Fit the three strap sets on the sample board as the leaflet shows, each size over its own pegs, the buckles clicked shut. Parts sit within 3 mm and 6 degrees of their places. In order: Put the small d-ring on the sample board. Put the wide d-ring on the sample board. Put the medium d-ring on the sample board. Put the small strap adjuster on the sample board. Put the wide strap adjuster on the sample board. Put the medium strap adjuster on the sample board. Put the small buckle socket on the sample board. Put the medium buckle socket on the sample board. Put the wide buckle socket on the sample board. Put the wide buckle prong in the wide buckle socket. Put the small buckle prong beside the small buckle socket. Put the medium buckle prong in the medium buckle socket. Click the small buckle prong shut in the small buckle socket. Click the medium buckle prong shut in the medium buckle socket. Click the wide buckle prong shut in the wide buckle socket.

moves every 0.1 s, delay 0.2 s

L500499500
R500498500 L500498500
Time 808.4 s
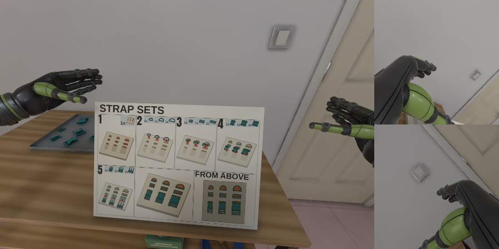C532 R591544334437497578575472560096t515488623i521606624m504606625r487607622l472604602e608617242 L440527341598505518516527405096t515512623i521394624m504394625r487393622l472396602e382591263 E505532

R500494500e500495500 L501494500e500495500
R501489500e500489499 L501489500e500490500
R501485500e500485499 L500484500e500485499
R501481500e500481500 L500481500e500481500
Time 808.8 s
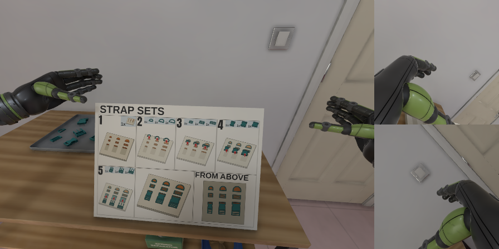C532 R591543334437497578575472560096t515488623i521606624m504606625r487607622l472604602e608617242 L441527341598505518516527405096t515512623i521394624m504394625r487393622l472396602e382591263 E505532

R500476500e501478502 L500476500e499477501
R500474499e502476503 L501474500e499475502
R500475499e502477502 L501475499e499477501
R500477500e501479501 L500477499e500479500
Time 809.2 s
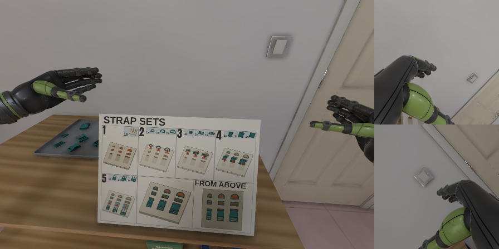C532 R591542334437497578575472560096t515488623i521606624m504606625r487607622l472604602e609616243 L441525341598505517516526405096t515512623i521394624m504394625r487393622l472396602e381590264 E505532

R500479500e500480500 L500479500e500480500
R501481500e499481499 L500480500e500481499
R501480500e499481499 L500479499e500480500
R500479499e500480500 L501478499e500479500
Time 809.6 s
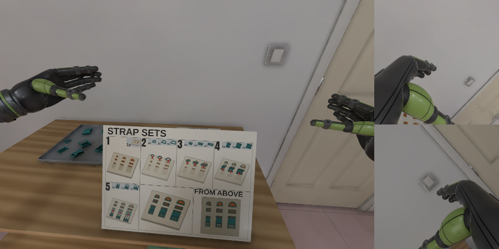C532 R591542334437497578575472560096t515488623i521606624m504606625r487607622l472604602e609616243 L440525341598505518516526405096t515512623i521394624m504394625r487393622l472396602e381589264 E505532

R500479499e500480500 L501479500e500480500
R500480500e499481499 L500481500e500481500
R501480500e499480500 L500480499e500481500
R501479499e500479500 L500478499e500479500
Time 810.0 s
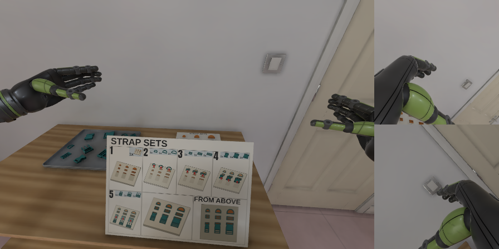C532 R591542334437497578575472560096t515488623i521606624m504606625r487607622l472604602e609616243 L440525341598505518516527405096t515512623i521394624m504394625r487393622l472396602e381590264 E505532

R500478499e501479500 L501477499e500478500
R500479499e500480499 L501479500e500480500
R500479499e500480500 L500479499e500480500
R500479499e500480500 L500480499e500481500
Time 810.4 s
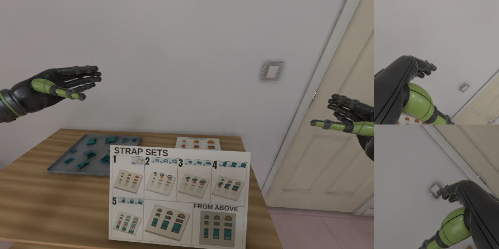C532 R591542334437497578575472560096t515488623i521606624m504606625r487607622l472604602e609616243 L441525341598505518516527405096t515512623i521394624m504394625r487393622l472396602e381589264 E505532

R500479499e500480500 L500479499e500480500
R501480499e499481499 L501480499e500481500
R501479499e499480500 L500479499e500480500
R500480499e499480500 L500479499e500480500
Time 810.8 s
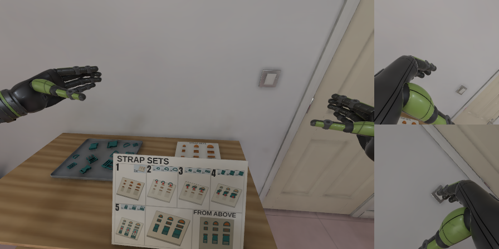C532 R591542334437497578575472560096t515488623i521606624m504606625r487607622l472604602e609616243 L441525341598505518516526405096t515512623i521394624m504394625r487393622l472396602e381589263 E505532

R500482499e498482498 L500481499e501482499
R500486499e497485495 L501486499e502486498
R501491499e498490496 L501491499e501491498
hold
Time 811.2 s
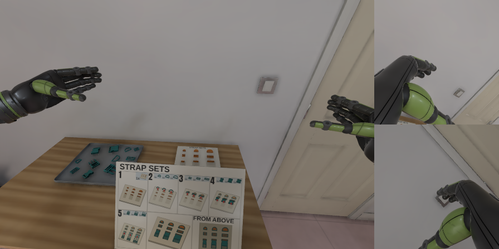C532 R591543334437497578575472560096t515488623i521606624m504606625r487607622l472604602e608617242 L440526341598505518516527405096t515512623i521394624m504394625r487393622l472396602e381591263 E505532

hold
L500498498
hold
hold
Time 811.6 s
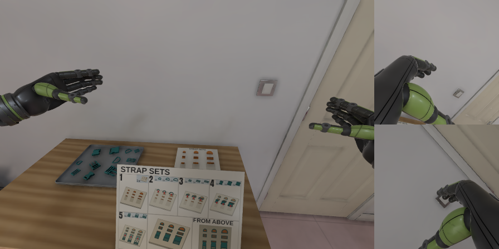C532 R591544334437497578575472560096t515488623i521606624m504606625r487607622l472604602e608617241 L440527341598505517516526405096t515512623i521394624m504394625r487393622l472396602e382591263 E505532

L495499487499500505500
L489501475498500510500
L484505463498500516500
L481508456497500522500
L482511458495500527500
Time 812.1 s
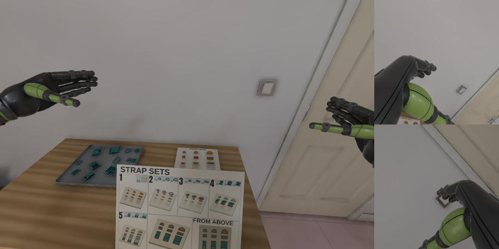C532 R591544334437497578575472560096t515488623i521606624m504606625r487607622l472604602e608617241 L437528334597515518513526404096t515512623i521394624m504394625r487393622l472396602e379589257 E505532

L486512464495501529500
L489512471495501530500
L492510477495501530500
L495509481494501530500
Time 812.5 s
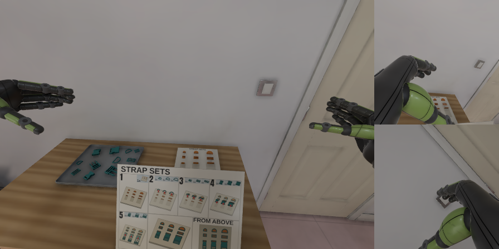C532 R591544334437497578575472560096t515488623i521606624m504606625r487607622l472604602e609617242 L429535317584552516504523403096t515512623i521394624m504394625r487393622l472396602e375582252 E505532

L497508484494500530500
L498508487495500530500
L499508488495500530500
L500508490494500529500
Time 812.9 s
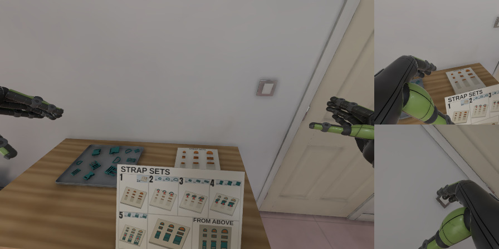C532 R591544334437497578575472560096t515488623i521606624m504606625r487607622l472604602e608617241 L426541309553585510496514401096t515512623i521394624m504394625r487393622l472396602e370565248 E505532

L501508491495500528500
L501507493496500524500
L500505495497500518500
L500502497498500509500
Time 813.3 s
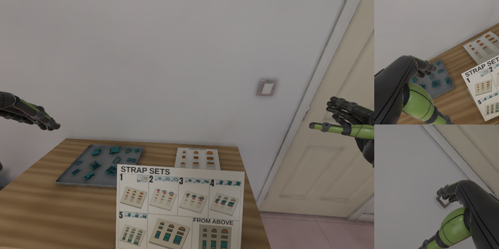C532 R591544334437497578575472560096t515488623i521606624m504606625r487607622l472604602e608617241 L424545305512599503492504400096t515512623i521394624m504394625r487393622l472396602e370547245 E505532

L500500499
L500500500500500500500
hold
L500499499
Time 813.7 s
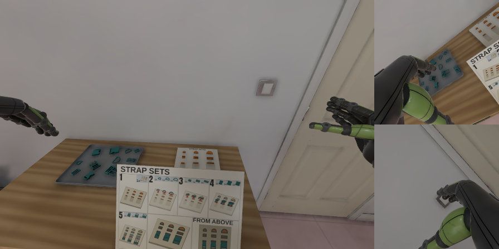C532 R591544334437497578575472560096t515488623i521606624m504606625r487607622l472604602e608617242 L424547304500600500492500400096t515512623i521394624m504394625r487393622l472396602e371543244 E505532

B499501496
B498503488
B496505480
B495507472
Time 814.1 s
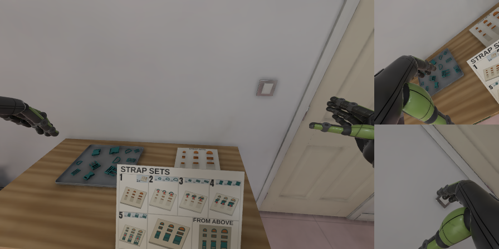C532 R591544334437497578575472560096t515488623i521606624m504606625r487607622l472604602e608617240 L423547304500600500492500400096t515512623i521394624m504394625r487393622l472396602e370543245 E505532

B494509464
B492512457
B491513450
B490515443
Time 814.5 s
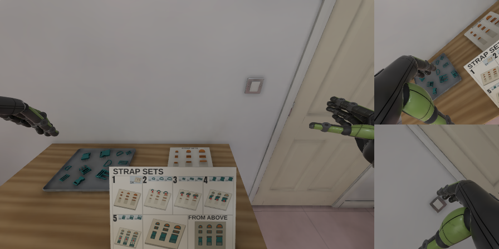C532 R591544334437497578575472560096t515488623i521606624m504606625r487607622l472604602e608617239 L423547304500600500492500400096t515512623i521394624m504394625r487393622l472396602e370543246 E505532

B489516438
B488518432
L500499499 B488519428
B487520424
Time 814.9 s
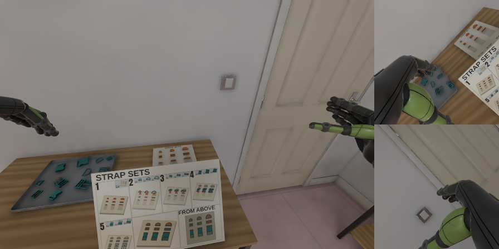C532 R591544334437497578575472560096t515488623i521606624m504606625r487607622l472604602e608617238 L423547304500600500492500400096t515512623i521394624m504394625r487393622l472396602e370543247 E505532

B487521421
B487522420
B486522418
R499499500 B486521419
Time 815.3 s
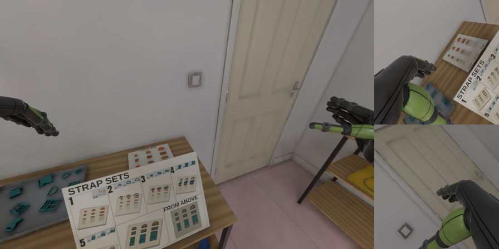C532 R591544334437497578575472560096t515488623i521606624m504606625r487607622l472604602e607617238 L424546304500600500492500400096t515512623i521394624m504394625r487393622l472396602e370543248 E505532

B486521419
B487521421
B487521422
B487520425
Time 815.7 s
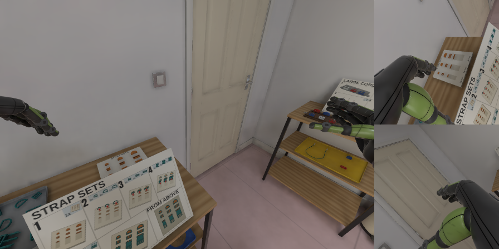C532 R591543334437497578575472560096t515488623i521606624m504606625r487607622l472604602e608617238 L424547304500600500492500400096t515512623i521394624m504394625r487393622l472396602e370543248 E505532

B488519429
B489518433
B490516440
B490514446
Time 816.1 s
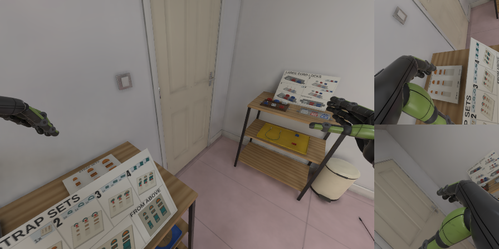C532 R591543334437497578575472560096t515488623i521606624m504606625r487607622l472604602e608617239 L424547304500600500492500400096t515512623i521394624m504394625r487393622l472396602e370543247 E505532

B491512451
B493510458
B494509466
B495507474
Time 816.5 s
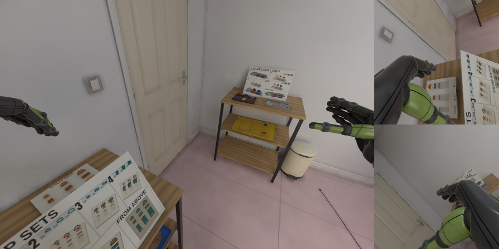C532 R591543334437497578575472560096t515488623i521606624m504606625r487607622l472604602e608617240 L424547304500600500492500400096t515512623i521394624m504394625r487393622l472396602e371543246 E505532

B497505482
B498502490
hold
hold
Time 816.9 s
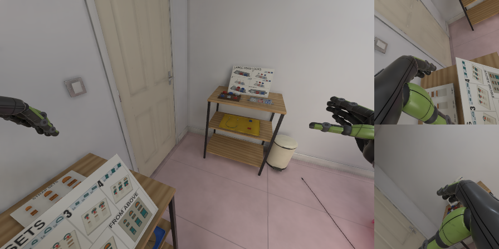C532 R591543334437497578575472560096t515488623i521606624m504606625r487607622l472604602e609617241 L424547304500600500492500400096t515512623i521394624m504394625r487393622l472396602e371543245 E505532

hold
hold
hold
E501500
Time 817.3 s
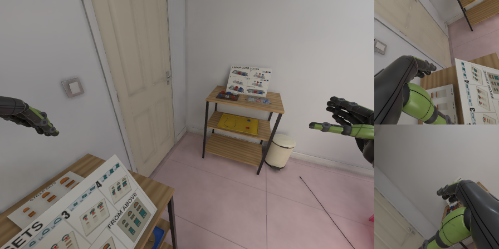C532 R591544334437497578575472560096t515488623i521606624m504606625r487607622l472604602e608617242 L424547304500600500492500400096t515512623i521394624m504394625r487393622l472396602e371543244 E505532

E513501
E538504
E570507
E602511
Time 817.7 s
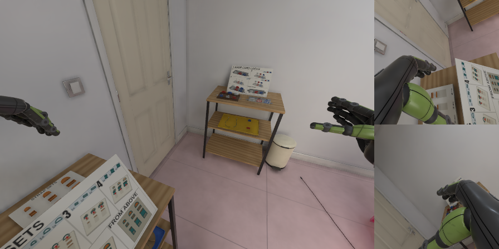C532 R594543332440497580577472557096t515488623i521606624m504606625r487607622l472604602e609617239 L426547306500600500489500401096t515512623i521394624m504394625r487393622l472396602e371543248 E506532

E627513
E642515
E648515
E641514
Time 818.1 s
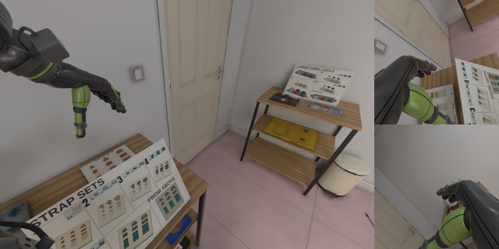C535 R630542283480497598594472519096t515488623i521606624m504606625r487607622l472604602e603616192 L467546332500600500448500415096t515512623i521394624m504394625r487393622l472396602e393542303 E532535

E623512
E596510
E561506
hold
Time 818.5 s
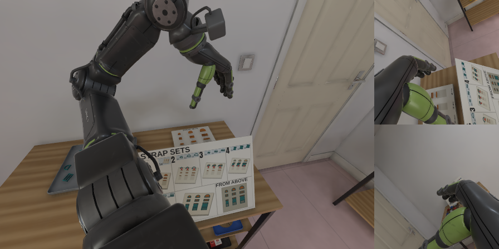C538 R639541202538497592588472462096t515488623i521606624m504606625r487607622l472604602e565615142 L532544335500600500409500459096t515512623i521394624m504394625r487393622l472396602e454540352 E566538

hold
hold
hold
hold
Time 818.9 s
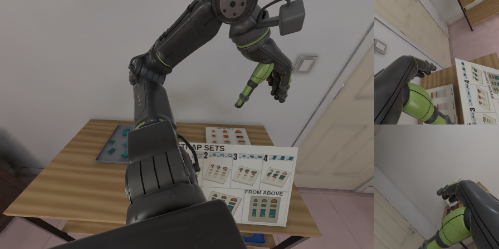C539 R633541181552497585582472449096t515488623i521606624m504606625r487607622l472604602e551614134 L548544329500600500404500474096t515512623i521394624m504394625r487393622l472396602e474540359 E575539

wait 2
Lm500503500
Li498500500m500520498r500513502l500503502
Li496500500m500547483r500546492l502524507
Li495500500m502554459r502560468l506556494
Lm503536455r503546450l507559464
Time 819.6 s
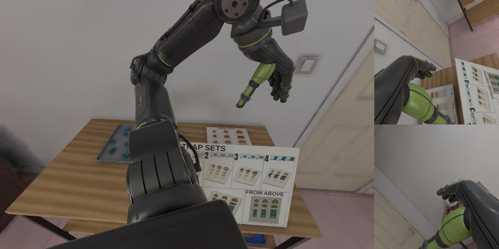C539 R633541181552497585581472449096t515488623i521606624m504606625r487607622l472604602e551614134 L548544329500600500404500474090t515512623i519394624m504420621r487415622l472404606e474540359 E575539

Li498500500m502513470r502518456l504535454
Lr501503477l501506469
Lm500501496l500499487
hold
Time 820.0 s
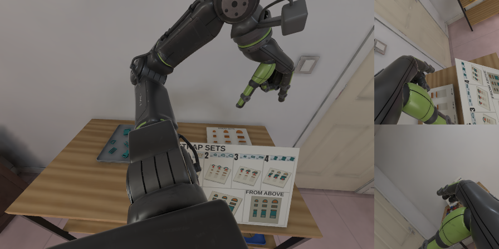C539 R633541181552497585581472449096t515488623i521606624m504606625r487607622l472604602e551614134 L548544329500600500404500474072t515512623i515395624m506456576r490460568l478462565e474540359 E575539

Ll501500498
L502499500500500499500
L506499500499501497500
L511499500499502495500
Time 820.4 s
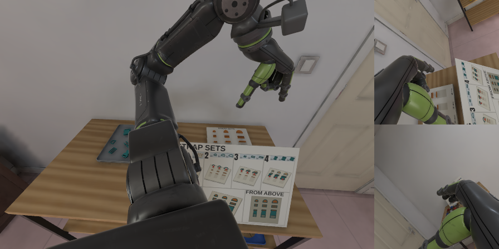C539 R633541181552497585581472449096t515488623i521606624m504606625r487607622l472604602e551614134 L549544329501600500404501474072t515512623i515394624m506457574r490460566l479461560e474540359 E575539

L514499501499502494500
L518499502498502492500
L521498502498503490500
L523497503499503488500
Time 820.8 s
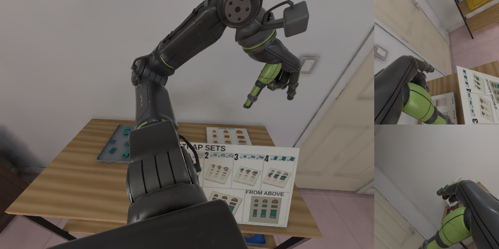C539 R633541181552497585581472449096t515488623i521606624m504606625r487607622l472604602e551614134 L555544330510599498403509477072t515512623i515394624m506457574r490460566l479461560e474542359 E575539

L525497504499503487500
L527497505498503485500
L528495507499503483500
L529494510500503482500
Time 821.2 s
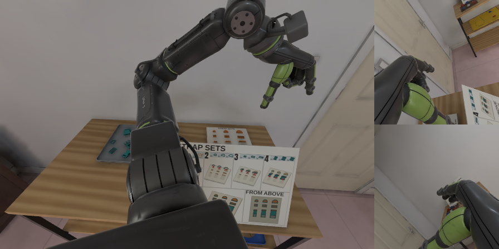C539 R633541181552497585581472449096t515488623i521606624m504606625r487607622l472604602e551614134 L567542332528596495406527481072t515512623i515394624m506457574r490460566l479461560e475547360 E575539

L528493512501503481500
Re500500500 L526493513502502480500e498520500
L523493515503502479500e495520499
L521492517505502477500e493522498
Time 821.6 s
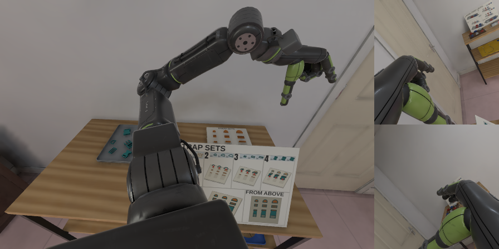C539 R633541181552497585581472449096t515488623i521606624m504606625r487607622l472604602e551614134 L580539337552585494415551485072t515512623i515394624m506457574r490460566l479461560e476554360 E575539

L515492518507501477500e491523497
L510493518508500478500e489522496
L505494518510500478500e488520494
L500494518512500478500e487519493
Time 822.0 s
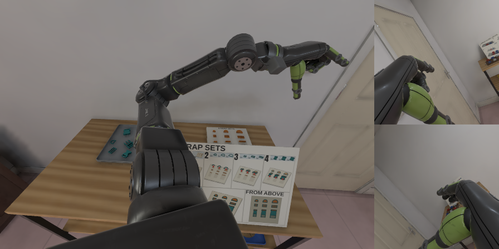C539 R633541181552497585581472449096t515488623i521606624m504606625r487607622l472604602e551614134 L589536345577564500437577493072t515512623i515394624m506457574r490460566l479461560e473563359 E575539

L493494520512499478500e483518492
L484490523510498477500e481518490
L473483527508498476500e479518488
L461477531506499476500e475518485
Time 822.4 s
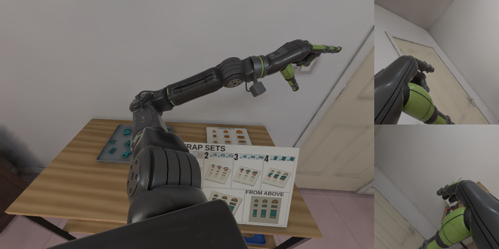C539 R633541181552497585582472449096t515488623i521606624m504606625r487607622l472604602e551614134 L587532355594534510465594507072t515512623i515394624m506457574r490460566l479461560e465571356 E575539

L452478531504501479500e476516484
L447484528503503485500e476515482
L447494522504504491500e477514481
L449504517505505497500e477511481
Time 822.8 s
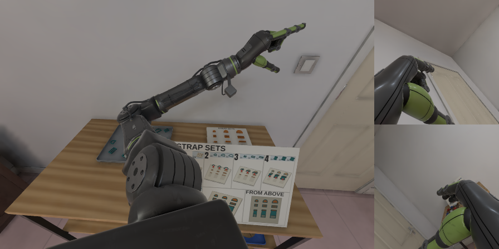C539 R633541181552497585581472449096t515488623i521606624m504606625r487607622l472604602e551614134 L567523368599503511495599515072t515512623i515394624m506457574r490460566l479461560e455578348 E575539

L451513514504505504500e477509480
L453522512503504510500e478507479
L455529511501503515500e479505479
L455535512498502520500e479503479
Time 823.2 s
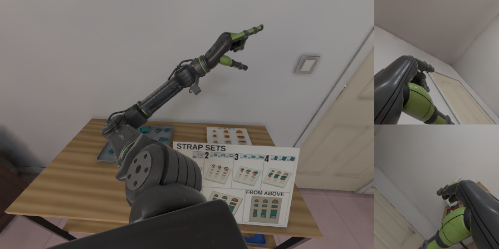C539 R633541181552497585581472449096t515488623i521606624m504606625r487607622l472604602e551614134 L546529375600507505492597522072t515512623i515394624m506457574r490460566l479461560e445582339 E575539

L454539512494500523500e480501479
L454541512491498524500e481499479
L452540511489496525500e483497480
L450539510487493525500e484496481
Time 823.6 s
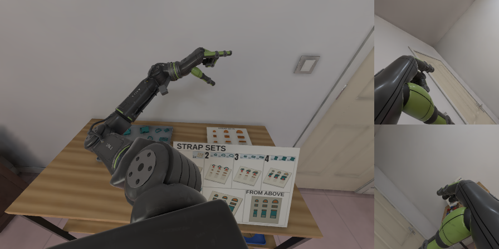C539 R633541181552497585581472449096t515488623i521606624m504606625r487607622l472604602e552614134 L525547380592539503461591514072t515512623i515394624m506457574r490460566l479461560e436583330 E575539

L450536509485491524500e485496481
L451532507484490522500e487495483
L453527504484489520500e488494484
L455524502484489518500e490495486
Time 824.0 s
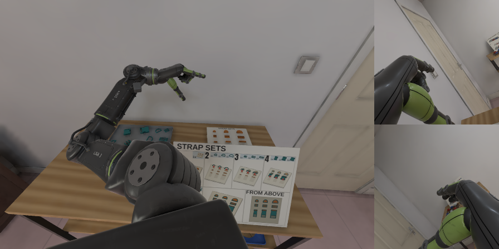C539 R633541181552497585581472449096t515488623i521606624m504606625r487607622l472604602e552614134 L502565385573568501432572488072t515512623i515394624m506457574r490460566l479461560e430582321 E575539

L459520500486489515500e491495487
L464515498488490513500e492495488
L469512497489491511500e494496490
L476509497491492509500e495495493
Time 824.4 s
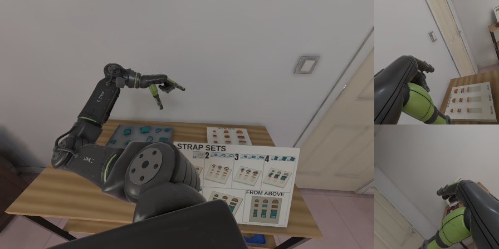C539 R633541181552497585581472449096t515488623i521606624m504606625r487607622l472604602e552614134 L482575385556583495422550462072t515512623i515394624m506457574r490460566l479461560e426580315 E575539

L482506498493494506500e496496494
L489503499496496504500e498499497
L496501499498498502500
hold
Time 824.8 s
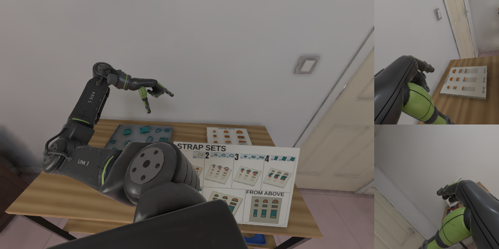C539 R633541181552497585581472449096t515488623i521606624m504606625r487607622l472604602e552614134 L473578384548587491422538450072t515512623i515394624m506457574r490460566l479461560e424579312 E575539

hold
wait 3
L503498499
hold
hold
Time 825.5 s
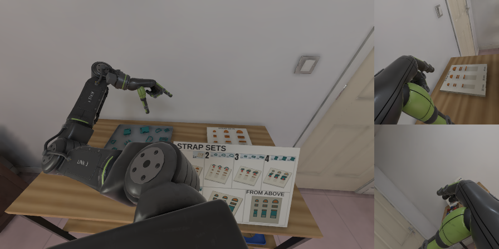C539 R633540181552497585581472449096t515488623i521606624m504606625r487607622l472604602e552614134 L473578384548587490422537449072t515512623i515394624m506457574r490460566l479461560e424579312 E575539

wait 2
L501499501501500500500
L502498502504500498500
L503496504507499497500e500503496
L503495506509499496500e499502495
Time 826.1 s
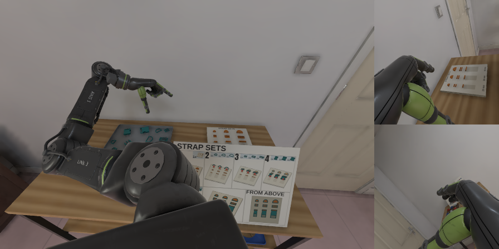C539 R633540181552497585581472449096t515488623i521606624m504606625r487607622l472604602e552614134 L474578384549587493423539450072t515512623i515394624m506457574r490460566l479461560e424579312 E575539

L503493508512499494500e499504494
L503492510515497493500e499507492
L502490511518496493500e499508490
L500488513520494492500e500509489
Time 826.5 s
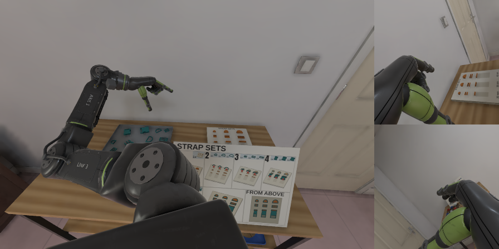C539 R633541181552497585581472449096t515488623i521606624m504606625r487607622l472604602e552614134 L474575389556582509428554456072t515512623i515394624m506457574r490460566l479461560e424581310 E575539

L497487515522492492500e501511488
L494486516523490492500e501512487
L490485517524487492500e501513486
L484484518525484493500e502514485
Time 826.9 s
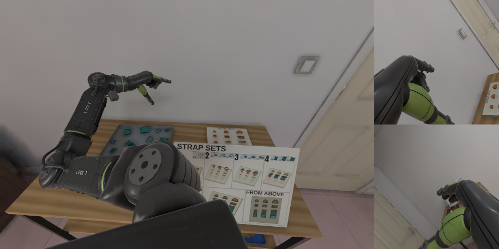C539 R633541181552497585581472449096t515488623i521606624m504606625r487607622l472604602e552614134 L473569396562567541440574470072t515512623i515394624m506457574r490460566l479461560e424586305 E575539

L479485518524480494500e503515484
L473487517523477495500e504515483
L466490515521474497500e505516483
L459495513518470498500e506516482
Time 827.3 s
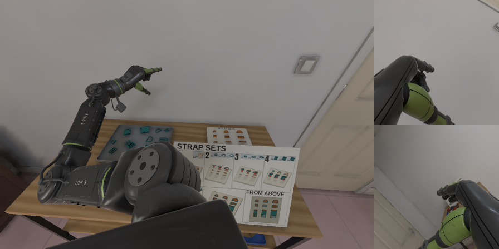C539 R633541181552497585581472449096t515488623i521606624m504606625r487607622l472604602e552614134 L463562406549541577454587484072t515512623i515394624m506457574r490460566l479461560e425591298 E575539

L453502510513467499500e507517481
L448510507509464501500e508517481
L444520502503463503500e509516482
L441531497496462504500
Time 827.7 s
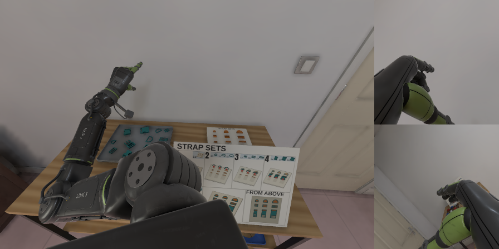C539 R633541181552497585581472449096t515488623i521606624m504606625r487607622l472604602e552614134 L440562411506522597463591482072t515512623i515394624m506457574r490460566l479461560e428598290 E575539

L440540493490464504500e510514485
L442549491484467503500e509512490
L443559490477470503500e507509496
L449563491474475501500e504505502
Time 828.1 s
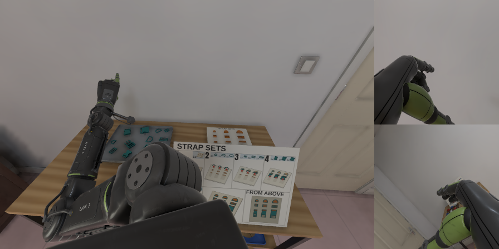C539 R633541181552497585581472449096t515488623i521606624m504606625r487607622l472604602e552614134 L411581408455534583476585452072t515512623i515394624m506457574r490460566l479461560e432604284 E575539

L456565493471481499500e500500510
L462563495470488496500e498497516
L470557497471494493500e497494521
L479550499473498492500e496491524
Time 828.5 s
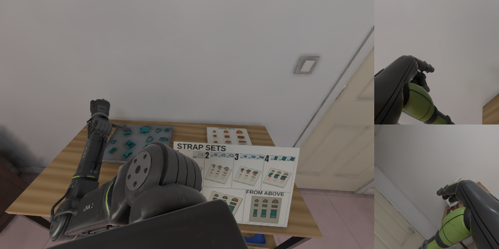C539 R633541181552497585581472449096t515488623i521606624m504606625r487607622l472604602e552614134 L390610403437563546496556418072t515512623i515394624m506457574r490460566l479461560e432605287 E575539

L487543500476501491500e496490524
L494537500480503490500e497490523
L499531500483506490500e497490522
L504526500485508489500e498490521
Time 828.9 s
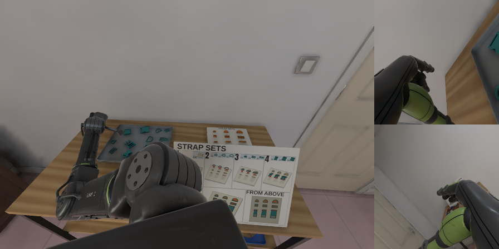C539 R633541181552497585581472449096t515488623i521606624m504606625r487607622l472604602e552614134 L384632402448583519501523403072t515512623i515394624m506457574r490460566l479461560e431601297 E575539

L508522500487508489500e499491520
L511517501490509490500e500491518
L512513501492509490500e501492516
L512509501494509491500e501493515
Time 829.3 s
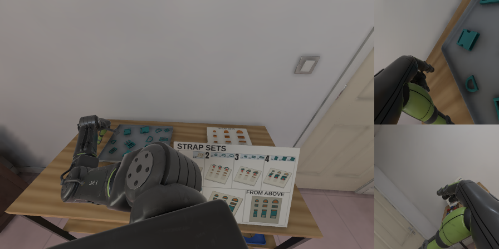C539 R633541181552497585581472449096t515488623i521606624m504606625r487607622l472604602e552614134 L387643402464593507491504401072t515512623i515394624m506457574r490460566l479461560e431597306 E575539

L512506501496508492500e500494513
L511504502497507493500e501494511
L510502502498506494500e501494510
L509501502499505495500e501495508
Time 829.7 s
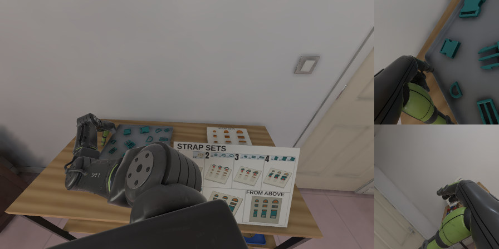C539 R633541181552497585581472449096t515488623i521606624m504606625r487607622l472604602e552614134 L393647402476597504478499402072t515512623i515394624m506457574r490460566l479461560e431594311 E575539

L507500501500504496500
L505499500500503497500
hold
L502499500
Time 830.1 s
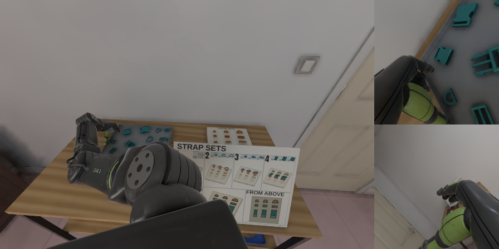C539 R633541181552497585581472449096t515488623i521606624m504606625r487607622l472604602e552614134 L396648403483598505472500404072t515512623i515394624m506457574r490460566l479461560e432593314 E575539

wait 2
Lt500498501i500502501
Lt500488502i500511502
Lt500488501i500512501
Lt500488501i500510500
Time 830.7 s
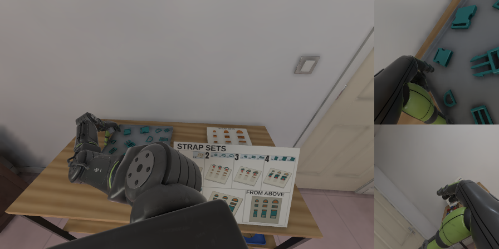C539 R633541181552497585581472449096t515488623i521606624m504606625r487607622l472604602e552614134 L396648403483598505472500404069t515511623i515396624m506457574r490460566l479461560e432593314 E575539

Lt500493500i500505497
Li500509488
Lt500499497i501512482
Lt500495493i501510486
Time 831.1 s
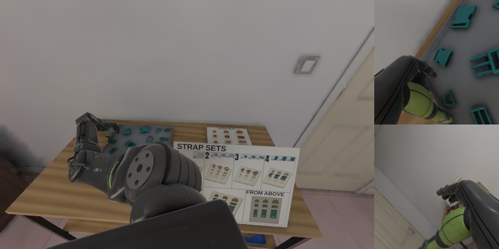C539 R633541181552497585581472449096t515488623i521606624m504606625r487607622l472604602e552614134 L396648403483598505472500404047t515496626i515411624m506457574r490460566l479461560e432593314 E575539

Lt500489485i500503493
Lt500490484i500503499
Lt500492492
Lt500497503i501508498m500500499r500500498l500500498
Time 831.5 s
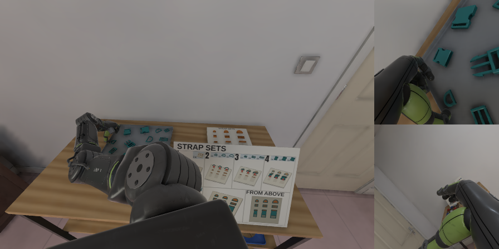C539 R633541181552497585581472449096t515488623i521606624m504606625r487607622l472604602e552614134 L396648403483598505472500404032t516487614i516423608m506457574r490460566l479461560e432593314 E575539

Lt500499500i500501500m500500501r500500499l500500499
Lt500497497i500504499m500500499l500500499
Lt500504497i500496501m500499500
Lt500501497r500500501l500500501
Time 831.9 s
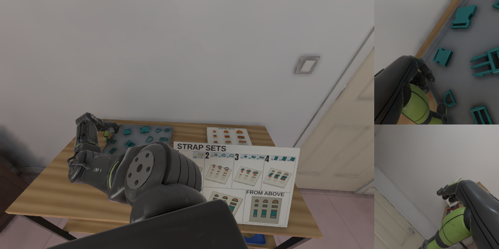C539 R633541181552497585581472449096t515488623i521606624m504606625r487607622l472604602e552614134 L396648403483598505472500404025t516482610i517428607m506457574r490460565l479461559e432593314 E575539

Lt500500498m500500501
hold
hold
hold
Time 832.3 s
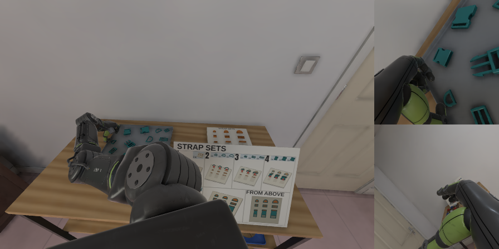C539 R633541181552497585581472449096t515488623i521606624m504606625r487607622l472604602e552614134 L396648403483598505472500404026t516482606i517425608m506456574r490460566l479461560e432593314 E575539

L501498499
hold
L500498499
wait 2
L499509494500499500500
L498519489
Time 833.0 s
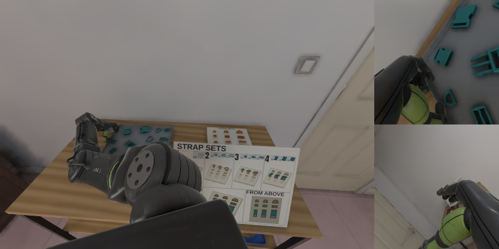C539 R633541181552497585581472449096t515488623i521606624m504606625r487607622l472604602e552614134 L396648403483598505472500404026t516482606i517425608m506456574r490460566l479461560e432593314 E575539

L498519490500499500500
L500511497
L501507499
L501504500
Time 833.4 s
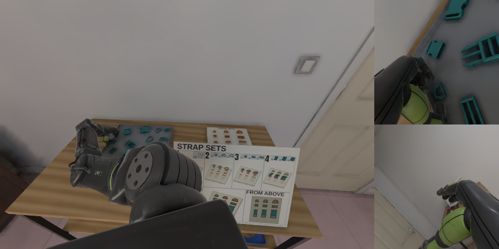C539 R633541181552497585581472449096t515488623i521606624m504606625r487607622l472604602e552614134 L395655400484599504473500404026t516482606i517425608m506456574r490460566l479461560e433596313 E575539

hold
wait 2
L501499499
L501500499
L501500500
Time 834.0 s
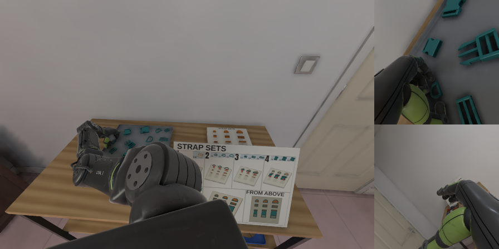C539 R633541181552497585581472449096t515488623i521606624m504606625r487607622l472604602e552614134 L395657400483599505473500404026t516482606i517425608m506456574r490460566l479461560e433596314 E575539

hold
Li499500500
hold
Lt501496500i500505500
hold
L501499499t501496500i501505500
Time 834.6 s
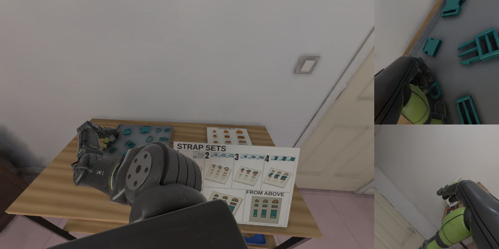C539 R633541181552497585581472449096t515488623i521606624m504606625r487607622l472604602e552614134 L395657400483599505473500404026t516481606i516425607m506456574r490460566l479461560e434596314 E575539

Li500505500
Li500505500
Lt500497500i500505500
Lt500496500i500505500
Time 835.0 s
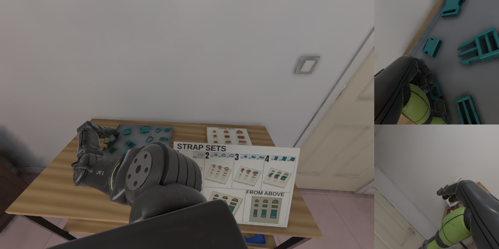C539 R633541181552497585581472449096t515488623i521606624m504606625r487607622l472604602e552614134 L395657400483599505473500404017t517477606i517432607m506456574r490460566l479461560e434596314 E575539

Lt500499500i500500501
Lt500499499i500502499m500500499r500500499l500500499
Lt501497499i501504498m500500497r500500497l501500497
hold
L501498500t500496499i501505498m500500497r500500497l501500497
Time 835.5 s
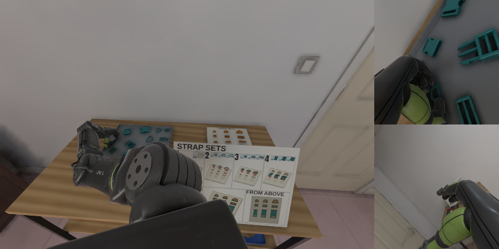C539 R633541181552497585581472449096t515488623i521606624m504606625r487607622l472604602e552614134 L395657400483599505473500404015t517475606i517435608m506456574r490460566l479461559e434596314 E575539

L501497500m500500497r500500497
L501495500m500500497l500500498
L501492500m500500497r500500497l500500498
L501488499
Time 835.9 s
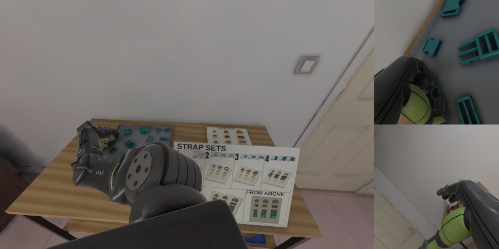C539 R633541181552497585581472449096t515488623i521606624m504606625r487607622l472604602e552614134 L395656400483599504473500404014t517475607i518434608m506456569r491460561l479461556e433596313 E575539

L501486499t500498498i501505498m500500497r499499498l500499498
L501485499i500504499m500499499l500499499
L502484500r499498500l500499500
L501489500t499499499m500500501r500499501
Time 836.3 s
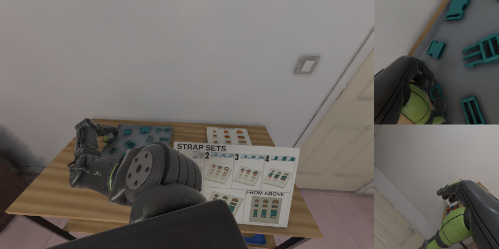C539 R633541181552497585581472449096t515488623i521606624m504606625r487607622l472604602e552614134 L395652400483598505473500404014t517475607i518434608m506456566r490460559l479460553e432595312 E575539

Lm500500502l500500501
hold
hold
L514492501500504499500
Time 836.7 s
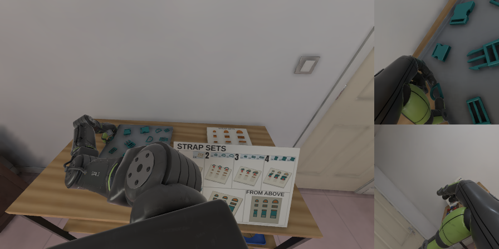C539 R633541181552497585581472449096t515488623i521606624m504606625r487607622l472604602e552614134 L395648400483598505473500404015t517475607i517434608m506456567r490459560l478460554e431594311 E575539

L528484503500508499500
L542477506500511499500
L552473507499514498500
L557473507499516498500e506506504
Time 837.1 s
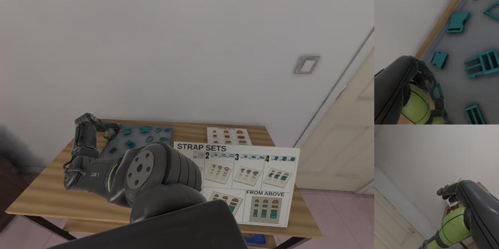C539 R633541181552497585581472449096t515488623i521606624m504606625r487607622l472604602e552614134 L403644401485599506465500406015t517475607i517435608m506456568r490459560l478460554e431595309 E575539

L557474507499516498500e508507509
L557475508499516497500t500498499i501504498
L559476509498517497500m500500499
L559477508498517498500t500497498i501505497
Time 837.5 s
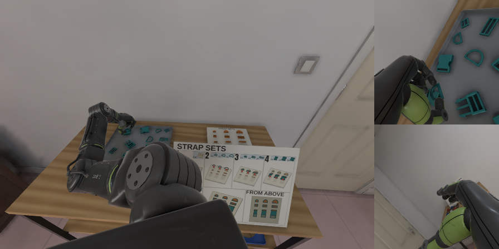C539 R633541181552497585581472449096t515488623i521606624m504606625r487607622l472604602e552614134 L427633405489599508445500417015t517475607i517435608m506456568r490459560l478460554e432596311 E575539

L559478508499516498500t500498498i501505498m500500498r500500499l501500499
L559480508498516497500t500497498
L560480509498517498500t500498498i501504498r500499499l500499499
L560482509498517498500
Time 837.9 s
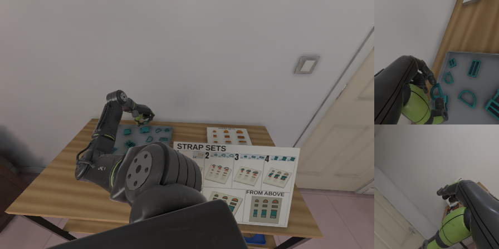C539 R633541181552497585581472449096t515488623i521606624m504606625r487607622l472604602e552614134 L452623408494599508426501433014t517474607i518434608m506456566r490459559l479460554e436594321 E575539

L560483508498517498500
L560485508498517498500t499499499i500504499m500500501r500500501l501500501
L560486508498517498500l501501501
L561487509498517499500r500501501
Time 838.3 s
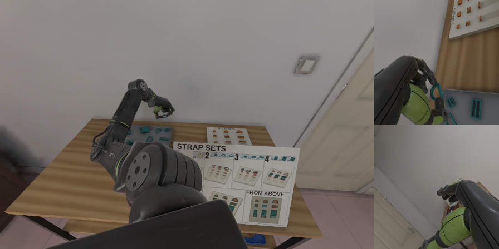C539 R633541181552497585581472449096t515488623i521606624m504606625r487607622l472604602e552614134 L479616412498600506411501455014t517474607i518434608m506456566r490458559l478459553e444589334 E575539

L560489508498517499500m500500501
L561490508498517499500
L559492508498516499500e534472529
L551494507499514499500e531470524
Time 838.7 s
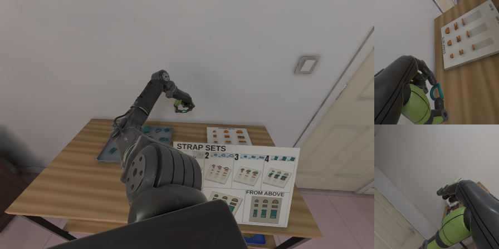C539 R633541181552497585581472449096t515488623i521606624m504606625r487607622l472604602e552614134 L505612416500600502402501480015t517475607i517434608m506456567r490459560l479460554e457581348 E575539

L542496506499512499500t500498499i501505498e529470519
L529498504499508498500m500500499r500499499
L517499502500505499500t500497498i501506497m500500498l500499499
L508499500r500499498
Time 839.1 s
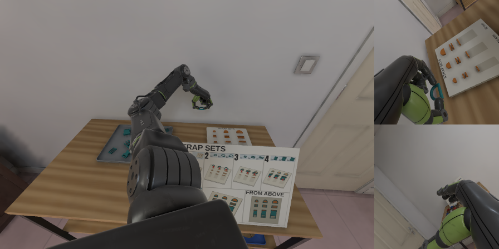C539 R633541181552497585581472449096t515488623i521606624m504606625r487607622l472604602e551614134 L526610419501600500400501500014t517474607i518434608m506456567r490459560l479460554e470568357 E575539

Li501505498
Lt500498499
L499499499500500499500
hold
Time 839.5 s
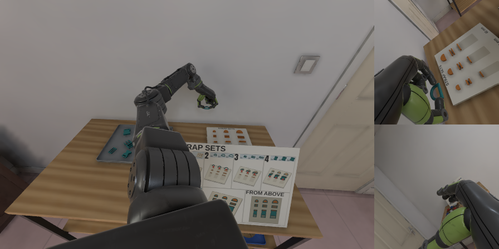C539 R633541181552497585581472449096t515488623i521606624m504606625r487607622l472604602e551614134 L529609420502600500400502503014t517474607i518434608m506456566r490458558l479459553e471566358 E575539

hold
hold
hold
L499499498
L498499498
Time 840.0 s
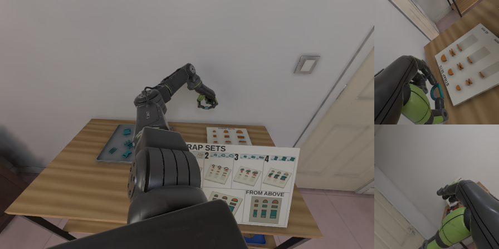C539 R633541181552497585581472449096t515488623i521606624m504606625r487607622l472604602e551614134 L529610420502600499400502503014t518474607i518434608m506456566r490458558l479459553e471566358 E575539

hold
hold
hold
B504498500
B515494501
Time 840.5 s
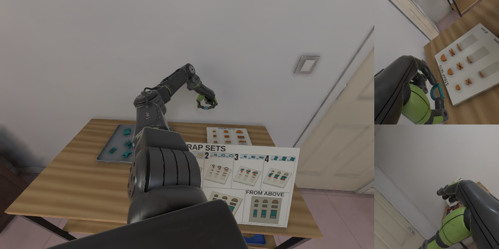C539 R633541181552497585581472449096t515488623i521606624m504606625r487607622l472604602e551614134 L529610420502600499400502503014t518474607i518434608m506456566r490458558l479459553e471567358 E575539

B528488502
B535485502
B534486502
B523491502
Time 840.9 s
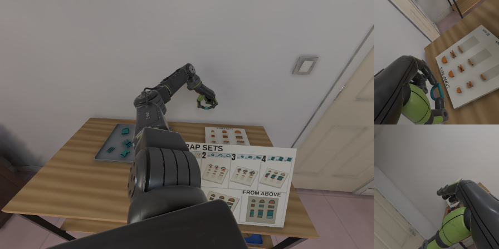C539 R634540181552497585581472449096t515488623i521606624m504606625r487607622l472604602e556614133 L530610419503600499400503503014t518474607i518434608m506456566r490458558l479459553e476567357 E575539

hold
hold
hold
hold
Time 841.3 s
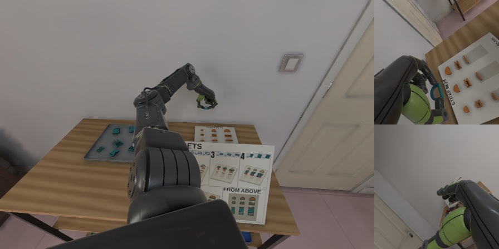C539 R631542181552497585582473449096t515488623i521606624m504606625r487607622l472604602e547614134 L527610420501600500400502503014t518474607i518434608m506456566r490458558l479459553e467567358 E575539

hold
hold
hold
hold
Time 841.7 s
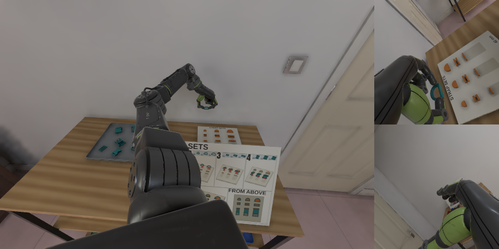C539 R633541181552497585581472449096t515488623i521606624m504606625r487607622l472604602e552614133 L529610420502600499400502503014t518474607i518434608m506456566r490458558l479459553e472567358 E575539

hold
hold
L501505499
L503514499
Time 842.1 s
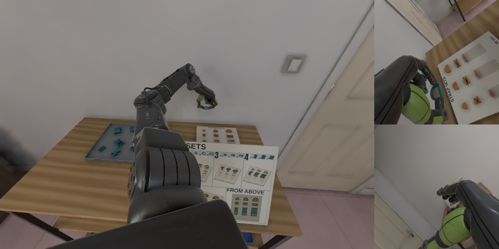C539 R633541181552497585581472449096t515488623i521606624m504606625r487607622l472604602e551614134 L529610420502600499400502503014t518474607i518434608m506456566r490458558l479459553e471567358 E575539

L502526500
L501536500
L501539499
L501539500e510512500
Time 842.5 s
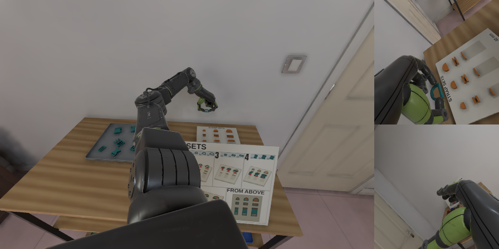C539 R633541181552497585581472449096t515488623i521606624m504606625r487607622l472604602e551614134 L530619420502600499400502503014t518474607i518434608m506456566r490458558l479459553e472569358 E575539

L500541500501501500500t499497498i501506497
L500542500m500500499l500500499
L502536499
L502527499
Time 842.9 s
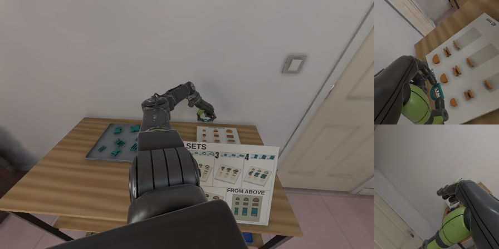C539 R633541181552497585581472449096t515488623i521606624m504606625r487607622l472604602e551614134 L530637420502600500400502504014t517474607i518434608m506456566r490458558l479459553e479577357 E575539

L500514499
L499504498
hold
hold
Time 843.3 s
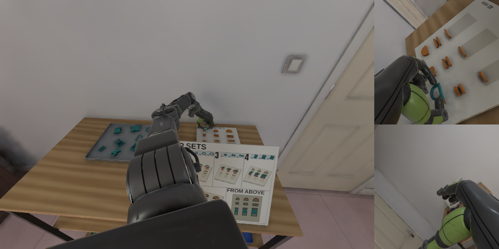C539 R633541181552497585581472449096t515488623i521606624m504606625r487607622l472604602e551614133 L530647420502600500400502504014t517474607i518434608m506456565r490458558l478459552e483582356 E575539

hold
hold
L497502504500498501500
L495507507500496502500
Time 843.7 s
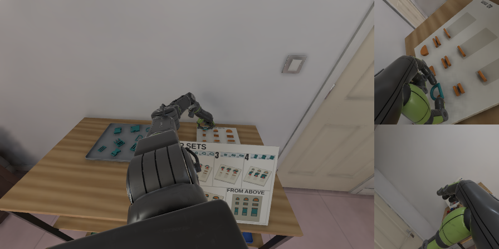C539 R633541181552497585581472449096t515488623i521606624m504606625r487607622l472604602e551614134 L531647420502600500400502504014t517474607i518434608m506456565r490458558l478459552e483582356 E575539

L497508504500497502500
L499506500
L500503499
L499502499
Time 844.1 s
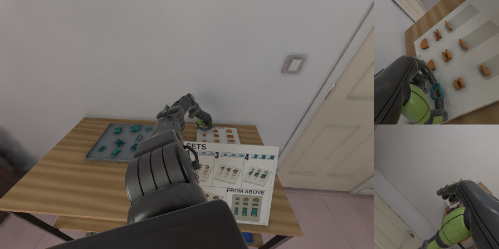C539 R633541181552497585581472449096t515488623i521606624m504606625r487607622l472604602e551614133 L529651422500600499400500500014t517474607i518434608m506456565r490458558l478459552e488582357 E575539

L499502499
L500502499t499498498i500504498
Lt500499500i500501500
Lt500501500i500499500
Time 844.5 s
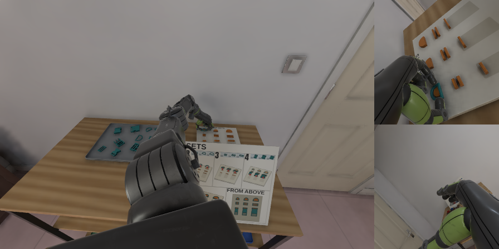C539 R633541181552497585581472449096t515488623i521606624m504606625r487607622l472604602e551614134 L529652422500600499400500500014t517474607i518434608m506456565r490458558l478459552e491583357 E575539

Lt500504501i500497500
Lt499506500i500494500
Lt499506500i499492500m500501504r500502503l501502502
Lt499503499i499494499m500500506r500502504l501502503
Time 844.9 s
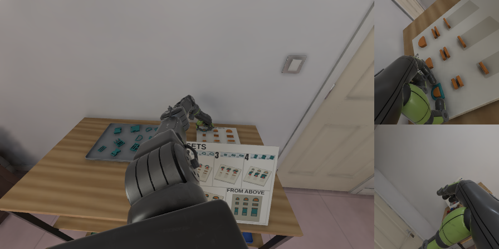C539 R633541181552497585581472449096t515488623i521606624m504606625r487607622l472604602e551614134 L529653423500600499400500500020t517478608i518431608m506456565r490458558l478459552e491583357 E575539

Li499497499m500500506r500503504l500501505
L499498499m500500505r500502503l500500504
L499493499r500500502
L499486499m500500502r500500502l500500502
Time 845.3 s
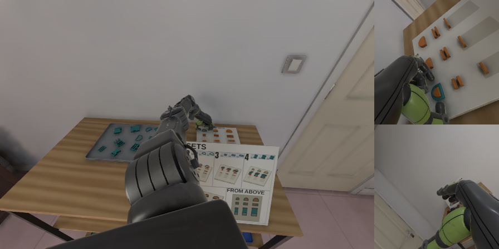C539 R633541181552497585581472449096t515488623i521606624m504606625r487607622l472604602e551614134 L529652423500600500400500500025t516481607i517425607m506456572r490461563l479461557e491583357 E575539

L499479499
L499476498m500500501r500500502
L500483498r500499501
L500493498
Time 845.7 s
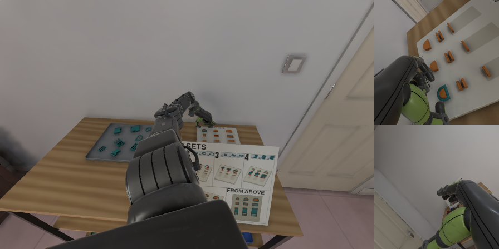C539 R633541181552497585581472449096t515488623i521606624m504606625r487607622l472604602e551614133 L529645423499600500400499500025t516481607i516425607m506456574r491461565l478461559e484580357 E575539

Lr500499501
hold
hold
L500498498
L502497498
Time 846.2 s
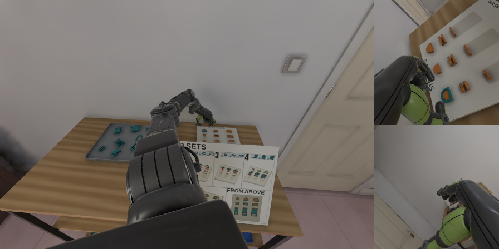C539 R633541181552497585581472449096t515488623i521606624m504606625r487607622l472604602e551614133 L529644423500600500400500500025t516481607i516425607m506456574r491460566l478461559e483579357 E575539

L505496498501501500500e500495502
L507495498501502499500e501493502
L508494498501502499500e503494503
L510494497500503499500e506494502
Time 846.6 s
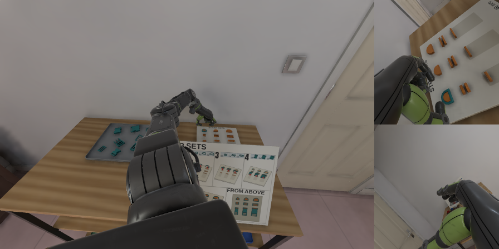C539 R633541181552497585581472449096t515488623i521606624m504606625r487607622l472604602e551614134 L531643422500600500400500501025t516481607i516425607m506456574r491460566l478461559e483578358 E575539

L510493497e505491503
L509492497501502500500e502489504
L507492497501502500500e501490502
L504493497500502499500e502491502
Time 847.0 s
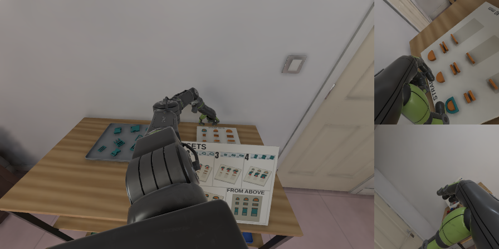C539 R633541181552497585581472449096t515488623i521606624m504606625r487607622l472604602e551614134 L535641422501600501400501504025t516481607i516425607m506456574r491460566l478461559e484574359 E575539

L502494498e501490501
L499494499500500500500e499490502
L496495499e499490502
L494496500500499500500e498490501
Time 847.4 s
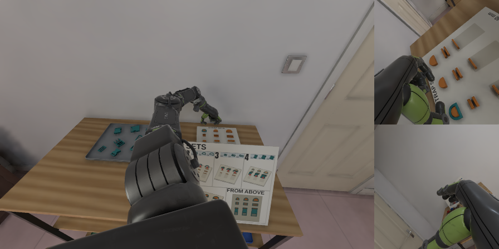C539 R633541181552497585581472449096t515488623i521606624m504606625r487607622l472604602e551614134 L537638421501600501400501507025t516481607i516425607m506456574r491460566l478461559e484570360 E575539

L492497501500498500500e497491500
L490498500500497501500e495491501
L490498500500497501500e495492501
L490498501499497501500e497495499
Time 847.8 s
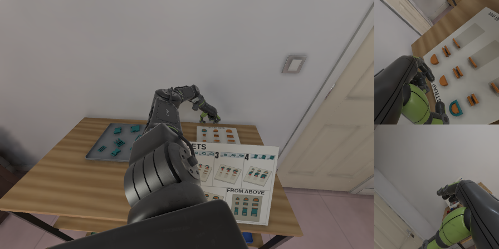C539 R633541181552497585581472449096t515488623i521606624m504606625r487607622l472604602e551614134 L534637422501600501400500505025t516481607i516425607m506456574r491460566l478461559e483565361 E575539

L491499501e499496499
L492499500500498500500
L494498500
hold
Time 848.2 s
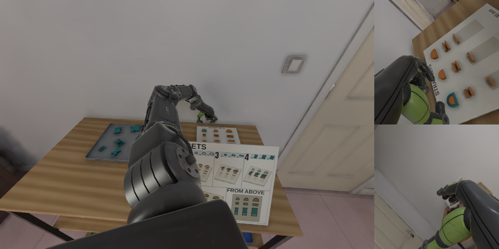C539 R633540181552497585581472449096t515488623i521606624m504606625r487607622l472604602e552614133 L530637422500600500400500501025t516481607i516425607m506456574r491460566l478461559e482562361 E575539

hold
hold
L499497498500494500500t500502500i499496500
L497495498500487500500t499507504i499493506
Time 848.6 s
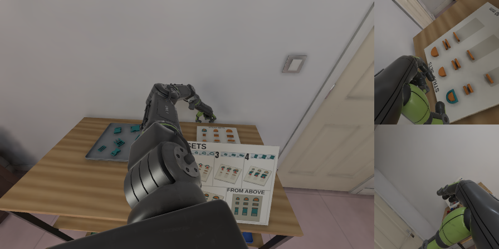C539 R633540181552497585581472449096t515488623i521606624m504606625r487607622l472604602e552614133 L529637423500600500400500500025t516481607i516425607m506456574r491460566l478461559e481562361 E575539

L495493499500480500500
L494493498500475500500t499504504
L493493497500474500500t500502503
L491494498501476500500
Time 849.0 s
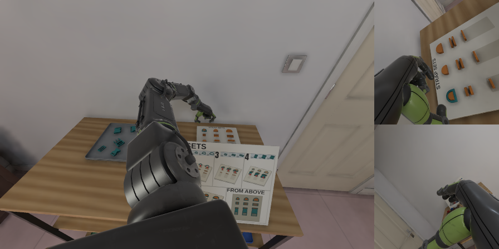C539 R633540181552497585581472449096t515488623i521606624m504606625r487607622l472604602e552614133 L528635422499600500403499477035t515487610i515418613m506456574r491460566l478461559e473553359 E575539

L491494498501478500500
L489494498500479500500
L485495497500479500500
L481495496500479500500e496478495
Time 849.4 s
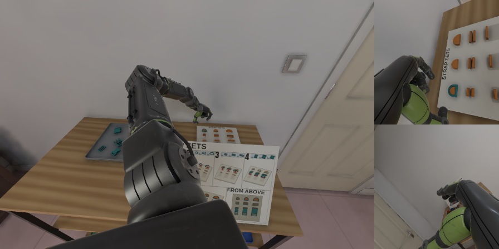C539 R633540181552497585581472449096t515488623i521606624m504606625r487607622l472604602e552614134 L524633422499600500417499444036t516489613i515418613m506456574r491460566l478461559e468543357 E575539

L471494495500477499500e499471493
L459494494501475499500e504466492
R500500498 L448496492500477500500
L443497491500481500500
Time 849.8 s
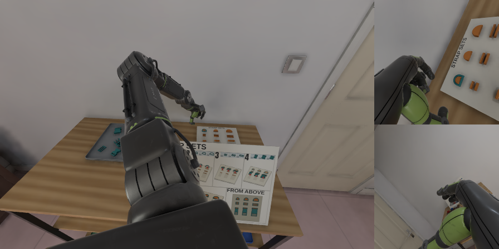C539 R633541181552497585581472449096t515488623i521606624m504606625r487607622l472604602e551614134 L513632421500600500440500420036t516489613i515418613m506456574r491460566l478461559e468531354 E575539

L440500491500485500500
L440503491500489500500
L444505492500492500500
L446506492499494501500
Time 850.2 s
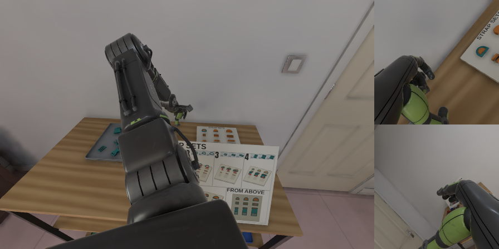C539 R633541181552497585581472449096t515488623i521606624m504606625r487607622l472604602e551614134 L488632417501600500464501407036t515489613i515418613m506456574r491460566l478461559e459526349 E575539

L448507492499496501500
L449508492500497501500
L447510492500497501500e461527473
L445511492500498500500e463532470
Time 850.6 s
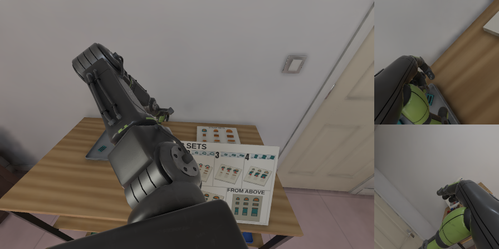C539 R633540181552497585581472449096t515488623i521606624m504606625r487607622l472604602e552614134 L465635414500600500472500404036t515489613i515418613m506456574r491460566l478461559e441534339 E575539

L445514492500498500500e467540470
L446515492e473543470
Re500500501 L456514493e483537478
L467511495
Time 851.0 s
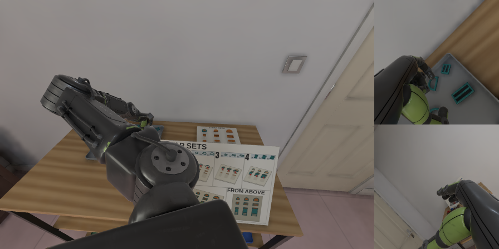C539 R633541181552497585581472449096t515488623i521606624m504606625r487607622l472604602e552614134 L440642411500600500475500403036t515489613i515418613m506456574r491460566l478461559e427551326 E575539

L484505498
L496500499
hold
L501498499500499500500
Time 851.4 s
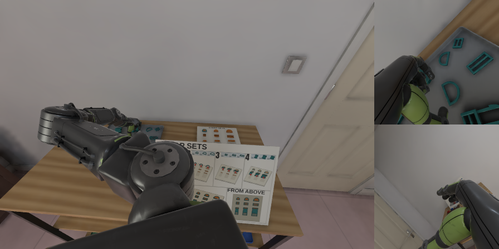C539 R633541181552497585581472449096t515488623i521606624m504606625r487607622l472604602e552614134 L428646409500600500475500403036t515489613i515418613m506456574r491460566l478461559e425559322 E575539

hold
hold
hold
hold
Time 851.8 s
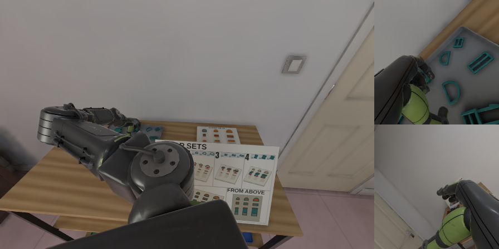C539 R633541181552497585581472449096t515488623i521606624m504606625r487607622l472604602e552614134 L428646409500600500476500403036t515489613i515418613m506456574r491460566l478461559e425559322 E575539

L502498500
L503498501
hold
hold
hold
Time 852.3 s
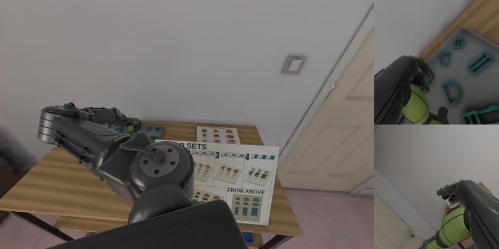C539 R633541181552497585581472449096t515488623i521606624m504606625r487607622l472604602e552614134 L428646409500600500476500403036t515489613i515418613m506456574r491460566l478461559e425559322 E575539

hold
L504511500
L506522501500501501500
L505520501
L502512500t500498496i500502496
L501506499t500497499i500503500m500500499r500500499
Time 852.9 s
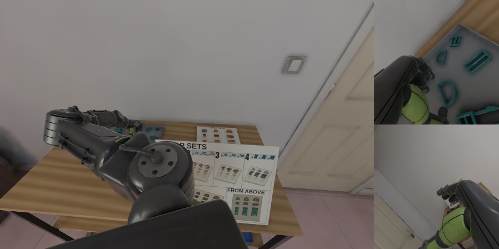C539 R633541181552497585581472449096t515488623i521606624m504606625r487607622l472604602e552614134 L430652410500600500475500403036t515489613i515418613m506456574r491460566l478461559e426565324 E575539

L501502499t500497496i500503495m499500500r499500500
L501501500t500498500i500502499m500500499
L501502500t500497500i500503499m500500497r500500497l501500498
L501503499t500501501i500499500m500500501r501500500l501500500
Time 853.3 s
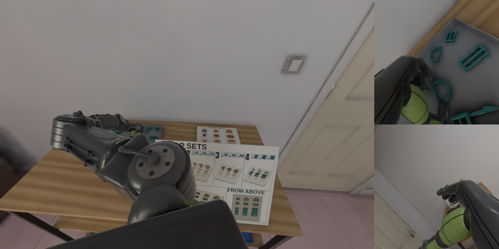C539 R633541181552497585581472449096t515488623i521606624m504606625r487607622l472604602e552614134 L429655410500600500475500403031t516485610i516422609m506456574r490460566l478461559e427567324 E575539

L501503499t500499500i500502499m500501500r500500499l501500500
Lt500498500i500503499m500500497r500500497l500500498
Li500503499m500500497
L501502500t500498500m500500497r500500497l500500498
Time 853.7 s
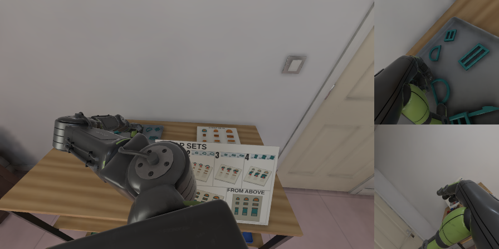C539 R633541181552497585581472449096t515488623i521606624m504606625r487607622l472604602e552614134 L429656410500600500475500403029t515484609i516423609m506457573r490460565l479461558e427568325 E575539

Lm500500497r500500497l501499498
Lt501497497i501502498l501499498
L501500500m500499498r500499499l500499498
L501499500
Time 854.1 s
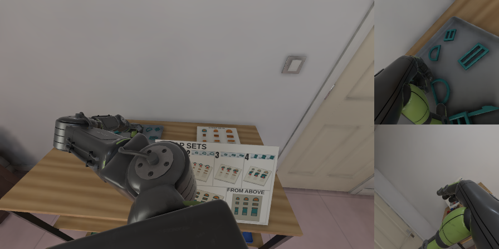C539 R633541181552497585581472449096t515488623i521606624m504606625r487607622l472604602e552614134 L429656410499600499475499403029t515484609i516424608m506457568r490460560l479460555e427568325 E575539

Lt500497499i500504499r499499499
L501498499m500500499r499499499
L501497499m500500498r500499499l500500499
L501496499r500499499
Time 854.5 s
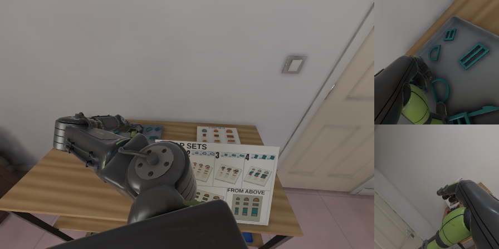C539 R633541181552497585581472449096t515488623i521606624m504606625r487607622l472604602e552614134 L429657410500600500475499403028t516483607i516424607m506456567r490459559l479459554e427568324 E575539

L501494500r500499499
L501491500
L502489499
L501487499
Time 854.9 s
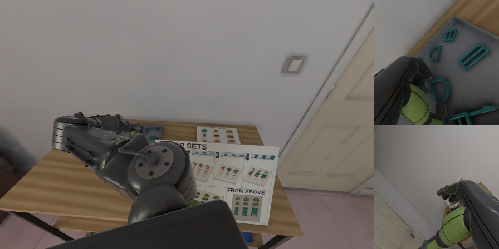C539 R633541181552497585581472449096t515488623i521606624m504606625r487607622l472604602e552614134 L429655410500600500475500403028t516483607i516424607m506456565r490458558l478459553e427566324 E575539

L501485499
L501484499
L502489500
hold
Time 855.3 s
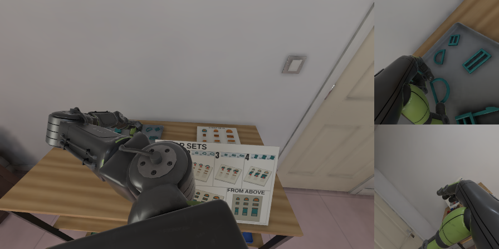C539 R633541181552497585581472449096t515488623i521606624m504606625r487607622l472604602e552614134 L429650410499600500475500403028t516483607i516424607m506456565r490458558l478459553e426561323 E575539

hold
hold
L505496507501496500500
L508492516501492500500
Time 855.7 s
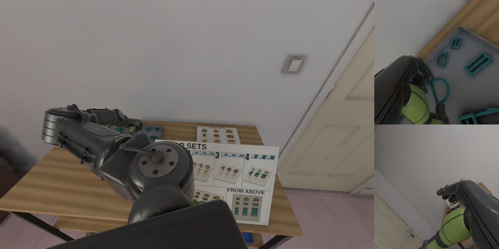C539 R633541181552497585581472449096t515488623i521606624m504606625r487607622l472604602e552614134 L430648410500600500475500403028t516483607i516424607m506456565r490458558l478459553e426561323 E575539

L513490525500488500500e520478531
L515489530500485500500
L517489532500484500500
L517490532500483500500
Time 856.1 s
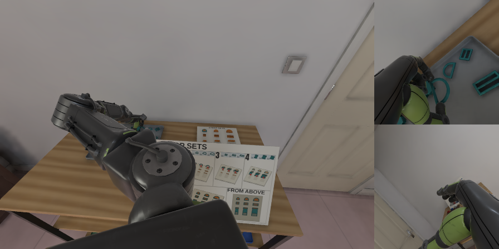C539 R633541181552497585581472449096t515488623i521606624m504606625r487607622l472604602e552614134 L434645420500600500492500400028t516483607i516424607m506456565r490458558l478459553e434553335 E575539

L518490530500483501500
L518491528501483501500
L518492525501484500500
L518494522501484500500
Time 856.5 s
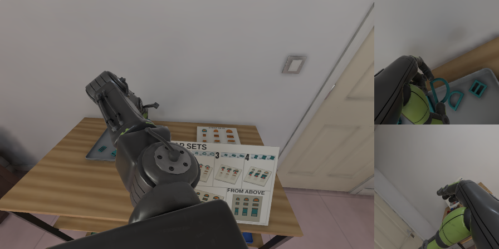C539 R633541181552497585581472449096t515488623i521606624m504606625r487607622l472604602e552614134 L442641434500600500517500402028t516483607i516424607m506456565r490458558l478459553e452547350 E575539

L517495518500485500500
L517497514500486500500
L516496512501486500500
L517497509500486500500
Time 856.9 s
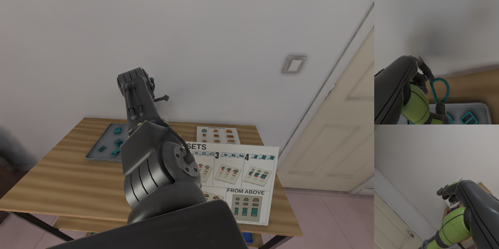C539 R633541181552497585581472449096t515488623i521606624m504606625r487607622l472604602e551614134 L449639442501600500539500408028t516483607i516424607m506456565r490458558l478459553e466548357 E575539

L520497508500485500500
L522498506501484500500
L527498504501482500500
L531500501500480500500
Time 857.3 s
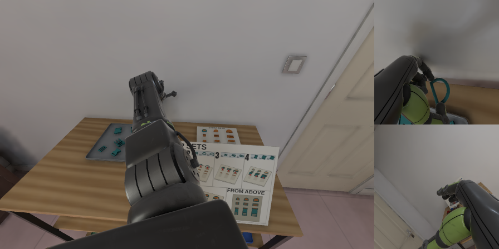C539 R633541181552497585581472449096t515488623i521606624m504606625r487607622l472604602e551614134 L457639446501600501559500419028t516483607i516424608m506456565r490458558l478459553e472552359 E575539

L535502494500478500500
L539503486500476500500
L541504479501476500500
L542506473501475500500
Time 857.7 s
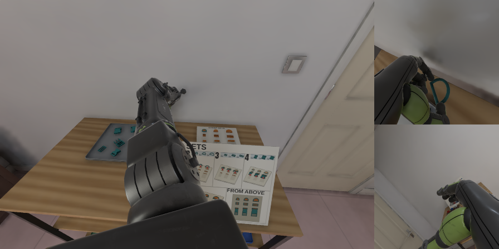C539 R633541181552497585581472449096t515488623i521606624m504606625r487607622l472604602e551614133 L472640443501600501583500444028t516483607i516424608m506456565r490458558l478459553e477559360 E575539

L543508468501474500500
L543511465500475500500t499497500m500500499r500500499l500499499
L536511469500480500500
L528509475500485500500
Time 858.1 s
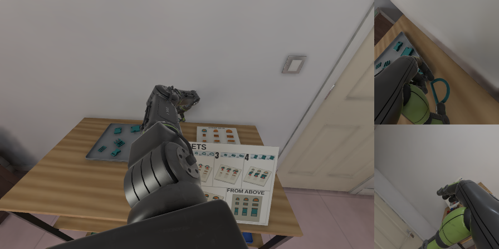C539 R633541181552497585581472449096t515488623i521606624m504606625r487607622l472604602e551614134 L490644431500600503598501479028t516483607i516424608m506456565r490458558l478459552e484565361 E575539

L515505486499492499500
L504501494499497499500
hold
hold
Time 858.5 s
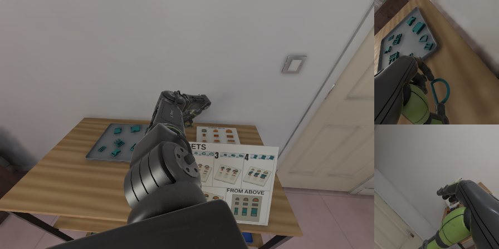C539 R633541181552497585581472449096t515488623i521606624m504606625r487607622l472604602e551614134 L497647424499600502600501493028t515483608i516424607m506456564r490458557l478458552e487569360 E575539

hold
hold
L499499499
L498499499
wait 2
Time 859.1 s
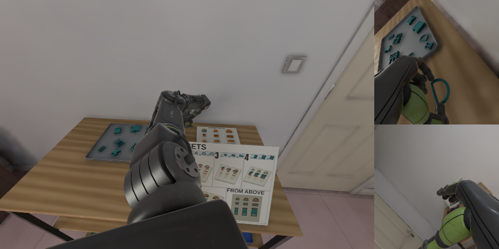C539 R633541181552497585581472449096t515488623i521606624m504606625r487607622l472604602e551614134 L497647424500600502600500493028t515483608i516424607m506456564r490458557l478458552e487569360 E575539

hold
B503499500
B510497500
B520494500
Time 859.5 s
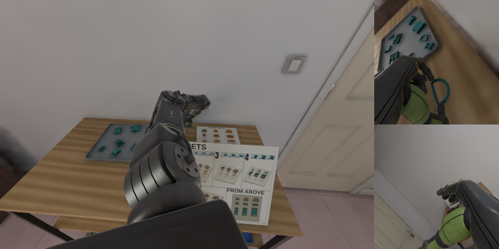C539 R633541181552497585581472449096t515488623i521606624m504606625r487607622l472604602e552614134 L497647424500600502600500493028t515483608i516424607m506456564r490458557l478458552e488568360 E575539

B530490501
B540487501
B547485501
B552483501
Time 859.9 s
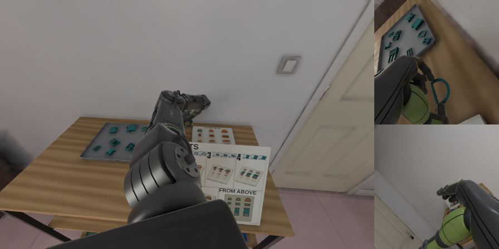C539 R634541181552497585581472449096t515488623i521606624m504606625r487607622l472604602e553614134 L498647424500600502600500493028t515483608i516424607m506456564r490458557l478458552e489568360 E575539

B555482502
B558481502
B557482501
B554483501
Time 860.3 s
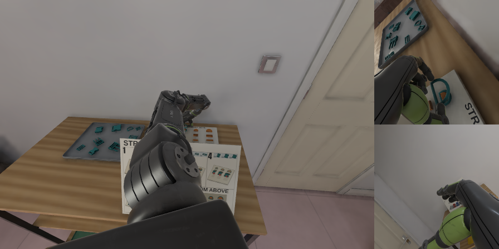C539 R633541181552497585581472449096t515488623i521606624m504606625r487607622l472604602e551614134 L497647424500600502600500493028t515483608i516424607m506456564r490458557l478458552e487568360 E575539

B550484501
B543486501
B535488501
B525492501
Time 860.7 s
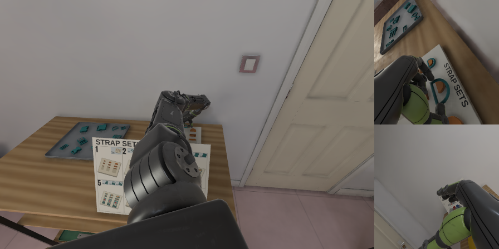C539 R632541181552497585582472449096t515488623i521606624m504606625r487607622l472604602e550614134 L496647424499600502600501493028t515483608i516424607m506456564r490458557l478458552e486568360 E575539

B515495500
hold
hold
hold
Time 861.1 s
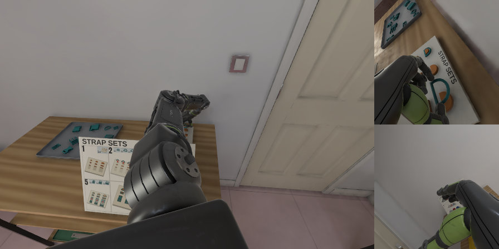C539 R632541181552497585582472449096t515488623i521606624m504606625r487607622l472604602e549614134 L496647424499600502600501493028t515483608i516424607m506456564r490458557l478458552e485568361 E575539

hold
hold
hold
hold
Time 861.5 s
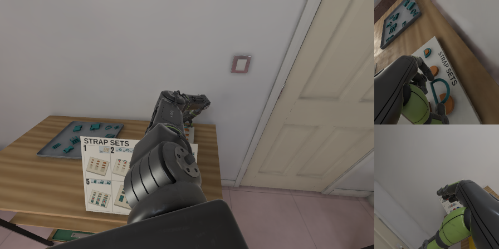C539 R633541181552497585581472449096t515488623i521606624m504606625r487607622l472604602e551614134 L497647424500600502600500493028t515483608i516424607m506456564r490458557l478458552e487569360 E575539

hold
hold
hold
L504497497
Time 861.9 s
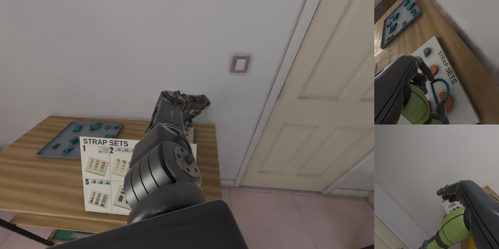C539 R633541181552497585581472449096t515488623i521606624m504606625r487607622l472604602e551614134 L497647424500600502600500493028t515483608i516424607m506456564r490458557l478458552e487568360 E575539

L509496495500501500500
L511498495
L509500495500501500500
L505500496
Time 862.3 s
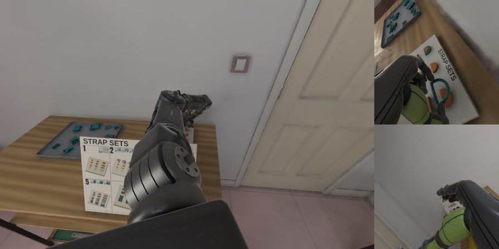C539 R633541181552497585581472449096t515488623i521606624m504606625r487607622l472604602e551614134 L500647423500600502600500492028t515483608i516424607m506456564r490458557l478458552e488568361 E575539

hold
hold
hold
L497506499501499500500
L494512499503499500500
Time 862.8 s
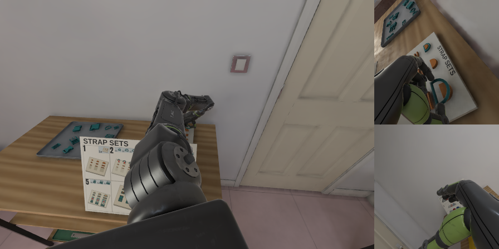C539 R633541181552497585581472449096t515488623i521606624m504606625r487607622l472604602e551614134 L501647422500600502600500492028t515483608i516424607m506456564r490458557l478458552e488569360 E575539

L496511499
L498506500
L500504499
L500503499
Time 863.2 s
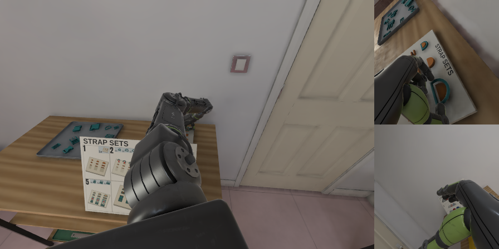C539 R633541181552497585581472449096t515488623i521606624m504606625r487607622l472604602e551614134 L500652422500600504600501493028t515483608i516424607m506456564r490458557l478458552e489571360 E575539

L500502499
L499502499t500498499
Lt500499500i500501500
Lt500501500i500499500
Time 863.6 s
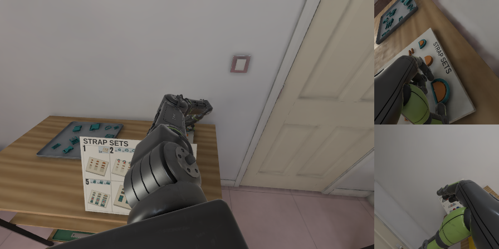C539 R633541181552497585581472449096t515488623i521606624m504606625r487607622l472604602e551614134 L500654423500600504600501493028t516483608i516424607m506456564r490458557l478458552e489572360 E575539

Lt500502500i500497500
hold
Li500499500
L500498499
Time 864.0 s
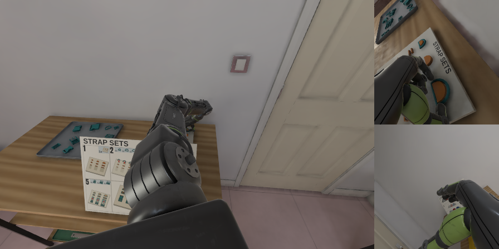C539 R633541181552497585581472449096t515488623i521606624m504606625r487607622l472604602e551614134 L500654423500600504600501493031t516485607i516422607m506456564r490458557l478458552e489572360 E575539

L500495499t500501501
L500491499m500500502r500501501l500501501
L499487499t500499500m500501505r500500502l501502503
L499485499t500499499m500501507r500501506l500501502
L499483499m500500506l501502503
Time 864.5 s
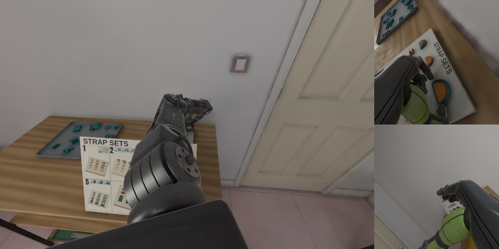C539 R633541181552497585581472449096t515488623i521606624m504606625r487607622l472604602e551614134 L500652422500600504600501492032t516486608i516422607m506456565r490458558l478459552e488570360 E575539

L500482499m500500504r500500504l501501505
L500488499m500500503r500500502
Lr500500502
Ll500500501
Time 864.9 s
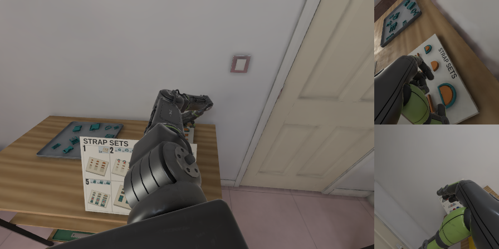C539 R633541181552497585581472449096t515488623i521606624m504606625r487607622l472604602e551614134 L500645423500600505600501493030t516485607i516422607m506457573r490459564l479461558e485567361 E575539

Lr500501501
Lr500501501
B494502500
B484506500
B473510501
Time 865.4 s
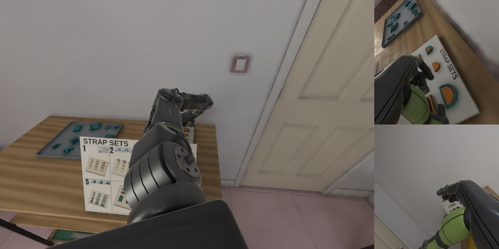C539 R633541181552497585582472449096t515488623i521606624m504606625r487607622l472604602e550614134 L500645423499600504600501493030t516485607i516422607m506457574r490460566l479461559e484567361 E575539

B463513501
B454517501
B447519501
B442521502
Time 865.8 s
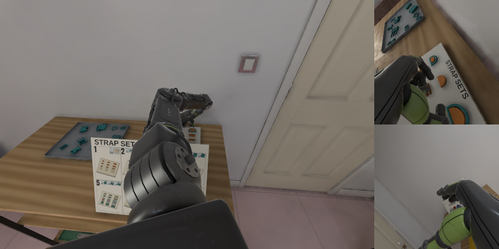C539 R632541181552497585581472449096t515488623i521606624m504606625r487607622l472604602e550614134 L499644423500600505600501493030t516485607i516422607m506457574r490460566l479461559e484566361 E575539

L501499499 B440521502
B440521502
B442521501
B446520501
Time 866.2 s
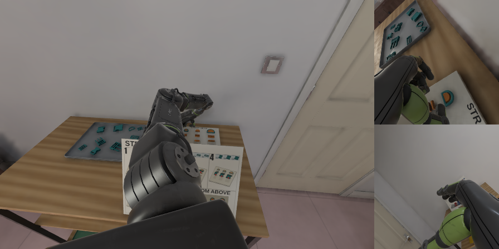C539 R633541181552497585581472449096t515488623i521606624m504606625r487607622l472604602e551614134 L500645422500600504600501493030t516485607i516422607m506457574r490460566l479461559e486566361 E575539

B452517501
B459515501
B469512501
B480507501
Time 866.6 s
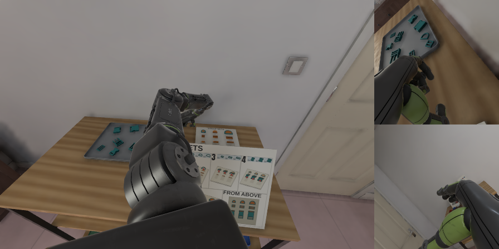C539 R633541181552497585581472449096t515488623i521606624m504606625r487607622l472604602e552614134 L501645422500600504600500492030t516485607i516422607m506457574r490460566l479461559e487566361 E575539

B490503501
hold
hold
hold
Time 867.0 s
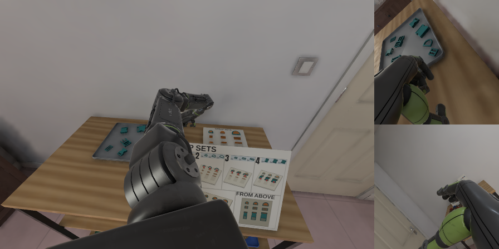C539 R634541181552497585581472449096t515488623i521606624m504606625r487607622l472604602e552614134 L501645422500600504600500492030t516485607i516422607m506457574r490460566l479461559e486566361 E575539

hold
hold
hold
hold
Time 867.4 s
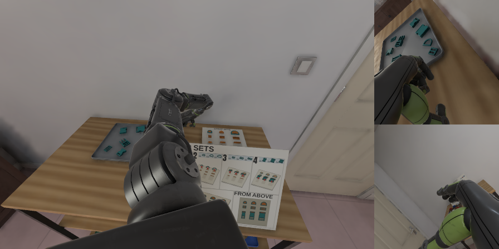C539 R633541181552497585581472449096t515488623i521606624m504606625r487607622l472604602e551614134 L500645423500600504600501493030t516485607i516422607m506457574r490460566l479461559e485567361 E575539

hold
hold
L495495504499507500500
L490492509499514500500
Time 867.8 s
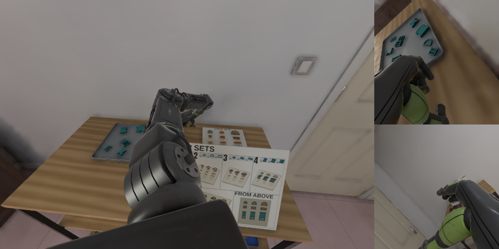C539 R633541181552497585581472449096t515488623i521606624m504606625r487607622l472604602e551614134 L500645423500600504600501493030t516485607i516422607m506457574r490460566l479461559e485567361 E575539

L485491514498520500500
L482490517498525500500
L480490518498528501500
L480492517498528501500
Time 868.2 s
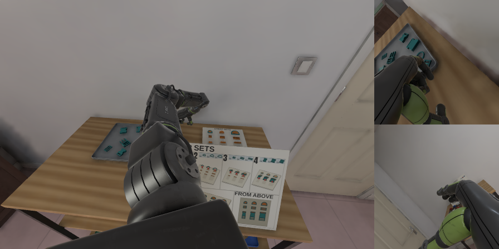C539 R633541181552497585581472449096t515488623i521606624m504606625r487607622l472604602e551614134 L494642429500600502593500464030t516485607i516422607m506457574r490460566l479461559e479561360 E575539

L481493515498528501500
L481493513498528501500
L481494511498528502500
L481496509499528502500
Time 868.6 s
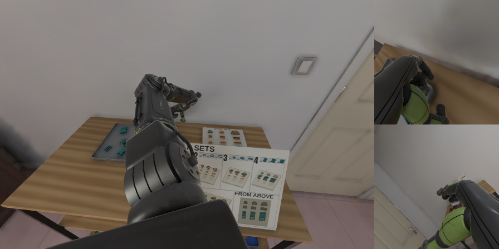C539 R633541181552497585581472449096t515488623i521606624m504606625r487607622l472604602e551614134 L486639436498600498570500428030t516485607i516422607m506457574r490460566l479461559e473552359 E575539

L481497506499528502500
L480498504499527502500
L482499502500525501500
L484499500500522501500
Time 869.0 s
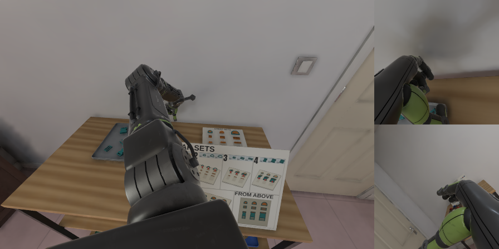C539 R633541181552497585581472449096t515488623i521606624m504606625r487607622l472604602e551614134 L477638439494600498534500406030t516485607i516422607m506457574r490460566l479461559e469545358 E575539

L487500498499519501500
L489500498500516502500
L492500497501512502500
L493500497500510501500
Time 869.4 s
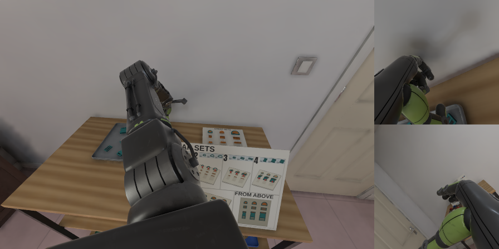C539 R633541181552497585581472449096t515488623i521606624m504606625r487607622l472604602e551614134 L471639439491600500505500400030t516485607i516422607m506457574r490460566l479461559e466543356 E575539

L493500496500510500500
L493500496500510501500
L493500496500510501500
L494500496500510501500
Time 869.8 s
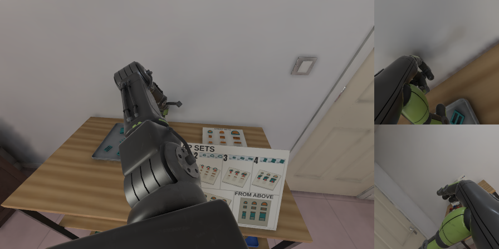C539 R633541181552497585581472449096t515488623i521606624m504606625r487607622l472604602e551614134 L468640438490600501489500401030t516485607i516422607m506457574r490460566l479461559e462544355 E575539

L493501496500510501500
L493501495500511501500
L493501494500512501500
L491502493501512502500
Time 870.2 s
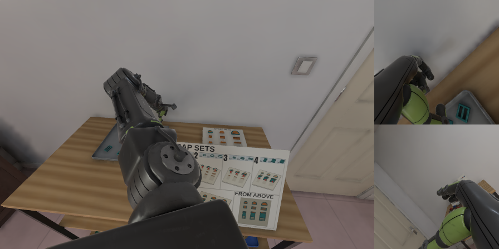C539 R633541181552497585581472449096t515488623i521606624m504606625r487607622l472604602e551614134 L465641437489599503474500403030t516485607i516422607m506457574r490460566l479461559e454549351 E575539

L491502493501513502500
L491502492500514501500
L490503492500514501500
L489504491501514501500
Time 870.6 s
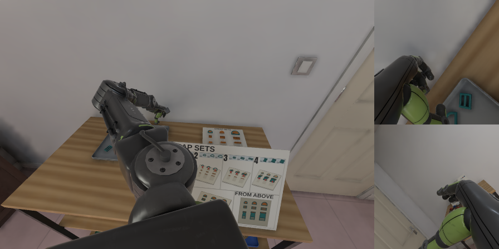C539 R633541181552497585581472449096t515488623i521606624m504606625r487607622l472604602e551614134 L460642434488599506456500410030t516485607i516422607m506457574r490460566l479461559e445556346 E575539

L489505490501515501500
L489504490501516501500
L488505489501517501500
L488506489501517501500
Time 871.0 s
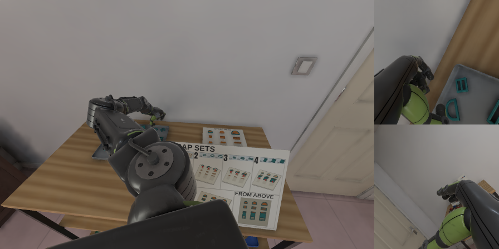C539 R633541181552497585581472449096t515488623i521606624m504606625r487607622l472604602e552614134 L455645430488599510437500422030t516485607i516422607m506457574r490460566l479461559e440566340 E575539

L490506491501514501500
L493504493501510501500
L497501496500506501500
hold
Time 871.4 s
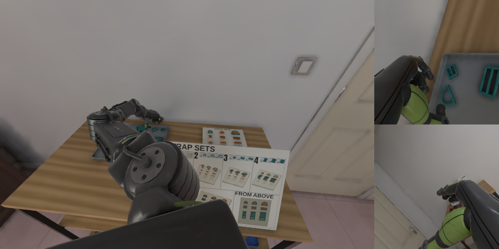C539 R633541181552497585581472449096t515488623i521606624m504606625r487607622l472604602e552614134 L451648427490598514422501437030t516485607i516422607m506457574r490460566l479461559e440574338 E575539

L501499499500500500500
hold
L500500500
L499509501
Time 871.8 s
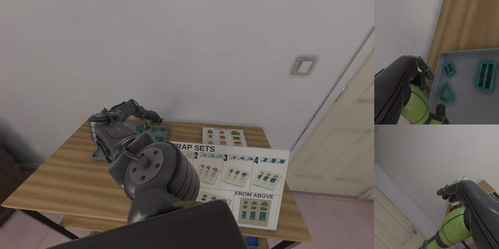C539 R633541181552497585581472449096t515488623i521606624m504606625r487607622l472604602e552614134 L450648426490599514421500439030t516485607i516422607m506457574r490460566l479461559e440574338 E575539

L499518502500499500500
L500517502
L501512500
L501507499
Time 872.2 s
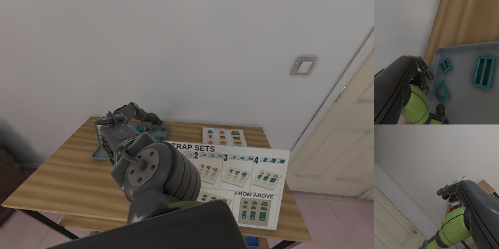C539 R633541181552497585581472449096t515488623i521606624m504606625r487607622l472604602e552614134 L450654427490599513422501438030t516485607i516422607m506457574r490460566l479461559e444579340 E575539

L500503499
L500501499
hold
Li499499500
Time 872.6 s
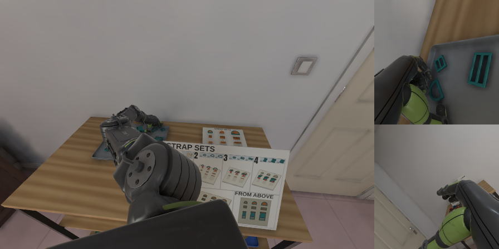C539 R633541181552497585581472449096t515488623i521606624m504606625r487607622l472604602e552614134 L450657427490599514421500438030t516485607i516422607m506457574r490460566l479461559e446581340 E575539

hold
hold
L501500500
Le502506499
L500500500
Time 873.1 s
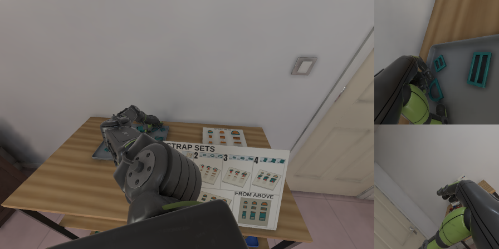C539 R633541181552497585581472449096t515488623i521606624m504606625r487607622l472604602e552614134 L450657427490599514421501438030t516485607i516422607m506457574r490460566l479461559e446581340 E575539

Li499498501
L501500500500500501500
hold
hold
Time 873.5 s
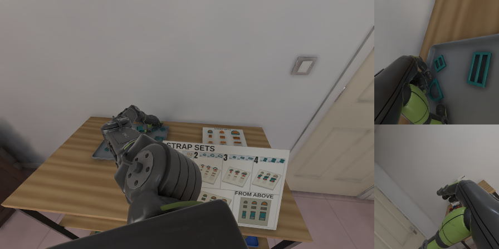C539 R633541181552497585581472449096t515488623i521606624m504606625r487607622l472604602e552614134 L450657427490598514421500438030t516485607i516422607m506457574r490460566l479461559e446583340 E575539

Lt501496499i500504501
hold
L500501499t501495499i501505500
Lt501496500i501505500
Lt500497500i500505500
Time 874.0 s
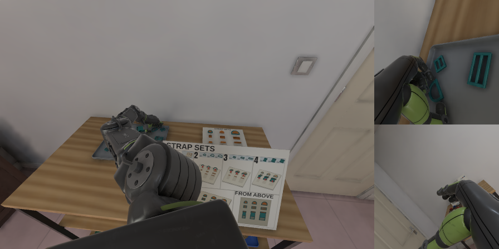C539 R633541181552497585581472449096t515488623i521606624m504606625r487607622l472604602e552614134 L450657428490598514421501438025t516481606i516425608m506457574r490460566l479461559e446583340 E575539

Lt500499501i501504501
Lt499501500i500501500
Lt500498499i500503499m500500497r500500497l500499498
Ll501500497
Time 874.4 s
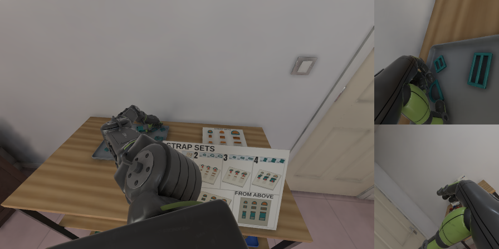C539 R633541181552497585581472449096t515488623i521606624m504606625r487607622l472604602e552614134 L450657428490598514421501438022t517479607i517429608m506457574r490460566l479461559e446583340 E575539

L500499499t501496499i501504499m500500497r500500497l501500497
L500497499m500500497r500500497l501499498
L500495499m500500497r500500497l500500498
L501492499m500500497r500500497l500500498
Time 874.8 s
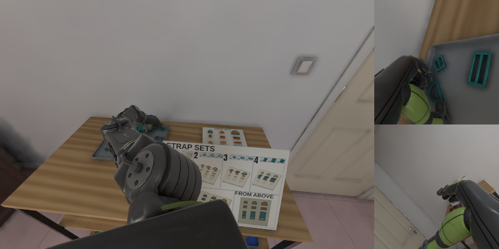C539 R633541181552497585581472449096t515488623i521606624m504606625r487607622l472604602e552614134 L450657427489598514421500438021t517479606i517429607m506457571r490460563l479461556e446582340 E575539

L501489499
L501487499m500500497r500499498l500499498
L501485499
L501484499
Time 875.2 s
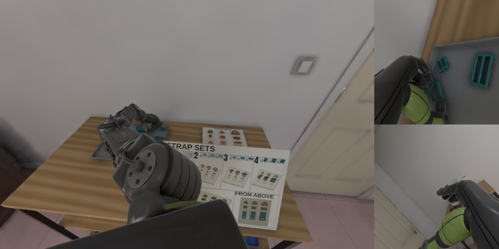C539 R633541181552497585581472449096t515488623i521606624m504606625r487607622l472604602e552614134 L450654427489598514421500438021t517478606i517429607m506457567r490460559l479461554e443580339 E575539

L501490499i500504499m500499499r499499499l500499499
L501496499
hold
hold
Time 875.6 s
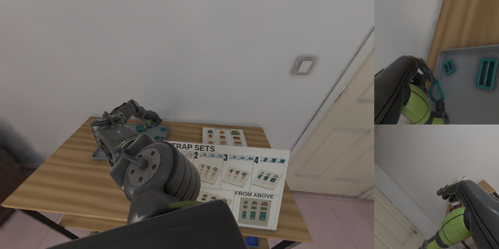C539 R633541181552497585581472449096t515488623i521606624m504606625r487607622l472604602e552614134 L450649427489598514421500438021t517478606i517429607m506456565r490459558l478459552e441577338 E575539

hold
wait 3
L510488498
L520476498
L530465497
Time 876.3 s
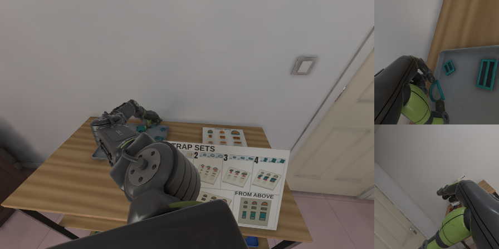C539 R633541181552497585581472449096t515488623i521606624m504606625r487607622l472604602e552614134 L451647427489598514421500438021t517478606i517429607m506456564r490459558l478459552e440576337 E575539

L538458496500501500500e491464500
L544458495
L547460495500502499500
L549464495
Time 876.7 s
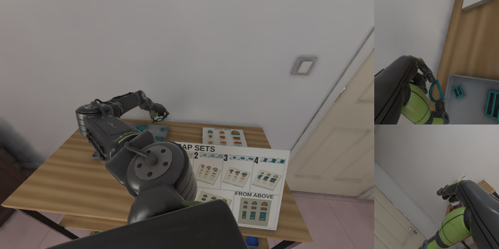C539 R633541181552497585581472449096t515488623i521606624m504606625r487607622l472604602e551615134 L466631426489598514421500439021t517478606i517429607m506456564r490459558l478459552e436562337 E575539

L550467496500502500500
L553470495
L555474495499502500500
L557479494499504499500
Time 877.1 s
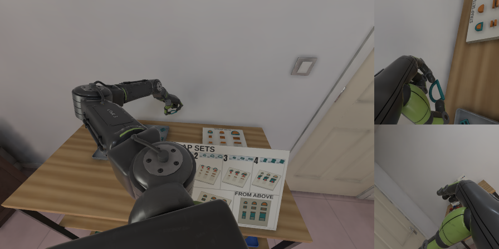C539 R633541181552497585581472449096t515488623i521606624m504606625r487607622l472604602e551615134 L488617424490598515419500441021t517478606i517429607m506456564r490459558l478459552e439550340 E575539

L557484494500504499500
L559492495500505500500
L559500495500507500500
L558509495501509499500
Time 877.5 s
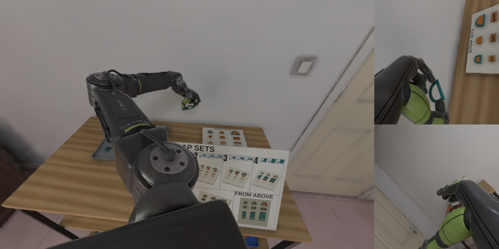C539 R633541181552497585581472449096t515488623i521606624m504606625r487607622l472604602e551615134 L513610422491599514416500446021t517478606i517429607m506456564r490459558l478459552e449547348 E575539

L555517494500510499500
L552524494500512500500
L545529495500514500500
L534529496501514499500
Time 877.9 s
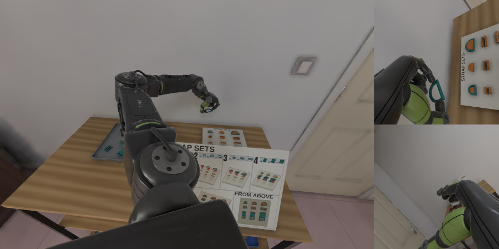C539 R633541181552497585581472449096t515488623i521606624m504606625r487607622l472604602e551615134 L538618420494599515408500460021t517478606i517429607m506456564r490459558l478459552e464552356 E575539

L524526497501513499500
L516522498500512499500
L512521498500512499500
L510520498500512499500
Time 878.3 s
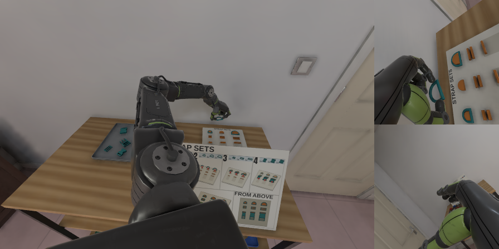C539 R633541181552497585581472449096t515488623i521606624m504606625r487607622l472604602e551615134 L550630419497599516402501479021t517478606i517429607m506456564r490459558l478459552e477556360 E575539

L509520498500512500500
L507522499500512500500
L506523498500511500500
L505521498500510499500
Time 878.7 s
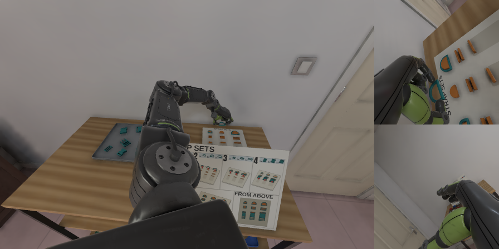C539 R633541181552497585581472449096t515488623i521606624m504606625r487607622l472604602e551615134 L554640419501599515400501497021t517478606i517429607m506456564r490459558l478459552e487562361 E575539

L504516498500508499500
L501509499
hold
L499498499
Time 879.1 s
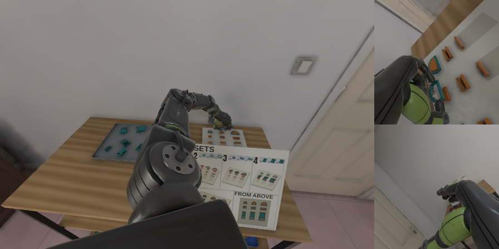C539 R633541181552497585581472449096t515488623i521606624m504606625r487607622l472604602e551615134 L556648419503599515400502509021t517478606i517429607m506456564r490459558l478459552e494568361 E575539

hold
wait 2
L499498499
L498498499
hold
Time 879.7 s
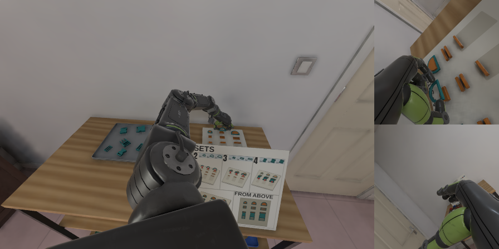C539 R633541181552497585581472449096t515488623i521606624m504606625r487607622l472604602e551615134 L556648419503599515400502508021t517478606i517429607m506456564r490459558l478459552e494568361 E575539

hold
hold
L499504499
L499509499500501499500
L499509499
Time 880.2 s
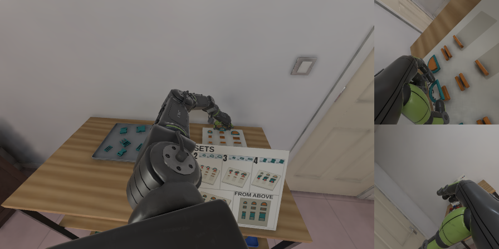C539 R633541181552497585581472449096t515488623i521606624m504606625r487607622l472604602e551615134 L556648419503599515400502508021t517478606i517429607m506456564r490459558l478459552e494568361 E575539

L500505499e501508498
L500503498e500506499
L499502499t499497499i501505499r500499500e500506498
L499501499
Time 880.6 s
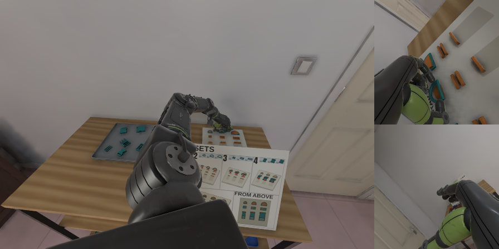C539 R633541181552497585582472449096t515488623i521606624m504606625r487607622l472604602e551614134 L556652419504599515400503509021t517478606i517429607m506456564r490459558l478459552e495572360 E575539

L499502499t499498499i501503499
L500501499t500499500i500501500
Lt500501500i499499500r500501500
Lt500504500i499496500
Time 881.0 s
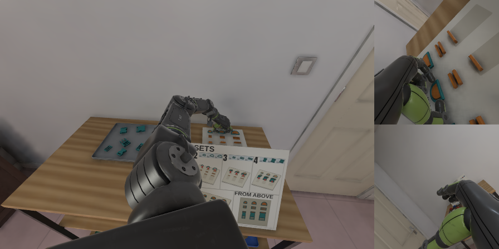C539 R633541181552497585581472449096t515488623i521606624m504606625r487607622l472604602e551614134 L556653419504599515400503509021t517478606i517429608m506456564r490458558l478459552e496573360 E575539

Lt499506501i499494500
Li499495500m500501504r500501504l500501503
Lm500500506
Lt500501500m500501507
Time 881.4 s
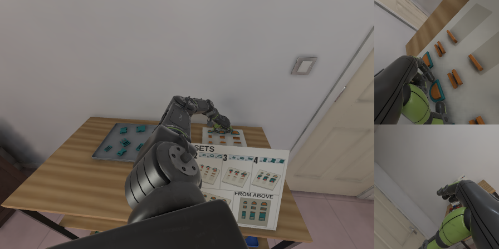C539 R633541181552497585581472449096t515488623i521606624m504606625r487607622l472604602e551614134 L556653419504599515400503509028t516483607i516424608m506456565r490459558l478459552e496573360 E575539

Li500499500m500500505r500500502l501502503
Lm500500503r500500502l501502503
L499497499m500500502r500500502l501501503
L499493499m500500501r500500502
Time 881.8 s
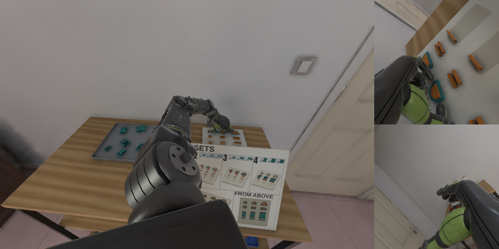C539 R633541181552497585581472449096t515488623i521606624m504606625r487607622l472604602e551614134 L556653419504599515400503509030t516485607i516422608m506457573r490460562l479461556e496573360 E575539

L500487499r500500502
L500479499r500500502l500499501
L499475499
L499483498
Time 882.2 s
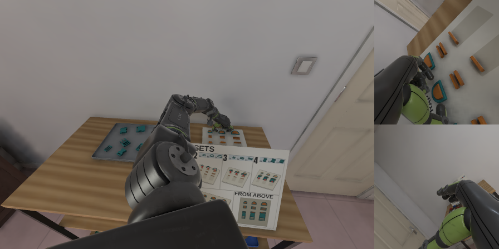C539 R633541181552497585581472449096t515488623i521606624m504606625r487607622l472604602e551614134 L556650419504599515400503509030t516485607i516422608m506457574r490460565l479462559e493570360 E575539

L500493498
L500498499
hold
hold
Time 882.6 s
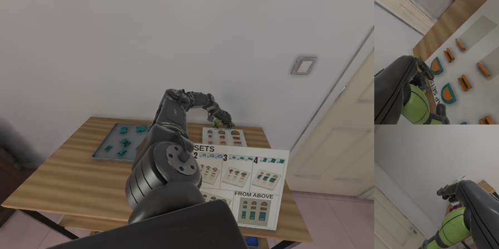C539 R633541181552497585581472449096t515488623i521606624m504606625r487607622l472604602e551614134 L556644419504599515400503509030t516485607i516422608m506457574r490460566l479461559e491567361 E575539

hold
B496502499
B485506497
B473511495
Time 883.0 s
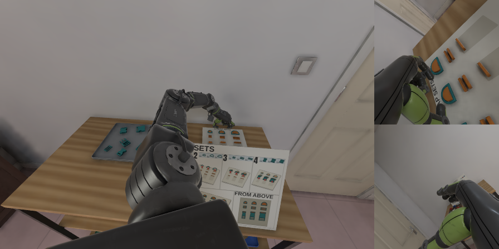C539 R633541181552497585582472449096t515488623i521606624m504606625r487607622l472604602e550614134 L556644419504599515400503509030t516485607i516422608m506457574r490460566l479461559e490567361 E575539

B468512494
B474510495
hold
hold
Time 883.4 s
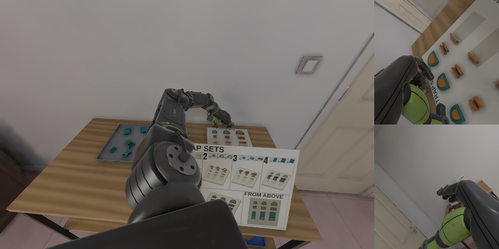C539 R632540181552497585581471449096t515488623i521606624m504606625r487607622l472604602e553614133 L556644419505599515400503509030t516485607i516422608m506457574r490460566l479461559e492567361 E575539

hold
hold
hold
hold
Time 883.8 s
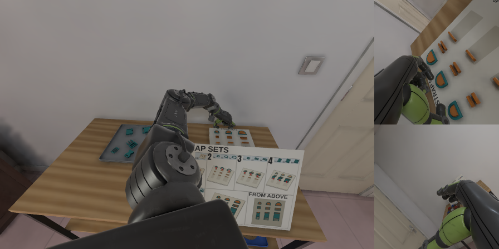C539 R633542181552497585582473449096t515488623i521606624m504606625r487607622l472604602e549614134 L556645418504599515400502509030t516485607i516422608m506457574r490460566l479461559e489567361 E575539

hold
hold
hold
hold
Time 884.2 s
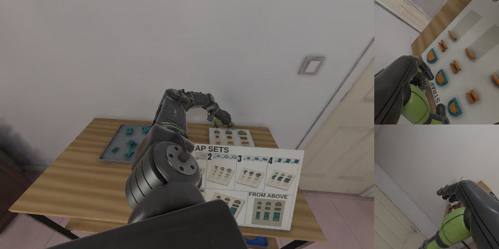C539 R633541181552497585581472449096t515488623i521606624m504606625r487607622l472604602e552614134 L556644419504599515400503509030t516485607i516422608m506457574r490460566l479461559e492567361 E575539

L499496499500496500500t500496499i500504500
L496493499500491500500t500497500i500503499
L494492500501487501500t500491498i501509497m500500498r500500498l500500498
L493492499501485501500t500498499i500502499m500500501r500501500l500500501
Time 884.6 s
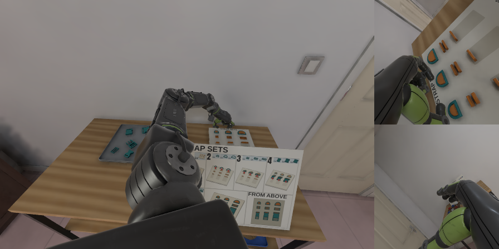C539 R633541181552497585581472449096t515488623i521606624m504606625r487607622l472604602e551614134 L555643419503599515400503503027t516482607i516424608m506457574r490460566l479461559e488565361 E575539

L493492499501486500500t501493498i501506499m500500499r500500498l500500499
L492492500501487500500t500503501i499497502m500500501r500500501l500500501
L488493500500487500500t500503501
L484493500500487501500
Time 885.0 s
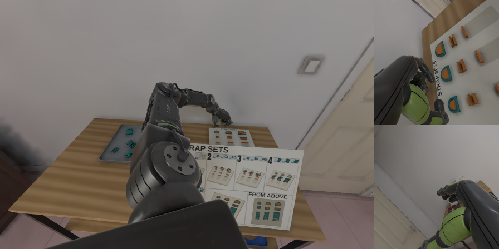C539 R633541181552497585581472449096t515488623i521606624m504606625r487607622l472604602e551614134 L552640419499599516402502482018t517476606i517430606m506457573r490460565l478461559e482560361 E575539

L476492501501487501500
L468492501500487501500t500501500
L456493502500488501500
L446495503500489500500
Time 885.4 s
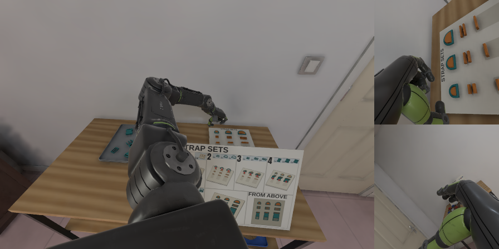C539 R633541181552497585581472449096t515488623i521606624m504606625r487607622l472604602e551614134 L542638420494599516407500463024t516480607i516426608m506457574r490460566l478461559e473555359 E575539

L441497504500491500500
L442500504500493500500
L444503504500495501500
L445505504500497501500
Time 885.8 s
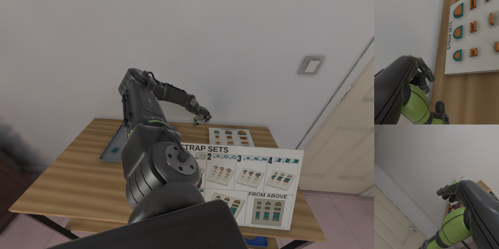C539 R633541181552497585581472449096t515488623i521606624m504606625r487607622l472604602e551614134 L518637422492598515413501450024t516481607i516426608m506457574r490460566l478461559e462548355 E575539

L445507504500498500500
L443510504
L444513504500499500500
L447514504e479531484
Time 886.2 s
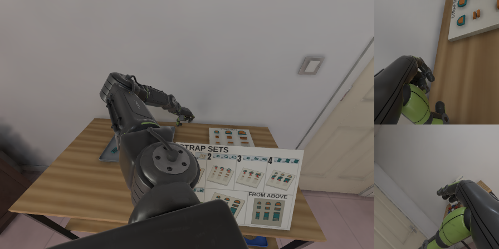C539 R633541181552497585581472449096t515488623i521606624m504606625r487607622l472604602e551614134 L493641424491598515415500447024t516481607i516426608m506457574r490460566l478461559e450552349 E575539

L456513503e484530485
L468510501e490527489
L484505500e496515495
L495501499500499501500e498505497
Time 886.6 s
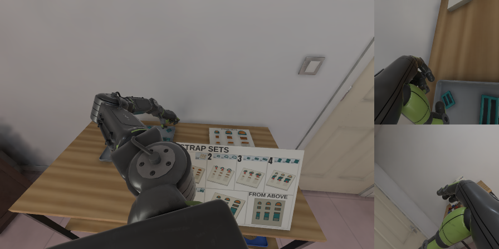C539 R633541181552497585581472449096t515488623i521606624m504606625r487607622l472604602e552614134 L474647426491599515416501446024t516481607i516426608m506457574r490460566l478461559e443565343 E575539

Le500499500
hold
hold
hold
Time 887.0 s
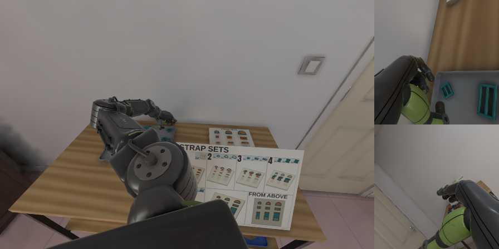C539 R633541181552497585581472449096t515488623i521606624m504606625r487607622l472604602e551614134 L472648425490598515416500446024t516481607i516426608m506457574r490460566l478461559e442566342 E575539

hold
L501498500
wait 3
L501510501
L501520502e508524501
L502518502e507524499
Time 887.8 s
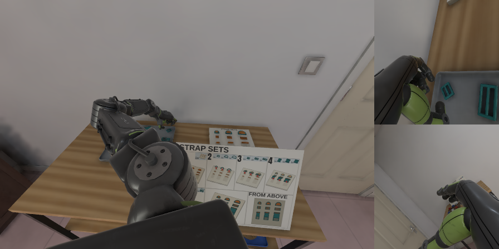C539 R633541181552497585581472449096t515488623i521606624m504606625r487607622l472604602e551614134 L472648426490598515416500446024t516481607i516426608m506457574r490460566l478461559e443567343 E575539

L501511500e504515499
L500506499e502509499
L499505498e501508499
hold
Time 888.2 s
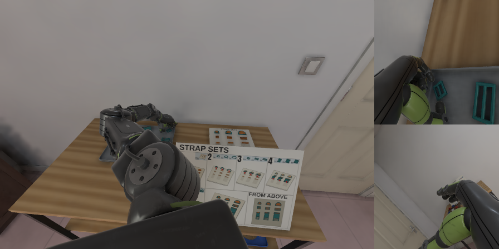C539 R633541181552497585581472449096t515488623i521606624m504606625r487607622l472604602e551615134 L473655427491598515416500446024t516481607i516426607m506457574r490460566l478461559e445575343 E575539

hold
L500504500
hold
hold
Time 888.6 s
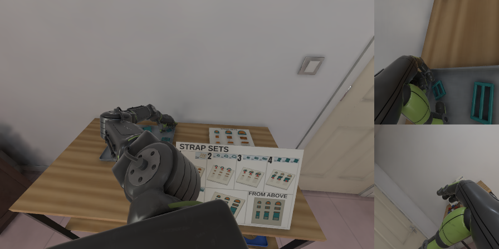C539 R633541181552497585581472449096t515488623i521606624m504606625r487607622l472604602e552614134 L473655427492598515416501445024t516481607i516426607m506457574r490460566l478461559e445576343 E575539

L499502500
L499500500t500496500i500504501
L500500500
Li501505500
Lt501497500i501505500
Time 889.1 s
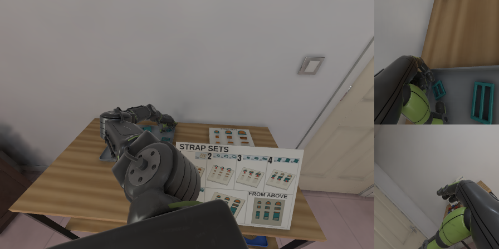C539 R633541181552497585581472449096t515488623i521606624m504606625r487607622l472604602e552614134 L472655427491598515416501446021t516479607i517428608m506457574r490460566l478461559e445575342 E575539

L500498499t501497500i501505500
Li500505500
Lt500497500i500505500
Lt500501500i500501500
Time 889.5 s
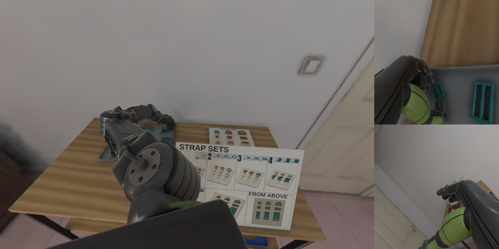C539 R633541181552497585581472449096t515488623i521606624m504606625r487607622l472604602e552614134 L472655427490598515416500446014t517475607i518435608m506457574r490460566l478461559e445575342 E575539

Lt500499499i501503498m500500499r500500499l501500499
Lt500496499i501505498m500500497r500500497l501500497
Lm500500497
Lm500500497r500500497l501500497
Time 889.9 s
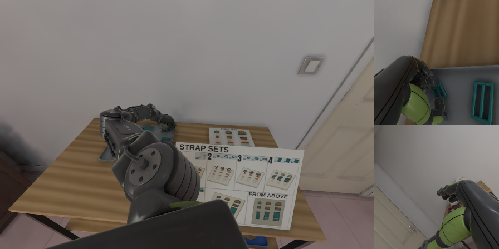C539 R633541181552497585581472449096t515488623i521606624m504606625r487607622l472604602e552614134 L472655427490598514416500446012t517474606i518437607m506457573r490460565l479461559e445575342 E575539

Lt500497500i500503501m500500503r500500503l500500503
Lt500496501i500503502
Lt500496501i500504501
Lt500496500i500505500
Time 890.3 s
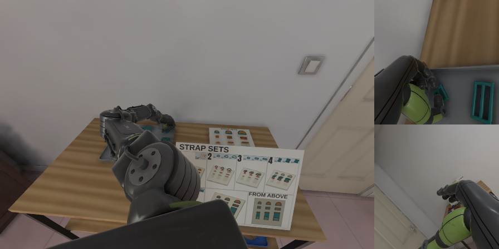C539 R633541181552497585581472449096t515488623i521606624m504606625r487607622l472604602e552614134 L472655427490598515416500446004t517469606i518442607m506457572r490460565l479461558e445575342 E575539

Lt500496500i500503500
Li500500499
Lt500497500
Lt500497500i500499500
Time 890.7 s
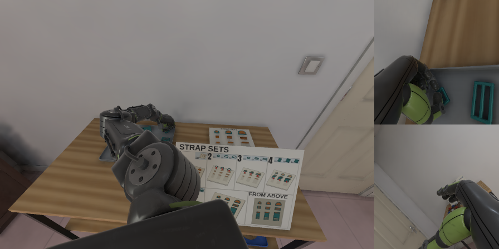C539 R633541181552497585581472449096t515488623i521606624m504606625r487607622l472604602e552614134 L472655427490598514416500445000t517464606i519446608m506457574r490460566l479461560e445575342 E575539

Lt500496500
L501498499t500496500
L501496499t500500499i500501499
L500494499t501498498i501504498m500500498r500499498l500500498
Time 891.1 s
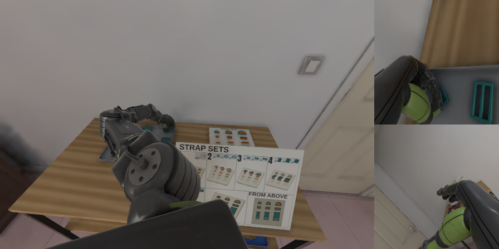C539 R633541181552497585581472449096t515488623i521606624m504606625r487607622l472604602e552614134 L472655426490598514416500445000t517459607i519445608m506457574r490460566l479461560e445575342 E575539

L501492500t501497498i501505498m500500497r500500497
L501489499m500500497r500500497l501500497
L501486499t500498499m500500497r500500497
L500485499m500500497r500500497l501500498
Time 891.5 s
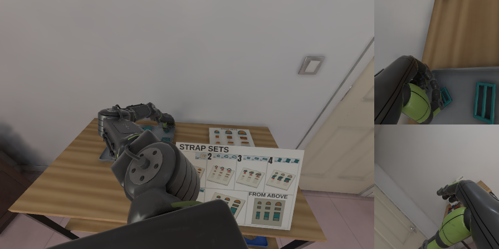C539 R633541181552497585581472449096t515488623i521606624m504606625r487607622l472604602e552614134 L472652426490598515416500446000t518459606i519447607m506457571r490460564l479461558e444572342 E575539

L501485499t500497499m500500497r500500497l500500498
L501490499m500500497r500500497l500500498
Lt500499500i500501500r500499498l500499498
Lm500499499
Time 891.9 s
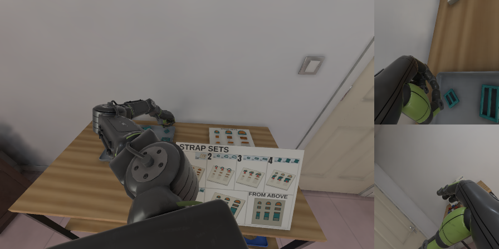C539 R633541181552497585581472449096t515488623i521606624m504606625r487607622l472604602e552614134 L472647426490598515416500446000t517459606i519447607m506457568r490460560l479461555e442569342 E575539

Li500502499l500499500
Lm500500501r499499501l500500501
hold
L499498499500498500500t500500499i500500499m500500502r500500501
L497498497500496500500t500508502i499491501m500500502r500500502l500500502
L496500496500495500500t499518501i497482500m500500505r500499503
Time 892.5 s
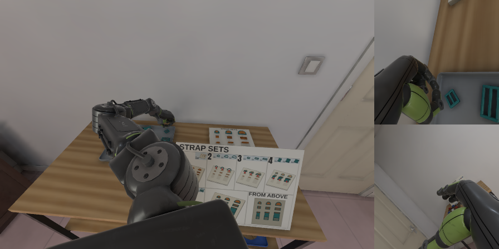C539 R633541181552497585581472449096t515488623i521606624m504606625r487607622l472604602e552614134 L472647426490598514417500445000t517459606i519447607m506456568r490459560l478460555e442569341 E575539

L496501495500494500500t499519500i498482500m500500505r500500504
L497501496500495500500t500512499i499488499m500501503r500500502l500500502
L498500498t500506500m500500502r500500502
Lt500503500r500500501
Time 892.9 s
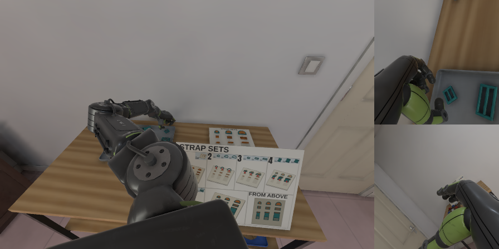C539 R633541181552497585581472449096t515488623i521606624m504606625r487607622l472604602e552614134 L470647425489598514421500438021t517478606i517428607m506457573r490459564l478460557e440567340 E575539

L501499499r500501501
Lr500501501l501501501
L501505499
L500515499500499500500
L501518500l500500501
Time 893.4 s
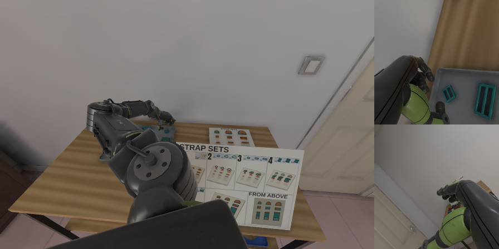C539 R633541181552497585581472449096t515488623i521606624m504606625r487607622l472604602e552614134 L470648425489598513422500438025t517481607i517426607m506456574r490460566l478460559e440567340 E575539

L501514500
L501508499
L500505498
hold
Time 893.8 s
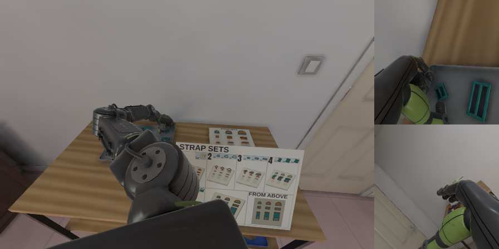C539 R633541181552497585581472449096t515488623i521606624m504606625r487607622l472604602e552614134 L470655425489599513422500437025t517481606i517426607m506456574r490460566l478461560e442572341 E575539

L500500500
L501499500
hold
hold
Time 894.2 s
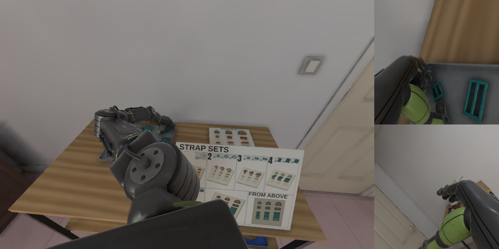C539 R633541181552497585581472449096t515488623i521606624m504606625r487607622l472604602e552614134 L470657425489599513422500437025t517481606i517426607m506456574r490460566l478461560e443573341 E575539

hold
L500500499i499499501
L500501499
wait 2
Lt500495500i500504501
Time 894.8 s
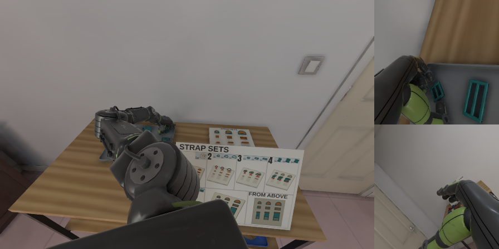C539 R633541181552497585581472449096t515488623i521606624m504606625r487607622l472604602e552614134 L470657425489599513422500437025t517481606i516426607m506456574r490460566l478461560e443574341 E575539

hold
L500501499i500505501
Li500505501
Lt500498500i500505501
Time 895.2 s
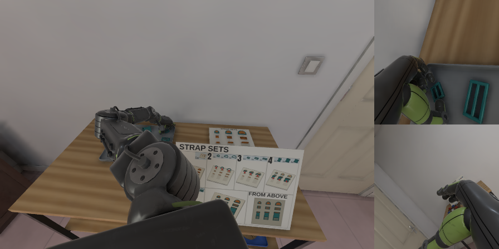C539 R633541181552497585581472449096t515488623i521606624m504606625r487607622l472604602e552614134 L470657425490599513422500437019t517477607i517430607m506456574r490460566l478461560e443574341 E575539

Lt501498500i501505500
Lt501497500i501505500
Lt500500499i500501500
Lt500498499i500502499m500500498r500500498l501500498
Lm500500497r500500497
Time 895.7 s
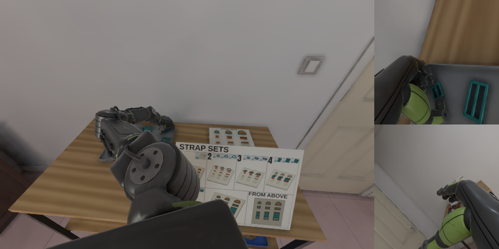C539 R633541181552497585581472449096t515488623i521606624m504606625r487607622l472604602e552614134 L470657425489599513422500437014t517475606i518435607m506456574r490460565l479461559e443574341 E575539

Lt500496499i500504499m500500497r500500497l501500497
L500499499t500497499m500500497r500500497
L500498499m500500497r500500497l500500498
L500495499m500500497r500500497l500500498
L500492499m500500497r500500497l500500498
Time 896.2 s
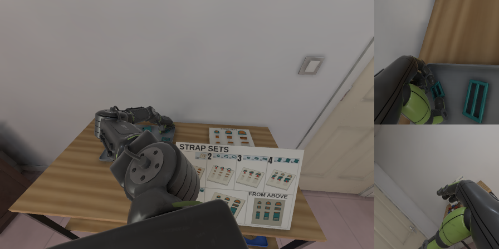C539 R633541181552497585581472449096t515488623i521606624m504606625r487607622l472604602e552614134 L470656425489599513422500437014t517474607i517434607m507456569r490460562l479460556e443573341 E575539

L501489499t500499499i501503499m500500497r500499498l500499498
L501487499m500500499e498488502
L501485499m500500501r500499500
L500485499i500503499r500499501l500500501
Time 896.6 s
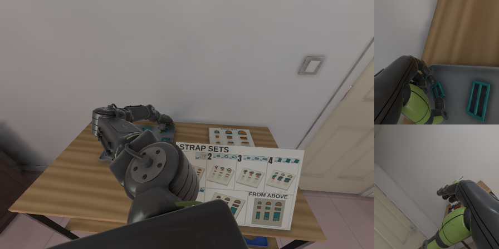C539 R633541181552497585581472449096t515488623i521606624m504606625r487607622l472604602e552614134 L470653425489599513422500437014t517474607i518434608m507456566r490459559l479460553e441570341 E575539

L501489500
hold
L501499499
hold
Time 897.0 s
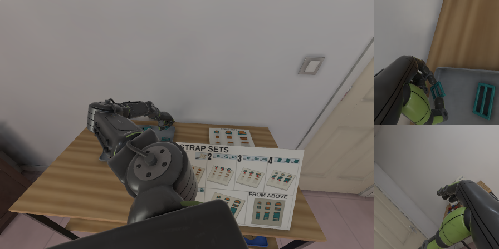C539 R633541181552497585581472449096t515488623i521606624m504606625r487607622l472604602e552614134 L470649425489599513422500437014t517474607i517434608m507456567r490458560l478459554e440567341 E575539

hold
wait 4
L513494497
L527489494
L541485492501501500500
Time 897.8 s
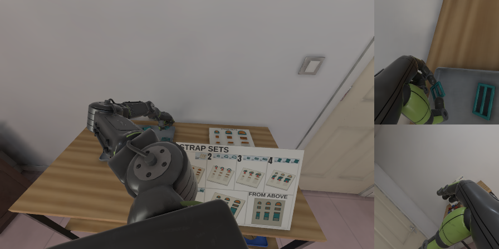C539 R633541181552497585581472449096t515488623i521606624m504606625r487607622l472604602e552614134 L471649425489599513422500437014t517474607i517434608m507456567r490458560l478459554e440565341 E575539

L550484490
L553486489500501500500
L550489489499502500500
L547491490499502500500
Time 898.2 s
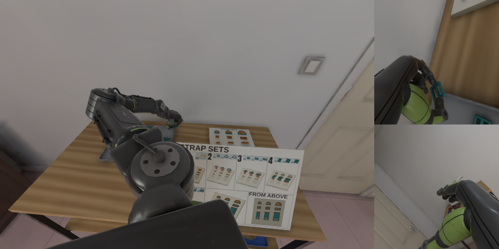C539 R633541181552497585581472449096t515488623i521606624m504606625r487607622l472604602e552614134 L489643421489598514421500438014t517474607i517434608m507456567r490458560l478459554e446552347 E575539

L544493491500502500500
L545496490500504499500t499500499m500500501r500500501
L547497490500505499500
L551498490500507500500
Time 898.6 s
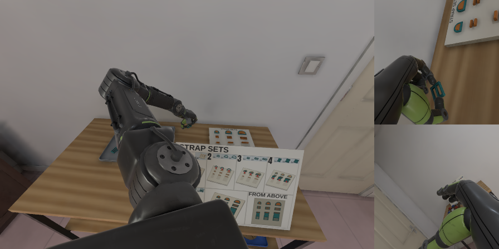C539 R633541181552497585581472449096t515488623i521606624m504606625r487607622l472604602e551614134 L509640417490598514419500441014t517474607i517434608m507456567r490458560l478459554e457546353 E575539

L553501489499510500500
L548503490499512499500
L538504492500512499500
L525503494500511499500
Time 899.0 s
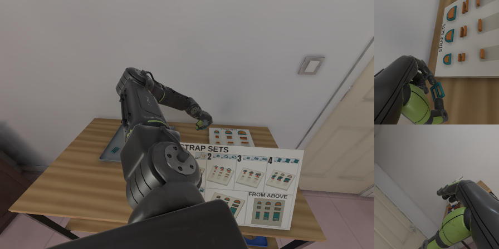C539 R633541181552497585581472449096t515488623i521606624m504606625r487607622l472604602e551614134 L532640413492599514412500452014t517475606i517434608m506456568r490458561l478460554e466551357 E575539

L517502496500511499500
L511503497500510500500
L509503497500510500500
L508503497500510500500
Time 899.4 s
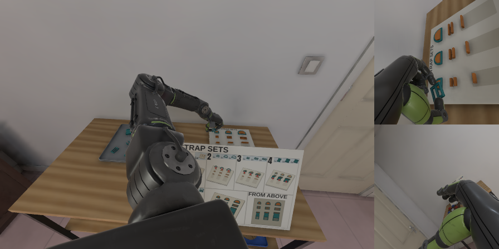C539 R633541181552497585581472449096t515488623i521606624m504606625r487607622l472604602e551614134 L542642411495599515405500468014t517475606i517434608m506456568r490458561l478460554e472555359 E575539

L507502498500510500500
L505502498499511500500
L504503498499512499500
L503504499500513499500
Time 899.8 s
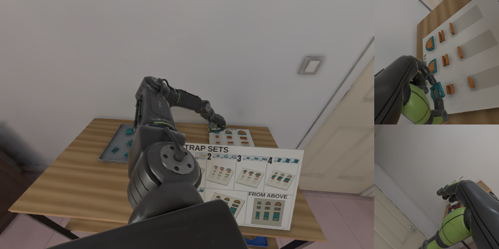C539 R633541181552497585581472449096t515488623i521606624m504606625r487607622l472604602e551614134 L546644411497599515402500483014t517475606i517434608m506456568r490458561l478460554e476557360 E575539

L503504498500514500500
L503503498500512500500
L502502499500510500500
L500501499
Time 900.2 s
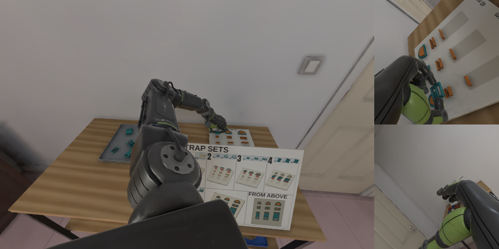C539 R633541181552497585581472449096t515488623i521606624m504606625r487607622l472604602e551614134 L548646410501599514400500502014t517475606i517434608m506456568r490458561l478460554e480560361 E575539

hold
L499498499500500500500
L499498499
L500499499
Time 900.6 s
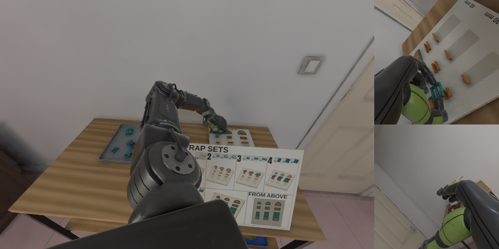C539 R633541181552497585581472449096t515488623i521606624m504606625r487607622l472604602e551614134 L548647410502599514400500509014t517475606i517434608m506456568r490458561l478460554e481560361 E575539

L499505497500499499500
L498509496499497498500
L498509497
L499506499
L500504499
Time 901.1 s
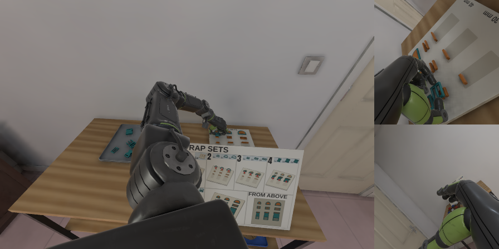C539 R633541181552497585581472449096t515488623i521606624m504606625r487607622l472604602e551614134 L548650409503599513400502506014t517475606i517434608m506456568r490458561l478460554e482561361 E575539

L500503499
L499502499
L499501499t500499500
Li500501500
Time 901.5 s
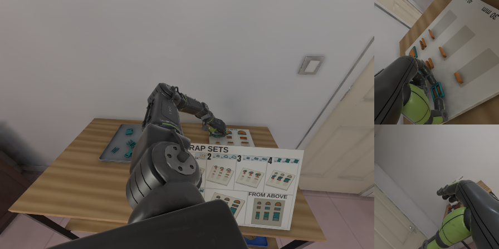C539 R633541181552497585581472449096t515488623i521606624m504606625r487607622l472604602e551614134 L548653409503599513400502506014t517475606i517434608m506456568r490458561l478460554e483563361 E575539

Lt500501500i500499500
Lt500504500i500497500
Lt499506501i499495499
Lt499505500i499493500m500500503r500500502l500500502
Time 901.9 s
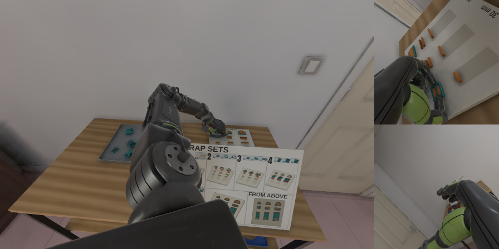C539 R633541181552497585581472449096t515488623i521606624m504606625r487607622l472604602e551614134 L548653409503599513400502506015t517475606i517433608m506456568r490458561l478460554e483563361 E575539

Lt500502499m500500504r500502503
Lm500500504r500502503
L500498499m500500503r500501503l500500502
L500493499
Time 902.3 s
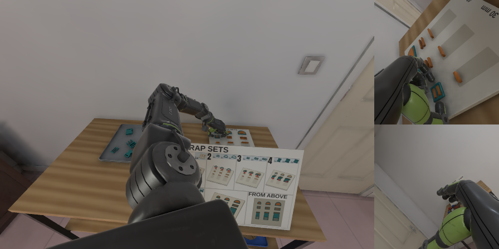C539 R633541181552497585581472449096t515488623i521606624m504606625r487607622l472604602e551614134 L548653409503599513400502506024t516481606i516426608m506456571r490460563l478460556e483563361 E575539

L500486499l501501503
L499479499
L500476498l500501501
L499483499
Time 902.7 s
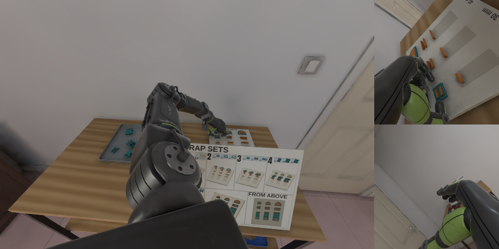C539 R633541181552497585581472449096t515488623i521606624m504606625r487607622l472604602e551614134 L548650409503599513400502506024t516480606i516426608m506456574r490460565l479460559e481560361 E575539

L499493499
Lm500500501
Ll501500500
L500499499501499500500t501495501i501506500
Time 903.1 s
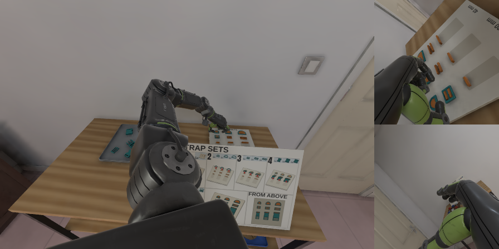C539 R633541181552497585581472449096t515488623i521606624m504606625r487607622l472604602e551614134 L548644409503599513400502506024t516480606i516426608m506456574r490460566l478461559e479559361 E575539

L499497499500496500500t501489500i501512500
L497496498500492500500t501490500i501511500
L495495499500487500500t501492500i501505500
L494495499499485500500t499502500i500502499
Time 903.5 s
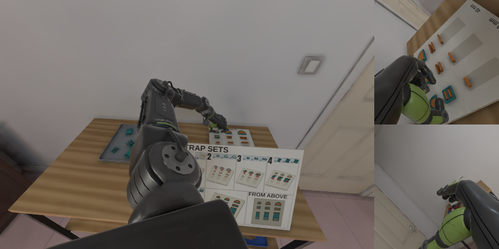C539 R633541181552497585581472449096t515488623i521606624m504606625r487607622l472604602e551614134 L547644409502599513400502500010t517471606i518436608m506456575r490460566l479461559e477558360 E575539

L495495499499485500500t500498497i502508496m500500497r500499498l500500498
L495496499500486500500t500501500i500501500m499500500r500500501l500500501
L496496498500488499500t500498501m500500501l500500501
L496496498499490499500t501497500i500501500m500500501r500500501l500500501
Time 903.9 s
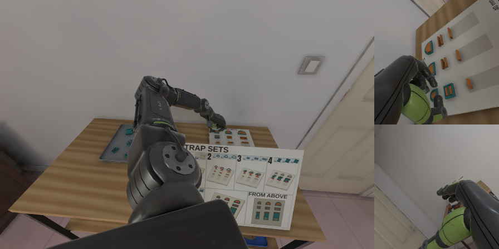C539 R633541181552497585581472449096t515488623i521606624m504606625r487607622l472604602e551614134 L545642409499599512403502478005t517469605i519442606m506457573r491460565l479461559e473555359 E575539

L497496499499490500500t501490496i502509496m500500497r500500497l500500497
L496497499500490500500t500499500i500499501m499500500r499500500l500500499
L496497498500491500500m500500501l500500501
L496498498499491500500r500500502
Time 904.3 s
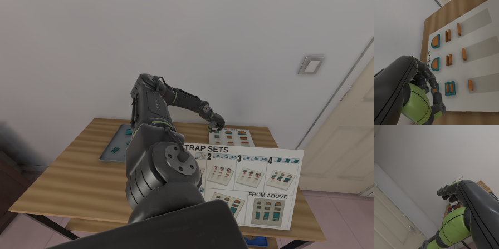C539 R633541181552497585581472449096t515488623i521606624m504606625r487607622l472604602e551614134 L543641409498599511407502463000t518463604i520445605m506457573r490460564l479461558e471553359 E575539

L496498499499491500500
L496497499500491500500
L496496499500490500500
L496496499499490500500
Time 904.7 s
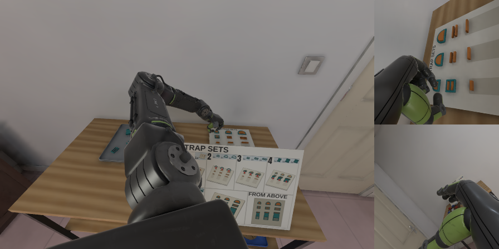C539 R633541181552497585581472449096t515488623i521606624m504606625r487607622l472604602e551614134 L542641409497599510413502451004t518467606i518439608m506457574r490460566l479461560e470551358 E575539

L496497499499489500500
L495498498500489499500
L494497498500487499500
L493496499499485500500
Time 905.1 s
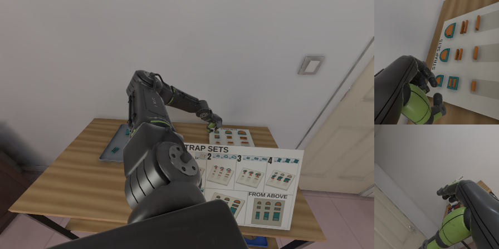C539 R633541181552497585581472449096t515488623i521606624m504606625r487607622l472604602e551614134 L540640409496600509422502438004t518467606i518439608m506457574r490460566l479461560e468550358 E575539

L492496500499483500500
L490496499499481499500
L487495499500477499500
L485495498500474499500
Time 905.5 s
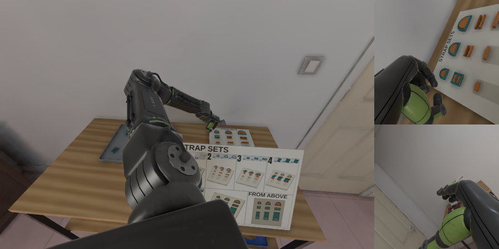C539 R633541181552497585581472449096t515488623i521606624m504606625r487607622l472604602e551614134 L536639409495600506440502420004t518467606i518439608m506457574r490460566l479461560e467549357 E575539

L483496498499472499500
L480496499499471499500
L476496499499471499500e496502499
L474496498499471499500
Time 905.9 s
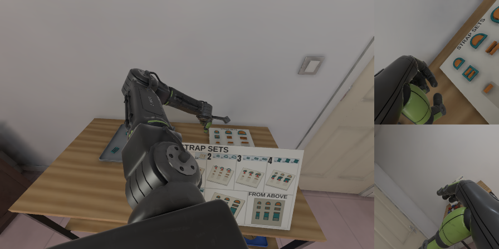C539 R633541181552497585581472449096t515488623i521606624m504606625r487607622l472604602e551614134 L528638409495600503478501403004t518467606i518439608m506457574r490460566l479461560e466549357 E575539

L470497498500471499500
L465499497500471499500
L459501497500471499500
L454503498500471499500
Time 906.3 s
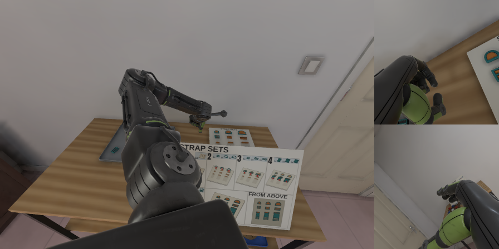C539 R633541181552497585581472449096t515488623i521606624m504606625r487607622l472604602e551614134 L515637408497600500522501402004t518467606i518439608m506457574r490460566l479461560e463548356 E575539

L447507497500472499500
L441510497500473499500
L440513496501476499500e487495493
L442515497501479500500
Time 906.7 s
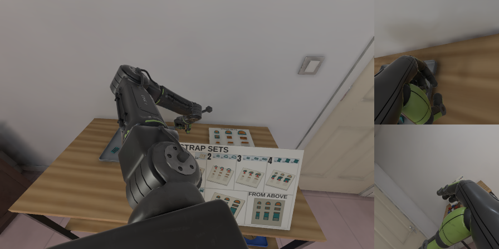C539 R633541181552497585581472449096t515488623i521606624m504606625r487607622l472604602e551614134 L493641407499600499561500421004t518467606i518439608m506457574r490460566l479461560e459545354 E575539

L453515497500484500500
L465513498500489500500
L482506498500494500500
hold
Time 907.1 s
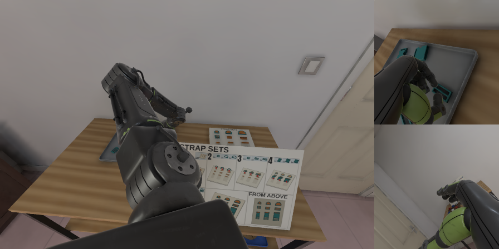C539 R633541181552497585581472449096t515488623i521606624m504606625r487607622l472604602e552614134 L472648406500600500579500438004t518467606i518439608m506457574r490460566l479461560e456544352 E575539

L500498499
hold
L501500500
L501507499
L501513498
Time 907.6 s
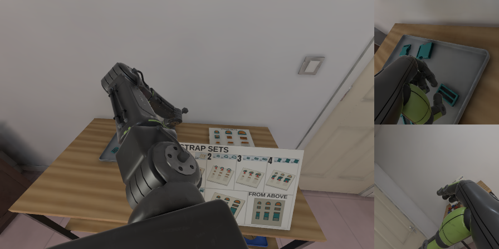C539 R633541181552497585581472449096t515488623i521606624m504606625r487607622l472604602e551614134 L470648406500600500580500440004t518467606i518439608m506457574r490460566l479461560e456544352 E575539

L502513498
L501510499
L500506499501500501500
L500503499
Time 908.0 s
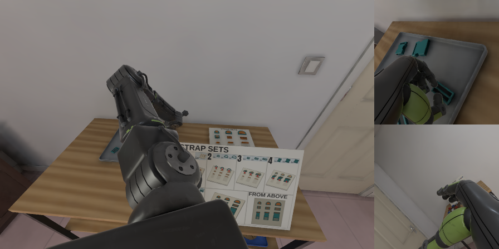C539 R633541181552497585581472449096t515488623i521606624m504606625r487607622l472604602e551614134 L471654406500600500580499439004t518467606i518439608m506457574r490460566l479461560e460547354 E575539

L501501499500500500500
hold
hold
L500499499
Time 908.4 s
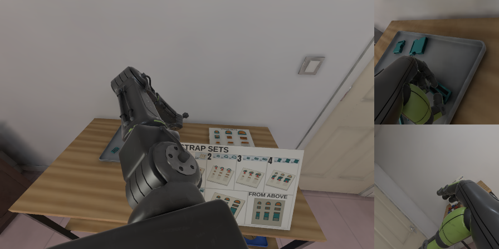C539 R633541181552497585581472449096t515488623i521606624m504606625r487607622l472604602e551614134 L471655406500600500580500440004t518467606i518439608m506457574r490460566l479461560e461547355 E575539

hold
L500500499
hold
L500500499
Li499499500
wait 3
L500501499
Li499499501
L500501499
Li499499502
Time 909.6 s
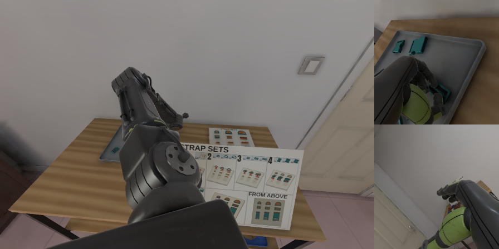C539 R633541181552497585581472449096t515488623i521606624m504606625r487607622l472604602e551614134 L471656406500600500580501440004t518467606i518439607m506457574r490460566l479461560e461548355 E575539

hold
Lt500501501
hold
L495501500i499498502
L489501500
L485501500
L486501500i499497502
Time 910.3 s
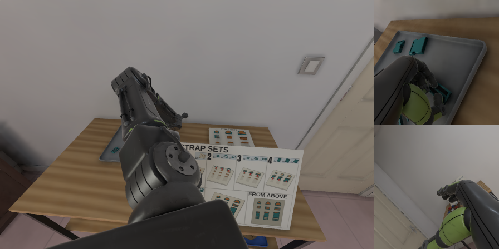C539 R633541181552497585581472449096t515488623i521606624m504606625r487607622l472604602e551614134 L468656407500600500580500440004t518467606i518440607m506457574r490460566l479461560e460547355 E575539

L491501500
L496500499
L499495499i499497502
L500489500t500503500i499494502
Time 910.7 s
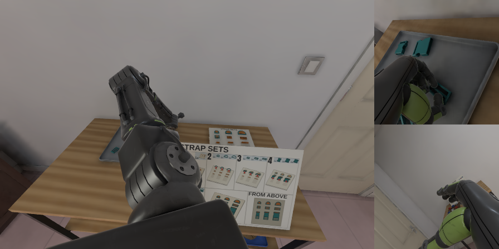C539 R633541181552497585581472449096t515488623i521606624m504606625r487607622l472604602e551614134 L465656407500600500580500440005t518467607i518439608m506457574r490460566l479461560e459546354 E575539

L500483500i500497500
L501482499i500499499
L500487498i500501499
Li500501499
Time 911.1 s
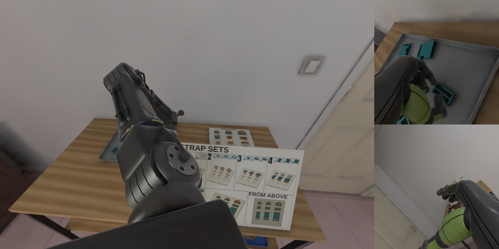C539 R633541181552497585581472449096t515488623i521606624m504606625r487607622l472604602e551614134 L465650406500600500580500440009t518470607i517435609m506457574r490460566l479461560e456543352 E575539

hold
hold
hold
L501497499500495500500t499506500i499494500
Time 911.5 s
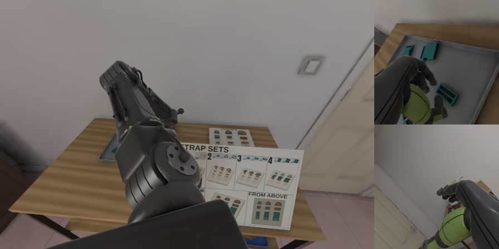C539 R633541181552497585581472449096t515488623i521606624m504606625r487607622l472604602e551614134 L465649406500600500580500440009t518470607i517435608m506457574r490460566l479461560e456542352 E575539

L501496499500489500500t498515503i498483504
L502495500500483500500t497513505i498484505
L502494501500480500500t498511504
L502495500500479500500
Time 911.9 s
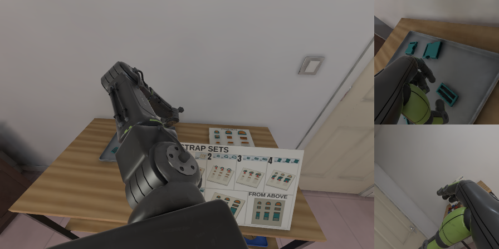C539 R633541181552497585581472449096t515488623i521606624m504606625r487607622l472604602e552614134 L465648407500600500588500453029t516483610i516421612m506457574r490460566l479461560e457544353 E575539

L501496500501478500500
L501497499500482501500
L501497499500487501500
L501498499500493500500
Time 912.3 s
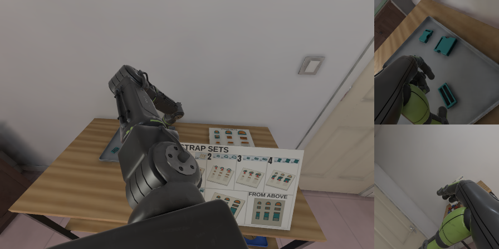C539 R633541181552497585581472449096t515488623i521606624m504606625r487607622l472604602e551614134 L465647407500600500598500481036t515488612i515418613m506457574r490460566l479461560e460547354 E575539

hold
hold
hold
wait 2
L499499500
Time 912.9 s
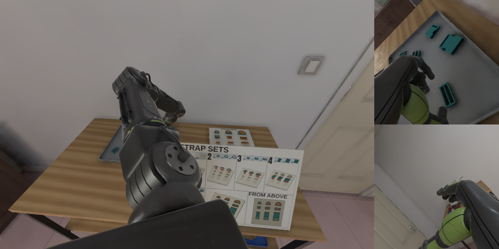C539 R633541181552497585581472449096t515488623i521606624m504606625r487607622l472604602e551614134 L466646407500600500599500487036t515488612i515418613m506457574r490460566l479461560e461547355 E575539

hold
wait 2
L500511498
L499522498
L500520499
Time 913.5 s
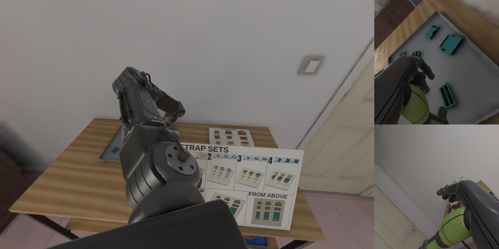C539 R633541181552497585581472449096t515488623i521606624m504606625r487607622l472604602e551614134 L465647407500600500599500487036t515488612i515418613m506457574r490460566l479461560e462548356 E575539

L500511499t501498498i500501498
L500505499t500496499i500503499m500500499r500500499l500500499
L500503499t501497496i501503495m500500501r500499500l501500500
L500502499t500499500i500502500m500500499r500500499l500500499
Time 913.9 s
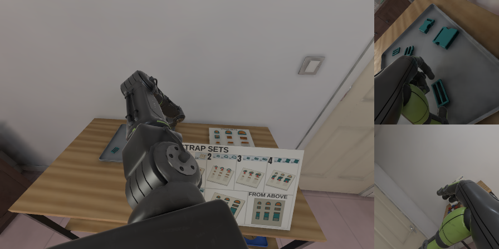C539 R633541181552497585581472449096t515488623i521606624m504606625r487607622l472604602e551614134 L465655406500600500599500487034t515487611i515419612m506457574r490460566l479461560e466551357 E575539

L500502499t500499497i500501497m500500501r499500500l500500501
L500503499t500499500i500502499m500500499l500500499
L500503499t500496500i501504498m500500497r500500497l500500498
L501502499t501496500i501504498l501500497
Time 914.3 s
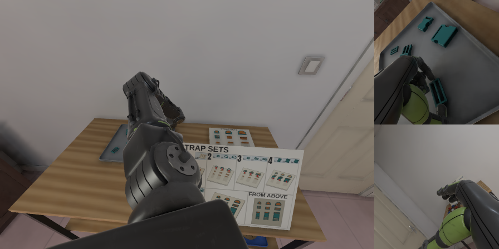C539 R633541181552497585581472449096t515488623i521606624m504606625r487607622l472604602e551614134 L465657407500600500599500487030t515484608i516422609m506457574r490460566l479461560e467552358 E575539

Lm500500497r500500497
Lt501499499i500501499m500500497r500500497l501499498
Lt500500499i499499500r500499498
Lm500500501r500499501l500500501
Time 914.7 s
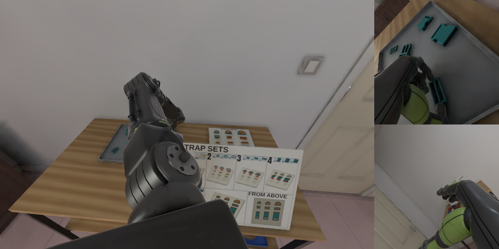C539 R633541181552497585581472449096t515488623i521606624m504606625r487607622l472604602e551614134 L465657407500600500599500488029t516484607i516424607m506456570r490460562l479460556e467552358 E575539

Lm500500503r500500502
L499500500t500499500i500502500r500500503l500501502
Lt501497500i501505500m500499500r500499500l501500500
Lm500500497r500499497l500499498
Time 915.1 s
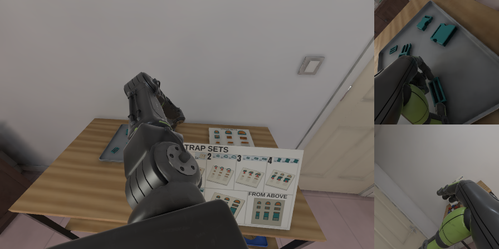C539 R633541181552497585581472449096t515488623i521606624m504606625r487607622l472604602e551614134 L465657407500600500599500487029t516483607i516422607m506457571r490460563l479461557e467552358 E575539

L500499499t501496499i501505499
L501497499m500500497r500500497l500500498
L501495499t500496499m500500497r500500497l500499498
L500492499m500500497l500499498
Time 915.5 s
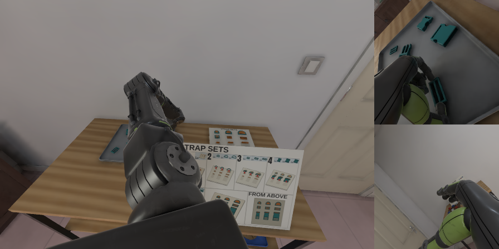C539 R633541181552497585581472449096t515488623i521606624m504606625r487607622l472604602e551614134 L465657406500600500599500487027t517482607i516424607m506456568r490459560l478460555e467552358 E575539

L500489499
L500486499m500499498r500499499l500500499e489496496
L501485499
L500485499
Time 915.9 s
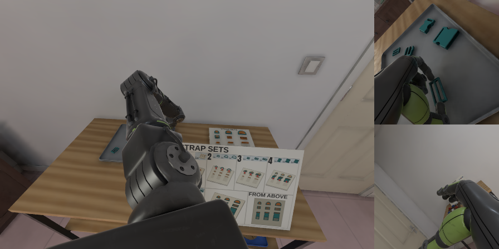C539 R633541181552497585581472449096t515488623i521606624m504606625r487607622l472604602e551614134 L465653406500600500599500487027t517482607i516424608m506456565r490459558l478459553e464550356 E575539

L500490499
hold
hold
hold
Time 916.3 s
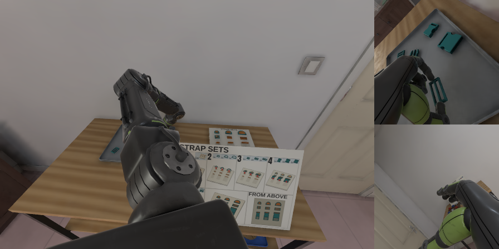C539 R633541181552497585581472449096t515488623i521606624m504606625r487607622l472604602e551614134 L465649407500600500599500487028t517482607i516424608m506455564r490458558l478459553e462549355 E575539

hold
L500498499
B505498500
B515495500
B527491500
B537488500
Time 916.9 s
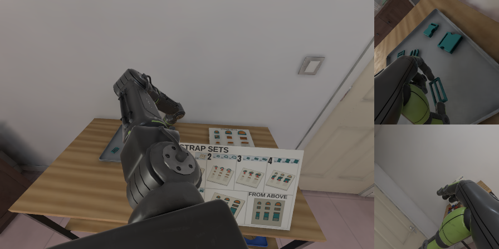C539 R633540181552497585581472449096t515488623i521606624m504606625r487607622l472604602e554614134 L466649406500600500599500487028t517482607i516424608m506455564r490458558l478459553e464549355 E575539

B545485501
B552483501
B557481500
B559480500
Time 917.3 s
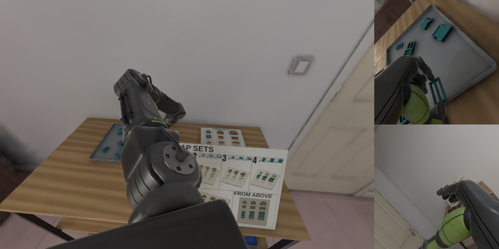C539 R634541181552497585581472449096t515488623i521606624m504606625r487607622l472604602e555614134 L466649406500600500599500487028t517482607i516424608m506455564r490458558l478459553e465549355 E575539

B559480501
B557481501
B554482500
B548484500
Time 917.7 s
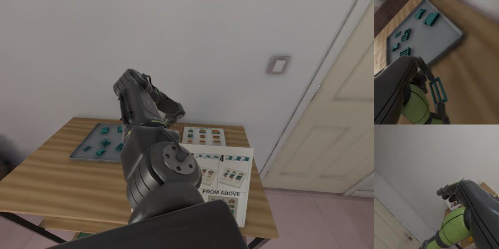C539 R633541181552497585581472449096t515488623i521606624m504606625r487607622l472604602e554614134 L465649406500600500599500487028t517482607i516424608m506455564r490458558l478459553e464549355 E575539

B541487500
B531490500
B521493500
B510496500
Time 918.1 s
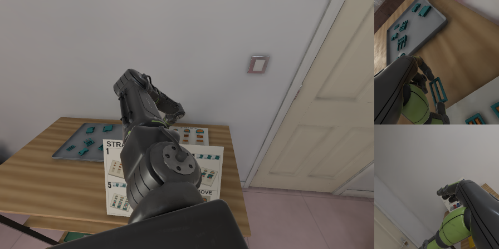C539 R632541181552497585582472449096t515488623i521606624m504606625r487607622l472604602e551614134 L464649407499600500599501487028t517482607i516424608m506455564r490458558l478459553e461549355 E575539

hold
hold
Lt498497499
hold
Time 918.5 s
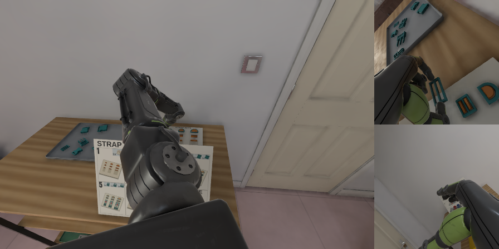C539 R632541181552497585581472449096t515488623i521606624m504606625r487607622l472604602e550614134 L464649406500600500599500487028t517482607i516424608m506455564r490458558l478459553e461549355 E575539

hold
hold
hold
hold
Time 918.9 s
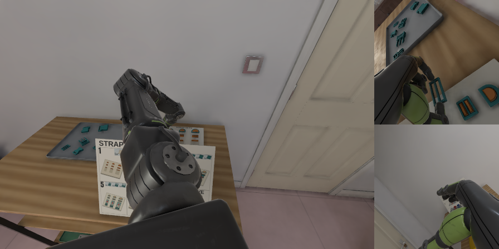C539 R633541181552497585581472449096t515488623i521606624m504606625r487607622l472604602e551614134 L465649406500600500599500487028t515482607i516423608m506455564r490458558l478459553e461549355 E575539

L512493500
L527487501501499501500
L542484502
L552485503502499501500
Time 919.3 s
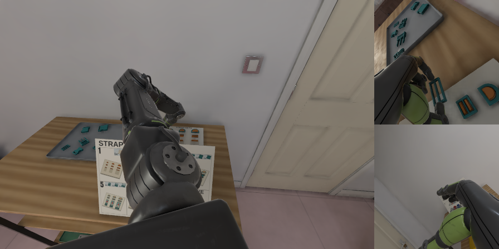C539 R633541181552497585581472449096t515488623i521606624m504606625r487607622l472604602e552614134 L469647407500600500599500488028t515482607i516423608m506455564r490458558l478459553e463549356 E575539

L558489503502499501500
L558495503502499502500
L558502503502499502500
L556507503502498501500
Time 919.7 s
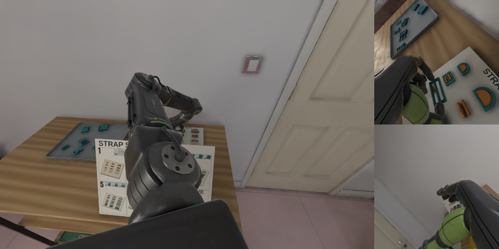C539 R633541181552497585581472449096t515488623i521606624m504606625r487607622l472604602e551614134 L491642408498600502599502489028t515482607i516423608m506455564r490458558l478459553e474556360 E575539

L545509502t501497500
L532509501502500501500
L517505500
hold
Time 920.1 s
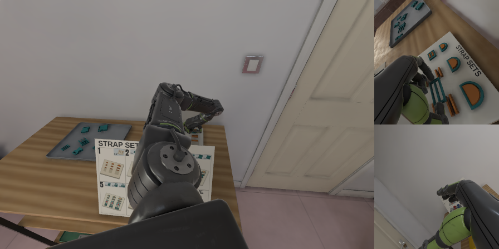C539 R633541181552497585581472449096t515488623i521606624m504606625r487607622l472604602e551614134 L512645410496600504600504492028t515482607i517424608m506455564r490458558l478459553e490564361 E575539

L498499499500500499500
hold
L499500498
L497506498501498499500
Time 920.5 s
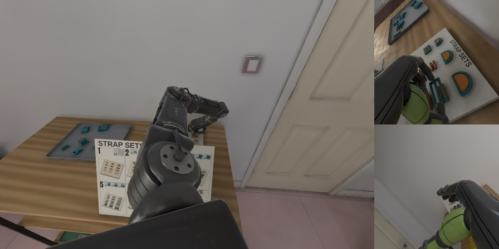C539 R633541181552497585581472449096t515488623i521606624m504606625r487607622l472604602e551614134 L515647410496600505600505492028t516482607i517424608m506455564r490458558l478459553e492565361 E575539

L495512498501497498500
L496510499
L498506499
L499504499
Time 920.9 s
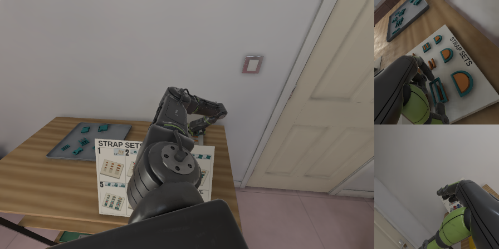C539 R633541181552497585581472449096t515488623i521606624m504606625r487607622l472604602e551614134 L514650410497600506600503494028t516482607i517424608m506455564r490458558l478459553e492566361 E575539

L499503498501500500500
L499502499
L499501499t500497499i500503499
L499500499t500499500i500501500
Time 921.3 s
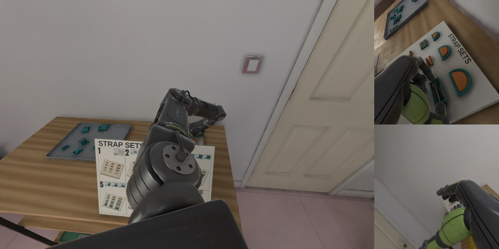C539 R633541181552497585581472449096t515488623i521606624m504606625r487607622l472604602e551614134 L514653410498600506600503494028t516483607i517424608m506455564r490458558l478459553e492567361 E575539

Lt500501500i500499500
Lt500502500i500498500
hold
hold
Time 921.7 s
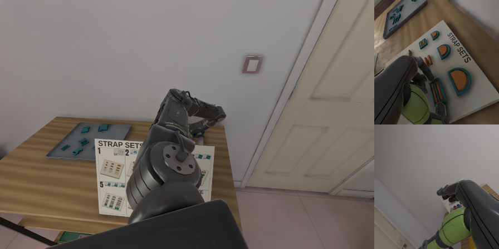C539 R633541181552497585581472449096t515488623i521606624m504606625r487607622l472604602e551614134 L514653410498600506600503494029t516483607i516424608m506455564r490458558l478459553e493567361 E575539

L500498499
L500495499
L500491499
L499487499m500501504r500500502l500501502
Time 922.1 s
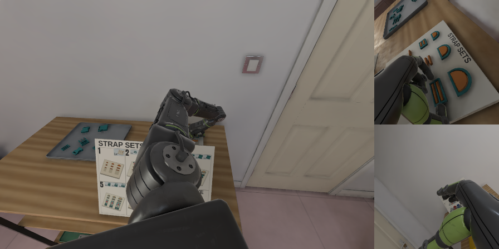C539 R633541181552497585581472449096t515488623i521606624m504606625r487607622l472604602e551614134 L514653410497600506600503494031t516485607i516422608m506455564r490458558l478459553e492567361 E575539

L499485499m500501507l501501504
L500483499m500501507r500503504l500500503
L500483499m500500505r500503504l500500503
L499488499m500500503
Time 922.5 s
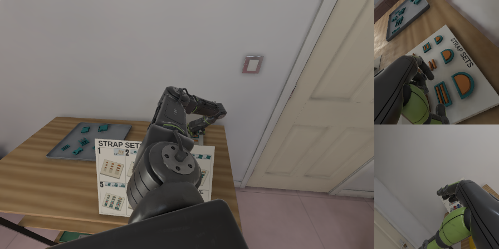C539 R633541181552497585581472449096t515488623i521606624m504606625r487607622l472604602e551614134 L514647410498600506600503494030t516485607i516422608m506457571r490459561l478460556e490565361 E575539

Lm500500502r500500502
Lr500499503l501501502
hold
hold
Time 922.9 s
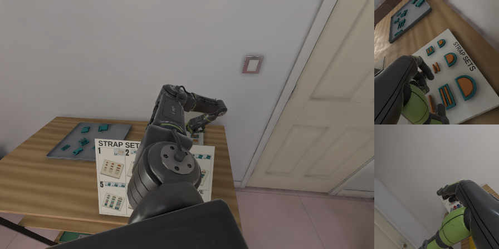C539 R633541181552497585581472449096t515488623i521606624m504606625r487607622l472604602e551614134 L514644410498600507600503494030t516485607i516422608m506457574r490461564l478460558e489563361 E575539

B495502500
B486505500
B475508500
B466512500
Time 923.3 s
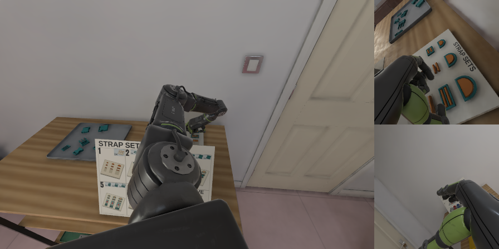C539 R632542181552497585582473449096t515488623i521606624m504606625r487607622l472604602e549614134 L513644410497600506600503494030t516485607i516422608m506457574r490460566l479461559e486563361 E575539

B457515500
B450517499
B444519499
B441521500
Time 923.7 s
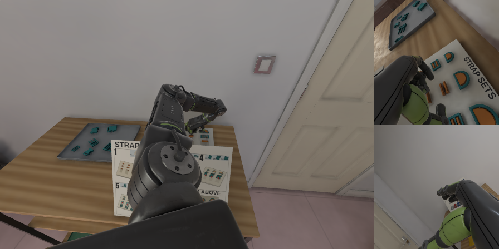C539 R632541181552497585582472449096t515488623i521606624m504606625r487607622l472604602e550614134 L513644410497600507600503494030t516485607i516422608m506457574r490460566l479461559e487563361 E575539

B438522500
B437522500
B438521499
B440521499
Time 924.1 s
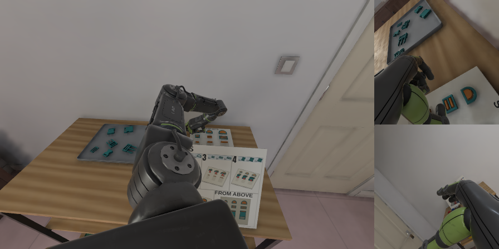C539 R633541181552497585581472449096t515488623i521606624m504606625r487607622l472604602e551614134 L514644410498600506600503494030t516485607i516422608m506457574r490460566l479461559e489563361 E575539

B444519500
B451517500
B457515500
B466512500
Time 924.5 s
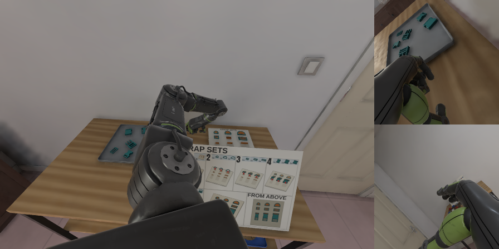C539 R633541181552497585581472449096t515488623i521606624m504606625r487607622l472604602e552614134 L514644410498600506600503494030t516485607i516422608m506457574r490460566l479461559e490563361 E575539

B474509500
B484505500
hold
hold
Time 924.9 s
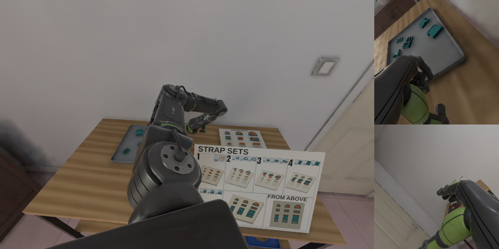C539 R633541181552497585581472449096t515488623i521606624m504606625r487607622l472604602e553614134 L515644410498600506600502494030t516485607i516422608m506457574r490460566l479461559e490563361 E575539

hold
hold
hold
hold
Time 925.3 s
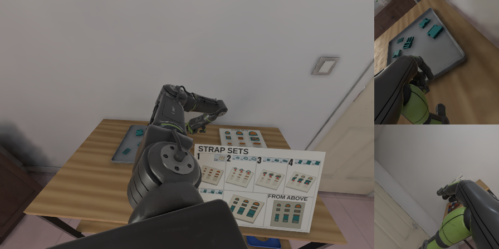C539 R633541181552497585582472449096t515488623i521606624m504606625r487607622l472604602e550614134 L514644410497600507600503494030t516485607i516422608m506457574r490460566l479461559e488563361 E575539

hold
hold
hold
L492487496
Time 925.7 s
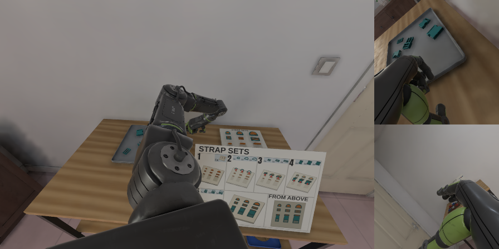C539 R633541181552497585581472449096t515488623i521606624m504606625r487607622l472604602e551614134 L514644410498600506600503494030t516485607i516422608m506457574r490460566l479461559e489563361 E575539

L482475494500499500500
L472464491
L465458489500498500500
L460458487500498500500
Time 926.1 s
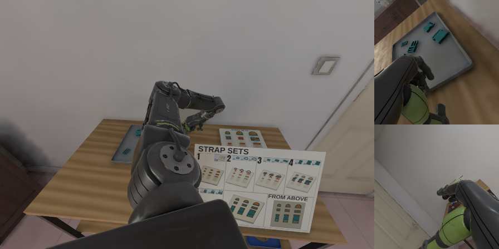C539 R633541181552497585581472449096t515488623i521606624m504606625r487607622l472604602e551614134 L507635408497600507600503495030t516485607i516422608m506457574r490460566l479461559e479558360 E575539

L457460486499498500500
L454464485499497500500
L453468485499496500500e457481477
L450473485499496500500
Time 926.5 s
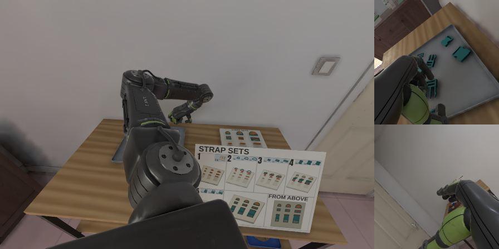C539 R633541181552497585581472449096t515488623i521606624m504606625r487607622l472604602e551614134 L488618402498600507600503499030t516485607i516422608m506457574r490460566l479461559e459547354 E575539

L448478484500495500500
L446485483500493500500
L445492483499491500500e470488471
L446502483499489500500e475494474
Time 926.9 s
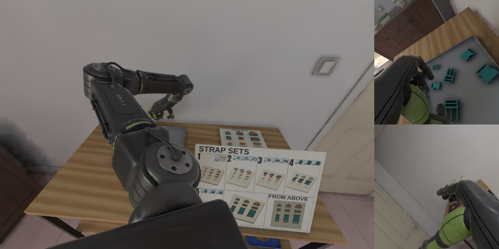C539 R633541181552497585581472449096t515488623i521606624m504606625r487607622l472604602e551615134 L465609396497600506600502507030t516485607i516422608m506457574r490460566l479461559e443539342 E575539

L447511484499487500500e480498478
L449521484499483500500e486505486
L454529486499479499500
L461534488499476499500
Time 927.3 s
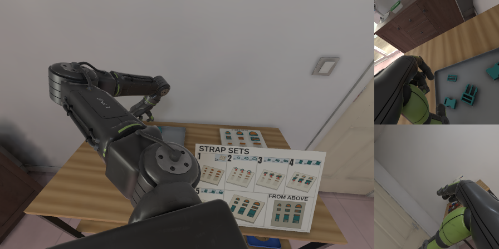C539 R633541181552497585581472449096t515488623i521606624m504606625r487607622l472604602e552614134 L442614389497600504596502527030t516485607i516422608m506457574r490460566l479461559e434538332 E575539

L467536490499473500500
L476536493499472500500
L483534495499473499500
L487534496500473499500
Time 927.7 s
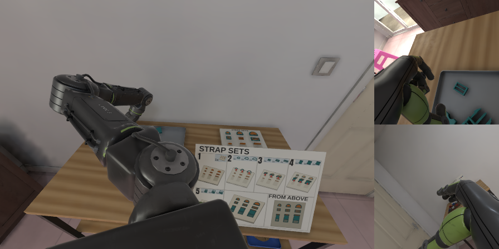C539 R633541181552497585581472449096t515488623i521606624m504606625r487607622l472604602e552614134 L427630384498600501579501562030t516485607i516422608m506457574r490460566l479461559e434547334 E575539

L490532496500474499500
L493527497500479499500
L496521498500485500500
L499511499500492500500
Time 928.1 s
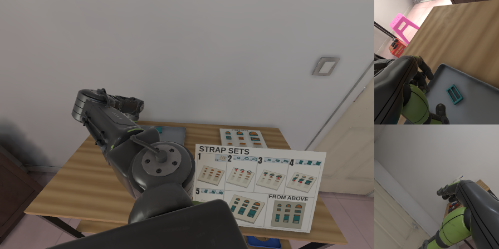C539 R633541181552497585581472449096t515488623i521606624m504606625r487607622l472604602e552614134 L422645382500600500550500586030t516485607i516422608m506457574r490460566l479461559e438559339 E575539

hold
hold
hold
hold
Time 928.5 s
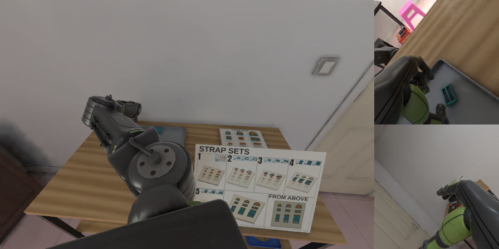C539 R633541181552497585581472449096t515488623i521606624m504606625r487607622l472604602e551614134 L421648382500600500544500590030t516485607i516422608m506457574r490460566l479461559e440562341 E575539

hold
hold
L502498499
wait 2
L501499500
hold
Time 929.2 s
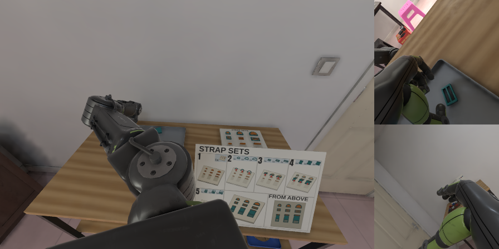C539 R633541181552497585581472449096t515488623i521606624m504606625r487607622l472604602e552614134 L422648382500600500544500590030t516485607i516422608m506457574r490460566l479461559e440562341 E575539

L501505501
L499516502501501500500e505517503
L498520503e506523501
L499515501e505518501
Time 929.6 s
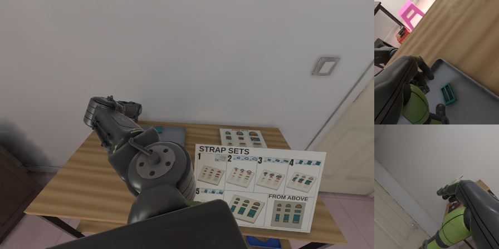C539 R633541181552497585581472449096t515488623i521606624m504606625r487607622l472604602e552614134 L421652383500600500545500590030t516485607i516422608m506457574r490460566l479461559e441566341 E575539

L500509499500500501500e503512499
L501505499e502510499
L501502499e501507499
hold
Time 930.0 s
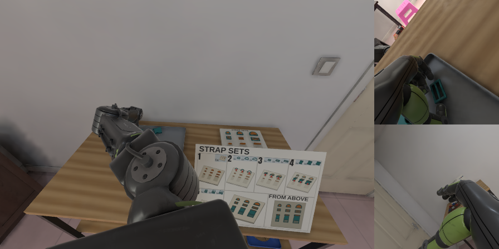C539 R633541181552497585581472449096t515488623i521606624m504606625r487607622l472604602e552614134 L421657383500600500545500589030t516485607i516422608m506457574r490460566l479461559e443572341 E575539

hold
L501500500
L501501500
L501501499
hold
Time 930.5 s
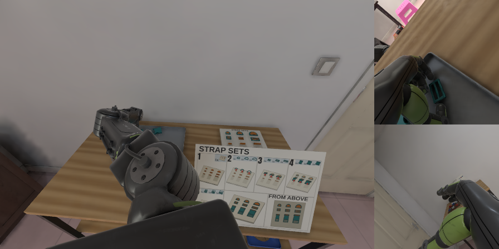C539 R633541181552497585581472449096t515488623i521606624m504606625r487607622l472604602e551615134 L421657384500600500545500589030t516484607i516422608m506457574r490460566l479461559e443573341 E575539

Li499500500
hold
Lt501496499i500505500
Lt501495499
Li501505500
Lt500496500i500505500
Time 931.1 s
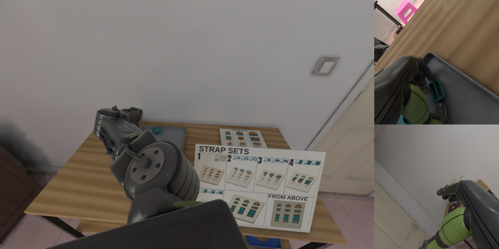C539 R633541181552497585581472449096t515488623i521606624m504606625r487607622l472604602e551615134 L421658384500600500545500589025t516481606i516426607m506457574r490460566l479461559e443573341 E575539

Li500504501
Lt500502500i500500501
Lt500499500i500502500m500500499r500499499l500500499
Li500502499m500500497r500500497l500500497
Lt500496499i500503499
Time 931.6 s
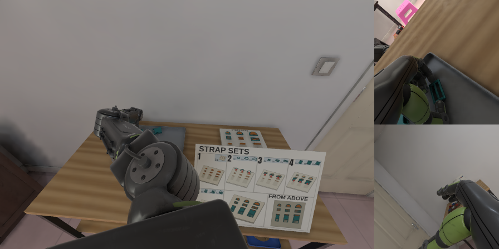C539 R633541181552497585581472449096t515488623i521606624m504606625r487607622l472604602e551615134 L421658383500600500545500589023t516480606i517428607m506457574r490460566l479461559e443573341 E575539

L501499500t501496499i501504499m500500497r500500497l501500497e499505498
L501498500m500500497r500500497e498505496
L501495499m500500497l501499498e497501498
L501491499t500497499m500500497r500500497l500499498e496498498
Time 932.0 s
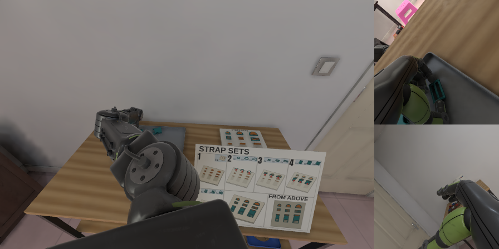C539 R633541181552497585581472449096t515488623i521606624m504606625r487607622l472604602e551614134 L421658384500600500545500589021t517479606i517429607m506456570r491460562l479461555e443574340 E575539

L501488499e495495498
L501487499m500500497r499499498l500499498e494493497
L501485499
L501485499
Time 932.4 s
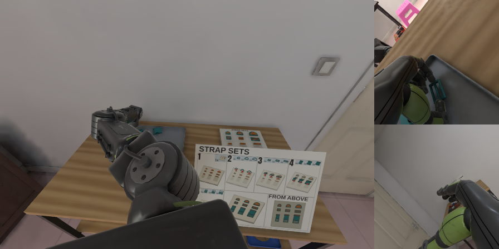C539 R633541181552497585581472449096t515488623i521606624m504606625r487607622l472604602e551614134 L421653383500600500545500589021t517478606i517429607m506456566r490460559l479459553e440572339 E575539

L501490499m500499499r500499499
hold
hold
hold
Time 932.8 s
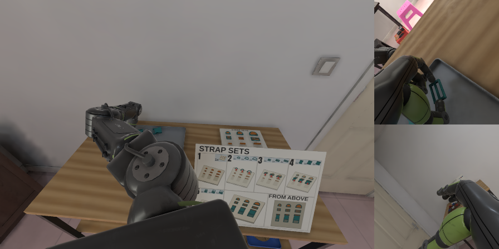C539 R633541181552497585581472449096t515488623i521606624m504606625r487607622l472604602e552614134 L421649383500600500545500589021t517478606i517429607m506456564r490459558l479459552e439570338 E575539

B503499500
B512496500
B525491501
B538486501
L506496499 B548482501
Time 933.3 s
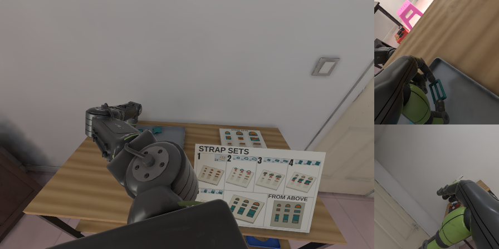C539 R633540181552497585581472449096t515488623i521606624m504606625r487607622l472604602e556614134 L422650383500600500545500589021t517478606i517429607m506456564r490459558l479459552e443570338 E575539

B553480501
B556480502
B555480502
B551481501
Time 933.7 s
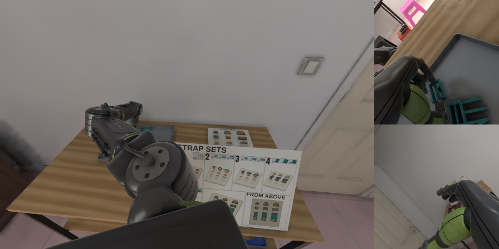C539 R634541181552497585582472449096t515488623i521606624m504606625r487607622l472604602e555614134 L421649384499600500545500589021t517478606i517429607m506456564r490459558l479459552e441569338 E575539

B543484501
B534488501
B522492500
hold
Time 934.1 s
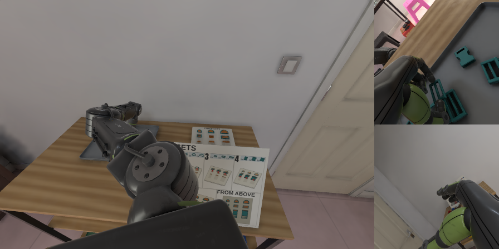C539 R633541181552497585582472449096t515488623i521606624m504606625r487607622l472604602e552614134 L420649384499600500545500589021t517478606i517429607m506456564r490459558l479459552e439570338 E575539

hold
hold
hold
hold
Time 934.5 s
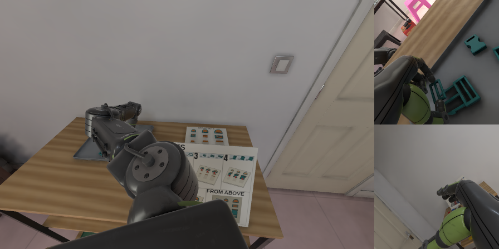C539 R632541181552497585581472449096t515488623i521606624m504606625r487607622l472604602e551614134 L420649383500600500545500589021t517478606i517429607m506456564r490459558l479459552e438570338 E575539

hold
hold
hold
hold
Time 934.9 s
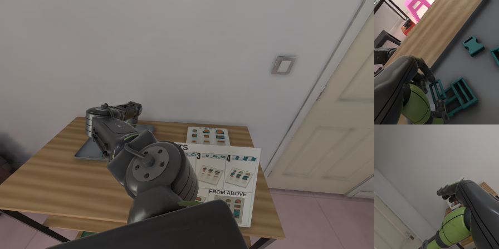C539 R633541181552497585581472449096t515488623i521606624m504606625r487607622l472604602e551614134 L421649384500600500545500589021t517478606i517429607m506456564r490459558l479459552e439570338 E575539

hold
L508495501500506500500
L516491502500513500500
L524489503500519501500
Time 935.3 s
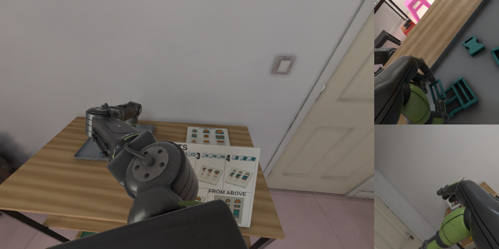C539 R633541181552497585581472449096t515488623i521606624m504606625r487607622l472604602e552614134 L421649384500600500546500589021t517478606i517429607m506456564r490459558l479459552e439569338 E575539

L531488505500524501500
L537488508500527500500
L542489509500527500500
L548490510500525500500
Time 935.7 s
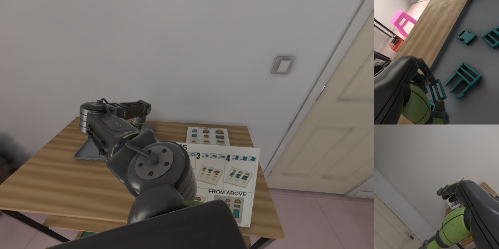C539 R633541181552497585581472449096t515488623i521606624m504606625r487607622l472604602e552614134 L432645386499600501571500570021t517478606i517429607m506456564r490459558l479459552e437563338 E575539

L552491511500524500500
L556492512500522500500e519498517
L556494511501518500500
L557496512501515499500
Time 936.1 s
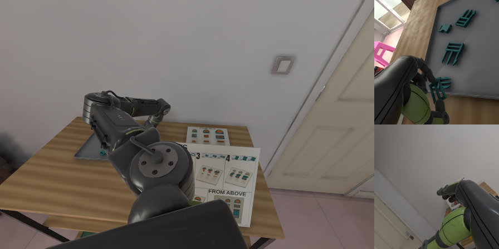C539 R633541181552497585581472449096t515488623i521606624m504606625r487607622l472604602e552614134 L453641391499600501592500538021t517478606i517429607m506456564r490459558l479459552e443559344 E575539

L556497512500513499500
L556500512500511500500
L556501512500510500500
L555502512501509500500
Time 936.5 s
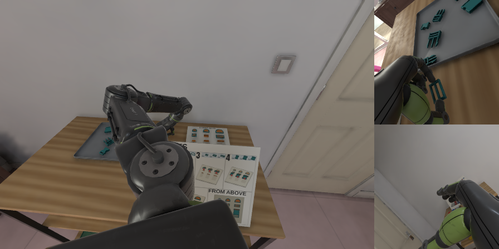C539 R633540181552497585581472449096t515488623i521606624m504606625r487607622l472604602e552614134 L478639397500600502599500517021t517478606i517429607m506456564r490459558l479459552e458558354 E575539

L555504511501508500500
L555505511500507500500e556496513
L555506512500507500500e559499509
L555508512501507499500e559505505
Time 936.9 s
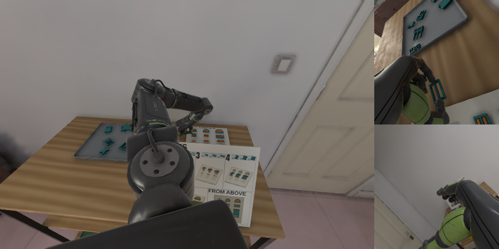C539 R633540181552497585581472449096t515488623i521606624m504606625r487607622l472604602e552614134 L502641402500600502600500504021t517478606i517429607m506456564r490459558l479459552e480557361 E575539

L552509511501506499500e555512500
L542507508500504500500
L530506505500503500500
L515502503501502499500
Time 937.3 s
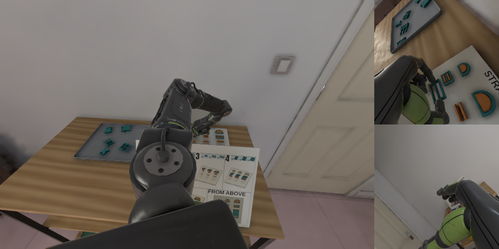C539 R633541181552497585581472449096t515488623i521606624m504606625r487607622l472604602e551614134 L526646407500600502600500495021t517478606i517429607m506456564r490459558l479459552e504561361 E575539

hold
hold
hold
hold
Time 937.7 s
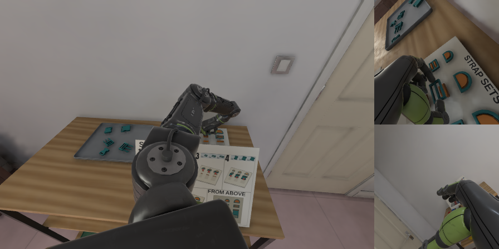C539 R633541181552497585581472449096t515488623i521606624m504606625r487607622l472604602e551614134 L531647409500600502600500492021t517478606i517429607m506456564r490459558l479459552e508563360 E575539

hold
hold
hold
L498498499
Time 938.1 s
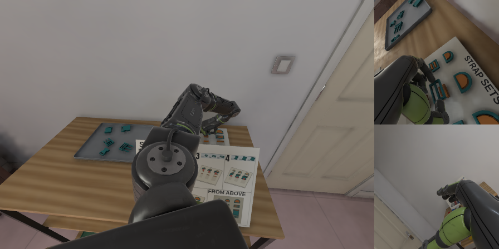C539 R633541181552497585581472449096t515488623i521606624m504606625r487607622l472604602e551614134 L532647409501600502600500492021t517478606i517429607m506456564r490459558l479459552e508563360 E575539

hold
hold
hold
L498504500501500500500
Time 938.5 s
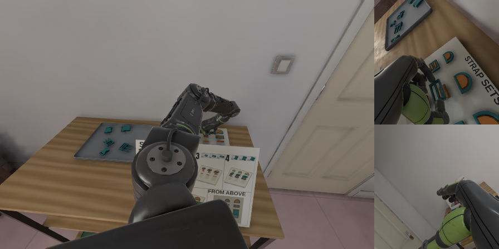C539 R633541181552497585581472449096t515488623i521606624m504606625r487607622l472604602e551614134 L531647409501600502600500492021t517478606i517429607m506456564r490459558l479459552e508563360 E575539

L497509500
L497509500
L498506500
L499504499
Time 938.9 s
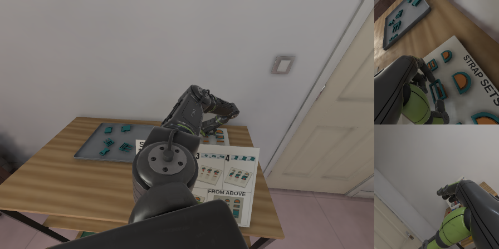C539 R633541181552497585581472449096t515488623i521606624m504606625r487607622l472604602e551614134 L531651409500600503600500492021t517478606i517429607m506456564r490459558l479459552e509564360 E575539

L500503498
L500502499
L499501499i500503499r500499500
L499500499t500499500i500501500
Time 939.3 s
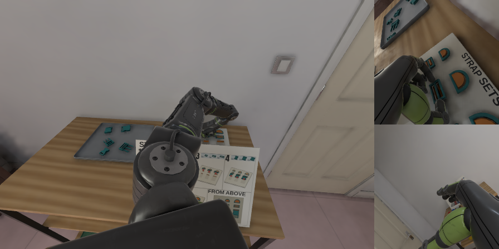C539 R633541181552497585581472449096t515488623i521606624m504606625r487607622l472604602e551614134 L531653409500600503600500492021t517478606i517429607m506456564r490459558l479459552e510566359 E575539

Lt500501500i500499500r500501500
Lt499504500i500497500r500501500
Lt498505501i500495500
Lt499505501i499495500m500501504r500500503l500501503
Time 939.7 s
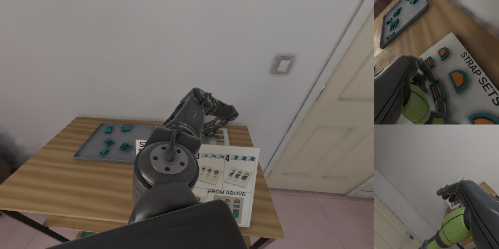C539 R633541181552497585581472449096t515488623i521606624m504606625r487607622l472604602e551614134 L531653409501600503600500492024t517480606i517427607m506456564r490459558l479459552e510566359 E575539

Lt500503500m500501507r500501504l500501504
Lm500501507l500501502
Lm500500505r500500502l500500502
L499493499m500500503r500500502l500500502
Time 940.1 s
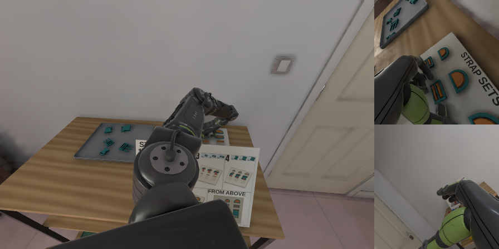C539 R633541181552497585581472449096t515488623i521606624m504606625r487607622l472604602e551614134 L531653409500600503600500492030t516484607i516422607m506457571r490460561l479460555e510566359 E575539

L499486499
L500479499r500500502l500500502
L500476499m500500501r500500502
L499483499r500500502
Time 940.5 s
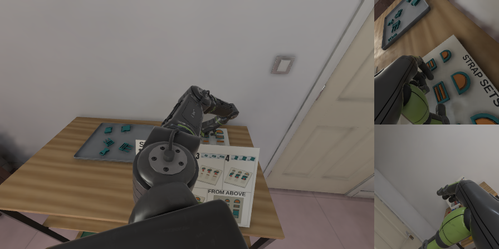C539 R633541181552497585581472449096t515488623i521606624m504606625r487607622l472604602e551614134 L530648409501600503600500492030t516484607i516422607m506457574r490460564l478460558e507563360 E575539

L499493499l500501501
Ll501501501
hold
hold
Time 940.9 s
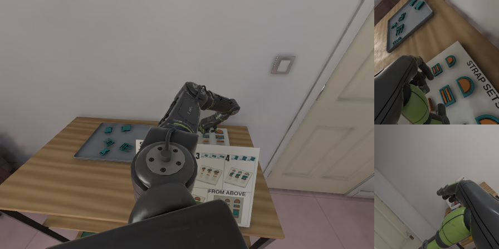C539 R633541181552497585581472449096t515488623i521606624m504606625r487607622l472604602e551614134 L531644409501600503600500492030t516484607i516422607m506457574r490460566l478461559e505561361 E575539

Lt500502504i499497506
Lt503509512i498488514
Lt500517516i499479515
Lt496521511i500479508
Lt498517504i501488502
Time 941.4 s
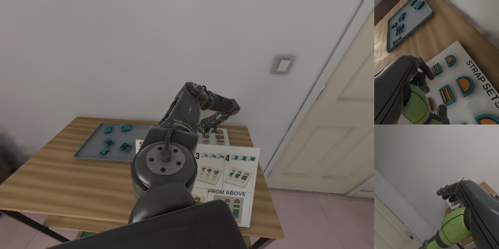C539 R633541181552497585581472449096t515488623i521606624m504606625r487607622l472604602e551614134 L531644409500600503600500492041t518491616i514412619m506457574r490460566l479461559e505561361 E575539

Li501495500
Lt501504499
hold
B499500500
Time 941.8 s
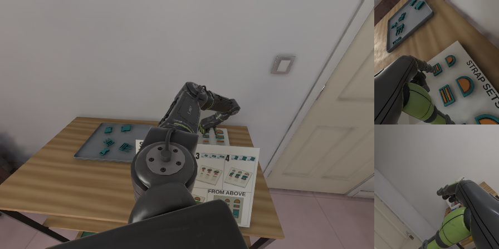C539 R633541181552497585581472449096t515488623i521606624m504606625r487607622l472604602e551614134 L531644409500600503600500492070t516511624i515395624m506457574r490460566l479461559e505561361 E575539

Lt499501500 B492503500
B478508500
B464514500
B454517499
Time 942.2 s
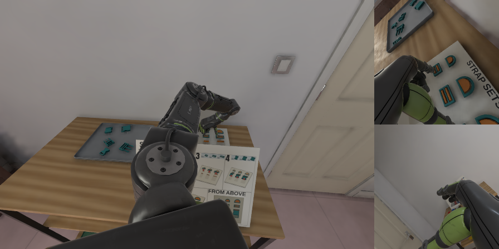C539 R632542181552498585582473449096t515488623i521606624m504606625r487607622l472604602e547614134 L530644409500600503600500492072t515513623i515396624m506457574r490460566l479461559e501561361 E575539

B450519499
B452518500
B460515500
B473510500
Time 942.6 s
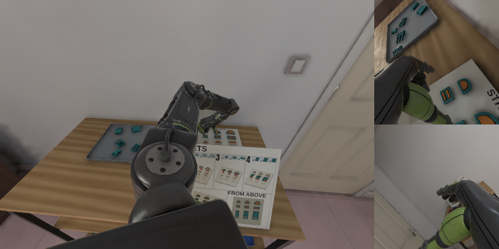C539 R632540181552497585581472449096t515488623i521606624m504606625r487607622l472604602e549614134 L530644409501600503600499492071t515513623i515396624m506457574r490460566l479461559e503561361 E575539

B488505500
hold
hold
hold
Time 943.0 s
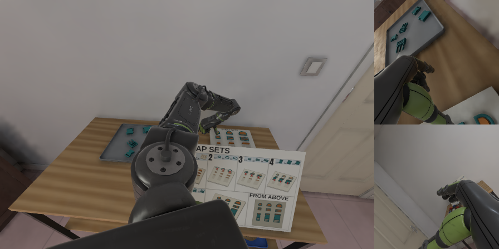C539 R634540181552497585581472449096t515488623i521606624m504606625r487607622l472604602e553614134 L532644409501600503600499492071t515513623i515396624m506457574r490460566l479461559e508561360 E575539

hold
hold
hold
hold
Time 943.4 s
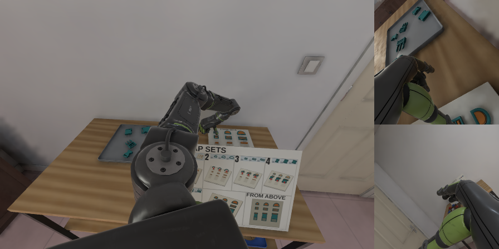C539 R632541181552497585581472449096t515488623i521606624m504606625r487607622l472604602e551614134 L530644409500600503600500492071t515513623i515396624m506457574r490460566l479461559e505561361 E575539

hold
hold
L487494496498501500500t500494501i500505501
L472489492496503500500t500486501i500512501
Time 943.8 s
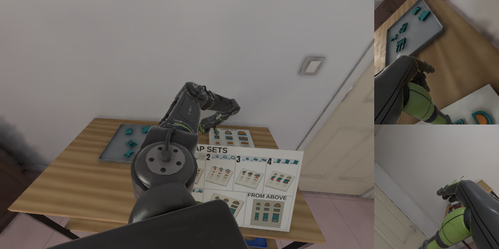C539 R633541181552497585581472449096t515488623i521606624m504606625r487607622l472604602e551614134 L531644409500600503600500492071t515513623i515396624m506457574r490460566l479461559e505561361 E575539

L456486488494505500500t500485501i500512500
L445485484493506501500i500508499
L441486483492506502500i500510500
L441488483491507502500t500496498i500513500
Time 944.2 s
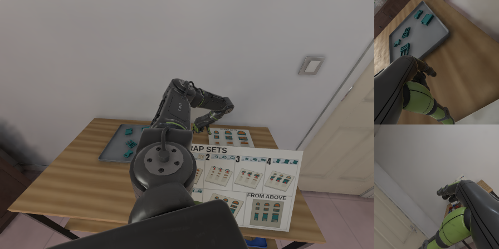C539 R632541181552497585581472449096t515488623i521606624m504606625r487607622l472604602e551614134 L516640405500600496599499487049t515497627i515409625m506457574r490460566l479461559e485557361 E575539

L442491483491507502500t500489500i500512500
L441493483491507502500t500488500i500506500e448499480
L441496483491506502500t500489500i500505500e454501479
L440498483491506503500t500499500i500505500e457497477
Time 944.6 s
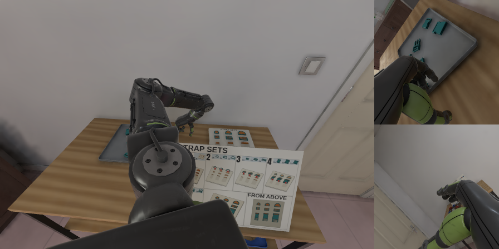C539 R633541181552497585581472449096t515488623i521606624m504606625r487607622l472604602e551614134 L491636398496599484597500476034t515489624i515423625m506457574r490460566l479461559e461556355 E575539

L440500483492507503500t501488498i502517497m500500498r500500498l500500498e463494477
L441503483492507503500t500497500i500501500m500499500r500500501l500500501e467493477
L441505483492507503500t500497500i500501500r500500501l500500501e472493478
L442507483492507504500t499502501i498492501m500500501l500500501e476493479
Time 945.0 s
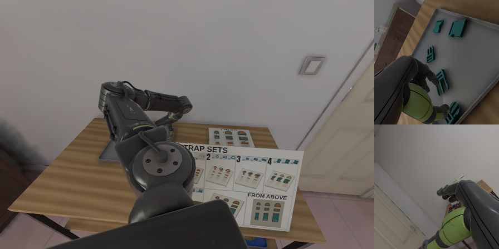C539 R633541181552497585581472449096t515488623i521606624m504606625r487607622l472604602e552614134 L464636390491596472594499466017t516478624i516435624m506457573r490460565l479461558e444554345 E575539

L442510483493507504500i499496500
L444511484493506504500
L455510487494505503500i500499500
L467509490496504502500
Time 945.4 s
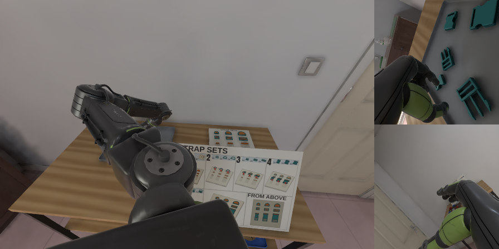C539 R633541181552497585581472449096t515488623i521606624m504606625r487607622l472604602e551615134 L438641383482591463590500457022t515479625i515428625m506456574r490460566l479461560e435552337 E575539

L483505495498502502500
hold
hold
L502499499
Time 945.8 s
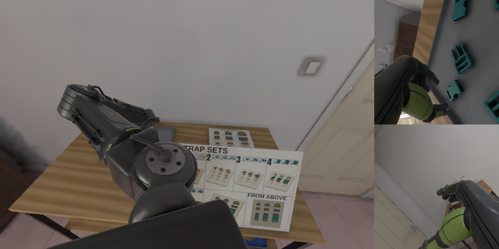C539 R633541181552497585581472449096t515488623i521606624m504606625r487607622l472604602e551615134 L426644380478588458588500453022t515479625i515427625m506457574r490460566l479461560e434551335 E575539

L501500499
L500508500
L499516502501501500500
L499516502
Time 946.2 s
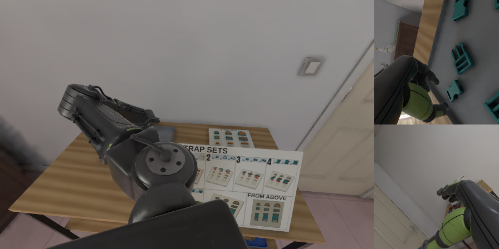C539 R633541181552497585581472449096t515488623i521606624m504606625r487607622l472604602e551615134 L426645380477588458588500453022t515479625i515427625m506457574r490460566l479461560e434552336 E575539

L500512501
L501508500
L501505499
L501502498
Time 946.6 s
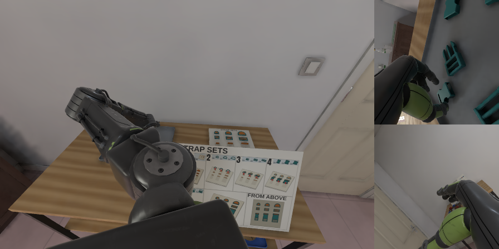C539 R633541181552497585581472449096t515488623i521606624m504606625r487607622l472604602e551615134 L425652380477588459588500452022t515479625i515427625m506457574r490460566l479461560e436555337 E575539

hold
hold
Lt500494500i500504500
hold
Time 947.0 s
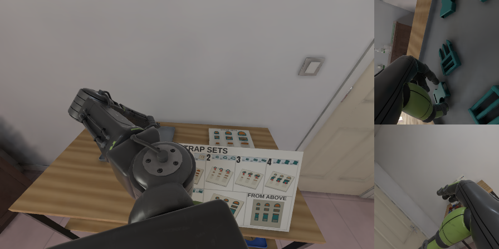C539 R633541181552497585581472449096t515488623i521606624m504606625r487607622l472604602e551615134 L425653380477588459588500452022t515479625i515427625m506457574r490460566l479461560e436556338 E575539

Lt500494500i500504500
Lt500495500i500504500
Lt500495500i500504500
Lt500495500i500505500
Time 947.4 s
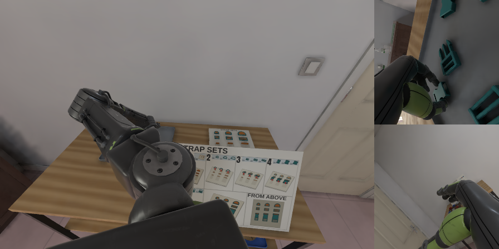C539 R633541181552497585581472449096t515488623i521606624m504606625r487607622l472604602e551615134 L425653380477588459588500452013t515472625i515432625m506457574r490460566l479461560e436556338 E575539

Lt500495500i500505500
Lt500495500i500505500
Lt500499500i500503500
Lt501495498i501505498m500500499r500500499l500500499
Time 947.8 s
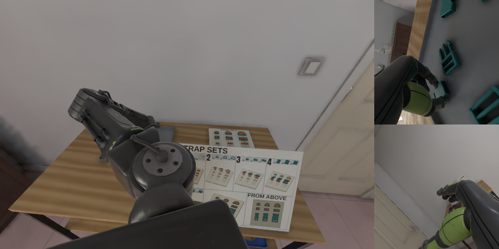C539 R633541181552497585581472449096t515488623i521606624m504606625r487607622l472604602e551615134 L425653380477588459588500452005t515467625i515437626m506457574r490460566l479461560e436556338 E575539

Lt501489496i501510496m500500497r500500497l500500498
Lt502485495i502513496l501500497
L501498500t501488496i502510497m500500497r500500497
L501495500t501493498i501506499m500500497r500500497l501499497
L501492499t500495499i500505499m500500497
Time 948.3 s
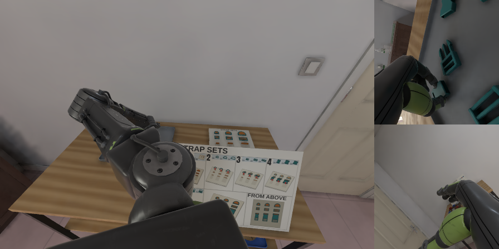C539 R633541181552497585581472449096t515488623i521606624m504606625r487607622l472604602e551615134 L425653380477588459588500452003t515465624i516438625m506456572r491460563l479461557e436556338 E575539

L501489499m500500497r500500497l500500498
L501487499m500500497l500500498e495496494
L501484499m500500497r499499498
L500483499
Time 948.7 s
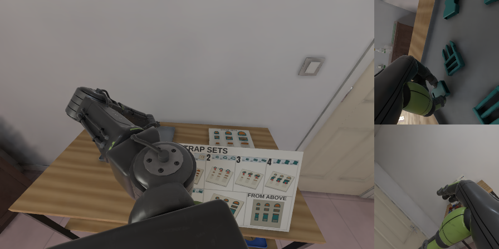C539 R633541181552497585581472449096t515488623i521606624m504606625r487607622l472604602e551615134 L425649380477588459588500452004t515466624i515438625m507456568r491460560l479460554e435554336 E575539

L501488500m500499499l500499499
L501495500
hold
hold
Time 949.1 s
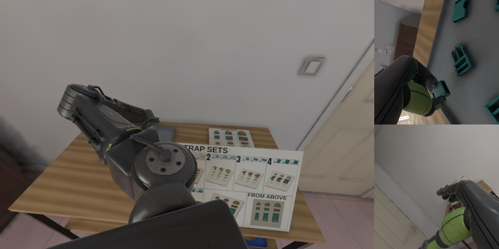C539 R633541181552497585581472449096t515488623i521606624m504606625r487607622l472604602e552614134 L425644380477589459588500452004t515466624i515438625m507456565r490459559l479459553e434551335 E575539

hold
L515495500500503500500
L532490502500507500500
L548488503500510500500
L558487504500512499500e513499513
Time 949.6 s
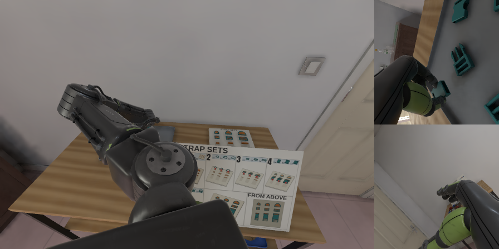C539 R633541181552497585581472449096t515488623i521606624m504606625r487607622l472604602e552614134 L430643381476588460586500449005t515466624i515438625m507455565r490459558l479459553e435550336 E575539

L563488505500514499500t501493498i501506498r500499499e515503515
L563489505499516499500t501492498i501507498m500500499e519506518
L563491504499517499500t501493498i501506498r500499499l500499499
L563493504500518499500t501494498i501505499r500499499
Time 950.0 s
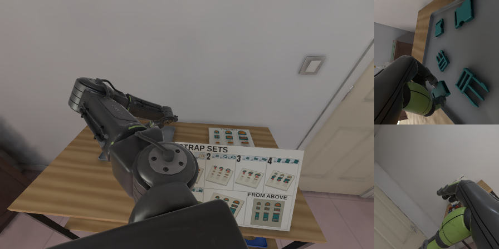C539 R633540181552497585581472449096t515488623i521606624m504606625r487607622l472604602e552614134 L454637383470589465574500433004t515466624i515438625m507455565r490459558l479459553e441550343 E575539

L564494504500520499500
L564495504499523499500t500494498l501501500
L561497503499526499500m500500501r500500501e527507516
L558498503499528499500e525508513
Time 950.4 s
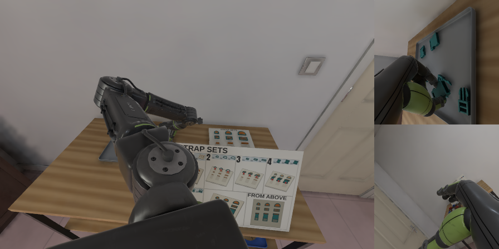C539 R633541181552497585581472449096t515488623i521606624m504606625r487607622l472604602e551614134 L481635386462589475552498414004t515466624i516438625m507455564r490458557l478458552e454552352 E575539

L553499502499529499500t501493498i501507498
L547500502499529499500t501495499i501506498
L540502501499529498500t501493498i501507498m500500499r500500499
L535502500499529498500t501492498i501508498l500499500
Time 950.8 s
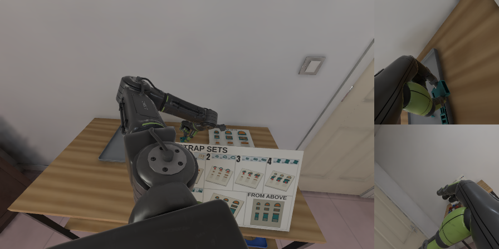C539 R633541181552497585581472449096t515488623i521606624m504606625r487607622l472604602e552614134 L506634388455589492511496401004t515466624i516438625m507455565r490458558l479459552e464554357 E575539

L531502500499529499500t501490497i501509497m500500498r500499499l500499499
L528503500499529499500t501488497i501510497r500499499
L524503500498529499500t501487496i501512496
L522503500498529499500i502512496
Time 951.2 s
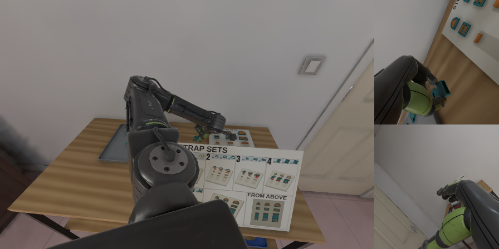C539 R633541181552497585581472449096t515488623i521606624m504606625r487607622l472604602e551614134 L521636389456589510467495406004t515466624i516439625m507455563r490457557l478458551e466554357 E575539

L520503500499529499500
L518503500499529499500r499500499
L516503500499529500500
L516504500498529500500e493499498
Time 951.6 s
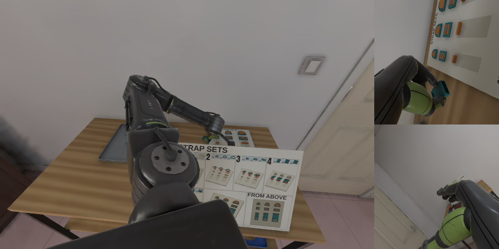C539 R633541181552497585581472449096t515488623i521606624m504606625r487607622l472604602e551614134 L532638390465590526430493429003t515465624i516439625m507455563r490457557l478458551e464553357 E575539

L514504500498528500500e495502499
L513503500499527500500
L511503500499525500500
L510503500499522500500
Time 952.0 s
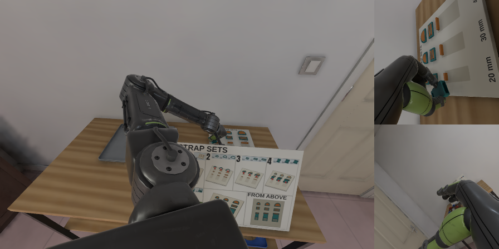C539 R633541181552497585581472449096t515488623i521606624m504606625r487607622l472604602e551614134 L539640391477590537407491465003t515465624i516439625m507455563r489457556l478458551e463553356 E575539

L508503500499518500500
L506503500499515500500
L505502500500511500500t501489496i501509497
L504500500500508500500t501494498i501505499
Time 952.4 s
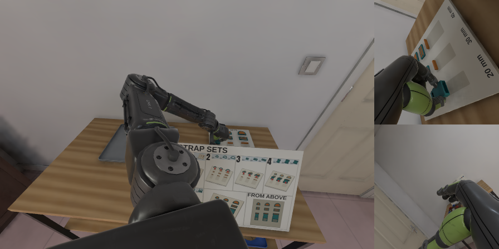C539 R633541181552497585581472449096t515488623i521606624m504606625r487607622l472604602e551614134 L544642391489591541401490496003t515465624i516439625m507455563r489457556l478458551e465552357 E575539

L502499499500505500500t500495499i500504499
L500499499m500500501r500500501l500500501
Lm500500502
hold
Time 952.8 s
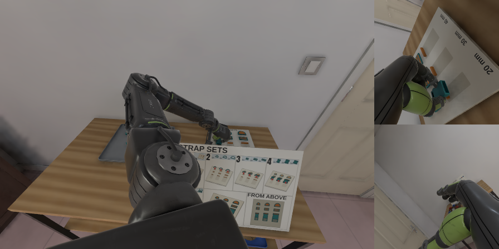C539 R633541181552497585581472449096t515488623i521606624m504606625r487607622l472604602e551614134 L545642391493591542401490507004t515466624i516438625m507455563r489457556l478458551e465552357 E575539

hold
hold
L499501499498500497500
L499504499497501493500
L498505499496501492500
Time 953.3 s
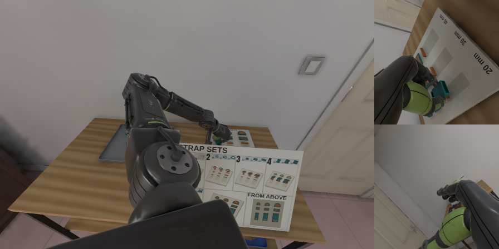C539 R633541181552497585581472449096t515488623i521606624m504606625r487607622l472604602e551614134 L545643391494591541401490507004t515465624i515438625m507455565r490457557l478458552e465552357 E575539

L498504500496501493500
L499504501498500495500
L500505500
L500505499
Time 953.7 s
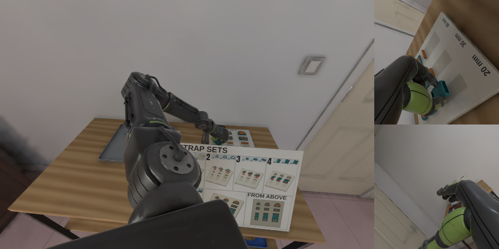C539 R633541181552497585581472449096t515488623i521606624m504606625r487607622l472604602e551614134 L545645391504593536400501508004t515465624i515438625m507455565r490457557l478458552e466552357 E575539

L500504499
L500504499
L500503499t501496499i501504499r500500501
Lt500499500i500501500r500500501
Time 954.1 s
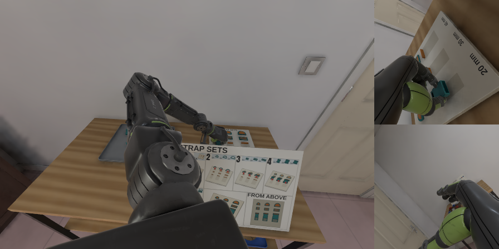C539 R633541181552497585581472449096t515488623i521606624m504606625r487607622l472604602e551614134 L545648391505593536400502508004t515465624i515438625m507455565r490457557l478458552e467553358 E575539

L499500499t500501500i500499500r500500499
Lt500503500i500497500r500500499
Lt500505500i500495500
Lt500517500i500486500m500501503r500500503l500501501
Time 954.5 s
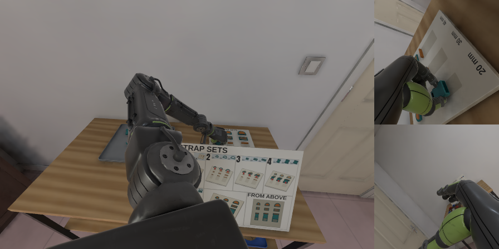C539 R633541181552497585581472449096t515488623i521606624m504606625r487607622l472604602e551614134 L545649391505593536400502508005t515466624i515436625m507455565r490457557l478458552e467553358 E575539

Lt500519500i499490500m500501505r500502506l501503503
Lt501517499i500495500m499500506l500501503
Lt501511499m499500506r500500503l500500502
Lr500500502l501500502
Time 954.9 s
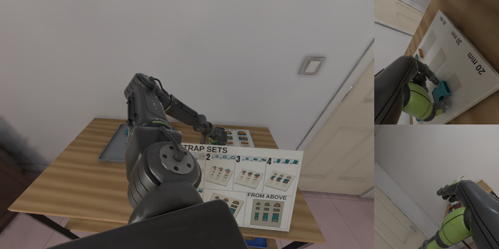C539 R633541181552497585581472449096t515488623i521606624m504606625r487607622l472604602e551614134 L545649391505593536400502508026t514482624i515425625m507456569r490459561l478461554e467553358 E575539

L500498499t500497501r500500502l501500502
L500493499t500493501
L500486499t500492501m500500501r500500501l500500502
L500479499r500501501
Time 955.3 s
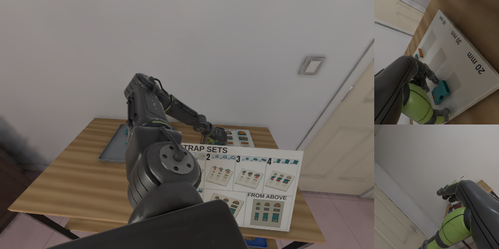C539 R633541181552497585581472449096t515488623i521606624m504606625r487607622l472604602e551614134 L545649391505593536400502508031t515487624i515425625m506457574r490459564l479460557e467553358 E575539

L500476499l500500502
L500483499
hold
Ll501501501
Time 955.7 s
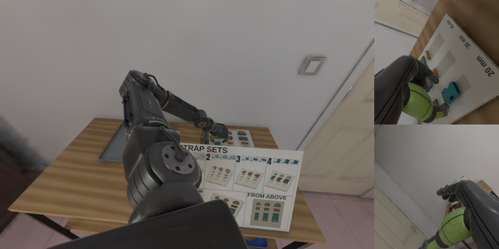C539 R633541181552497585581472449096t515488623i521606624m504606625r487607622l472604602e551614134 L545640391505593536400502508025t515481625i515425625m506457574r490460566l478460559e463549356 E575539

hold
hold
hold
L494497500500498500500t500511500i500490500
L487495502500495500500
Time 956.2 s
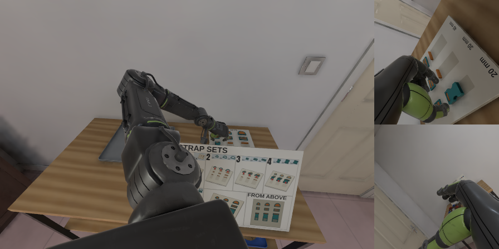C539 R633541181552497585581472449096t515488623i521606624m504606625r487607622l472604602e551614134 L545640391505593536400502508025t515481625i515425625m506457574r490460566l479461560e463549356 E575539

L479493504500491500500
L472492506500488500500
L460491509500483500500
L451490511500479501500
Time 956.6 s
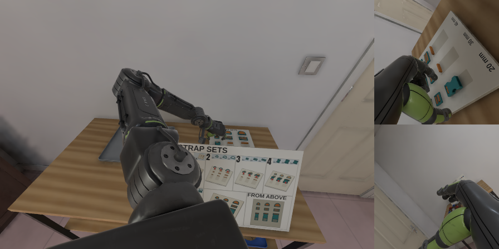C539 R633541181552497585581472449096t515488623i521606624m504606625r487607622l472604602e551614134 L538638393501593536400502498040t515491625i515415625m506457574r490460566l479461560e456547353 E575539

L444490513500477501500e462505474
L442492513500476500500
L441493514500475500500
L441494515499475500500
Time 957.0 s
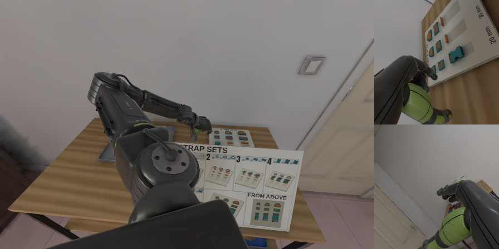C539 R633541181552497585581472449096t515488623i521606624m504606625r487607622l472604602e552614134 L516634399489593535406502467041t515492625i515415625m506457574r490460566l479461560e441549342 E575539

L440496515499475501500e478506476
L441498515500474501500e480509477
L441499516500474500500e486508483
L440500516500475500500e489505485
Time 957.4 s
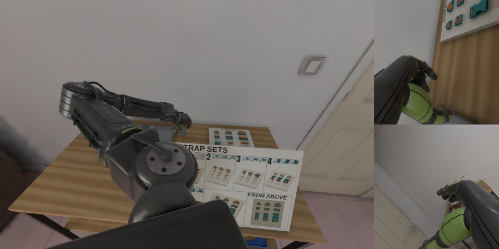C539 R633540181552497585581472449096t515488623i521606624m504606625r487607622l472604602e552614134 L489632405478594527425501434041t515492625i515415625m506457574r490460566l479461560e431551331 E575539

L441503516500475501500e492506489
L441504516500475501500e494508493
L441504516500475501500e498508496
L441506515500475501500e500511500
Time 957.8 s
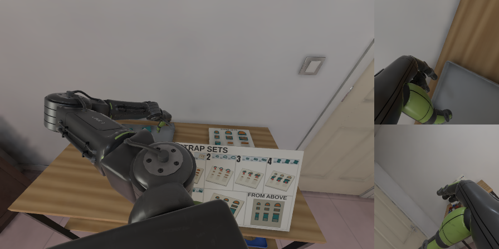C539 R633540181552497585581472449096t515488623i521606624m504606625r487607622l472604602e552614134 L462634412469594516456501410041t515492625i515415625m506457574r490460566l479461560e427554326 E575539

L441508516500475500500
L441509516500476500500
L443509516500477501500
L447510515500478501500
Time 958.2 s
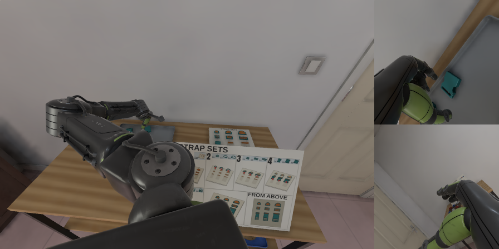C539 R633540181552497585581472449096t515488623i521606624m504606625r487607622l472604602e553614134 L435637418466594503492500400041t515492625i515415625m506457574r490460566l479461560e428558328 E575539

L460509511501483501500
L473506507501488501500
L487502504
hold
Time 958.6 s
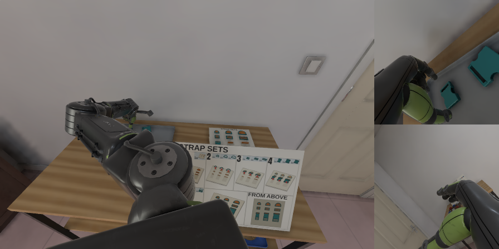C539 R633540181552497585581472449096t515488623i521606624m504606625r487607622l472604602e553614134 L414642423467594492522500402041t515492625i515415625m506457574r490460566l479461560e434564334 E575539

hold
hold
hold
hold
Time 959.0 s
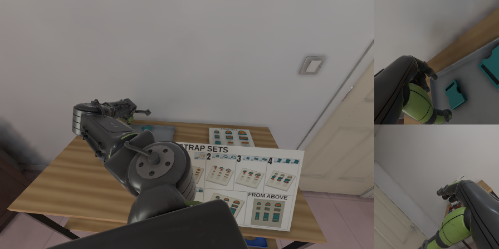C539 R633540181552497585581472449096t515488623i521606624m504606625r487607622l472604602e552614134 L412642424467594492524500403041t515492625i515415625m506457574r490460566l479461560e434564335 E575539

hold
L502499500
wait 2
L501498499
hold
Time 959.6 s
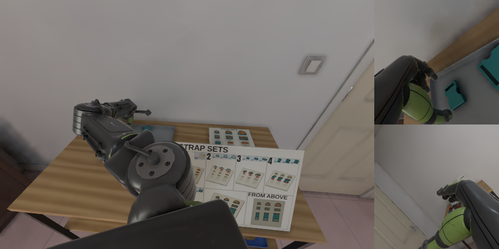C539 R633540181552497585581472449096t515488623i521606624m504606625r487607622l472604602e552614134 L412643424467594492524500403041t515492625i515415625m506457574r490460566l479461560e435564335 E575539

L501503498
L502511497
L502515498
L502514499
L501510499
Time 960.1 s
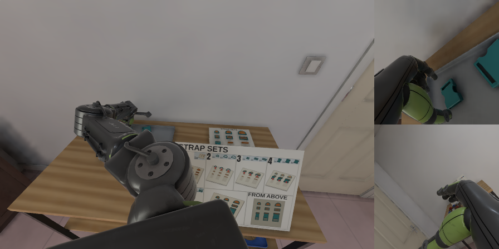C539 R633540181552497585581472449096t515488623i521606624m504606625r487607622l472604602e552614134 L412647423467594492524500403041t515492625i515415625m506457574r490460566l479461560e435567335 E575539

L501506500e503511499
L501503500
hold
hold
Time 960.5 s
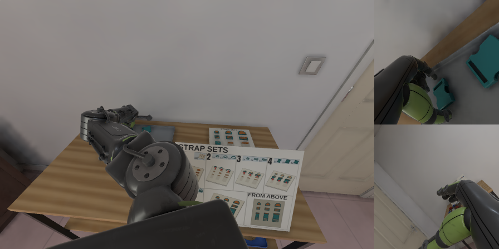C539 R633540181552497585581472449096t515488623i521606624m504606625r487607622l472604602e552614134 L412652423467594492524500403041t515492625i515415625m506457574r490460566l479461560e437572335 E575539

Lt500496500i500505500
hold
Lt500496500i500505500
Lt500497500i500505500
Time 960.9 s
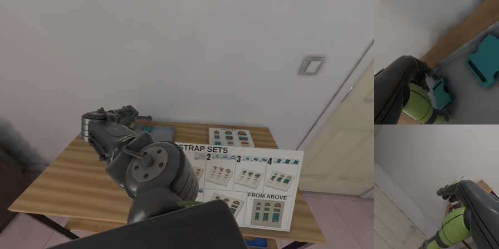C539 R633541181552497585581472449096t515488623i521606624m504606625r487607622l472604602e552614134 L412652423467594492524500403037t515489625i515419625m506457574r490460566l479461560e437572335 E575539

Lt500497500i500505500
Lt500497500i500505500
Lt500496500i500505500
Lt500498500i500502500
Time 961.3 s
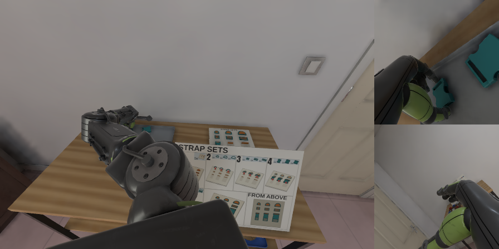C539 R633540181552497585581472449096t515488623i521606624m504606625r487607622l472604602e552614134 L412652423467594492524500403030t515486625i515425626m506457574r490460566l479461560e437572335 E575539

Lt500493499i500507499m500500498r500500499l500499498
Lt501487498i501513498m500500497r500500497l500500497
Lt501486498i501514497m500500497l501500497
L501495499t501484498i502516497m500500497r500500497l501500497
L501492499m500500497r500500497
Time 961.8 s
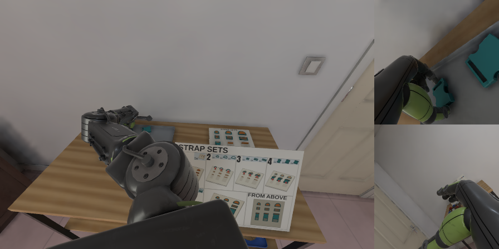C539 R633540181552497585581472449096t515488623i521606624m504606625r487607622l472604602e552614134 L412652423467594492524500403028t515484624i515426625m506456572r490460563l479461557e437572335 E575539

L501489499m500500497l500500498
L502486499m500500497r500500497l500500498
L501483499
L501483500t500491498i500508498m500500497r500499497l500499498
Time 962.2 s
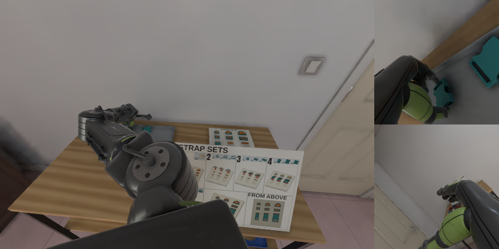C539 R633540181552497585581472449096t515488623i521606624m504606625r487607622l472604602e552614134 L412648423467594492524500403011t516473623i517438623m506456568r490460560l479461554e435569334 E575539

L501489500t499502502i498496503m500500507r500500507l500500506
Lt499503502i498495503m500500508
L501498499t499501502i499498502
Lt500495500i500504500r500499502
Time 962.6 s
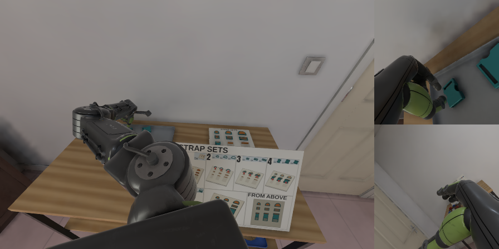C539 R633541181552497585581472449096t515488623i521606624m504606625r487607622l472604602e552614134 L412643423467594492524500403008t515470624i515438625m506457572r490461564l479461558e434566334 E575539

Lt500494500i501505500
Lt500494500i501505500
Lt500496500i501505500
Lt500495500i500505500
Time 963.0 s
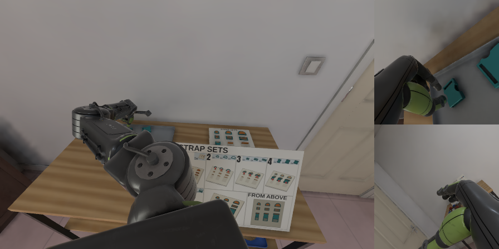C539 R633540181552497585581472449096t515488623i521606624m504606625r487607622l472604602e552614134 L412643423467594492524500403000t515465624i516442626m506457574r490460566l479461560e434566334 E575539

Lt500502500i500501500
Lt500517500i499482500
Lt500529500i499470500
Lt500525500i499473500
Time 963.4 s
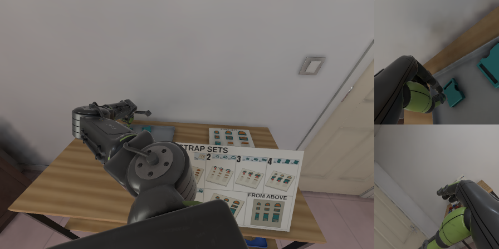C539 R633540181552497585581472449096t515488623i521606624m504606625r487607622l472604602e552614134 L412643423467594492524500403003t515467625i516442626m506456574r490460566l479461560e434566334 E575539

hold
hold
hold
hold
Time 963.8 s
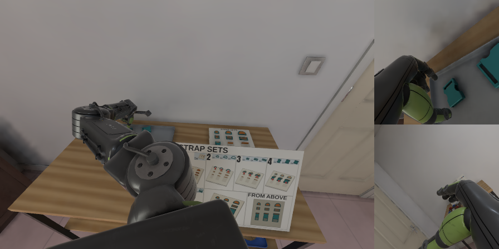C539 R633540181552497585581472449096t515488623i521606624m504606625r487607622l472604602e552614134 L412643423467594492524500403041t515491625i515415626m506456574r490460566l479461560e434566334 E575539

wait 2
L500507501500498500500
L499515502500496500500
L500516503
L501512501
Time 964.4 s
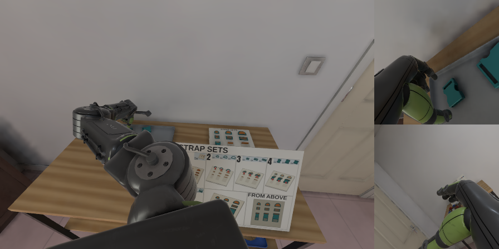C539 R633541181552497585581472449096t515488623i521606624m504606625r487607622l472604602e552614134 L412646423467594491526500404042t515492625i515415626m506456574r490460566l479461560e436569336 E575539

L502507499
L501504499
Le501507499
L501500499
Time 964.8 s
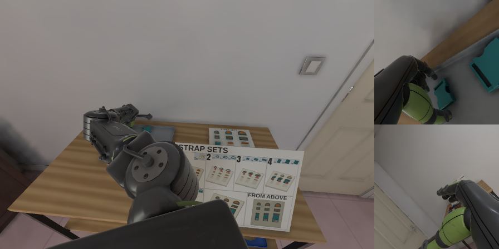C539 R633540181552497585581472449096t515488623i521606624m504606625r487607622l472604602e552614134 L412651424467594490528500404042t515492625i515415626m506456574r490460566l479461560e438572336 E575539

L501499499
Lt500495500i500503500
hold
hold
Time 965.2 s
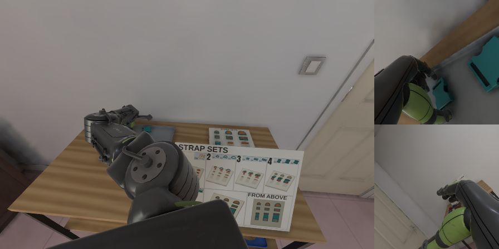C539 R633540181552497585581472449096t515488623i521606624m504606625r487607622l472604602e552614134 L412652424467594491528500404041t515492625i515415626m506456574r490460566l479461560e438573336 E575539

Lt500497500i500503500
Lt500497500i500504500
Lt500497500
Lt500497500i500505500
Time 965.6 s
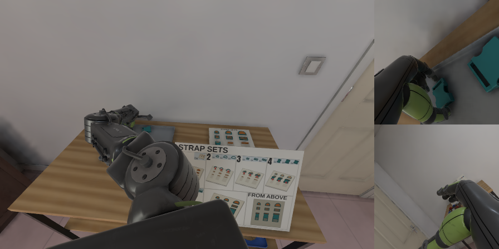C539 R633540181552497585581472449096t515488623i521606624m504606625r487607622l472604602e552614134 L412652424467594491528500404033t515486625i515420626m506456574r490460566l479461560e438573336 E575539

Lt500496500i500505500
Lt500496500i500503500
Lt500496499i500505499r500500499
Lt501490498i501511498m500500497r500500497l500500497
Lt501486498i502515497l501500497
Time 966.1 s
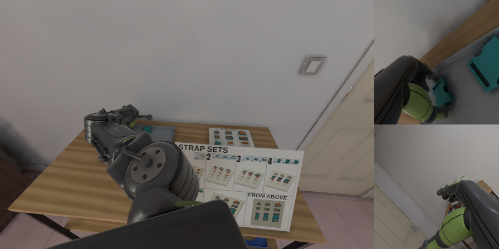C539 R633540181552497585581472449096t515488623i521606624m504606625r487607622l472604602e552614134 L412652424467594491528500404029t515484625i515423626m506456574r490460566l479461560e438573336 E575539

L501498499m500500497r500500497
L501495499t501484497i501515497m500500497r500500497l501499498
L501492499m500500497r500500497l500500498
L501489499m500500497r500500497l500500498
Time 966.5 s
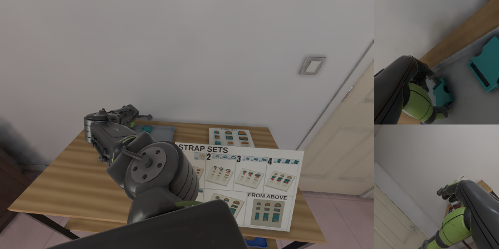C539 R633540181552497585581472449096t515488623i521606624m504606625r487607622l472604602e552614134 L412651424467594491528500404028t515483624i515425625m506456570r490460562l479460556e437573336 E575539

L501486499t501485498m500500497r500500497l500500498
L501483499
L501483499m500500497r500499497l500499498
L501489499
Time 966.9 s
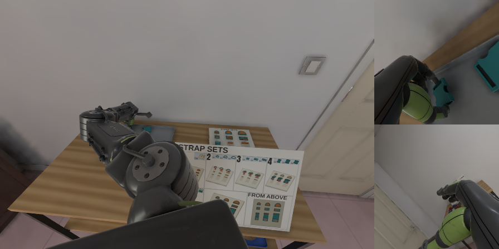C539 R633540181552497585581472449096t515488623i521606624m504606625r487607622l472604602e552614134 L412646424467594491528500404028t515483624i515425625m506456566r490460559l479460554e436569335 E575539

hold
L501498500m500499498r499499499l500499499
hold
L503498499
L513495497500501500500r500498499l500500499
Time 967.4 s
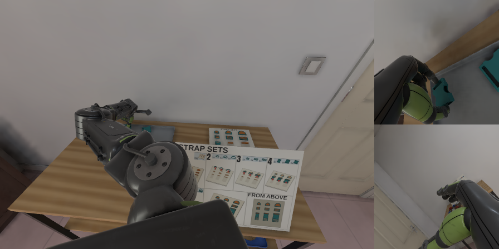C539 R633540181552497585581472449096t515488623i521606624m504606625r487607622l472604602e552614134 L412643424467594491528500404028t515483624i515425625m506456563r490459557l478459552e435568334 E575539

L525492494500502500500
L540490490500503500500
L552489487500503500500
L558489487500503500500
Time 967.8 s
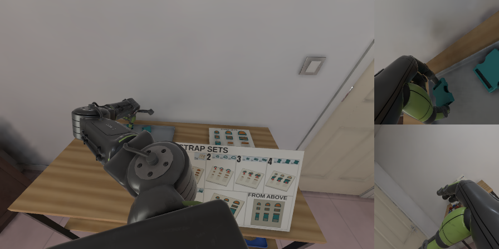C539 R633540181552497585581472449096t515488623i521606624m504606625r487607622l472604602e552614134 L419641422467594491526500403028t515483624i515425625m506455563r490457556l478458551e433564332 E575539

L559490487499504500500
L560491487499504500500
L559492487500504500500
L559493487500504500500e511501512
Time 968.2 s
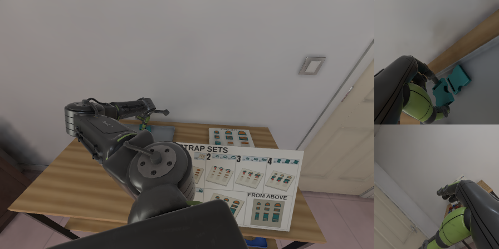C539 R633540181552497585581472449096t515488623i521606624m504606625r487607622l472604602e552614134 L444637417466594494520500402028t515483624i515425625m506455562r490457556l478458551e433561334 E575539

L560494487499504500500e515503516
L560495487499504500500e519501519
L559496487500504501500e522502520
L558497487500504500500t500485497
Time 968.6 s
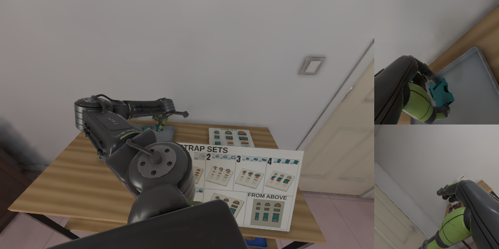C539 R633540181552497585581472449096t515488623i521606624m504606625r487607622l472604602e552614134 L470634412466594496514501401028t515483624i515425625m506455562r490457556l478458551e439561340 E575539

L559498487500504500500
L559499487500504500500
L558500487500504500500
L557502486499504500500
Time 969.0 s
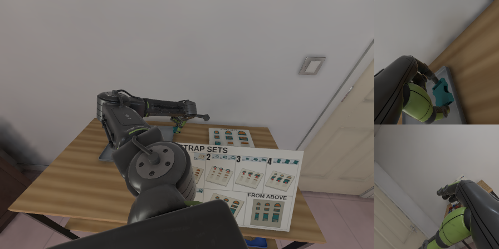C539 R633541181552497585581472449096t515488623i521606624m504606625r487607622l472604602e552614134 L495634407465594498508501400028t514483624i515425625m506455562r490457556l478458551e452561350 E575539

L558502487500504500500
L557503487500504500500
L557504487500504500500
L558505487500504500500
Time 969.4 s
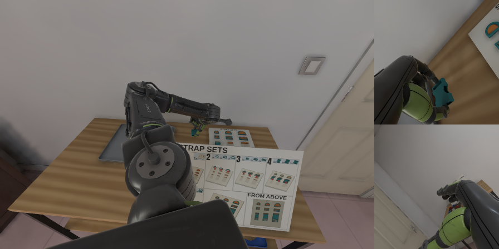C539 R633541181552497585581472449096t515488623i521606624m504606625r487607622l472604602e551614134 L521635401465594500502501400028t514483624i515425625m506455562r490457556l478458551e473557359 E575539

L557506487500504500500
L556507487500504500500
L554507487500504500500
L545507489500504499500
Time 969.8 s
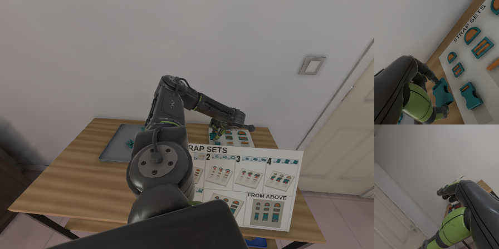C539 R633541181552497585581472449096t515488623i521606624m504606625r487607622l472604602e551614134 L546638396465594502496501400028t514483624i515425625m506455562r490457556l478458551e498556362 E575539

L534506492501503499500
L516503496
L504499498
hold
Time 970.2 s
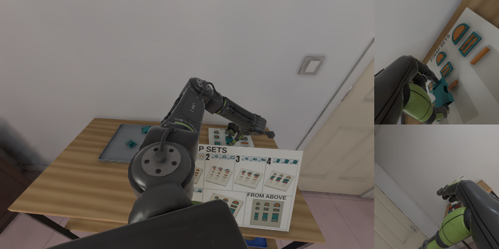C539 R633541181552497585581472449096t515488623i521606624m504606625r487607622l472604602e551614134 L564642392465593504491501400028t514483624i515425625m506455562r490457556l478458551e512558360 E575539

hold
hold
hold
L499499499
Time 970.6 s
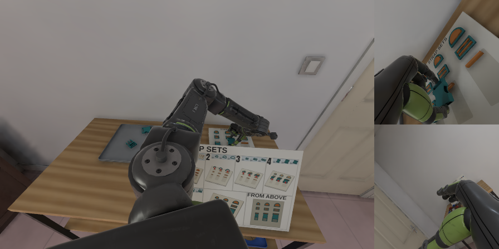C539 R633541181552497585581472449096t515488623i521606624m504606625r487607622l472604602e551614134 L564642392465594504491501400028t514483624i515425625m506455562r490457556l478458551e512558360 E575539

L498499499
hold
hold
hold
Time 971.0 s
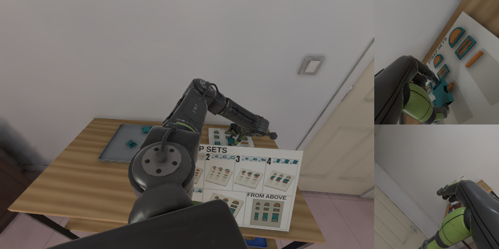C539 R633541181552497585581472449096t515488623i521606624m504606625r487607622l472604602e551614134 L564642392465594504491501400028t514483624i515425625m506455562r490457556l478458551e512558360 E575539

L499504499500498500500
L499509498500497500500e508503498
L500509498e508502498
L500506499e506500498
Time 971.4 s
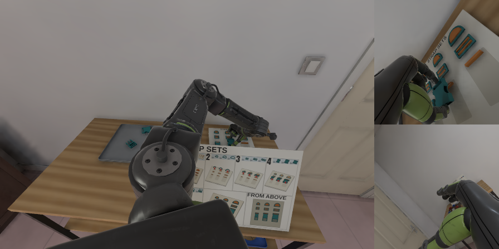C539 R633541181552497585581472449096t515488623i521606624m504606625r487607622l472604602e551614134 L564644392465594503494501400028t514483624i515425625m506455562r490457556l478458551e513558359 E575539

L499504499e503502499
L499504499e504502499
L499505499e504503499
L500503500t501488498i502511498e502502499
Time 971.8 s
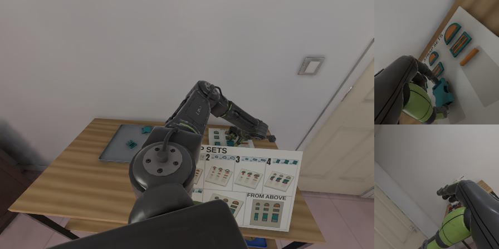C539 R633541181552497585582472449096t515488623i521606624m504606625r487607622l472604602e551614134 L564647392465594503494501400028t514483624i515425625m506455562r490457556l478458551e515559359 E575539

Lt500496500i500504500
Lt500501500i500499500
Lt500503500i500497500
Lt500505500i500495500
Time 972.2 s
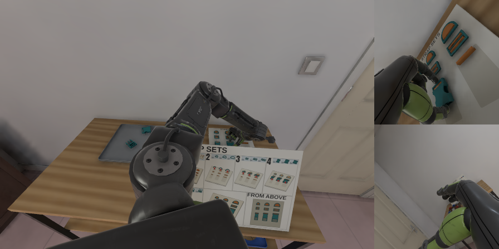C539 R633541181552497585581472449096t515488623i521606624m504606625r487607622l472604602e551614134 L564648392465594503494501400030t514484624i515423625m506455562r490457556l478458551e515560359 E575539

Lt501507500i500492500m500501505r500502504l500501504
L499499499t501505500i500495500m500501506l500501503
Lm500500507r500502506l501502505
L499498499m500500506l500500503
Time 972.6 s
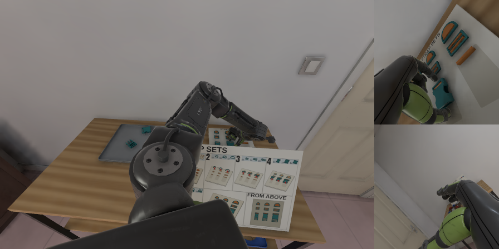C539 R633541181552497585581472449096t515488623i521606624m504606625r487607622l472604602e551614134 L564648392465594503494501400040t515491624i515416625m506456567r490458559l478459553e515560359 E575539

L499493499t500499500m500500505r500500504l500499503
L499486499t500499500r500500502l500500502
L499479499r500500502
L499476500m500500501r500500502
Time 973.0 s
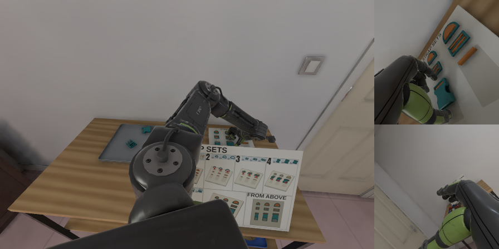C539 R633541181552497585581472449096t515488623i521606624m504606625r487607622l472604602e551614134 L564646392465594503494501400040t515491624i515416625m506456573r490459564l478460557e514559359 E575539

L500484499l501500501
L500493499r500501501
hold
Ll500501501
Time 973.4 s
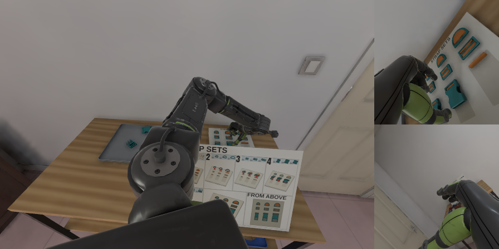C539 R633541181552497585581472449096t515488623i521606624m504606625r487607622l472604602e551614134 L564639392465594503494501400039t515491624i515416625m506456574r490459566l479460559e512557360 E575539

L497499500t500504500i500496500
L486496503500498499500
L472493507500496498500
L457490511500494497500
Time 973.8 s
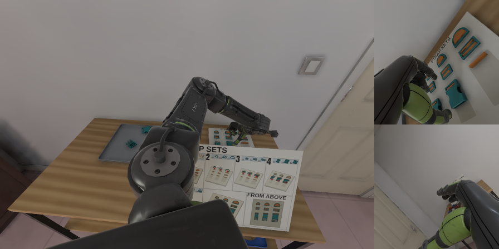C539 R633541181552497585581472449096t515488623i521606624m504606625r487607622l472604602e551614134 L561639392465594503495501400044t515493624i515413625m506456574r490460566l478461560e509556360 E575539

L446489514500492496500
L442491515500491496500
L442492515500490496500
L443493515500490496500
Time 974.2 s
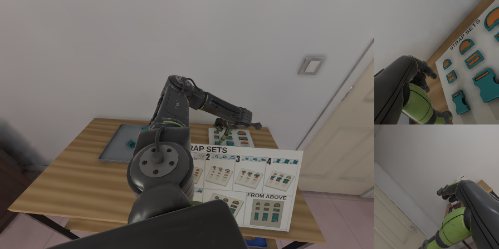C539 R633541181552497585581472449096t515488623i521606624m504606625r487607622l472604602e551614134 L540635398470595499506501400045t515494624i515412625m506456574r490460566l478461560e487556362 E575539

L442494515501489496500
L442495515501488495500e450508483
L441496515501487495500
L442498514502486494500
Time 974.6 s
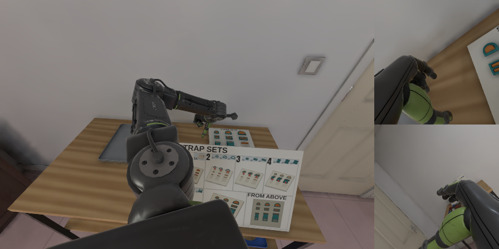C539 R633541181552497585581472449096t515488623i521606624m504606625r487607622l472604602e551614134 L515633405478597496523501403045t515494624i515412625m506456574r490460566l478461560e465558357 E575539

L441499515503484494500
L441500515504482493500
L442500514505480492500e472509480
L444502513506477492500
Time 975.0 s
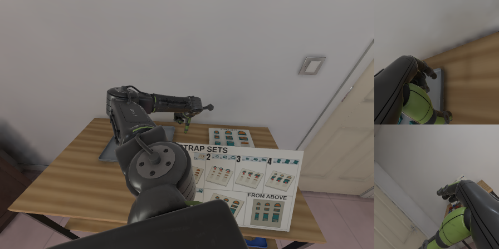C539 R633541181552497585581472449096t515488623i521606624m504606625r487607622l472604602e552614134 L490633412489599495545501411045t515494624i515412625m506456574r490460566l478461560e449560348 E575539

L449504512507475492500
L453505511508475492500
L459505509509475492500
L465504507509475494500
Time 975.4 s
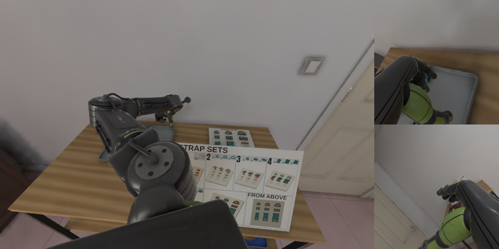C539 R633541181552497585581472449096t515488623i521606624m504606625r487607622l472604602e552614134 L468635418502600503574501433045t515494624i515412625m506456574r490460566l478461560e441564341 E575539

L469504506510474495500e498514495
L473505505511474496500e500513497
L475506505511475497500e503511500
L478505504511476498500
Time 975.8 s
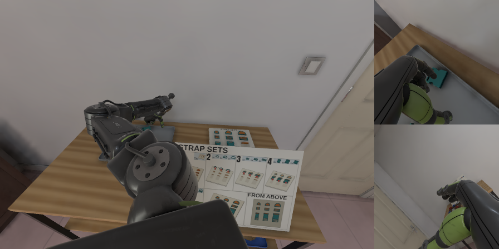C539 R633540181552497585581472449096t515488623i521606624m504606625r487607622l472604602e552614134 L453638422506598520595500467045t515494624i515412625m506456574r490460566l478461560e439569339 E575539

L479505504511475498500
L481506503511474500500
L483506503511475501500
L487505503510480501500
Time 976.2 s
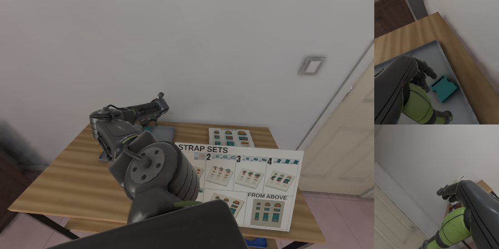C539 R633540181552497585581472449096t515488623i521606624m504606625r487607622l472604602e552614134 L443641424498593537600500505045t515494624i515412625m506456574r490460566l478461560e442573340 E575539

L490504502507485502500
L495502501504492501500
hold
hold
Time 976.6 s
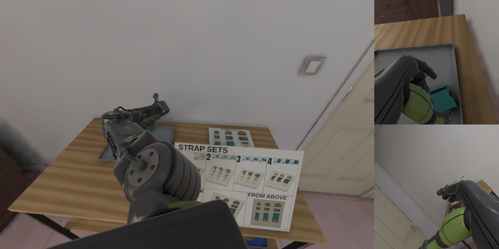C539 R633540181552497585581472449096t515488623i521606624m504606625r487607622l472604602e552614134 L438643426487588545596500528045t515494624i515412625m506456574r490460566l478461560e447576343 E575539

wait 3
L501499499
hold
hold
L501499499
hold
hold
L501507498500499500500e504510500
L501516498e507518498
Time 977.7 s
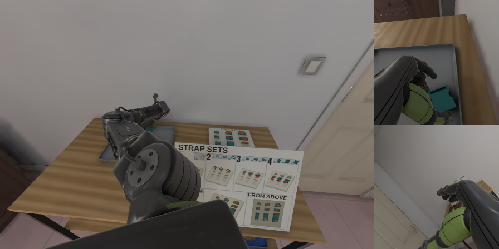C539 R633540181552497585581472449096t515488623i521606624m504606625r487607622l472604602e552614134 L438644426487588545596500528045t515494624i515412625m506456574r490460566l478461560e447576343 E575539

L501516499e507517498
L501512500e506512499
L500508499e504509499
L500505499e503508498
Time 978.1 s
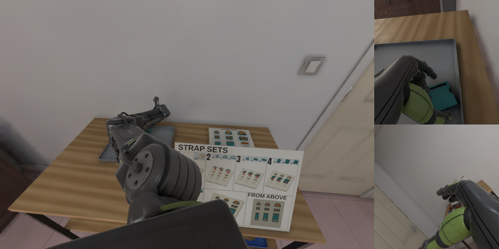C539 R633541181552497585581472449096t515488623i521606624m504606625r487607622l472604602e552614134 L438650425487588545596500529045t515494624i515412625m506456574r490460566l478461560e450583342 E575539

Le502505499
hold
L501499499
Lt500494500i500505500
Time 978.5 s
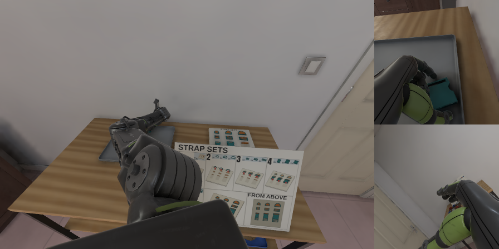C539 R633541181552497585581472449096t515488623i521606624m504606625r487607622l472604602e552614134 L438652425487588545596500529045t515494624i515412625m506456574r490460566l478461560e450585342 E575539

hold
Li500505500
Lt499495500i500505500
Li500505500
Lt499496500i500505500
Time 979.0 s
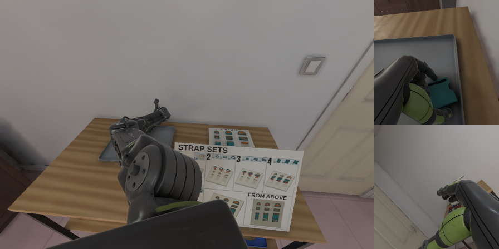C539 R633541181552497585581472449096t515488623i521606624m504606625r487607622l472604602e552614134 L438652425487588545596500529038t516489624i515417625m506456574r490460566l478461560e450585342 E575539

Lt499496500i500501500
Lt500496500i501505500
Lt500490499i501510499m500500497r500499498l501499498
Lt500486498i501515498r500500497
L500498499t500486498m500500497r500500497l501500497
L500496499t500484498i501515498m500500497r500500497l500500498
L501492499m500500497r500500497l500500498e499503499
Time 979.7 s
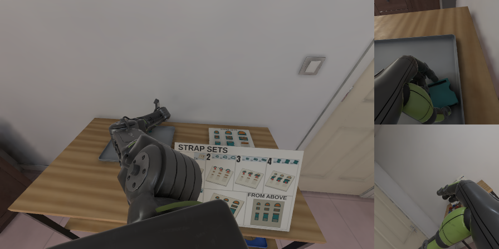C539 R633541181552497585581472449096t515488623i521606624m504606625r487607622l472604602e552614134 L438652425487588545596500529032t515486624i515422625m506456572r490460564l479460558e450585342 E575539

L501488499t501485498m500500497r500500497l500500498e497502497
L501486499e496500497
L500484500m500500497r500499497l501499498e497499499
L500483500
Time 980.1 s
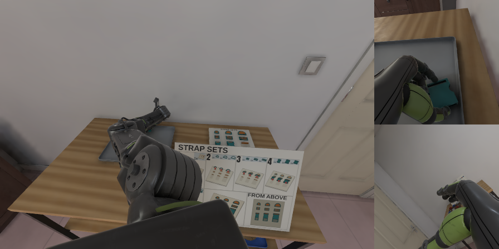C539 R633541181552497585581472449096t515488623i521606624m504606625r487607622l472604602e552614134 L438649425487588545596500529032t515486624i515422625m506456568r490460560l479460555e449585341 E575539

L501488499m500500497r500499498l500499498
L501495499
hold
Lm500499499r499499499l500499499
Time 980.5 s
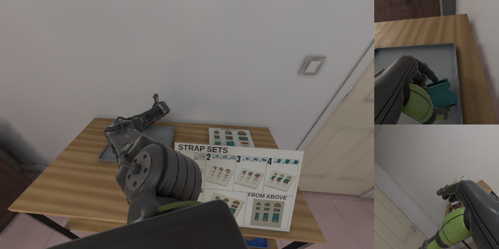C539 R633541181552497585581472449096t515488623i521606624m504606625r487607622l472604602e552614134 L438644425487588545596500529032t515486624i515422625m506456564r490459558l479459552e448584340 E575539

L501498499500501501500
L503495498500506500500
L506490497500513500500r500499499
L509486496500521500500
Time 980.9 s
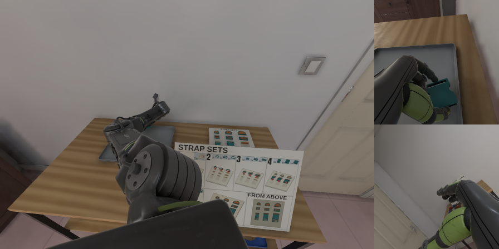C539 R633541181552497585581472449096t515488623i521606624m504606625r487607622l472604602e552614134 L438644425487588545596500527032t515486624i515422625m506455563r490458557l478458551e446584339 E575539

L511485496500526500500
L513485495500528500500
L515486496500528500500
L517486496500528499500
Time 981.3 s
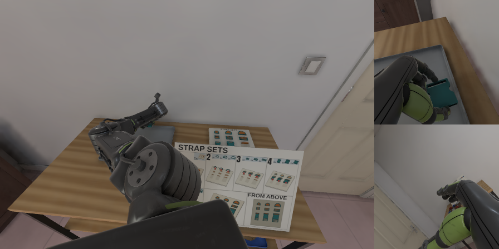C539 R633541181552497585581472449096t515488623i521606624m504606625r487607622l472604602e552614134 L443638424502588547600500494032t515486624i515422625m506455563r490458556l478458551e436580331 E575539

L520486495501528499500
L523486494501528500500
L527485494500528500500
L532485492500528499500
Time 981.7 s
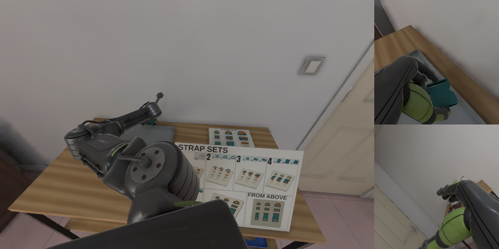C539 R633541181552497585581472449096t515488623i521606624m504606625r487607622l472604602e552614134 L451632422522588542589500454032t515486624i515422625m506455563r490458556l478458551e428575323 E575539

L537485491500528499500
L545486490500527499500
L552487489500526499500
L556489488500523500500
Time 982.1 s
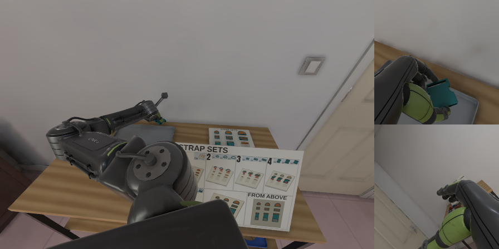C539 R633540181552497585581472449096t515488623i521606624m504606625r487607622l472604602e552614134 L467626419537588529561500421032t515486624i515422625m506455563r490458556l478458551e425568321 E575539

L559491487500520500500
L559495487500517499500
L558497487500514499500
L558499487500512500500e517504522
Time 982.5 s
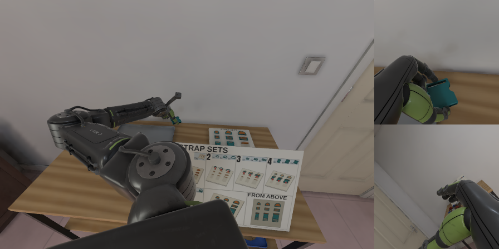C539 R633541181552497585581472449096t515488623i521606624m504606625r487607622l472604602e552614134 L492622413545588515532500405032t515486624i515422625m506455563r490458556l478458551e429564328 E575539

L559502486500511500500e521507524
L559505486500510500500e525506526
L558506486500508500500e529505527
L558508486500507500500
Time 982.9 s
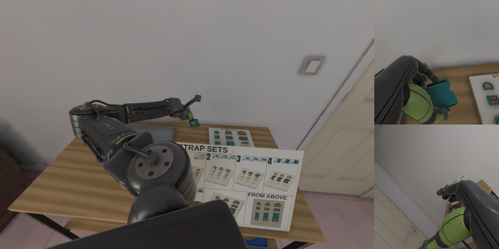C539 R633540181552497585581472449096t515488623i521606624m504606625r487607622l472604602e552614134 L518623407547588507514500401032t515486624i515422625m506455563r490458556l478458551e438565338 E575539

L558509486500506499500
L556511487500505500500e542487530
L555512487500505500500e551478531
L554515487500505500500e558476529
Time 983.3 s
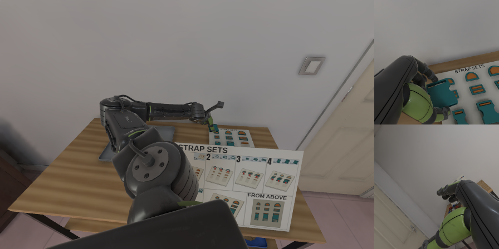C539 R633541181552497585581472449096t515488623i521606624m504606625r487607622l472604602e552614134 L543627401548588502504500400032t515486624i515422625m506455563r490458556l478458551e454564351 E575539

L555517486500504500500
L553519485500504500500
L550518487500504500500e556501508
L540517489500503500500e546506503
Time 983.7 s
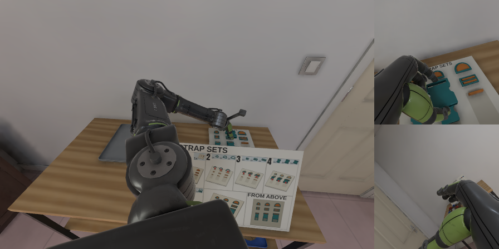C539 R633541181552497585581472449096t515488623i521606624m504606625r487607622l472604602e551614134 L567635395548588498497500400032t515486624i515422625m506455563r490458556l478458551e480557361 E575539

L529513491
L515506495
hold
hold
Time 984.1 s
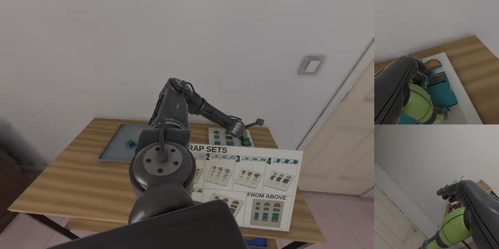C539 R633541181552497585581472449096t515488623i521606624m504606625r487607622l472604602e551614134 L583642391548588496493499400032t515486624i515422625m506455563r490458556l478458551e495559362 E575539

hold
hold
hold
Lt502485498r500499500
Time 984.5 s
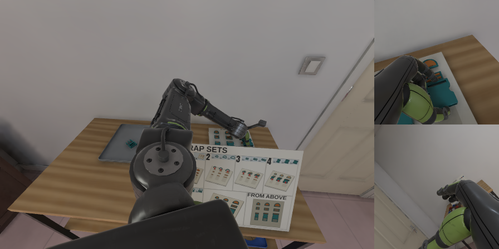C539 R633541181552497585581472449096t515488623i521606624m504606625r487607622l472604602e551614134 L584642391548588496493499400032t515486624i515422625m506455563r490458556l478458551e495559362 E575539

L499498500
hold
hold
hold
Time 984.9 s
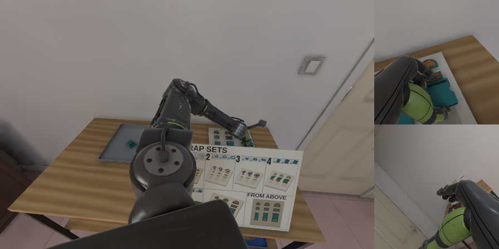C539 R633541181552497585581472449096t515488623i521606624m504606625r487607622l472604602e551614134 L584642391548588496493499400032t516486624i515422625m506455563r490457556l478458551e495559362 E575539

L497504499501501500500
L496509498501502500500
L497509498
L499506499
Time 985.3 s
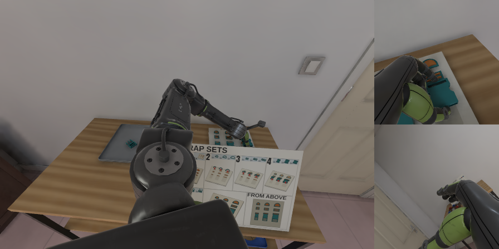C539 R633541181552497585581472449096t515488623i521606624m504606625r487607622l472604602e551614134 L583644391548588496492500400032t516486624i515422625m506455563r490457556l478458551e495560362 E575539

L500504499
L500504499
L499504499
L499503500t500489499i501512499
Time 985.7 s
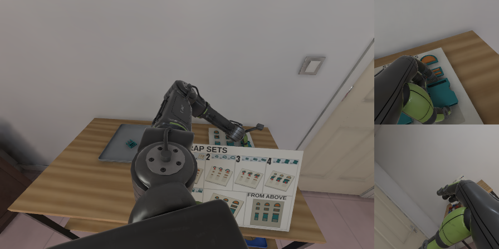C539 R633541181552497585581472449096t515488623i521606624m504606625r487607622l472604602e551614134 L583647391548588496491500400032t516486624i515422625m506455563r490457556l478458551e497561362 E575539

L499501500t500496500i500504500
Lt500501500i500499500
Lt500503500i500496500
Lt500504500i500495500
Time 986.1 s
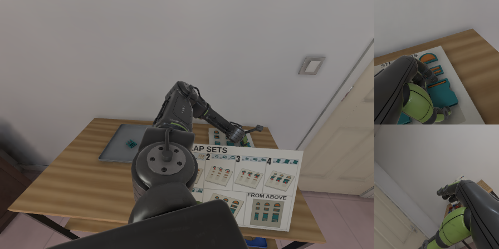C539 R633541181552497585581472449096t515488623i521606624m504606625r487607622l472604602e551614134 L583649391548588496491500400034t516487624i514421626m506455563r490457556l478458551e497561362 E575539

Lt500507500i501491500m500501505r500502503l501502502
Lt500505500i501491500m500502507r500503504l500501503
Lt499502500m500501507r500502506l500502506
L499498499i500496499m500500506
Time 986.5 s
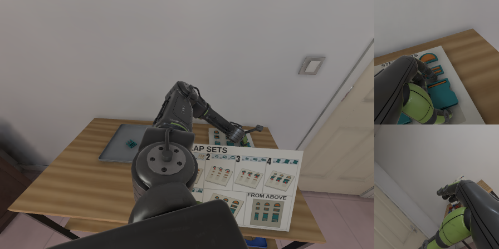C539 R633541181552497585581472449096t515488623i521606624m504606625r487607622l472604602e551614134 L583649391548588496491500400043t516494624i515414626m506457568r490459559l479460553e497561362 E575539

L499493500l500500503
L500487500r500500502l500500502
L500479499r500500502
L499475499i500502500m500500501r500500502
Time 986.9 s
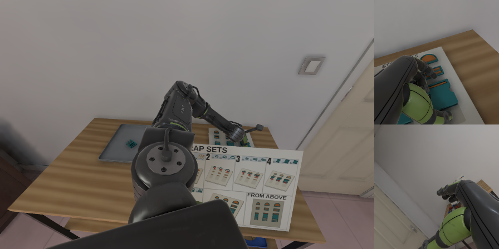C539 R633541181552497585581472449096t515488623i521606624m504606625r487607622l472604602e551614134 L583646391548588496491500400045t515494624i515411625m506457574r490460563l478460558e496560362 E575539

L499483499r500500502l501500501
hold
hold
L500499499
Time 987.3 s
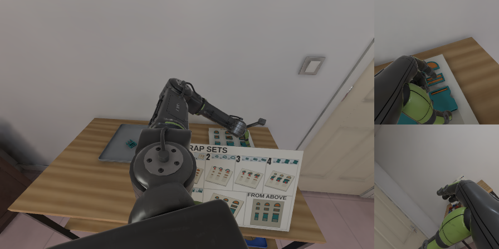C539 R633541181552497585581472449096t515488623i521606624m504606625r487607622l472604602e551614134 L583640391548588496491500400044t515494624i515412625m506457574r490460566l479461559e493559362 E575539

L497498499i500503501
L485495498t500495500i500507500m500500499r500500499l500500499
L470492498501501501500t500501500i500501500m500499500r499500500l500501500
L454490499501501502500t500499500r500500501
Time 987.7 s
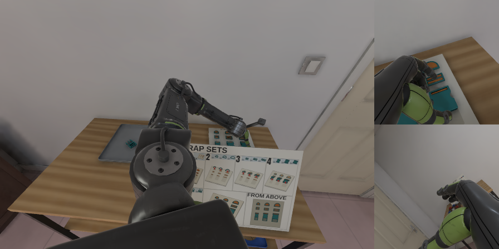C539 R633541181552497585581472449096t515488623i521606624m504606625r487607622l472604602e551614134 L580639391548588496491500400041t515493624i515416625m506457574r490460566l479461559e489558362 E575539

L443489498500501503500t500501500r500500501
L440490497500502504500
L438492497500502505500m500501500l500499500e441497478
L439493498500502504500e444499475
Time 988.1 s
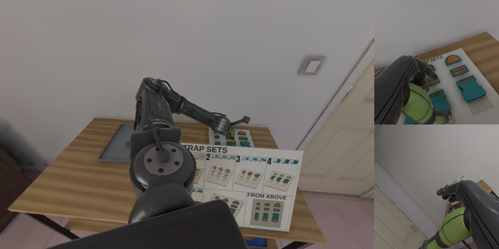C539 R633541181552497585581472449096t515488623i521606624m504606625r487607622l472604602e551614134 L558635391543590496489501401042t515492624i515414625m506456574r490460566l479462560e468556358 E575539

L439494497500502504500
L439495497501502505500
L439496498501502506500
L439497498500503507500
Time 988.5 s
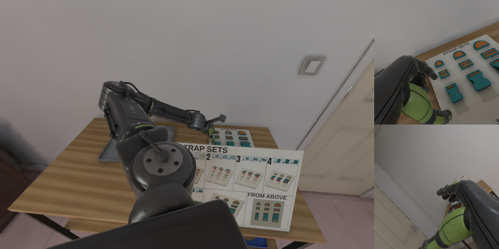C539 R633541181552497585581472449096t515488623i521606624m504606625r487607622l472604602e552614134 L530633390537593496487501401042t515493624i515414625m506457574r490460566l478461560e445553346 E575539

L439498498501503507500
L440500498501503508500
L440502498501503510500
L441503498502504511500
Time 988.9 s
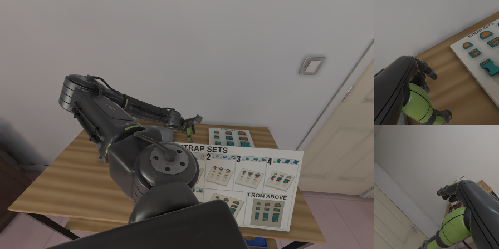C539 R633541181552497585581472449096t515488623i521606624m504606625r487607622l472604602e552614134 L503633389526597496482501402042t515493624i515414625m506457574r490460566l478461560e434542334 E575539

L440505498503505513500
L440507497504506515500
L442509497504506518500
L444512497506507521500
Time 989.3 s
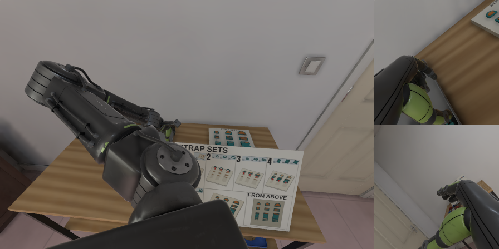C539 R633541181552497585581472449096t515488623i521606624m504606625r487607622l472604602e552614134 L476636389507600499475501403042t515493624i515414625m506457574r490460566l478461560e430534326 E575539

L448514497507509523500
L459514497507508521500
L471512498506506516500
L486506499503503508500
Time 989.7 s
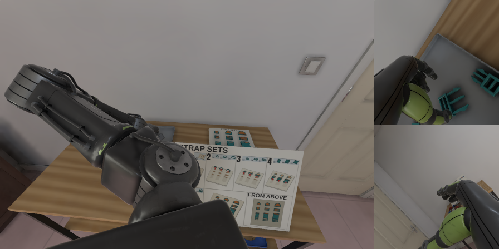C539 R633540181552497585581472449096t515488623i521606624m504606625r487607622l472604602e552614134 L452642388476596510464500407042t515493624i515414625m506457574r490460566l478461560e426537321 E575539

L497501500501501503500
hold
hold
hold
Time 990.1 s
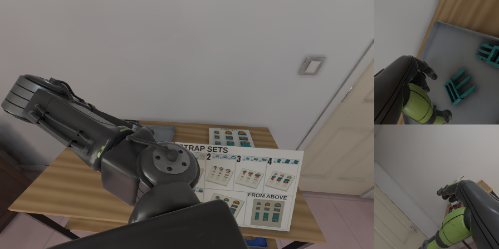C539 R633540181552497585581472449096t515488623i521606624m504606625r487607622l472604602e552614134 L448643388469594514461500408042t515493624i515414625m506457574r490460566l478461560e425540319 E575539

hold
hold
L502499499
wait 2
L501499500
hold
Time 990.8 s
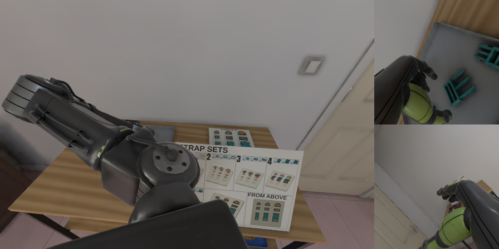C539 R633541181552497585581472449096t515488623i521606624m504606625r487607622l472604602e552614134 L448643388469594513461500408042t515493624i515414625m506457574r490460566l478461560e425540319 E575539

L501503501
L501510502
L501514502
L501514501
L501511500
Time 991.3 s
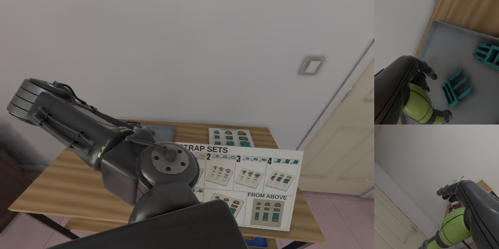C539 R633541181552497585581472449096t515488623i521606624m504606625r487607622l472604602e552614134 L448647389469594513461500408042t515493624i515414625m506457574r490460566l478461560e424543321 E575539

L501507499
L501503499
hold
L501499500
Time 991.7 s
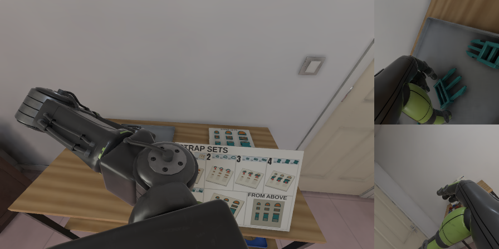C539 R633540181552497585581472449096t515488623i521606624m504606625r487607622l472604602e552614134 L448651389469594513461500408042t515493624i515414625m506457574r490460566l478461560e424547321 E575539

Lt500496500i500506500
hold
Lt500496500i500505500
Lt500496500i500505500
Li500505500
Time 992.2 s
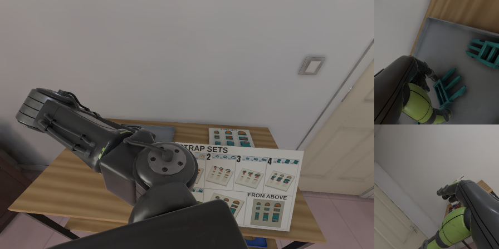C539 R633540181552497585581472449096t515488623i521606624m504606625r487607622l472604602e552614134 L448651389469594513461500408036t515489624i515420625m506457574r490460566l478461560e424547321 E575539

Lt500497500i499505500
Lt501501500i499500500
Lt501490499i501509499m500500499r500500498l501500499
Lt502479497i503520496m500500497r500500497l501500497
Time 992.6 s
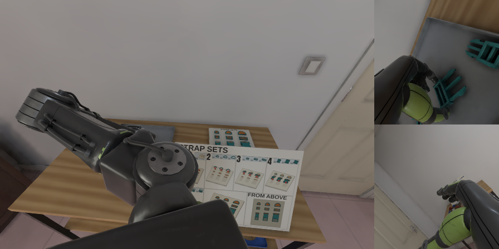C539 R633540181552497585581472449096t515488623i521606624m504606625r487607622l472604602e552614134 L448651389469594513461500408032t515487625i514424625m506457574r490460566l478461560e424547321 E575539

Lt502471493i504528492r500500497
Lm500500497r500500497l500500497
L501496500t501470493i503529492m500500497r500500497
L501492500i503529491m500500497r500500497l501500498
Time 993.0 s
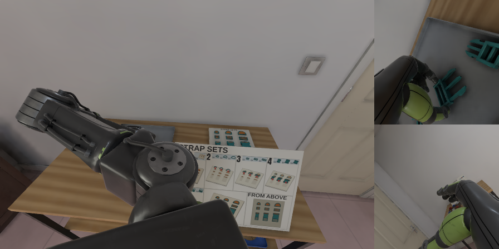C539 R633540181552497585581472449096t515488623i521606624m504606625r487607622l472604602e552614134 L448651389469594513461500408028t515484624i516425625m506457571r490460563l479460557e424547321 E575539

L501489499t502471493m500500497r500500497l501499498
L501487499
L500484500m500500497r500499497l500500498
L500483500
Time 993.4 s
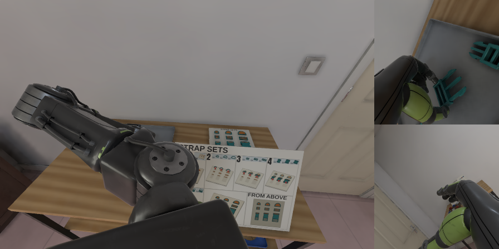C539 R633540181552497585581472449096t515488623i521606624m504606625r487607622l472604602e552614134 L448647389469594513461500408028t514484624i515426625m506457567r490460559l479460554e424543320 E575539

L501489499m500500497l500499498
hold
L501499500m500499498r499499499l500499499
hold
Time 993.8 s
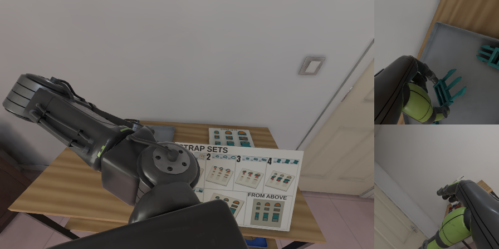C539 R633541181552497585581472449096t515488623i521606624m504606625r487607622l472604602e552614134 L448643389469594513461500408028t514484624i515426625m506456563r490459557l479459552e425539320 E575539

L502498500500499500500
L505496500500493500500m500499500r500498499
L508494499500486500500
L512492499500479500500
L515492499500474501500
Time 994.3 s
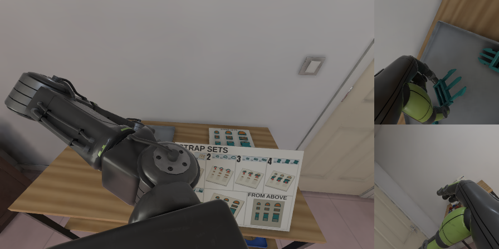C539 R633540181552497585581472449096t515488623i521606624m504606625r487607622l472604602e552614134 L450642388468594510471500404029t514484624i515426625m506455563r490457556l478459551e426538322 E575539

L518492499500472501500
L518492498500472500500
L519492498500472500500
L521492498500471500500
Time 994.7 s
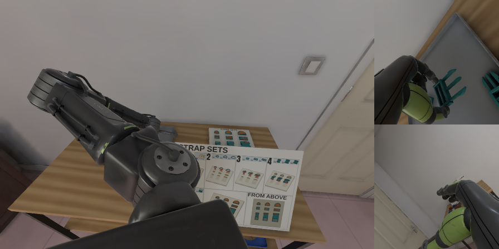C539 R633541181552497585581472449096t515488623i521606624m504606625r487607622l472604602e552614134 L456639387467594497512500401029t514484624i515426625m506455563r490457556l478459551e431540330 E575539

L524492498500471500500
L526493497500472501500
L530494496500472501500
L534494495500471500500
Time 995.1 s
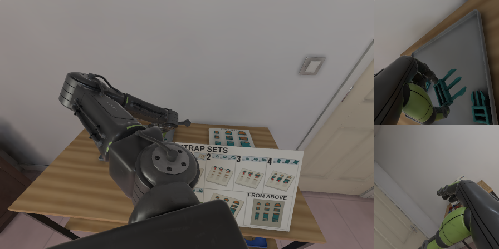C539 R633541181552497585581472449096t515488623i521606624m504606625r487607622l472604602e552614134 L466636386472595483552500415029t514484624i515426625m506455563r490457556l478459551e439546340 E575539

L540494494500471500500
L547496493500472501500
L554499492500474501500
L557502491500476500500
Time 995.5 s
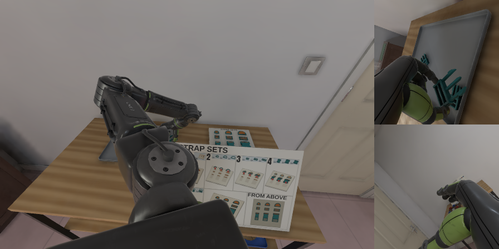C539 R633541181552497585581472449096t515488623i521606624m504606625r487607622l472604602e552614134 L484634383482595473584500445029t514484624i515426625m506455563r490457556l478459551e454552351 E575539

L558504490501479500500
L559507489501482500500
L557510489500485500500
L555512490500486499500
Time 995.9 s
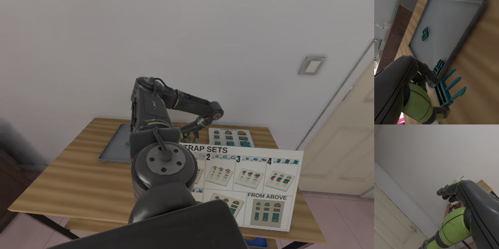C539 R633541181552497585581472449096t515488623i521606624m504606625r487607622l472604602e551614134 L510636378491595469597501475029t514484624i515426625m506455563r490457556l478459551e476557360 E575539

L546511491500489499500e546506503
L533510493500493500500e536504500
L517505497501496499500
hold
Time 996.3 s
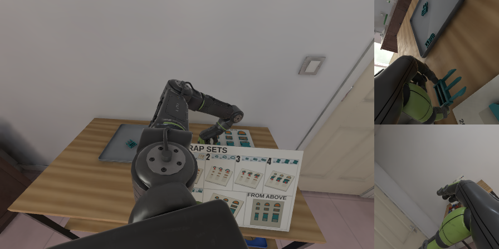C539 R633541181552497585581472449096t515488623i521606624m504606625r487607622l472604602e551614134 L530642375496595468600501491029t514484624i515426625m506455563r490457556l478459551e496560362 E575539

hold
hold
hold
hold
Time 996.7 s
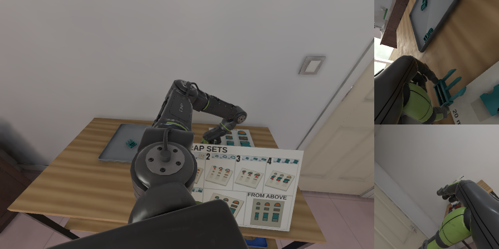C539 R633540181552497585581472449096t515488623i521606624m504606625r487607622l472604602e552614134 L531642375498595468600500493029t514484624i515426625m506455563r490457556l478459551e498560362 E575539

L499498499
L498498499
hold
hold
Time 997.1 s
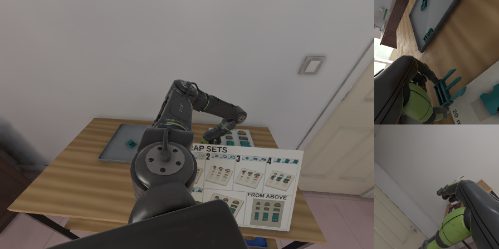C539 R633540181552497585581472449096t515488623i521606624m504606625r487607622l472604602e551614134 L531642375498595468600500493029t514484624i515426625m506455563r490457556l478459551e497560362 E575539

hold
B501500500
B506498500
B517494500
B529489499
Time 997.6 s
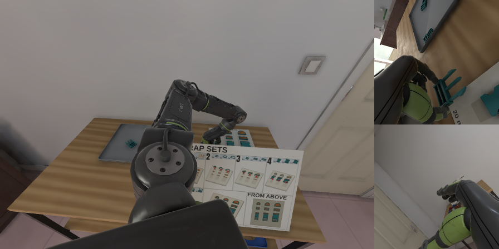C539 R633540181552497585581472449096t515488623i521606624m504606625r487607622l472604602e553614134 L531642375498595468600500493029t514484624i515426625m506455563r490457556l478459551e498560362 E575539

B540485499
B547483499
L503499499500500501500 B552482498
B553481498
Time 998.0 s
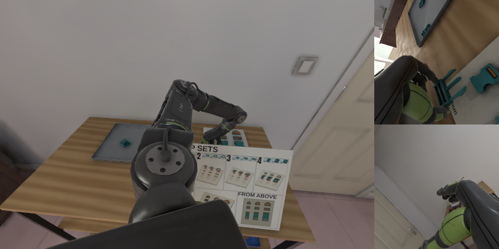C539 R634540181552497585581472449096t515488623i521606624m504606625r487607622l472604602e556614133 L532642374498595468600499493029t514484624i515426625m506455563r490457556l478459551e502560361 E575539

B551481499
L497499499 B545483499
B538486499
B528490499
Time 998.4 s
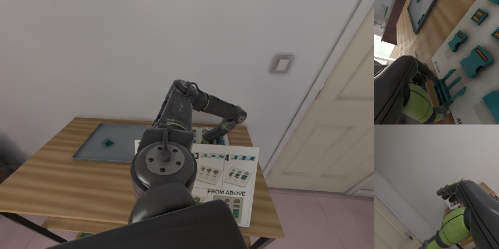C539 R633541181552497585582472449096t515488623i521606624m504606625r487607622l472604602e553614133 L531642374497595468600500493029t514484624i515426625m506455563r490457556l478459551e499560361 E575539

B516495500
hold
hold
hold
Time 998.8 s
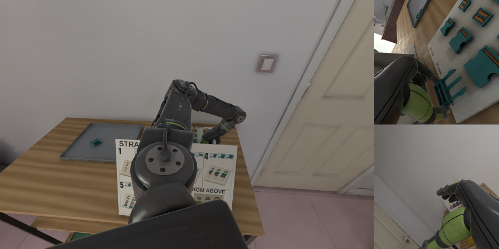C539 R632541181552497585582472449096t515488623i521606624m504606625r487607622l472604602e549614134 L529642374497595469600501493029t514484624i515426625m506455563r490457556l478459551e494559362 E575539

hold
hold
Lt504470493
hold
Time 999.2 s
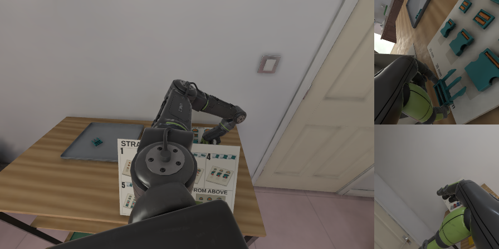C539 R633540181552497585581472449096t515488623i521606624m504606625r487607622l472604602e552614134 L531642374498595468600500493029t514484624i515426625m506455563r490457556l478459551e498560362 E575539

hold
hold
hold
L498506498500501499500
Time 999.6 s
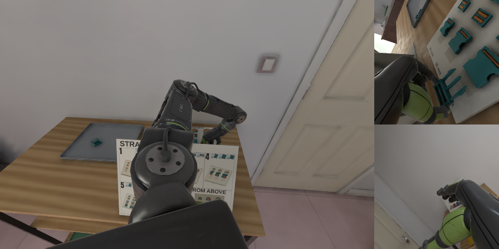C539 R633540181552497585581472449096t515488623i521606624m504606625r487607622l472604602e551614134 L531642374497595468600500493029t516484624i515426625m506455563r490457556l478459551e497560362 E575539

L497513497
L498513498500501499500
L499510499
L499506499
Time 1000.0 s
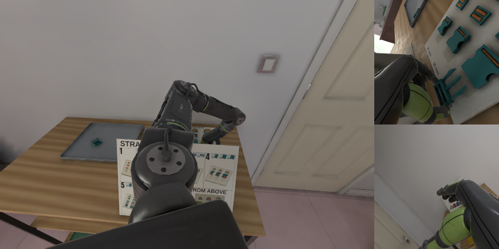C539 R633540181552497585581472449096t515488623i521606624m504606625r487607622l472604602e552614134 L530646374498595468600499492029t516484624i515426625m506455563r490457556l478459551e498561362 E575539

L499504499
hold
hold
hold
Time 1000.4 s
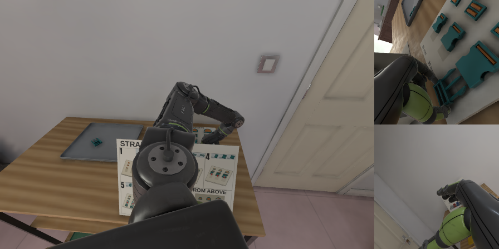C539 R633540181552497585581472449096t515488623i521606624m504606625r487607622l472604602e552614134 L530648374498595468600499491029t515484624i515426625m506455563r490457556l478459551e498562362 E575539

L500500500t502470493
L501499502
L502498505
L501498509
L500499513
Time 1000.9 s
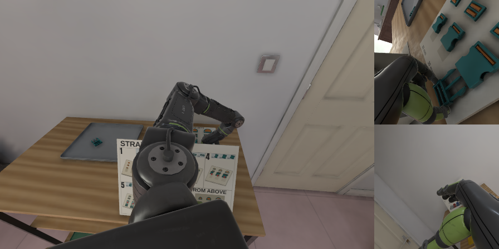C539 R633540181552497585581472449096t515488623i521606624m504606625r487607622l472604602e552614134 L531648375498595468600499491029t515484624i515426625m506455563r490457556l478459551e499562362 E575539

L501499516
L501498516
L500498514
L500499509
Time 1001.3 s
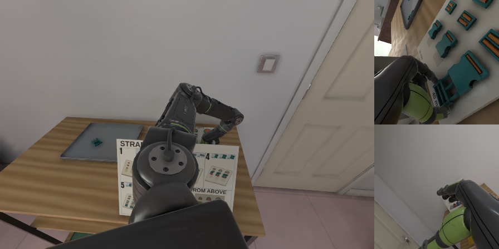C539 R633540181552497585581472449096t515488623i521606624m504606625r487607622l472604602e552614134 L531648381498595468600499491029t515484624i515426625m506455563r490457556l478459551e502563361 E575539

L500499505t502477496i503522495
L499498502t501492499i501508499
Lt500501500i500499500
L499499500t500503500i500497500
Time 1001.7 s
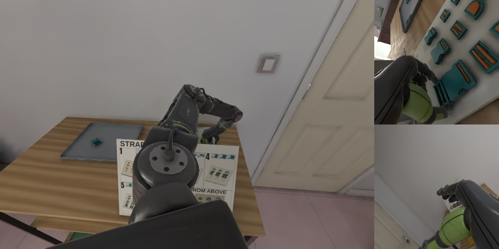C539 R633540181552497585581472449096t515488623i521606624m504606625r487607622l472604602e551614134 L532648385498595468600499491029t515485624i515426625m506455563r490457556l478459551e504563361 E575539

Lt500504500i500495500
Lt501507500i500491500m500501505r500502503l500501502
Lt501505500i500493500m500500506r500503504l500502505
Lt500502500m500500506r500500505l500501504
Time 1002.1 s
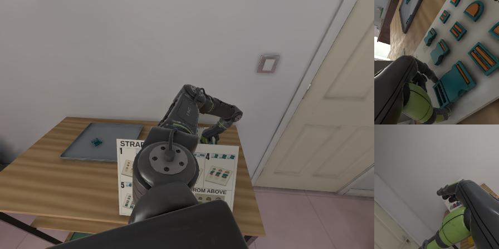C539 R633540181552497585581472449096t515488623i521606624m504606625r487607622l472604602e552614134 L531648385498595468600499491036t515489624i515421625m506455563r490457556l478459551e504564361 E575539

L499497499m500500505r500501503
L500492499t500499500m500501505r500500502l501500502
L500487499r500500502
L499480499r500500502l500500502
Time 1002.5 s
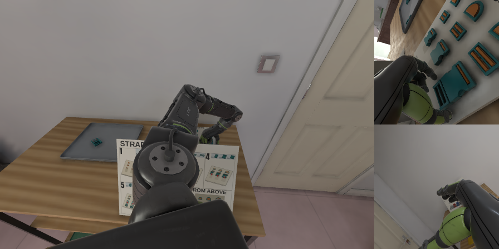C539 R633540181552497585581472449096t515488623i521606624m504606625r487607622l472604602e552614134 L531648385498595468600499491042t515492624i515415625m506456571r490459561l478460556e503563361 E575539

L499476499r500500502l500500502
L499483499r500500502
Lr500500502
Ll501500501
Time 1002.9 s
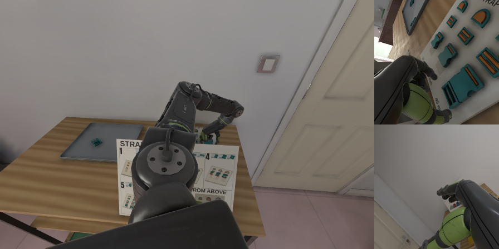C539 R633540181552497585581472449096t515488623i521606624m504606625r487607622l472604602e552614134 L531639385499595468600498491041t515492624i515415625m506456574r490459564l478460558e500560362 E575539

L500499499r500501501
L498498499t500495500i500506500
L486493498503497500500t500489500i500512500
L472488497507493500500t500489500i500512500
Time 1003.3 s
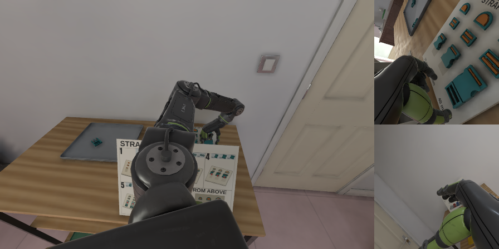C539 R633540181552497585581472449096t515488623i521606624m504606625r487607622l472604602e552614134 L531639385498595468600499491041t515491624i515415625m506456574r490460566l479460559e500560362 E575539

L455485495509490500500t500490500i500512500
L443484494510489500500t500491500i500512500
L438487494510489501500t500491500i500510500
L437491494508491501500t500490500e441497482
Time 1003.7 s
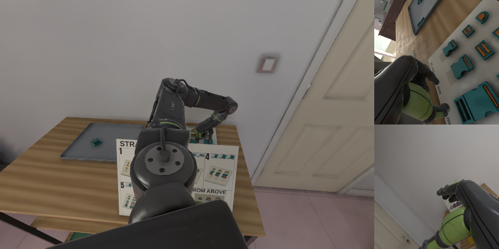C539 R633540181552497585581472449096t515488623i521606624m504606625r487607622l472604602e551614134 L517634384501598478600499503020t515479625i515431626m506456574r490460566l479460559e478557361 E575539

Re502501499 L438495495506493501500t500496499i501506499e445499479
L438497495504494501500t501486496i503517495m500500498r500499498l500500498e450498476
L438499496504495501500t500497499i500504499m500500501r500499500l500501500e455495475
L438502496503497501500t501489497i501508497m500500498r500500498l500500499e459494472
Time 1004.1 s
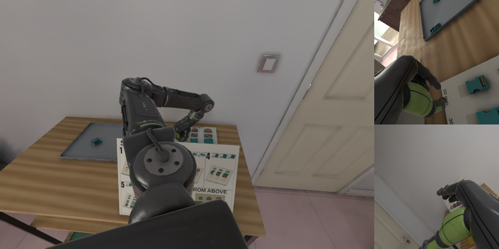C539 R633540181552497585581472449096t515488623i521606624m504606625r487607622l472604602e552613133 L489631383502600491599499515005t515469624i516441625m506456574r490460566l479460559e453554351 E575539

L437504496503497501500t499504502i498490503m500500501r500500501l500500501e463495471
L437506495503497501500m500500501
L439507496502497501500
L439508496502498502500
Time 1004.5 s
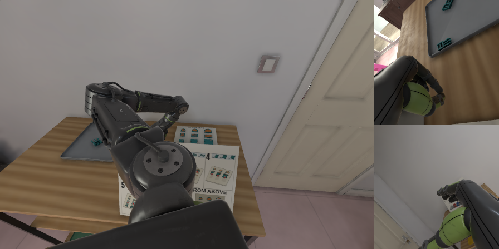C539 R633540181552497585581472449096t515488623i521606624m504606625r487607622l472604602e552614134 L462633382502600496598499521000t515463623i516444625m506456573r490460565l479461559e437553339 E575539

L439510496502498501500e479498474
L441512496502498501500
L452511497502498501500
L464508498
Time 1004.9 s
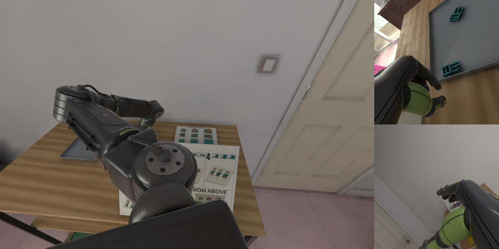C539 R633540181552497585581472449096t515488623i521606624m504606625r487607622l472604602e553614134 L434638381501600498597500524004t515467624i515439626m506456574r490459566l479461559e429551328 E575539

L482504499
L496501499
hold
hold
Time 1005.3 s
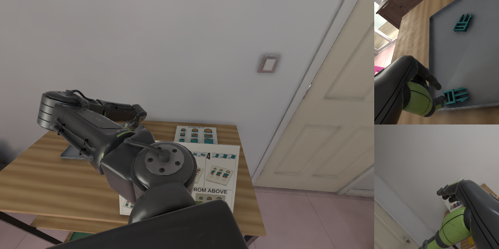C539 R633540181552497585581472449096t515488623i521606624m504606625r487607622l472604602e553614134 L421641380500600499597500526004t515467624i515439626m506456574r490459566l479461559e427551326 E575539

L501498500
hold
L501503499
L502511498501499500500
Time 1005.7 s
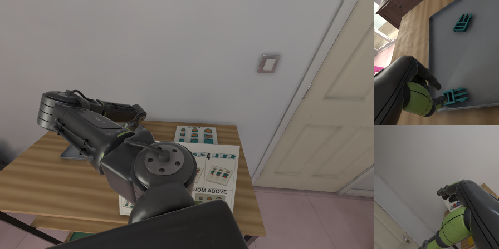C539 R633540181552497585581472449096t515488623i521606624m504606625r487607622l472604602e553614134 L421641380500600500597500526004t515467624i515439626m506456574r490459566l479461559e427551326 E575539

L502514498
L501512499
L501508499
L501505499
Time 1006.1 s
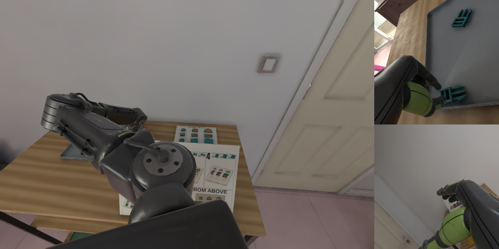C539 R633540181552497585581472449096t515488623i521606624m504606625r487607622l472604602e553614134 L422647380500600500596500527004t515467624i515439626m506456574r490459566l479461559e428554327 E575539

L501502499
hold
hold
hold
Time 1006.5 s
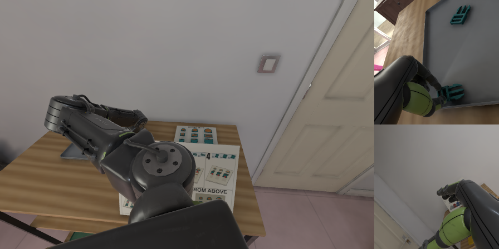C539 R633540181552497585581472449096t515488623i521606624m504606625r487607622l472604602e553614134 L422648379500600500596500527004t515467624i515439626m506456574r490459566l479461559e428555328 E575539

hold
L502500500i500500499
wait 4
L502500500
L501501500i500500501
hold
hold
hold
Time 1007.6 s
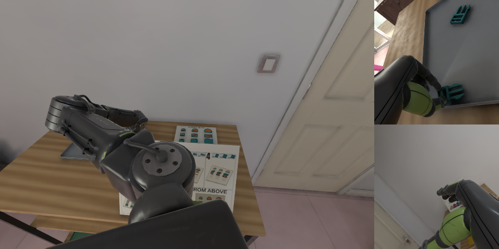C539 R633540181552497585581472449096t515488623i521606624m504606625r487607622l472604602e553614134 L422648380500600500596500527005t515467625i516440625m506456574r490459566l479461559e428555328 E575539

L496501502
L491500504
L488499504i500499500
L488499504
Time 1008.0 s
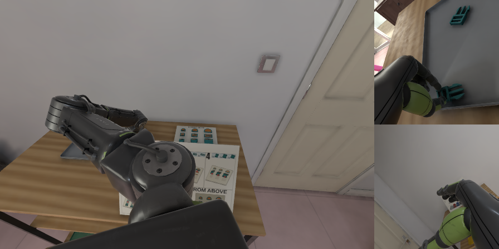C539 R633540181552497585581472449096t515488623i521606624m504606625r487607622l472604602e553614134 L420649380500600500596500526005t515468625i516439626m506456574r490459566l479461559e428555328 E575539

L493499502
L498498500
L501493500
L501487500t500502500i499497500
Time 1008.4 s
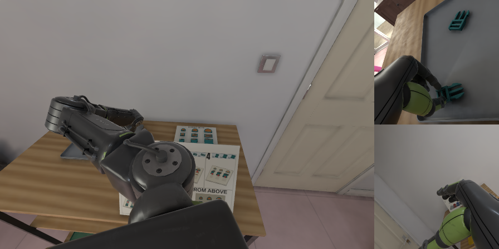C539 R633540181552497585581472449096t515488623i521606624m504606625r487607622l472604602e553614134 L416649381500600500596500527005t515468625i516439626m506456574r490459566l479461559e428556327 E575539

L501483499t500503500
L501482499
L501488499i500499500
hold
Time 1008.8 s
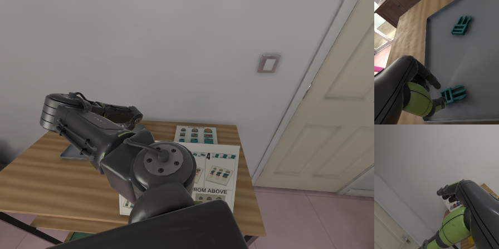C539 R633540181552497585581472449096t515488623i521606624m504606625r487607622l472604602e553614134 L416642381500600500596500527008t515470624i515437626m506456574r490459566l479461559e427552326 E575539

L501498500
hold
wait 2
B497501500
B489504500
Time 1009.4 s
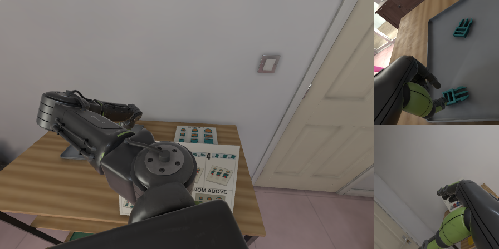C539 R633540181552497585581472449096t515488623i521606624m504606625r487607622l472604602e553614134 L416641381500600500596500527009t515470624i515437626m506456574r490459566l479461559e427551326 E575539

B477508500
B466513501
B457516501
B451518501
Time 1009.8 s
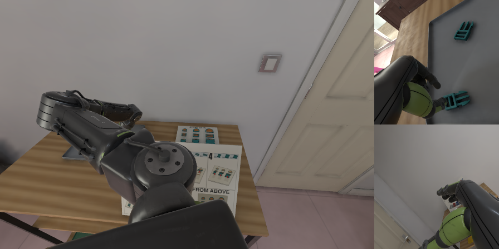C539 R633541181552497585582473449096t515488623i521606624m504606625r487607622l472604602e548614134 L415641381499600500596501526009t515470624i515437626m506456574r490459566l479461559e422551326 E575539

B447519500
B447519501
B451518501
B456516501
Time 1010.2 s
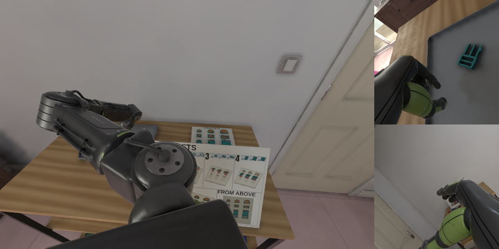C539 R633539181552497585581472449096t515488623i521606624m504606625r487607622l472604602e550614134 L416642381500600500596500527009t515470624i515437626m506456574r490459566l479461559e424551326 E575539

B464513500
B476509500
B488505500
hold
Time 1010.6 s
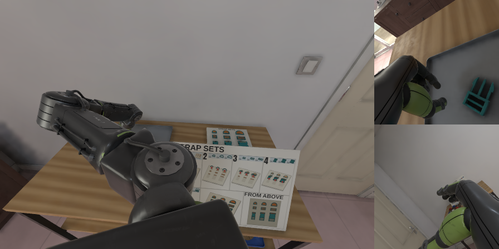C539 R634539181552497585581472449096t515488623i521606624m504606625r487607622l472604602e554614134 L417642381501600500596499527009t515470624i515437626m506456574r490459566l479461559e428551326 E575539

hold
hold
L498500499
hold
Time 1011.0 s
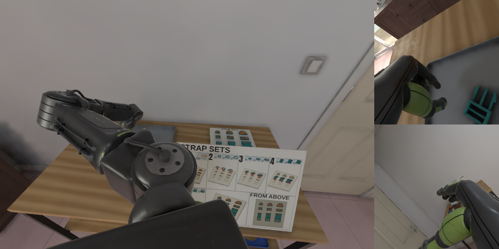C539 R634540181552497585582472449096t515488623i521606624m504606625r487607622l472604602e552614134 L417641381500600500596500526009t515470624i515437626m506456574r490459566l479461559e426551326 E575539

hold
hold
hold
hold
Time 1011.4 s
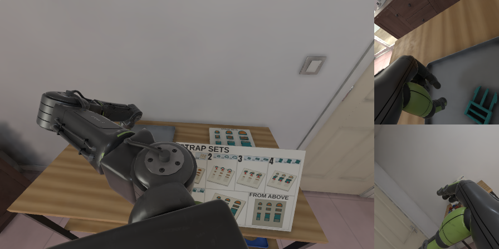C539 R633539181552497585581472449096t515488623i521606624m504606625r487607622l472604602e553614134 L416642381500600500596500527009t515470624i515437626m506456574r490459566l479461559e427551326 E575539

L503498499i500499500
L513493498499501500500t501512500i500488500
L527488498497503499500
L543486497496505499500t500509500
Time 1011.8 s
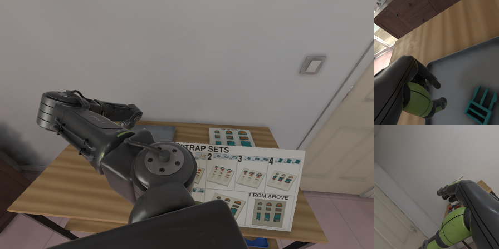C539 R633540181552497585581472449096t515488623i521606624m504606625r487607622l472604602e553614134 L417641381500600500596500526010t515471624i515436626m506456574r490459566l479461559e427550326 E575539

L556487496495506499500
L560493495494506499500
L561499496494506499500e518506523
L559506496494506499500e522513526
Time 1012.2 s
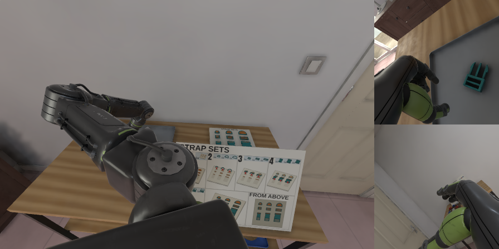C539 R633540181552497585581472449096t515488623i521606624m504606625r487607622l472604602e553614134 L437636380501600494598500519026t515482625i515425626m506456574r490459566l479461559e432548332 E575539

L557512496494506499500
L547514496495505500500
L534512497497504500500
L518507498
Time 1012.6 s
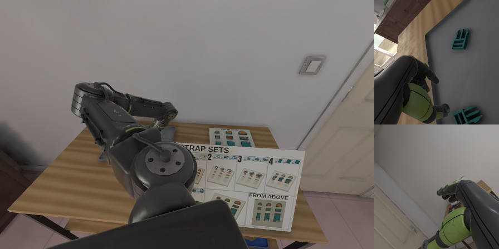C539 R633540181552497585581472449096t515488623i521606624m504606625r487607622l472604602e552614134 L462640378501599485600500510027t515482625i515425626m506456574r490459566l479461559e443553344 E575539

hold
L500499499
hold
hold
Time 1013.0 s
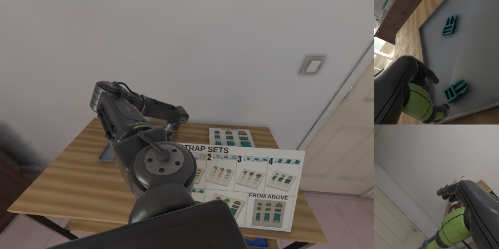C539 R633540181552497585581472449096t515488623i521606624m504606625r487607622l472604602e552614134 L468643377501599483600500507027t515482625i515425626m506456574r490459566l479461559e446554346 E575539

hold
L500507500499500500500
L500514499499499500500
L500515499
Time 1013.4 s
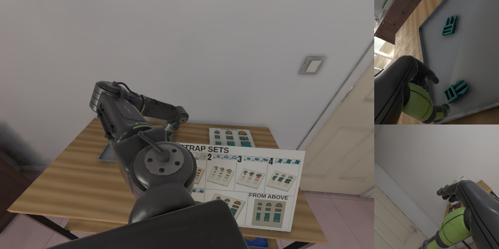C539 R633540181552497585581472449096t515488623i521606624m504606625r487607622l472604602e552614134 L468644377501598483600500507027t515482625i515425626m506456574r490459566l479461559e446554347 E575539

L500512499
L500509499
L500505499
L500502499
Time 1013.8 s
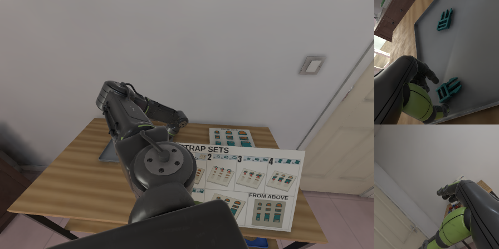C539 R633540181552497585581472449096t515488623i521606624m504606625r487607622l472604602e552614134 L468650377501598482600500508027t515482625i515425626m506456574r490459566l479461559e450555349 E575539

hold
hold
Lt500493500i500505500
hold
Lt500494500i500505500
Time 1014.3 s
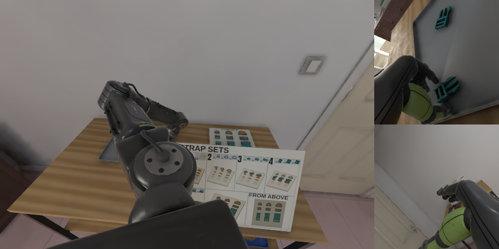C539 R633540181552497585581472449096t515488623i521606624m504606625r487607622l472604602e552614134 L468651377501598482600500508024t515481625i515426626m506456574r490459566l479461559e450555349 E575539

Lt500495500i500505500
Lt500495500i500506500
Lt500495500i500506500
Lt501490497i501510497m500500499r500500499l500500499
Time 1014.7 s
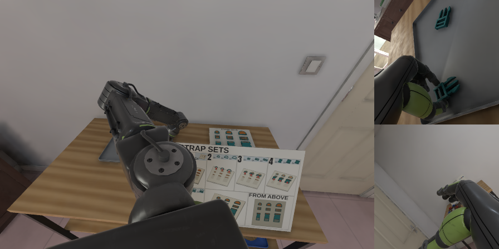C539 R633540181552497585581472449096t515488623i521606624m504606625r487607622l472604602e552614134 L468651377501598482600500508015t515474625i515431626m506456574r490459566l479461559e450555349 E575539

Lt502480493i503520493m500500497r500500497l500500497
L501498499t503471489i505528489l501500497e497503498
L501495500i504527490m500500497r500500497
L500492500i500528489m500500497r500500497l501499498
L500489499t506473490m500500497l500500498
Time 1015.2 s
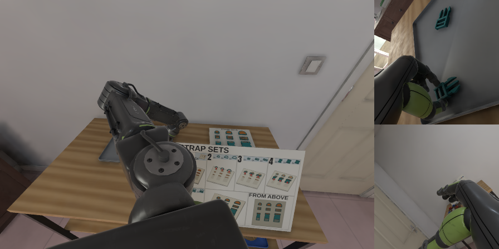C539 R633540181552497585581472449096t515488623i521606624m504606625r487607622l472604602e552614134 L468650377501598482600500508011t514471624i523434626m506456571r490459563l479461557e449555349 E575539

L500487498t507473490i503527489m500500497r500500497l500500498
L501484499m500500497l500500498
L501483499m500500497r500499497l500499498
L501489499
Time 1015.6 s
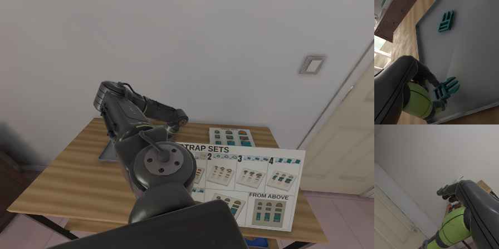C539 R633539181552497585581472449096t515488623i521606624m504606625r487607622l472604602e553614134 L468646377501598482600500508012t516472624i515433625m506456567r490460560l479460554e447554347 E575539

Lt502472490m500500497r500499498l500499498
hold
hold
L513493499500501500500t501472490m500499499r499499499l500499499
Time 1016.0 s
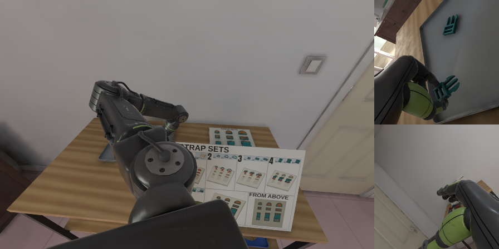C539 R633539181552497585581472449096t515488623i521606624m504606625r487607622l472604602e553614134 L468642377501598482600500508012t517472624i515434625m507456564r490459557l478459552e446553346 E575539

L528487499500502500500
L542484498500503500500
L552483498500504500500
L558486497500505499500
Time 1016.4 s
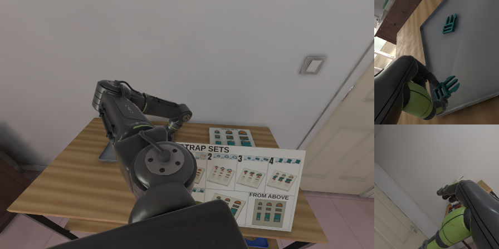C539 R633539181552497585581472449096t515488623i521606624m504606625r487607622l472604602e553614134 L477639377501598482600500506013t516472624i515434625m507455562r490458556l478458551e450554349 E575539

L559489497500505499500
L558494497499505500500
L560497498499505499500
L558502498500505499500
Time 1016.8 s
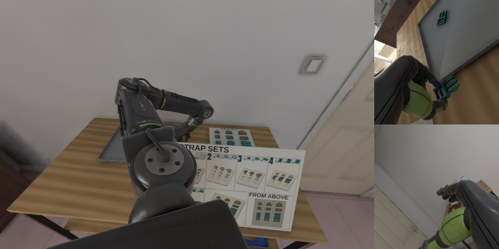C539 R633540181552497585581472449096t515488623i521606624m504606625r487607622l472604602e552614134 L501633376501598482600499499013t516472624i515434625m507455562r490458556l478458551e467555358 E575539

L558506497500505499500e555504511
L558510497500504499500e558503506
L555512498500504499500e557504501
L544513498500504499500
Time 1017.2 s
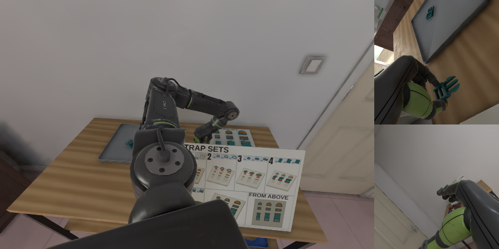C539 R633540181552497585581472449096t515488623i521606624m504606625r487607622l472604602e552614134 L527636375500598481600498491013t516472624i515434625m507455562r490458556l478458551e491557362 E575539

L532512498500503499500
L516506498t501472490r500499500
hold
hold
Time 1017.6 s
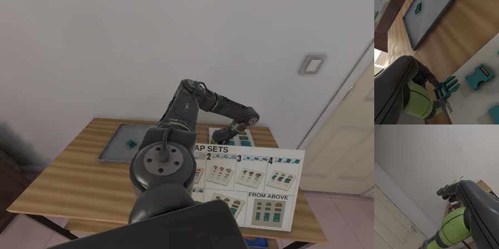C539 R633540181552497585581472449096t515488623i521606624m504606625r487607622l472604602e552613133 L545641374499598480599498487013t516472624i515434625m507455562r490458556l478458551e506560361 E575539

L499499500
hold
L500500499501500500500
L498506499502497500500
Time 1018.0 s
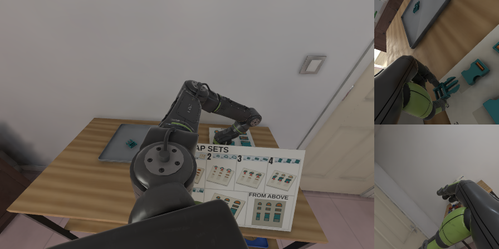C539 R633540181552497585581472449096t515488623i521606624m504606625r487607622l472604602e552614133 L545641375500598481599497487013t514472624i515433625m507455562r490457556l478458551e507560361 E575539

L497512500502494501500
L497513500
L499510500
L499506499
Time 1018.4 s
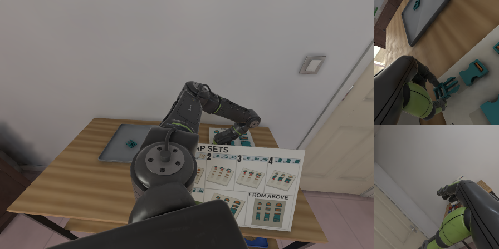C539 R633540181552497585581472449096t515488623i521606624m504606625r487607622l472604602e552614134 L545645375500598483600499492013t514472624i515433625m507455562r490457556l478458551e508562360 E575539

L499504499
hold
hold
hold
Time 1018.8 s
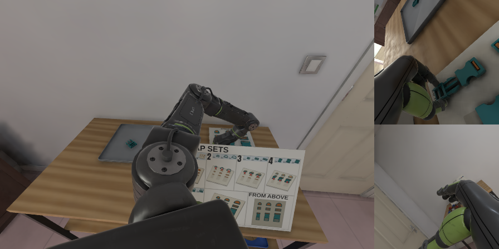C539 R633540181552497585581472449096t515488623i521606624m504606625r487607622l472604602e552614134 L545648375500598483600499492013t514472624i515434625m507455562r490457556l478458551e509562360 E575539

L500500501500499500500
L500499503500498500500
L500499506
L500499509
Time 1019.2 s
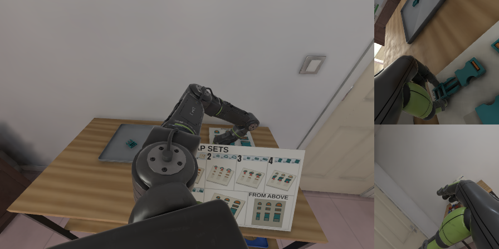C539 R633540181552497585581472449096t515488623i521606624m504606625r487607622l472604602e552614134 L545648375500598483600499493013t514472624i515434625m507455562r490457556l478458551e509563360 E575539

L500499511
L500499511
L500499510
L500499508
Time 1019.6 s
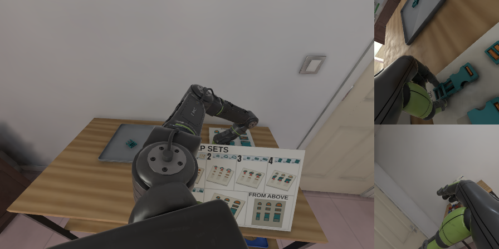C539 R633540181552497585581472449096t515488623i521606624m504606625r487607622l472604602e552614134 L545648379500598482600499494013t514472624i515434625m507455562r490457556l478458551e511563360 E575539

L500499506
L500499505t503479493i504521493
L500499503t501493498i501507498
Lt500501500i500499500
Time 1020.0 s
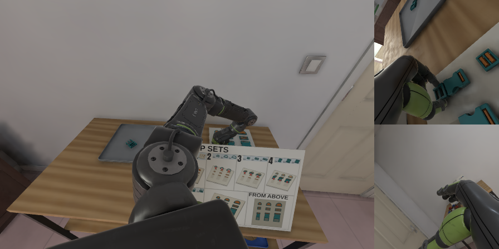C539 R633540181552497585581472449096t515488623i521606624m504606625r487607622l472604602e552614134 L545648383500598482600499494013t514472624i515434625m507455562r490457556l478458551e512564359 E575539

Lt500503500i499497500
Lt500505500i500496500
Lt501509500i500492500m500501505r500502503l500502504
Lt501507500m500501506r500503504l500501503
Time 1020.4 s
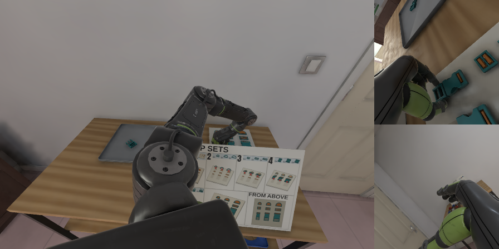C539 R633540181552497585581472449096t515488623i521606624m504606625r487607622l472604602e552614134 L545648384500598483600499494017t513475624i515430625m507455562r490457556l478458551e512564359 E575539

Lt501503500i500493500m500500507r500502506l501502506
L499497499m500500506l501500503
L499492499i500502500m500500505l500500503
L500487499r500500502l500500502
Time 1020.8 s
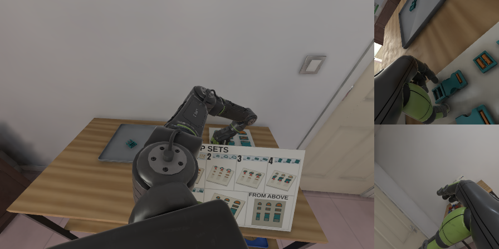C539 R633540181552497585581472449096t515488623i521606624m504606625r487607622l472604602e552614133 L545648384500598483600499494028t514482624i515422625m507456570r490460562l478460556e512564359 E575539

L499480499r500500502
L499476499m500500501r500500502
L499483499r500500502l501500501
hold
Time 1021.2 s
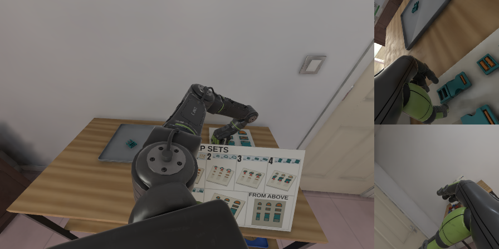C539 R633540181552497585581472449096t515488623i521606624m504606625r487607622l472604602e552614133 L545641384500598483600499494026t515482624i515425625m507456574r490460564l478460558e509561360 E575539

Ll500501501
L500499499l500501501
hold
hold
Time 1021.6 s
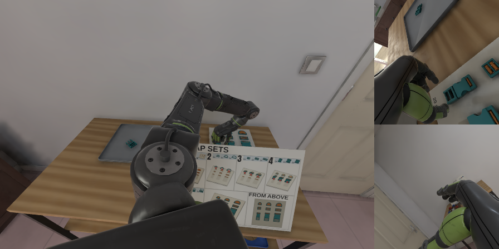C539 R633540181552497585581472449096t515488623i521606624m504606625r487607622l472604602e552614133 L545639383500598483600499494026t515482624i515425625m507456574r490460566l479461559e509560360 E575539

L498498499
hold
hold
hold
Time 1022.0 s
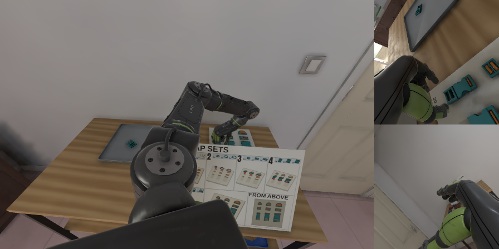C539 R633540181552497585581472449096t515488623i521606624m504606625r487607622l472604602e552614133 L545639383500598483600499494026t515482624i515425625m507456574r490460566l479461560e509560360 E575539

B496501500
B486505500
B472511500
B460515499
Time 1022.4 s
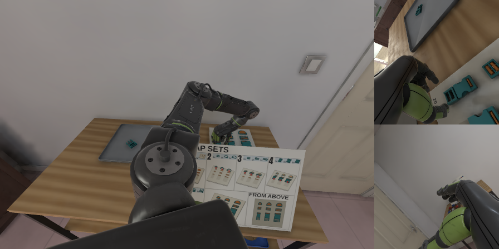C539 R632540181552497585582473449096t515488623i521606624m504606625r487607622l472604602e550614134 L544639383499598483600499494026t515482624i515425625m507456574r490460566l479461560e506560360 E575539

L493498501500499499500 B451518499
B447520500
B449519500
B455516499
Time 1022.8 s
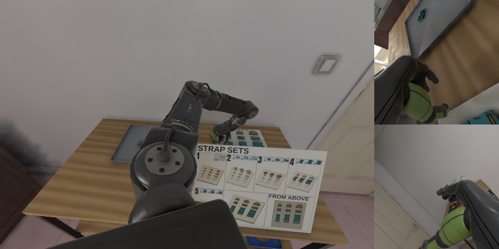C539 R632539181552497585581472449096t515488623i521606624m504606625r487607622l472604602e552614133 L545638384501599483600498495026t515482624i515425625m507456574r490460566l479461560e508560361 E575539

L504500498 B467512499
B481507500
hold
hold
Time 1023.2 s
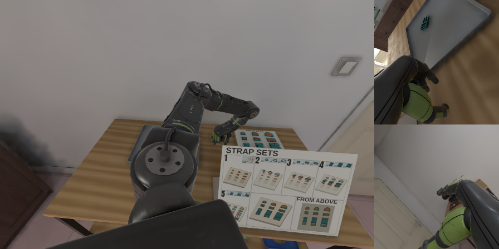C539 R633539181552497585581472449096t515488623i521606624m504606625r487607622l472604602e554614133 L546638383501598483600498495026t515482624i515425625m507456574r490460566l479461560e511560360 E575539

hold
hold
hold
hold
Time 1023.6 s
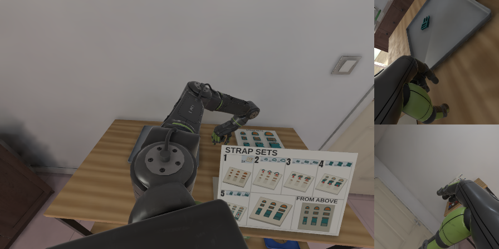C539 R633540181552497585582473449096t515488623i521606624m504606625r487607622l472604602e551614134 L545639383500599483600499495026t515482624i515425625m507456574r490460566l479461560e508560360 E575539

hold
hold
hold
hold
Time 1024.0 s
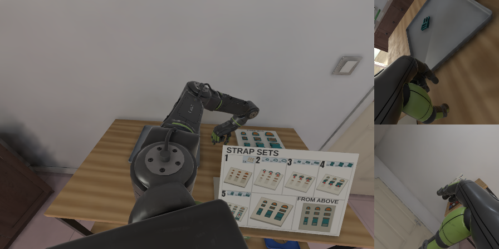C539 R633540181552497585581472449096t515488623i521606624m504606625r487607622l472604602e552614133 L545639383500598483600499495026t515482624i515425625m507456574r490460566l479461560e509560360 E575539

L490495500500507500500t500506500i500494500
L480491501500515500500
L471488502500522500500i500496500
L465488502500526500500
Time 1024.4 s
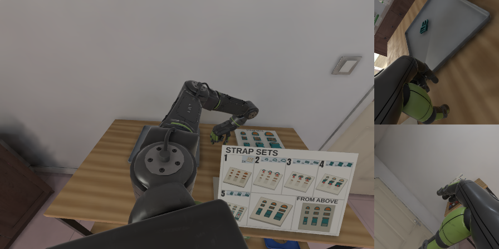C539 R633540181552497585581472449096t515488623i521606624m504606625r487607622l472604602e552614133 L541637384498598483599499483032t514486624i515420625m507456574r490460566l479461560e503559361 E575539

L462490502500529500500
L463492502500529500500
L464493502500529500500
L463494502500529500500
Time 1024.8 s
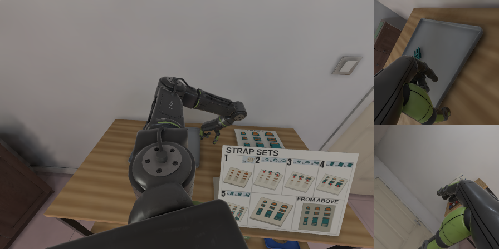C539 R633540181552497585581472449096t515488623i521606624m504606625r487607622l472604602e552614133 L525633385491599485583499444034t514487624i515419625m507456574r490460566l479461560e482557361 E575539

L462496502500529500500
L462498502500529500500e446498478
L463499501500529500500e447498473
L463501501500529500500
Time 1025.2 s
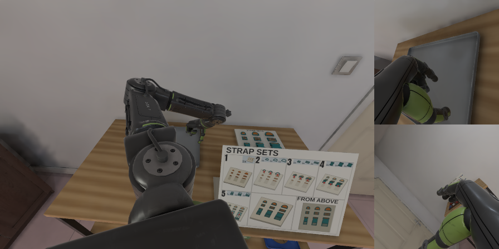C539 R633539181552497585581472449096t515488623i521606624m504606625r487607622l472604602e552613133 L509631387486599491551499414035t514487624i515419625m507456574r490460566l479461560e459555354 E575539

L463502502500529500500
L464504502500528500500
L466505501500526499500
L469505501500525499500e471488467
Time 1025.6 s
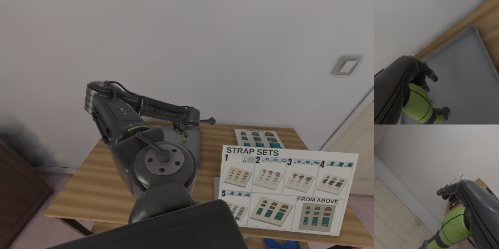C539 R633539181552497585581472449096t515488623i521606624m504606625r487607622l472604602e553613134 L493633389483598498509499400035t514487624i515419625m507456574r490460566l479461560e439551340 E575539

L471506501501523500500
L472507502501522500500
L474507502500521499500
L475507502500520499500
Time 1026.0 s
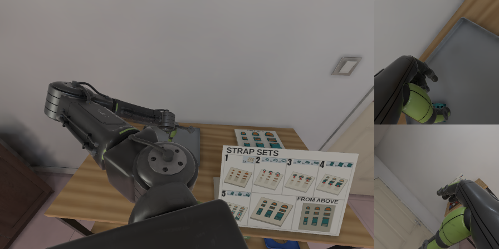C539 R633540181552497585581472449096t515488623i521606624m504606625r487607622l472604602e553614134 L479636390483598505473500404035t514487624i515419625m507456574r490460566l479461560e429545328 E575539

L475508501500519499500
L476509501500518499500
L480508501500516500500
L486506501500512500500
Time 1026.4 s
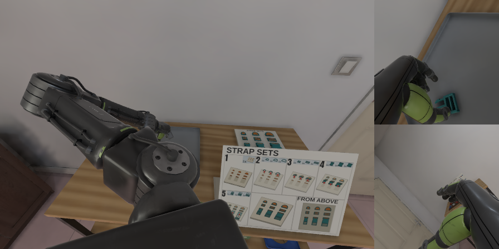C539 R633540181552497585581472449096t515488623i521606624m504606625r487607622l472604602e553614134 L468640391485598509446500416035t514487624i515419625m507456574r490460566l479461560e428539325 E575539

L493503500500506500500
L499500500500502500500
hold
L501499499
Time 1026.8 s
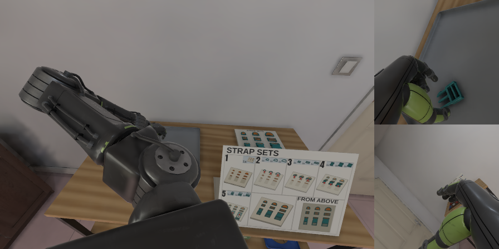C539 R633540181552497585581472449096t515488623i521606624m504606625r487607622l472604602e553614134 L464642391486598511437500423035t514487624i515419625m507456574r490460566l479461560e429538326 E575539

L501501499
L502507500
L503514500500501500500
L503515500
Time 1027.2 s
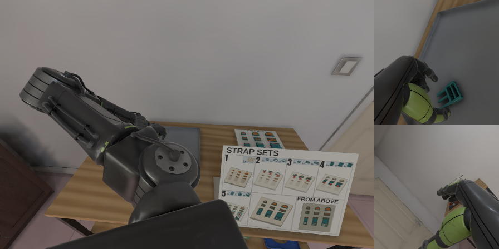C539 R633540181552497585581472449096t515488623i521606624m504606625r487607622l472604602e553614134 L464644391486598511437500422035t514487624i515419625m507456574r490460566l479461560e429539326 E575539

L502512500
L501509499
L501505499
hold
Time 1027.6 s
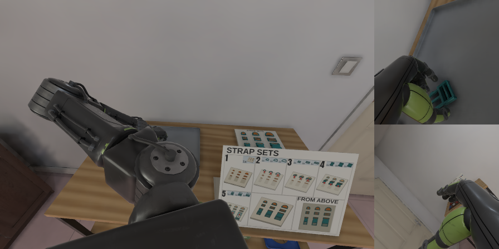C539 R633540181552497585581472449096t515488623i521606624m504606625r487607622l472604602e553614134 L465650391487599511436500423035t514487624i515419625m507456574r490460566l479461560e428545326 E575539

L501500500
Lt501494500i500505500
hold
Lt500494500i500505500
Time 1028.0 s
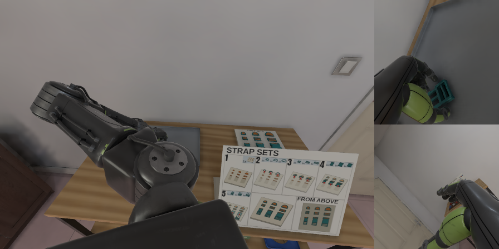C539 R633540181552497585581472449096t515488623i521606624m504606625r487607622l472604602e553614134 L465650391487598511436500423033t515486624i515421625m507456574r490460566l479461560e428546327 E575539

Lt500496500i500505500
Lt500497500i500505500
Lt500497500i500505500
hold
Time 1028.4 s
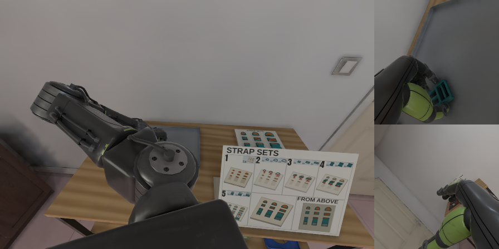C539 R633540181552497585581472449096t515488623i521606624m504606625r487607622l472604602e553614134 L465650391487598511436500423024t515480624i515427625m507456574r490460566l479461560e428546327 E575539

Lt501486497i502514497m500500498r500500498l500499498
Lt502475494i503524493m500500497r500500497l501500497
Lt503472492i504527491m500500497r500500497l501499497
L501498499t502471491i504528490m500500497r500500497l501499497
L501495499m500500497r500500497
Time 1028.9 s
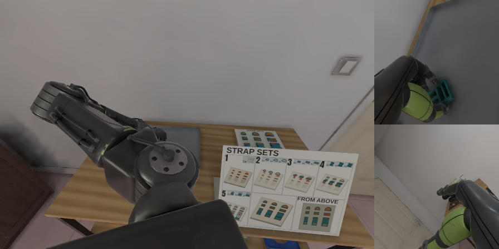C539 R633540181552497585581472449096t515488623i521606624m504606625r487607622l472604602e553614134 L465650391487598511436500423020t515478624i515429625m507456571r490460563l479461557e428546327 E575539

L501492499m500500497r500500497l500500498
L501490500m500500497r500500497l500500498
L501487500
L501484499m500500497r500499497l500499498
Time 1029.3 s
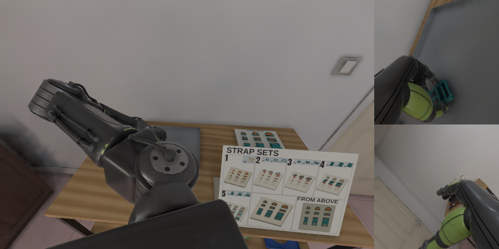C539 R633540181552497585581472449096t515488623i521606624m504606625r487607622l472604602e553614134 L465648391486598511436500423020t515478624i515429625m507456567r490460560l479460554e428543326 E575539

L501483499
L501489500m500500497l500499498
L501496500
Lm500499498r500499499
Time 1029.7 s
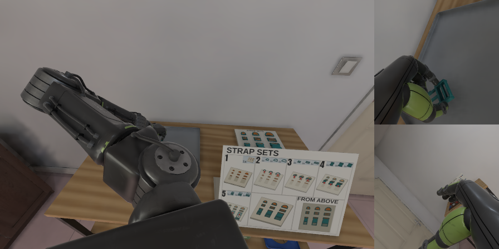C539 R633540181552497585581472449096t515488623i521606624m504606625r487607622l472604602e553614134 L465642391487598511436500423020t515478624i515429625m507456564r490459557l478459552e429537326 E575539

hold
hold
Lr499498499
hold
L502499500
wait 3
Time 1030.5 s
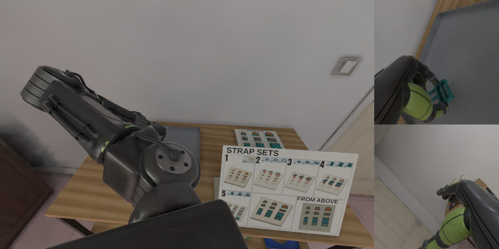C539 R633540181552497585581472449096t515488623i521606624m504606625r487607622l472604602e553614134 L465642391487598511436500423021t515478624i515429625m507455562r490457556l478458551e429537326 E575539

L515496500
L530492500500501500500
L546490501500502500500
L556489502500502500500
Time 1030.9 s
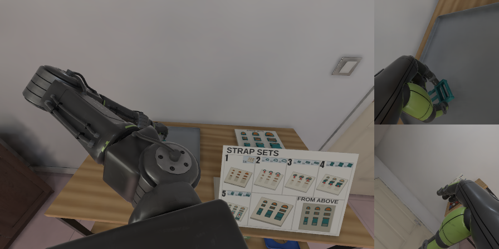C539 R633540181552497585581472449096t515488623i521606624m504606625r487607622l472604602e553614134 L471641392487599511436500424021t515478624i515429625m507455562r490457556l478458551e431537328 E575539

L561490502500502500500
L560491502500503500500
L560491501500503500500
L561492501500503500500
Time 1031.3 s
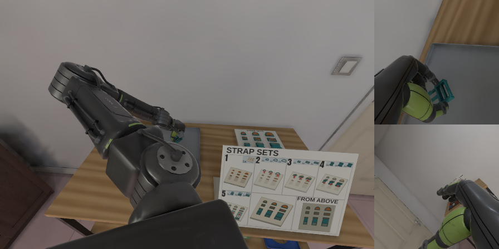C539 R633540181552497585581472449096t515488623i521606624m504606625r487607622l472604602e552614134 L496637393488599511433500426021t515478624i515429625m507455562r490457556l478458551e438539338 E575539

L561493500501503500500
L560494500501504500500
L561494500500504500500
L561495499500505500500
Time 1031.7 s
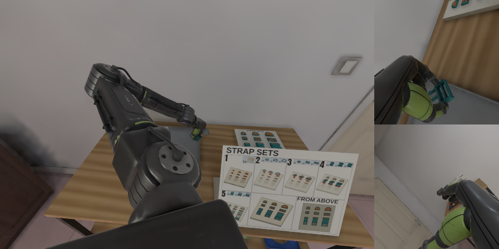C539 R633540181552497585581472449096t515488623i521606624m504606625r487607622l472604602e552614134 L523634393488599512429500429021t515478624i515429625m507455562r490457556l478458551e451544349 E575539

L561497497501506500500
L560498497501506500500
L560499495500508500500
L560500493500509500500
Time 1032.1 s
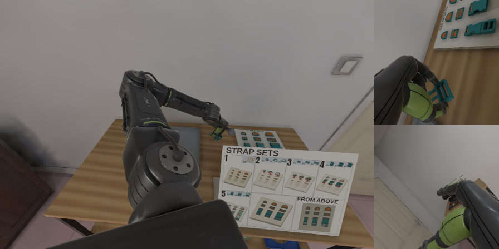C539 R633540181552497585581472449096t515488623i521606624m504606625r487607622l472604602e552614134 L550633392489598513424500435021t515478624i515429625m507455562r490457556l478458551e468552358 E575539

L559501490501511499500
L558502487501514499500
L556504483500518500500e543513502
L552506478500521500500
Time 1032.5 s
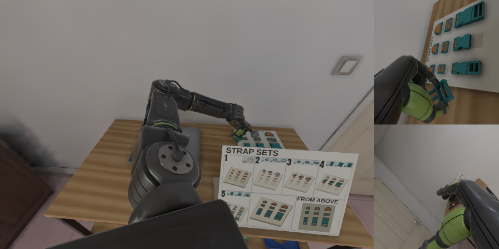C539 R633540181552497585581472449096t515488623i521606624m504606625r487607622l472604602e552614133 L576634389491599514414499449021t515478624i515429625m507455562r490457556l478458551e487561362 E575539

L542506476501522499500
L533507474500523499500
L524507475500522499500
L518506477500521499500
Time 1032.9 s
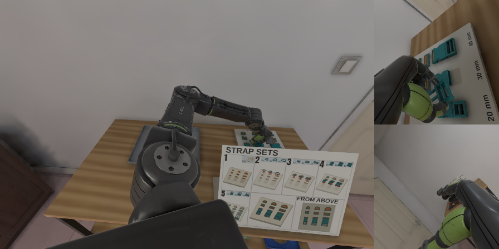C539 R633540181552497585581472449096t515488623i521606624m504606625r487607622l472604602e552613133 L595637379496599516402499480021t515478624i515429625m507455562r490457556l478458551e502565361 E575539

L512506481500517500500
L508504486500512500500
L503502492
hold
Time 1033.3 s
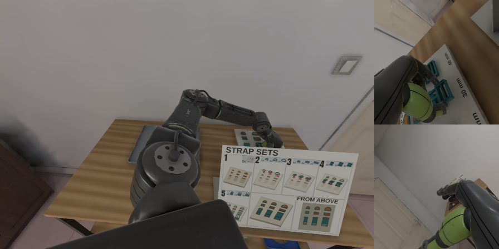C539 R633540181552497585581472449096t515488623i521606624m504606625r487607622l472604602e552613133 L602640371500599517400499506021t515478624i515429625m507455562r490457556l478458551e507567360 E575539

hold
hold
hold
hold
L498498500
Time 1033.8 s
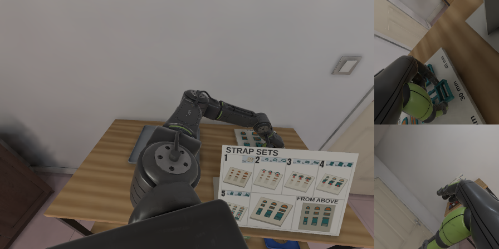C539 R633540181552497585581472449096t515488623i521606624m504606625r487607622l472604602e552613133 L602641370500599517400499507021t515478624i515429625m507455562r490457556l478458551e507567360 E575539

hold
hold
L499499499500501500500
hold
L500500499
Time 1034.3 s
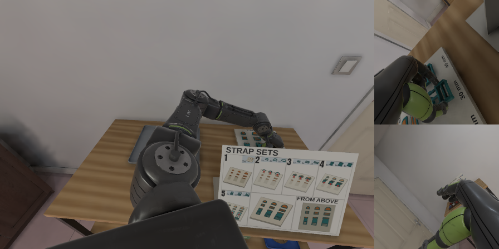C539 R633540181552497585581472449096t515488623i521606624m504606625r487607622l472604602e552613133 L602641370500599517400499507021t515478624i515429625m507455562r490457556l478458551e507567360 E575539

L500505499
L499511499
L499512499501500499500
L500510499
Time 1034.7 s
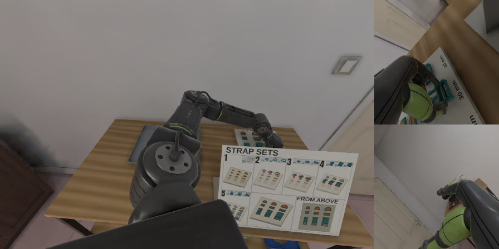C539 R633540181552497585581472449096t515488623i521606624m504606625r487607622l472604602e552613134 L602644370500599517400499507021t515478624i515429625m507455562r490457556l478458551e508568360 E575539

L499507499
L499504500
hold
hold
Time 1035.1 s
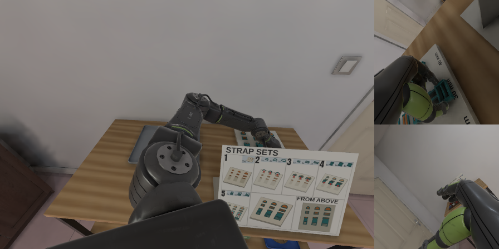C539 R633540181552497585581472449096t515488623i521606624m504606625r487607622l472604602e552613134 L602647370501598517400500507021t515478624i515429625m507455562r490457556l478458551e508570359 E575539

hold
L499499500
L499498502
L500498506
L500498509
L500498511
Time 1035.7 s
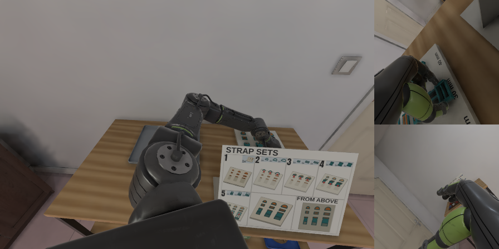C539 R633540181552497585581472449096t515488623i521606624m504606625r487607622l472604602e552613134 L602647371501598518400500508021t515478624i515429625m507455562r490457556l478458551e509570359 E575539

L500498513
L500499513
L500499511e505499499
L500498508
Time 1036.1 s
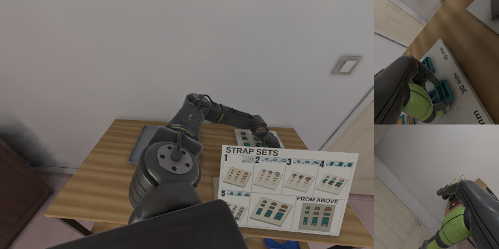C539 R633540181552497585581472449096t515488623i521606624m504606625r487607622l472604602e552613133 L602647376501598517400500508021t515478624i515429625m507455562r490457556l478458551e510571359 E575539

L500498506t502478494i503522494
Lt501492499i501508499
Lt500501500i500499500
Lt499503500i500497500
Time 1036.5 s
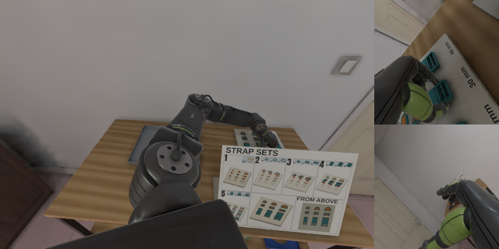C539 R633540181552497585581472449096t515488623i521606624m504606625r487607622l472604602e552614134 L603647380501599517400500508021t515478624i515429625m507455562r490457556l478458551e511571358 E575539

Lt499504500i500495500
Lt499508500i500492500m500501505r500502504l500501504
Lt500506500i500494500m500502507l500501503
Lt500503500i500497500m500501509r500502506l501502506
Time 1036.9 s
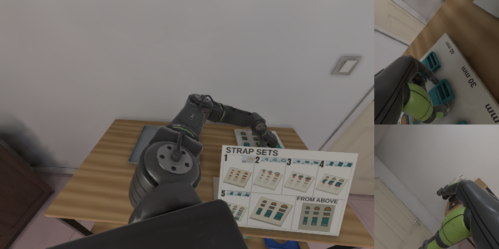C539 R633540181552497585581472449096t515488623i521606624m504606625r487607622l472604602e552614134 L603647380501598517400500508028t515482624i515424625m507455562r490457556l478458551e511571358 E575539

L499498499l501500503
L499493499t500499500m500499504r500500504l500500503
L500486499r500500502l500500502
L500479499r500500502
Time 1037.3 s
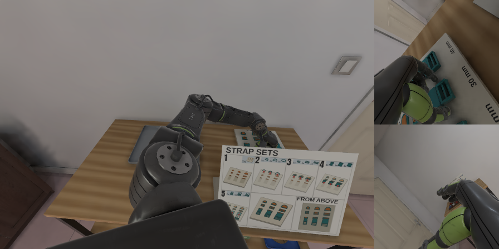C539 R633540181552497585581472449096t515488623i521606624m504606625r487607622l472604602e552614134 L603647380501598517400500508034t515487624i515420625m507457572r490459562l478460557e510570359 E575539

L499476499r500500502
L499483500m499500501l501500501
hold
Ll501501501
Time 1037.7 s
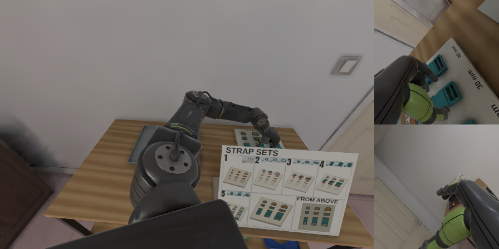C539 R633540181552497585581472449096t515488623i521606624m504606625r487607622l472604602e552614134 L603638380501598518400500508033t515486624i515420625m507456574r490459565l478460559e508567360 E575539

hold
L499498499t500506500i500494500
L498497499499496500500t500516500i500485500
L496496500497491500500
L494495501496486500500
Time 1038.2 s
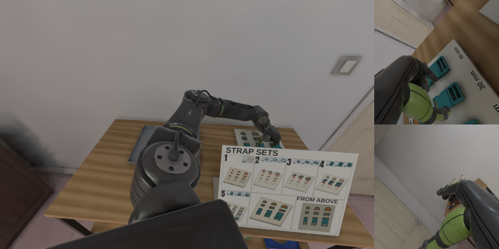C539 R633540181552497585581472449096t515488623i521606624m504606625r487607622l472604602e552614133 L603638380501598517400500507039t515490625i515416626m506456574r490459566l479461560e508567360 E575539

L492495502495483499500
L492495502494482499500
L491496503493481499500
L492496502494480498500
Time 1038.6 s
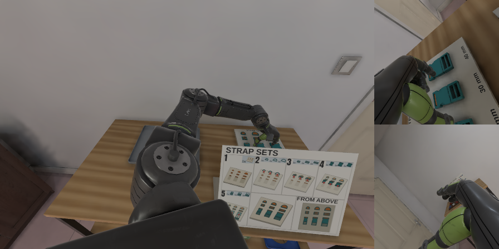C539 R633540181552497585581472449096t515488623i521606624m504606625r487607622l472604602e552614134 L600636381499599510401500485057t515502624i515405626m506456574r490459566l479461560e505565360 E575539

L491497502494480498500
L491497502494480497500
L491498502494480497500
L490498502494479496500
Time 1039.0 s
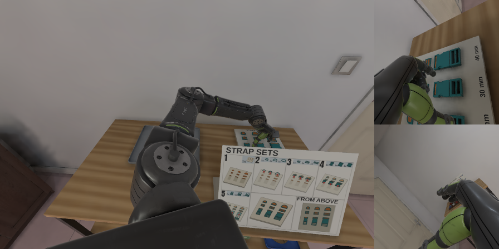C539 R633540181552497585581472449096t515488623i521606624m504606625r487607622l472604602e552614134 L597635382500600500410500456057t515502624i515405626m506456574r490459566l479461560e502565361 E575539

L490499503495479496500e493496501
L490500502495479496500
L491500501495480495500
L490501501496480494500
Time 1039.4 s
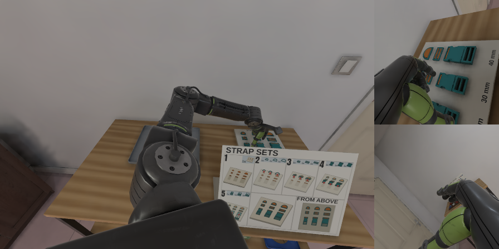C539 R633540181552497585581472449096t515488623i521606624m504606625r487607622l472604602e552614133 L593636383507599493428500431057t515502624i515405626m506456574r490459566l479461560e499564361 E575539

L490502501496479494500
L489503501496478494500
L489503502497478494500
L490504501498478493500
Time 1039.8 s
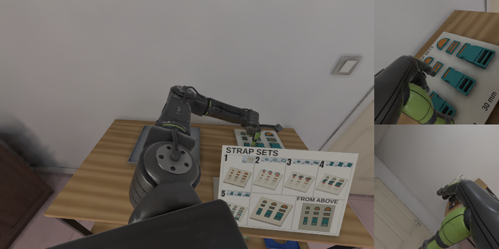C539 R633540181552497585581472449096t515488623i521606624m504606625r487607622l472604602e552614134 L589637384519598490453500412057t515502624i515405625m506456574r490459566l479461560e496565361 E575539

L490505500498479493500
L491505500499482494500
L494503500499487496500
L496502499499493498500
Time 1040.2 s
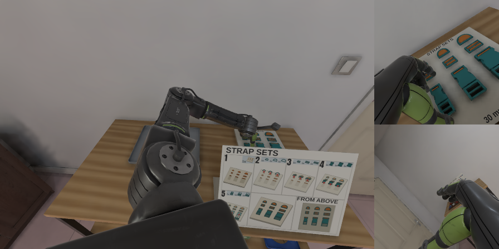C539 R633540181552497585581472449096t515488623i521606624m504606625r487607622l472604602e552614134 L585639385531595495484500401057t515502624i515405625m506456574r490459566l479461560e494566361 E575539

hold
hold
hold
L500509501
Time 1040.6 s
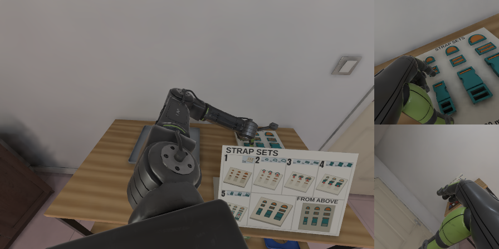C539 R633540181552497585581472449096t515488623i521606624m504606625r487607622l472604602e552614134 L584640385534594497493500400057t515502624i515405625m506456574r490459566l479461560e495566361 E575539

L500518501
L499518500
L499511500
L499506500501499500500
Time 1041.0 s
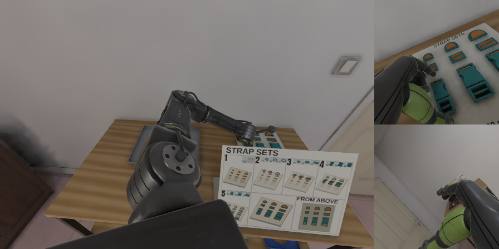C539 R633540181552497585581472449096t515488623i521606624m504606625r487607622l472604602e552614134 L585646385534594497492500400057t515502624i515405625m506456574r490459566l479461560e497569361 E575539

L499504499
hold
Lt500499500
Lt500499500
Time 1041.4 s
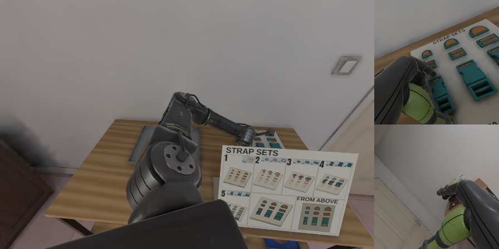C539 R633540181552497585581472449096t515488623i521606624m504606625r487607622l472604602e552614134 L585648386534594498493500400057t515502624i515405625m506456574r490459566l479461560e497570361 E575539

hold
Lt500495500i500504500
L500500500t500486501i500513501m501500499r500500499l500500499
L500499500t501471500i501528500m501500497r500500497l500500497
Lt502460495i503538495l501500497
Li503534495m500500497r500500497l501499497
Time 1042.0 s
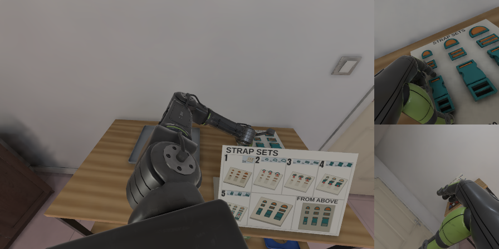C539 R633540181552497585581472449096t515488623i521606624m504606625r487607622l472604602e552614134 L585648386534594498493500400046t515495625i515412626m506456573r490459565l479461559e497570361 E575539

Lt502464494i503535494m500500497r500500497l501499497
Lm500500497
Lm500500497r500500497l500500498
Lm500500497l500500498
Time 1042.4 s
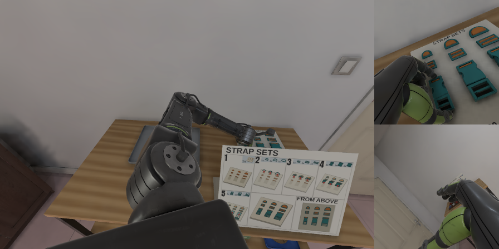C539 R633540181552497585581472449096t515488623i521606624m504606625r487607622l472604602e552614134 L585648386534594498493500400044t516493625i515413626m507456569r490459561l479460555e497570361 E575539

Lm500500497r500499497l500500498
hold
Lm500500497r500499498l500499499
hold
hold
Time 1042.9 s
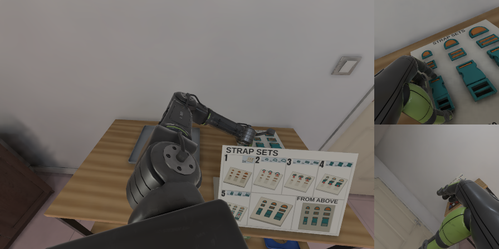C539 R633540181552497585581472449096t515488623i521606624m504606625r487607622l472604602e552614134 L585648386534594498493500400044t516493625i515413626m507456565r490459557l479460552e497570361 E575539

Lt500482499i501518499
Lt499500500i500501500m500500501l500501500
Lt500502500i500498500
Lt500503500i500496500
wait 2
Lt500502500
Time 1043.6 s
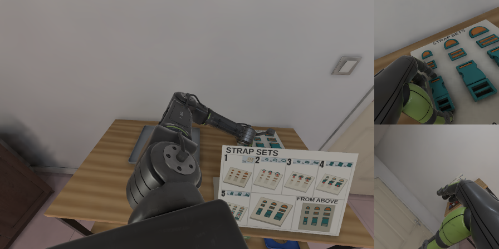C539 R633540181552497585581472449096t515488623i521606624m504606625r487607622l472604602e552614134 L585648386534594498493500400049t516497625i515410626m507456564r490458557l478460552e497570361 E575539

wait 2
Lt499509499i500490499m500501509r500501507l501501506
Lt499517497i500481496
Lt499518496
Li501495499m500499503r500500502
Lt500501500r500500502l500500502
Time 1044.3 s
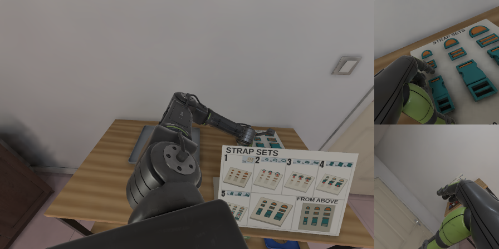C539 R633540181552497585581472449096t515488623i521606624m504606625r487607622l472604602e552614134 L585648386534594498493500400072t515512622i515395623m507457573r490460563l479461557e497570360 E575539

Lt500497501r500500502
Lt500496502r500500502
hold
hold
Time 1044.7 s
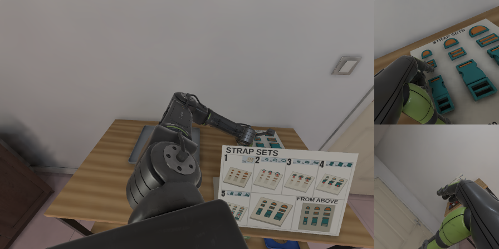C539 R633540181552497585581472449096t515488623i521606624m504606625r487607622l472604602e552614134 L585648386534594498493500400072t515513622i516395624m507456574r490460566l478461559e497570361 E575539

hold
L499498496i499498499
L499496492
L499493493
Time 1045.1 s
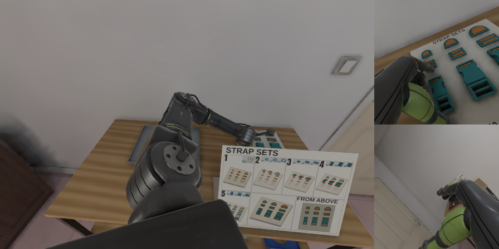C539 R633540181552497585581472449096t515488623i521606624m504606625r487607622l472604602e552614134 L585648385534594498493500400072t515512623i515394624m507456574r490460566l478461559e497570361 E575539

L499488497i500499500e498491502
L499481499e496490502
L499478499
L499486499
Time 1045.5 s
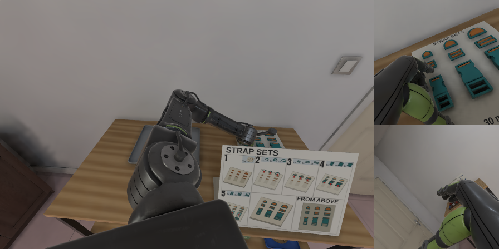C539 R633539181552497585581472449096t515488623i521606624m504606625r487607622l472604602e552613133 L584643384534594498493501400072t515512623i515395624m507456574r490460566l478461559e496567361 E575539

L500494500
hold
hold
hold
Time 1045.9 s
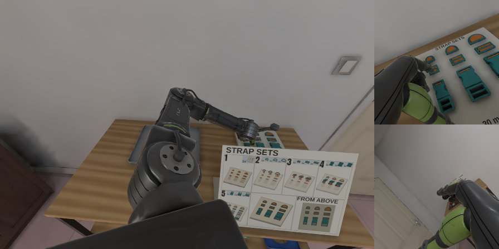C539 R633540181552497585581472449096t515488623i521606624m504606625r487607622l472604602e552614134 L585639384534594498493500400072t515512623i515394624m507456574r490460566l478461559e495566361 E575539

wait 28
L508495500500500498500t500494502i500507502
L518493500500500495500t500486504i500515504m500500499r500500499l500499499
L528495501499500493500t500494501i500506501m499500500r499500500l501500500
L533499501499500492500t500489502i500511502m500500499r500500499l501500499
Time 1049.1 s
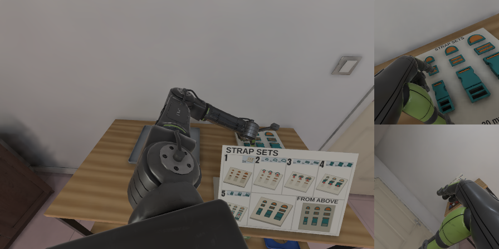C539 R633540181552497585581472449096t515488623i521606624m504606625r487607622l472604602e552614134 L587638384536593498493500400066t515509624i515399625m507456574r490460566l478461559e497567361 E575539

L530503501500500493500t501478501i501522501m500500497r500500497l500500498
L521505501500500495500t500499500i500501500m500501500r501500500l500500501
L510503500500500497500t500494500i500505500m500500499r500500499l500500499
L502500499t500515497i500484497m500500502r500500502l500500502
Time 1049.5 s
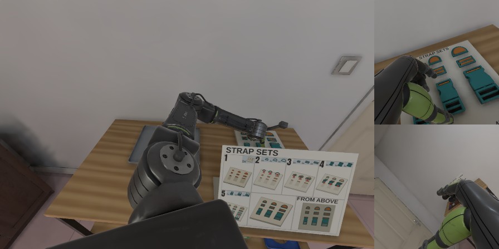C539 R633540181552497585581472449096t515488623i521606624m504606625r487607622l472604602e552614134 L600639385545589497493500400036t515489627i515420628m506456572r490460564l479461558e505571359 E575539

Li500488498
hold
L499500499
L499508499t500501500
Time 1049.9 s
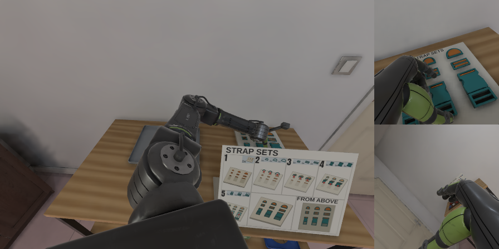C539 R633540181552497585581472449096t515488623i521606624m504606625r487607622l472604602e552614134 L602640385547588497493500400057t515502624i515404626m506456574r490460566l478461560e506572359 E575539

L499516499
L499516499
L499511499e504503498
L499506499500500499500e503501499
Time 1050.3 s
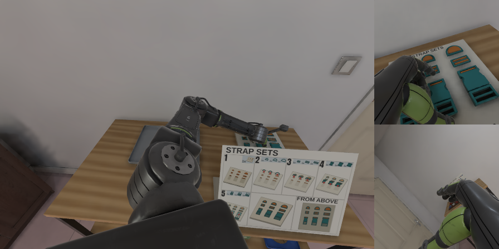C539 R633540181552497585581472449096t515488623i521606624m504606625r487607622l472604602e552614134 L602645385547588497493500400060t515504624i515403626m506456574r490460566l478461560e507574358 E575539

L499503500e502500500
hold
hold
L499499499
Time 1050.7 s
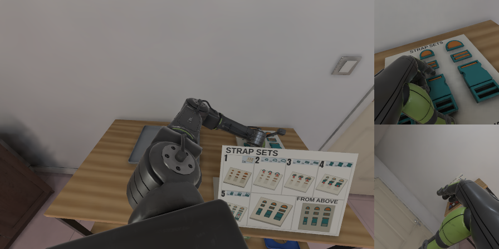C539 R633540181552497585581472449096t515488623i521606624m504606625r487607622l472604602e552613133 L602648385547588497493500400060t515504624i515403626m506456574r490460566l478461560e508574358 E575539

hold
Lt500496500i500504500
Lt500486502i500512502m500500499r500500499l501500499
Lt501471500i501527501m500500497r500500497l501500497
L499499500t501464497i502535498
Lt501466496i502534497m500500497r500500497l501500497
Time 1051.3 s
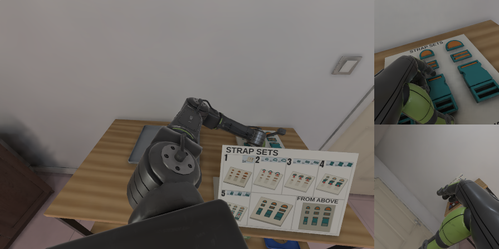C539 R633539181552497585581472449096t515488623i521606624m504606625r487607622l472604602e552613134 L602647385547588497493500400051t516498625i515408627m506456573r490460565l479461559e508574358 E575539

Lt501466496i502535497m500500497r500500497l501500497
Li502534496m500500497r500500497
Lm500500497r500500497l500500498
Lm500500497r500500497l500500498
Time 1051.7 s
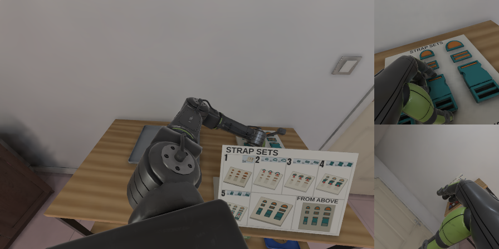C539 R633539181552497585581472449096t515488623i521606624m504606625r487607622l472604602e552613134 L602647385547588497493500400047t516495625i515410627m506456569r491460561l480461555e508574358 E575539

hold
Lt501466496m500500497r499499498l500499498
hold
hold
Lm500499498r500499499l500499499
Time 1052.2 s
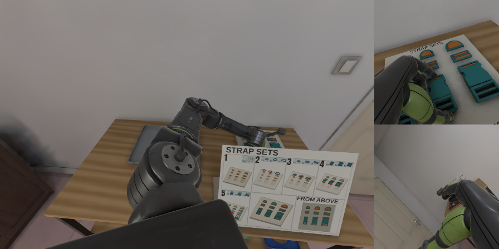C539 R633539181552497585581472449096t515488623i521606624m504606625r487607622l472604602e552613134 L602647385547588497493500400047t516495625i515410626m506456565r490460558l479460552e508574358 E575539

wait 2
Lt501483499i501517500
Lt499500500i500501500m500501501
Lt500502500i500498500
hold
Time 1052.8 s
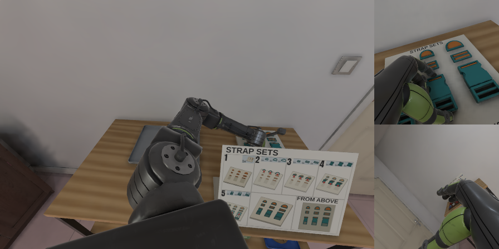C539 R633539181552497585581472449096t515488623i521606624m504606625r487607622l472604602e552613134 L602647385547588497493500400049t516496625i515409626m506455562r490459556l478459551e508574358 E575539

hold
hold
Lt499511499i500490498m500500508r500501507l501502506
Lt499517497i500484496
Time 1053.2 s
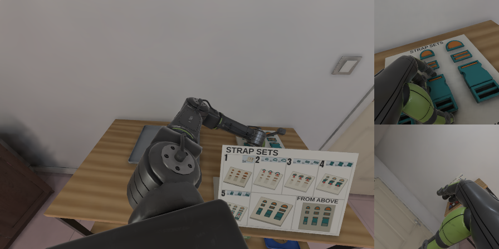C539 R633539181552497585581472449096t515488623i521606624m504606625r487607622l472604602e552613134 L602647385547588497493500400051t516498625i515408626m506456563r490459556l478459551e508574358 E575539

Lt499516496i500487497m500500506l500501505
Lt500505498i500496499m500500505r500500502l500501502
Lt500499500r500500502l500500502
Li500498499r500500502
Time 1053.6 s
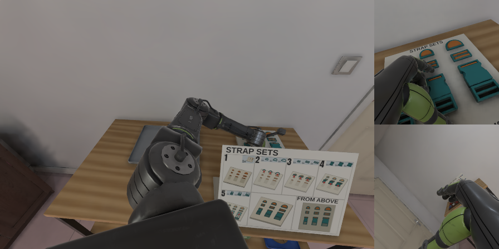C539 R633539181552497585581472449096t515488623i521606624m504606625r487607622l472604602e552613134 L602648385547588496493500400073t515515622i515396624m506457572r490460563l479461558e508574358 E575539

Li500497499r500500502
Ll500500501
hold
Li500496498
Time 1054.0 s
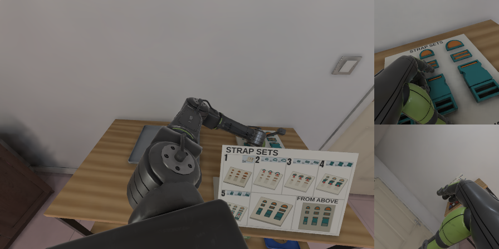C539 R633539181552497585581472449096t515488623i521606624m504606625r487607622l472604602e552613134 L602648385547588496493500400071t515512623i515396624m506457574r490460566l479461559e508574358 E575539

hold
L499498497i500495498
L499497494
L499493494i500498499
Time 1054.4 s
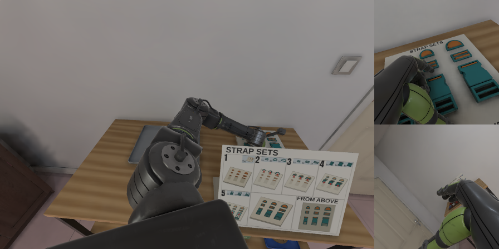C539 R633539181552497585581472449096t515488623i521606624m504606625r487607622l472604602e552613134 L602647384547588497493500400072t515512623i515394623m506457575r490460566l478461560e508574358 E575539

L499489497i500501501
L499482499i500502501
L500478499i500502501
L500483499
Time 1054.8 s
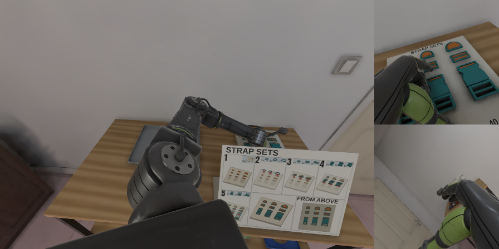C539 R633539181552497585581472449096t515488623i521606624m504606625r487607622l472604602e552613133 L602643383547588497493500400072t515512623i515393623m506457575r490460566l478461560e506572359 E575539

hold
hold
hold
hold
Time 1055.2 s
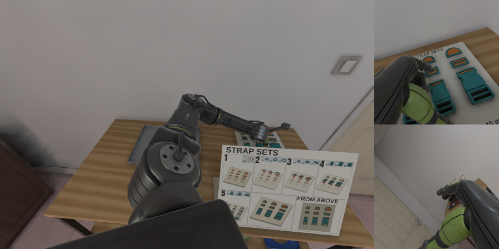C539 R633539181552497585581472449096t515488623i521606624m504606625r487607622l472604602e552613133 L602639383547588497493500400072t515512623i515394623m506457575r490460566l478461560e505571359 E575539

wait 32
L500498498
L502496496500501500500e505494500
L503494495e507488501
L503493495500501500500e508486501
L501493496e507486501
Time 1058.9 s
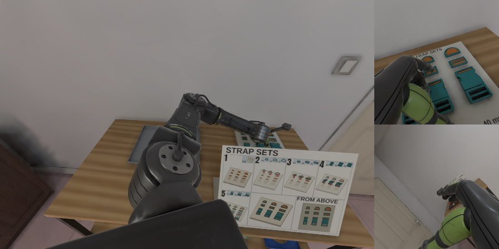C539 R633540181552497585581472449096t515488623i521606624m504606625r487607622l472604602e552614134 L603639382547588496492500400072t515512623i515394623m506457575r490460566l478461560e507569360 E575539

L500491499e507483501
L498492501e506482501
L496491502e505483501
L495492503500499500500e501486501
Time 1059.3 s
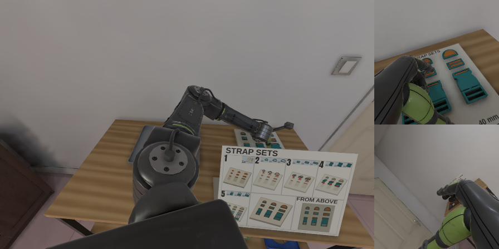C539 R633540181552497585581472449096t515488623i521606624m504606625r487607622l472604602e551614134 L603636381547588496492500400072t515512623i515394623m506457575r490460566l478461560e509562360 E575539

L495494504e502488501
L496496503500499501500
hold
L499498500
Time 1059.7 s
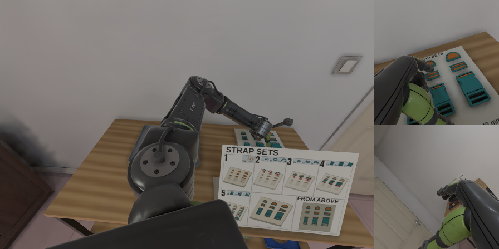C539 R633539181552497585581472449096t515488623i521606624m504606625r487607622l472604602e553613133 L602632383547588496493500400072t515512623i515394623m506457575r490460566l478461560e510555360 E575539

hold
hold
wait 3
L512498499t500495502i500505502
L525499500
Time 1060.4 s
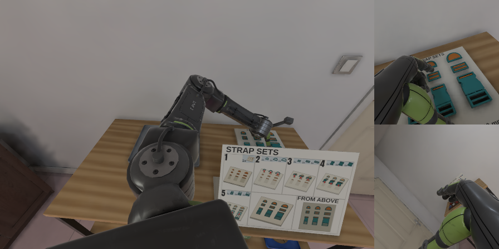C539 R633539181552497585581472449096t515488623i521606624m504606625r487607622l472604602e553613133 L602632383547588496493499400072t515512623i515394623m506457575r490460566l478461560e510555360 E575539

L536506500
L540512500501500500500
L533513499e537509483
L522511500
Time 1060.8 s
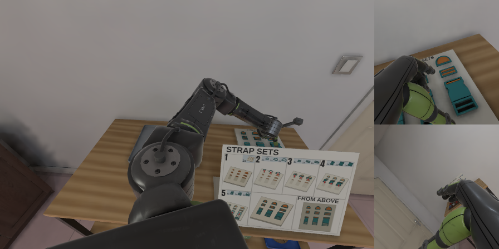C539 R633539181552497585581472449096t515488623i521606624m504606625r487607622l472604602e553613133 L616636384546589496493500400064t515507625i515399625m506457575r490460566l478461560e524558356 E575539

L510505500
hold
hold
hold
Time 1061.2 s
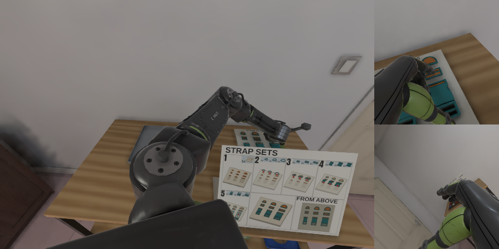C539 R632540181552497585581472449096t515488623i521606624m504606625r487607622l472604602e551614134 L622640384546589497493500400064t515507625i515399625m506457575r490460566l478461560e531561352 E575539

L500509498
L500519497
L499518497
L499511499500500499500
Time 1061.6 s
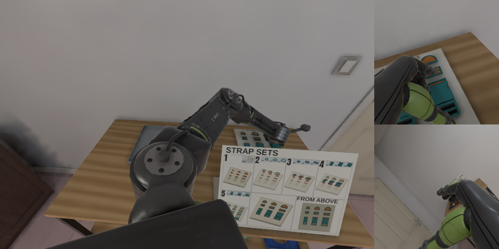C539 R633540181552497585581472449096t515488623i521606624m504606625r487607622l472604602e552614134 L622644383546589497493500400064t515507625i515399625m506457575r490460566l478461560e532564351 E575539

L499506500
L498504499
L499501499
hold
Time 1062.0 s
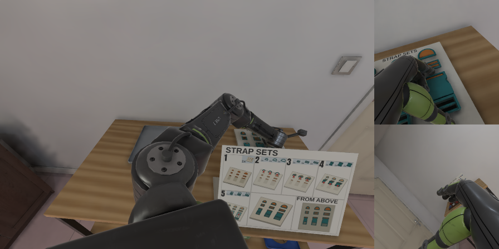C539 R632540181552497585581472449096t515488623i521606624m504606625r487607622l472604602e552614134 L622648383547588497493500400064t515507625i515399625m506457575r490460566l478461560e533567350 E575539

Lm500500499
Lr500500499l501500499
Lm500500498
L499500500
L499501500r500500499
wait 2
L500500501t500491502i500509502l500499499
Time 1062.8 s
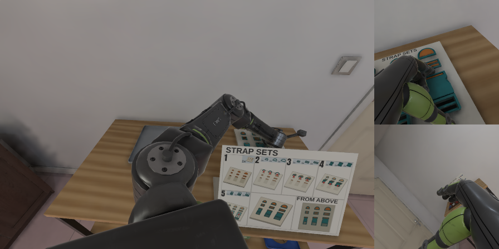C539 R633540181552497585581472449096t515488623i521606624m504606625r487607622l472604602e552614134 L622648383547588497493500400065t515508624i515399625m506457572r490460565l479461559e533567350 E575539

L500499502t500478503i500522503m500500497r500499498l500499498
Lt501464502i502535502r500500497l500500497
Lt501465500i502535500m500500497r500500497l500500498
Lt501465499i502534499m500500497r500500497l500500498
L499501500t500465499m500500497r500500497l501499498
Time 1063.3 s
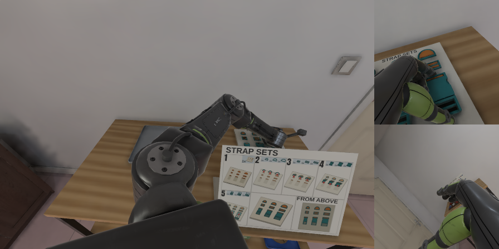C539 R633540181552497585581472449096t515488623i521606624m504606625r487607622l472604602e552614134 L623648384547588497493500400054t516500626i516407627m506457570r490460562l479461556e533567350 E575539

Lm500500497l501499498
Lm500500497r500499497l500499498
hold
Lm500499498l500499498
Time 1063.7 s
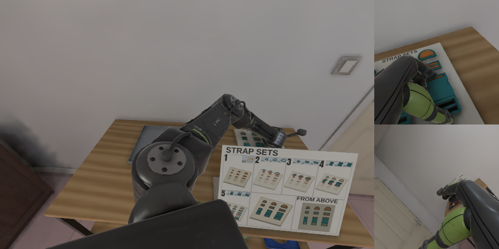C539 R633540181552497585581472449096t515488623i521606624m504606625r487607622l472604602e552614134 L623648384547588497493500400052t516500626i516408627m506456566r490460559l479460553e533567350 E575539

Lr499499498
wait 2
Lt500483501i500516501
Lt501500500i500501500r500500501
Lt500501500i500499500
Lt500501500
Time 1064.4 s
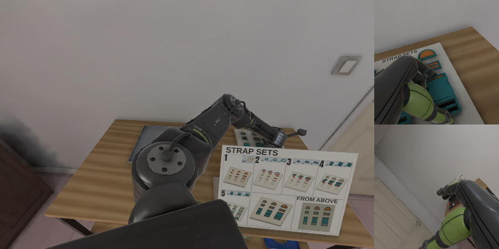C539 R633540181552497585581472449096t515488623i521606624m504606625r487607622l472604602e552614134 L623648384547588497493500400054t516500626i516407627m506455563r490458556l479458551e533567350 E575539

hold
hold
hold
Lt498512497i499487496m500501511r500502509l501502508
Lt498514496i500485495
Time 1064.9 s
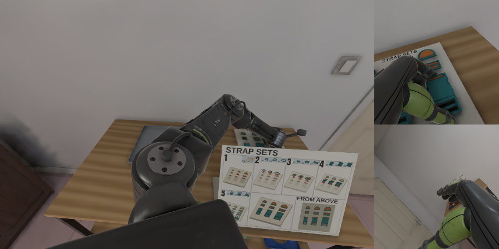C539 R633540181552497585581472449096t515488623i521606624m504606625r487607622l472604602e552614134 L623648384547588497493500400057t517502626i516406627m506455563r490458557l479458551e533567350 E575539

Lt499510497i500485495m500501507
Lt500501500i500489496m500500502l500500502
Li500489496
Li500489496
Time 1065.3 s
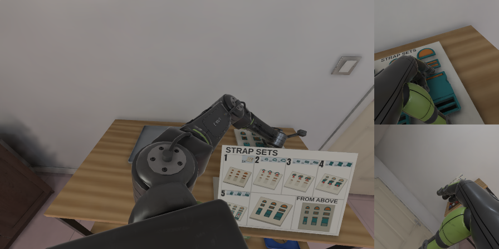C539 R633540181552497585581472449096t515488623i521606624m504606625r487607622l472604602e552614134 L623649383547588496493500400072t515514622i515397624m506457574r490460566l479461559e533567350 E575539

hold
hold
hold
hold
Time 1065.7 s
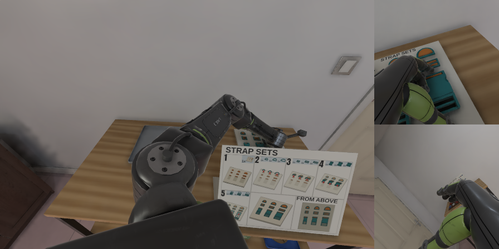C539 R633540181552497585581472449096t515488623i521606624m504606625r487607622l472604602e552614134 L623649383547588496493500400072t515512623i515394623m506457574r490460566l479461559e533567350 E575539

L498498500
L497496498
L498492498
L498487500i501496498
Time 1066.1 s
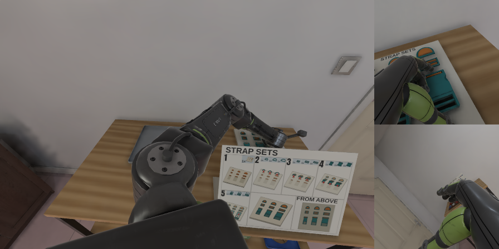C539 R632540181552497585581472449096t515488623i521606624m504606625r487607622l472604602e552614134 L622648382547588496493500400074t515512623i515391622m506457574r490460566l479461559e533567350 E575539

L499480501i501498499e497486503
L499477500i500502501e497486504
L499484499i499506503
Li499506503
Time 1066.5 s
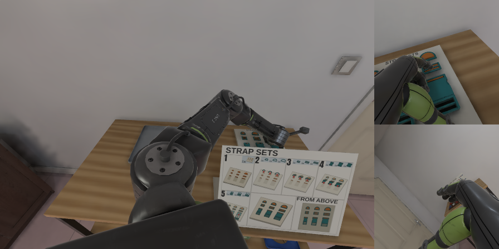C539 R632540181552497585581472449096t515488623i521606624m504606625r487607622l472604602e551614134 L622641382547588497493500400075t515513623i516388621m506457574r490460566l479461559e531562352 E575539

hold
hold
hold
L492488502
L483475504
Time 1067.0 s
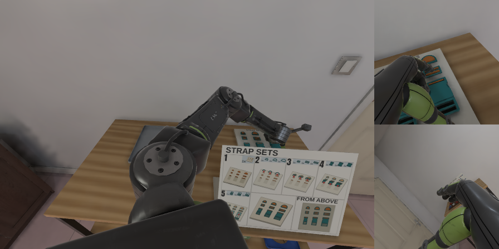C539 R632540181552497585581472449096t515488623i521606624m504606625r487607622l472604602e552614134 L622640382547588497493500400072t515512623i515394624m506457574r490460566l479461559e531561352 E575539

L473464507
L466458509
L461457511e453482514
L459459511e450486511
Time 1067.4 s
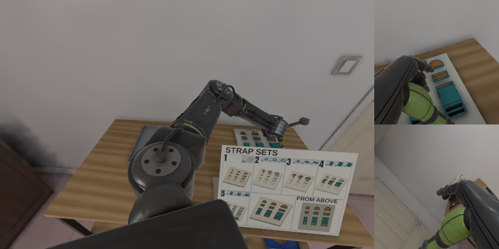C539 R632540181552497585581472449096t515488623i521606624m504606625r487607622l472604602e551614134 L614629385547588497493500400072t515512623i515394624m506457574r490460566l479461559e516554359 E575539

L457462512e448491507
L457465512
L462473510
L470481508
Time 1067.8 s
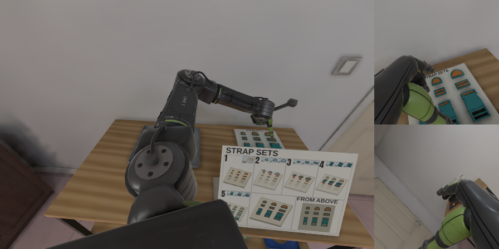C539 R633539181552497585581472449096t515488623i521606624m504606625r487607622l472604602e552613133 L596611390547588497493500400072t515512623i515394624m506457574r490460566l479461559e494550362 E575539

L483491504
hold
hold
hold
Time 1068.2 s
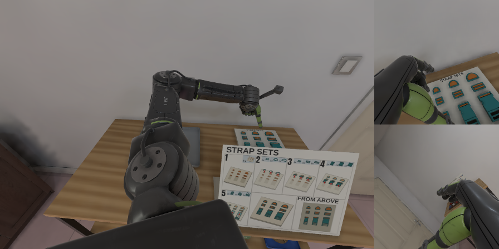C539 R633539181552497585581472449096t515488623i521606624m504606625r487607622l472604602e553613133 L586605393547588497493500400072t515512623i515394624m506457574r490460566l479461559e486552362 E575539

hold
hold
hold
hold
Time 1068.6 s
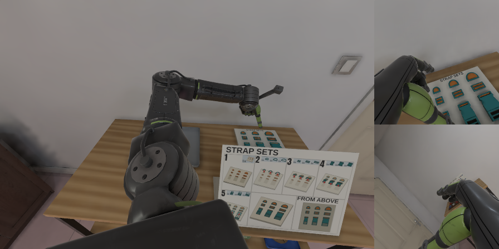C539 R633539181552497585581472449096t515488623i521606624m504606625r487607622l472604602e552613133 L586605393547588497493500400072t515512623i515394624m506457574r490460566l479461559e485552362 E575539

hold
hold
hold
hold
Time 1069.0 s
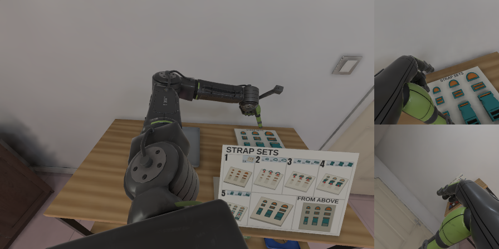C539 R633539181552497585581472449096t515488623i521606624m504606625r487607622l472604602e553613133 L586605393547588497493500400072t515512623i515394624m506457574r490460566l479461559e485552362 E575539

hold
hold
hold
hold
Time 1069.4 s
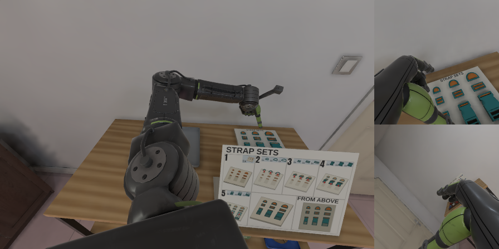C539 R633539181552497585581472449096t515488623i521606624m504606625r487607622l472604602e552613133 L586605393547588497493500400072t515512623i515394624m506457574r490460566l479461559e485552362 E575539

done
